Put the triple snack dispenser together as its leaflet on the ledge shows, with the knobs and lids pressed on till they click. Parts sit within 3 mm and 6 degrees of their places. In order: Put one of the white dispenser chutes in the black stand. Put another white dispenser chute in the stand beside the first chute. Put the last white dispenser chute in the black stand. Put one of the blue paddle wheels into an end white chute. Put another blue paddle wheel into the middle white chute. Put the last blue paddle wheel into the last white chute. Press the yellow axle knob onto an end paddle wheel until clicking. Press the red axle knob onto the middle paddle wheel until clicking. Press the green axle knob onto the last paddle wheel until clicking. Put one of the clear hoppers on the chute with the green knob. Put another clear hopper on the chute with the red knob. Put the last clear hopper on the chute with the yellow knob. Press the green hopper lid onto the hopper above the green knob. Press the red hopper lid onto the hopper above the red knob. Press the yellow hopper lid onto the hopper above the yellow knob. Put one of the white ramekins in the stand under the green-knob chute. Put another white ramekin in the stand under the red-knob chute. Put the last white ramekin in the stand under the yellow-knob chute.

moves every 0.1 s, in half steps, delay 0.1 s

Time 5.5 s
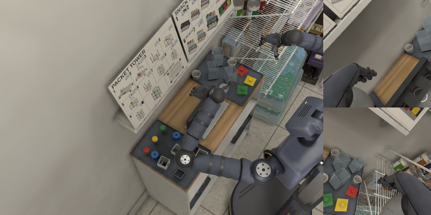C562 R598883526500600500441500581096t515488623i521606624m504606625r487607622l472604602e683875508 L512892463500600500559500419096t515512623i521394624m504394625r487393622l472396602e486873378

hold
R500496500 L500496500
R500488500e500488500 L500488500e500488500
R500474500e500474500 L500474500e500474500
R502462499e500462500 L502462499e500462500
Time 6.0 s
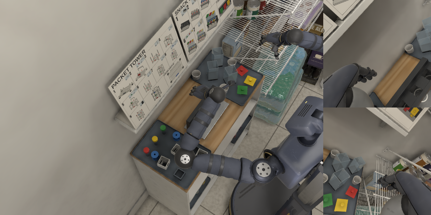C562 R598881526500600500441500581096t515488623i521606624m504606625r487607622l472604602e682874508 L512890463500600500559500419096t515512623i521394624m504394625r487393622l472396602e486872378

R502454499e500456500 L502454499e500456500
R500446497e496452501 L502446499e501452502
R499452498e497456500 L500452500e501456502
R500462500e498464501 L500462500e500464500
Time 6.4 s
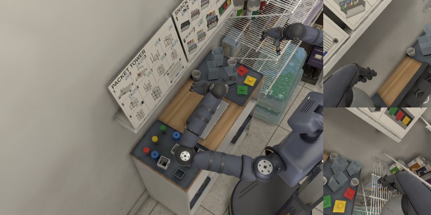C562 R598870525500600500441500581096t515488623i521606624m504606625r487607622l472604602e682865508 L512880463500600500559500419096t515512623i521394624m504394625r487393622l472396602e486863379

R501464502e500464500 L500464500e500464500
R500462500e500462500 L500462500e500462500
R500464500e500462500 L500464500e500464500
R500464500e500462500 L500464500e500464500
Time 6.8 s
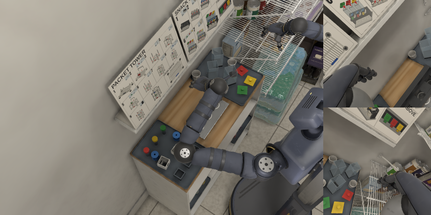C562 R598863526500600500441500581096t515488623i521606624m504606625r487607622l472604602e682857508 L512872463500600500559500419096t515512623i521394624m504394625r487393622l472396602e487855379

R500466500e500464500 L500464500e500464500
R500462500e500464500 L500462500e500462500
R500462500e500462500 L500464500e499462498
R500458500e500458500 L500458500e500458500
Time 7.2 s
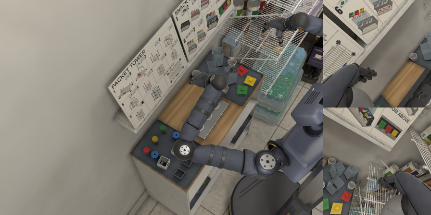C562 R598855526500600500441500581096t515488623i521606624m504606625r487607622l472604602e682849508 L512864463500600500559500419096t515512623i521394624m504394625r487393622l472396602e487847379

R502458499e500458500 L500456497e500458500
R502458499e500458500 L500456497e500458500
R500458500e502456499 L500460500e499458498
R500462500e502458499 L500464500e499460498
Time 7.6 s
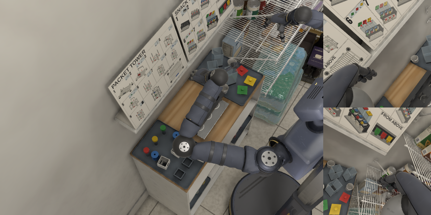C562 R598846526500600500441500581096t515488623i521606624m504606625r487607622l472604602e682840508 L512855463500600500559500419096t515512623i521394624m504394625r487393622l472396602e486838379

R500474500e504466499 L500474500e499466498
R500486500 L500486500e500480500
R500496500
hold
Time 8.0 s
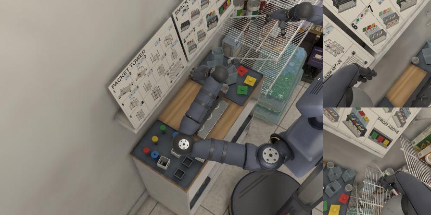C562 R598841526500600500441500581096t515488623i521606624m504606625r487607622l472604602e683833508 L512850463500600500559500419096t515512623i521394624m504394625r487393622l472396602e486831378

hold
hold
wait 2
L503502500500502500500
L504506502500506500500
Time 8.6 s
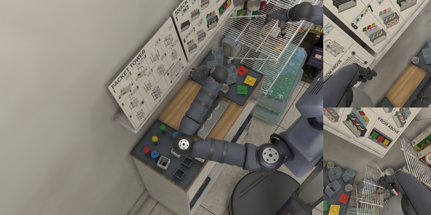C562 R598841526500600500441500581096t515488623i521606624m504606625r487607622l472604602e683833508 L512850463500600500559500419096t515512623i521394624m504394625r487393622l472396602e486832378

L507512502499508498500e500518506
L511516504499512498500e498530507
L514520504499516498500e499534508
L514524504500518497500e500538506
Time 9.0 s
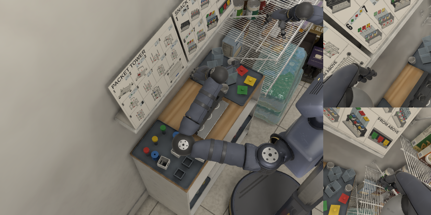C562 R598841526500600500441500581096t515488623i521606624m504606625r487607622l472604602e683833508 L514853463500600499554499416096t515512623i521394624m504394625r487393622l472396602e486835379

L517528504499520496500e498542501
L518532503500524497500e500550500
L520534502502526496500e504562505
L518534500502526496500e506562500
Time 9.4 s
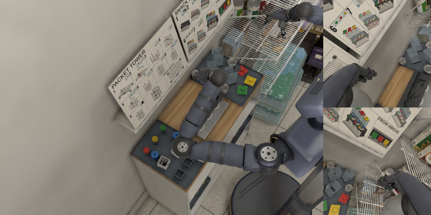C562 R598841526500600500441500581096t515488623i521606624m504606625r487607622l472604602e682833508 L517859464502600499540498408096t515512623i521394624m504394625r487393622l472396602e486844380

L517538499505526496500e508566494
L516540497505526496500e511572491
L510542494506524495500e514576486
L506542492507524496500e518578482
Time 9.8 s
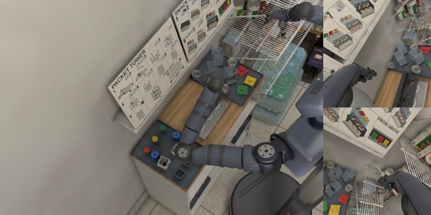C562 R598841526500600500441500581096t515488623i521606624m504606625r487607622l472604602e683833508 L521867464505600501521500402096t515512623i521394624m504394625r487393622l472396602e488858379

L504544489509522498500e522578476
L500544484510520499500e525578471
L494546481511518501500e530576464
L491546477511516501500e536576459
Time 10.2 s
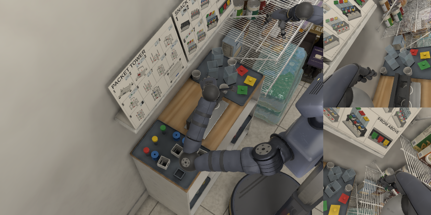C562 R598841526500600500441500581096t515488623i521606624m504606625r487607622l472604602e682833508 L522876462508600506505506400096t515512623i521394624m504394625r487393622l472396602e492875374

L487548472510512502500e538570455
L483550467508510503500e539564451
L479550466508508506500e542558448
L475548461508506509500e545552445
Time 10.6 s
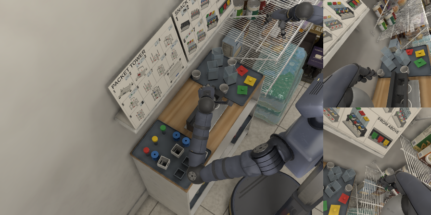C562 R598841526500600500441500581096t515488623i521606624m504606625r487607622l472604602e682833508 L519886456507599513495513401096t515512623i521394624m504394625r487393622l472396602e500890364

L474548457506504510500e547546441
L474548454503502510500e547538441
L473546452502500512500e546530443
L471544451500500513500e544524444
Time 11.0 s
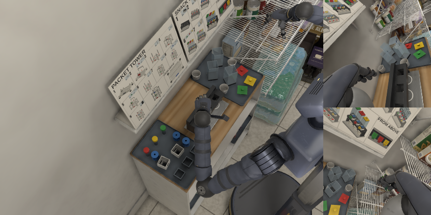C562 R598841526500600500441500581096t515488623i521606624m504606625r487607622l472604602e682833508 L513897448501598518491518402096t515512623i521394624m504394625r487393622l472396602e510900352

L473540450499500514500e541520447
L476536450498498513500e538514449
L477534451496498511500e536510453
L480530454495498512500e533506459
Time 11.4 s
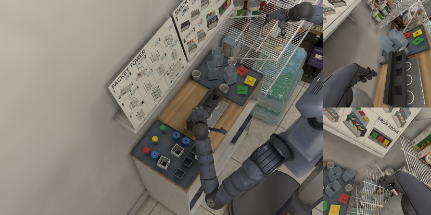C562 R598841526500600500441500581096t515488623i521606624m504606625r487607622l472604602e682833508 L507905437492598518490517402096t515512623i521394624m504394625r487393622l472396602e520905340

L482524457495500512500e527502464
L484520463495500510500e522500468
L488516471497500508500e519500473
L491512477497500505500e514500480
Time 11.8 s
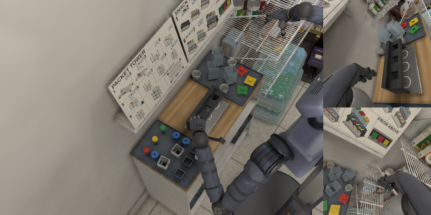C562 R598841526500600500441500581096t515488623i521606624m504606625r487607622l472604602e682833508 L503911428484598515489513401096t515512623i521394624m504394625r487393622l472396602e526906332

L494508484498500504500
L498504491
hold
hold
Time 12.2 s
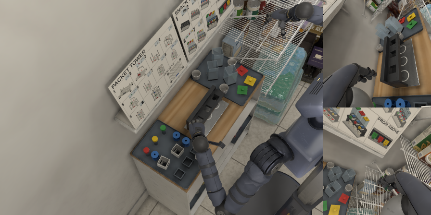C562 R598841526500600500441500581096t515488623i521606624m504606625r487607622l472604602e682833508 L501913424480597514489512401096t515512623i521394624m504394625r487393622l472396602e529906329

hold
R499500498
R492502494495500504500
R481506490492498509500
R470508483487496516500
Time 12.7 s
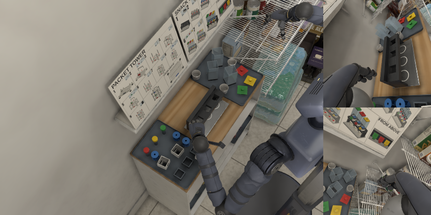C562 R597841525498600498441501581096t515488623i521606624m504606625r487607622l472604602e682833508 L501913424480597514489511401096t515512623i521394624m504394625r487393622l472396602e528906329

R459508477480496523500
R450510469472496526500
R441508461465496533500
R435502455457498539500
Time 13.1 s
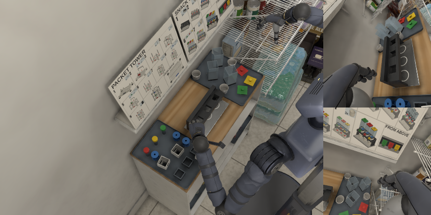C562 R587843519482597481438504579096t515488623i521606624m504606625r487607622l472604602e681837509 L501913424480597514489511401096t515512623i521394624m504394625r487393622l472396602e528905329

R433492449450498543500
R433482446441500545500e484550503
R436470449431504548500e480560501
R441458458419506550500e485564497
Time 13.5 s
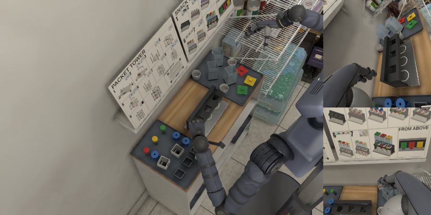C562 R571840506454572447435514575096t515488623i521606624m504606625r487607622l472604602e678845510 L501913424480597514489511401096t515512623i521394624m504394625r487393622l472396602e528905329

R451444471411508552500
R465432493401510553500 L500500500
R483424520392512552500
R499426551384512552500
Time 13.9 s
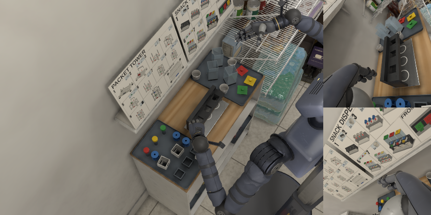C562 R561824501435503424430536562096t515488623i521606624m504606625r487607622l472604602e675859509 L501913424480597514489511401096t515512623i521394624m504394625r487393622l472396602e528905328

R512444548394508548500
R517464520404502542500e510560475
R519472507399494536500e513548476
R521480522387488534500e509546477
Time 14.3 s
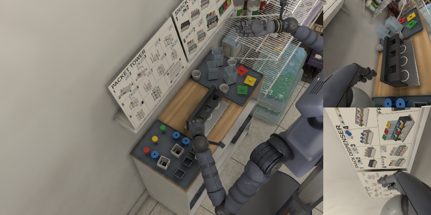C562 R564810510443432454418548530096t515488623i521606624m504606625r487607622l472604602e676873504 L501913424480597513489511401096t515512623i521394624m504394625r487393622l472396602e528906329

R522500539378486533500e505546475
R520530554373486530500
R519558563372486525500
R517586559373488521500
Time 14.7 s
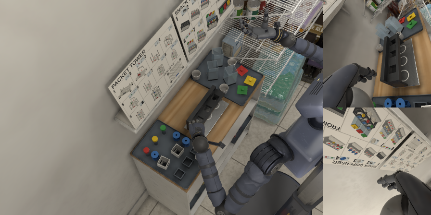C562 R569812522463411527407533482096t515488623i521606624m504606625r487607622l472604602e677883499 L501913424480597514489511401096t515512623i521394624m504394625r487393622l472396602e528906329

R515610548375490520500
R512630532377492516500
R510646512378496512500e513536466
R512654492385500506500e514532467
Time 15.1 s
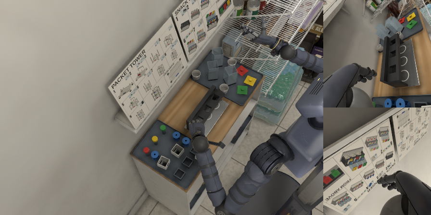C562 R572839533468463587408492463096t515488623i521606624m504606625r487607622l472604602e679892491 L501913424480597514489511401096t515512623i521394624m504394625r487393622l472396602e528906329

R515656471390502504500e513532466
R518650453398504500500e513528466
R521640438404506495500e512524468
R526628425411508492500e511520470
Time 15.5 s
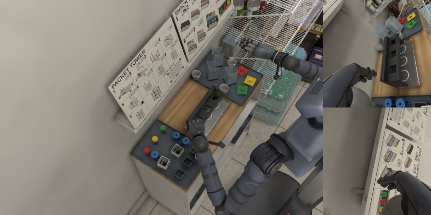C562 R575874526470536589408466482096t515488623i521606624m504606625r487607622l472604602e683899484 L501913424480597514489511401096t515512623i521394624m504394625r487393622l472396602e528906329

R529612420420508489500e511520472
R532596417429508487500e510518475
R533580419437508485500e509514477
R532566423447508484500e507510481
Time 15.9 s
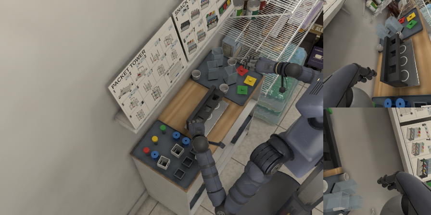C562 R582899507479580556405471507096t515488623i521606624m504606625r487607622l472604602e685903477 L501913424480597513489511401096t515512623i521394624m504394625r487393622l472396602e528906329

R529552433456506485500e506510482
R527542443464506489500e505508485
R522530455472504489500e504506489
R515520466479502491500
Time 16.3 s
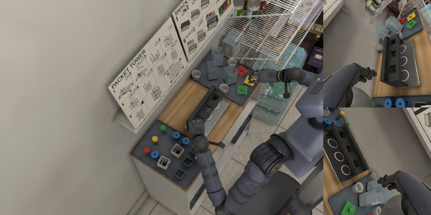C562 R589910493490595530403484518096t515488623i521606624m504606625r487607622l472604602e687905473 L501913424480597513489511401096t515512623i521394624m504394625r487393622l472396602e528906329

R509510479488502495500
R505504490
hold
hold
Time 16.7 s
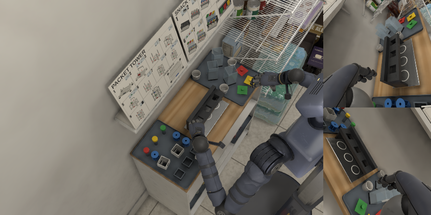C562 R591913488493597523403488520096t515488623i521606624m504606625r487607622l472604602e688906472 L501913424480597514489511401096t515512623i521394624m504394625r487393622l472396602e528906329

hold
B500500495
B499500485
B497500471
B496500457
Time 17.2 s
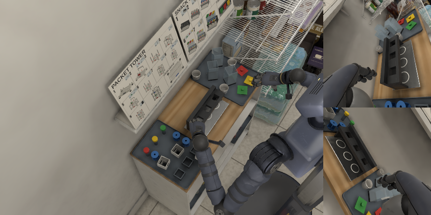C562 R594913489494597523403489523096t515488623i521606624m504606625r487607622l472604602e689906471 L502913427481597514486512402096t515512623i521394624m504394625r487393622l472396602e528906330

L504498502 B495500445
R504500501 B495500436
B494500429
L502500501 B494500425
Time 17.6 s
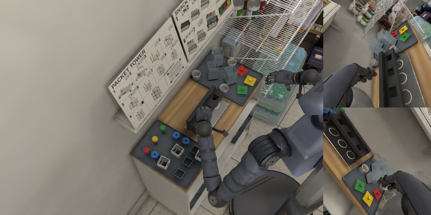C562 R613913491498597524409488539096t515488623i521606624m504606625r487607622l472604602e703906458 L513913445483597517470511405096t515512623i521394624m504394625r487393622l472396602e522906344

R501500498 B493500424
B493500425
B494500428
B495500434
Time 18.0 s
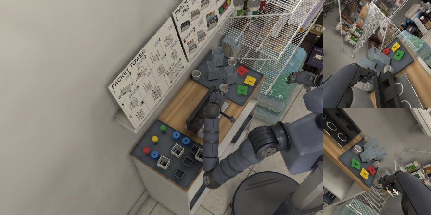C562 R639913488503597523419488558096t515488623i521606624m504606625r487607622l472604602e719906436 L531913466488597520449511414096t515512623i521394624m504394625r487393622l472396602e517906365

B495500443
R497500501 B496500455
L496500499 B497500467
B498500481
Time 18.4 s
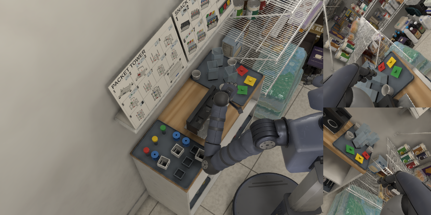C562 R657913482507597523430488570096t515488623i521606624m504606625r487607622l472604602e728906416 L547913478491597522437511424096t515512623i521394624m504394625r487393622l472396602e517906382

R498500501 B501500491
L498500499 B507500487
R497500503 B516500471
R501502504 B525499454
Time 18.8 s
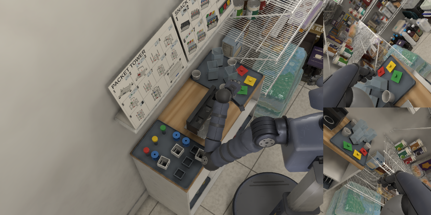C562 R661912482508597523433488573096t515488623i521606624m504606625r487607622l472604602e730906412 L551913482492597523433512427096t515512623i521394624m504394625r487393622l472396602e517905387

L506502510 B532499442
B536498435
R504502503 B536498434
B533498438
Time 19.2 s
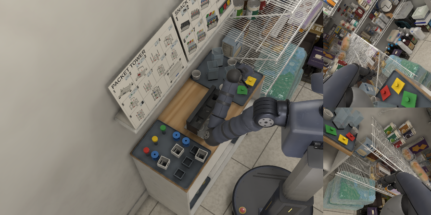C562 R681913488512597521447489584096t515488623i521606624m504606625r487607622l472604602e735906408 L572913508496597523421511440096t515512623i521394624m504394625r487393622l472396602e521906417

B528499450
B520499463
B511500480
L496498494 B503500496
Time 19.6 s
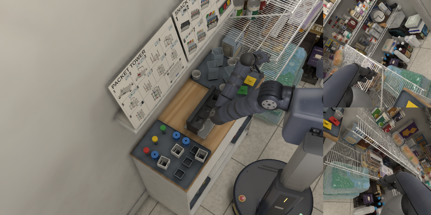C562 R696913491514597519459489591096t515488623i521606624m504606625r487607622l472604602e739906402 L592913525499597523414511451096t515512623i521394624m504394625r487393622l472396602e529906445

R494496496 L493498493 B500500509
B499500517
R498500500 L498500500 B500500524
L500502504 B500500531
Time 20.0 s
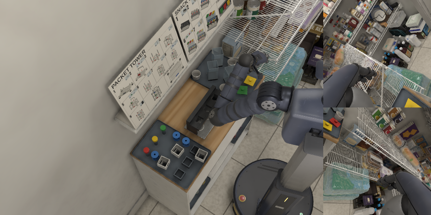C562 R693912492514597520456488589096t515488623i521606624m504606625r487607622l472604602e739906405 L587913523499597524415511448096t515512623i521394624m504394625r487393622l472396602e529905444

B500500539
L498500500 B500500547
R496498498 L496498496500498500500 B500500553
B500500559
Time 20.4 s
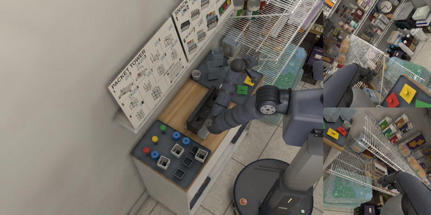C562 R682913500511597521446488583096t515488623i521606624m504606625r487607622l472604602e738906417 L573913518496597523422511438096t515512623i521394624m504394625r487393622l472396602e525905433

B500500564
B500500570
B500500574
L498500500 B500500578
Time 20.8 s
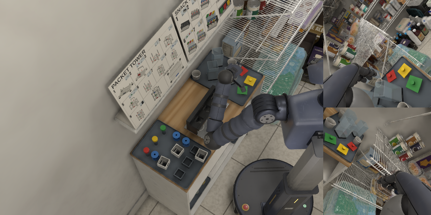C562 R661913508507597523431488571096t515488623i521606624m504606625r487607622l472604602e733906437 L551913504491597522436511424096t515512623i521394624m504394625r487393622l472396602e521905413

R498498499500498500500 B500500580
B500500583
R500500500 B500500584
B500500585
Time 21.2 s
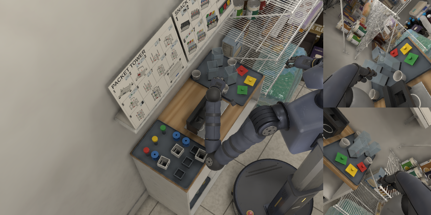C562 R635913513501597524415489552096t515488623i521606624m504606625r487607622l472604602e722906461 L528913482486597519456511411096t515512623i521394624m504394625r487393622l472396602e521905387

B500500585
B500500585
B500500583
B500500580
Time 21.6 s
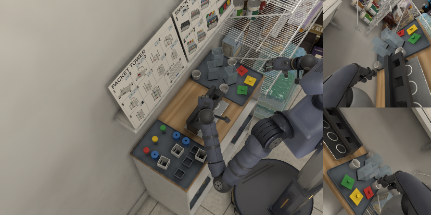C562 R607913510495597523405489529096t515488623i521606624m504606625r487607622l472604602e704906483 L512913455482597515480511403096t515512623i521394624m504394625r487393622l472396602e529905360

B500500577
B500500573
B500500569
B500500564
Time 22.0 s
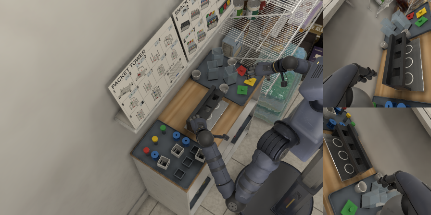C562 R583913503490597522401489507096t515488623i521606624m504606625r487607622l472604602e684906498 L503913427479597511502511401096t515512623i521394624m504394625r487393622l472396602e541905338

B500500558
B500500551
R503500501 L501500502 B500500545
B500500538
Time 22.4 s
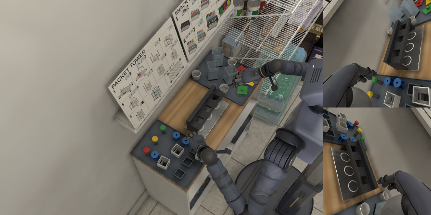C562 R567913493487597520401489490096t515488623i521606624m504606625r487607622l472604602e666906506 L500913405477597507519511402096t515512623i521394624m504394625r487393622l472396602e553905324

B500500530
L501498502 B500500522
R501500502500502500500 B500500515
L501500502
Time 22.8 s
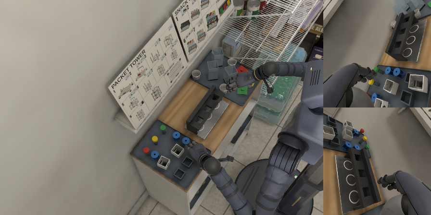C562 R560913488485597519402489482096t515488623i521606624m504606625r487607622l472604602e656906509 L500913395477597505527511404096t515512623i521394624m504394625r487393622l472396602e561906317

L501500502
hold
hold
hold
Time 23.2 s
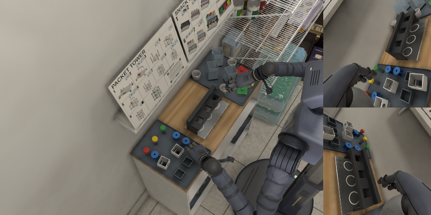C562 R559913488485597519402489482096t515488623i521606624m504606625r487607622l472604602e655906509 L501913394477597505528511405096t515512623i521394624m504394625r487393622l472396602e562906316

hold
R509500516
R522500535
R536500558
R545500572
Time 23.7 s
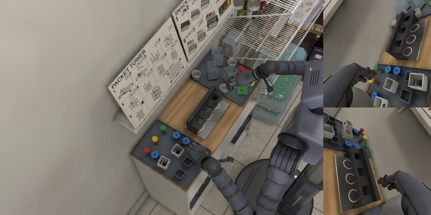C562 R561913491485597519402489482096t515488623i521606624m504606625r487607622l472604602e659904511 L500913394477597505528511405096t515512623i521394624m504394625r487393622l472396602e562906316

R549500579
R550502580e584436519
R549502579e577438508
R545500572
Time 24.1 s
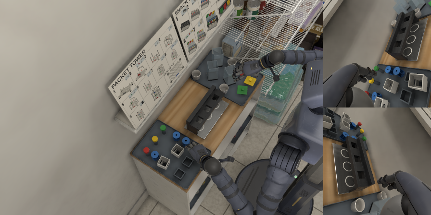C562 R571913507485597518402488482096t515488623i521606624m504606625r487607622l472604602e677891516 L501913395477597505527511405096t515512623i521394624m504394625r487393622l472396602e562906316

R533500556
R523500539
R511500520
hold
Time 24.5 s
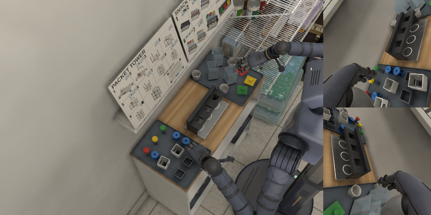C562 R579913520485597518402488482096t515488623i521606624m504606625r487607622l472604602e687882516 L501913394477597505528511405096t515512623i521394624m504394625r487393622l472396602e562905316

hold
R502500499502500499500
R502500499
hold
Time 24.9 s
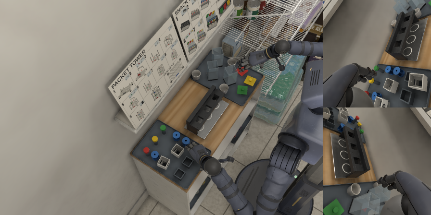C562 R579913520485597519402489482096t515488623i521606624m504606625r487607622l472604602e688881516 L501913394477597505528511405096t515512623i521394624m504394625r487393622l472396602e562906316

hold
Lr500502500
Li501500500m501500500r500520501l501508504
Li502500500r501552487l503537506
Li502500500m502500500r502563457l507561486
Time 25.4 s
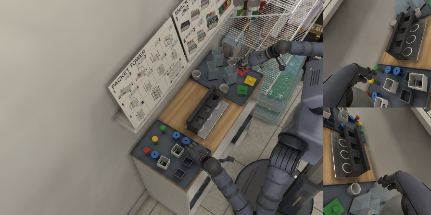C562 R579913520485597519402489482096t515488623i521606624m504606625r487607622l472604602e688881516 L501913394477597505528511405096t515512623i521394624m504394625r488399622l472397603e562906316

Lr502543447l506555457
Lr502515460l504527453
Lr501501486l501504471
Lr500500498l500499493
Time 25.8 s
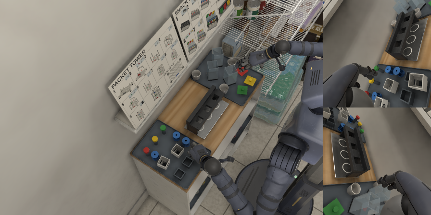C562 R579913520485597519402489482096t515488623i521606624m504606625r487607622l472604602e688881516 L501913394477597505528511405096t515512623i523394624m506394625r490460572l479463569e562906316

Lr500500497l501499497
Rr500499500 Lr500500498l500500498
Ri501500500m501500500r500480501l501492504 Lr500500498
Ri502500500r501448487l503463506 Lr500500499
Rm502500500r502437457l507439486
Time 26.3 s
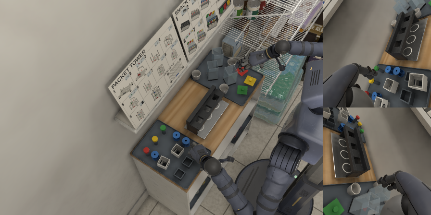C562 R579913520485597519402489482096t515488623i521606624m504606625r487602622l472603603e688881516 L501913394477597505528511405096t515512623i523394624m506394625r490460567l479461560e562906316

Ri502500500r502457447l506445457
Rr502485460l504473453
Rr501499486l501496471
Rr500500498l500501493
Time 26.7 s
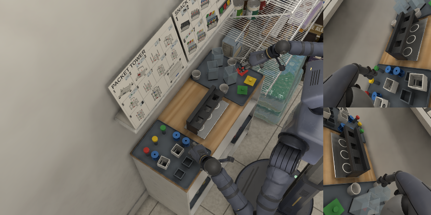C562 R579913520485597519402489482096t515488623i524605624m506606625r490540572l479538569e688881516 L501913394477597505528511405096t515512623i523394624m506394625r490460567l479461560e562906316

Rr500500497l501500497 E498500
E484497
Rr500500498 E462493
Rr500500499 E445489
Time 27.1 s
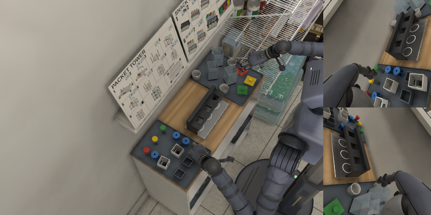C562 R579913520485597519402489482096t515488623i524605624m506606625r490540567l479539560e688881516 L501913394477597505528511405096t515512623i523394624m506394625r490460567l479461560e562905316

E448490
hold
hold
hold
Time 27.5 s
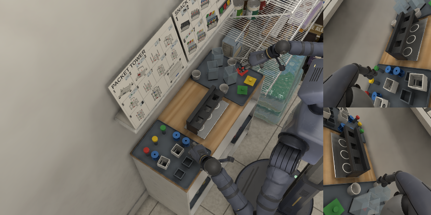C562 R579913520485597519402489482096t515488623i524605624m506606625r490540566l479539559e688881516 L501913394477597505528511405096t515512623i523394624m506394625r490460567l479461560e562905316

hold
hold
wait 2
L482512504498506501500t500493501i501511501m500508500
L459526509498516504500t500488501i501515501m500512500
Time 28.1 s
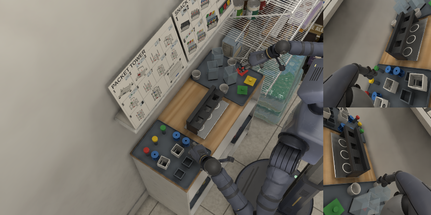C562 R579913520485597519402489482096t515488623i524605624m506606625r490540566l479539559e688881516 L501913394477597505528511405096t515512623i523394624m506394625r490460567l479461560e562905316

L436542514497528507500t500488501i500514500m500512500
L419552517497536507500t500488500i500504500m500512500
L411556520495542508500t500495500i500504500m500505500e433488532
L410558518495546510500t500495500m500505500e430490546
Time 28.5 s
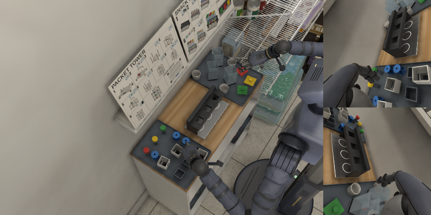C562 R579913520485597519402489482096t515488623i524605624m506606625r490540566l479539559e688881516 L488921397475596507509509401075t515499624i524410625m506408625r490460566l479461560e553903318

L411560520495550510500t500487500i500508500m500505499r500499498l500500499e429490556
L413560519495548510500t500498500i500501500m500502500r500499500l501500500
L417562519495544510500
L428566517495536510500l500500501
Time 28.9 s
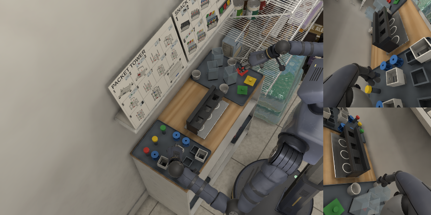C562 R579913520485597519402489482096t515488623i524605624m506606625r490540566l479539559e688882516 L469934402472595512474505404059t515489624i524415625m506414625r490460565l479461559e537901330

L452560511495526508500
L475548506498514504500
L491526501499506503500
hold
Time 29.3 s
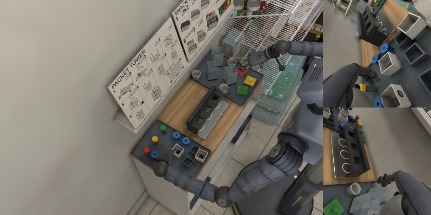C562 R579913521485597519402489482096t515488623i524605624m506606625r490540566l479539559e688882516 L458946405470594516455501411066t515494624i524413625m506413625r490459566l478461560e528898343

L501500497
hold
hold
hold
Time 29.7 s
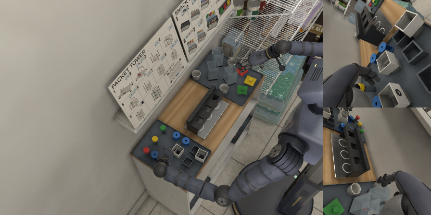C562 R579913520485597519402489482096t515488623i524605624m506606625r490540566l479539559e688882516 L458947405469594516454500411066t515494624i524413625m506413625r490459566l478461560e528898343

L498520501
L495540503499500498500
L493548504
L493542504t500495500i500504500m500504500
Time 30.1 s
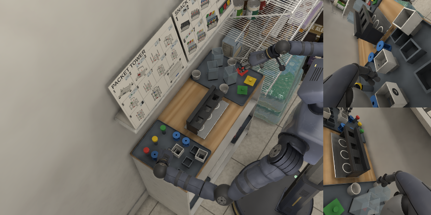C562 R579913520485597519402489482096t515488623i524605624m506606625r490540566l479539559e688882516 L457951405470594516454500411066t515494624i524413625m506413625r490459566l478461560e528899345

L495526503t500487500i500512500m500512500
L498510501i500512500m500512500
Lt500498500i500501500m500501500
Lt500492499i499502500m500502499r500500498l501500498
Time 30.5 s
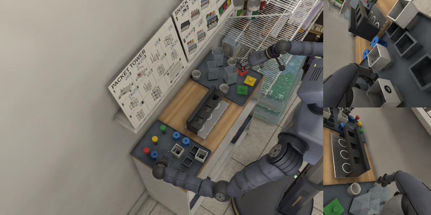C562 R579913520485597519402489482096t515488623i524605624m506606625r490540566l479539559e688882516 L456957406470594516454500411049t515486624i524422626m506421626r490459566l478461560e527899348

Lt501483497i499506499m500506498r500500497l501500497
Lt502479496i499510498m500510497
L500496500r500500497l501500497
L501476502t502479496i499513498m500512497r500500497
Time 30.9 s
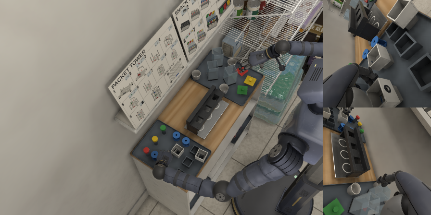C562 R579913520485597519402489482096t515488623i524605624m506606625r490540566l479539559e688882516 L456957406470594516454500411047t515483624i523421625m506421625r490460564l479461557e527899348

L504450502l501500497
L519428507t501479496i499512499m500511498r500500497
L537420517500502500500l500500498
L557428538500504500500
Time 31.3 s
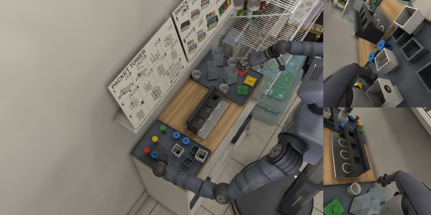C562 R579913520485597519402489482096t515488623i524605624m506606625r490540566l479539559e688882516 L457948406470594515454500411047t515484624i524422625m506422625r490460561l480461554e528898345

L571442553500504500500r500499497l500499498
L580458564500504500500
L580468568500506500500
L579474573
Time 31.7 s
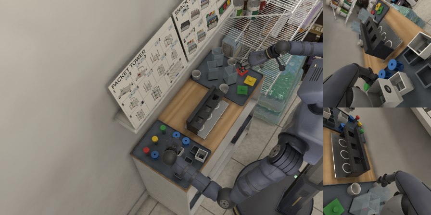C562 R579913520485597519402489482096t515488623i524605624m506606625r490540566l479539559e688882516 L471935416470594516452499412047t515484624i524422625m506422625r491459558l479460552e531901341

L575478576500504500500r499499499l500499499
L575482578500506500500
L573484579
L572486582502504499500
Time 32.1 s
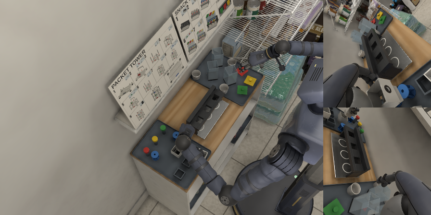C562 R579913520485597519402489482096t515488623i524605624m506606625r490540566l479539559e688881516 L488930433470594517449499414047t515484624i524422625m506422625r490458557l479459551e533904346

L571486583502504499500r500499499l500499500e511518559
L569488584502506499500e511516566
L567490585e510512569
L564492587500504500500e508508570
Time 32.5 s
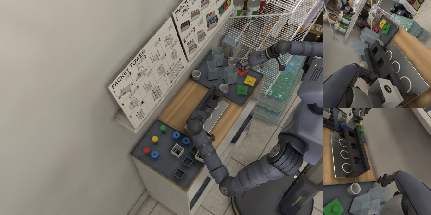C562 R579913520485597519402489482096t515488623i524605624m506606625r490540566l479539559e688881516 L503927450471594518446500416047t515484624i524422625m506422625r490458556l478458551e535908358

L562492589e510504574
L559492591502502499500e509500575
L560494592502502499500e492484566
L556496594502504499500e473466559
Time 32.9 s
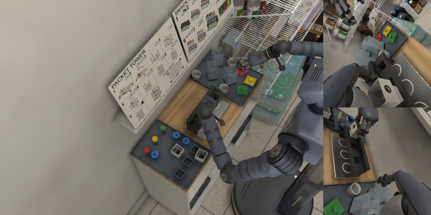C562 R579913520485597519402489482096t515488623i524605624m506606625r490540566l479539559e688882516 L517926470472594519444500417047t515484624i524422625m506422625r490457556l478458551e537909373

L551500593e469458560
L544508586502502499500e488470564
L534514573
L521522548
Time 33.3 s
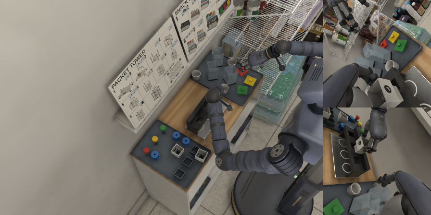C562 R579913520485597519402489482096t515488623i524605624m506606625r490540566l479539559e688881516 L528926489472594519443500418047t515484624i524422625m506422625r490457556l478458551e533902387

L509526522500502500500
L503520505
hold
hold
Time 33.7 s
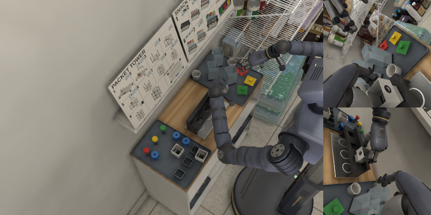C562 R579913521485597519402489482096t515488623i524605624m506606625r490540566l479539559e688881516 L531931496473594519442500419047t515484624i524422625m506422625r490457556l478458551e536901392

hold
L497502502502498499500
L495506503501498497500
L496512500
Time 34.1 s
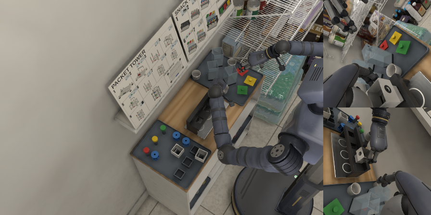C562 R579913520485597519402489482096t515488623i524605624m506606625r490540566l479539559e688881516 L531931496473594520442501418047t515484624i524422625m506422625r490457556l478458551e536902392

L497516499
L499526498
L500532500
L500536500
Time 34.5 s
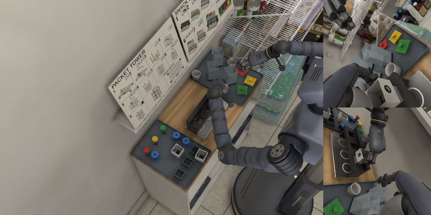C562 R579913520485597519402489482096t515488623i524605624m506606625r490540566l479539559e688881516 L530934497474594520442501418046t515484624i524422625m507422625r490457556l478458551e536902392

L498520501
L499510498
hold
hold
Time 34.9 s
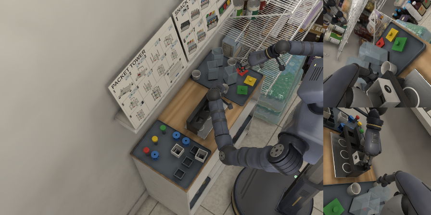C562 R579913521485597519402489482096t515488623i524605624m506606625r490540566l479539559e688881516 L530939497474595520442501418047t515484624i524422625m507422625r490457556l478458551e538903392

hold
hold
hold
L500500500t501489498i500506499m499505499
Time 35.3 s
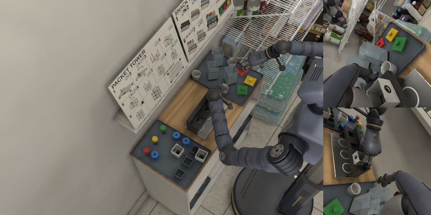C562 R579913520485597519402489482096t515488623i524605624m506606625r490540566l479539559e688881516 L530939496474594520442501418047t515484624i524422625m507422625r490457556l478458551e538903392

Lt501500500i500501500m500501500
L500498500t500501500i500498500m500499500
Lt500502500i500497500m500497500
Lt500503500i500496500m500496500
Lt500507500i500494500m500493500r500501502l500501501
L500500500t500506500i500496500m500496500r500503503l501503503
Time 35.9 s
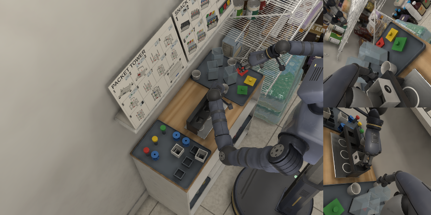C562 R579913520485597519402489482096t515488623i524605624m506606625r490540566l479539559e688881516 L530939496474595520442501418054t515487624i524418625m506418625r490457556l478458551e538903392

Lt500503500r500502506l500501504
L500496500r500501504l500501503
L500476500502498499500r500500503l500499504
L498456497502494499500t500502500i500498500m500498500r500500502l501501504
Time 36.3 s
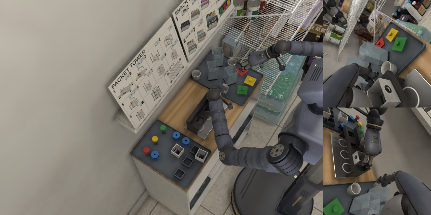C562 R579913520485597519402489482096t515488623i524605624m506606625r490540566l479539559e688881516 L530938496474595520442501418062t515492624i524415625m506415625r490460561l478460555e538903392

L489440486505476497500r500500502l501501504
L479436470508456495500i500498500r500500502
L467450455510444494500r500500502e498518452
L457468442510440494500r500500502e492514441
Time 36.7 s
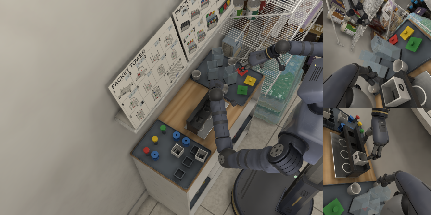C562 R579913521485597519402489482096t515488623i524605624m506606625r490540566l479539559e688881516 L527926492472594518462507408065t515493624i524413625m506413625r490460564l479461559e537904388

L455484439510438494500e488508439
L457494442509438492500e503514448
L459500445509438492500
L460502447509438492500
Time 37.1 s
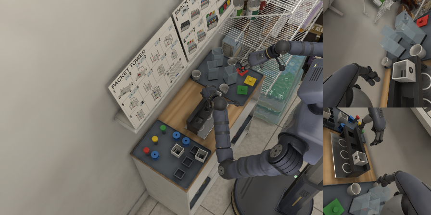C562 R579913520485597519402489482096t515488623i524605624m506606625r490540566l479539559e688881516 L517923479471595512507515401066t515494624i524413625m506413625r490460566l479461559e536907376

L461504449510438494500
L461506449508438495500
L464508449507438493500e519512488
L462510451509436492500e510506494
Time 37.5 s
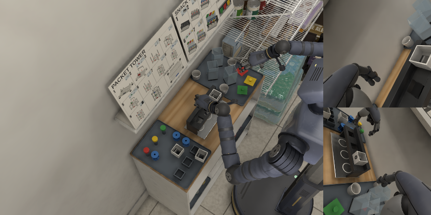C562 R579913520485597519402489482096t515488623i524605624m506606625r490540566l479539559e688881516 L509923468471596506551520416066t515494624i524413625m506413625r490460566l479461559e544913371

L460510452509436492500e505504497
L463512452507438493500e504502502
L463512452507438493500e504502507
L463512452506438491500e495496508
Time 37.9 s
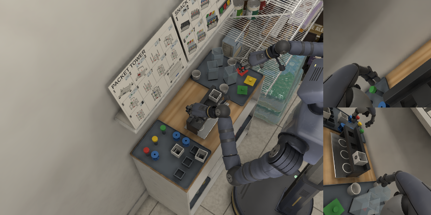C562 R579913520485597519402489482096t515488623i524605624m506606625r490540566l479539559e688882516 L501926457475597500584521449066t515494624i524413625m506413625r490460566l479461559e545914370

L462514451506438491500e496496512
L459514450507438493500e504500518
L461516449506438491500e512504523
L461516449506438491500e510502527
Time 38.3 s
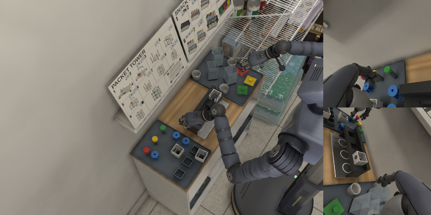C562 R579913520485597519402489482096t515488623i524605624m506606625r490540566l479539559e688881516 L493929446482598497598517493066t515494624i524413625m506413625r490460566l479461559e545914372

L459518450506438491500e507500526
L457522447506438491500e501496525
L455526443506438491500
L457530442506438491500
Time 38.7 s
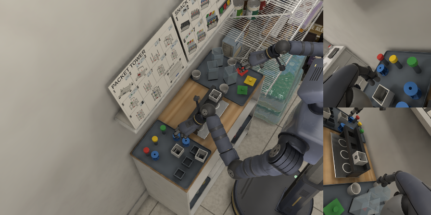C562 R579913520485597519402489482096t515488623i524605624m506606625r490540566l479539559e688881516 L484933435491600496592510539066t515494624i524413625m506413625r490460566l479461559e547914378

L457538442506440491500
L460546447506446491500
L473548465506460494500
L487542482502474496500
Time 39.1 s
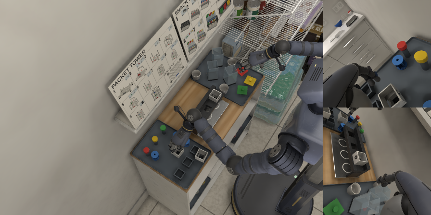C562 R579913520485597519402489482096t515488623i524605624m506606625r490540566l479539559e688881516 L476942424499600499568501573066t515494624i524413625m506413625r490460566l479461559e546912383

L496526493
L501508497500496500500
hold
hold
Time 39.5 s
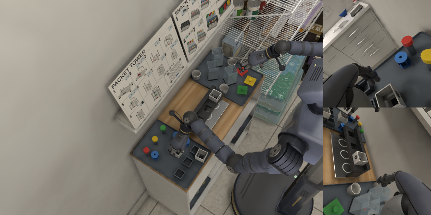C562 R579913520485597519402489482096t515488623i524605624m506606625r490540566l479539559e688881516 L475946422500600500562500579066t515494624i524413625m506413625r490460566l479461559e546911384

L499520498
L497540499
L499546498
L500540500499500503500t500495500i500504500m500504500
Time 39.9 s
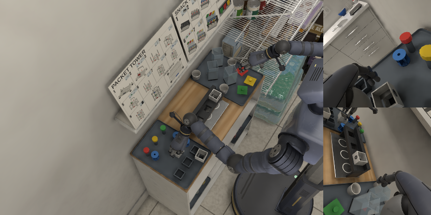C562 R579913520485597519402489482096t515488623i524605624m506606625r490540566l479539559e688881516 L474952422500600500562500579066t515494624i524413625m506413625r490460566l479461559e546912384

L500526500t500487500i500512500m500512500
L500510500500500500500m500512500
L500502500t500498500i500501500m500501500
Lt501492499i499502499m500501499r500500499l500500499
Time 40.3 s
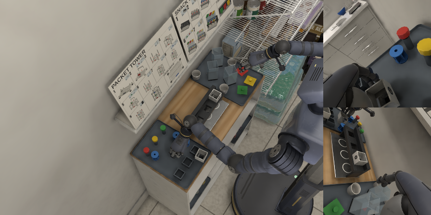C562 R579913520485597519402489482096t515488623i524605624m506606625r490540566l479539559e688881516 L474956422500600500562501579049t515486624i524422626m506422625r490460566l479461559e547912384

Lt501483497i499506499m500505498r500500497l500500497
Lt501479496i499510499m500510498l501500497
L500496500r500500497
L500476500500504500500t501480497i499513499m499512498r500500497l501499497
L501452502501510502500i499512498e492500484
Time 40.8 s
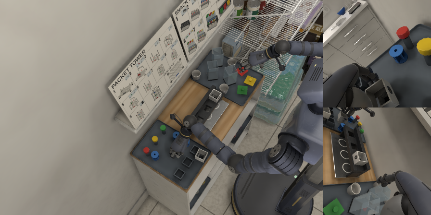C562 R579913520485597519402489482096t515488623i524605624m506606625r490540566l479539559e688881516 L474956422500600500562500579047t515483624i523421625m507421625r490460563l479461557e547912384

L506434506499530503500t502479496r500500497
L510426513498550504500r500499497l500500498
L518430522496560505500
L522436528499562506500
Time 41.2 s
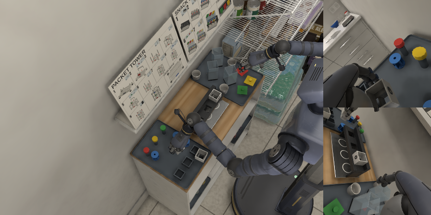C562 R579913520485597519402489482096t515488623i524605624m506606625r490540566l479539559e688881516 L475944424498600499577502564047t515484624i523422625m506422625r490460559l479460554e547913379

L526446531499562506500m500510498r500499498l500499498
L526452534499562506500e488500458
L528460537498562504500
L529462539499562503500t501478496r499499499l500499499
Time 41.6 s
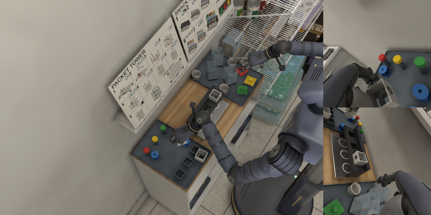C562 R579913520485597519402489482096t515488623i524605624m506606625r490540566l479539559e688882516 L481932430493600500597507523047t515484624i523422625m506422625r490459557l479459552e546914370

L529466539499562503500
L530470538498564501500
L532474539498564501500
L530476540498562501500
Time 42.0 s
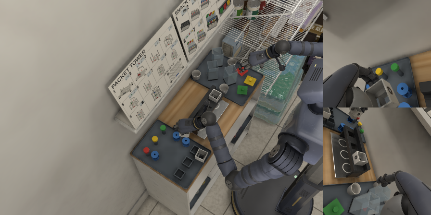C562 R579913520485597519402489482096t515488623i524605624m506606625r490540566l479539559e688882516 L487924439491600501597509477047t515484624i523422625m506422625r490458556l478458551e542913364

L530480540498562501500e471480480
L530482540498562501500
L531484542498562501500
L532486544500562500500
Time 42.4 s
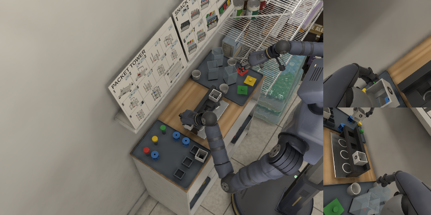C562 R579913520485597519402489482096t515488623i524605624m506606625r490540566l479539559e688881516 L494920447491600503576509436047t515484624i523422625m506422625r490458556l478458551e537909360

L532490544499562498500
L533492545497562499500
L533494545497562499500
L534496547496564498500
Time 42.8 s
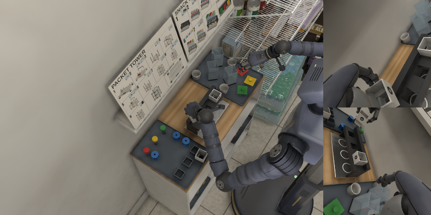C562 R579913520485597519402489482096t515488623i524605624m506606625r490540566l479539559e688881516 L501918457493600505539507408047t515484624i523422625m506422625r490458556l478458551e531904361

L535500549496564498500
L537506552496562498500
L538512554496562498500
L538518554495562496500
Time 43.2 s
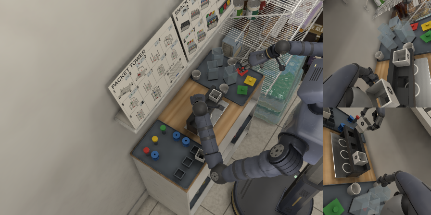C562 R579913520485597519402489482096t515488623i524605624m506606625r490540566l479539559e688881516 L509918467496600504493504400047t515484624i523422625m506422625r490458556l478458551e525899370

L538532549495560496500
L534544543496556498500
L521546527499542498500
L510540513499524498500
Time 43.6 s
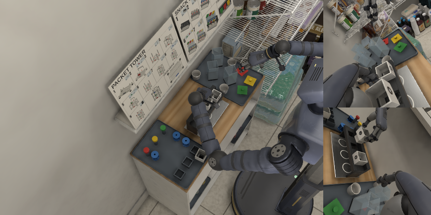C562 R579913520485597519402489482096t515488623i524605624m506606625r490540566l479539559e688881516 L517925478500600501451501413047t515484624i523422625m506422625r490458556l478458551e524894384

L502524503500510500500
L500508500
hold
hold
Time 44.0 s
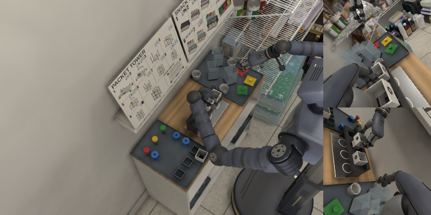C562 R579913520485597519402489482096t515488623i524605624m506606625r490540566l479539559e688881516 L518930480500600501442501419047t515484624i523422625m506422625r490458556l478458551e525894388

L501504497501500502500
L500508496504498502500
L500514496
L500518496
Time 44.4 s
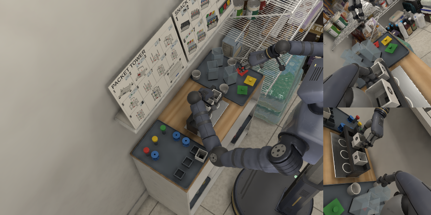C562 R579913521485597519402489482096t515488623i524605624m506606625r490540566l479539559e688881516 L518931479499600502442501419047t515484624i523422625m506422625r490458556l478458551e526895387

L499524498
L500530500
L500528500
L500520500
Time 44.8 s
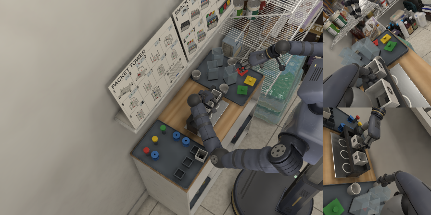C562 R579913520485597519402489482096t515488623i524605624m506606625r490540566l479539559e688881516 L518936479499600502442502418047t515484624i523422625m506422625r490458556l478458551e527896386

L500510500
hold
hold
L499500498t500489499i500505500m500505499
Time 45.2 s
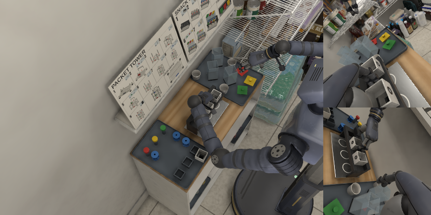C562 R579913520485597519402489482096t515488623i524605624m506606625r490540566l479539559e688881516 L518939479499600502442501418046t515484624i523422625m506422625r490458556l478458551e528897386

L499498498t500499500i500500501m500501500
Lt500501500i500499500m500499500
Lt500503500i500498500m500497500
Lt500504500i500497500m500496500
Lt500507500i500493500m500494500r500501502l500501501
Lt500505500i500495500m500496500r500501506l501502505
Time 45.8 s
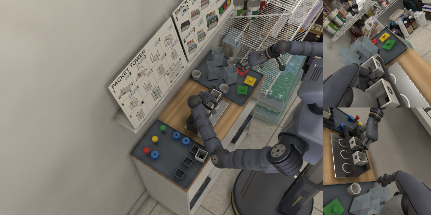C562 R579913520485597519402489482096t515488623i524605624m506606625r490540566l479539559e688881516 L518939479499600502442501418053t514487625i524419626m506419626r490458556l478458551e528897386

Lr500501505l500501504
L500496500l501502504
L500480500r500500502l500501504
L501462497501504502500r500500502l501501504
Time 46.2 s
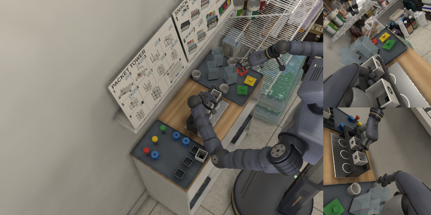C562 R579913520485597519402489482096t515488623i524605624m506606625r490540566l479539559e688881516 L518938479499600502442501418062t514492625i524414626m506415626r490459561l478460555e528897386

L494456483500514504500r500500502l500499503
L487460461499526506500t501496500i500503500m500504500r500501504l501500502
L479474433498538508500t501488500i500511500m500512500
L474490413498550513500i500511500m500512500r500500502
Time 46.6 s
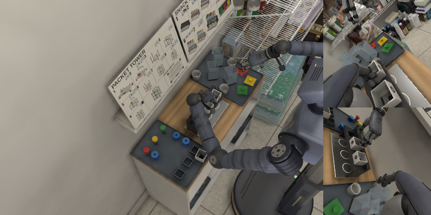C562 R579913521485597519402489482096t515488623i524605624m506606625r490540566l479539559e688881516 L516930475497600502435500424061t515491625i524415626m506415626r490460564l478461559e524894384

L475500407498558513500t500489500i500511500m500513500
L479506409496560512500t500490500i500513500m500513500
L479510414496560512500t500490500i500513500m500511500
L480514416496560512500t500490500i500507500m500506500
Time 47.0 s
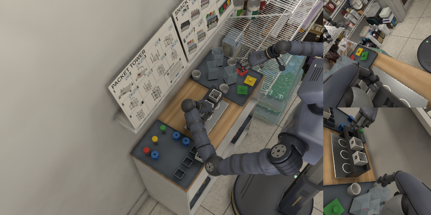C562 R579913520485597519402489482096t515488623i524605624m506606625r490540566l479539559e688881516 L511929456488599504411491456032t515478625i524429626m506432626r490460566l479461560e519891375

L483516416496560512500t500496500i500505500m500503500
L482518415494560513500t500498500
L481522413493560511500t500495498i500505498m500504498r500500499l500500499e484478451
L483526412493558511500t500498500i500500499m500500499r500500501l500499500e482470445
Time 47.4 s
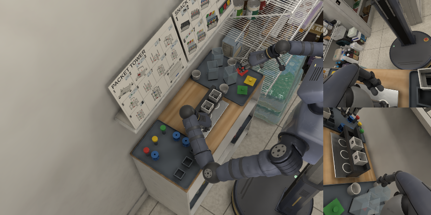C562 R579913520485597519402489482096t515488623i524605624m506606625r490540566l479539559e688881516 L507932439481598508402481498016t515470625i524438626m506438626r490460566l479461560e517889365

L486534412492554510500i500499500r500500501e488476444
L485542420494548509500m500498501r500500501
L489544445494534506500
L493540474498520504500
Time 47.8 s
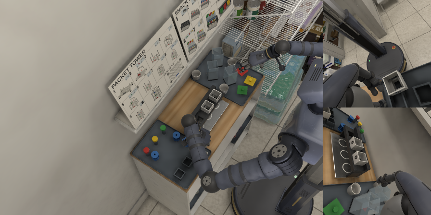C562 R579913520485597519402489482096t515488623i524605624m506606625r490540566l479539559e688882516 L503940420478597512411475538014t515468625i524439625m506439625r490460567l479461560e514884353

L497526492498508501500
hold
hold
L502498499500500500500
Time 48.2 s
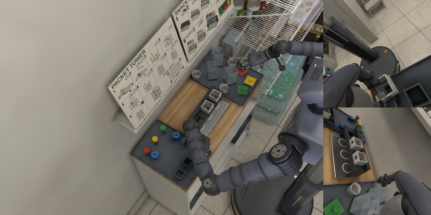C562 R579913520485597519402489482096t515488623i524605624m506606625r490540566l479539559e688882516 L502945417477597512415474546014t515468625i524439626m506438625r490460567l479460560e515885352

hold
L500504500
L498522501
L500540500500502500500
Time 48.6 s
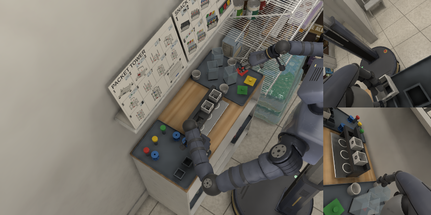C562 R579913520485597519402489482096t515488623i524605624m506606625r490540566l479539559e688882516 L502945417477597512415474546014t515468625i524439626m506438625r490460567l479460560e515885352

L498546501
L498542501t500494500i500505500m500504500
L498526501m500505500
L500510500t500494500i500506500m500505500
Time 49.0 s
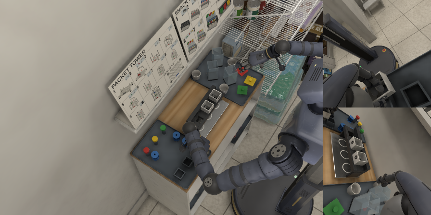C562 R579913520485597519402489482096t515488623i524605624m506606625r490540566l479539559e688882516 L502954417478597513415474547013t515467625i524439626m506439625r490460567l479460560e517888353

L500502500t500494500i500506500m500506500
Lt500494500i500506500m500505500
Lt500498500i500503500m500506500
Lt500490496i499504498m500503498r500500499l500500499
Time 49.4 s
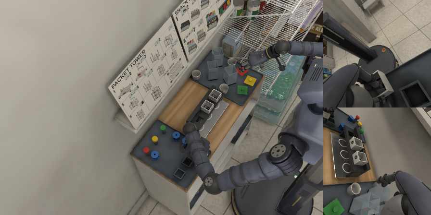C562 R579913520485597519402489482096t515488623i524605624m506606625r490540566l479539559e688882516 L502956417478597513415474547001t515461625i524446626m506445626r490460567l479460560e517888354

L498496501t502481492i498508496m499506495r500500497l500500497
L500478500500496500500t503475489i497510495m499508494
L502456499502490499500t502478490r500500497
L507440500504472500500t503479491i497511496m499511495r500500497l501499498
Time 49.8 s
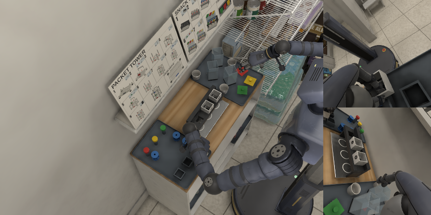C562 R579913520485597519402489482096t515488623i524605624m506606625r490540566l479539559e688882516 L502954417478597512415474546000t515459624i524447626m506445625r490460564l479460558e517888353

L515432502508452497500r500500497l501499498
L520434506508442495500i497512495r500500497l501499498
L522440512508440495500r500500497l500500498
L521446518507438496500
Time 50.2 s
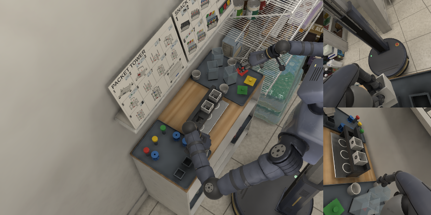C562 R579913520485597519402489482096t515488623i524605624m506606625r490540566l479539559e688882516 L505940418476597510405474517000t515458624i524446626m505446625r490460561l479459555e516886347

L518450522507438496500r500499497l500500498
L517454527507438496500
L514456529506438494500
L512458530504438495500r500499499l500499498
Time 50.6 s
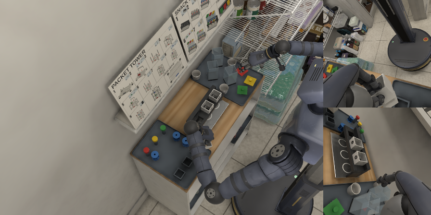C562 R579913520485597519402489482096t515488623i524605624m506606625r490540566l479539559e688882516 L509929422475597504407477472000t515458624i523446626m505446625r490459558l479459553e518886342

L510460531504438495500
L509462534504440495500
L508464535502440496500t502480492r499499499
L504466537502438496500
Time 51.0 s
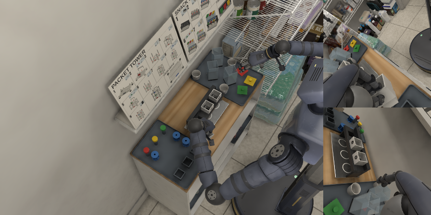C562 R579913520485597519402489482096t515488623i524605624m506606625r490540566l479539559e688882516 L511921429479598496428482433000t515458624i523447626m505446625r490458557l478458551e518886342

L503468538502438496500
L504468540502438496500
L503470543500438496500
L500474545500438496500
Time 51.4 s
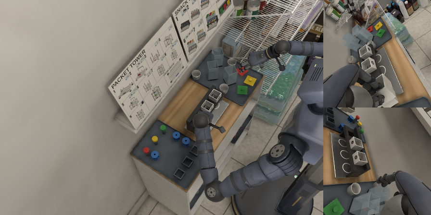C562 R579913520485597519402489482096t515488623i524605624m506606625r490540566l479539559e688882516 L512914436485598490464485408000t515458624i523447626m505446625r490458556l478458551e518887346

L498478546499438494500
L497486549499438494500
L495494553497438495500
L494508551497438495500
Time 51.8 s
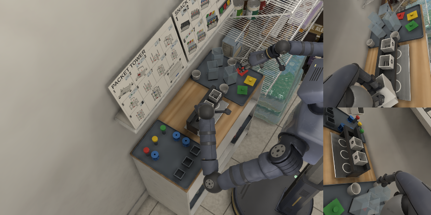C562 R579913520485597519402489482096t515488623i524605624m506606625r490540566l479539559e688882516 L512909446496599484508484402000t515458624i523447626m505446625r490458556l478458551e517889357

L492520547497438495500
L491538539496440493500
L492552529496440493500
L494560518496442493500
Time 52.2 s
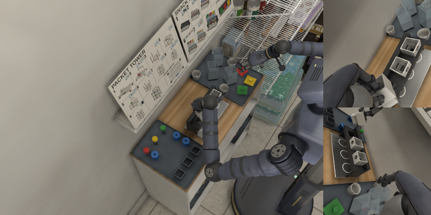C562 R579913520485597519402489482096t515488623i524605624m506606625r490540566l479539559e688882516 L511913456508598482550480415000t515458624i523447626m505446625r490458556l478458551e519892370

L496562509496448493500
L498556504497462495500
L498544501498476497500
L500524500499488498500
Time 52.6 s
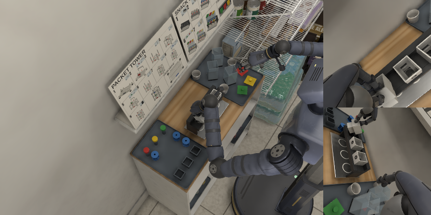C562 R579913520485597519402489482096t515488623i524605624m506606625r490540566l479539559e688882516 L510926459520597484576475440000t515458624i523447626m505446625r490458556l478458551e525898375

hold
hold
L499504498
L499504498501502502500
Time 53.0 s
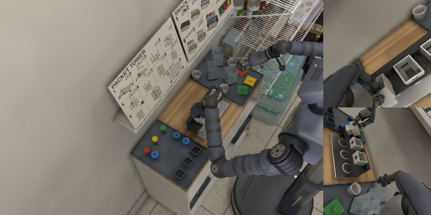C562 R579913520485597519402489482096t515488623i524605624m506606625r490540566l479539559e688882516 L510929459521597485579474444000t515458624i523447625m505447625r490458556l478458551e526899375

L501502497504500507500t501481492r500499499
L503500498509500511500
L503500498510500513500
L503498498511500514500
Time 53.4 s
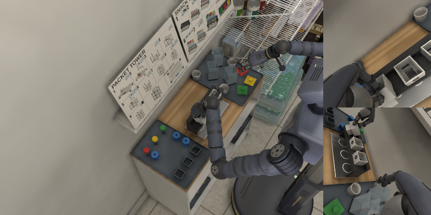C562 R579913520485597519402489482096t515488623i524605624m506606625r490540566l479539559e688882516 L510929459517598488580479444000t514458624i523447625m505446625r490457556l478458551e527900373

L503496498512500516500
L503494498511500517500
L505494497511500517500
L505496497511500514500
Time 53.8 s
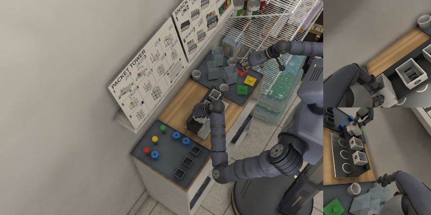C562 R579913520485597519402489482096t515488623i524605624m506606625r490540566l479539559e688882516 L511928459506600496582493443000t514458624i523447625m505447625r490457556l478458551e528902369

L503496498511500514500
L501498497510500513500
L500498500
hold
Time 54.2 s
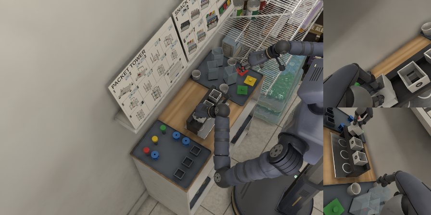C562 R579913520485597519402489482096t515488623i524605624m506606625r490540566l479539559e688882516 L511927459495600504582506443000t514458624i523447625m505447625r490457556l478458551e530904365

hold
hold
L502502499504498507500
L502504496507498512500
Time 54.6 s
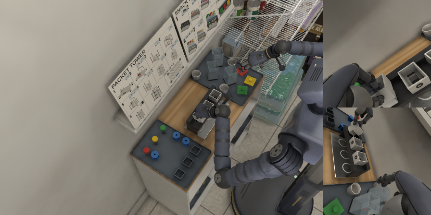C562 R579913520485597519402489482096t515488623i524605624m506606625r490540566l479539559e688882516 L511927459494600505582508443000t514458624i523447625m505447625r490457556l478458551e530904364

L504508495510500515500e506504480
L502506496510500515500
L505508497510500515500
L503508498509500518500
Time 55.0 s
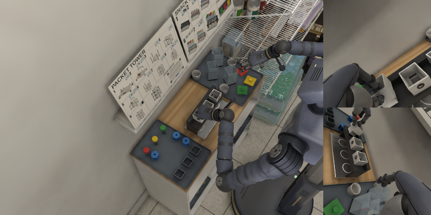C562 R579913520485597519402489482096t515488623i524605624m506606625r490540566l479539559e688881516 L511928459483598512581521444000t514458624i523447625m505447625r490457556l478458551e532905361

L503508498509500518500
L503506498510500515500
L503506498508500514500
L503506498507500512500
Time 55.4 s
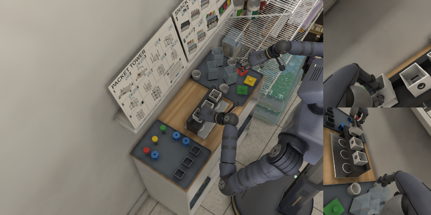C562 R579913520485597519402489482096t515488623i524605624m506606625r490540566l479539559e688882516 L511930459472594518577534446000t514458624i523447625m505447625r490457556l478458551e535907357

L501502497505500508500
hold
L500500500
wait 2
L500502500
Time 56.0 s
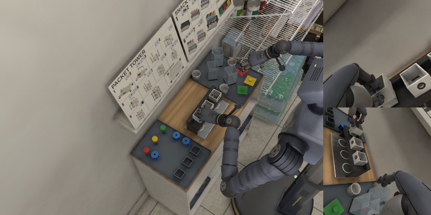C562 R579913520485597519402489482096t515488623i524605624m506606625r490540566l479539559e688882516 L511931459467592521575539447000t514458624i523447625m505447625r490457556l478458551e536908355

L500506500502502499500
L500512500
L499518498
L500524500
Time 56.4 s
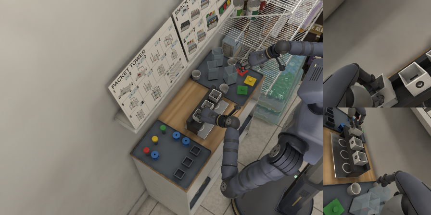C562 R579913520485597519402489482096t515488623i524605624m506606625r490540566l479539559e688882516 L511932459468592522575539447000t514458624i523447625m505447625r490457556l478458551e537908354

L500530500
L502528499
L501520497
L500510500
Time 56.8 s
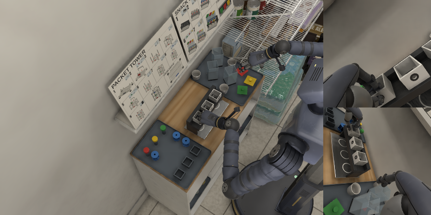C562 R579913520485597519402489482096t515488623i524605624m506606625r490540566l479539559e688882516 L511938459468592522575539447000t514458624i523447625m505447625r490457556l478458551e539910353

Le494496501
hold
hold
hold
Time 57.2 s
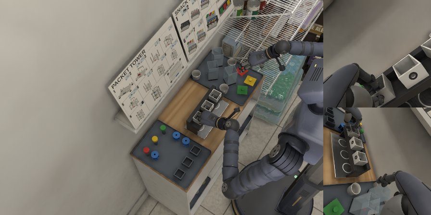C562 R579913520485597519402489482096t515488623i524605624m506606625r490540566l479539559e688882516 L511939459468592522575539447000t514458624i523447625m505447625r490457556l478458551e538909353

hold
L500500500t500491497i499506498m500505498
L500498500t499500500i500501500m500501500
Lt500501500i500498500m500499500
Lt500502500i500497500m500497500
Lt500503499i500496499m500496499
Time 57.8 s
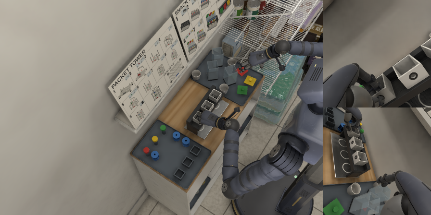C562 R579913520485597519402489482096t515488623i524605624m506606625r490540566l479539559e688882516 L511939459468592522575539447000t514460625i523445626m505445626r490457556l478458551e538909353

Lt500507500i500494500m500493500r500501502l500501501
Lt501508500m501495500r501503503l501503503
Lt501505500r500502506l501502505
Li501499500r500501504
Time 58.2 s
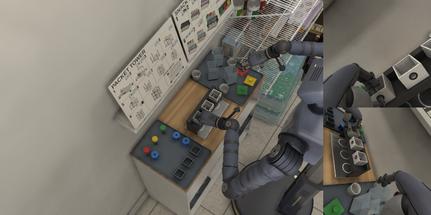C562 R579913520485597519402489482096t515488623i524605624m506606625r490540566l479539559e688882516 L511939459468592522575539447013t515467624i523439626m505439625r490459558l478460553e538909353

L500490500l500500502
L500480500r500500502l500499503
L499476498
L499478498r500500502l500500503
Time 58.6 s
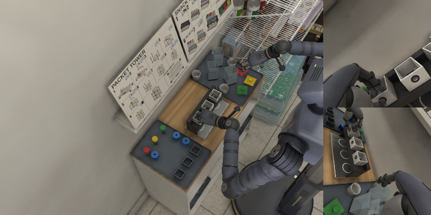C562 R579913520485597519402489482096t515488623i524605624m506606625r490540566l479539559e688882516 L512936459468592522575539447014t515467624i524439626m506438625r490459562l478460557e538909354

L500486500r500500502
Lr500500502
Lr500500502
Lr500500502l501500501
hold
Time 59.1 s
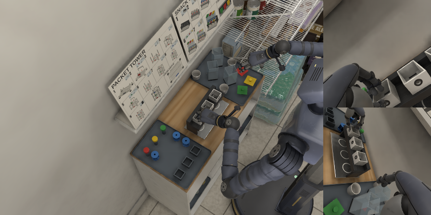C562 R579913520485597519402489482096t515488623i524605624m506606625r490540566l479539559e688882516 L511934459468592522575539447014t515468624i524439626m506438625r490460565l478461559e537909354

Lt500504501i500494501m500503498
Lt499517503i498480503m499513487
Lt499532502i496467501m500520468
Lt500538498i493464497m501515458
Lt501529496i494475495m501505467
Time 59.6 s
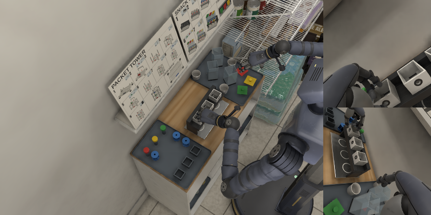C562 R579913520485597519402489482096t515488623i524605624m506606625r490540566l479539559e688882516 L511934459468592522575539447032t514483627i522420628m505452611r490460566l479461560e537909354

Li495487496m501500483
Lm500500495
Li499499500m500499496
L499500498t500496501i500504501
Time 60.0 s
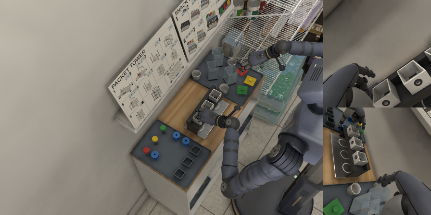C562 R579913520485597519402489482096t515488623i524605624m506606625r490540566l479539559e688882516 L511934459468592522575539447070t515512623i515394623m506458577r490460566l479461560e537909354

L489494486504498495500t500485501i500517502
L474486466509496488500t500484501i500517501
L455488443517494478500t500487500i500514500
L440498422526492470500t500488500i500512500e485458401
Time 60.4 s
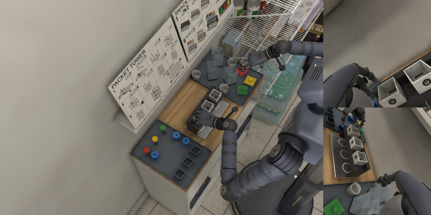C562 R579913521485597519402489482096t515488623i524605624m506606625r490540566l479539559e688882516 L508932454473593526578537450049t515497624i515411625m506457575r490460566l479461560e536907350

L432514410532490464500t500486500i500514500e490446386
L430528407535490457500t500486500i500513500
L432542413536488456500t500489500i500512500
L436552420536488456500t500491500i500511500
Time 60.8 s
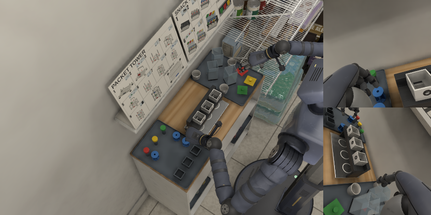C562 R579913520485597519402489482096t515488623i524605624m506606625r490540566l479539559e688881516 L495936436497589546590522463026t515482624i515426625m506457575r490460566l479461560e534897328

L443566432534488460500t500492500i500511500
L451574444528488466500t500491500i500505500
L468568471520492476500t500491500i500505500
L486552500512496485500t500497499i500504499
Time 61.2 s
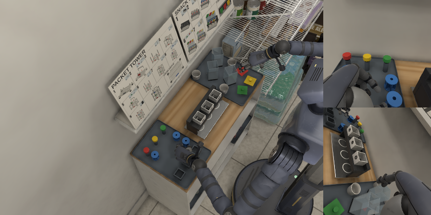C562 R579913520485597519402489482096t515488623i524605624m506606625r490540566l479539559e688882516 L484950423515574565597503474010t515472624i516436625m506457574r490460566l479461560e536890318

L500532512506498494500t500501500i500501500
Lt500498499i500502499
L503500501500500500500t500489497i501509497m500500498r500500498l500500498
L500498500t500497500i500500501m500499500r500501500l500501500
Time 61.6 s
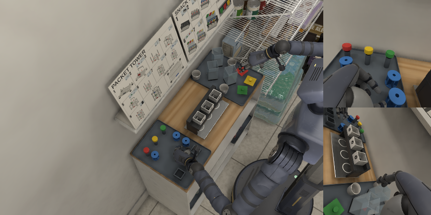C562 R579913521485597519402489482096t515488623i524605624m506606625r490540566l479539559e688882516 L483955425517571568597500475006t515469624i516440625m506457574r490460566l479461560e535892321

Lt500496499i500504499m500500499r500500499l500500499
Lt500505502i499495502m500500501r500500501l500500501
Lt500503501
hold
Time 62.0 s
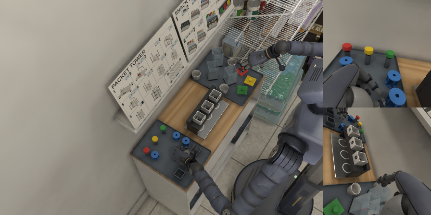C562 R579913520485597519402489482096t515488623i524605624m506606625r490540566l479539559e688882516 L483955425518571568597500475001t515466624i516442625m506456574r490460566l479461559e535892321

hold
hold
L506516513500496500500
L510530527500492500500
L511536533
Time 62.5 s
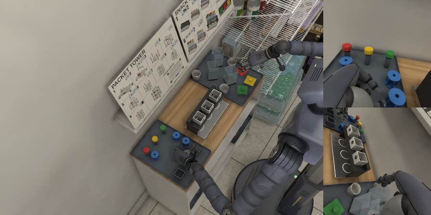C562 R579913520485597519402489482096t515488623i524605624m506606625r490540566l479539559e688881516 L483956426517571569597500476004t515467624i515440626m506456574r490460566l479461560e536894322

L508530528500496500500t500496500i501505500
L504520518
L503510508t500496500i501506500
Lt500496500i501506500
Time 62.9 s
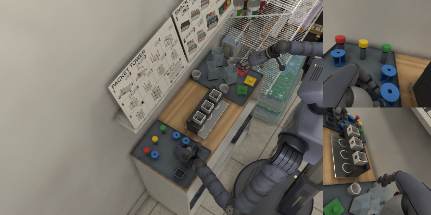C562 R579913521485597519402489482096t515488623i524605624m506606625r490540566l479539559e688882516 L485963432515571569598500479000t515465624i516443626m506456574r490460566l479461560e540902328

Lt500496500
Lt500496500i500504499
Lt500498499i500505498
L500496500t500494498i501508497m500500498r500500498l500500498
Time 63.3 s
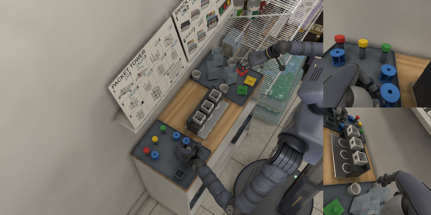C562 R579913520485597519402489482096t515488623i524605624m506606625r490540566l479539559e688882516 L485963432515571569598500479000t515462625i517447626m506456574r490460566l479461560e540902328

L500474500499502503500t501490496i502512496m500500497r500500497l501500497
L500448500497506507500t501489496i502512496m500500497
L502418503491516520500m500500497r500500497l501499497e469456472
L506400510485528533500m500500497r500500497e458442470
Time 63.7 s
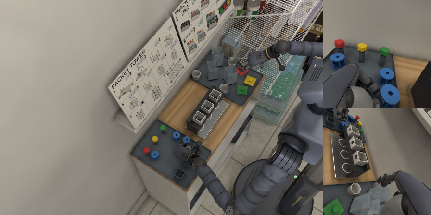C562 R579913520485597519402489482096t515488623i524605624m506606625r490540566l479539559e688882516 L485957432514572568597502478000t515461624i517448626m506456572r490460563l479461557e539900326

L512394519482536539500t502489496m500500497l500500498
L520398528481538542500m500500497r500500497l500500498
L528406537481540545500
L534420547481540545500m500500497r500499497l500499498
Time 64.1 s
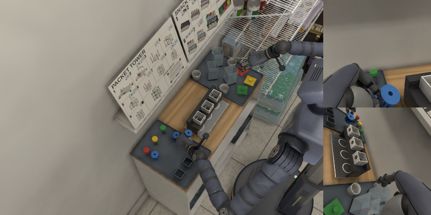C562 R579913520485597519402489482096t515488623i524605624m506606625r490540566l479539559e688882516 L487936435507582556586523454000t515461624i517449626m506456568r490460560l479460555e530888322

L539434556481542545500
L545446561481542545500m500500497r500499498l500499498
L548458566481540545500
L551468570483540544500
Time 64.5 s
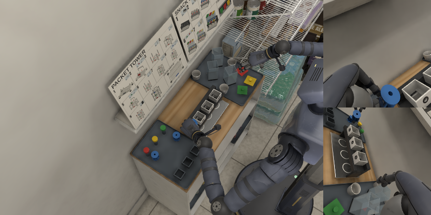C562 R579913520485597519402489482096t515488623i524605624m506606625r490540566l479539559e688882516 L495922446493590543557539428000t515461624i517449626m506456565r490459558l478459552e522882327

L552476572483542544500m500499499r499499499l500499499e463486565
L553482570483542544500
L553488570483542544500
L557492573483542544500
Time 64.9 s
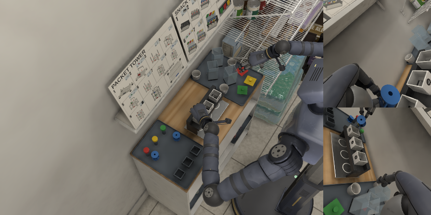C562 R579913520485597519402489482096t515488623i524605624m506606625r490540566l479539559e688882516 L505916460474590536518541411000t515461624i517449626m506455563r490458556l478458551e515880341

L558496575483542544500
L559498576481542542500
L563504579481542542500e483470605
L567510581481542542500
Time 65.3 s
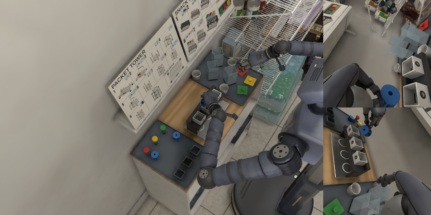C562 R579913520485597519402489482096t515488623i524605624m506606625r490540566l479539559e688882516 L517915476457583535478527406000t515461624i517449626m506455563r490458556l478458551e510877360

L562520577484540538500
L557528568487534532500
L538536542492522521500
L518538517496512512500
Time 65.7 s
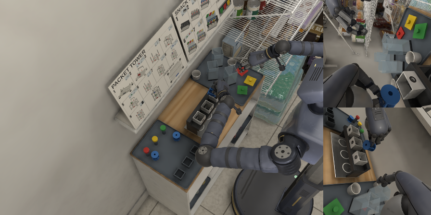C562 R579913521485597519402489482096t515488623i524605624m506606625r490540566l479539559e688882516 L529919493445573539447505415000t515461624i517449626m506455563r490458556l478458551e510872382

L504524502499506506500
L502508499
hold
hold
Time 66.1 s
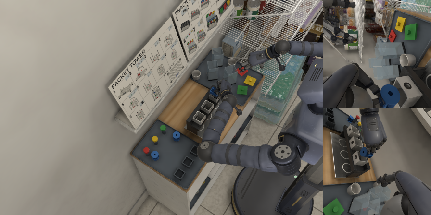C562 R579913520485597519402489482096t515488623i524605624m506606625r490540566l479539559e688882516 L532924495442571541442500419000t515461624i517449626m506455563r490458556l478458551e511873385

L503498505497498495500
L504496507495496492500
L503498505497496495500
L501504502
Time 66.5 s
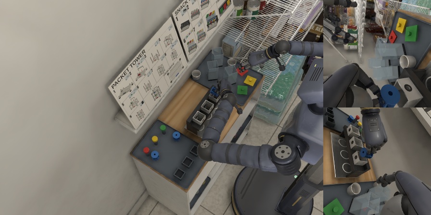C562 R579913520485597519402489482096t515488623i524605624m506606625r490540566l479539559e688882516 L532924496444573539443500418000t515461624i517449626m506455563r490458556l478458551e512873387

L500514500
L499522498
L502534499
L502540499
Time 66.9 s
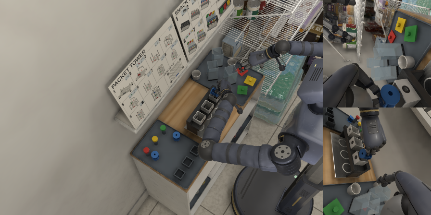C562 R579913520485597519402489482096t515488623i524605624m506606625r490540566l479539559e688882516 L532927496444574538444500417000t515461624i517449626m506455563r490458556l478458551e512874387

L500536500e508516502
L500528500
L499516498
L501506497
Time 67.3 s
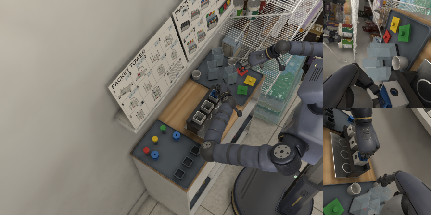C562 R579913520485597519402489482096t515488623i524605624m506606625r490540566l479539559e688882516 L533934496444574538444501417000t515461624i517449626m506455563r490458556l478458551e514878387

hold
hold
L500498500503500498500t502492497i502508497r500499500
L500498500507500496500t501497499i501503499
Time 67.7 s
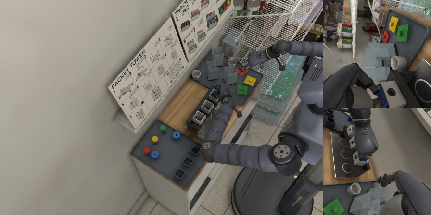C562 R579913520485597519402489482096t515488623i524605624m506606625r490540566l479539559e688882516 L533935496444574538444501417000t515461624i517448626m506455563r490458556l478458551e514879387

L502498503511500491500t500501500i500499500r500501500
L504496507516500488500t500502500i499498500r500501500
L507498507520500487500t500503500i499497500
L506500506519500488500t500504500i499496500
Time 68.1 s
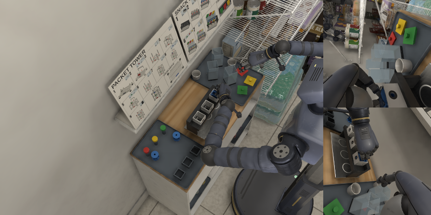C562 R579913520485597519402489482096t515488623i524605624m506606625r490540566l479539559e688882516 L533934497450574545444513418000t515464624i517447626m506455563r490458556l478458551e515882384

L501504502512500493500t500505500i499492500m500500502r500500503l500502503
L500506500t501506500i499490500m500501507r500501503l500501503
L500506500i499490500m500501505r500501507l501502506
Lt501505501i499494500l501500504
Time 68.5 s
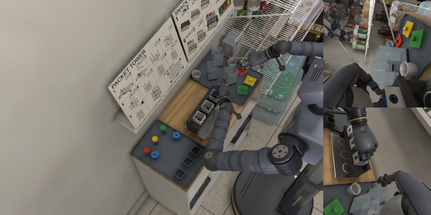C562 R579913520485597519402489482096t515488623i524605624m506606625r490540566l479539559e688882516 L534934498453572551445521419005t514468624i516440625m506456568r490459559l478459554e518888380

Li499500500m500501504l500500503
Li500502500r500500502l500500502
Lt502503501r500500502
Lm500500502r500500502
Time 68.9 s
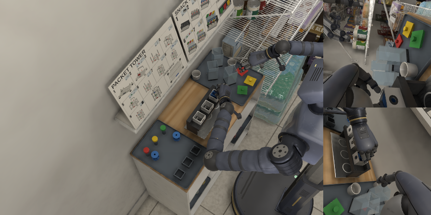C562 R579913520485597519402489482096t515488623i524605624m506606625r490540566l479539559e688882516 L534934498453572551445521419007t514470624i515438625m506457572r490460564l478460558e518888380

Lm500499502l501500501
L499502498t503502501
L501486497l500501501
L502466492499498498500l500501501
L490452480504488491500t501499500
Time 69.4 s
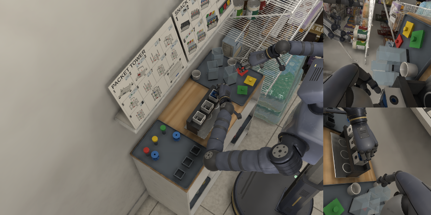C562 R579913520485597519402489482096t515488623i524605624m506606625r490540566l479539559e688882516 L534933498453572551445521419009t515471625i516439625m506456574r490460566l479460559e517887380

L472450463506478482500t499496500
L452462442507466474500t499495499
L435472430510458468500
L429488424513454464500e517528414
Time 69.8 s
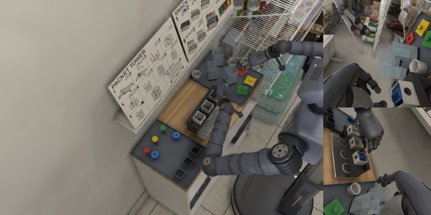C562 R579913521485597519402489482096t515488623i524605624m506606625r490540566l479539559e688882516 L529924490455576546461530413006t516469625i516439625m506456574r490460566l478461560e516887371

L428496427513452464500e523526420
L433504431512452462500t499500500e529528430
L435508434512452462500e532528438
L437512436514452463500e532524445
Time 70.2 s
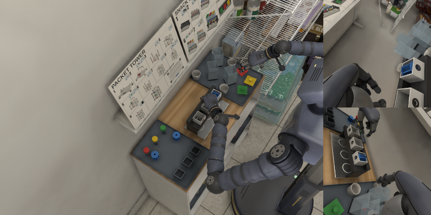C562 R579913520485597519402489482096t515488623i524605624m506606625r490540566l479539559e688881516 L514923474462584539503543410004t516467624i516439625m506456574r490460566l478461560e521893354

L438516438514452463500
L440518438512452462500
L440522438512452462500
L440524438513454464500
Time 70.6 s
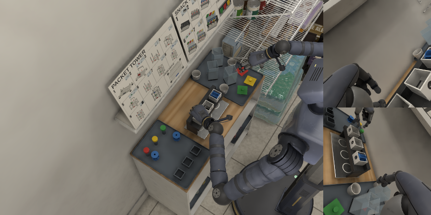C562 R579913520485597519402489482096t515488623i524605624m506606625r490540566l479539559e688882516 L502926461474589536546545423005t515467624i516439625m506456574r490460566l478461560e527898343

L440528438514454463500
L438532438513452461500
L438538438513452461500e516506481
L438546438513454464500e514504484
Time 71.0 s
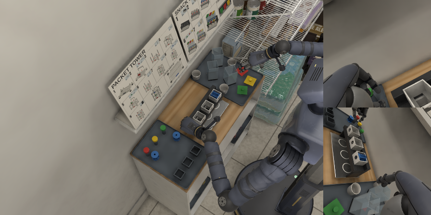C562 R579913520485597519402489482096t515488623i524605624m506606625r490540566l479539559e688882516 L489932448487591539580533449005t515467624i516439625m506456574r490460566l478461560e533900337

L437556440513454464500e515508490
L445570454513458464500
L456578471511462469500
L474570493508472479500
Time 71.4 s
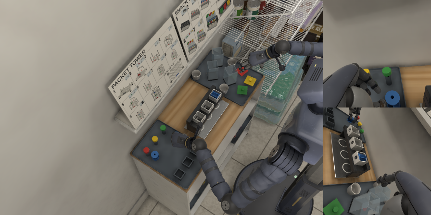C562 R579913520485597519402489482096t515488623i524605624m506606625r490540566l479539559e688881516 L476944436499589546598511481005t515467624i516439625m506456574r490460566l478461560e536902335

L489552509506482487500
L497528511501492494500
L500510504499498498500
hold
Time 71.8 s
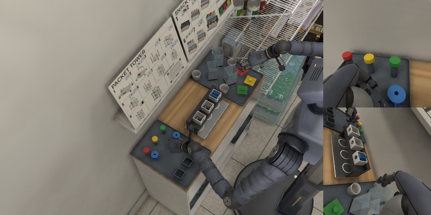C562 R579913520485597519402489482096t515488623i524605624m506606625r490540566l479539559e688881516 L473956436502587550600500496005t515467624i516439625m506456574r490460566l478461560e539907341

L500498500
hold
hold
L500518512
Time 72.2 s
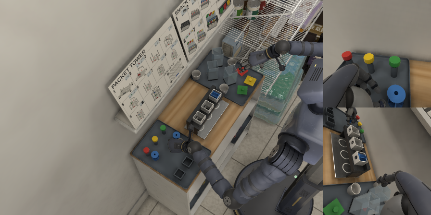C562 R579913520485597519402489482096t515488623i524605624m506606625r490540566l479539559e688881516 L473956436502587550600500496005t515467624i516439625m506456574r490460566l478461560e538907342

L501536521
L501544525
L499538522t500497500i500503500
L501522513t500496500
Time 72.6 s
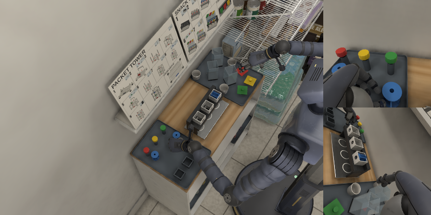C562 R579913520485597519402489482096t515488623i524605624m506606625r490540566l479539559e688881516 L473962439502587550600500496005t515467624i516439625m506456574r490460566l478461560e540909346

L500508504t500496500i500504500
Lt500496500i500504500
Lt500496500
L500500500t500496500i500504500
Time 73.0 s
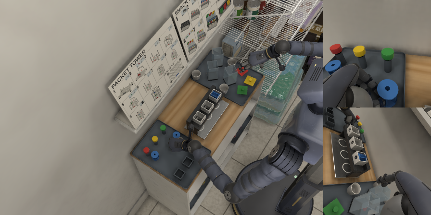C562 R579913520485597519402489482096t515488623i524605624m506606625r490540566l479539559e688881516 L473965441502587550600500496000t515463624i516443625m506456574r490460566l478461560e540910349

Lt500496500i500504500
L500496500501500502500t500499500i500502500
L500474500499502503500t501496498i501504498m500500499l500500499e491492489
L500448500495508508500t501492497i502508497m500500497r500500497l501500497e483484480
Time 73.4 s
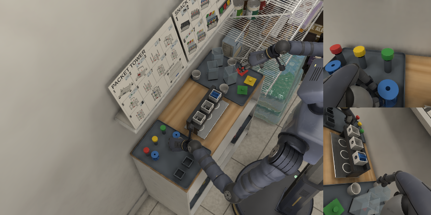C562 R579913520485597519402489482096t515488623i524605624m506606625r490540566l479539559e688881516 L473964441502587550600500496000t515460625i516445626m506456574r490460566l478461560e540910349

L502422503489522521500t501489496i502510496e475474471
L507408507483534534500m500500497r500500497e469466465
L509404511479540542500i501510496m500500497r500500497l501499497
L513412513477542543500m500500497
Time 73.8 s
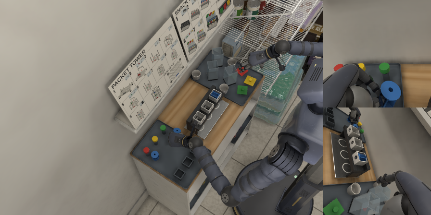C562 R579913520485597519402489482096t515488623i524605624m506606625r490540566l479539559e688881516 L473950442495590544597514481000t515459624i517446625m506456571r490460563l479461557e535905343

L518420517479544542500m500500497r500500497
L523426521479544542500m500500497r500500497l500500498
L529434527479544542500
L535440533479544542500m500500497r500499497l500500498
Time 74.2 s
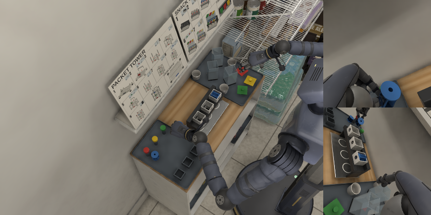C562 R579913520485597519402489482096t515488623i524605624m506606625r490540566l479539559e688881516 L476932445478592532578536449000t515459624i516446625m507456567r490460560l479460554e529897339

L539450537479544542500
L544458541479542542500
L550468542480542543500m500499498r500499499l500499499
L553474543480544543500e474476519
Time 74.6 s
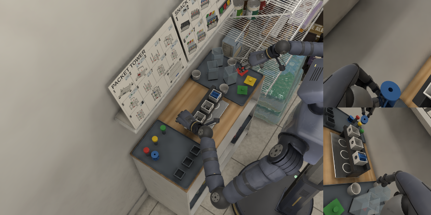C562 R579913520485597519402489482096t515488623i524605624m506606625r490540566l479539559e688881516 L484921452459587528544545422000t515459624i516446625m507456565r490459557l479460552e523891339

L555482543479544542500e474476523
L556486545479542542500t502490496m500500499r499499499l500499499e476478529
L560494547480542543500
L563498548480544543500
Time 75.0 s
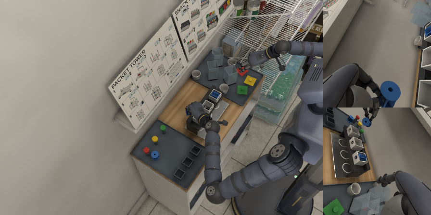C562 R579913520485597519402489482096t515488623i524605624m506606625r490540566l479539559e688881516 L495916462442576530502539408000t515459624i516446625m507455563r490458556l478459551e518887344

L567502548479544542500
L570508548479542542500
L571520545480540540500
L566530541483538537500
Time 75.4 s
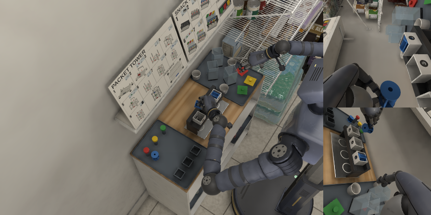C562 R579913520485597519402489482096t515488623i524605624m506606625r490540566l479539559e688881516 L509916472431560540463519409000t515459624i516446625m507455563r490458556l478458551e514884354

L545538526487528525500
L521540511492516514500
L507526500
L502510499
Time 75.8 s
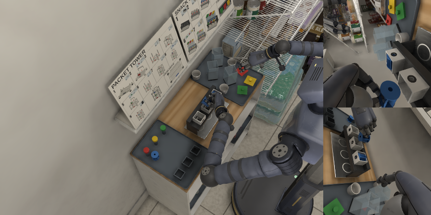C562 R579913521485597519402489482096t515488623i524605624m506606625r490540566l479539559e688881516 L518923479429550549443500418000t515459624i516446625m507455563r490458556l478458551e514884361

L500500500500500500500
hold
L500498500499500498500
L500498500496500493500
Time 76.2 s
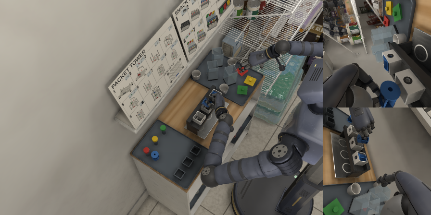C562 R579913520485597519402489482096t515488623i524605624m506606625r490540566l479539559e688881516 L519924479429550550443500418000t515459624i516446625m507455563r490458556l478458551e514885361

L497498499494500490500
L498496501490500487500
L498496501489500486500e479462515
L498496504490500485500
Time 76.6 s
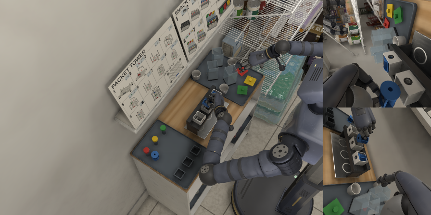C562 R579913520485597519402489482096t515488623i524605624m506606625r490540566l479539559e688881516 L519924479432556547443499418000t515459624i516446625m507455563r490458556l478458551e512881363

L498498504490500485500
L498498501492500486500
L500496500493500488500
L500496500495500492500
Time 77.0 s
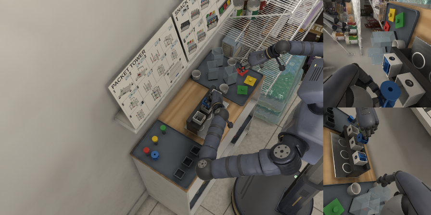C562 R579913520485597519402489482096t515488623i524605624m506606625r490540566l479539559e688882516 L518924479439566543443500418000t515459624i516446625m507455563r490458556l478458551e509874366

hold
hold
L500504500
L500510500
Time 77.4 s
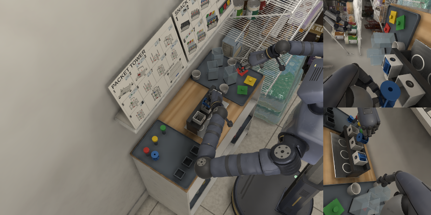C562 R579913520485597519402489482096t515488623i524605624m506606625r490540566l479539559e688882516 L518924479441570541443500418000t515459624i516446625m507455563r490458556l478458551e508872366

L500516500
L500522500
L500532500
L500540500
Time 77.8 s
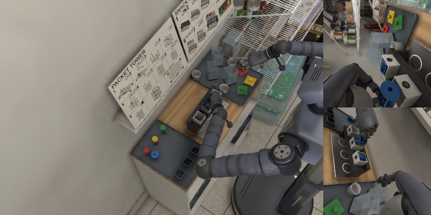C562 R579913520485597519402489482096t515488623i524605624m506606625r490540566l479539559e688882516 L518927479441570541443500418000t515459624i516446625m507455563r490458556l478458551e509874367

L500538500
L502528499
L502516499
L502506499500502500500
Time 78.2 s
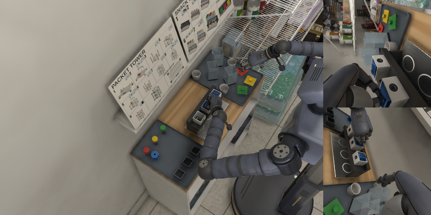C562 R579913520485597519402489482096t515488623i524605624m506606625r490540566l479539559e688882516 L518934480441570541443500418000t515459624i516446625m507455563r490458556l478458551e511879367

L500500500
hold
Lt501492498i501507498r500499500
L500496500503500498500t500497499i500502499r500499500
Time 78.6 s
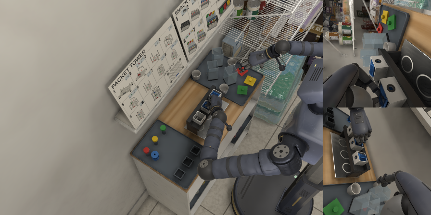C562 R579913520485597519402489482096t515488623i524605624m506606625r490540566l479539559e688882516 L518935480441570542442500419000t515459624i516446625m507455563r490458556l478458551e511879367

L501494502507500496500t500501500i500499500r500501500
L503496505511500491500t500502500i500498500r500501500
L505498508516500488500t500503500i499497500
L505498508520498487500t500504500i499497500
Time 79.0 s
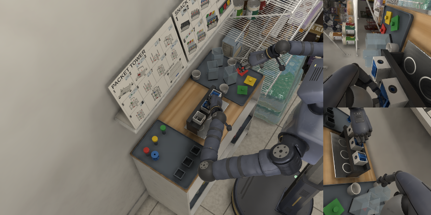C562 R579913520485597519402489482096t515488623i524605624m506606625r490540566l479539559e688882516 L519934480444570545442506419000t515461624i516445625m507455563r490458556l478458551e512881365

L506500506519498488500m500500501r500500501l500500501
L504504502512500493500i499497500m500500502r500501502
L500506500i500497500
Lt501501500m500500502r500500502l500500501
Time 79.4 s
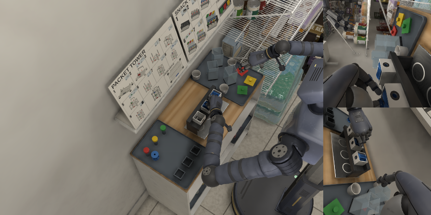C562 R579913520485597519402489482096t515488623i524605624m506606625r490540566l479539559e688882516 L520934482449568553444520420001t515465624i516442625m507455564r490458557l478458551e515887362

hold
Lm500501501
Ll501501501
L502500499t502501500
L505482497
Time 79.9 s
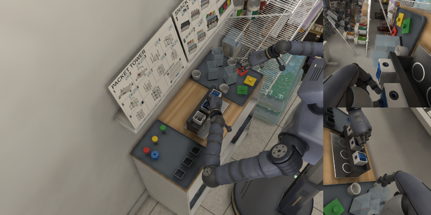C562 R579913520485597519402489482096t515488623i524605624m506606625r490540566l479539559e688882516 L520935482449568553443520420002t514465624i516441625m507456566r490459559l478459553e516887361

L506460491502496496500
L501444478507486489500m500500502r500501501l500500501
L488442462510472482500t499501500r500502503l500500502e513512452
L465458444516462476500i499499501r500502503
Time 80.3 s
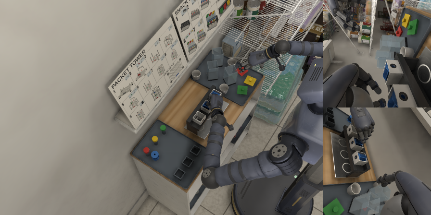C562 R579913521485597519402489482096t515488623i524605624m506606625r490540566l479539559e688882516 L521928480450569552448524418003t516466624i516440625m507456566r490459559l478459553e515886358

L446478432520456471500t499501501m500500502r500501503
L438498428521452470500r500500502l500500502
L438506430521450470500m499500502r500500502
L439512437520450468500m499500502r500500502
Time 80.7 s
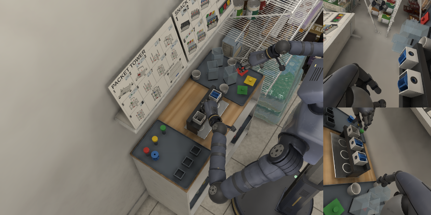C562 R579913520485597519402489482096t515488623i524605624m506606625r490540566l479539559e688881516 L511922466449573546482542411005t515467624i515439626m507456569r490461563l478459555e524894343

L442514442520450468500m500500502r500500502l500500502
L445516445521450470500m500500502e563540477
L445518445521448470500m500500502r500499501e560538486
L445518445521450470500m500500502r500499501l501501502
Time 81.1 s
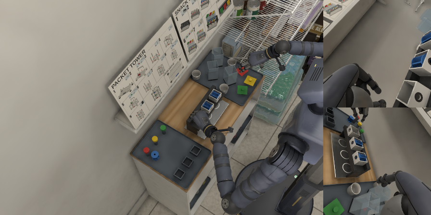C562 R579913520485597519402489482096t515488623i524605624m506606625r490540566l479539559e688881516 L499925453452578539525555420004t515467625i515439626m506456571r490461565l478459558e537903334

L446520447521450470500m500500502
L447522448521450470500m500500502l501501501
L447524448521450470500
L447524448521450470500
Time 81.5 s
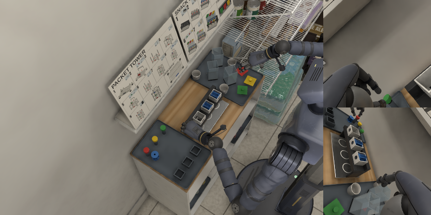C562 R579913520485597519402489482096t515488623i524605624m506606625r490540566l479539559e688881516 L487929441457583535563556446004t515467625i515439626m506456573r490460566l479460560e549910334

L447524448521450470500
L447524448523450472500e526522531
L446528447524450471500e518518533
L443530446524450471500e512516538
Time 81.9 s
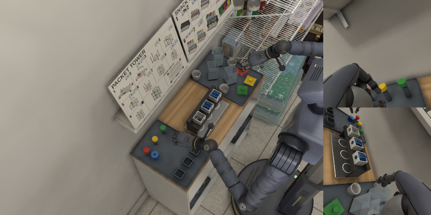C562 R579913520485597519402489482096t515488623i524605624m506606625r490540566l479539559e688881516 L476934430463586535588545482004t515467625i515439626m506456574r490460566l479461560e556915339

L440530445523450472500e505512542
L437534445523450472500e497508544
L436540443523450472500
L436550446521452473500
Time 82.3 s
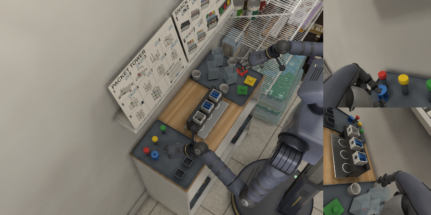C562 R579913520485597519402489482096t515488623i524605624m506606625r490540566l479539559e688881516 L463941418469587538594524523004t515467625i515439626m506456574r490460566l479461560e558918347

L438556454520458476500
L455552476514468482500
L472542496508480490500
L489522505502492496500
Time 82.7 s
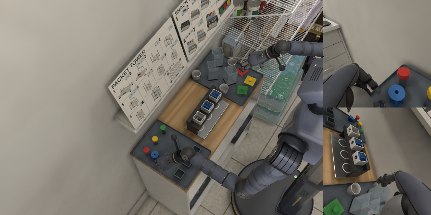C562 R579913520485597519402489482096t515488623i524605624m506606625r490540566l479539559e688881516 L451953409472587542585502553004t515467625i515439626m506456574r490460566l479461560e553918357

L498506504
hold
hold
hold
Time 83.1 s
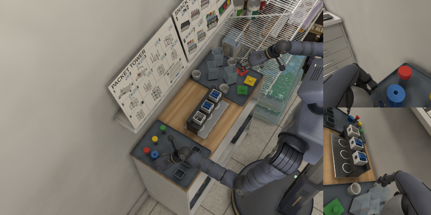C562 R579913520485597519402489482096t515488623i524605624m506606625r490540566l479539559e688881516 L449955410472587542583500556004t515467625i515439626m506456574r490460566l479461560e552917360

hold
L493518507498498501500
L488536515498496501500
L487542520
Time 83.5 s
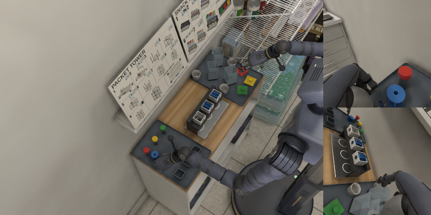C562 R579913520485597519402489482096t515488623i524605624m506606625r490540566l479539559e688881516 L449957410472587541583500556004t515467625i515439626m506456574r490460566l479461560e552917361

L487538517t500494500i501506500
L492524510i501507500
L498510504t500494500i501507500
Lt500494499i501506499
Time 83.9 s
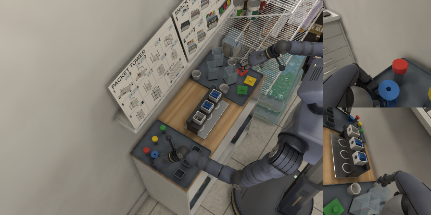C562 R579913521485597519402489482096t515488623i524605624m506606625r490540566l479539559e688881516 L446965414471587540582500557000t515463625i516443626m506456574r490460566l479461560e550916366

Lt500496499
Lt500493497i501508497m500500498r500500498l500500499
Lt501489496i502512495m500500497r500500497l500500497
L500496500t501488496i502512495m500500497
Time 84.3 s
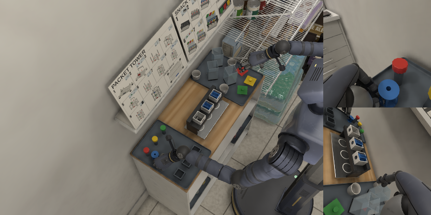C562 R579913520485597519402489482096t515488623i524605624m506606625r490540566l479539559e688881516 L446965414471587540582501557000t515461625i516447626m506456574r490460566l479461559e550916366

L501474502498502501500m500500497r500500497l501500497e497500488
L505452504496508505500m500500497r500500497l501499498
L516434511485522514500t502489496m500500497l501499498
L529428524476538522500m500500497r500500497l500500498
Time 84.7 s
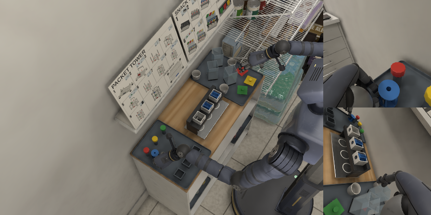C562 R579913520485597519402489482096t515488623i524605624m506606625r490540566l479539559e688882516 L446960414471587540583503555000t515460624i516447625m506456570r490460562l479460556e550917364

L536430532472546527500
L542438533470548528500m500500497r500499497l500500498
L543446535470548531500e499492442
L541452536471548530500m500500497r500499498l500499498
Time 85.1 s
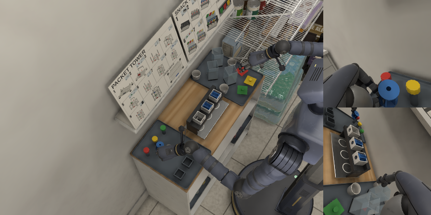C562 R579913520485597519402489482096t515488623i524605624m506606625r490540566l479539559e688882516 L454945420466588532593527524000t515460624i516447625m506456567r490460559l479460553e552917355

L542458533471548530500
L542458533471548530500m500499498r499499499
L543462535470548531500
L543464535470546531500
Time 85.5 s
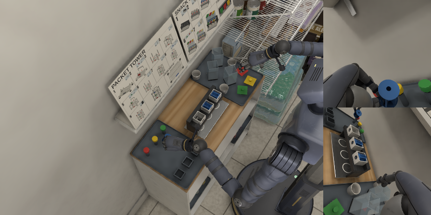C562 R579913520485597519402489482096t515488623i524605624m506606625r490540566l479539559e688882516 L462935427456586526586549484000t515460624i516447625m506456564r490459557l478459552e550914343

L543466535470546531500r500499499l500499499
L542468533471546530500
L543470532471546530500
L544472534471546532500e455454469
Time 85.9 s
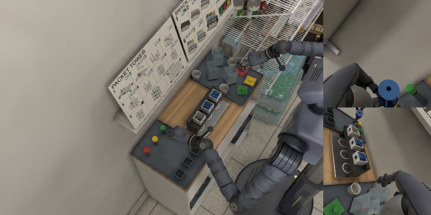C562 R579913520485597519402489482096t515488623i524605624m506606625r490540566l479539559e688882516 L471928434445580524561558446000t515460624i516447625m506455563r490458556l478458551e544908335

L546474535471548532500e452452476
L546474535471546532500e453452482
L548478536471546532500
L549478538471546532500
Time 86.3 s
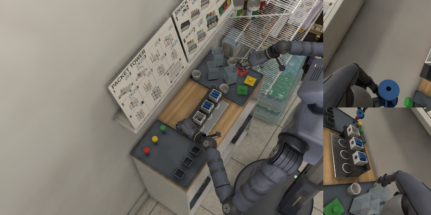C562 R579913520485597519402489482096t515488623i524605624m506606625r490540566l479539559e688881516 L481922442435571527523553418000t515460624i516447625m506455563r490458556l478458551e535899330

L550482539471546532500
L551484541472546531500
L555488543471546532500
L559494546472544534500
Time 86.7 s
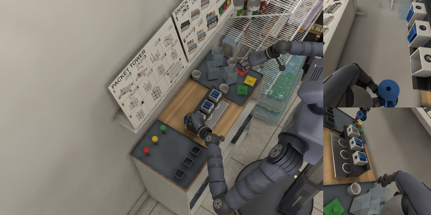C562 R579913520485597519402489482096t515488623i524605624m506606625r490540566l479539559e688881516 L491918450429561536483534408000t515460624i516447625m506455563r490458556l478458551e525888331

L559508546473544533500
L557522542476540529500
L539534528480530522500
L520538513489518512500
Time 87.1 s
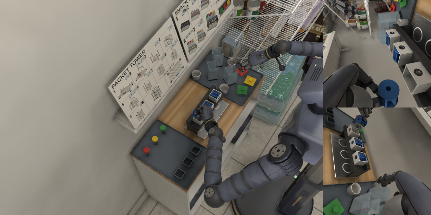C562 R579913520485597519402489482096t515488623i524605624m506606625r490540566l479539559e688881516 L504919460428551547449507414000t515460624i516447625m506455563r490458556l478458551e516881339

L505526504496508505500
hold
hold
hold
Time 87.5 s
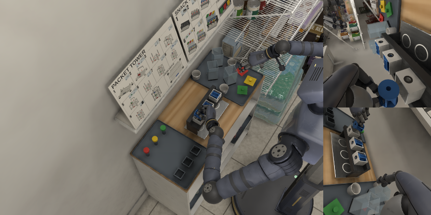C562 R579913520485597519402489482096t515488623i524605624m506606625r490540566l479539559e688881516 L506924462429550550442499419000t515460624i516447625m506455563r490458556l478458551e515881342

L499502503499502498500
L500506504498502497500
L500512504
L501522502
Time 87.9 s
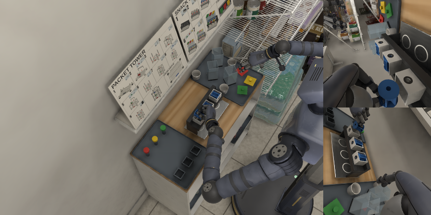C562 R579913520485597519402489482096t515488623i524605624m506606625r490540566l479539559e688881516 L506925463430551551441500419000t515460624i516447625m506455563r490458556l478458551e514880343

L500532500
L499540498
L501538497
L502528499
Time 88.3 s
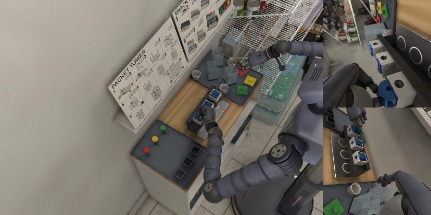C562 R579913520485597519402489482096t515488623i524605624m506606625r490540566l479539559e688881516 L506931463431551550441500419000t515460624i516447625m506455563r490458556l478458551e517884343

L500514500
hold
L500500500
hold
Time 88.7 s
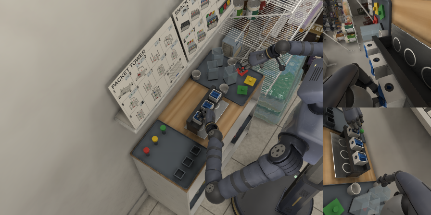C562 R579913520485597519402489482096t515488623i524605624m506606625r490540566l479539559e688881516 L506935463431551550441500419000t515460624i516447625m506455563r490458556l478458551e518887343

Lt502492497i501509497
L501500502503500498500t501497499i501503499
L502498503507500496500t500501500i500499500
L506498506511500491500t500502500i500498500
L507498507516500488500t500503500i499497500
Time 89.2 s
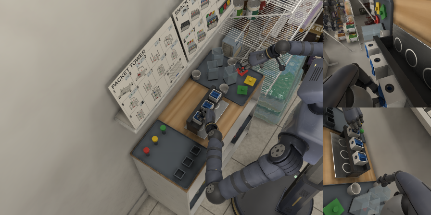C562 R579913520485597519402489482096t515488623i524605624m506606625r490540566l479539559e688881516 L507935463431551552441503419000t515461624i517446626m506455563r490458556l478458551e519888343

L506498510520500487500t500504500i499496500
L505500508519500488500t500505500i499494500m500502503r500500503l500502504
L504504502512500493500t500505500m500502505r500501504l500501503
L499506498t501503500m500501508r500502507l501502506
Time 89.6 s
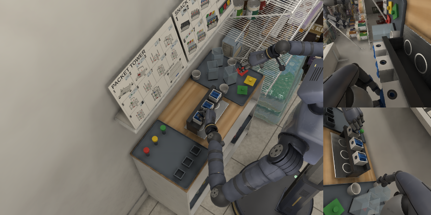C562 R579913520485597519402489482096t515488623i524605624m506606625r490540566l479539559e688881516 L508934465436550558442518421003t514467625i516442626m506456564r490458556l478459551e525894341

L499506498r500500504l501500503
Lt503501500m500500505r500500504l500500503
Lt503500500r500500502l500500502
Lt504499500m500500502r500500502
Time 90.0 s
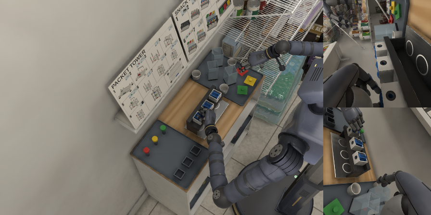C562 R579913520485597519402489482096t515488623i524605624m506606625r490540566l479539559e688881516 L508935465436550559442520421007t513470624i515439626m507457572r490459563l478460557e526896341

L500500500m500499502r500500502
L502492499t504498500l501500501
L505484497t504498500r500501501
L505478497t503498500r500501501
L505478497t500498500l500501501
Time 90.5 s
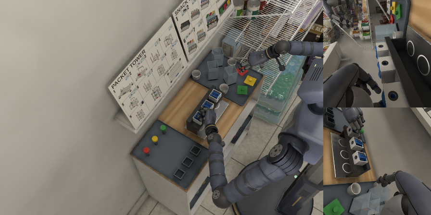C562 R579913520485597519402489482096t515488623i524605624m506606625r490540566l479539559e688881516 L509933465437550559442520421006t516469624i515439626m507456574r490459566l479460559e526895340

Lt498499500
L502496499
hold
hold
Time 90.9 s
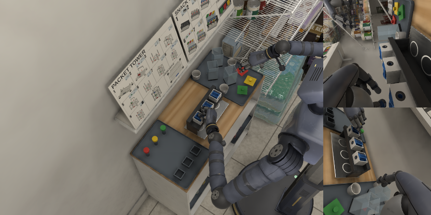C562 R579913520485597519402489482096t515488623i524605624m506606625r490540566l479539559e688881516 L509931464437550559442520421004t515467624i515439626m507456574r490460566l479461560e525893339

hold
Lt499505501i500493501m499500504
Lt499518503i501479503m499496522
Lt500534501i503467501m498473543
Lt500538498i507464498m499449545
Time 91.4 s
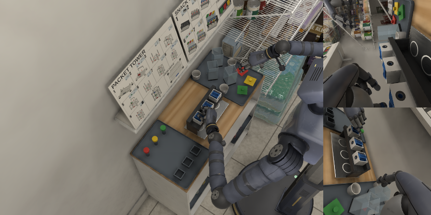C562 R579913520485597519402489482096t515488623i524605624m506606625r490540566l479539559e688881516 L509931464436550559442520421022t514477627i516425628m506455589r490460566l479461560e525893339

Lt501529496i506475496m500447527
Li505487497m503461508
Lm502482500
hold
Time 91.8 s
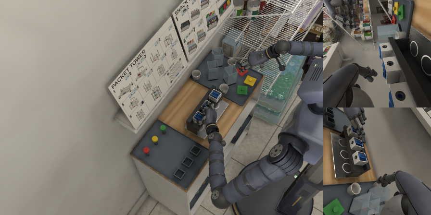C562 R579913520485597519402489482096t515488623i524605624m506606625r490540566l479539559e688881516 L509931464436550559442520421096t515511623i523394624m506398626r490460566l479461560e525893339

L497498499499500498500t500497501i501504501m500504499
L479496492500492493500t500489501i500512501m500511499
L454492484501482483500t500489501i500512501m500512500
L433490476499468472500t500487500i500512500m500513500
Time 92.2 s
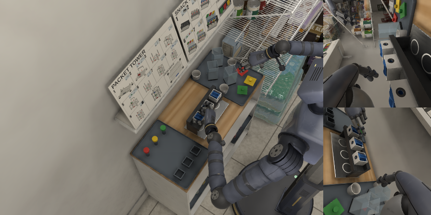C562 R579913520485597519402489482096t515488623i524605624m506606625r490540566l479539559e688881516 L506930463436552557446522419088t515505625i523403626m506402625r490460566l479461560e524893339

L419488473499460465500t500489500i500511500m500513501
L417492472502454461500t500487500i500511500m500512500
L418496471501452460500t500487500i500511500m500511500e490490504
L424498472499452461500t500495500i501500500m500501500r500500499
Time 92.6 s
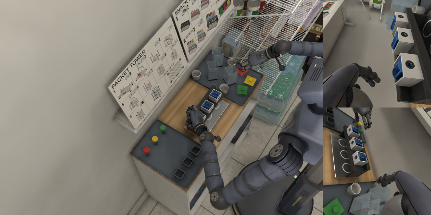C562 R579913520485597519402489482096t515488623i524605624m506606625r490540566l479539559e688881516 L489929457438569538480533408058t515491624i523417626m506418625r490460566l479461560e523891338

L423496475499454461500t500492499i500502499m500503499r500500498l500499498
L426502476499454461500t500502500i500501500m500501500r499500500l501500500
L424502477499452461500t500498500i500505500m500504500r500499500
L426506476499452461500m500502500r500500501l500500501
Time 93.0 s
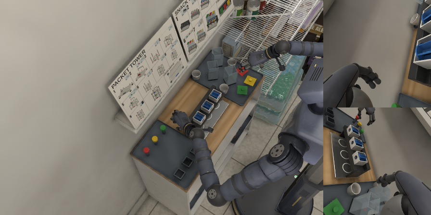C562 R579913520485597519402489482096t515488623i524605624m506606625r490540566l479539559e688881516 L474930450452586518522532408049t515485624i524420625m506421625r490460565l479461559e520888341

L422506473499454461500t500496500i500501500m500501500
L421512471498454459500t500491499i500503499m500503499r500500498l500500498
L415516470499454461500t499500500i500501500m500500501r500500501l501500500
L415524470498454463500m500499500r500500501
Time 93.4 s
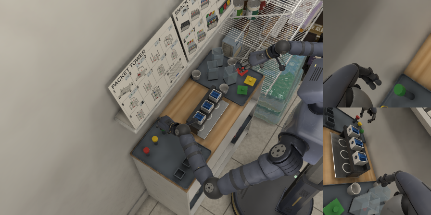C562 R579913520485597519402489482096t515488623i524605624m506606625r490540566l479539559e688881516 L458932444477597504560518422041t515480624i524424625m506424625r490460565l479461559e516886348

L421532471498458466500i500499500r500500501l500500501
L445538480499470475500t500502500i500499500
L472540489499482484500
L492526495
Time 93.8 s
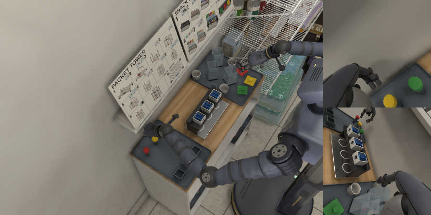C562 R579913520485597519402489482096t515488623i524605624m506606625r490540566l479539559e688881516 L445940439499600500581501441046t515483624i524423625m506422625r490460566l479461560e513884360

hold
hold
L499500498
L497504499
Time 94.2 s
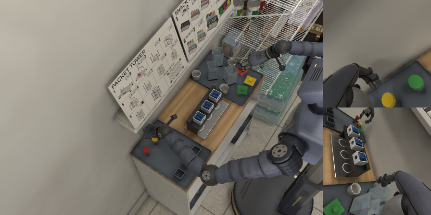C562 R579913520485597519402489482096t515488623i524605624m506606625r490540566l479539559e688881516 L444942439500600500582500442046t515484624i524423625m506422625r490460566l479461560e514884362

L497522499
L497540499
L499548498499498503500
L500544500t500496500i500504500m500504500
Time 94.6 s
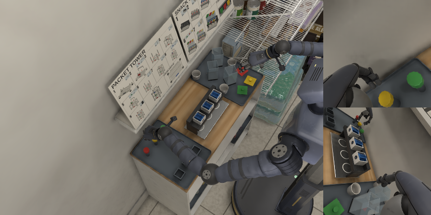C562 R579913520485597519402489482096t515488623i524605624m506606625r490540566l479539559e688881516 L443947438500600500582500443046t515484624i524423625m506422625r490460566l479461560e514885364

L502528499500500500500t500488500i500512500m500511500
L499510498t500488500i500512500m500511500
L500502500t500490500i500510500m500511500
Lt501494498i499503499m500502499r500500499l500500499
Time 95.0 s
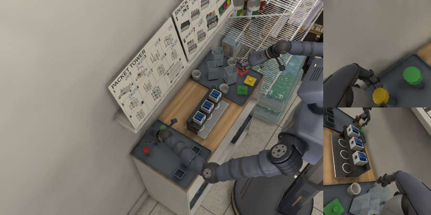C562 R579913520485597519402489482096t515488623i524605624m506606625r490540566l479539559e688881516 L443953438500600500582500443027t515474624i524432626m506433625r490460566l479461560e516887366

Lt502481494i498508497m500506497r500500497l500500498
Lt504469488i498514495m499511494l501500497
L500496500t504469487i498517494m499513494r500500497
L500474500t503472489i498517495r500500497l501499497e491488489
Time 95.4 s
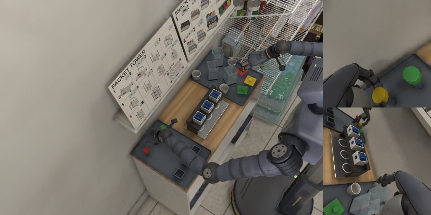C562 R579913520485597519402489482096t515488623i524605624m506606625r490540566l479539559e688881516 L444953438500600500582500443023t515471623i524432625m506434624r490460563l479461557e516887366

L498450501t502479493i498514496m500510497r500500497e487480480
L498434501r500500497l500499498
R497500499t500504501i500493501m500496500 L504426502501502502500t503476491i498516495m500511496r500500497l500500498
R476506499499506498500t500505501i500492501m500495500 L523424507499506510500t503479493i498514496m500510496l500500498
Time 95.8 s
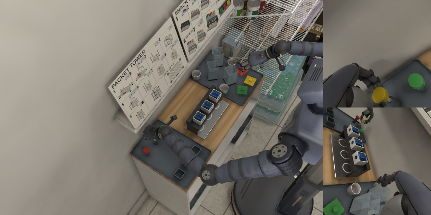C562 R579913520485597519402489482096t515488623i524605624m506606625r490540566l479539559e688882516 L444942439499600500582500443023t515471624i524433625m506434625r490460560l479460554e514884363

R451514497496512498500t500504501i500493501m500495500 L549430514497514518500r500499497l500499498
R425518497494518499500t500507501i500495500m500495500 L575438522495520526500t503477492i498515496m500511496l500499498
R405524495493524500500t500506500i500495500m500495500e387580493 L590442527494524532500t503474490i498517495m500512495
R393526494492528498500m500495500e370584480 L602452531493528538500t503471488i497518494m500514494r500499499l500499499
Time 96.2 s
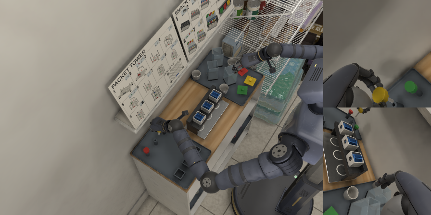C562 R567916520489598517401490492087t515495625i524595626m506600625r490540566l479539559e677888519 L455927442483599499574512434023t515471624i524433625m506434624r490459557l478459552e513883354

R390526493491532496500t500504500i500496500m500495500 L606462533492532540500t503469488i497519494
R390526493489534497500t500505500i500496500m500495500 L609472536493532542500r499498499
R391528492490536499500t500506500i500495500m500495500 L611480534491534543500
R393530491490536499500i500496500m500495500 L614488535491534546500e515522502
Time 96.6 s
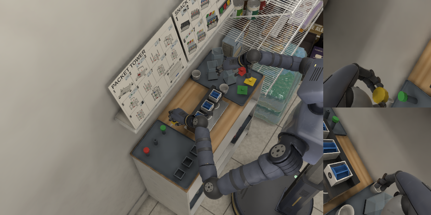C562 R544922519495599512402493517075t515501624i524590626m506593625r490540566l479539559e649903514 L476919449454589501551527419022t514471624i525433625m507434624r490458556l478458551e516886348

R393534491490534499500t500505500i500495500m500495500 L614496535492534547500
R395538490492534498500t500505500i500495500m500495500 L612502536492536547500
R398542488492534498500t500505500i500495500m500495500 L609510536490536549500
R411550485493530500500t500505500i500495500m500495500 L608516534491536550500t504476492i497514496m499511496
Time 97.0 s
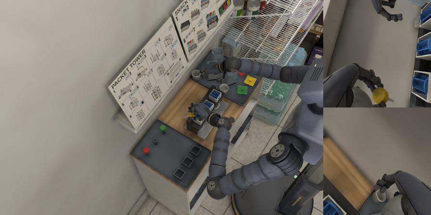C562 R521929516499600506409497541063t515507624i524584625m506587625r490540566l479539559e623907504 L500917457428568511517534407022t514471624i525433625m507434624r490457556l478458551e521892349

R429558481493524500500t500504500i500495500m500495500e436494465 L609520536493536549500t504479493i497513496m499510497e524532523
R466562476493520500500t500504500i500495500m500495500e473498484 L608526537492534547500t504477492i497514495m499510496e521528527
R502560477496514500500t500504500i500495500m500495500e507506496 L605532536492534547500t503478493i498514496e525528529
R522550482498508501500t500504500i500495500m500495500e525514499 L602540535492534547500e528530530
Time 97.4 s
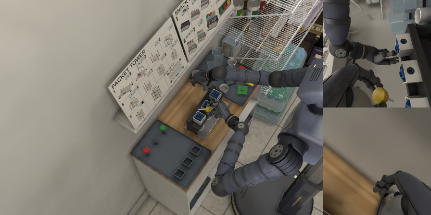C562 R509941511500600501417500556052t515512624i524578626m506581625r490540566l479539559e609906497 L522921465413540528482528406023t515472624i524433625m506435625r490457556l478458551e526899354

R522536486t500504500i500495500m500495500 L599544535493532545500m500509497e527528535
R518524487t500503500i500495500m500495500 L595550535493530542500e527526540
R513516490t499502501i500495500m500495500 L588554535494526539500e529524543
Rt500501501i500494500m500495500 L577558532494522532500
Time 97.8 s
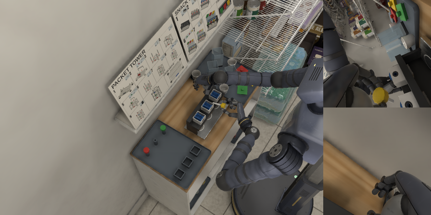C562 R511946510500600500418500558031t515527624i524572626m506575625r490540566l479539559e612908497 L543930474413513547454512412023t515472624i524433625m506435625r490457556l478458551e532905362

Rt500501501i500494500m501495500 L560554531494518525500
Rt500502500i500494500m501495500 L527538528496512517500t503476492i497514495m500509496
Rt500502500i500494500m500495500 L499522524498508508500
Rt500502501i500494500m500495500 L490508514t503473490i497516495m500511496
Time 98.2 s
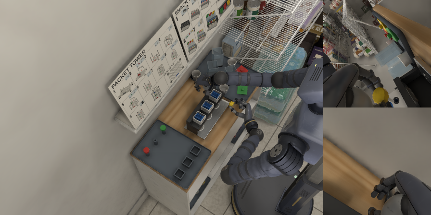C562 R512947509500600500418500558019t515533624i524565626m507569625r490540566l479539559e612908496 L553940481417500556444500417023t515472624i524433625m506435625r490457556l478458551e538909370

Rt500502501i500494500m500495500 Lt503478493i498513496m500508497
Rt500502501i500494500m500495500
Rt500505500i500494500m500495500
Rt500506500i500494500m500495500
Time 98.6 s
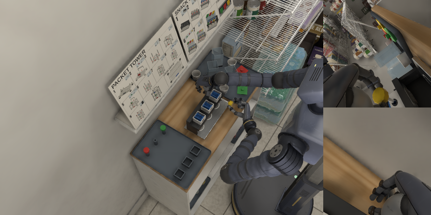C562 R513947509500600500418500558010t515535625i524557626m506563625r490540566l479539559e613908496 L552940482418500557443500418023t515472624i523433625m506435625r490457556l478458551e537909371

Rt500506500i500494500m500495500 L498500501
Rt500505500m500495500 L496500500
Rm500495500 L496498500500502500500
Rm500495500 L494498501
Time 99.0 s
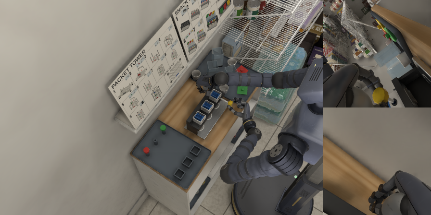C562 R513947509500600500418500558000t515541625i524552626m506556626r490540566l479539559e613908496 L551940482418500557443500418023t515472624i523433625m506435625r490457556l478458551e537909371

Rt500502499m500499500 L492498505
Rt501514495i498493497m499495497r500501499l500501499 L488500507
Rt503528487i496486494m499489493r500500497l500501498 L490500506
Rt506542473i493478488m498481488l501500497 L490500506
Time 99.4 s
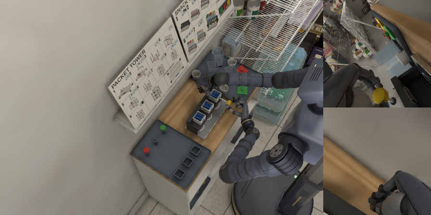C562 R513947509500600500418500558000t515544624i524550626m506553625r490540566l479539559e613908496 L549940483419500558442500419023t515472624i523433625m506435625r490457556l478458551e536908371

Rt506535479i494482491m499484491r500500497l501500497 L490500506t501478493
Rt504525486i495487493m498489494r500500497 L492500505
Rt503515492i497492496m499494497r500500497l500500498
Rt502505497i500496499m501499500r500500497l500500498
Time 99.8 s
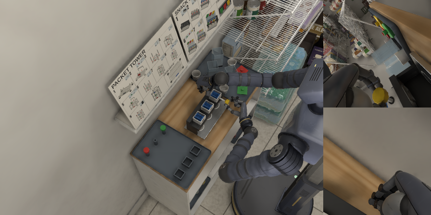C562 R513947509500600500418500558000t513551622i522549625m503551624r490540562l479539556e613908496 L547940484419500558442500419023t514472624i523433625m506435625r490457556l478458551e536908372

Rt502496500i503499500m503503501r500500497l500500498
Rt501495500i501500500m501502501r500500497l500501498
R503500498t500497500m500502501r500501498 L494500506
R508500495r499502500l500501500 L481500514
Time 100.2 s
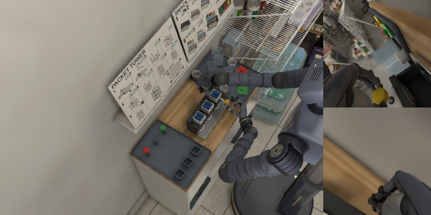C562 R513947509500600500418500558000t514546622i524548625m505553624r491540559l479540553e613908496 L547940484419500558442500419023t514472624i523433625m506435625r490457556l478458551e536908372

R508500495i501503501 L472500520e486488516
Rt501500500r500501501l500500501 L469500519
Rr500500501l500500501 L473500517
Ri501502501r500500501 L478500514
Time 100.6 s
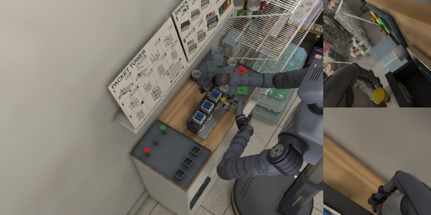C562 R514947508500600500418500558000t513545622i525549625m505554625r490541559l478541554e614909496 L541940488419500558442500419023t514472624i523433625m506435625r490457556l478458551e534906375

R503500498 L484500512
R507500496m500499500l501500501 L486498511
R508500495 L480498513t503474491i498515496m500510496
R510504494 L475498516t504471489i498516495m500511496
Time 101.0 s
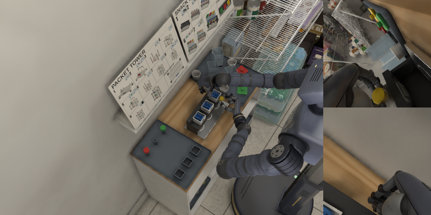C562 R515947507500600500418499558000t514548621i526551626m505555626r490541560l479541554e615909496 L540940490419500559441500419023t514472624i523434625m506435624r490457556l478458551e533905376

R510508494m501498499 L469498519t505467487i498517495m499513495
R510510494 L466498521m499513495
R508510495 L464498522
R507512496 L466498521
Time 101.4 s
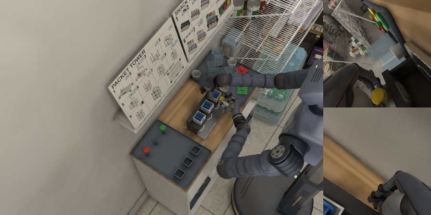C562 R516946507500600500418499558000t515552620i526552626m505556626r490541560l479541555e616910496 L539940490419501559441500419022t513473624i524435625m505436623r490457556l478458551e533905377

hold
hold
R500514500 L477498512
R494514506 L487498506
R491514508 L494498501
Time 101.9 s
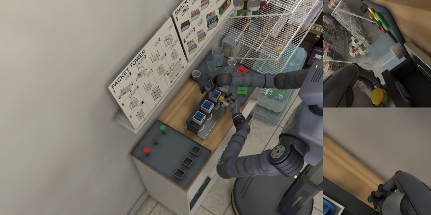C562 R516945507500600500418500558000t515551620i526552626m506556626r490541560l479541555e615909496 L539940490419500559441500419022t513473624i524435625m505436623r490457556l478458551e533905377

R489512509 L499498498
R490506506 L504498495
R493500504 L509500492
L509500492t504475491i498513496m500510496
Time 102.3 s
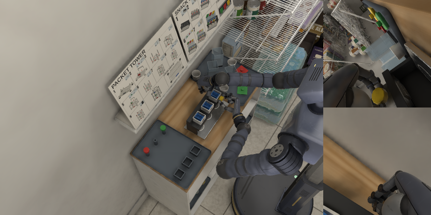C562 R514947509500600500418500558000t514548621i526551626m506554626r490541560l479541555e614909496 L539940490419500558442500419022t514472624i524434625m505436624r490457556l478458551e533905376

R500498500 Lt503478493i498512496m500509497
Lt503474491i498514495m500510496
Lt503471488i498516494m500512495
Ri499499500 Lt503467487i497517494m500513495
Lt503468487m500513494
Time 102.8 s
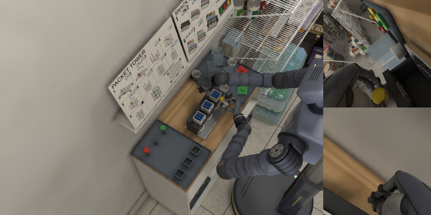C562 R513947509500600500418500558000t514547621i525551626m506554626r490541560l479541555e614909496 L540940489419500558442500419022t514472624i524434625m505436624r490457556l478458551e533906375

hold
R502498496
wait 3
L501500502
L496500505t502475491i498513496m500510496e495494508
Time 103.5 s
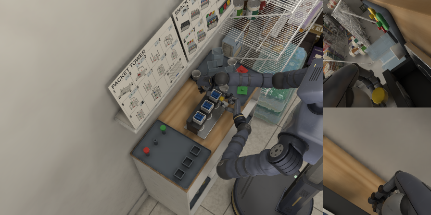C562 R513947508500600500418500558000t514547621i525550626m506554626r490541560l479541555e614909496 L540940489419500558442500419022t514472624i524434625m505436624r490457556l478458551e534906375

Rt500498500 Lt501491498i500504499m500504499
Lt501501500i500499500m500499500
Lt501502500i500498500m500498500
Lt501503500i499497500m500497500
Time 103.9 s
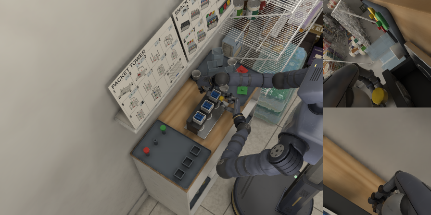C562 R513947508500600500418500558000t514547621i525550626m506554625r490541560l479541555e614909496 L539940490419500558442500419025t513474624i524433625m505435624r490457556l478458551e533905376

Ri501500500 Lt500504500i500496500m500496500
Lt501509500i500491500m500490501r500502504l501502503
Lt501507500i500493500m501493501r500501504l500501503
Li500496500m501495501r500502507l501502505
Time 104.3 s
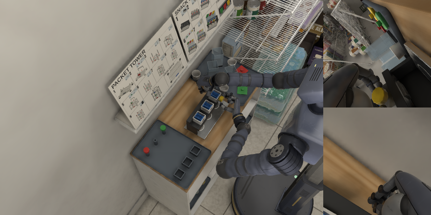C562 R513947508500600500418500558000t514546621i526550626m506554625r490541560l479541555e614909496 L539940490419500558442500419035t514478624i524428625m505429624r490458557l478458552e533905376

L503500498l500501503
L518500487r500500504l500500502
Ri499500500 L531498474501500497500t500501500i500499500m500498500r500500502l500500502
L526490455502494492500r500500502
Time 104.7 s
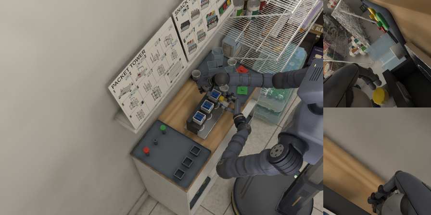C562 R513947508500600500418500558000t514546621i526550626m506554625r490541560l479541555e614909496 L540940489419500558442500419044t515483624i524424625m506424625r490460563l478460556e533905376

L509484443503488486500
L477476432505484478500r500500502l501500501e487494442
L447470430505480471500l501500501e477482432
L426470431507476465500e476476430
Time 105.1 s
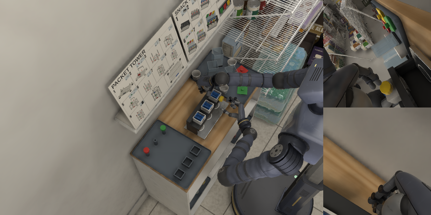C562 R513947508500600500418500558000t514546621i525550626m506554625r490541560l479541555e614909496 L542937477415508552448508415046t515484624i524423625m506423625r490460565l478460558e533906366

L419472435507472462500l500501501e479476436
L415476440507472462500e480474442
L413478443507470462500e481472446
L408480447508468460500e479468452
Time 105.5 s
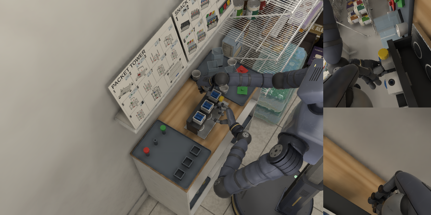C562 R513947508500600500418500558000t514546621i525550626m506554625r490541560l479541555e614909496 L525932463412530537469523408046t515484624i524423625m506423625r490460566l478461559e528901352

L404482449507468458500
L403484450507468455500
L404486452507466455500
Rm500498499 L400488454507466455500e476456473
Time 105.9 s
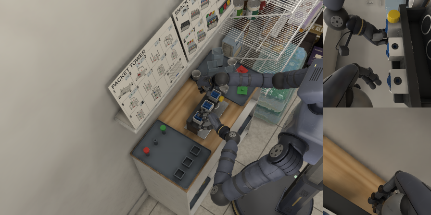C562 R513947508500600500418500558000t514546621i525550626m506554625r490541560l479541555e614909496 L505930451419555519500533406046t515484624i524423625m506423625r490460566l478461559e524893342

L399492455507466455500e474452476
L397496456508466453500
Rm500499499 L395500457508468453500
L394502458507468455500
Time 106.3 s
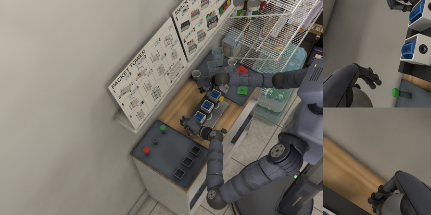C562 R513947508500600500418500558000t514546621i525550626m505553625r490541560l479541555e614909496 L484929440439579505535532412046t515484624i524423625m506423625r490460566l478461559e519884337

L395504460507468455500
L396508461507470455500
L394512462507472458500
L393518465506472461500
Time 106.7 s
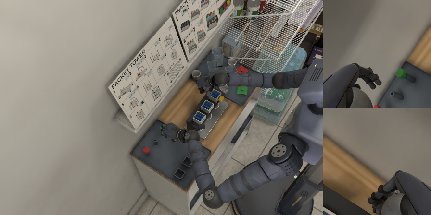C562 R513947508500600500418500558000t514546621i525550626m505553625r490541560l479541555e614909496 L462931431468595499563520425046t515484624i524423625m506422625r490460566l478461559e515877337

L397524470507474465500
L403528473505478471500
L415534477502482477500
L441536485502490487500
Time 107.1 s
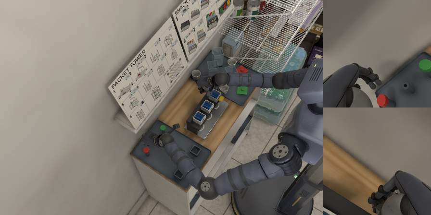C562 R513947508500600500418500558000t514546621i525550626m505553625r490541560l479541555e614909496 L441936425494600499579504439046t515484624i524423625m506422625r490460566l478461559e510874346

L470532493
L488520496500498500500
Le499496506
hold
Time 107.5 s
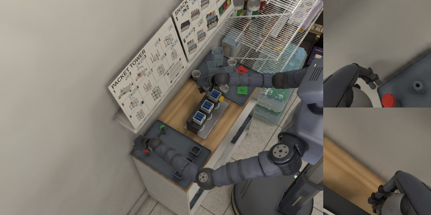C562 R513947508500600500418500558000t514546621i525550626m505553625r490541560l479541555e614909496 L432942423501600500582500443046t515484624i524423625m506422625r490460566l478461559e509875356

hold
L502524499
L501544497498502501500
L499550498
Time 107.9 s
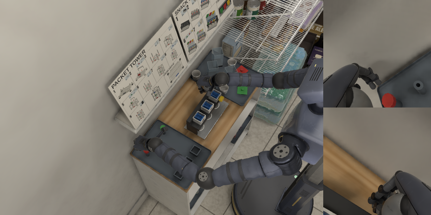C562 R513947508500600500418500558000t514546621i525550626m505553625r490541560l479541555e614909496 L432943422500600500582500443046t515484624i524423625m506422625r490460566l478461559e509875356

L499542498t500496500i500504500m500504500
L500528500t500488500i500512500m500512500
L501512502i500512500
Lt500489500i500508500m500510500
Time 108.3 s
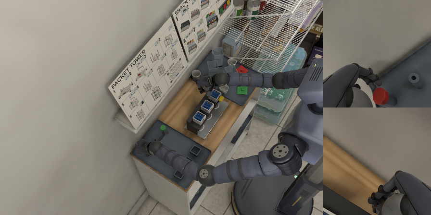C562 R513947508500600500418500558000t514546621i525550626m505553625r490541560l479541555e614909496 L432953422500600499582500442038t515480624i524427626m506427625r490460566l478461559e511879360

Lt500502500
Lt501490497i499506498m500505498r500500498l501499499
Lt503476492i498513496m500510495r500500497l501499498
L499496498t503474491l501499497
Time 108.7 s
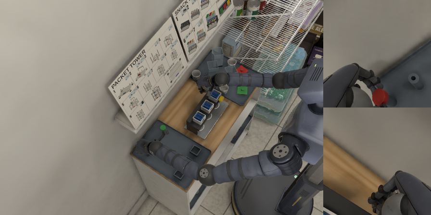C562 R513947508500600500418500558000t514546621i525550626m505553625r490541560l479541555e614909496 L432953422500600499582500442026t515476624i524434626m506435626r490460566l478461559e511879361

L500476500t502476492r500500497
L500452500t502476492i498513496m500511496r500500497l501500498
L500432500r500500497l500500498
L506426501501500502500t502475492i498514496r500500497l500500498
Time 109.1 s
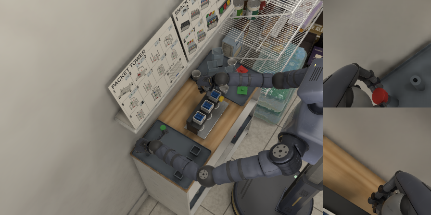C562 R513947508500600500418500558000t514546621i525550626m505553625r490541560l479541555e614909496 L432948422500600499582500442023t515473624i524434625m506435625r490460562l479460556e510877358

L526426507499508510500
L547430515497516518500t502474491m499512495r500499497l500499498e499474437
L573436523496522528500t503473490i498515495m499513494l500499498
L591440528495526534500t503469488i498517494m499515493r500499497l500499498
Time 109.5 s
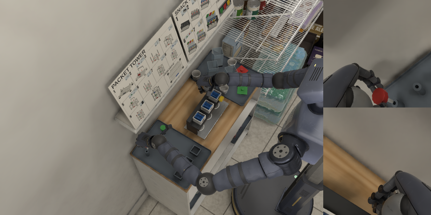C562 R513947508500600500418500558000t514546621i525550626m505553625r490541560l479541555e614909496 L437932424492600499578505438023t515473624i524434626m507435625r490460559l479460554e509871347

L604452532494528536500t504467487i497518494m499516493r500499498l500499498
L608462534495530538500i497518494
L609474536494534539500r500499499
L609480536491536543500r500499499
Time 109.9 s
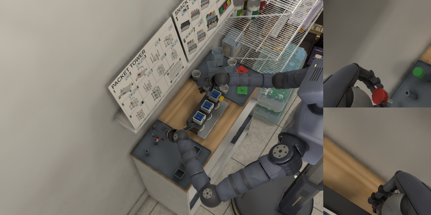C562 R513947508500600500418500558000t514546621i525550626m505553625r490541560l479541555e614909496 L456921430465594500561522423023t515473624i524435625m505435625r490458557l478458551e513871335

L612488536491536546500
R497500499 L612496536494536546500e517530494
R482498502 L612502536494536546500e517534501
R464498499 L611508535493536549500e520542506
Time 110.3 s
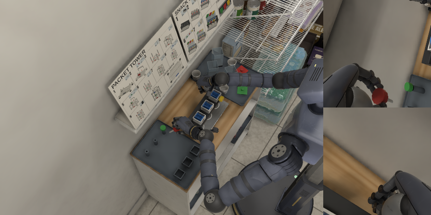C562 R513947508500600500418500558000t514546621i525550626m505553625r490541560l479541555e614909496 L479918438437578508529532410023t515473624i524435625m505435625r490457556l478458551e517877332

R447500476 L608516534491536550500e525548513
R439502451 L606522533491534550500e525548517
R445500435 L604528534493534549500e525548522
R463498433 L604532534493534549500e526548524
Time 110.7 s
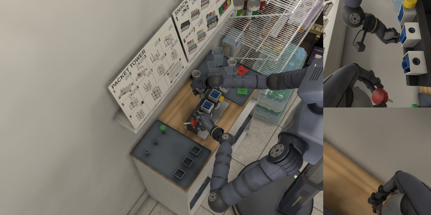C562 R503947504500600500418500557000t514546621i525550626m505553625r490541560l479541555e604906492 L502920446417552523493531405023t515473624i524435625m505435625r490457556l478458551e521886334

R495500447 L601538534493532549500e527548528
R516498464 L598544536494530546500e526544531
R517500482 L594552538494530544500e525542536
L589556537494528539500e525540541
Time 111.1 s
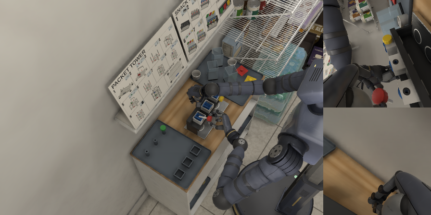C562 R500947492500600500418500558000t514546621i525550626m505553625r490541560l479541555e601906486 L523927453412522541462518409023t515473624i524435625m505435625r490457556l478458551e527896340

L575560533493522535500e524536542
L555556532495518526500
L526540526496512517500
L501520521498506508500
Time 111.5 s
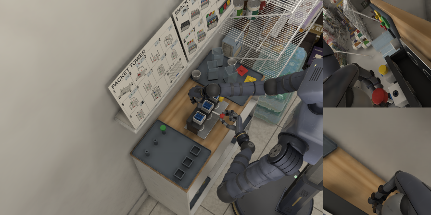C562 R501947491500600500418500558000t514546621i525550626m505553625r490541560l479541555e601907486 L540938461417502555445502417022t515473624i524435625m505435625r490457556l478458551e532904349

L491506512
L496502505
hold
hold
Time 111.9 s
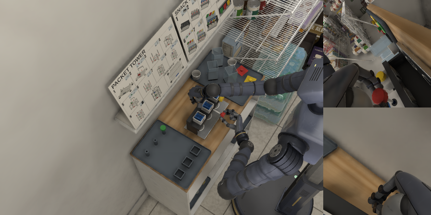C562 R501947491500600500418500558000t514546621i525550626m505553625r490541560l479541555e601907486 L540941465418499557443499418022t515473624i524435625m505435625r490457556l478458551e533905352

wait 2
R501500502
R499500503
hold
R500500500
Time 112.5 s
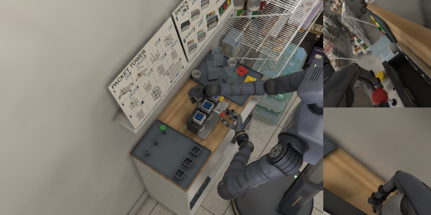C562 R501947492500600500418500558000t514546621i525550626m505553625r490541560l479541555e601907486 L540941464418499557443499418022t515473624i524435625m505435625r490457556l478458551e533905352

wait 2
L498498501498502497500
L498496504497502495500
L493496507
L491498508499500498500
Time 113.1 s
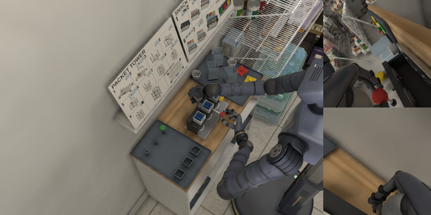C562 R501947492500600500418500558000t514546621i525550626m505553625r490541560l479541555e601907486 L539940465419502558442499419022t515473624i524435625m505435625r490457556l478458551e532904352

L490500506t503467486i497518493m500515494
L490500506
R500500500 L490500506
L490500506
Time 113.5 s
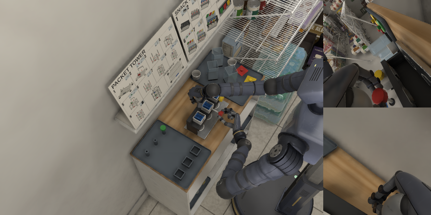C562 R501947492500600500418500558000t514546621i525550626m505553625r490541560l479541555e601907486 L537940467419503558442499419022t514472624i523435625m505435625r490457556l478458551e531904352

L493500504
hold
hold
hold
R504500495 L489500509
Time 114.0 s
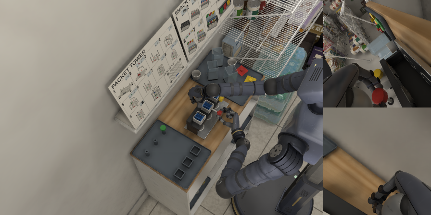C562 R501947492500600500418500558000t514546621i525550626m505553625r490541560l479541555e601907486 L536940467419503558442499419022t514472624i523434625m505435625r490457556l478458551e531904353

R506500494 L476500518
R505500497 L469500522
L470500521
R502500499 L477500517
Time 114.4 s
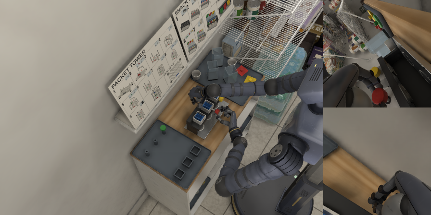C562 R502947491500600500418500558000t514546621i525550626m505553625r490541560l479541555e602907486 L531940470419502558442499419022t514472624i523434625m505435625r490457556l478458551e530903355

L484500512e491492512
R505500497 L485500510
R508500495 L485500510
R510502494 L480498513
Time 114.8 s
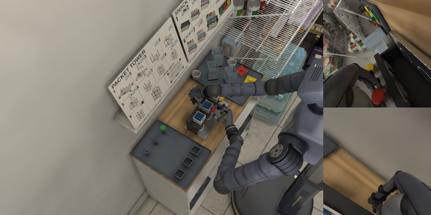C562 R502947491500600500418500558000t514547621i525550626m505554625r490541560l479541555e602907486 L528941473419503558442500419022t514472624i523435625m505435625r490457556l478458551e528902358

R510506494 L475498516
R509508492 L469498519
R511510491m500498499 L466498521
hold
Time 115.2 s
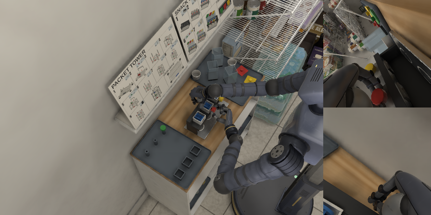C562 R503946490500600500418500558000t514550620i525551626m506555626r490541560l479541555e603908486 L527941474419503559441500419022t513474623i523436625m505436624r490457556l478458551e528902358

Rt499493502
hold
L468498517
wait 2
R500514500 L479498511
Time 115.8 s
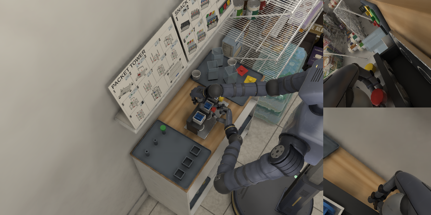C562 R504945489500600500418500558000t514552619i526552626m506557626r490541560l479541555e603908486 L527941474419503559441500419023t513474623i523437624m505437624r490457556l478458551e528902358

R493514504t499492502 L487498506
R491514508 L494498501
R491512508i500499500 L501498494
R492506505 L506500491
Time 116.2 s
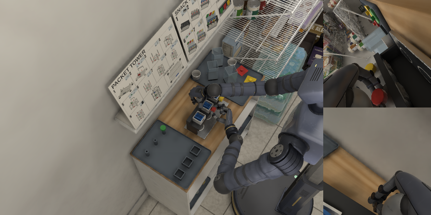C562 R502947491501600500418501558000t514547620i525550626m505555625r490541560l479541555e602907486 L527941474419503558442500419023t513474623i523436624m505436624r490457556l478458551e528902358

R493502504 L513500490
R496498500
L508498495
hold
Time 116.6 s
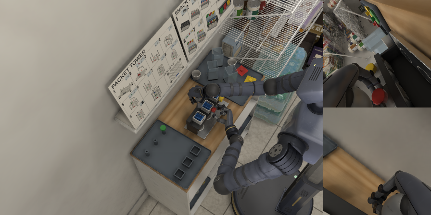C562 R500948492500600500418500558000t514546620i525550626m505554625r490541560l479541555e601907485 L528941473419502558442499419023t514473624i523435625m505436624r490457556l478458551e529902357

R504498500i499499500
L510500496
Rt499498501 Lt503467487i498518494m500515493
L503500501
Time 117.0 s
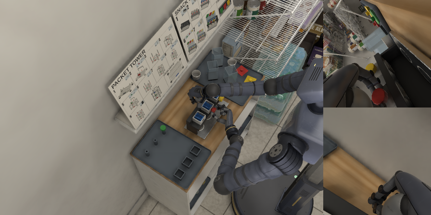C562 R501947492500600500418500558000t513545620i525549625m505554625r490541560l479541555e601907485 L528941473419502558442499419023t514473624i523435625m505436624r490457556l478458551e529902357

L498500504t502475492i498514496m500512496
Lt501491498i499504499m500504499
Rt500499500m500498499 Lt500501500i499499500m500499500
Lt500502500i500498500m500498500
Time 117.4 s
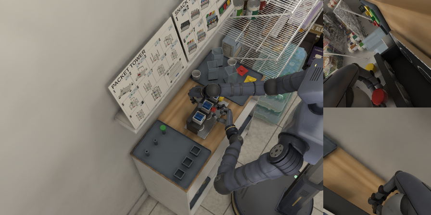C562 R501947491500600500418500558000t513545621i524549625m505554625r490541560l479541555e601907485 L528940473419502558442499419024t514475624i524435625m506435625r490457556l478458551e529902357

Lt500503500i500496500m500497500
Rt500500501 Lt500503500i500496500m500496500
Ri500499500 Lt501508500i500490500m500489500r500500503l500502504
Lt501506500i500493500m500492500r500501504l500501503
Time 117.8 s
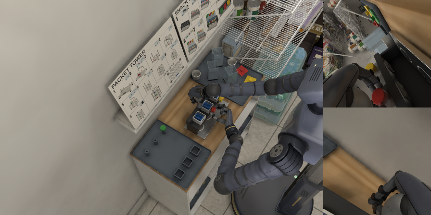C562 R501947491500600500418500558000t513545621i524549625m505553625r490541560l479541555e601907485 L527941473419503558442499419032t514478624i523431625m506431625r490457556l478458551e529902357

Li500495500r500502507l501502506
L503500498r500501504l501500503
Ri499499500 L516500488r499500504l500500503
L527498476i500499500m500499500r500500502l500500502e502502485
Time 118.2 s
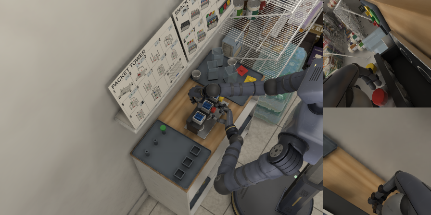C562 R501947492500600500418500558000t513546621i525549625m505554625r490541560l479541555e601907485 L528941473419503558442499419044t515483624i523424625m506424625r490459562l479460557e529902357

L520494460500494493500r500500502e501498471
L499488446502488485500i500499500r500500502e500492455
L474482431506482475500r500500502l501500501e497482438
L455476424507478470500r500501501e492472430
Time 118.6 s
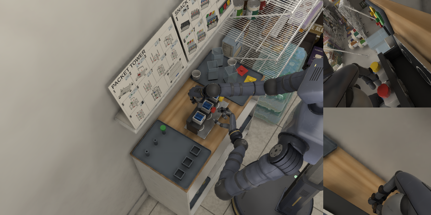C562 R501947492500600500418500558000t513545621i524549625m505554625r490541560l479541555e601907485 L530939463416509554447505416045t515483624i524423625m506423625r490459565l478461558e529902351

L438470423508474464500r500501501
L430466428508472460500
Rt500499500 L425464436509470457500
L419462442507468455500e482450452
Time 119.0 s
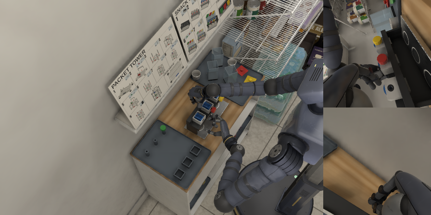C562 R501947491500600500418500558000t513545621i524549625m505554625r490541560l479541555e601907485 L516933446413531538467522408045t515483624i524423625m506423625r490460566l479460559e528895336

L413460451508466453500e477446463
L408458458508464453500e478448472
L404458468508464453500e475448483
L404458478506464454500
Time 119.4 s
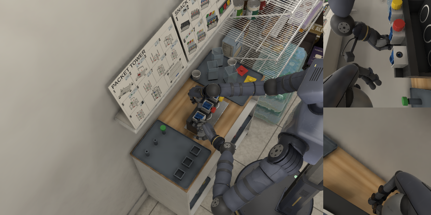C562 R501947491500600500418500558000t513545621i524549625m505554625r490541560l479541555e601907486 L498926436421558520501533406045t515483624i524423625m506423625r490460566l479460559e523884327

L402460490506464454500
L402464502506466454500
L401470519508466453500
L402478535508466453500e460474565
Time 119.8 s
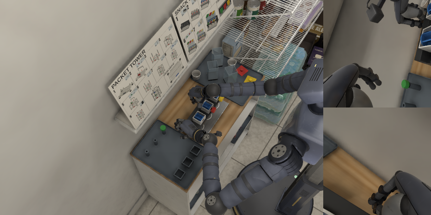C562 R501947491500600500418500558000t513545621i524549625m505554625r490541560l479541555e601907485 L477919434442581505536531412045t515483624i524423625m506423625r490460566l479460559e517874328

L409494554506466454500e461484588
L420512569506466456500e468498604
L439540573507468458500e480512611
L457564567506470461500
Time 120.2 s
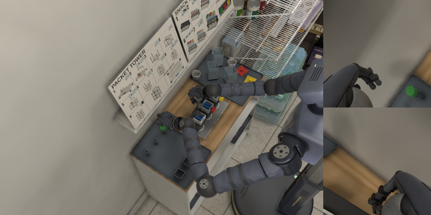C562 R501947491500600500418500558000t513545621i524549625m505554625r490541560l479541555e601907485 L459919445472596499565518426045t515483624i524423625m506423625r490460566l479460559e509871346

L474582549505474466500
L489588531504478472500
L497580514503484479500
L500560504502490487500
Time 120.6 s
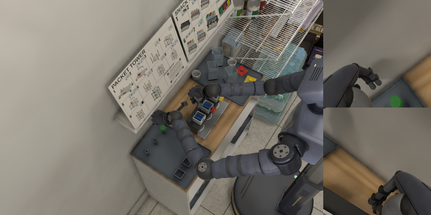C562 R501947492500600500418500558000t513545621i524549625m505554625r490541560l479541555e601907486 L455936455496600499580502440045t515483624i524423625m506423625r490460566l479460559e509876366

L500532500
L502512499500498500500
hold
hold
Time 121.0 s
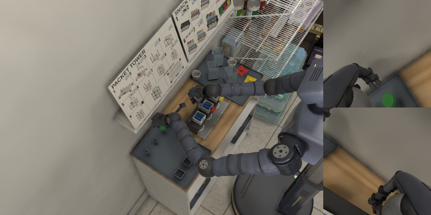C562 R501947491500600500418500558000t513545621i524549625m505554625r490541560l479541555e601907485 L455942455500600500582500443045t515483624i524423625m506423625r490460566l479460559e511879370

L501520497500500500500
L501542497
L502550499
L500544500t500496500i500504500m500504500
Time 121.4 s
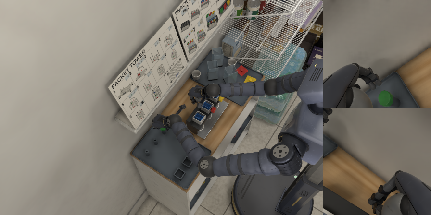C562 R501947491500600500418500558000t513545621i524549625m505554625r490541560l479541555e601907485 L455948455500600500582500443045t515483624i524423625m506423625r490460566l479460559e512881371

L501526502t500488500i500512500m500511500
L500510500i500512500m500511500
L500502500t500490500i500507500m500510500
Lt500502500i500501500m500505500
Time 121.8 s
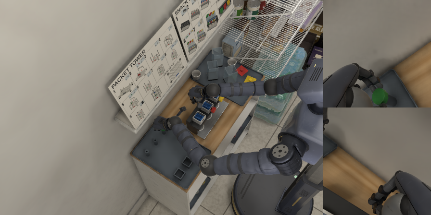C562 R501947492500600500418500558000t513545621i524549625m505554625r490541560l479541555e601907486 L455952455500600500582500443026t515474624i524433626m506433625r490460566l479460559e514883373

Lt501490497i499506498m500504498r500500499
Lt503476492i498513496m500509495r500500497l500500497
Lt503473491i498513496m500510495
Lt502477492i499512496m500509496r500500497
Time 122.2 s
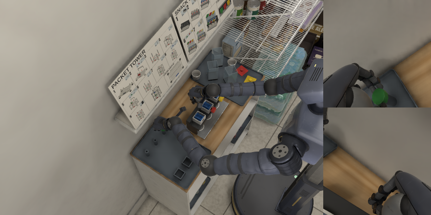C562 R501947492500600500418500558000t513545621i524549625m505554625r490541560l479541555e601907486 L455952455500600500582500443024t515473624i523435625m506435624r490460564l479460558e514883373

L500486500t502476492i499513496m500511496r500500497l501499498
L500464500t502475492i498514496r500500497l501499498e490482487
L500438500m500512496r500500497l501499498e483472480
L502424499499502503500t503474491m499512495r500500497l500500498e482470476
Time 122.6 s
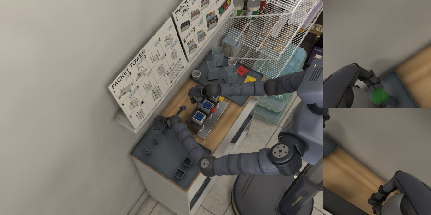C562 R501947492500600500418500558000t513545621i524549625m505554625r490541560l479541555e601907486 L455948455500600500582500443023t515473624i524435625m506434625r490460561l479459555e513882372

L511414495498510513500t504472490i498515495m499513495l500500498e483472461
L528408488496522528500i498516495r500499497l500500498e485472438
L553422476495532541500t504469488i497517494m500515494l500499498
L578444466492536547500t504468487i497518494m500516493
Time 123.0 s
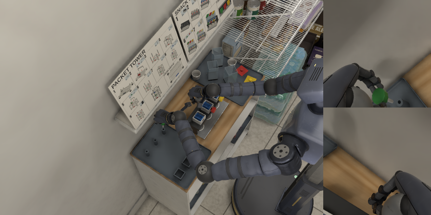C562 R501947492500600500418500558000t513545621i524549625m505554625r490541560l479541555e601907485 L459929453485599499574511434023t515472624i524435625m506434625r490460558l479459552e509876363

L592472462491538550500r499499499
L594490465491540550500
L594506470491540550500
L592514473492538552500i497517494r500498499e527520445
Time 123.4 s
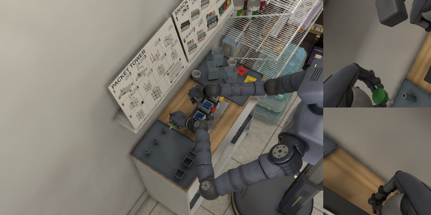C562 R501947491500600500418500558000t513545621i524549625m505554625r490541560l479541555e601907485 L476923446450587503546529416023t515472624i524435625m507434625r490459557l478458551e512876345

L588520476492538552500
L588522478490538551500
R491500501 L588526478490538551500
R473498503 L587528481491538553500
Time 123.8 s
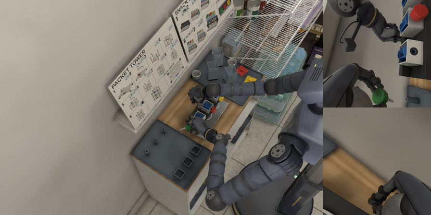C562 R501947491500600500418500558000t513545621i524549625m505554625r490541560l479541555e601907485 L494926441424563516508533406023t515472624i524435625m507434625r490457556l478458551e518881334

R455498488e457474491 L588532486491536553500e527524479
R440500460500498500500e442460489 L587534488492536555500e523524488
R441502440e439454489 L588538494493536554500e522528498
R454500434e448456485 L593542501492536552500
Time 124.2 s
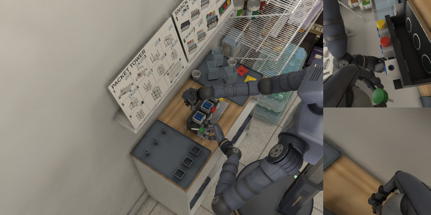C562 R491947486500600500418500557000t513545621i524549625m505554625r490541560l479541555e593902484 L512932439412531535471523407023t515472624i524435625m507434625r490457556l478458551e524887329

R480498442e470472493 L587542514491532550500
R506496456e495492508 L570540529491528543500
R518498477e508502514 L539530537495520529500
R514502492e508502509 L502516537497512518500
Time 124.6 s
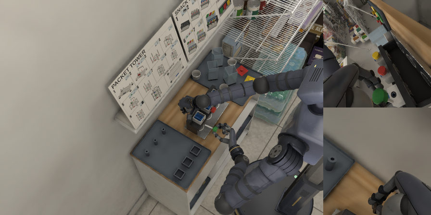C562 R488947475500600501418500557000t513545621i524549625m505554625r490541560l479541555e586895483 L529939443416504554447504416023t515472624i524435625m507434625r490457556l478458551e528894334

L485508526498506508500
L487502510
R499498498
hold
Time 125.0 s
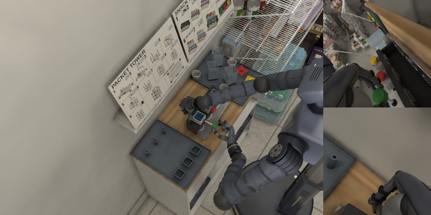C562 R489948475500600500418500557000t513545621i524549625m505554625r490541560l479541555e587896484 L528941448418500557443500418023t515472624i524435625m507434625r490457556l478458551e527895338

hold
hold
L497500502500502500500
L495498503499504498500
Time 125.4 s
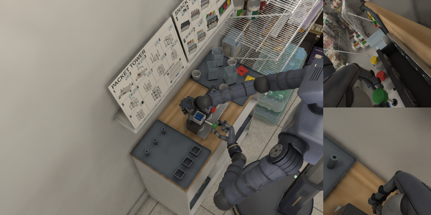C562 R489947475500600500418500557000t513545621i524549625m505554625r490541560l479541555e587896484 L528940448418500557443500418023t515472624i524435625m507434625r490457556l478458551e527895338

L492498505
L491500508t505468487
L491500508
L491500508
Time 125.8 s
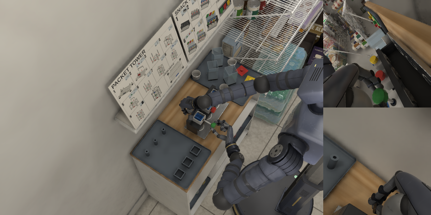C562 R489947474500600500418500557000t513545621i524549625m505554625r490541560l479541555e587896484 L526940449419501558442500419023t515472624i524435625m507434625r490457556l478458551e526894338

L491500508
L491500508
L493500504
hold
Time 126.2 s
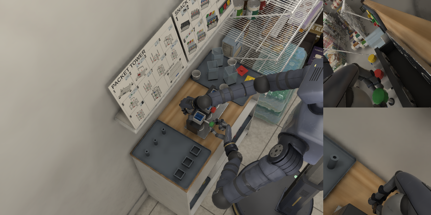C562 R489947474500600500418500557000t513545621i524549625m505554625r490541560l479541555e587896484 L524940450419501558442500419023t515472624i525435625m507435625r490457556l478458551e526894339

hold
hold
R503500498500502500500 L487500510
R507500496e503500508 L476500518
R507500496e502498511 L469500522
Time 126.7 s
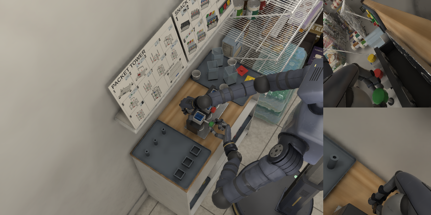C562 R489947474500600500418500557000t513545621i524549625m505554625r490541560l479541555e587896484 L523941451419501558442500419023t515472624i525435625m507435625r490457556l478458551e525894340

R503500501 L472500520
L477498517
R502500499e500496507 L484500512
R504500495e501496509 L486500511
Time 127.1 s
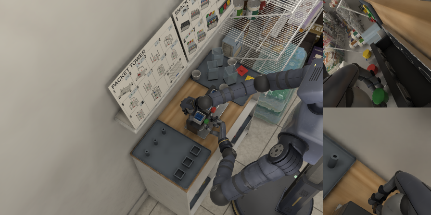C562 R490947474500600500418500558000t513545621i524549625m505554625r490541560l479541555e587895485 L517941455419501558442500419023t515472624i524435625m507435625r490457556l478458551e524894343

R507500493 L484500512
R509502492 L479500515
R511506491 L472498520
R511508491 L469498522
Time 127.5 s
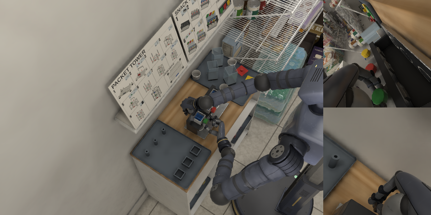C562 R490946473500600500418500558000t513548620i524550626m505555625r490541560l479541555e587895486 L516941456419501559441500419023t515473624i524436625m506435624r490457556l478458551e523894344

R511510491m500497499 L464498522
hold
hold
Lt504466487m499513496
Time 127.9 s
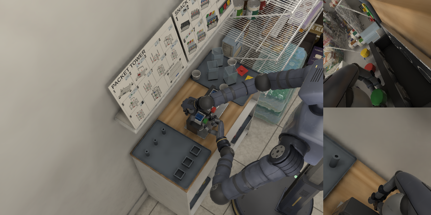C562 R491946473500600500418500558000t513551619i525550626m506556626r490541560l479541555e588895487 L515941457419502559441500419022t515475624i524438624m506437623r490457556l478458551e523894345

hold
Rt500493501
L469496519
Ri500498499 L471496518
R502514499m500496499 L480496513
R497514502t499493502 L487496506
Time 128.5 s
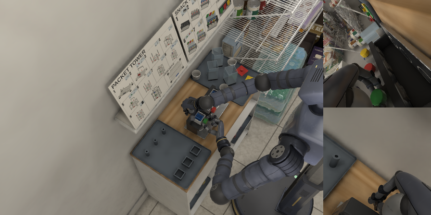C562 R491946473500600500418500558000t513550619i525550625m506556626r490541560l479541555e587895487 L515941457419502559441500419022t514475624i524438624m505437623r490457556l478458551e523894345

R493514504 L494496501
R493512507501500502500i500501500m500498499e496492505 L501496497
R493508507e495488510 L506498494
R494502506t500498500e495490508 L512498493
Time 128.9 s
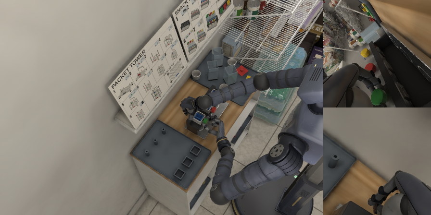C562 R490947474501600500418501558000t512545620i524547624m505554626r490541560l479541555e586894487 L515941456419501558442500419022t515474624i524437625m505436624r490457556l478458551e523894344

R497498502e497494502 L512498493
Ri501503501e498496501
Rm500499499
hold
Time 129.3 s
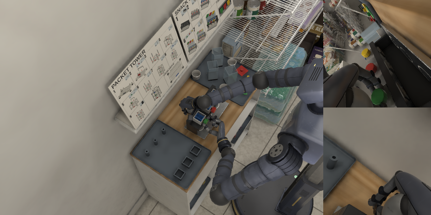C562 R489947475500600500418500558000t512544620i524547625m505554625r490541560l479541555e586892487 L516940456419501558442500419022t515474624i524436625m505436624r490457556l478458551e524894343

hold
L508500497
R503498498
Rt500488502i501504501m500497500r500499506l500498505
Rt500490502
Rt500491502m500497500l500499504
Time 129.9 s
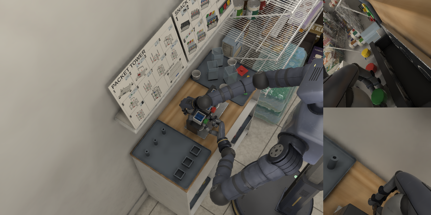C562 R489947474500600500418500558000t512541620i524547625m505552625r490540563l479539557e586892488 L516940456419501558442500419022t515474624i524436625m505436624r490457556l478458551e524894343

Rt501494502
Ri501503501
Rt501496502 L506500499t502467487i497516494m500515494
Rt502504499i499498499m500495498r500500499l500500499 L499500503
Rt505527487i496486493m499485490r500500497l500500498 L498500504t501483495i498508497m500508497
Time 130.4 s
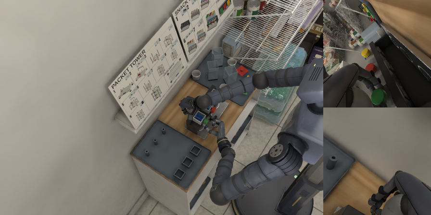C562 R488947475500600500418500558000t513537622i524548625m505550625r490540566l479539560e585892488 L516940456419501558442500419022t515474624i524437625m505436624r490457556l478458551e524894343

Rt509544469i493477485m498476482l501500497 Lt501500500i501500500m500501500
Rt508538475i495481488m498480486r500500497l501501497 Lt501501500i500498500m500499500
Rt506529482i498484490m498485489r500500497 Lt501502500i500497500m500497500
Rt505520488i498490494m498488492r500500497l501501498 L500500500t500503500i500496500m500496500
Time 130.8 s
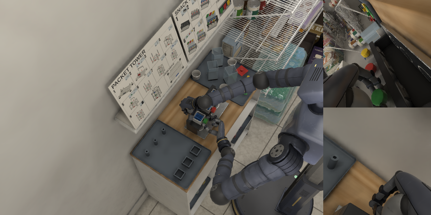C562 R489947474500600500418500558000t513544619i521544623m506547623r490540563l479539557e586892488 L516941456419501558442500419026t515476624i525435625m505435624r490457556l478458551e524894344

Rt504513492i500494497m499492495r500500497l500500498 Lt500507500i500491500m500491500r500501502l500501502
Rt503506496i501497499m498496498r500500497l500500498 Lt500507500i500491500m501491501r500503503l500501504
Rt502498500i502501501m498500501l500500498 Lm501494501r500502506l500501503
Rt500490502i501506502m499504502r500501497l500501498 Lt500501500r500501503l501501505
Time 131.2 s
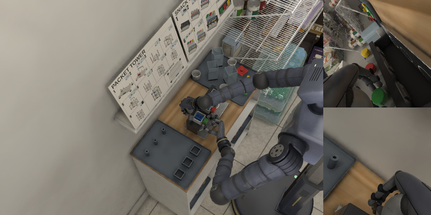C562 R489947474500600500418500558000t515543619i525545623m506548623r490540560l479540554e586892488 L515941456419501558442500419040t515482624i524427625m505426625r490458558l478459553e524894344

R493498507500502500500m500503502l500501498 L509500492r500500502
R479498520503504501500t500492502r500502499l500501499e481476500 L524500482r500500502l501501504
R477490538505508504500t500493502i500504501m500504501r500501501l500500501e478464514 L529496470498498497500i499500500
R485478563506514506500t500484504i501518504m501519503r500500503l500500503e486462530 L520488460498498489500m500499500r500500502
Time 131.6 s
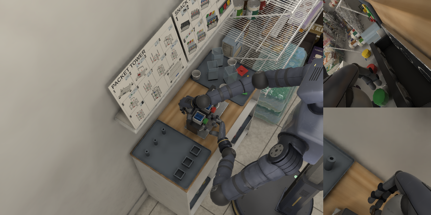C562 R487947476500600501419500559002t515534621i526551625m505551626r490541557l478541552e584890487 L518941455419501558442500419044t515483624i524424625m506424625r490460562l479460558e524894342

R508470580508520505500t500472503i501533502m501535501r500499503l500499503e506476543 L498476447497496480500r500500502l500500501e490462450
R530464585509524506500t500471501i499536499m501536499r500499507l501498506e524492553 L474464436493494469500r500500502
R546464582510526508500i499525497e536502558 L456456429490492461500r500500502
R555466581511528507500t500491499i498512497e542504556 L446452425490492457500
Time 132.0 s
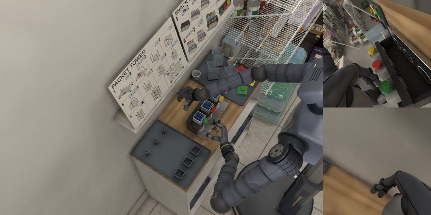C562 R487941492497600506428493569057t515510624i526580628m506582627r490541561l478540556e584885496 L517937444418515555445505417044t515483624i523424625m506423625r490460564l479461559e523887332

R560468578511530507500t500498500r500500502e542506549 L442452426489492452500r500500501
R562470577511532507500e544510541 L436450427488492451500
R564472576510532505500t500501501i499500500 L435452430487492452500
R565474575510532505500 L435452430488492454500
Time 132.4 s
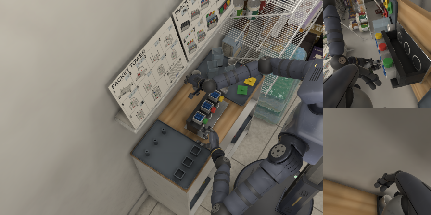C562 R500934509493599516445483582076t515501624i524592625m506592626r490540566l479539559e594886507 L505928427426546548454516413044t515483624i523424625m506423625r490460566l479461560e523867315

R561476571510528505500 L445456438490494461500
R553482559509524504500 L455468450492496472500
R544486552509522504500 L464476461493496478500
R549490556508522502500 L467478466496496482500
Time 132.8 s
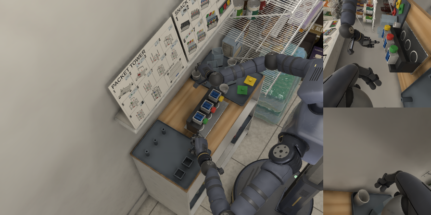C562 R513929524493597524464475590075t515502625i524592626m506592626r490540566l479539559e603888514 L494920414440569541462520410044t515483624i523424625m506423625r490460566l479461560e527852305

R558490567508524505500e537494529 L472480470496498486500
R562494572508524505500e542494530 L480488479496498490500
R559506569508522505500e540498522 L492494491
R545520554506516501500
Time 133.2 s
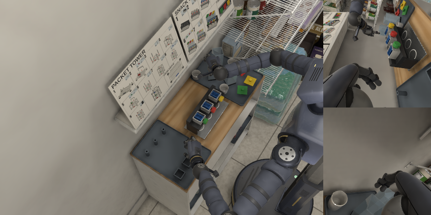C562 R524927538495595531481469593075t515502625i524592626m506592626r490540566l479539559e611887519 L489916408447576537467522408044t515483624i523424625m506423625r490460566l479461560e528844303

R523530533503510501500 L500500500
R507528515503506501500 L497500499
hold
R500504500
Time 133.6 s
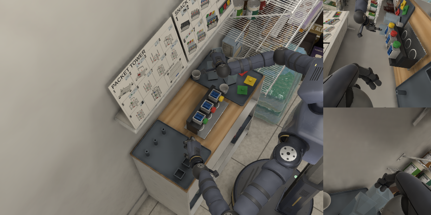C562 R531932546496594534490466593075t515502625i524592626m506592626r490540566l479539559e615888520 L488916407448577537467521408044t515483624i523424625m506423625r490460566l479461560e528844303

hold
hold
hold
hold
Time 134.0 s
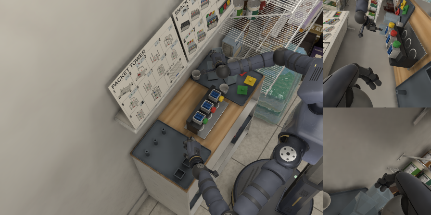C562 R531932546496594534490465593075t515502625i524592626m506592626r490540566l479539559e615889520 L488916407447577537467521408044t515483624i523424625m506423625r490460566l479461560e528844303

R497502499
hold
hold
hold
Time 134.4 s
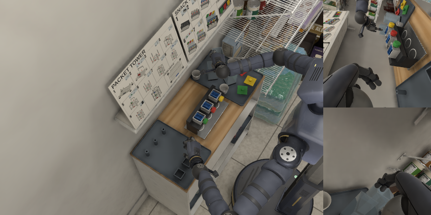C562 R530933546496594534490465593075t515502625i524592626m506592626r490540566l479539559e614889520 L488916407447577537467521408044t515483624i523424625m506423625r490460566l479461560e528844303

R499520503
R499542506498502501500
R500550507
R500542507t500503500i500497500m500496500
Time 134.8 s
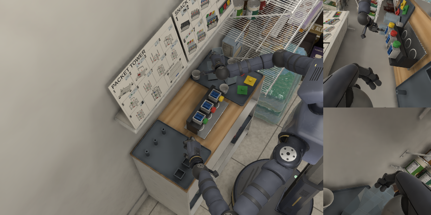C562 R530939547496594534491466594075t515502625i524592626m506592626r490540566l479539559e614890518 L488916407447577537467521408044t515483624i523424625m506423625r490460566l479461560e528844303

R500526504t500511500i500489500m500489500
R501512502t500511500i500489500m500488500
Rt500511500i500489500m500489500
Rt500502500i500499500m500499499
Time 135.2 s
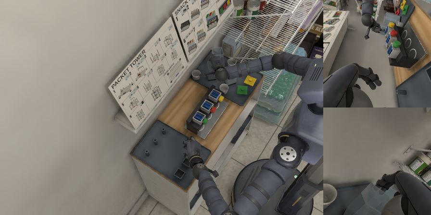C562 R530943548496594534491466594060t515508625i524584626m506583626r490540566l479539559e614892517 L488916407447577537467521408044t515483624i523424625m506423625r490460566l479461560e528844303

Rt501511500i499496500m500496499r500500498l500501499
Rt501520498i499493499m500492498r500500497l500500497
R500496500t501522497i499490499m500490498l501500497
R498478501t501523497i499489499m500488498r500500497l501500497
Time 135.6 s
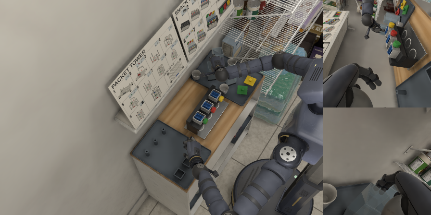C562 R530943548496594533491466594058t515510625i523583625m506583626r491540564l479539557e614892517 L488916407447577537467521408044t515483624i523424625m506423625r490460566l479461560e528844303

R494454499502498499500i499488499m500487498r499500497l501501498e498482515
R479436485502492499500l500500498e489476516
R463430467502484499500t501523497m500488498r500500497l500500498e479476508
R452430445502478499500e472480501
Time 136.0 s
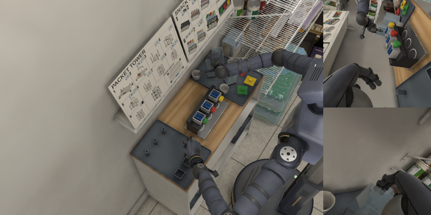C562 R527933546495594534487466593057t515510625i523582625m506582626r490540561l479539555e613889519 L488916407447577537467521408044t515483624i523424625m506423625r490460566l479461560e528844303

R448434428503476498500r500501497l500501498e468482494
R453442416503474498500e469486491
R458446410503470498500e470488490
R465450406503470498500r500501498l500501499e473490491
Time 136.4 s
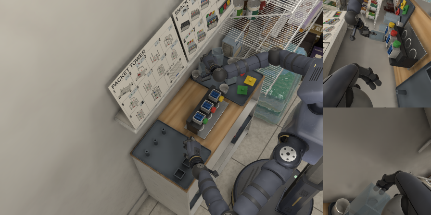C562 R517920530490593535470464588057t515510625i523582625m506582625r490541558l479540552e607885518 L488916407448577537467522408044t515483624i523424625m506423625r490460566l479461560e528844303

R470454406503470498500e471490487
R474458401503470498500e472492485
R477462399503468498500i500489499r499501499l500501499e472494482
R479466395503470501500e471494480
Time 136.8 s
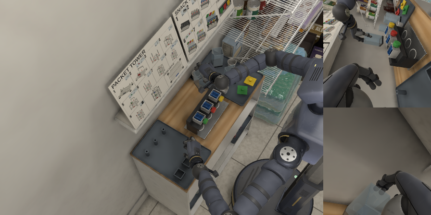C562 R510911509484592535450462578057t515510625i523582625m506582625r490542556l478541551e601883515 L488916407447577537467521408044t515483624i523424625m506423625r490460566l479461560e528844303

R485468396503472501500e469494477
R488472394503472501500e467496473
R492474392503472501500e467498469
R496480392503474501500e466500465
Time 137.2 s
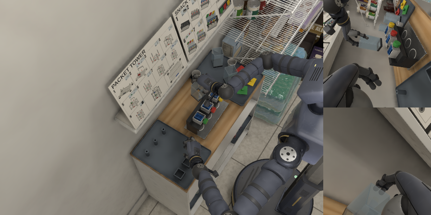C562 R506904487476592533435460564057t515510625i524582625m506582625r489542556l478542551e594882511 L488916407447577537467521408044t515483624i523424625m506423625r490460566l479461560e528844303

R501484391503478501500e467502462
R505494398502480499500e470504460
R508502410500482500500e476508461
R507518439500490500500e488512472
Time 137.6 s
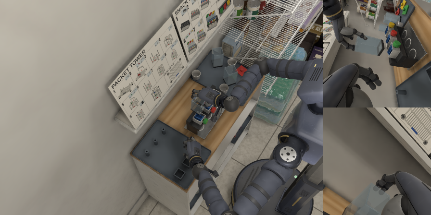C562 R506902464471591530425459552057t515510625i524582625m506582625r489542556l478542551e587882502 L488916407447577537467522408044t515483624i523424625m506423625r490460566l479461560e528844303

R506526468500496500500
R504518491500498500500
hold
hold
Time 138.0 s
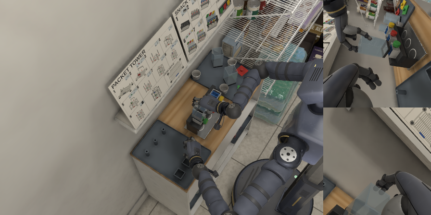C562 R507905458470591529423459549057t515510625i524582625m506582625r489542556l478542551e585885498 L488916407448577537467521408044t515483624i523424625m506423625r490460566l479461560e528844303

hold
R499510498498500497500
R499518498497498495500
R499518498
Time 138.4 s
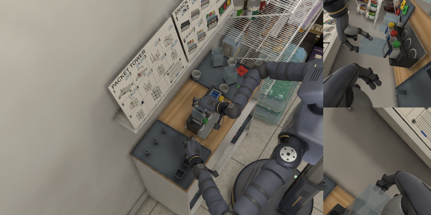C562 R507907458471592528423461550057t515510625i524582625m506582625r489542556l478542551e586885498 L488916407447577537467521408044t515483624i523424625m506423625r490460566l479461560e528844303

R498514501
R499508506
R500502507
R499500510
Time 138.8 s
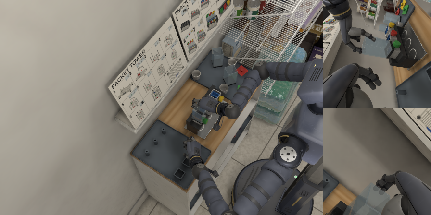C562 R507910458472592528422461549057t515510625i524582625m506582625r489542556l478542551e587886498 L488916407447577537467521408044t515483624i523424625m506423625r490460566l479461560e528844303

R499500510
R498502513494500499500
R498504513490500499500
R498504513489500497500
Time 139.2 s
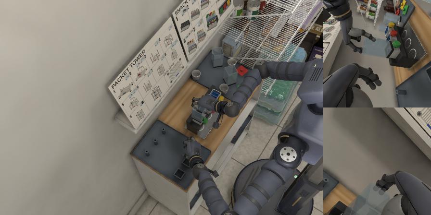C562 R507910460472593525422463550057t515510625i524582625m506582626r489542556l478542551e588886500 L488916407447577537467522408044t515483624i523424625m506423625r490460566l479461560e528844303

R497504511489500497500
R500506507490500499500
R500506504493500500500
R500502500
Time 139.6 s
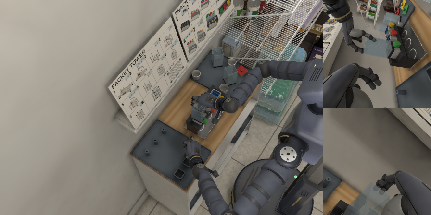C562 R506912462474595518421468553057t515510625i524582625m506582625r489542556l478542551e590887501 L488916407447577537467521408044t515483624i523424625m506423625r490460566l479461560e528844303

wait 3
Rt501518498i499492499m500491498
Rt500506500i500497500m500497500
Rt500499500i500501500m500501500
Rt500498500i500502500m500502500
Rt500497500i500504500m500504500
R500498500t500497500i500504500m500504500
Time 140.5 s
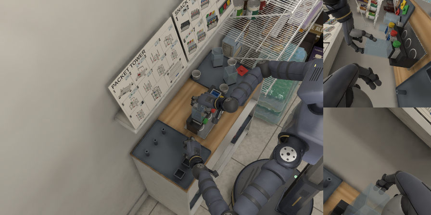C562 R506912462474595517421468553061t515507625i524583625m506584626r489542556l478542551e590888502 L488916407447577537467521408044t515483624i523424625m506423625r490460566l479461560e528844303

Rt500497500i500505500m500505500r500500503l501498504
Rt500499500i500503500m500503500r500499503l500499503
R502488499r500498507l501498506
R502468499r500500504l500499503
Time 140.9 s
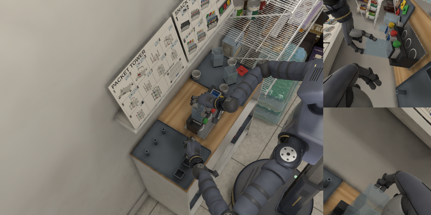C562 R506911462474595517421468553069t515505625i524589625m507589626r490542558l478541553e590887502 L488916407447577537467521408044t515483624i523424625m506423625r490460566l479461560e528844303

R501452502r500499503l500500503e487476506
R504450502r500500502l500500502e485474507
R514466515t500497500i500503500m500503500e501484516
R529492536499502498500r500500502
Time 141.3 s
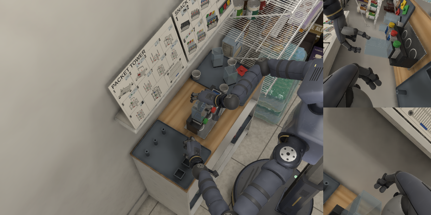C562 R506903462474595517421468553069t515505625i524589625m507589626r490541563l478540557e588884503 L488916407447577537467522408044t515483624i523424625m506423625r490460566l479461560e528844303

R546514559497506499500r500500502l501500501
R559530576497512502500
R565536585495518503500e577518551
R566538586495524503500r500500501l500499501e576512547
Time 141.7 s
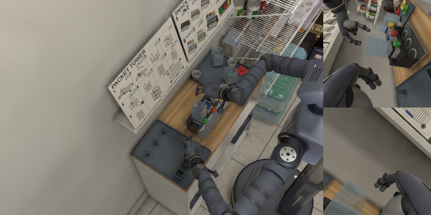C562 R515904473474595517424469557075t515502625i524592625m507592626r490541565l478540559e598886511 L488916407448577537467522408044t515483624i523424625m506423625r490460566l479461560e528844303

R563538586497526502500e576510540
R560536585498528501500e575510533
R561536587500528500500e573506530
R561536587500528500500e571502527
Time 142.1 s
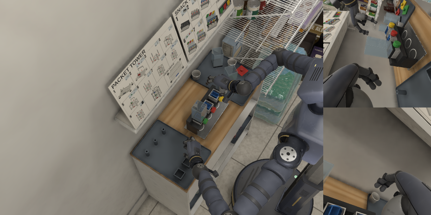C562 R529912492475595519437469571075t515502625i524592625m507592626r490541566l478539560e615888520 L488916407448577537467522408044t515483624i523424625m506423625r490460566l479461560e528844303

R559534588502526499500e567496524
R558534589505526497500e563492522
R557534592507526496500e562490520
R556534590507524496500e561488519
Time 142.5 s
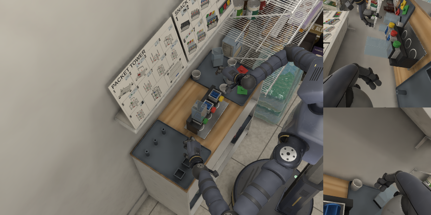C562 R542920511480595524451469582075t515502625i524592625m507592626r490541566l478539560e629888526 L488916407448577537467522408044t515483624i523424625m506423625r490460566l479461560e528844303

R554534587505520497500e557486516
R550534584505518497500e552484515
R539536570503514498500
R521536546503510501500
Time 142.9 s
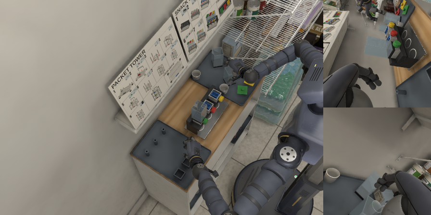C562 R554927530487594531464467587075t515502625i524592625m507592626r490541566l478539560e642885529 L488916407447577537467522408044t515483624i523424625m506423625r490460566l479461560e528844303

R508528521
R501512506
hold
hold
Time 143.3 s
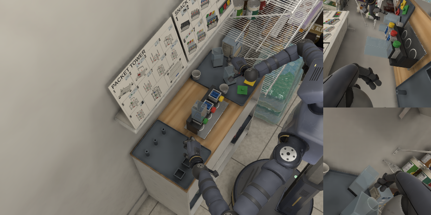C562 R557933536488594532468465588075t515502625i524592625m507592626r490541566l478539560e645885529 L488916407447577537467521408044t515483624i523424625m506423625r490460566l479461560e528844303

hold
R498522501499502498500
R498544504499504498500
R499550506
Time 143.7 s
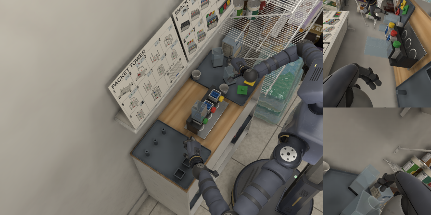C562 R556936536489594532468466589075t515502625i524592625m507592626r490541566l478539560e644886529 L488916407447577537467521408044t515483624i523424625m506423625r490460566l479461560e528844303

R499542506t500503500i499496500m500496500
R499528503t500511500i499488500m500488500
Ri500488500
R498502501t500510500i500490500m500490500
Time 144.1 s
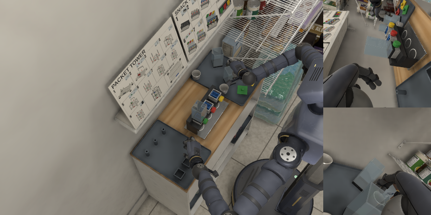C562 R556944537489594532469466589062t515508625i523584625m507585626r490541566l478539560e644889526 L488916407447577537467521408044t515483624i523424625m506423625r490460566l479461560e528844303

R500500500t500502500i500499500m500499499
R500500500t501511500i499496500m500496499r500500498l501501498
Rt502520498i499493499m499492498r500500497
R500496500t502522497i499491499m499490498l501501497
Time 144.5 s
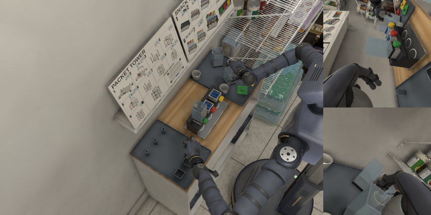C562 R556944537489594532469466589059t515508625i523582625m507583625r490541565l479539559e644889526 L488916407447577537467521408044t515483624i523424625m506423625r490460566l479461560e528844303

R500476500t502523497i499489499m499488498r500500497e499486510
R500452500501498502500i499487499m500487498r500500497l501500498
R499426491507492503500t501522497l501500498
R499410479512488504500i500488499r500500497l500500498
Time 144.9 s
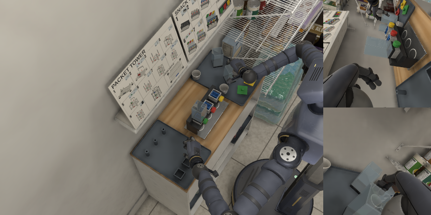C562 R556937537489594533468465588057t516509625i523582625m506582625r490541561l479540556e644887528 L488916407448577537467521408044t515483624i523424625m506423625r490460566l479461560e528844303

R495406461520484506500
R490414443527484509500t501524497m500489498r500501497l500500498e484492505
R480428426529482513500
R470440417528480511500r500501498l500501498
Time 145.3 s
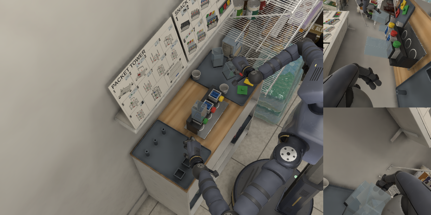C562 R554917528479586546461450577057t515509625i524581625m507581625r490541559l479540554e644883530 L488916407447577537467521408044t515483624i523424625m506423625r490460566l479461560e528844303

R464452412523478507500
R459460412518476503500e440516483
R455466413511474498500r500501499l500501499e436508484
R451470413502472492500e435504482
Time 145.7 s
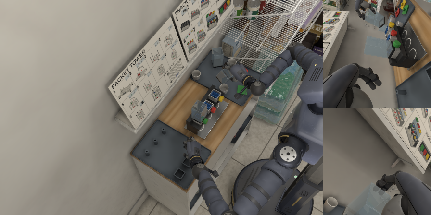C562 R546907510467577554452437561057t515509625i524581625m507581625r490542557l478541552e633887527 L488916407447577537467521408044t515483624i523424625m506423625r490460566l479461560e528844303

R446476413492470486500e433502480
R440478415487470482500e430498478
R437482417485472479500e425498471
R434488421483476480500e425498462
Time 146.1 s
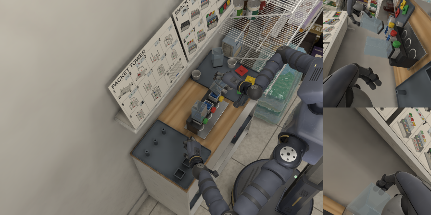C562 R534902491465584542433447552057t515509625i524581625m507581625r490542556l478542551e618888522 L488916407447577537467521408044t515483624i523424625m506423625r490460566l479461560e528844303

R436498427486486485500e426500457
R443506439490494492500e435502453
R461516461495498496500
R478522480
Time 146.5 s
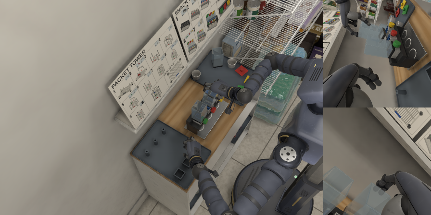C562 R521903476471590531424458550057t515509625i524581625m507581625r490542556l478542551e603888513 L488916407447577537467522408044t515483624i523424625m506423625r490460566l479461560e528844303

R494516494
hold
hold
hold
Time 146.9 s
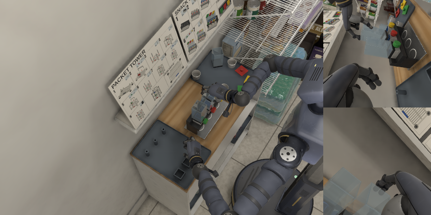C562 R519906475471591531424459550057t515509625i524581625m507581625r490542556l478542551e601889510 L488916407447577537467521408044t515483624i523424625m506423625r490460566l479461560e528844303

R499508498499498498500
R499518498498498497500
R501520502
R501516502
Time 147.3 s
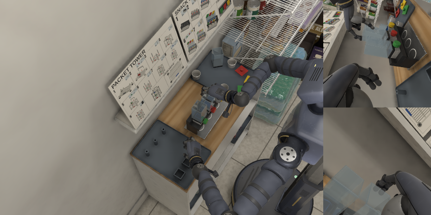C562 R519908474472591530423460549057t515509625i524581625m507581625r490542556l478542551e601890510 L488916407448577537467522408044t515483624i523424625m506423625r490460566l479461560e528844303

R500508504
R500502507
R499500510
R499500510
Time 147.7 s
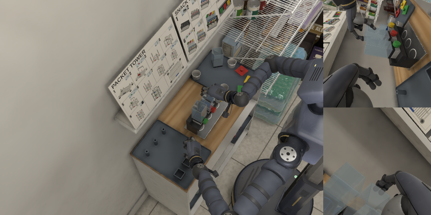C562 R519910476472591530423460549057t515509625i524581625m507581625r490542556l478542551e603891511 L488916407447577537467521408044t515483624i523424625m506423625r490460566l479461560e528844303

R498502513494498499500
R498504513490498499500
R497504511489500497500
R499504510490500499500
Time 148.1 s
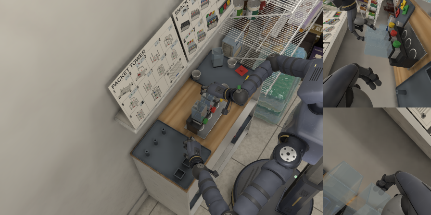C562 R519911478473593525422463551057t516509625i524581625m507581626r490542556l478542551e605890512 L488916407447577537467521408044t515483624i523424625m506423625r490460566l479461560e528844303

R500504507490500499500
R499504503493500500500
R500502500497500499500
hold
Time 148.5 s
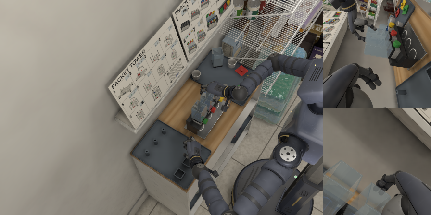C562 R518912479473594520422467553057t515509625i524581625m507581625r490542556l478542551e606891513 L488916407447577537467521408044t515483624i523424625m506423625r490460566l479461560e528844303

hold
Rt500519498i499491499m500491498r500501499
R500498500t500507500i500497500m500497500
Rt500499500i500501500m500501500r500499500
Rt500498500i500502500m500502500r500499501
Rt500497500i500503500m500503500
Rt500497500i500504500m500504500
Rt500497500i500506500m500506500r500499504l500500502
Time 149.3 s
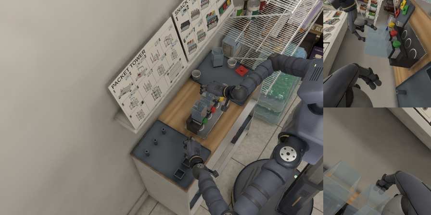C562 R518912479474594520422467553062t515506625i524583625m507584626r490542557l478542551e606891513 L488916407447577537467521408044t515483624i523424625m506423625r490460566l479461560e528844303

Rt500499500i500504500l500499503
Rm499502500
R500496500t500501500r500498503l501498505
R502478499r500498503l501499503
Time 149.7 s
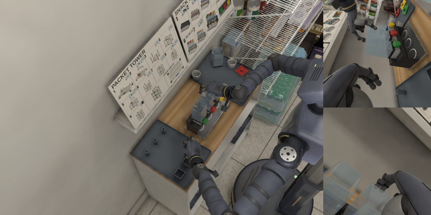C562 R518912479474594520422467553070t515504625i524588625m507589626r490541560l478541554e606891513 L488916407447577537467521408044t515483624i523424625m506423625r490460566l479461560e528844303

R502460499r500499503l500500503e485480507
R500448500r500500502l500500502
R500446507498502501500t500497500i500503500m500503500r500500502
R505454530497506502500r500501502l501499502
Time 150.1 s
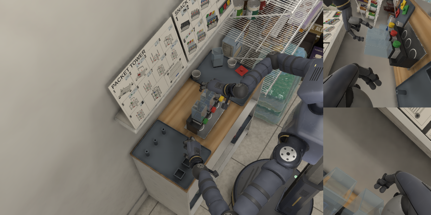C562 R518904479474594520422467553069t515505625i524588625m506589626r490539564l478540558e604887514 L488916407447577537467521408044t515483624i523424625m506423625r490460566l479461560e528844303

R510466557493512504500
R518486585485524510500e546496533
R521502602478534514500e561504533
R525514609473540517500e568512526
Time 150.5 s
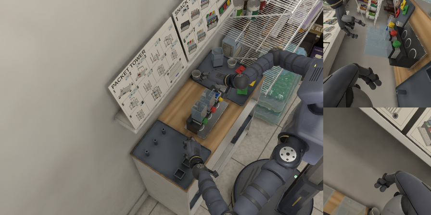C562 R520897490472595516429468562075t515502625i524591625m506591626r490540566l479539560e608885519 L488916407448577537467522408044t515483624i523424625m506423625r490460566l479461560e528844303

R527520608471542518500e568516519
R528526605474544519500e565516514
R527530603477542517500e558512511
R527534601482536513500e553508509
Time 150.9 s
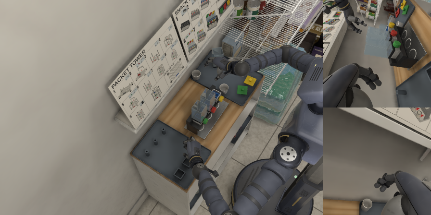C562 R525901512463593507455476586075t515502625i524591625m506592626r490540566l479539560e623888524 L488916407447577537467521408044t515483624i523424625m506423625r490460566l479461560e528844303

R529536600489530509500e549502510
R528540598498522504500e546498509
R527542596504516500500e541494510
R528544594513508494500e537492510
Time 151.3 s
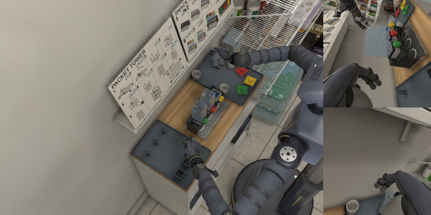C562 R531909534458591508477481596075t515502625i524591625m506592626r490540566l479539560e633889526 L488916407447577537467522408044t515483624i523424625m506423625r490460566l479461560e528844303

R528546591516504492500e534492509
R527550589518500491500e530492507
R528554586518500491500e526494505
R526558580515502493500e520500502
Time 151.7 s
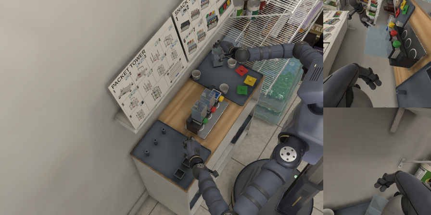C562 R537919554463591519480473594075t515502625i524591625m506592626r490540566l479539560e641887528 L488916407447577537467522408044t515483624i523424625m506423625r490460566l479461560e528844303

R524556572511504498500e512504497
R516550552504504500500
R508540528503504501500
R502522511
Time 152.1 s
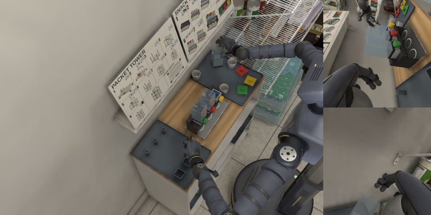C562 R542931569467591526481466592075t515502625i524591625m506592626r490540566l479539560e644887527 L488916407448577537467521408044t515483624i523424625m506423625r490460566l479461560e528844303

R501508502
hold
hold
R494520501499506498500
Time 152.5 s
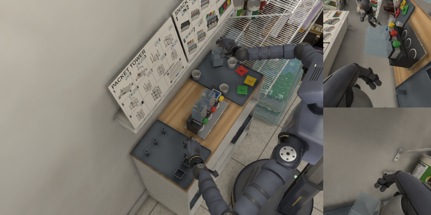C562 R542934571466590527482465592075t515502625i524591625m506592626r490540566l479539560e643889526 L488916407448577537467521408044t515483624i523424625m506423625r490460566l479461560e528844303

R488540503499510498500
R486548504
R490542506t500503500i500496500m500496500
R495526503t500511500i500488500m500488500
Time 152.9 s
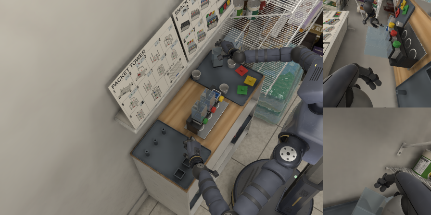C562 R540940572468591528486466593075t515502625i524591625m506592626r490540566l479539560e639892524 L488916407447577537467521408044t515483624i523424625m506423625r490460566l479461560e528844303

R500510500t500511500
Rt500511500i500495500m500490500
Rt500499500i499500500m500499500
Rt500508500i499496500m500496499r500500499l500500499
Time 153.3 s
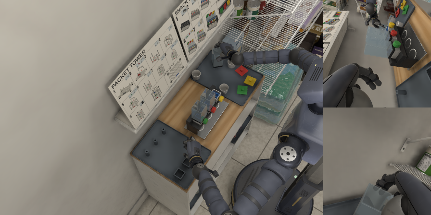C562 R540944572468591528486466593060t515508625i524584626m506582626r490540566l479539560e637893523 L488916407447577537467521408044t515483624i523424625m506423625r490460566l479461560e528844303

Rt501516499i499491500m500493498r500500497l500500497
R500498500t501523497i499488499m500490497l501500497
R500480500r500500497
R500456496501498502500t501523497i499488499m500489498r500500497l501501497e510482515
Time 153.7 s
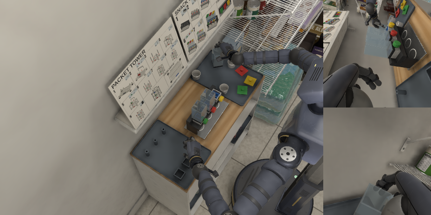C562 R540944572468591528486466593058t515509625i524582626m506581625r490540563l479539557e637893523 L488916407447577537467521408044t515483624i523424625m506423625r490460566l479461560e528844303

R495438477501492502500e517478520
R491434451502486499500r500500497e519480516
R489434429503480498500r499500497l500500498e520484513
R488438416503474498500e519484512
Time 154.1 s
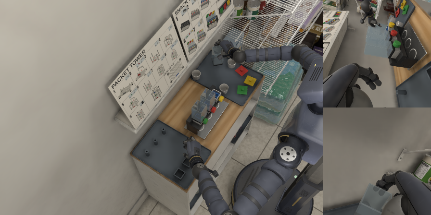C562 R539933567467590527481465592057t515509624i524582626m506580625r491540560l479540555e640890526 L488916407447577537467521408044t515483624i523424625m506423625r490460566l479461560e528844303

R488444409503472498500r500501498l500500498e515488509
R488448406504470500500e512488509
R488452406504468500500e509488506
R488452406504468500500r499501499l500501499e503490505
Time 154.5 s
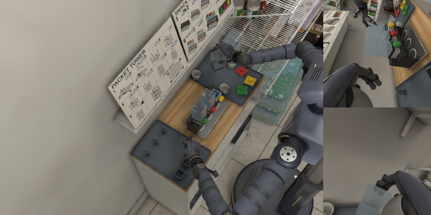C562 R536920548463590523462463585057t515509624i524582626m506580625r490541558l479540552e644887528 L488916407447577537467521408044t515483624i523424625m506423625r490460566l479461560e528844303

R489456403503468498500e496492505
R491458402503468498500e493494504
R491458402504468500500r500501499l500501499e488496503
R491462399503470498500e481500500
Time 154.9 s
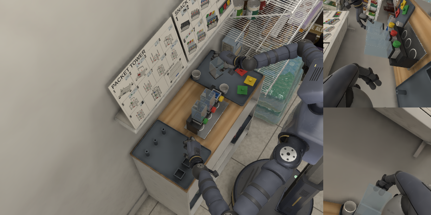C562 R534911527459590517443460572057t515509624i524582626m506580625r490541557l478541552e644885529 L488916407447577537467521408044t515483624i523424625m506423625r490460566l479461560e528844303

R492466397503472498500e472504496
R491470399503472501500e469508491
R494484407502476499500e469514489
R497494419502482499500e470516486
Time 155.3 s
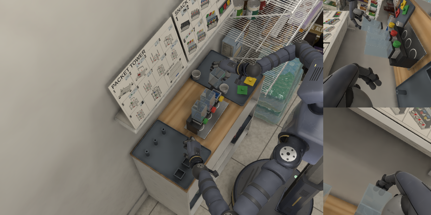C562 R532904505457589510429459557057t515509624i524582626m506580625r490542556l478542551e638886528 L488916407447577537467521408044t515483624i523424625m506423625r490460566l479461560e528844303

R498510444500488500500e483514487
R499522472500494500500
R500518493500498500500
hold
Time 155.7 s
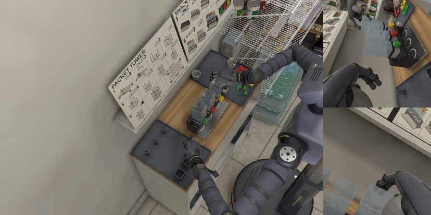C562 R531905492456590507424459550057t515509624i524582626m506580625r490542556l478542551e634889525 L488916407448577537467522408044t515483624i523424625m506423625r490460566l479461560e528844303

hold
hold
R498512501497496499500
R497524502496494498500
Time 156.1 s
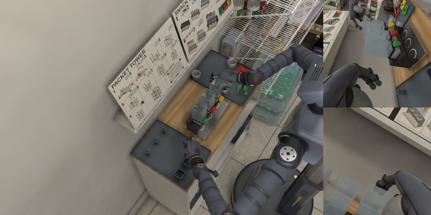C562 R531906492456590507424459550057t515509624i524582626m506580625r490542556l478542551e635889525 L488916407447577537467521408044t515483624i523424625m506423625r490460566l479461560e528844303

R498524504
R499516503
R500508504
R500504507
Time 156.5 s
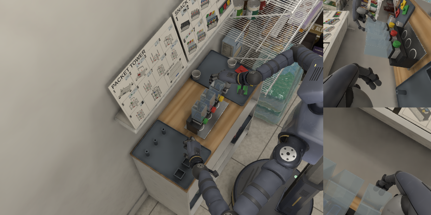C562 R531910493457590504422461549057t515509624i524582626m506580625r490542556l478542551e636890525 L488916407447577537467521408044t515483624i523424625m506423625r490460566l479461560e528844303

R499502510
R499502510497500499500
R497502511494500499500
R498502513490500499500
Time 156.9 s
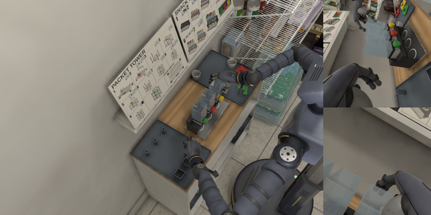C562 R530911494457590504422461549057t516509625i524582626m506580625r490542556l478542551e637889526 L488916407447577537467522408044t515483624i523424625m506423625r490460566l479461560e528844303

R498504513490500499500
R497506511490500499500t499523497i500489499r500501500
R499506506492500498500
R499504503493500500500
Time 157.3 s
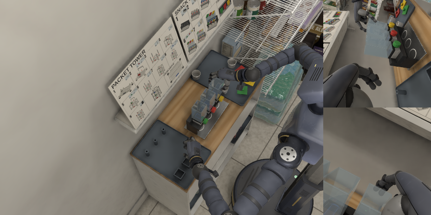C562 R530912497458591497421466552057t516509625i524582626m506580625r490542556l478542551e639888527 L488916407447577537467521408044t515483624i523424625m506423625r490460566l479461560e528844303

R500504500
hold
hold
hold
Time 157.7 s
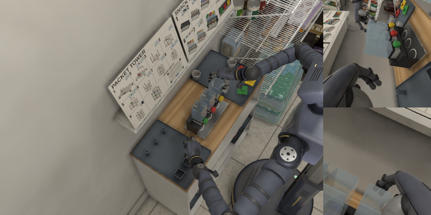C562 R530912497459591494421468553058t515509624i525582625m506581625r490543556l478542551e639888527 L488916407447577537467521408044t515483624i523424625m506423625r490460566l479461560e528844303

Rt500512499i500495499m500495499
R500502500t499500500i500499500m500499500
Rt500499500i500501500m500501500
Rt500497500i500503500m500503500
Rt500497500i500504500m500504500
Rt500496500i500505500m500507500r500499502l500499501
Rt500498500r500500504l501497503
R500496500i499502500m500503500r500499504l501498505
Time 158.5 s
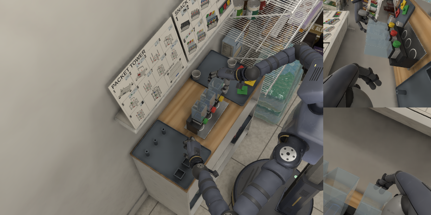C562 R530913497459591494421468553067t515505624i525587625m507586626r490543556l478541551e640888527 L488916407447577537467521408044t515483624i523424625m506423625r490460566l479461560e528844303

R500478500t500501500r500497504
R500460500499500498500r500497504l500500502
R500448500r500498504l500501503e483476515
R504446502r500500502e486472516
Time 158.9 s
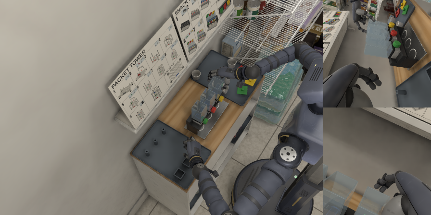C562 R530908497459591494421468553070t515504624i524589625m507589626r490540562l479539556e638887528 L488916407447577537467521408044t515483624i523424625m506423625r490460566l479461560e528844303

R513456513501504497500r500500502l500500503
R527474528500506493500t500504500i500496500m500496500r500501502
R546506540501508490500t500512500i500488500m500488500
R563534548499512487500t500512500m500488500
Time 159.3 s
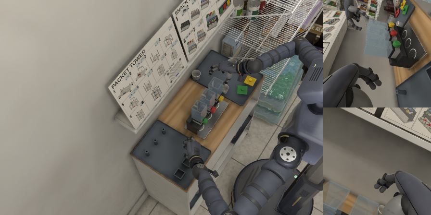C562 R533900499461592495422470555068t515505624i524588625m507588626r490540565l478540559e638881531 L488916407448577537467522408044t515483624i523424625m506423625r490460566l479461560e528844303

R569556547499516484500t500511500i500488500m500488500
R567568543498516482500t500510500i500495500m500494500
R564576538499516479500i500495500m500494500e548488501
R562578535499518479500t500503500i500496500e539492499
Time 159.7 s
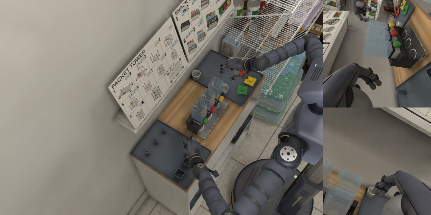C562 R547910509471596498425479563040t515519625i524574625m507574626r490540566l478539559e651878532 L488916407447577537467521408044t515483624i523424625m506423625r490460566l479461560e528844303

R560582531500520481500i500499500m500499500e532500494
R559586527500518481500t500506499i500496500m500496499r500500499
R557586523500516481500t500501500i500499500m500499500r499500500
R555590520500516481500t500507499i500495499m500496499r500500499
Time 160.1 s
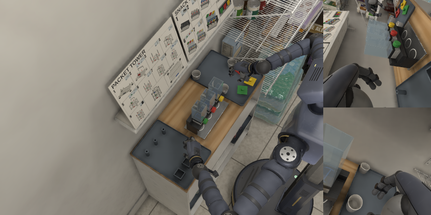C562 R560928516485599500432490572033t515523624i524571626m507571625r490540566l478539559e659878531 L488916407448577537467522408044t515483624i523424625m506423625r490460566l479461560e528844303

R549590514498516482500t500498500i500501500m500501500r500500501
R541586510498514485500i500501500
R528570506501510490500
R513550502501504494500e496516493
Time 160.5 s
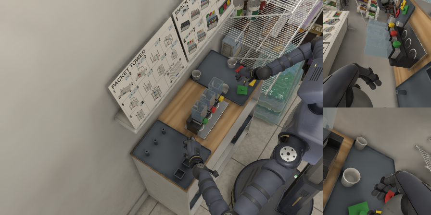C562 R572947520498600500440499580029t515525624i524569625m507569625r490540566l478539559e662882529 L488916407447577537467521408044t515483624i523424625m506423625r490460566l479461560e528844303

R504526500e494506499
R500508500
hold
R500500500
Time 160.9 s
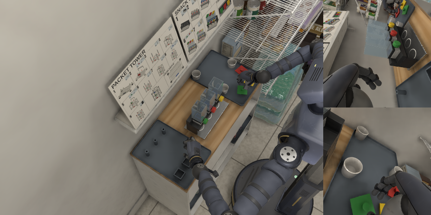C562 R573954520500600500441500581031t515524624i524570625m507570625r490540566l478539559e661884528 L488916407447577537467521408044t515483624i523424625m506423625r490460566l479461560e528844303

R500504500
R500520500
R500540500
R501548502
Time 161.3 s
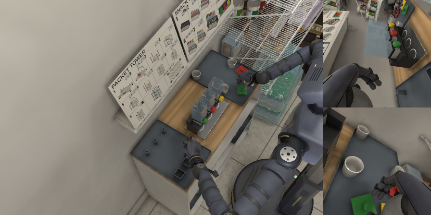C562 R573957520500600500441500581031t515524624i524570625m507570625r490540566l478539559e661885527 L488916407447577537467521408044t515483624i523424625m506423625r490460566l479461560e528844303

R501542502t500504500i500496500m500496500
R500526500i500495500m500495500
Rt500504500i500495500
R500502500t500504500i500495500m500495500
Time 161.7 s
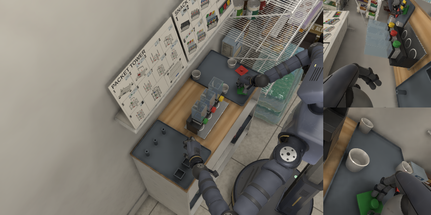C562 R573964520500600500441500581025t515526624i524566625m507566625r490540566l478539559e660888525 L488916407447577537467521408044t515483624i523424625m506423625r490460566l479461560e528844303

Ri500495500m500495500
Rt500504500i500495500m500495500
Rt500505500i500495500m500495500
Rt500505500i500494500m499500500
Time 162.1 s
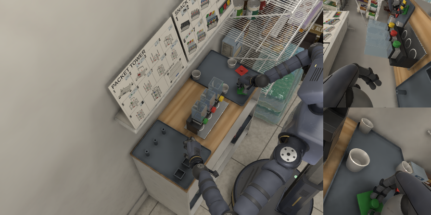C562 R573964520500600500441500581018t515529624i524561626m507561625r490540566l478539559e660888525 L488916407447577537467522408044t515483624i523424625m506423625r490460566l479461560e528844303

Rt500505500i500498500m500501500
hold
Rt501509497i499495498m500495498r500500499
Rt502516495i498490497m499491497r500500497l501500498
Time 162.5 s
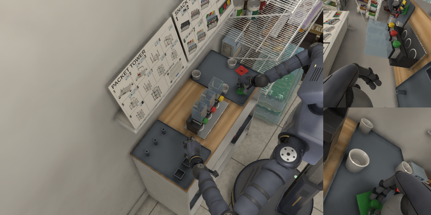C562 R573964520500600500441500581014t515531625i524560626m506561625r490540566l478539559e660888525 L488916407447577537467522408044t515483624i523424625m506423625r490460566l479461560e528844303

Rt502521492i497487495m499488495
Rm500490496r500500497l501501497
R502500499t502521492i498488495r500500497
R502482499r500500497l500500498
R500462493m499491496r500500497l500500498
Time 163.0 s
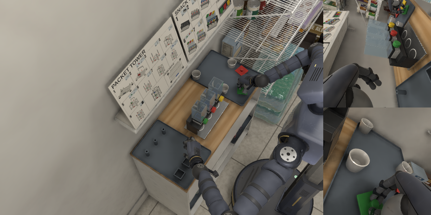C562 R573964520500600500441500581010t515533624i523558625m507558625r490540563l479540556e660888525 L488916407447577537467521408044t515483624i523424625m506423625r490460566l479461560e528844303

R496452472500496500500
R491456444502490499500r500500497l500501498
R485454422504482500500e477510498
R478452408504478500500e465518493
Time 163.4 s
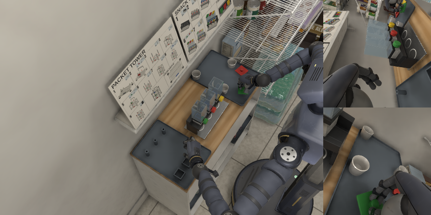C562 R573956514500600501438500579010t514533624i524557625m506558625r490540560l479540554e660887526 L488916407447577537467521408044t515483624i523424625m506423625r490460566l479461560e528844303

R473450404505476497500t503521493r500501498l500501498e455526488
R470448406507474496500e444532483
R465446409507472496500e435532482
R459444412506470499500r499501499e425528481
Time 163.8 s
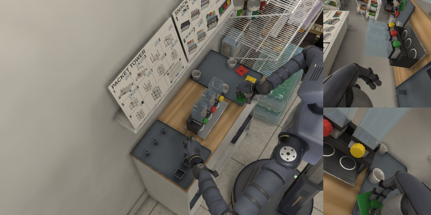C562 R567945494501600505426498567010t515533624i524557625m506558625r490541557l478542552e651892523 L488916407448577537467521408044t515483624i523424625m506423625r490460566l479461560e528844303

R454442415506468499500e417522481
R452442419505468497500e411514478
R445438423503468498500r500502499
R441436428503466498500
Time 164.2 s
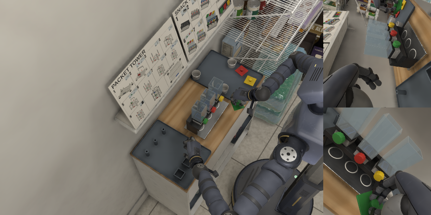C562 R558933476501599510412496548010t514533624i524557625m506558625r490541556l478542551e634897519 L488916407447577537467521408044t515483624i523424625m506423625r490460566l479461560e528844303

R438436438501466497500
R434434442501466497500
R429432450499466498500e412466484
R425430459497468499500
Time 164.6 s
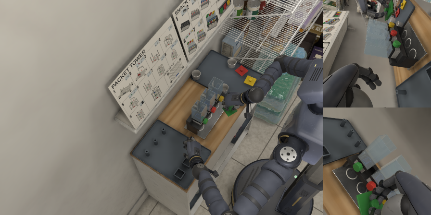C562 R544919462500599512403497525010t515533624i524557625m506558625r490543556l478542551e614896513 L488916407447577537467521408044t515483624i523424625m506423625r490460566l479461560e528844303

R421432471497468499500
R416432482497468499500
R411436497496470498500
R409442509494474499500
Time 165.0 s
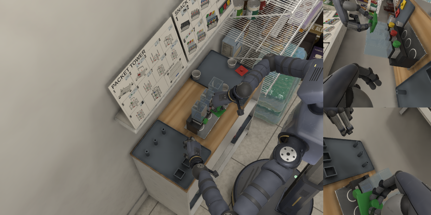C562 R527904456499599511400499501010t515533624i524557625m506558625r490543556l478542551e598886511 L488916407447577537467521408044t515483624i523424625m506423625r490460566l479461560e528844303

R415458527497478499500
R426474537498482501500
R452498532499488503500
R476516522501494502500
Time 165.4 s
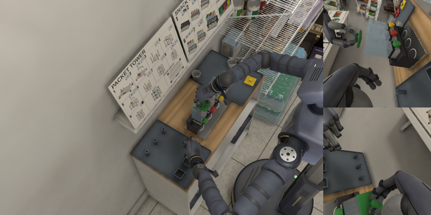C562 R509895460499600509401500483010t515533624i524557625m506558625r490543556l478542551e589877509 L488916407447577537467521408044t515483624i523424625m506423625r490460566l479461560e528844303

R493518511500498500500
hold
hold
R502500499501500502500
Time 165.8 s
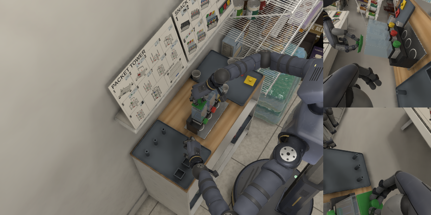C562 R506897463498600508402500480010t515533624i524557625m506558625r490543556l478542551e590878510 L488916407447577537467521408044t515483624i523424625m506423625r490460566l479461560e528844303

hold
hold
hold
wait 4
R501508502497502499500
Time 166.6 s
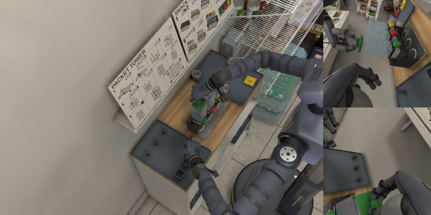C562 R506897462498600509402499480010t515533624i524557625m506558625r490543556l478542551e590878510 L488916407447577537467521408044t515483624i523424625m506423625r490460566l479461560e528844303

R500516500496504498500
R500518500
R501514497
R502508496
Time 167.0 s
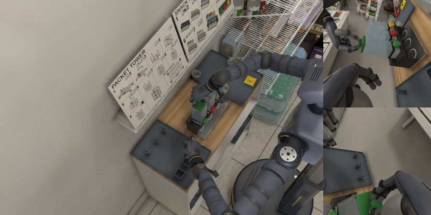C562 R506900462499600507402500482010t515533624i524557625m506558625r490543556l478542551e591879509 L488916407447577537467521408044t515483624i523424625m506423625r490460566l479461560e528844303

R502502492
R501500490
R502500492
R501502497494500499500
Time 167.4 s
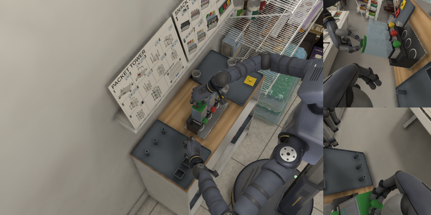C562 R506901461499600507402500482010t515533624i524557625m506558625r490543556l478542551e590880509 L488916407447577537467521408044t515483624i523424625m506423625r490460566l479461560e528844303

R499504503490500499500
R499506510487500498500
R500506512489500497500
R500506507
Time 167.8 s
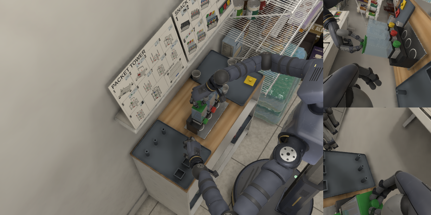C562 R506902462500600500402500482010t515533624i524557625m506558625r490543556l478542551e592881509 L488916407447577537467521408044t515483624i523424625m506423625r490460566l479461560e528844303

R499504503
hold
hold
Rt504521492i497487495
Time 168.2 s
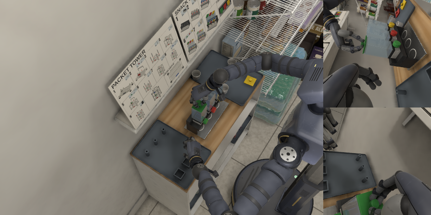C562 R506903462500600499402500482010t515533624i524558625m506558625r490543556l478542551e593882509 L488916407447577537467522408044t515483624i523424625m506423625r490460566l479461560e528844303

hold
R502502499
R502508499
R502516499
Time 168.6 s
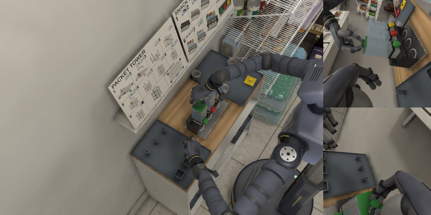C562 R506903462500600499402500482010t515533624i524558625m506558625r490543556l478542551e593882509 L488916407447577537467521408044t515483624i523424625m506423625r490460566l479461560e528844303

R501524502
R501530502
R501534502t502521493i498489496m500490496
R501536502
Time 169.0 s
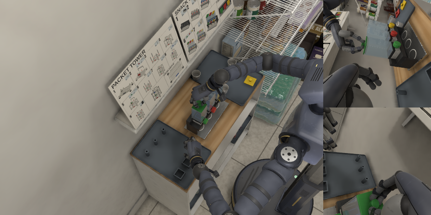C562 R506903462499600499402499482010t515533624i524558625m506558625r490543556l478542551e593882509 L489915407447577537467521408044t515483624i523424625m506423625r490460566l479461560e528844303

hold
R500534500
R500524500e505502504
R501512502
R501502502
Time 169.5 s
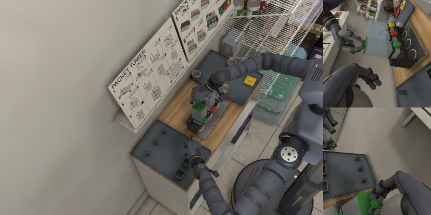C562 R506903462500600499402499482010t515533624i524558625m507558625r490543556l478542551e593882509 L489916407447577537467521408044t515483624i523424625m506423625r490460566l479461560e528844303

R500494500
R502492499
hold
hold
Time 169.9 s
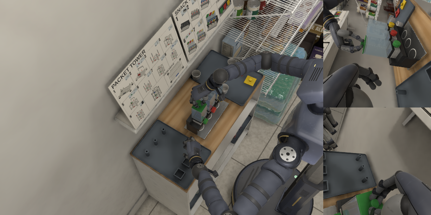C562 R506902462501600499402500482010t515533624i525558625m507558625r490543556l478542551e592881510 L488916407448577537467521408044t515483624i523424625m506423625r490460566l479461560e528844303

hold
hold
hold
R501504502
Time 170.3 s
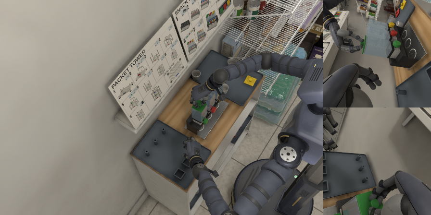C562 R506902462500600499402500482010t515533624i525558625m507558625r490543556l478542551e592881510 L488916407447577537467521408044t515483624i523424625m506423625r490460566l479461560e528844303

R501506502t502516495i498491497m499493497
Rt501505498i499497499m500497499
Rt500499500i500501500m500501500
Rt500498500i500502500m500502500
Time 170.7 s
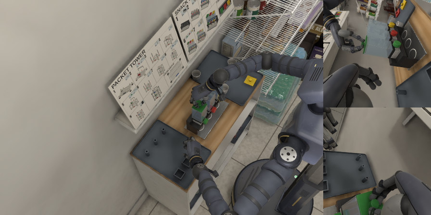C562 R506903462500600499402500482011t515532624i525558626m506558625r490543556l478542551e593881510 L488916407447577537467521408044t515483624i523424625m506423625r490460566l479461560e528844303

Rt500498500i500504500m500504500
Rt500496500i500504500m500504500
Rt500491500i500511500m500510500r500498504l501498502
Rt500494500i499508500m500508500l500499503
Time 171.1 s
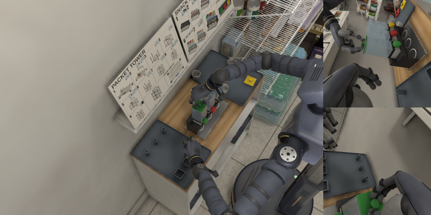C562 R506903462500600499402500482019t515528624i525562626m507563625r490543556l478542551e593881510 L488916407447577537467521408044t515483624i523424625m506423625r490460566l479461560e528844303

Rt500497500m500505500r500498507l501498506
Rr500500504
R502496499r500500503l500500503
R502480499r500500502l500500502
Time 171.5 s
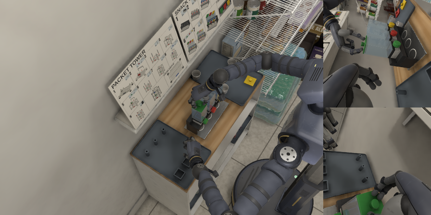C562 R506903462500600499402500482031t515524625i524569626m507569625r490541562l479539557e593881510 L488916407447577537467521408044t515483624i523424625m506423625r490460566l479461560e528844303

R504462500m500501500r500500502l500500502
R524466497500504500500r500500502
R550482493500508500500r500500502
R578506501500518500500
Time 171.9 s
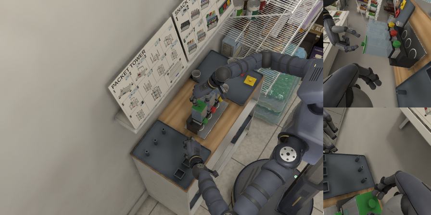C562 R510897461500600499401500484031t515524625i524569626m507570625r490541565l478540559e592879511 L488916407448577537467522408044t515483624i523424625m506423625r490460566l479461560e528844303

R596522514500528500500r500499501
R601534529501534497500
R598540540502538496500
R591546552502542496500
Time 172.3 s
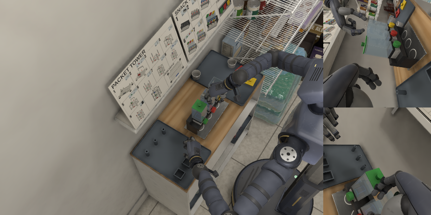C562 R529902465500600499400500505031t515524625i524569626m507570625r490540566l478540559e604885516 L488916407447577537467522408044t515483624i523424625m506423625r490460566l479461560e528844303

R585548560501544494500
R578548569501546494500
R574550574502546496500e585508523
R568550578502548496500e584502521
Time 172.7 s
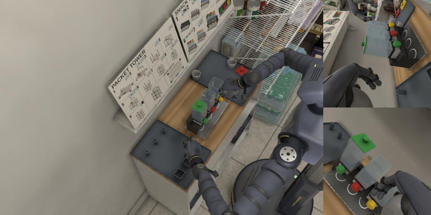C562 R547912478503600499407503537031t515524625i524569626m507570625r490540566l478540559e622891521 L488916407448577537467522408044t515483624i523424625m506423625r490460566l479461560e528844303

R562548581501550497500
R557548584502550499500
R555548588502550499500
R550548591502550499500
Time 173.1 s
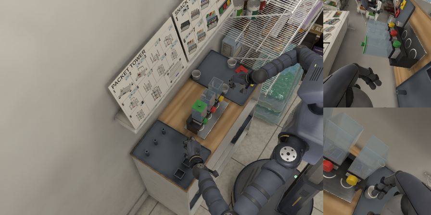C562 R560922496503600499427503568031t515524625i524569626m507570625r490540566l478540559e640891525 L488916407447577537467522408044t515483624i523424625m506423625r490460566l479461560e528844303

R545548595503548501500e558486506
R540548595504548502500e549484507
R537546597504546502500
R531546599504546502500
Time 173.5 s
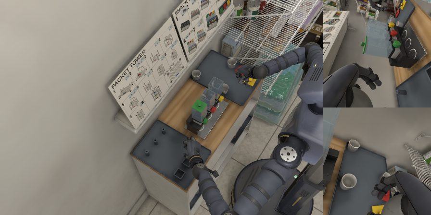C562 R569932516502600499455501590031t515524625i524569626m507570625r490540566l478540559e653889526 L488916407447577537467521408044t515483624i523424625m506423625r490460566l479461560e528844303

R526546599501544502500
R523546601501542502500
R518546602501538502500
R511546597501534502500
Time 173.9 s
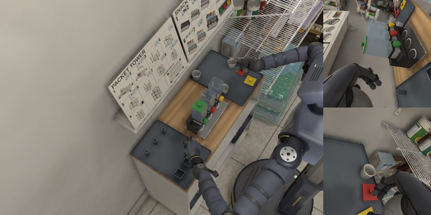C562 R575942538501600500486500599031t515524625i524569626m507570625r490540566l478540559e658888526 L488916407447577537467521408044t515483624i523424625m506423625r490460566l479461560e528844303

R507546587501530502500e480508498
R501542563503522501500e479510497
R498538534502512499500e481512493
R497522511500506500500
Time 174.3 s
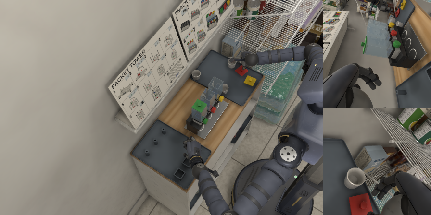C562 R576952554500600500505500600031t515524625i524569626m507570625r490540566l478540559e656890525 L488916407447577537467521408044t515483624i523424625m506423625r490460566l479461560e528844303

hold
R502500499
hold
R500504500
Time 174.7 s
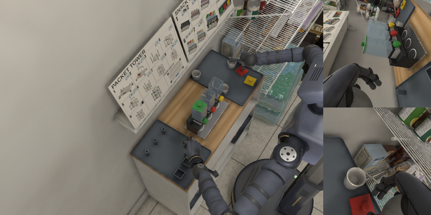C562 R576954555500600500507500600031t515524625i524569626m507570625r490540566l478540559e654891524 L488916407447577537467522408044t515483624i523424625m506423625r490460566l479461560e528844303

R498520501
R497540499
R499548498
R500544500t500505500i500495500m500496500
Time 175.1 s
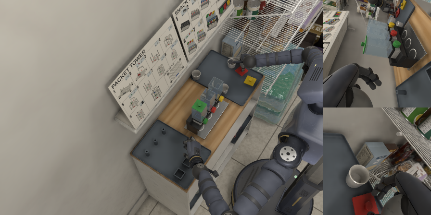C562 R576959555500600500507500600031t515524625i524569626m507570625r490540566l478540559e653892523 L488916407447577537467521408044t515483624i523424625m506423625r490460566l479461560e528844303

R501528502t500506500i500494500m500495500
Ri500494500m500495500
Rt500505500i500494500m500495500
R500504500t501506500i500494500m500495500
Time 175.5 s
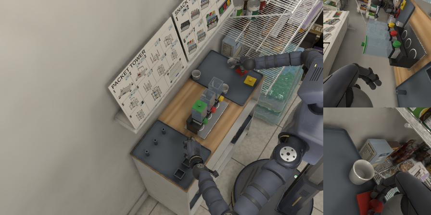C562 R576964555500600500507500600021t515528625i524563626m507565625r490540566l478540559e652895521 L488916407447577537467522408044t515483624i523424625m506423625r490460566l479461560e528844303

Ri500494500m500495500
Rt501507500i500499500m500495500
R503500501t501508499m500494500
R502484499t500508499m500499499
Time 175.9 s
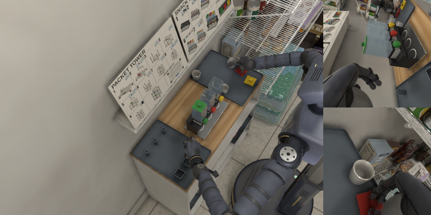C562 R576964555500600500507500600014t515532625i524560626m507560626r490540566l478540559e652895521 L488916407447577537467522408044t515483624i523424625m506423625r490460566l479461560e528844303

R500464493t500509497i499492498m499496498r500500499
R497454469502492499500t501516494i498488496m499492495r500500497l500500498
R496456441502482499500i498488496l501500497e518486510
R495458416502472499500t502517494m500492496r500500497e519488507
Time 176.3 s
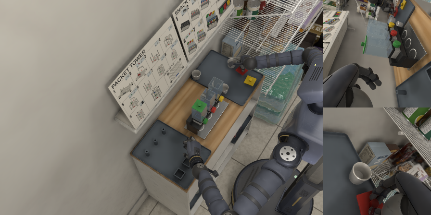C562 R575957551500600501503499600011t514533625i524559626m506559625r490540564l478540558e654893522 L488916407447577537467521408044t515483624i523424625m506423625r490460566l479461560e528844303

R489458403502468499500t503520493i498489496m500492496r500500497l501501498e517492504
R486458398502464499500t503522492i497488496m500491496r500500497l501500498e507496500
R482456398502460499500m499490496r500500497l500500498
R480456399502458499500t503522492r500500497l500500498
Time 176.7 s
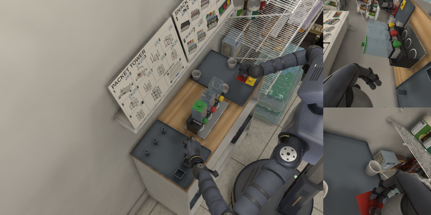C562 R573948530500600502478498598010t514534624i524558626m507559625r490540561l479540555e657891523 L488916407447577537467521408044t515483624i523424625m506423625r490460566l479461560e528844303

R476454402502456499500i498487495l500500498
R472454402502454496500
R470452403502454496500m500491496r500501498l500501498e462508500
R465450406501452497500e454504502
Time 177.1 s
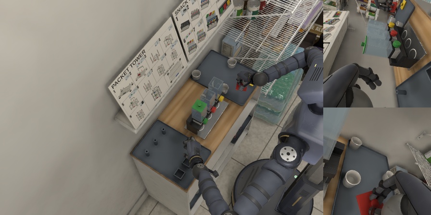C562 R568938509501600505448496585009t514534625i524558626m506558625r490540558l479540553e654893523 L488916407447577537467521408044t515483624i523424625m506423625r490460566l479461560e528844303

R463448410501452497500e448506499
R459446412501452497500r499501499l500501499e439506496
R457442416502452499500
R450438420502452499500
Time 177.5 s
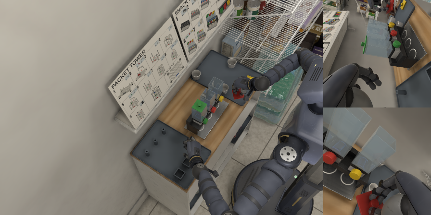C562 R560926490501600507421497562009t514534625i525558626m506558625r490541557l478542551e643894522 L488916407447577537467521408044t515483624i523424625m506423625r490460566l479461560e528844303

R446438425501452497500r500502499
R440434434501452497500
R434432442501454497500e411472497
R428430456499456498500
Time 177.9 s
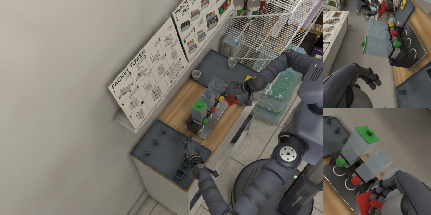C562 R548913475500600508405497530009t514534625i525558626m506558625r490543556l478542551e625893520 L488916407447577537467521408044t515483624i523424625m506423625r490460566l479461560e528844303

R423430470499458498500
R416434494500460500500
R413440516502462499500
R423458539501468497500
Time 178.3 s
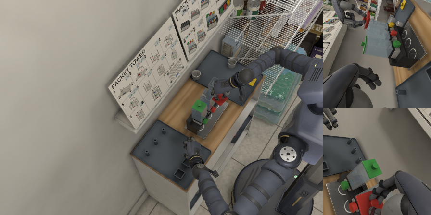C562 R530898470499600509400499499009t514534625i525558626m506558625r490543556l478542551e608884519 L488916407447577537467521408044t515483624i523424625m506423625r490460566l479461560e528844303

R436478552499474498500
R459504544498482501500
R481520526499490503500
R496518509t504523491
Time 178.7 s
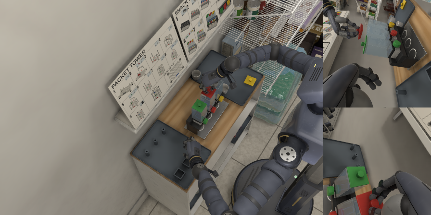C562 R518895479499600508402500482009t514534625i525558626m506558625r490543556l478542551e604878521 L488916407447577537467521408044t515483624i523424625m506423625r490460566l479461560e528844303

hold
R501500502
hold
R501502502
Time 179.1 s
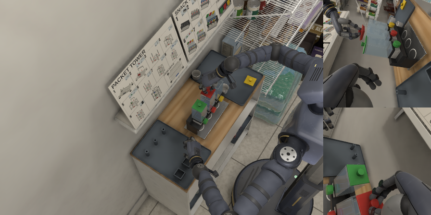C562 R518897479498600508402500481009t514534624i525558626m506558625r490543556l478542551e605879521 L488916407447577537467522408044t515483624i523424625m506423625r490460566l479461560e528844303

R499510503497506499500
R499518503494510499500
R500520500
R500514500
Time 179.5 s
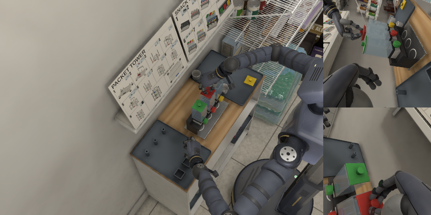C562 R518900480499600506401500486009t514534624i525558626m506558625r490543556l478542551e605880521 L488916407447577537467521408044t515483624i523424625m506423625r490460566l479461560e528844303

R501508497
R502504492t504522492i496486495
R503500489
R502500492
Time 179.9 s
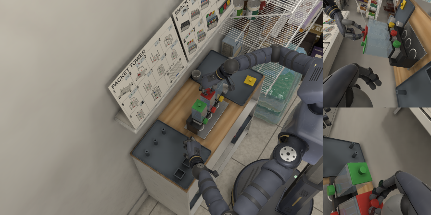C562 R518901479499600506401500486009t515534624i524558626m506558625r490543556l478542551e606881520 L488916407447577537467521408044t515483624i523424625m506423625r490460566l479461560e528844303

R501502497496502500500
R499506503490502499500
R499506510489500497500
R500506512489500497500
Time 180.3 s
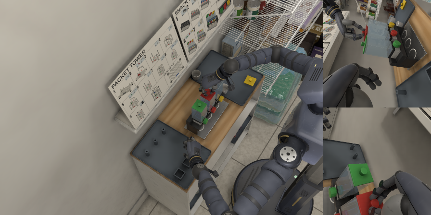C562 R518902478500600502401500487010t514534624i523558626m506558625r490543556l478542551e606882520 L488916407447577537467522408044t515483624i523424625m506423625r490460566l479461560e528844303

R500504507
R499506503497500499500
R500504500
hold
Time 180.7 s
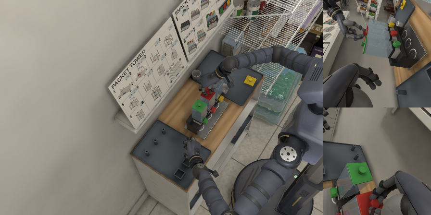C562 R518903479500600497401500487010t515534624i523558626m506558625r490543556l478542551e608883520 L488916407447577537467521408044t515483624i523424625m506423625r490460566l479461560e528844303

hold
hold
R500512500
R500518500
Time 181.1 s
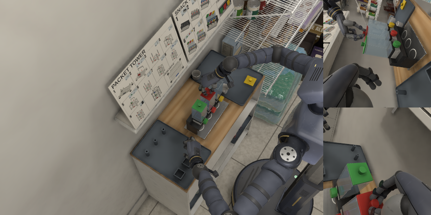C562 R518903479500600497401500487010t515534624i523558626m506558625r490543556l478542551e608883520 L488916407447577537467521408044t515483624i523424625m506423625r490460566l479461560e528844303

R502526499
R500534500
R501536502t503523491i498488495
R501538502
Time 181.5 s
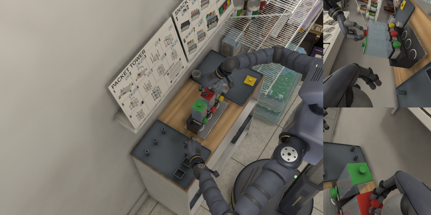C562 R518903479499600497401498487010t514534624i523558626m506558625r490543556l478542551e608883520 L489915407447577537467521408044t515483624i523424625m506423625r490460566l479461560e528844303

hold
R500536500
R500526500
R500514500
R500504500
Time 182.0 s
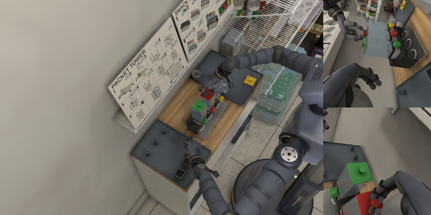C562 R518903479499600497401499487010t515534624i524559626m506558625r490543556l478542551e608883520 L489916407447577537467521408044t515483624i523424625m506423625r490460566l479461560e528844303

R500496500
R502494499
hold
hold
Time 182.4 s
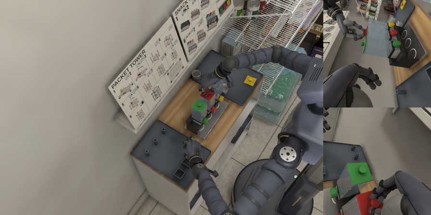C562 R518903479501600497401500487009t514534624i524559626m506558625r490543556l478542551e608883520 L488916407448577537467521408044t515483624i523424625m506423625r490460566l479461560e528844303

hold
hold
R500502500
R500506500t502517495i498491497m500493497
Rt501506499i499497499m500497499
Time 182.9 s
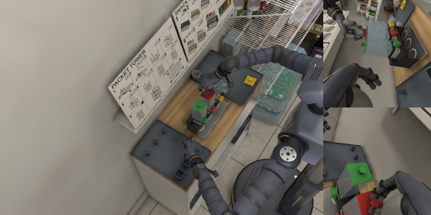C562 R518903479500600497401500486009t514534624i524559626m506558625r490543556l478542551e608883520 L488916407447577537467521408044t515483624i523424625m506423625r490460566l479461560e528844303

Rt500499500i500501500m500501500
Rt500498500i500502500m500502500
R500502500t500497500i500503500m500503500
Rt500496500i500505500m500504500
Rt501491500i500511500m500510500r500498504l501498502
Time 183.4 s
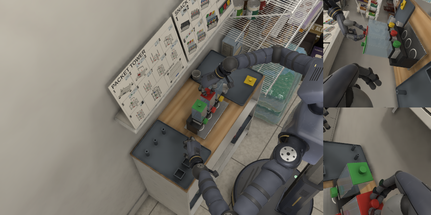C562 R518903479500600497401500487014t514532624i524560626m506561625r490543556l478542551e608883520 L488916407447577537467521408044t515483624i523424625m506423625r490460566l479461560e528844303

Rt501490499i500511499m500508500r500499504l501497503
Rt501491499i499509499r500498507l500499504
Rt501496500i500503500l500499503
R500496500t500501500i500498500r500500504
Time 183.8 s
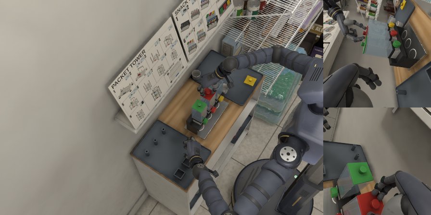C562 R518903479501600498401500487033t515522624i524572625m506569625r490541560l479539554e608883520 L488916407447577537467521408044t515483624i523424625m506423625r490460566l479461560e528844303

R500478500t500503501r500500502l500500502
R502458499t500502500i500501500r500500503l500500504
R514450496500502500500t501508499i500498500m500496499r500500501l501500502
R532458492500504500500t500501500i500499500m501500500r500500502l501500502
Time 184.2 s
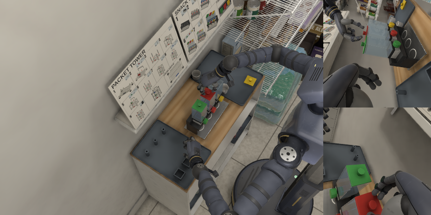C562 R518899479500600498401500487032t515523624i524571625m506570625r490541565l478539557e606881521 L488916407447577537467521408044t515483624i523424625m506423625r490460566l479461560e528844303

R557488490500508500500m500501500e530498519
R577520492499510503500l500500501
R587546500499514503500
R590558508498516501500
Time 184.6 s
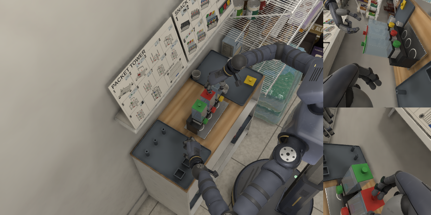C562 R529896477499600498400499492030t515525624i524570625m506570625r490541566l479539559e613881524 L488916407448577537467522408044t515483624i523424625m506423625r490460566l479461560e528844303

R586566517498516501500
R581568525499516503500
R578570531499518503500
R577570537498520501500
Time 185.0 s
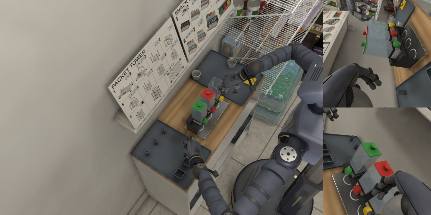C562 R547909481497600497400497504031t515524624i524570625m506570625r490541566l479539559e635887527 L488916407448577537467522408044t515483624i523424625m506423625r490460566l479461560e528844303

R572568544500520500500
R569568551500520500500
R565566556502520499500
R563564560502520499500
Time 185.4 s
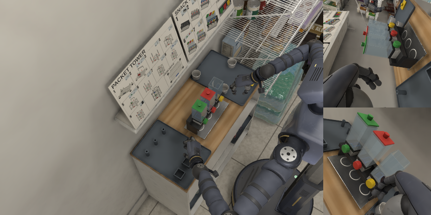C562 R563924490495600497402496519031t515524624i524570625m506570625r490541566l479539559e659884528 L488916407448577537467522408044t515483624i523424625m506423625r490460566l479461560e528844303

R558562567501520497500
R555560574502520496500
R550556580502520496500
R546552582501518497500
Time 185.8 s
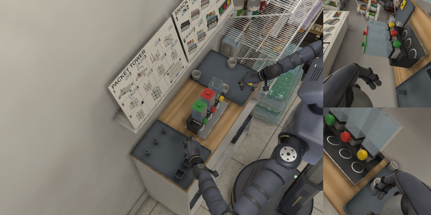C562 R576937504497600499406498533031t515524624i524570625m506570625r490541566l479539559e674875528 L488916407447577537467522408044t515483624i523424625m506423625r490460566l479461560e528844303

R541548588501518497500e520460506
R534542592502516496500
R524536591502514496500
R516530582501512497500
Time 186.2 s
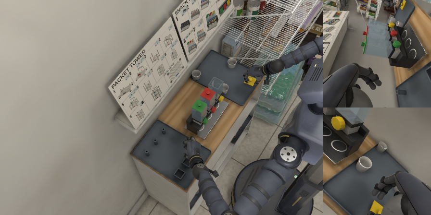C562 R585947523499600500411499545031t515524624i524570625m506570625r490541566l479539559e680867529 L488916407447577537467521408044t515483624i523424625m506423625r490460566l479461560e528844303

R507524557500508500500
R503522531
R500514512
hold
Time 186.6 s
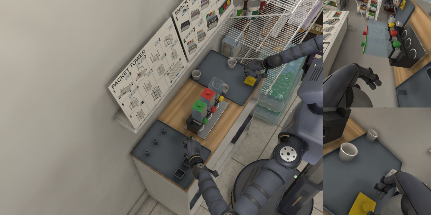C562 R587953535500600500413500550031t515524624i524570625m506570625r490541566l479539559e679867529 L488916407447577537467521408044t515483624i523424625m506423625r490460566l479461560e528844303

hold
hold
hold
R500522500
R497542499502502499500
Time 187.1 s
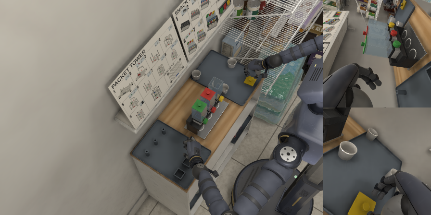C562 R587954536500600500413500550031t515524624i524570625m506570625r490541566l479539559e679867529 L488916407447577537467521408044t515483624i523424625m506423625r490460566l479461560e528844303

R497550499
R500542500500500500500t500504500i500497500m500496500
R502526499t500505500i500496500
R500510500t500505500m500495500
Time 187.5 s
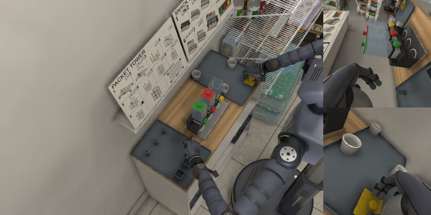C562 R587963536500600500414500551030t515525624i524569625m506569625r490541566l479539559e678875527 L488916407447577537467521408044t515483624i523424625m506423625r490460566l479461560e528844303

Rt500504500i500496500m500495500
Rt500505500i500496500m500495500
Rt500505500i500496500m500495500
R499504503t500506499i500496500m500495500
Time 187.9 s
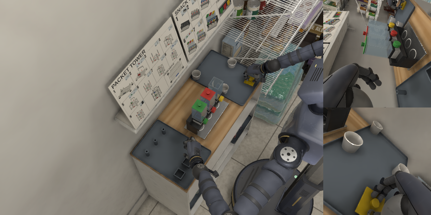C562 R587964535500600500414500550021t515528625i524564625m506563625r490541566l479539559e677875526 L488916407447577537467522408044t515483624i523424625m506423625r490460566l479461560e528844303

Rt500507499i500496500m500501500
Ri500496501
Rt500501500i500498500
Rt501507498i499497499m500494499r500500499
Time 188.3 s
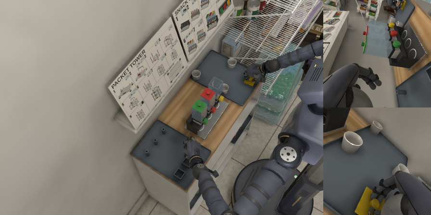C562 R587964536500600500414500550014t515532625i524560626m506562625r490541566l479539559e677875526 L488916407447577537467522408044t515483624i523424625m506423625r490460566l479461560e528844303

Rt502515495i499494497m500490497r500500497l500500497
Rt502521492i498490496m500488495l501500497
Rr500500497
R500498500t502520493r500500497l501501498
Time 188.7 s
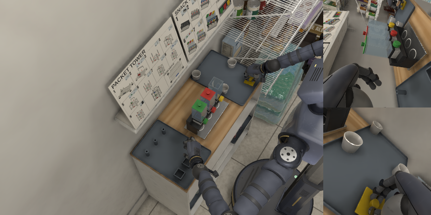C562 R587964536500600500414500550011t515534624i524559625m506560625r490541564l479539557e677875526 L488916407447577537467521408044t515483624i523424625m506423625r490460566l479461560e528844303

R500482500r500500497l501500498
R496460498m499490496r500500497l500500498
R489440486501502502500r500500497l500500498
R478430472503506505500
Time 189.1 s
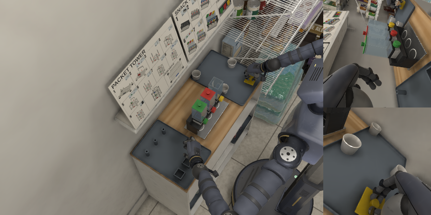C562 R586960536500600500414500550010t515534624i524559625m506559625r490540561l479539555e678873527 L488916407447577537467521408044t515483624i523424625m506423625r490460566l479461560e528844303

R468422461504510510500r500501497l500501498
R461418456505512516500
R455416455505514520500e493510500
R454418456505516520500r499501498l500501499
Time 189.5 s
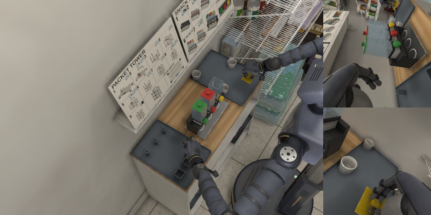C562 R580944528493600503417492556010t515534624i524559625m506559625r490541558l479540552e679871528 L488916407447577537467521408044t515483624i523424625m506423625r490460566l479461560e528844303

R451418455506514517500
R446420456504512514500
R445422457504510510500
R440422457
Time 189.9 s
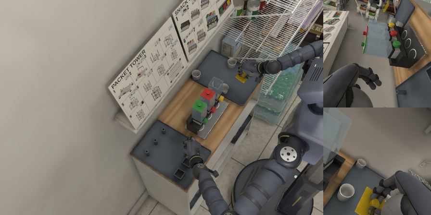C562 R569926519481598508425480563010t515534624i524559625m506559625r490542556l478541551e673879527 L488916407447577537467521408044t515483624i523424625m506423625r490460566l479461560e528844303

R438424456502498496500
R434426459503494489500e378534501
R430430459499492484500e361518500
R427432458498490482500
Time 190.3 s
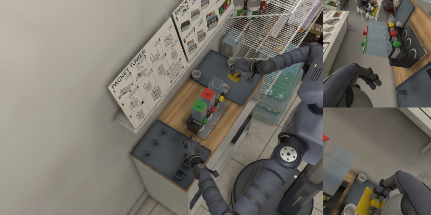C562 R556910510482598511425480563010t515534624i524559625m506559625r490542556l478541551e652889526 L488916407447577537467521408044t515483624i523424625m506423625r490460566l479461560e528844303

R424436458499490479500
R422442459500490481500
R425460462500492488500
R434482470500496493500
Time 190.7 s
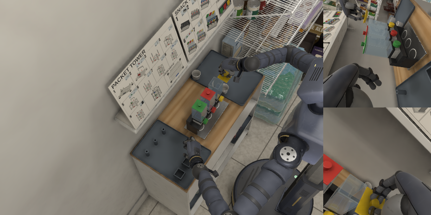C562 R540897501495599509419491558010t515534624i524559625m506559625r490542556l478541551e621888523 L488916407447577537467521408044t515483624i523424625m506423625r490460566l479461560e528844303

R456506483
R479520492
R494518499
hold
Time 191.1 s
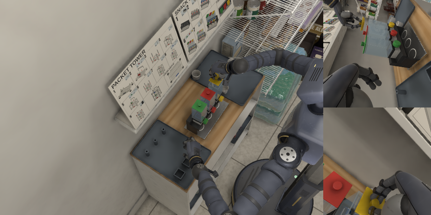C562 R530896496499600509418494556010t515534624i524559625m506559625r490542556l478541551e610887519 L488916407448577537467522408044t515483624i523424625m506423625r490460566l479461560e528844303

hold
R500500500
hold
hold
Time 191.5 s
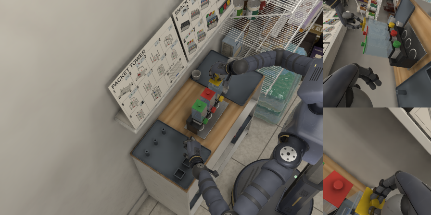C562 R530897497499600509418494556010t515534624i524559625m506559625r490542556l478541551e610887519 L488916407447577537467521408044t515483624i523424625m506423625r490460566l479461560e528844303

R501510502498498501500
R501520502
R501520502497498499500
R499514498t501519493i498490496m500489495r500501499
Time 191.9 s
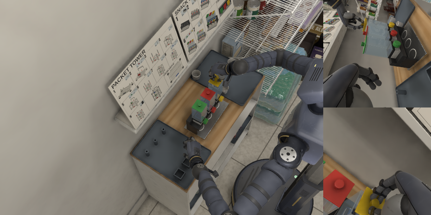C562 R530899497498600508417494556010t515534624i524559625m506559625r490542556l478541551e612888519 L488916407447577537467521408044t515483624i523424625m506423625r490460566l479461560e528844303

R500508496
R502504492
R504500491
R502500492
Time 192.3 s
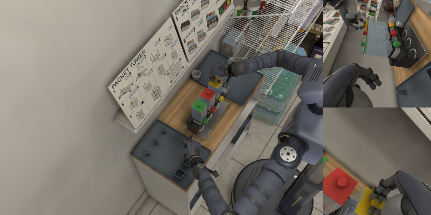C562 R530901496498600507417495555010t515534624i524559625m506559625r490543556l478541551e613890518 L488916407447577537467521408044t515483624i523424625m506423625r490460566l479461560e528844303

R501502497496500500500
R499504503492500498500
R498506508489500497500
R499506510489500497500
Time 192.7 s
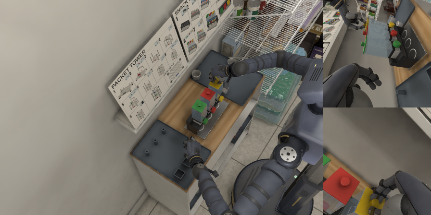C562 R530902495499600504417497555010t515534624i524559625m506559625r490543556l478541551e613890518 L488916407447577537467521408044t515483624i523424625m506423625r490460566l479461560e528844303

R500504507
R501504502497500499500
hold
hold
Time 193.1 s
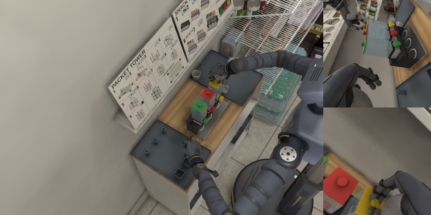C562 R530903496500600499417500556010t515534624i524559625m506559625r490543556l478541551e614890518 L488916407447577537467521408044t515483624i523424625m506423625r490460566l479461560e528844303

R500504500
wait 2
R500512500e505498504
R500518500
R501526502
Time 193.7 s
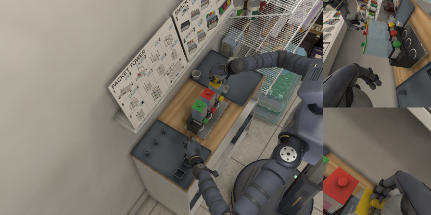C562 R530903496500600499417500556010t515534624i524559625m506559625r490543556l478541551e614890518 L488916407447577537467521408044t515483624i523424625m506423625r490460566l479461560e528844303

R501534502
R501536502t502521493i498491497
R501538502
hold
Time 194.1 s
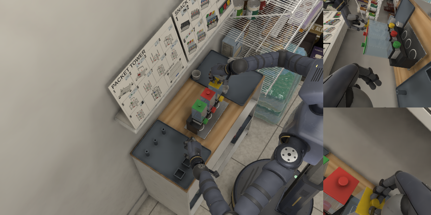C562 R530903496499600499417499556010t515534624i524559625m506559625r490543556l478541551e615890519 L489915407447577537467522408044t515483624i523424625m506423625r490460566l479461560e528844303

R499536503
R499526503
R501516502
R500506500
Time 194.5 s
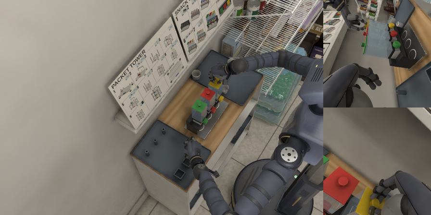C562 R530903496499600499417500556010t515535624i523559625m506560625r490543556l478541551e614890519 L489916407447577537467522408044t515483624i523424625m506423625r490460566l479461560e528844303

R500496500
hold
R500496500
R502496499
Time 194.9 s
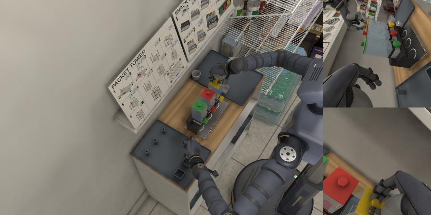C562 R530903496500600499417501556010t515535624i523559625m506560625r490543556l478541551e614890519 L488916407448577537467521408044t515483624i523424625m506423625r490460566l479461560e528844303

hold
hold
R499504503
R500508500t501515495i499493498m500492497
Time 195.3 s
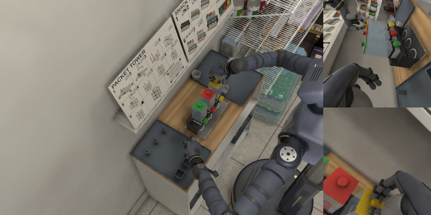C562 R530903496500600499417501556010t515534624i523559625m506560625r490543556l478541551e614890519 L488916407447577537467521408044t515483624i523424625m506423625r490460566l479461560e528844303

Rt500505498i500498499m500497499
R502502499t500499500i500501500m500501500
R500502500t500498500i500502500m500502500
Rt500497500i500504500m500504500
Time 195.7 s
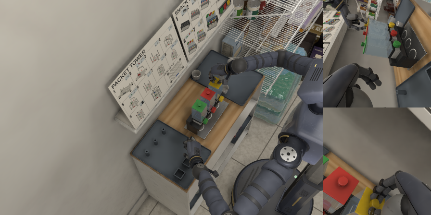C562 R530903496500600499417500556013t515533624i524560625m506561625r490543556l478541551e614890519 L488916407447577537467521408044t515483624i523424625m506423625r490460566l479461560e528844303

Rt500496500i500504500m500504500
Rt500491500i500509500m500509500r500500503l500499502
Rt500490500i499510500m500509500r500499503l500498505
Rt500490500i499509500m500508500r500498507l500499504
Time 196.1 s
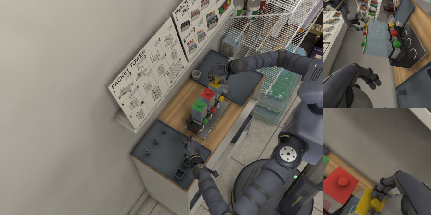C562 R530903496500600499417501556024t515528624i524567625m506567625r490542557l478541552e614890519 L488916407447577537467521408044t515483624i523424625m506423625r490460566l479461560e528844303

R500500500i500506500m500505500r500499503
R500490500t500498500i500501500m500501500r500499507l501499505
R500480500t501509499i500498500m500497500r500499504l501499504
R500476500t501518497i500493499m500493498r500500501l501500500
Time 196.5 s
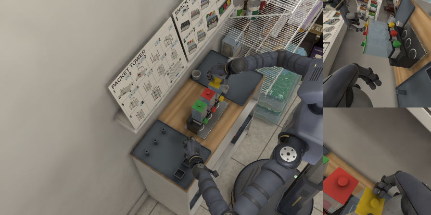C562 R530902496500600499417501556037t515521624i523573625m506573625r490540564l478539558e614890519 L488916407447577537467521408044t515483624i523424625m506423625r490460566l479461560e528844303

R500478500t502524494i499490498m500490497r500500497
R500486500t499497501i500501501m500501501r500500501l500500501
Rt499488503i501502501m500503502r500500502l500500502
Rr500500502
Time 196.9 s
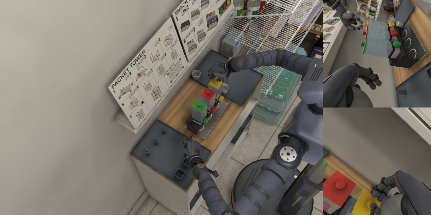C562 R530898496500600499417501556017t516535622i523568625m506567624r490540564l479539558e612888519 L488916407447577537467521408044t515483624i523424625m506423625r490460566l479461560e528844303

Rr500500501
Ri500501500
Rt500495501i499506502m500497498
Rt500485502i497518503m499484486
Rt500475501i497528501m499477470
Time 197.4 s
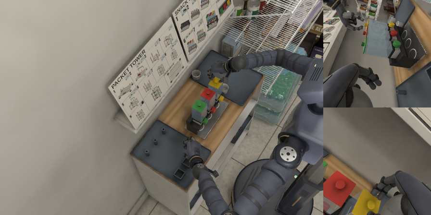C562 R530898496500600499417501556031t515524625i524571626m506568625r490540566l478539559e612888519 L488916407447577537467521408044t515483624i523424625m506423625r490460566l479461560e528844303

Rt500472499i494526498m500481460
Rt500479497i494519495m501491466
Rt500486497i495509497m501497480
hold
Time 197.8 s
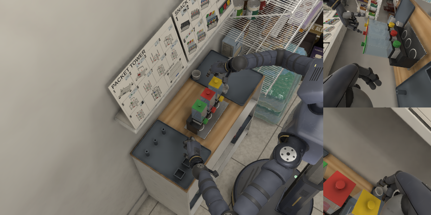C562 R530898496500600499417501556064t515494625i518601626m506545583r490540566l478539559e612888519 L488916407447577537467521408044t515483624i523424625m506423625r490460566l479461560e528844303

Rm500499497
Rt500502500i499499500m500500498
R506508510t500511501i499490501
R518522524t500514501i500489501
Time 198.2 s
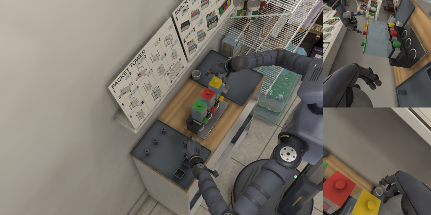C562 R530898496500600499417501556071t515488623i515605624m506543575r490540566l478539559e612888519 L488916407447577537467521408044t515483624i523424625m506423625r490460566l479461560e528844303

R526540542t500514501i500486501
R534554559t500504501i500496501
R541562569506498499500t500511501i500488501m500500498r500500498l501500499
R540564572516496492500t500502500i501500500m500500501r500500501l501500500
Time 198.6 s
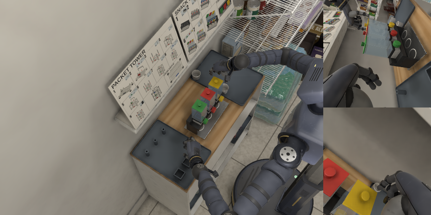C562 R535906504500600499417501556048t515503625i515590626m506543574r490540566l478539559e623890522 L488916407448577537467522408044t515483624i523424625m506423625r490460566l479461560e528844303

R536566569526492489500t501510500i501492500m500500499r500500499l500500499
R532568567533490484500t501515498i501487499m500500497r500500497l500500498e543488516
R531568568538490481500t500499499i500501499m500500501r500500501l500500501
R532566570542490481500i499505499m500500502r500500502
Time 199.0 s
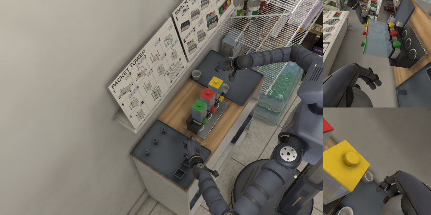C562 R543920520508598516414499551034t516513625i516581626m506544573r490540564l479539558e635889525 L488916407447577537467521408044t515483624i523424625m506423625r490460566l479461560e528844303

R532570570542490481500r500500502
R532570570541488479500
R530570571541490479500
R530570571541490479500
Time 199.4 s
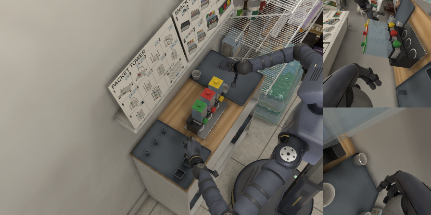C562 R550934536519587546410497543042t515508624i515586625m506544575r490540566l479539560e640889526 L488916407447577537467521408044t515483624i523424625m506423625r490460566l479461560e528844303

R528568567538490481500
R525566567533492484500
R522556557523496488500e497506495
R516544542515496493500
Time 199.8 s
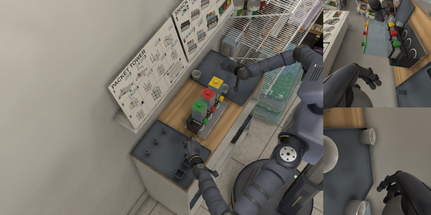C562 R556948552527567569407499537043t515507624i515586625m506544575r490540566l479539560e642891525 L488916407447577537467521408044t515483624i523424625m506423625r490460566l479461560e528844303

R509524525508498497500
hold
R501500502
R500500500
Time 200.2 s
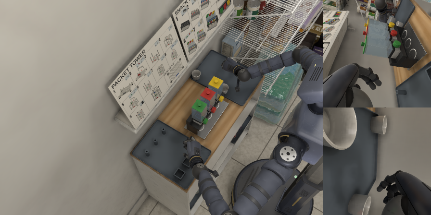C562 R559954559528561574406500535043t515507624i515586625m506544575r490540566l479539560e641892524 L488916407447577537467521408044t515483624i523424625m506423625r490460566l479461560e528844303

hold
R503510508
R504526521
R505534527
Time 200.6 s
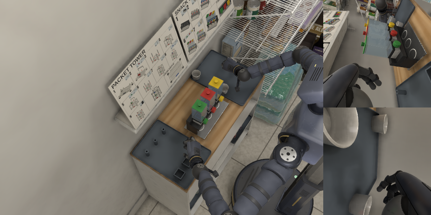C562 R559956560528561574407500536043t515507624i515586625m506544575r490540566l479539560e641892524 L488916407447577537467521408044t515483624i523424625m506423625r490460566l479461560e528844303

R508534528t500502500i500498500
R507524519t500511500i500490500
R505512508t500513500i500487500
R501502502t500511500i500488500
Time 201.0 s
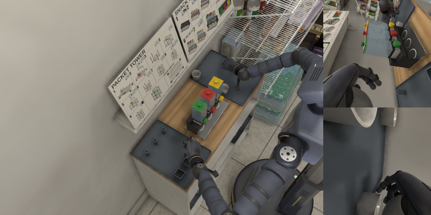C562 R560962565528562574407500536034t515513624i515580625m506544575r490540566l479539560e641894523 L488916407447577537467521408044t515483624i523424625m506423625r490460566l479461560e528844303

Rt500498500i500499500
Rt500502500i501496500m500500499r500500499l500500499
Rt500507499i501491499m500500497r500500497l500500497
Rt501511499i502489499l501500497
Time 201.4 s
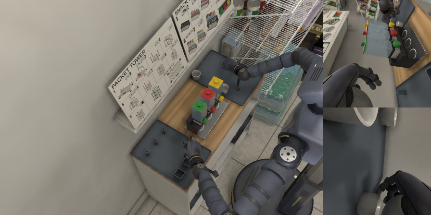C562 R560962565528562574407500535031t515514624i515577625m506544574r490540565l479539559e641894523 L488916407447577537467521408044t515483624i523424625m506423625r490460566l479461560e528844303

R500488500m500500497r500500497
R502468499500498500500t501513498i501488498m500500497r500500497l501501498
R506456482500494500500t500512498i500490498m500500497l501500498
R512458459498490501500t500506499m500500497r500500497l500500498
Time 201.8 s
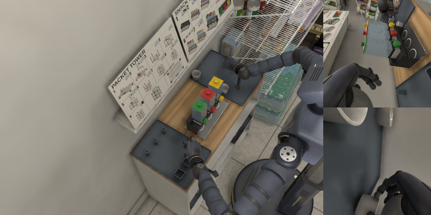C562 R560958564527561574406500534014t516526623i516566624m506544570r490540562l479540556e642892524 L488916407447577537467521408044t515483624i523424625m506423625r490460566l479461560e528844303

R516466431498484501500t499500501i499499501m500500497r500500497l500500498e536480513
R515472411498478501500t499494502i499507502m500500503r500500503l500500503
R511480404498476501500
R506490437500486500500
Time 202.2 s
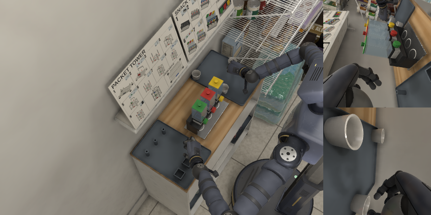C562 R563951549516563576402499521014t515526624i515567625m506543569r490540561l479540556e650888526 L488916407448577537467521408044t515483624i523424625m506423625r490460566l479461560e528844303

Rm500500502r500500502l500500502
Ri500501500m500500502r500500502l500500502
Rm500500502
Rm500500502
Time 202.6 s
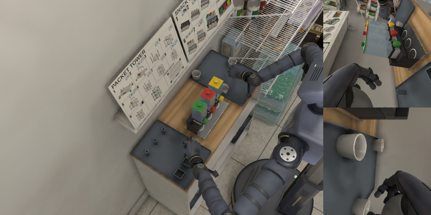C562 R563950544513562577402499518018t515524624i515570625m506543572r490540565l479539559e652889526 L488916407448577537467521408044t515483624i523424625m506423625r490460566l479461560e528844303

Rr500500501
R497498507500502500500t500493500i499506500
R486498523502510499500t500485500i499515500
R477500543502520499500t500485500i500515500
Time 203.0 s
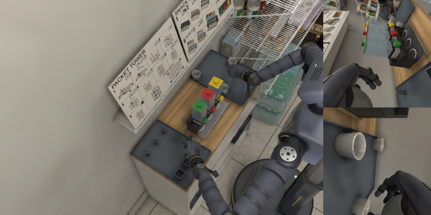C562 R563950545514562577402499519023t515520624i515574626m506543574r490540566l479540559e651889526 L488916407447577537467521408044t515483624i523424625m506423625r490460566l479461560e528844303

R470508561502528499500
R473516566502530499500
R486520553500522500500
R500520533500512500500
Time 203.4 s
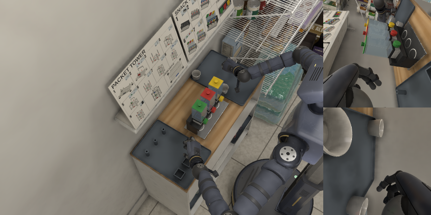C562 R558952557530561573407500538042t515508624i515586626m506543574r490540566l479540559e642892524 L488916407447577537467521408044t515483624i523424625m506423625r490460566l479461560e528844303

hold
R504504502
R502500499
hold
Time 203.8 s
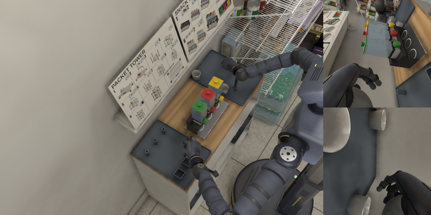C562 R558954560532561572409500541043t515507624i515586626m506543574r490540566l479540559e639893523 L488916407447577537467521408044t515483624i523424625m506423625r490460566l479461560e528844303

R500506504
R508522516
R511534526498500501500
R512534528
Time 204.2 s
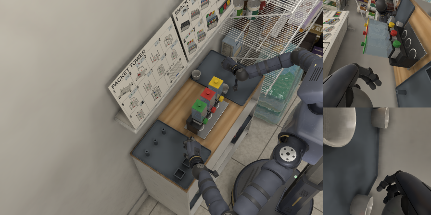C562 R559957562532561572409500541043t515507624i515586626m506543574r490540566l479540559e639894522 L488916407448577537467522408044t515483624i523424625m506423625r490460566l479461560e528844303

R509526522t501507500i500494500
R506516513t501512500i500489500
Rt500512500i500489500
Rt500510500i500489500
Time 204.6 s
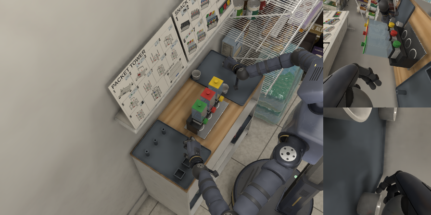C562 R561962566532562572409500541031t515515625i515579626m506543574r490540566l479540559e640895522 L488916407447577537467521408044t515483624i523424625m506423625r490460566l479461560e528844303

Rt500499500i500498500
Rt501503499i501494499m500500498r500501498l500500498
Rt500509498i501490498m500500497r500500497
R502494499i501491498m500500497l501500497
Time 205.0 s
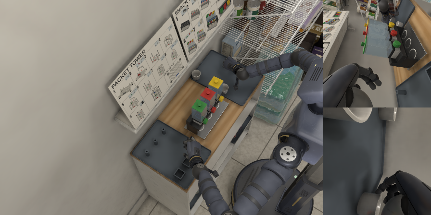C562 R561962566532562572409500541030t516515624i515576626m506543573r490540565l479540559e640895522 L488916407447577537467521408044t515483624i523424625m506423625r490460566l479461560e528844303

R502474499t500514498i501489498m500500497r500500497e506484513
R503460489500498500500m500500497r500500497l501501498
R508460467500492500500m500500497r500500497l500500498
R513468438498484501500m500500497r500500497l500500498
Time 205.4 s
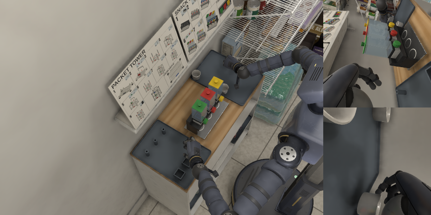C562 R561957564531562572408500539028t515516624i516576625m506543569r491540561l479540556e641892524 L488916407448577537467521408044t515483624i523424625m506423625r490460566l479461560e528844303

R513474414498478501500
R510482399500476500500m500500497r500501497l500501498
R506488393500472500500
R502490390498470501500e520502497
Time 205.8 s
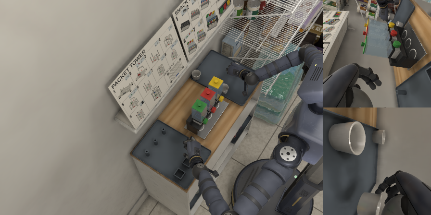C562 R563952546518563576403500524028t515516624i516576625m506543566r491540558l479540553e649891525 L488916407447577537467521408044t515483624i523424625m506423625r490460566l479461560e528844303

R498492391498468501500t501512498m500501498r499501499l500501498e512504497
R494494393498466501500e507508493
R492496392498466501500e503512489
R489496391500466500500m500501499r500501499e497516488
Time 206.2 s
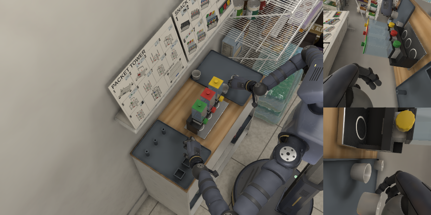C562 R562950522499564577400499499029t515516624i516576625m506544563r490541557l478542551e652892524 L488916407447577537467521408044t515483624i523424625m506423625r490460566l479461560e528844303

R486496394500464500500e490516487
R481498394500462500500e487518487
R478498396500462500500e482518486
R475498395498462501500e476520484
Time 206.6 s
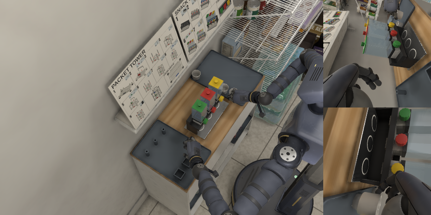C562 R557949499478563574404499473029t515516624i516576625m506545563r490542556l478542551e651895521 L488916407447577537467521408044t515483624i523424625m506423625r490460566l479461560e528844303

R472498398499464503500e469520484
R468500400501464502500
R462500401502464499500
R457502404502466499500
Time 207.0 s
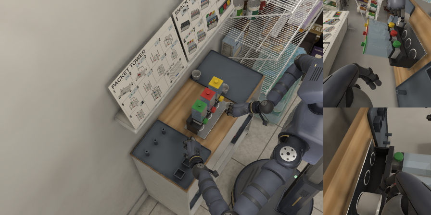C562 R550949477458563566415498448029t515516624i516576625m506545563r490542556l478542551e644900517 L488916407447577537467521408044t515483624i523424625m506423625r490460566l479461560e528844303

R452502407500466500500e439514477
R443504413500468500500e432508478
R432506422500470500500e426506476
R424512439500472500500
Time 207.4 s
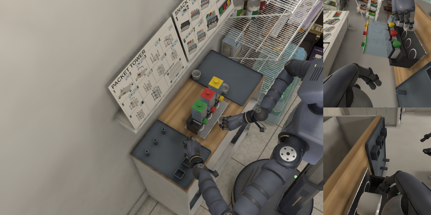C562 R538950457444562555430499429029t515516624i516576625m506545563r490542556l478542551e632903512 L488916407447577537467521408044t515483624i523424625m506423625r490460566l479461560e528844303

R419522468502474499500
R422526496502480499500
R442524517500488500500
R465518519t502512499r500501499
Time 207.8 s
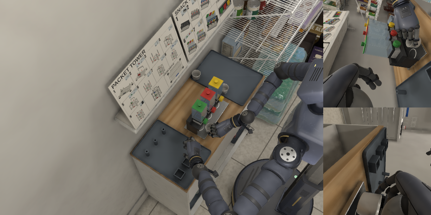C562 R522955451436562546442501418029t515517624i516576625m506545563r490542556l478542551e617902508 L488916407447577537467522408044t515483624i523424625m506423625r490460566l479461560e528844303

R485508514
hold
hold
hold
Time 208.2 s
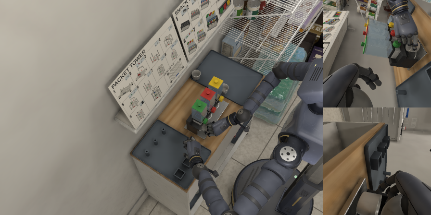C562 R518956453435562545443500418029t517516625i516576625m506545563r490543556l478542551e615902507 L488916407447577537467521408044t515483624i523424625m506423625r490460566l479461560e528844303

R495508503
R490514506502500499500
R492516505
R497510502
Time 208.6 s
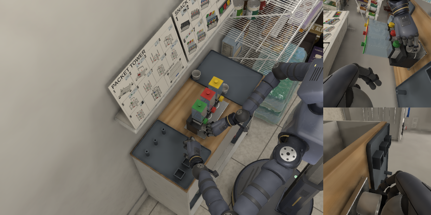C562 R517958454436562545443501418029t517516625i516576625m506545563r490543556l478542551e615902507 L488916407447577537467521408044t515483624i523424625m506423625r490460566l479461560e528844303

R500506500
hold
hold
hold
R503502501t500506499i500494499
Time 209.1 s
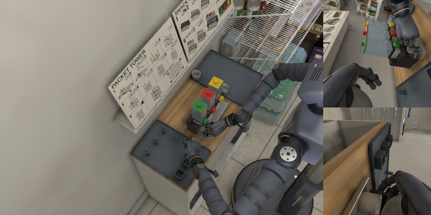C562 R517959454436562545443501418029t516516625i515576625m506545563r490543556l478542551e614902506 L488916407447577537467521408044t515483624i523424625m506423625r490460566l479461560e528844303

R504502500t501500500i501500500
R514504492t500498500i500501500
R522506486501500502500t499503500i500499500m500498512r500497510l501497509e511506495
R522512486507500512500t499508499i500494500m500498510r500498509l501497508e525522484
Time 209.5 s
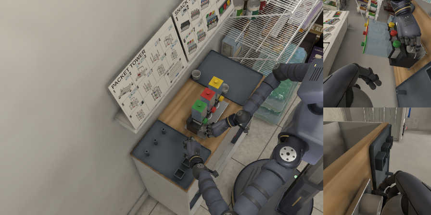C562 R519960453436562545443501418030t516516625i516576625m506545563r490543556l478542551e615903506 L488916407448577537467521408044t515483624i523424625m506423625r490460566l479461560e528844303

R517520489513500520500t500510499i501492499m500499505r500499505l500499504e538536470
R514520492513500520500t500502500i500498500m500501503r500500503l500500502e535534469
R507512496510500515500t500502500i500497500
R495506503t499502501i499498501
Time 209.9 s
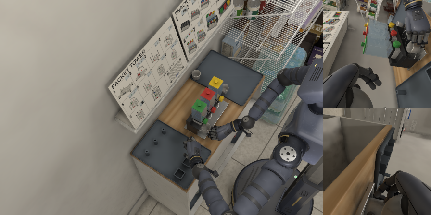C562 R522963451429550550443500418019t515523624i516571625m506543572r490540564l479539558e622909501 L488916407447577537467521408044t515483624i523424625m506423625r490460566l479461560e528844303

R486502511
R474498519t500499500i499500500
R470500521t500506499i500494499m500500499
R470500521t501510498i501490498m500500497r500500497l500500498
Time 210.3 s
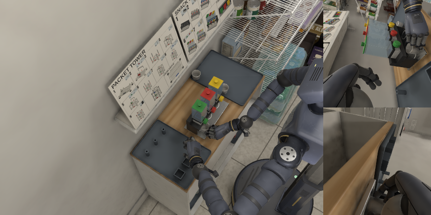C562 R518963454428548550443500418017t515524625i515569625m506544574r490540566l479539559e621909500 L488916407447577537467521408044t515483624i523424625m506423625r490460566l479461560e528844303

R472498520t501508499i501492499l501500497
R482498513t500503499i500497499m500500497
Rt500499500i500501500m500500497r500500497l501501498
Rm500500497
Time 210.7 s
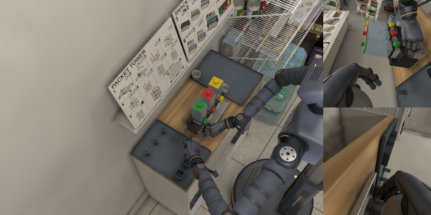C562 R513963457428548550443500418005t516532623i516561624m507544570r490540563l479539557e618908500 L488916407447577537467521408044t515483624i523424625m506423625r490460566l479461560e528844303

Rt499495501i499506501m500500502r499501503l500500502
R500500500m500500502l500500502
R497500502i499504501
R492500503m500500502r500500502l500500502
hold
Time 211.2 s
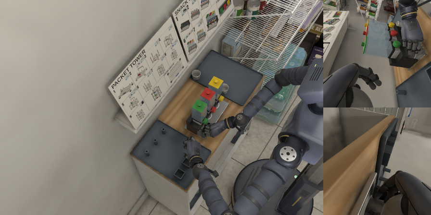C562 R513963457428548550443500418013t515528624i515567625m507544571r490541565l479539558e618908500 L488916407447577537467521408044t515483624i523424625m506423625r490460566l479461560e528844303

R498500501m499500502
Rm499500502
hold
R500500500
R498500501m500500501
hold
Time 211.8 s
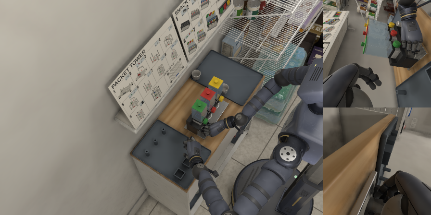C562 R512963458428548550443500418013t515527624i515567625m506543574r490541566l479539559e618908500 L488916407447577537467521408044t515483624i523424625m506423625r490460566l479461560e528844303

R498500501
hold
hold
hold
R515496490t500496500i500504500
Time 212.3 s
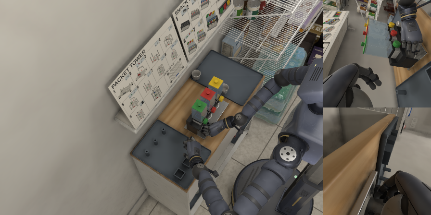C562 R512963458428548550443500418013t515527624i515567625m506543574r490541566l479539559e617908500 L488916407447577537467521408044t515483624i523424625m506423625r490460566l479461560e528844303

R532494480
R545494477i500503500
R548492487499500503500t501496500i500504500e529502513
R551486513499496503500t501488500i500511500
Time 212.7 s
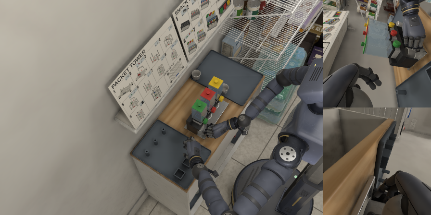C562 R518963455428548550443500418019t515523624i515571625m506543574r490541566l479539559e621909500 L488916407448577537467522408044t515483624i523424625m506423625r490460566l479461560e528844303

R556482545498494504500t500484500i500515500
R558482570495490503500
R559482583493486504500
R554482591493486504500t500498500
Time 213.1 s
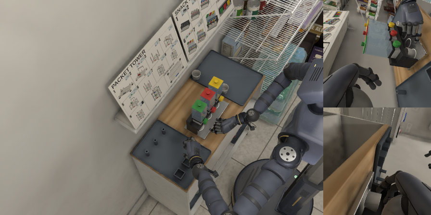C562 R529959462425547546447497415040t515509624i515584625m506543574r490541566l479539559e633905510 L488916407448577537467522408044t515483624i523424625m506423625r490460566l479461560e528844303

R553484589494486501500e585458546
R552484590496488498500e580458537
R549484590497490495500e580464523
R545486592498494489500e574468513
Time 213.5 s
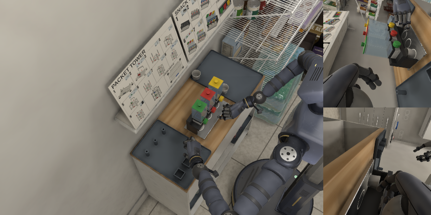C562 R541955481420548536456493411043t515507624i515586625m506543574r490541566l479539559e651896521 L488916407447577537467522408044t515483624i523424625m506423625r490460566l479461560e528844303

R545486592500496486500e569474504
R545486592502498485500e559474503
R543490591501498483500e546470506
R532492586500498486500
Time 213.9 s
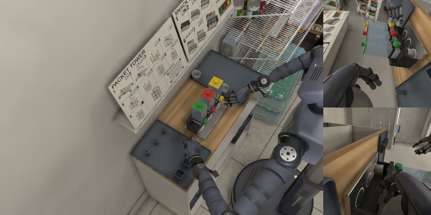C562 R551953500424556533459497409043t515507624i515586625m506543574r490541566l479539559e665890522 L488916407447577537467521408044t515483624i523424625m506423625r490460566l479461560e528844303

R520498574499498491500
R506510551500500496500
R492518529
R490514511
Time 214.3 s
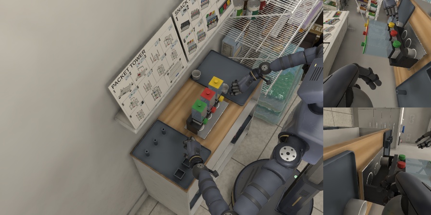C562 R556953516428562532460500408043t515507624i515586625m506543574r490541566l479539559e670887522 L488916407447577537467521408044t515483624i523424625m506423625r490460566l479461560e528844303

hold
hold
hold
R487514506
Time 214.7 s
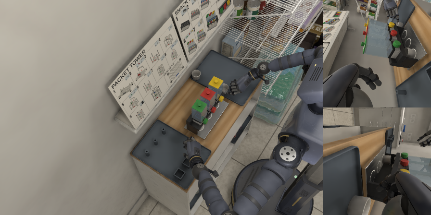C562 R555954517428561532459500409043t515507624i515586625m506543574r490541566l479539559e668889522 L488916407447577537467521408044t515483624i523424625m506423625r490460566l479461560e528844303

R474530511500498500500
R471536514
R474532511t500505500i500496500
R484520508t500513500i500488500
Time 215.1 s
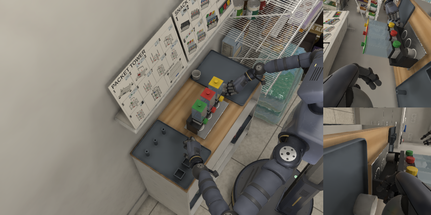C562 R550960519428561531460500408042t515507624i515586625m506543574r490541566l479539559e664894519 L488916407448577537467521408044t515483624i523424625m506423625r490460566l479461560e528844303

R495508503i500488500
Rt500510500i500489500
Rt500499500i500498500m500500499
R500500500t501504499i501494499m500500497r500500498l500500498
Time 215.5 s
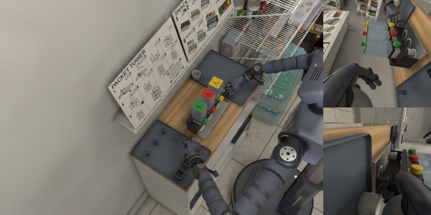C562 R548962520428561531460500408030t515516625i515577626m506543574r490541566l479539559e661896518 L488916407447577537467521408044t515483624i523424625m506423625r490460566l479461560e528844303

Rt501509498i501490498r500500497
R500496500t501510499m500500497l501500497
R500480500t501513498i501488498m500500497r500500497
R504462500m500500497r500500497l501501498
R521454492498502501500m500500497l501500498
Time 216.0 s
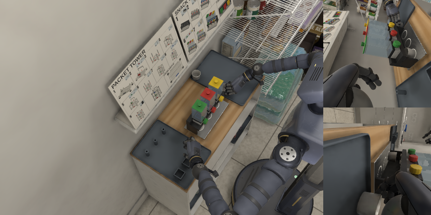C562 R548961520428562531460500408029t515516624i515576625m506544570r490541563l479539557e661895519 L488916407447577537467521408044t515483624i523424625m506423625r490460566l479461560e528844303

R538458478497504502500t500512499m500500497r500500497l500500498
R544470449494510506500
R540478424489518509500m500500497r500501497l500500498
R523486408487520510500
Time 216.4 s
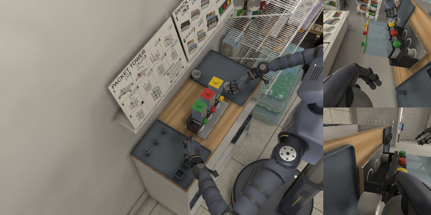C562 R555952515428561533457497410029t515516624i515576625m506544567r490540560l479540554e670888522 L488916407448577537467521408044t515483624i523424625m506423625r490460566l479461560e528844303

R501490407490518511500m500500497r500501498l500501498
R485494408494516509500e456498520
R477498411495514503500m500501498r500501498
R468502407501508497500
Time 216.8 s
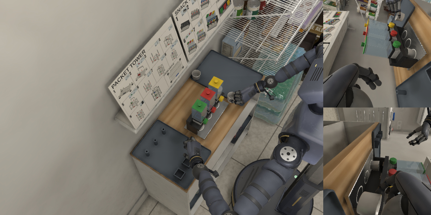C562 R556950495428558538445487417029t515516624i515576625m506544564r490541557l478540552e668885524 L488916407447577537467521408044t515483624i523424625m506423625r490460566l479461560e528844303

R458502406507502493500l500501499
R445504412510498489500
R434508421511494488500
R426516445510496489500
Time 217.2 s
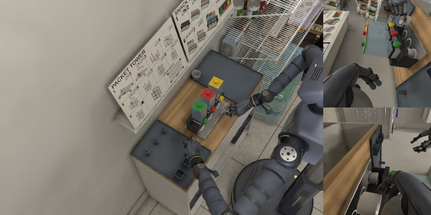C562 R548951476432560543442492419029t515516624i515576625m506545563r490542556l478541551e650892524 L488916407447577537467521408044t515483624i523424625m506423625r490460566l479461560e528844303

R425522471506498491500e407514480
R440522498e438504487
R459518514e467500492
R482512513
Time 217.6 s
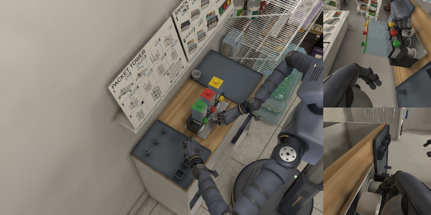C562 R533955469435561545444500417029t515516624i515576625m506545563r490542556l478541551e631896520 L488916407448577537467522408044t515483624i523424625m506423625r490460566l479461560e528844303

R494502506
hold
hold
R495506503
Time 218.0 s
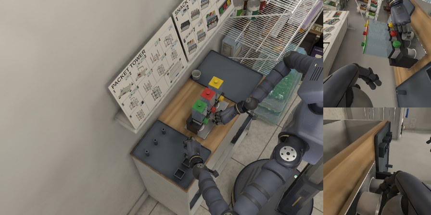C562 R530956471435562544444500417029t515516624i515576625m506545563r490542556l478541551e630896519 L488916407447577537467521408044t515483624i523424625m506423625r490460566l479461560e528844303

R491514508503500501500
R494516506
R498512501
hold
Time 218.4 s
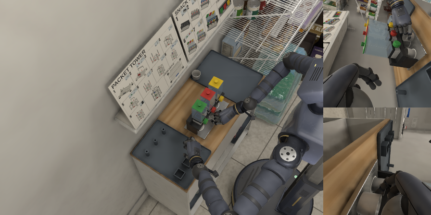C562 R529959472435561545444501417029t515516624i515576625m506545563r490542556l478541551e629897518 L488916407448577537467521408044t515483624i523424625m506423625r490460566l479461560e528844303

hold
hold
hold
Rt500506499i501494499
R503500498t501500500i500500501
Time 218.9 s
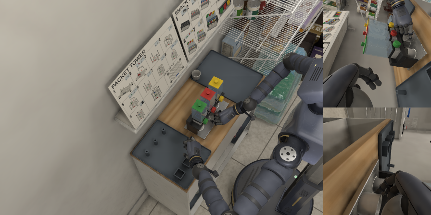C562 R529959471435561545444501417029t515516624i515576625m506545563r490542556l478541551e629897518 L488916407447577537467521408044t515483624i523424625m506423625r490460566l479461560e528844303

R514502492t500498500i500502500
R522506486501500502500t501503500i500498500m500499512r500498510l501498509
R520514487507502512500t500508499i500493499m500499510r500498509l501498508
R515520490513502520500t501510499i501491499m500500505r500500504l501499504
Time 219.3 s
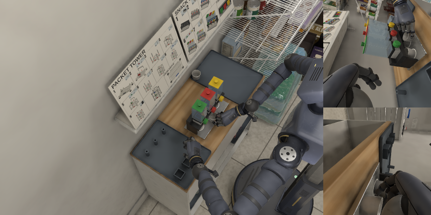C562 R532960470434560546444501417028t515516624i515576625m506543568r490540561l479540555e631898517 L488916407448577537467521408044t515483624i523424625m506423625r490460566l479461560e528844303

R514520492512502519500t500502500i500498500m500500503r500500503l500500502
R507512496508500514500t500502501i500497501
R496506505505500508500t499501501i499497501m500500503
R484502512t500503500
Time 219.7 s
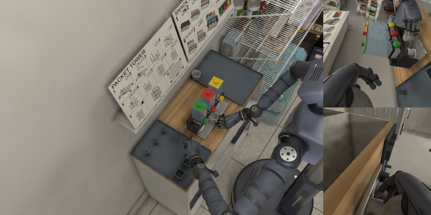C562 R534963469428548550443500418020t515522624i516571626m506543573r490540566l479539559e639906510 L488916407447577537467521408044t515483624i523424625m506423625r490460566l479461560e528844303

R476500518i500497499
R469498519t501507499i501492498m500500499r500500499l500500499e475492506
R469500522t500510498i501490497m500500497r500500497l500500497
R472500520t500506499i500494499
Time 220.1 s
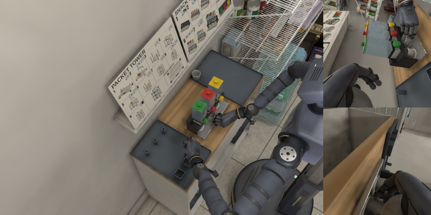C562 R528963472428547551443500418012t516527624i516564625m506543573r490540566l479539559e636905510 L488916407447577537467521408044t515483624i523424625m506423625r490460566l479461560e528844303

R484500512t500501500i500499500m500500497r500500497
Ri500503501m500500497r500500497l501501498
Rt500499500
Rt500496501i499506501m500499503r499501503l500499503
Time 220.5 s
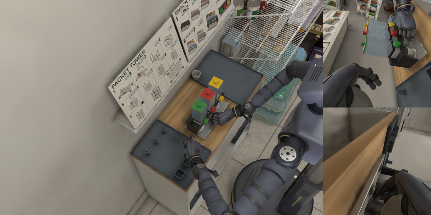C562 R525963474428547551443500418007t515530624i516561624m506543569r491540562l479540556e634905510 L488916407447577537467521408044t515483624i523424625m506423625r490460566l479461560e528844303

R500500500l500499504
R497500502
R493500504m500501502r500500502
hold
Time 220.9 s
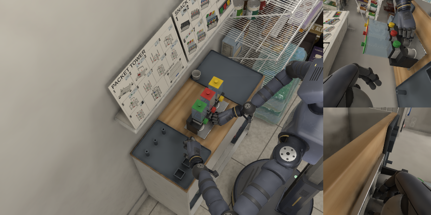C562 R525963475428547551443500418012t515527624i515566625m506542573r490541565l479539559e633905510 L488916407447577537467521408044t515483624i523424625m506423625r490460566l479461560e528844303

R498500501
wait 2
R498500501
R497500502
hold
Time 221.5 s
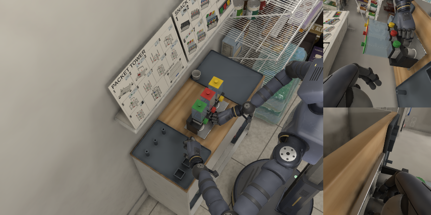C562 R524963475428547551443500418013t515527624i515567625m506543574r490540566l479539559e633905510 L488916407447577537467521408044t515483624i523424625m506423625r490460566l479461560e528844303

hold
hold
R517496489t500496500i500504500
R535494476
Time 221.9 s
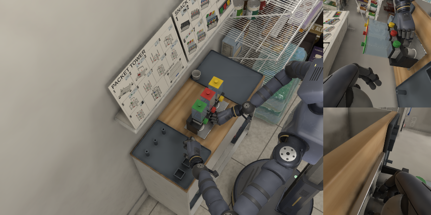C562 R524963475428547551443500418013t515527624i515567625m506543574r490540566l479539559e633905510 L488916407447577537467521408044t515483624i523424625m506423625r490460566l479461560e528844303

R553494467
R565492469t500496500i500504500e541500505
R583488479t500489500i500511500e556492515
R594486500499500498500t500485500i500515500
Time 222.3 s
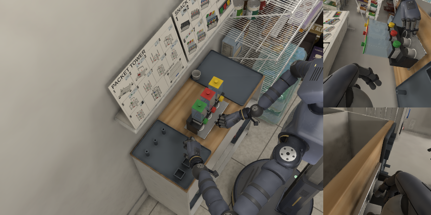C562 R536961469428547550443500418021t515522624i515572625m506543574r490540566l479539559e639905511 L488916407448577537467522408044t515483624i523424625m506423625r490460566l479461560e528844303

R593484532496502498500
R581482558496502498500
R564484580498500497500
R547486594498500497500e553436543
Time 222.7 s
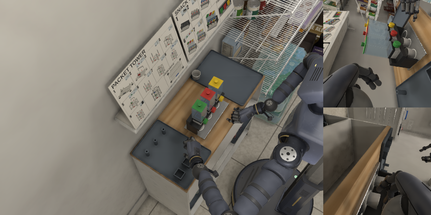C562 R555958476429550550442499418042t515508624i515586625m506543574r490540566l479539559e656898517 L488916407447577537467522408044t515483624i523424625m506423625r490460566l479461560e528844303

R526488602498502497500
R511488604498502497500
R497490605497502495500
R486490606497500495500
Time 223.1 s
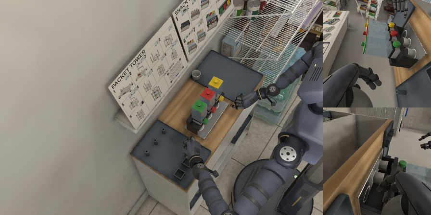C562 R560955498431552550442499419042t515508624i515586625m506543574r490540566l479539559e665886525 L488916407448577537467521408044t515483624i523424625m506423625r490460566l479461560e528844303

R470490603495500496500
R460492595
R459494575498500497500
R467496556500500496500
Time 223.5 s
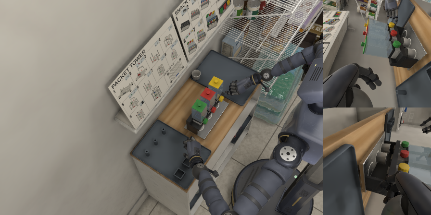C562 R553954519432555548442499419042t515508624i515586625m506543574r490540566l479539559e667884526 L488916407447577537467521408044t515483624i523424625m506423625r490460566l479461560e528844303

R471496544498500497500e488530481
R468496539e480528487
R449496546499500498500e455524495
R425494558498500497500e428520502
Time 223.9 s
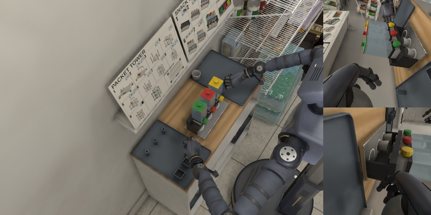C562 R546953529433558547442499419042t515508624i515586625m506543574r490540566l479539559e664890522 L488916407447577537467521408044t515483624i523424625m506423625r490460566l479461560e528844303

R409494559e408518501
R403494549500500496500e399516497
R402498533499500494500
R409502521
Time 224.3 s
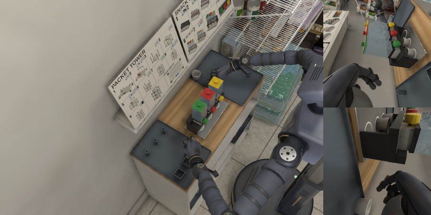C562 R527952540435560546442500418042t515508624i515586625m506543574r490540566l479539559e646895522 L488916407447577537467521408044t515483624i523424625m506423625r490460566l479461560e528844303

R431508515
R456514513
R479512508
hold
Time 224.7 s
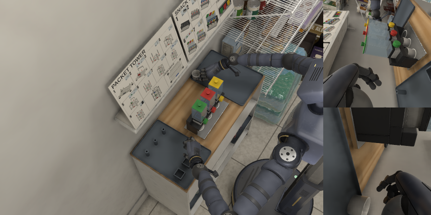C562 R514954543436561546442500419042t515508624i515586625m506543574r490540566l479539559e628897518 L488916407447577537467521408044t515483624i523424625m506423625r490460566l479461560e528844303

hold
hold
R491516508499502498500
R479532515
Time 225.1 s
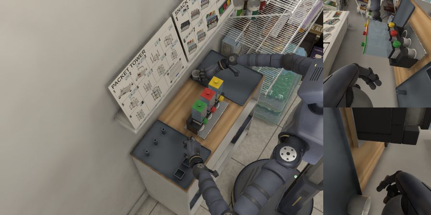C562 R513955544436561546442500419042t515508624i515586625m506543574r490540566l479539559e627897517 L488916407447577537467521408044t515483624i523424625m506423625r490460566l479461560e528844303

R473536517
R476532515t500505500i500495500
R486520508t500513500i500487500
Ri500487500
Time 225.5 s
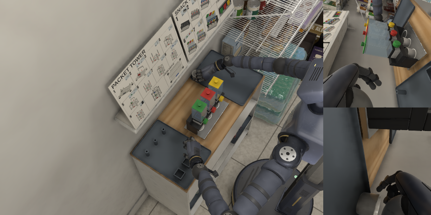C562 R508962547436562546441500419038t515510624i515583625m506543574r490540566l479539559e616898512 L488916407448577537467521408044t515483624i523424625m506423625r490460566l479461560e528844303

R501500502500500500500t500510500i500489500
Rt500498500i500499500
Rt500503499i500495499m500500499r500500499l500500499
Rt501508498i501491498m500500497r500500497l500500497
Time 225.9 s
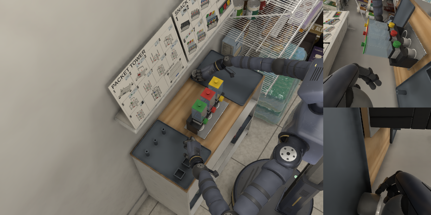C562 R508962547436562546441500419030t515515625i515576626m506543574r490540566l479539559e613898511 L488916407447577537467521408044t515483624i523424625m506423625r490460566l479461560e528844303

R500496500t501511498i501490498l501500497
R500478500t500513498i501489498m500500497r500500497
R506462499m500500497r500500497l501501498
R529464489m500500497l501501498
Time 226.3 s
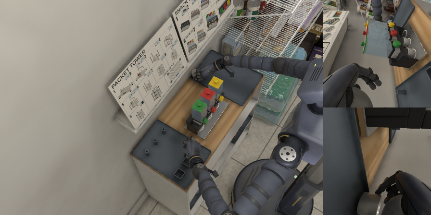C562 R508959547436562546441500419028t515516624i515575625m506543570r490540562l479539556e615897512 L488916407448577537467522408044t515483624i523424625m506423625r490460566l479461560e528844303

R553476476m500500497r500500497l500500498
R576486462502498499500m500500497l500500498
R589490449502496499500m500500497r500501497l500500498
R595494441502494499500
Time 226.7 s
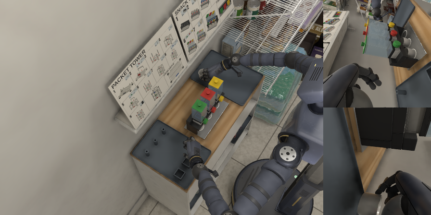C562 R520955541437562546442501419028t515516624i515575625m506543566r490540559l479540554e632896519 L488916407448577537467521408044t515483624i523424625m506423625r490460566l479461560e528844303

R592496436502494499500m500501497r500501498l500501498
R588498433502494499500e586470517
R583498432502496499500r500501498e576470512
R570498438e561478504
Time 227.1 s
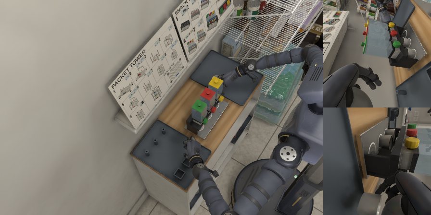C562 R540954528436562545445503417028t515516624i515575625m506544563r490541557l478541552e653890524 L488916407448577537467522408044t515483624i523424625m506423625r490460566l479461560e528844303

R557498441500498500500
R555498433
R556498423498500501500
R550496410498502501500
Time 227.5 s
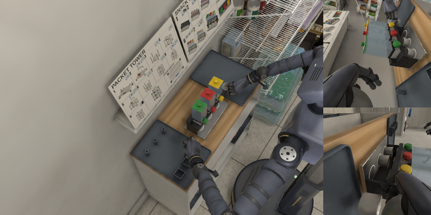C562 R553954514435562544446503416028t515516624i515575625m506544563r490542556l478541551e667890521 L488916407448577537467521408044t515483624i523424625m506423625r490460566l479461560e528844303

R539496403498504501500
R508496403498504501500e528568400
R474500410498504501500e491570406
R440506434e455566427
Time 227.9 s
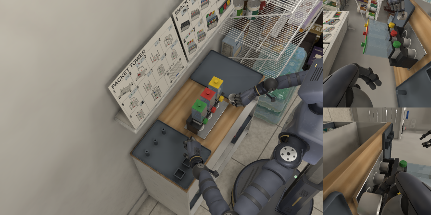C562 R558953493436562545444501417028t515516624i515575625m506544563r490542556l478541551e678902503 L489916407447577537467521408044t515483624i523424625m506423625r490460566l479461560e528844303

R424512460498502501500e433554452
R431514491
R454516510
R480510513
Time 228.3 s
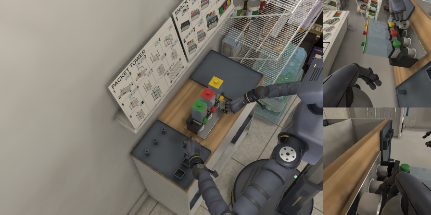C562 R544955487436562545442500418028t515516624i515575625m506544563r490542556l478541551e667914492 L488916407448577537467522408044t515483624i523424625m506423625r490460566l479461560e528844303

hold
hold
hold
R494508501500500504500
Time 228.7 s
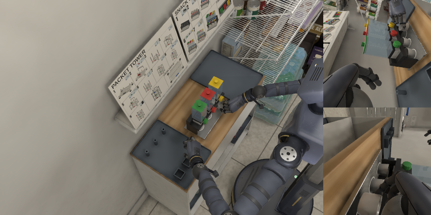C562 R543956488436562545443500418028t515516624i515575625m506544563r490542556l478541551e664914493 L488916407447577537467521408044t515483624i523424625m506423625r490460566l479461560e528844303

R490516504503500508500
R493516504
R498510501
R500504500
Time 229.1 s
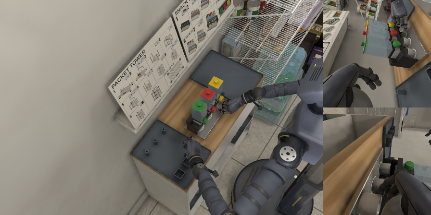C562 R541959489434559546443499418028t515516624i515575625m506544563r490542556l478541551e663914493 L488916407448577537467521408044t515483624i523424625m506423625r490460566l479461560e528844303

hold
hold
R502502499t501509499i501491499r500501500l500501500
R505502497t500503500i500497500
R514502492t500499500i500501500r500499500l500499500
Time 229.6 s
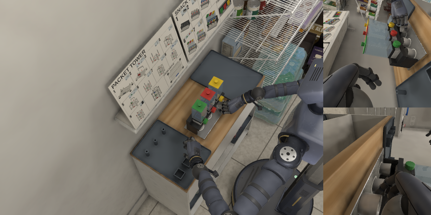C562 R541959488434559546443499418028t515516624i515575625m506544563r490542556l478541551e663914493 L488916407447577537467521408044t515483624i523424625m506423625r490460566l479461560e528844303

R521504485501500502500t500502500i500499500m500499511r500498510l501497508
R521512485508500509500t501507499i501494499m500499510r500498509e525504472
R515520490512500516500t501512499i501490499m500500505r499500504l501500504e522506467
R511520495512500516500t501512498i501489498m500500497r500500497l501501498e517504475
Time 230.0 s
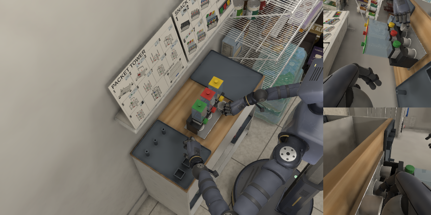C562 R544961486432556547443499418026t515518624i515574625m506543571r491540563l479539557e667915489 L488916407447577537467521408044t515483624i523424625m506423625r490460566l479461560e528844303

R506512499509500511500t501510499i501491499m500500497r500500497e509502485
R496506505506500506500m500500497r500500497l500500498e496502498
R484502512t500502500i500498500m500500497r500500497l500500498e485504507
R474500519m500500497l500500498e475504513
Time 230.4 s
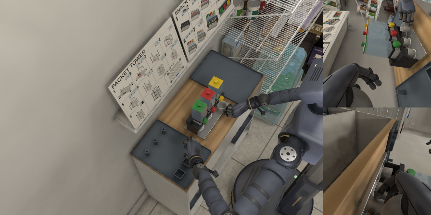C562 R545963486428547551443500418008t516530623i516563624m506543569r490541561l479540555e669915486 L488916407447577537467521408044t515483624i523424625m506423625r490460566l479461560e528844303

R468498520m500501498r500501498l500501498e469502519
R469500522t499499501i499500501e469498522
R474500519l500501500e472498520
R486500511t500500501m500500501r499501501e484498512
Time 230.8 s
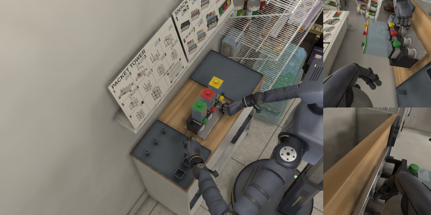C562 R539963490428547551443500418008t516530623i516563624m507544565r490541558l479540553e663916489 L488916407447577537467521408044t515483624i523424625m506423625r490460566l479461560e528844303

Rt500502500i500499500l500500501e493500504
R500500500m500500502r500500501
Rr500500501
Rt499496501i499504501m500500504r500499503l500499503
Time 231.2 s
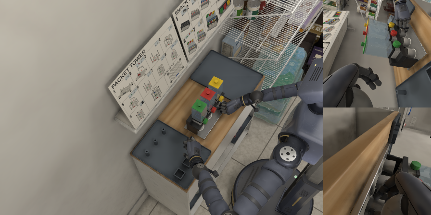C562 R537963491428547551443500418008t516531624i516563625m507544566r490542559l478541554e661916491 L488916407447577537467521408044t515483624i523424625m506423625r490460566l479461560e528844303

R495500503
R492500505
R493500504i500501500m500500502r500500502l501500502
Rm500500502r500500502
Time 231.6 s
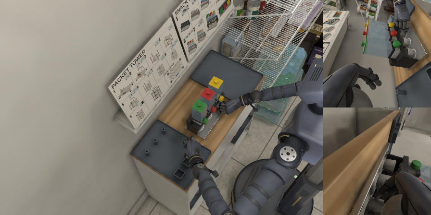C562 R536963492428547551443500418013t515527624i515567626m507544570r490541562l478540556e660916491 L488916407447577537467521408044t515483624i523424625m506423625r490460566l479461560e528844303

Rr500500502l501500502
Rm499500502r500500502l500500502
R503500498t500496500i500503500m499500502
R517498489m500500502
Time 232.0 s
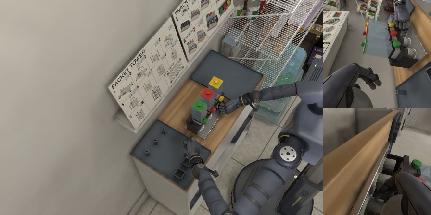C562 R536963492428547551443500418014t515527625i515567626m506544572r490541565l478539559e659916491 L488916407447577537467521408044t515483624i523424625m506423625r490460566l479461560e528844303

R532494480i500503500m500500502r500499501
R543490478496502500500
R548484487491506501500t501497500i500503500
R552472512483514503500t501489500i500511500
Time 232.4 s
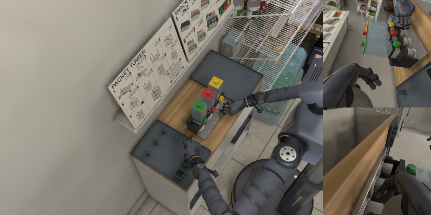C562 R543962488428548550442498419019t515523625i515571626m506544574r490540566l478540559e665916488 L488916407447577537467522408044t515483624i523424625m506423625r490460566l479461560e528844303

R553460540473520505500t500482500i500518500
R554450563464528506500
R553444573459532507500
R552444576458534508500
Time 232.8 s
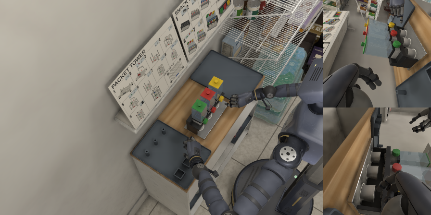C562 R555953498435557550430480432044t515507625i515588626m506543574r490540566l478540559e678912486 L488916407448577537467521408044t515483624i523424625m506423625r490460566l479461560e528844303

R550444577456536509500
R550444577456536509500
R549444578458534508500e528490478
R546446577460530508500
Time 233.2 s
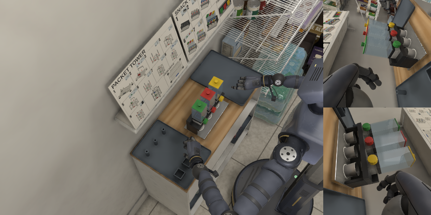C562 R566941514443569545418457462047t515505625i515589626m506543574r490540566l478540559e687908482 L488916407448577537467522408044t515483624i523424625m506423625r490460566l479461560e528844303

R543452572466526507500
R535462556476520503500
R524474539485514502500
R513486520492508503500e506496501
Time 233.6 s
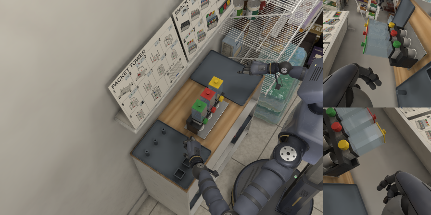C562 R575932527447576538415448487047t515505625i515589626m506543574r490540566l478540559e691906480 L488916407447577537467521408044t515483624i523424625m506423625r490460566l479461560e528844303

hold
hold
R500500500
hold
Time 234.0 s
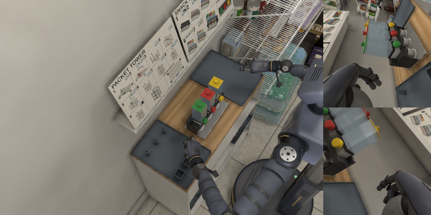C562 R576931529448577537416447490047t515505625i515589626m506543574r490540566l478540559e692905480 L488916407447577537467521408044t515483624i523424625m506423625r490460566l479461560e528844303

hold
hold
hold
hold
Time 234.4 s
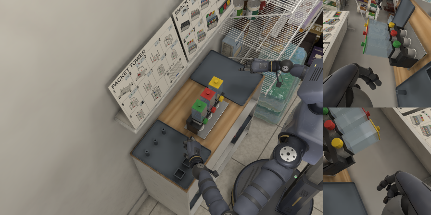C562 R576931529448577537416447490047t515505625i515589626m506543574r490540566l478540559e692905480 L488916407447577537467521408044t515483624i523424625m506423625r490460566l479461560e528844303

hold
hold
hold
hold
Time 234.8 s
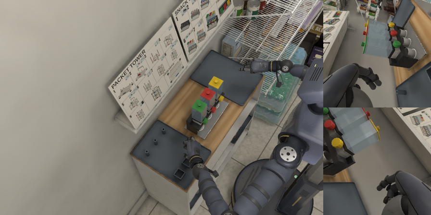C562 R576931529448577537416447490047t515505625i515589626m506543574r490540566l478540559e692905480 L488916407447577537467521408044t515483624i523424625m506423625r490460566l479461560e528844303

done
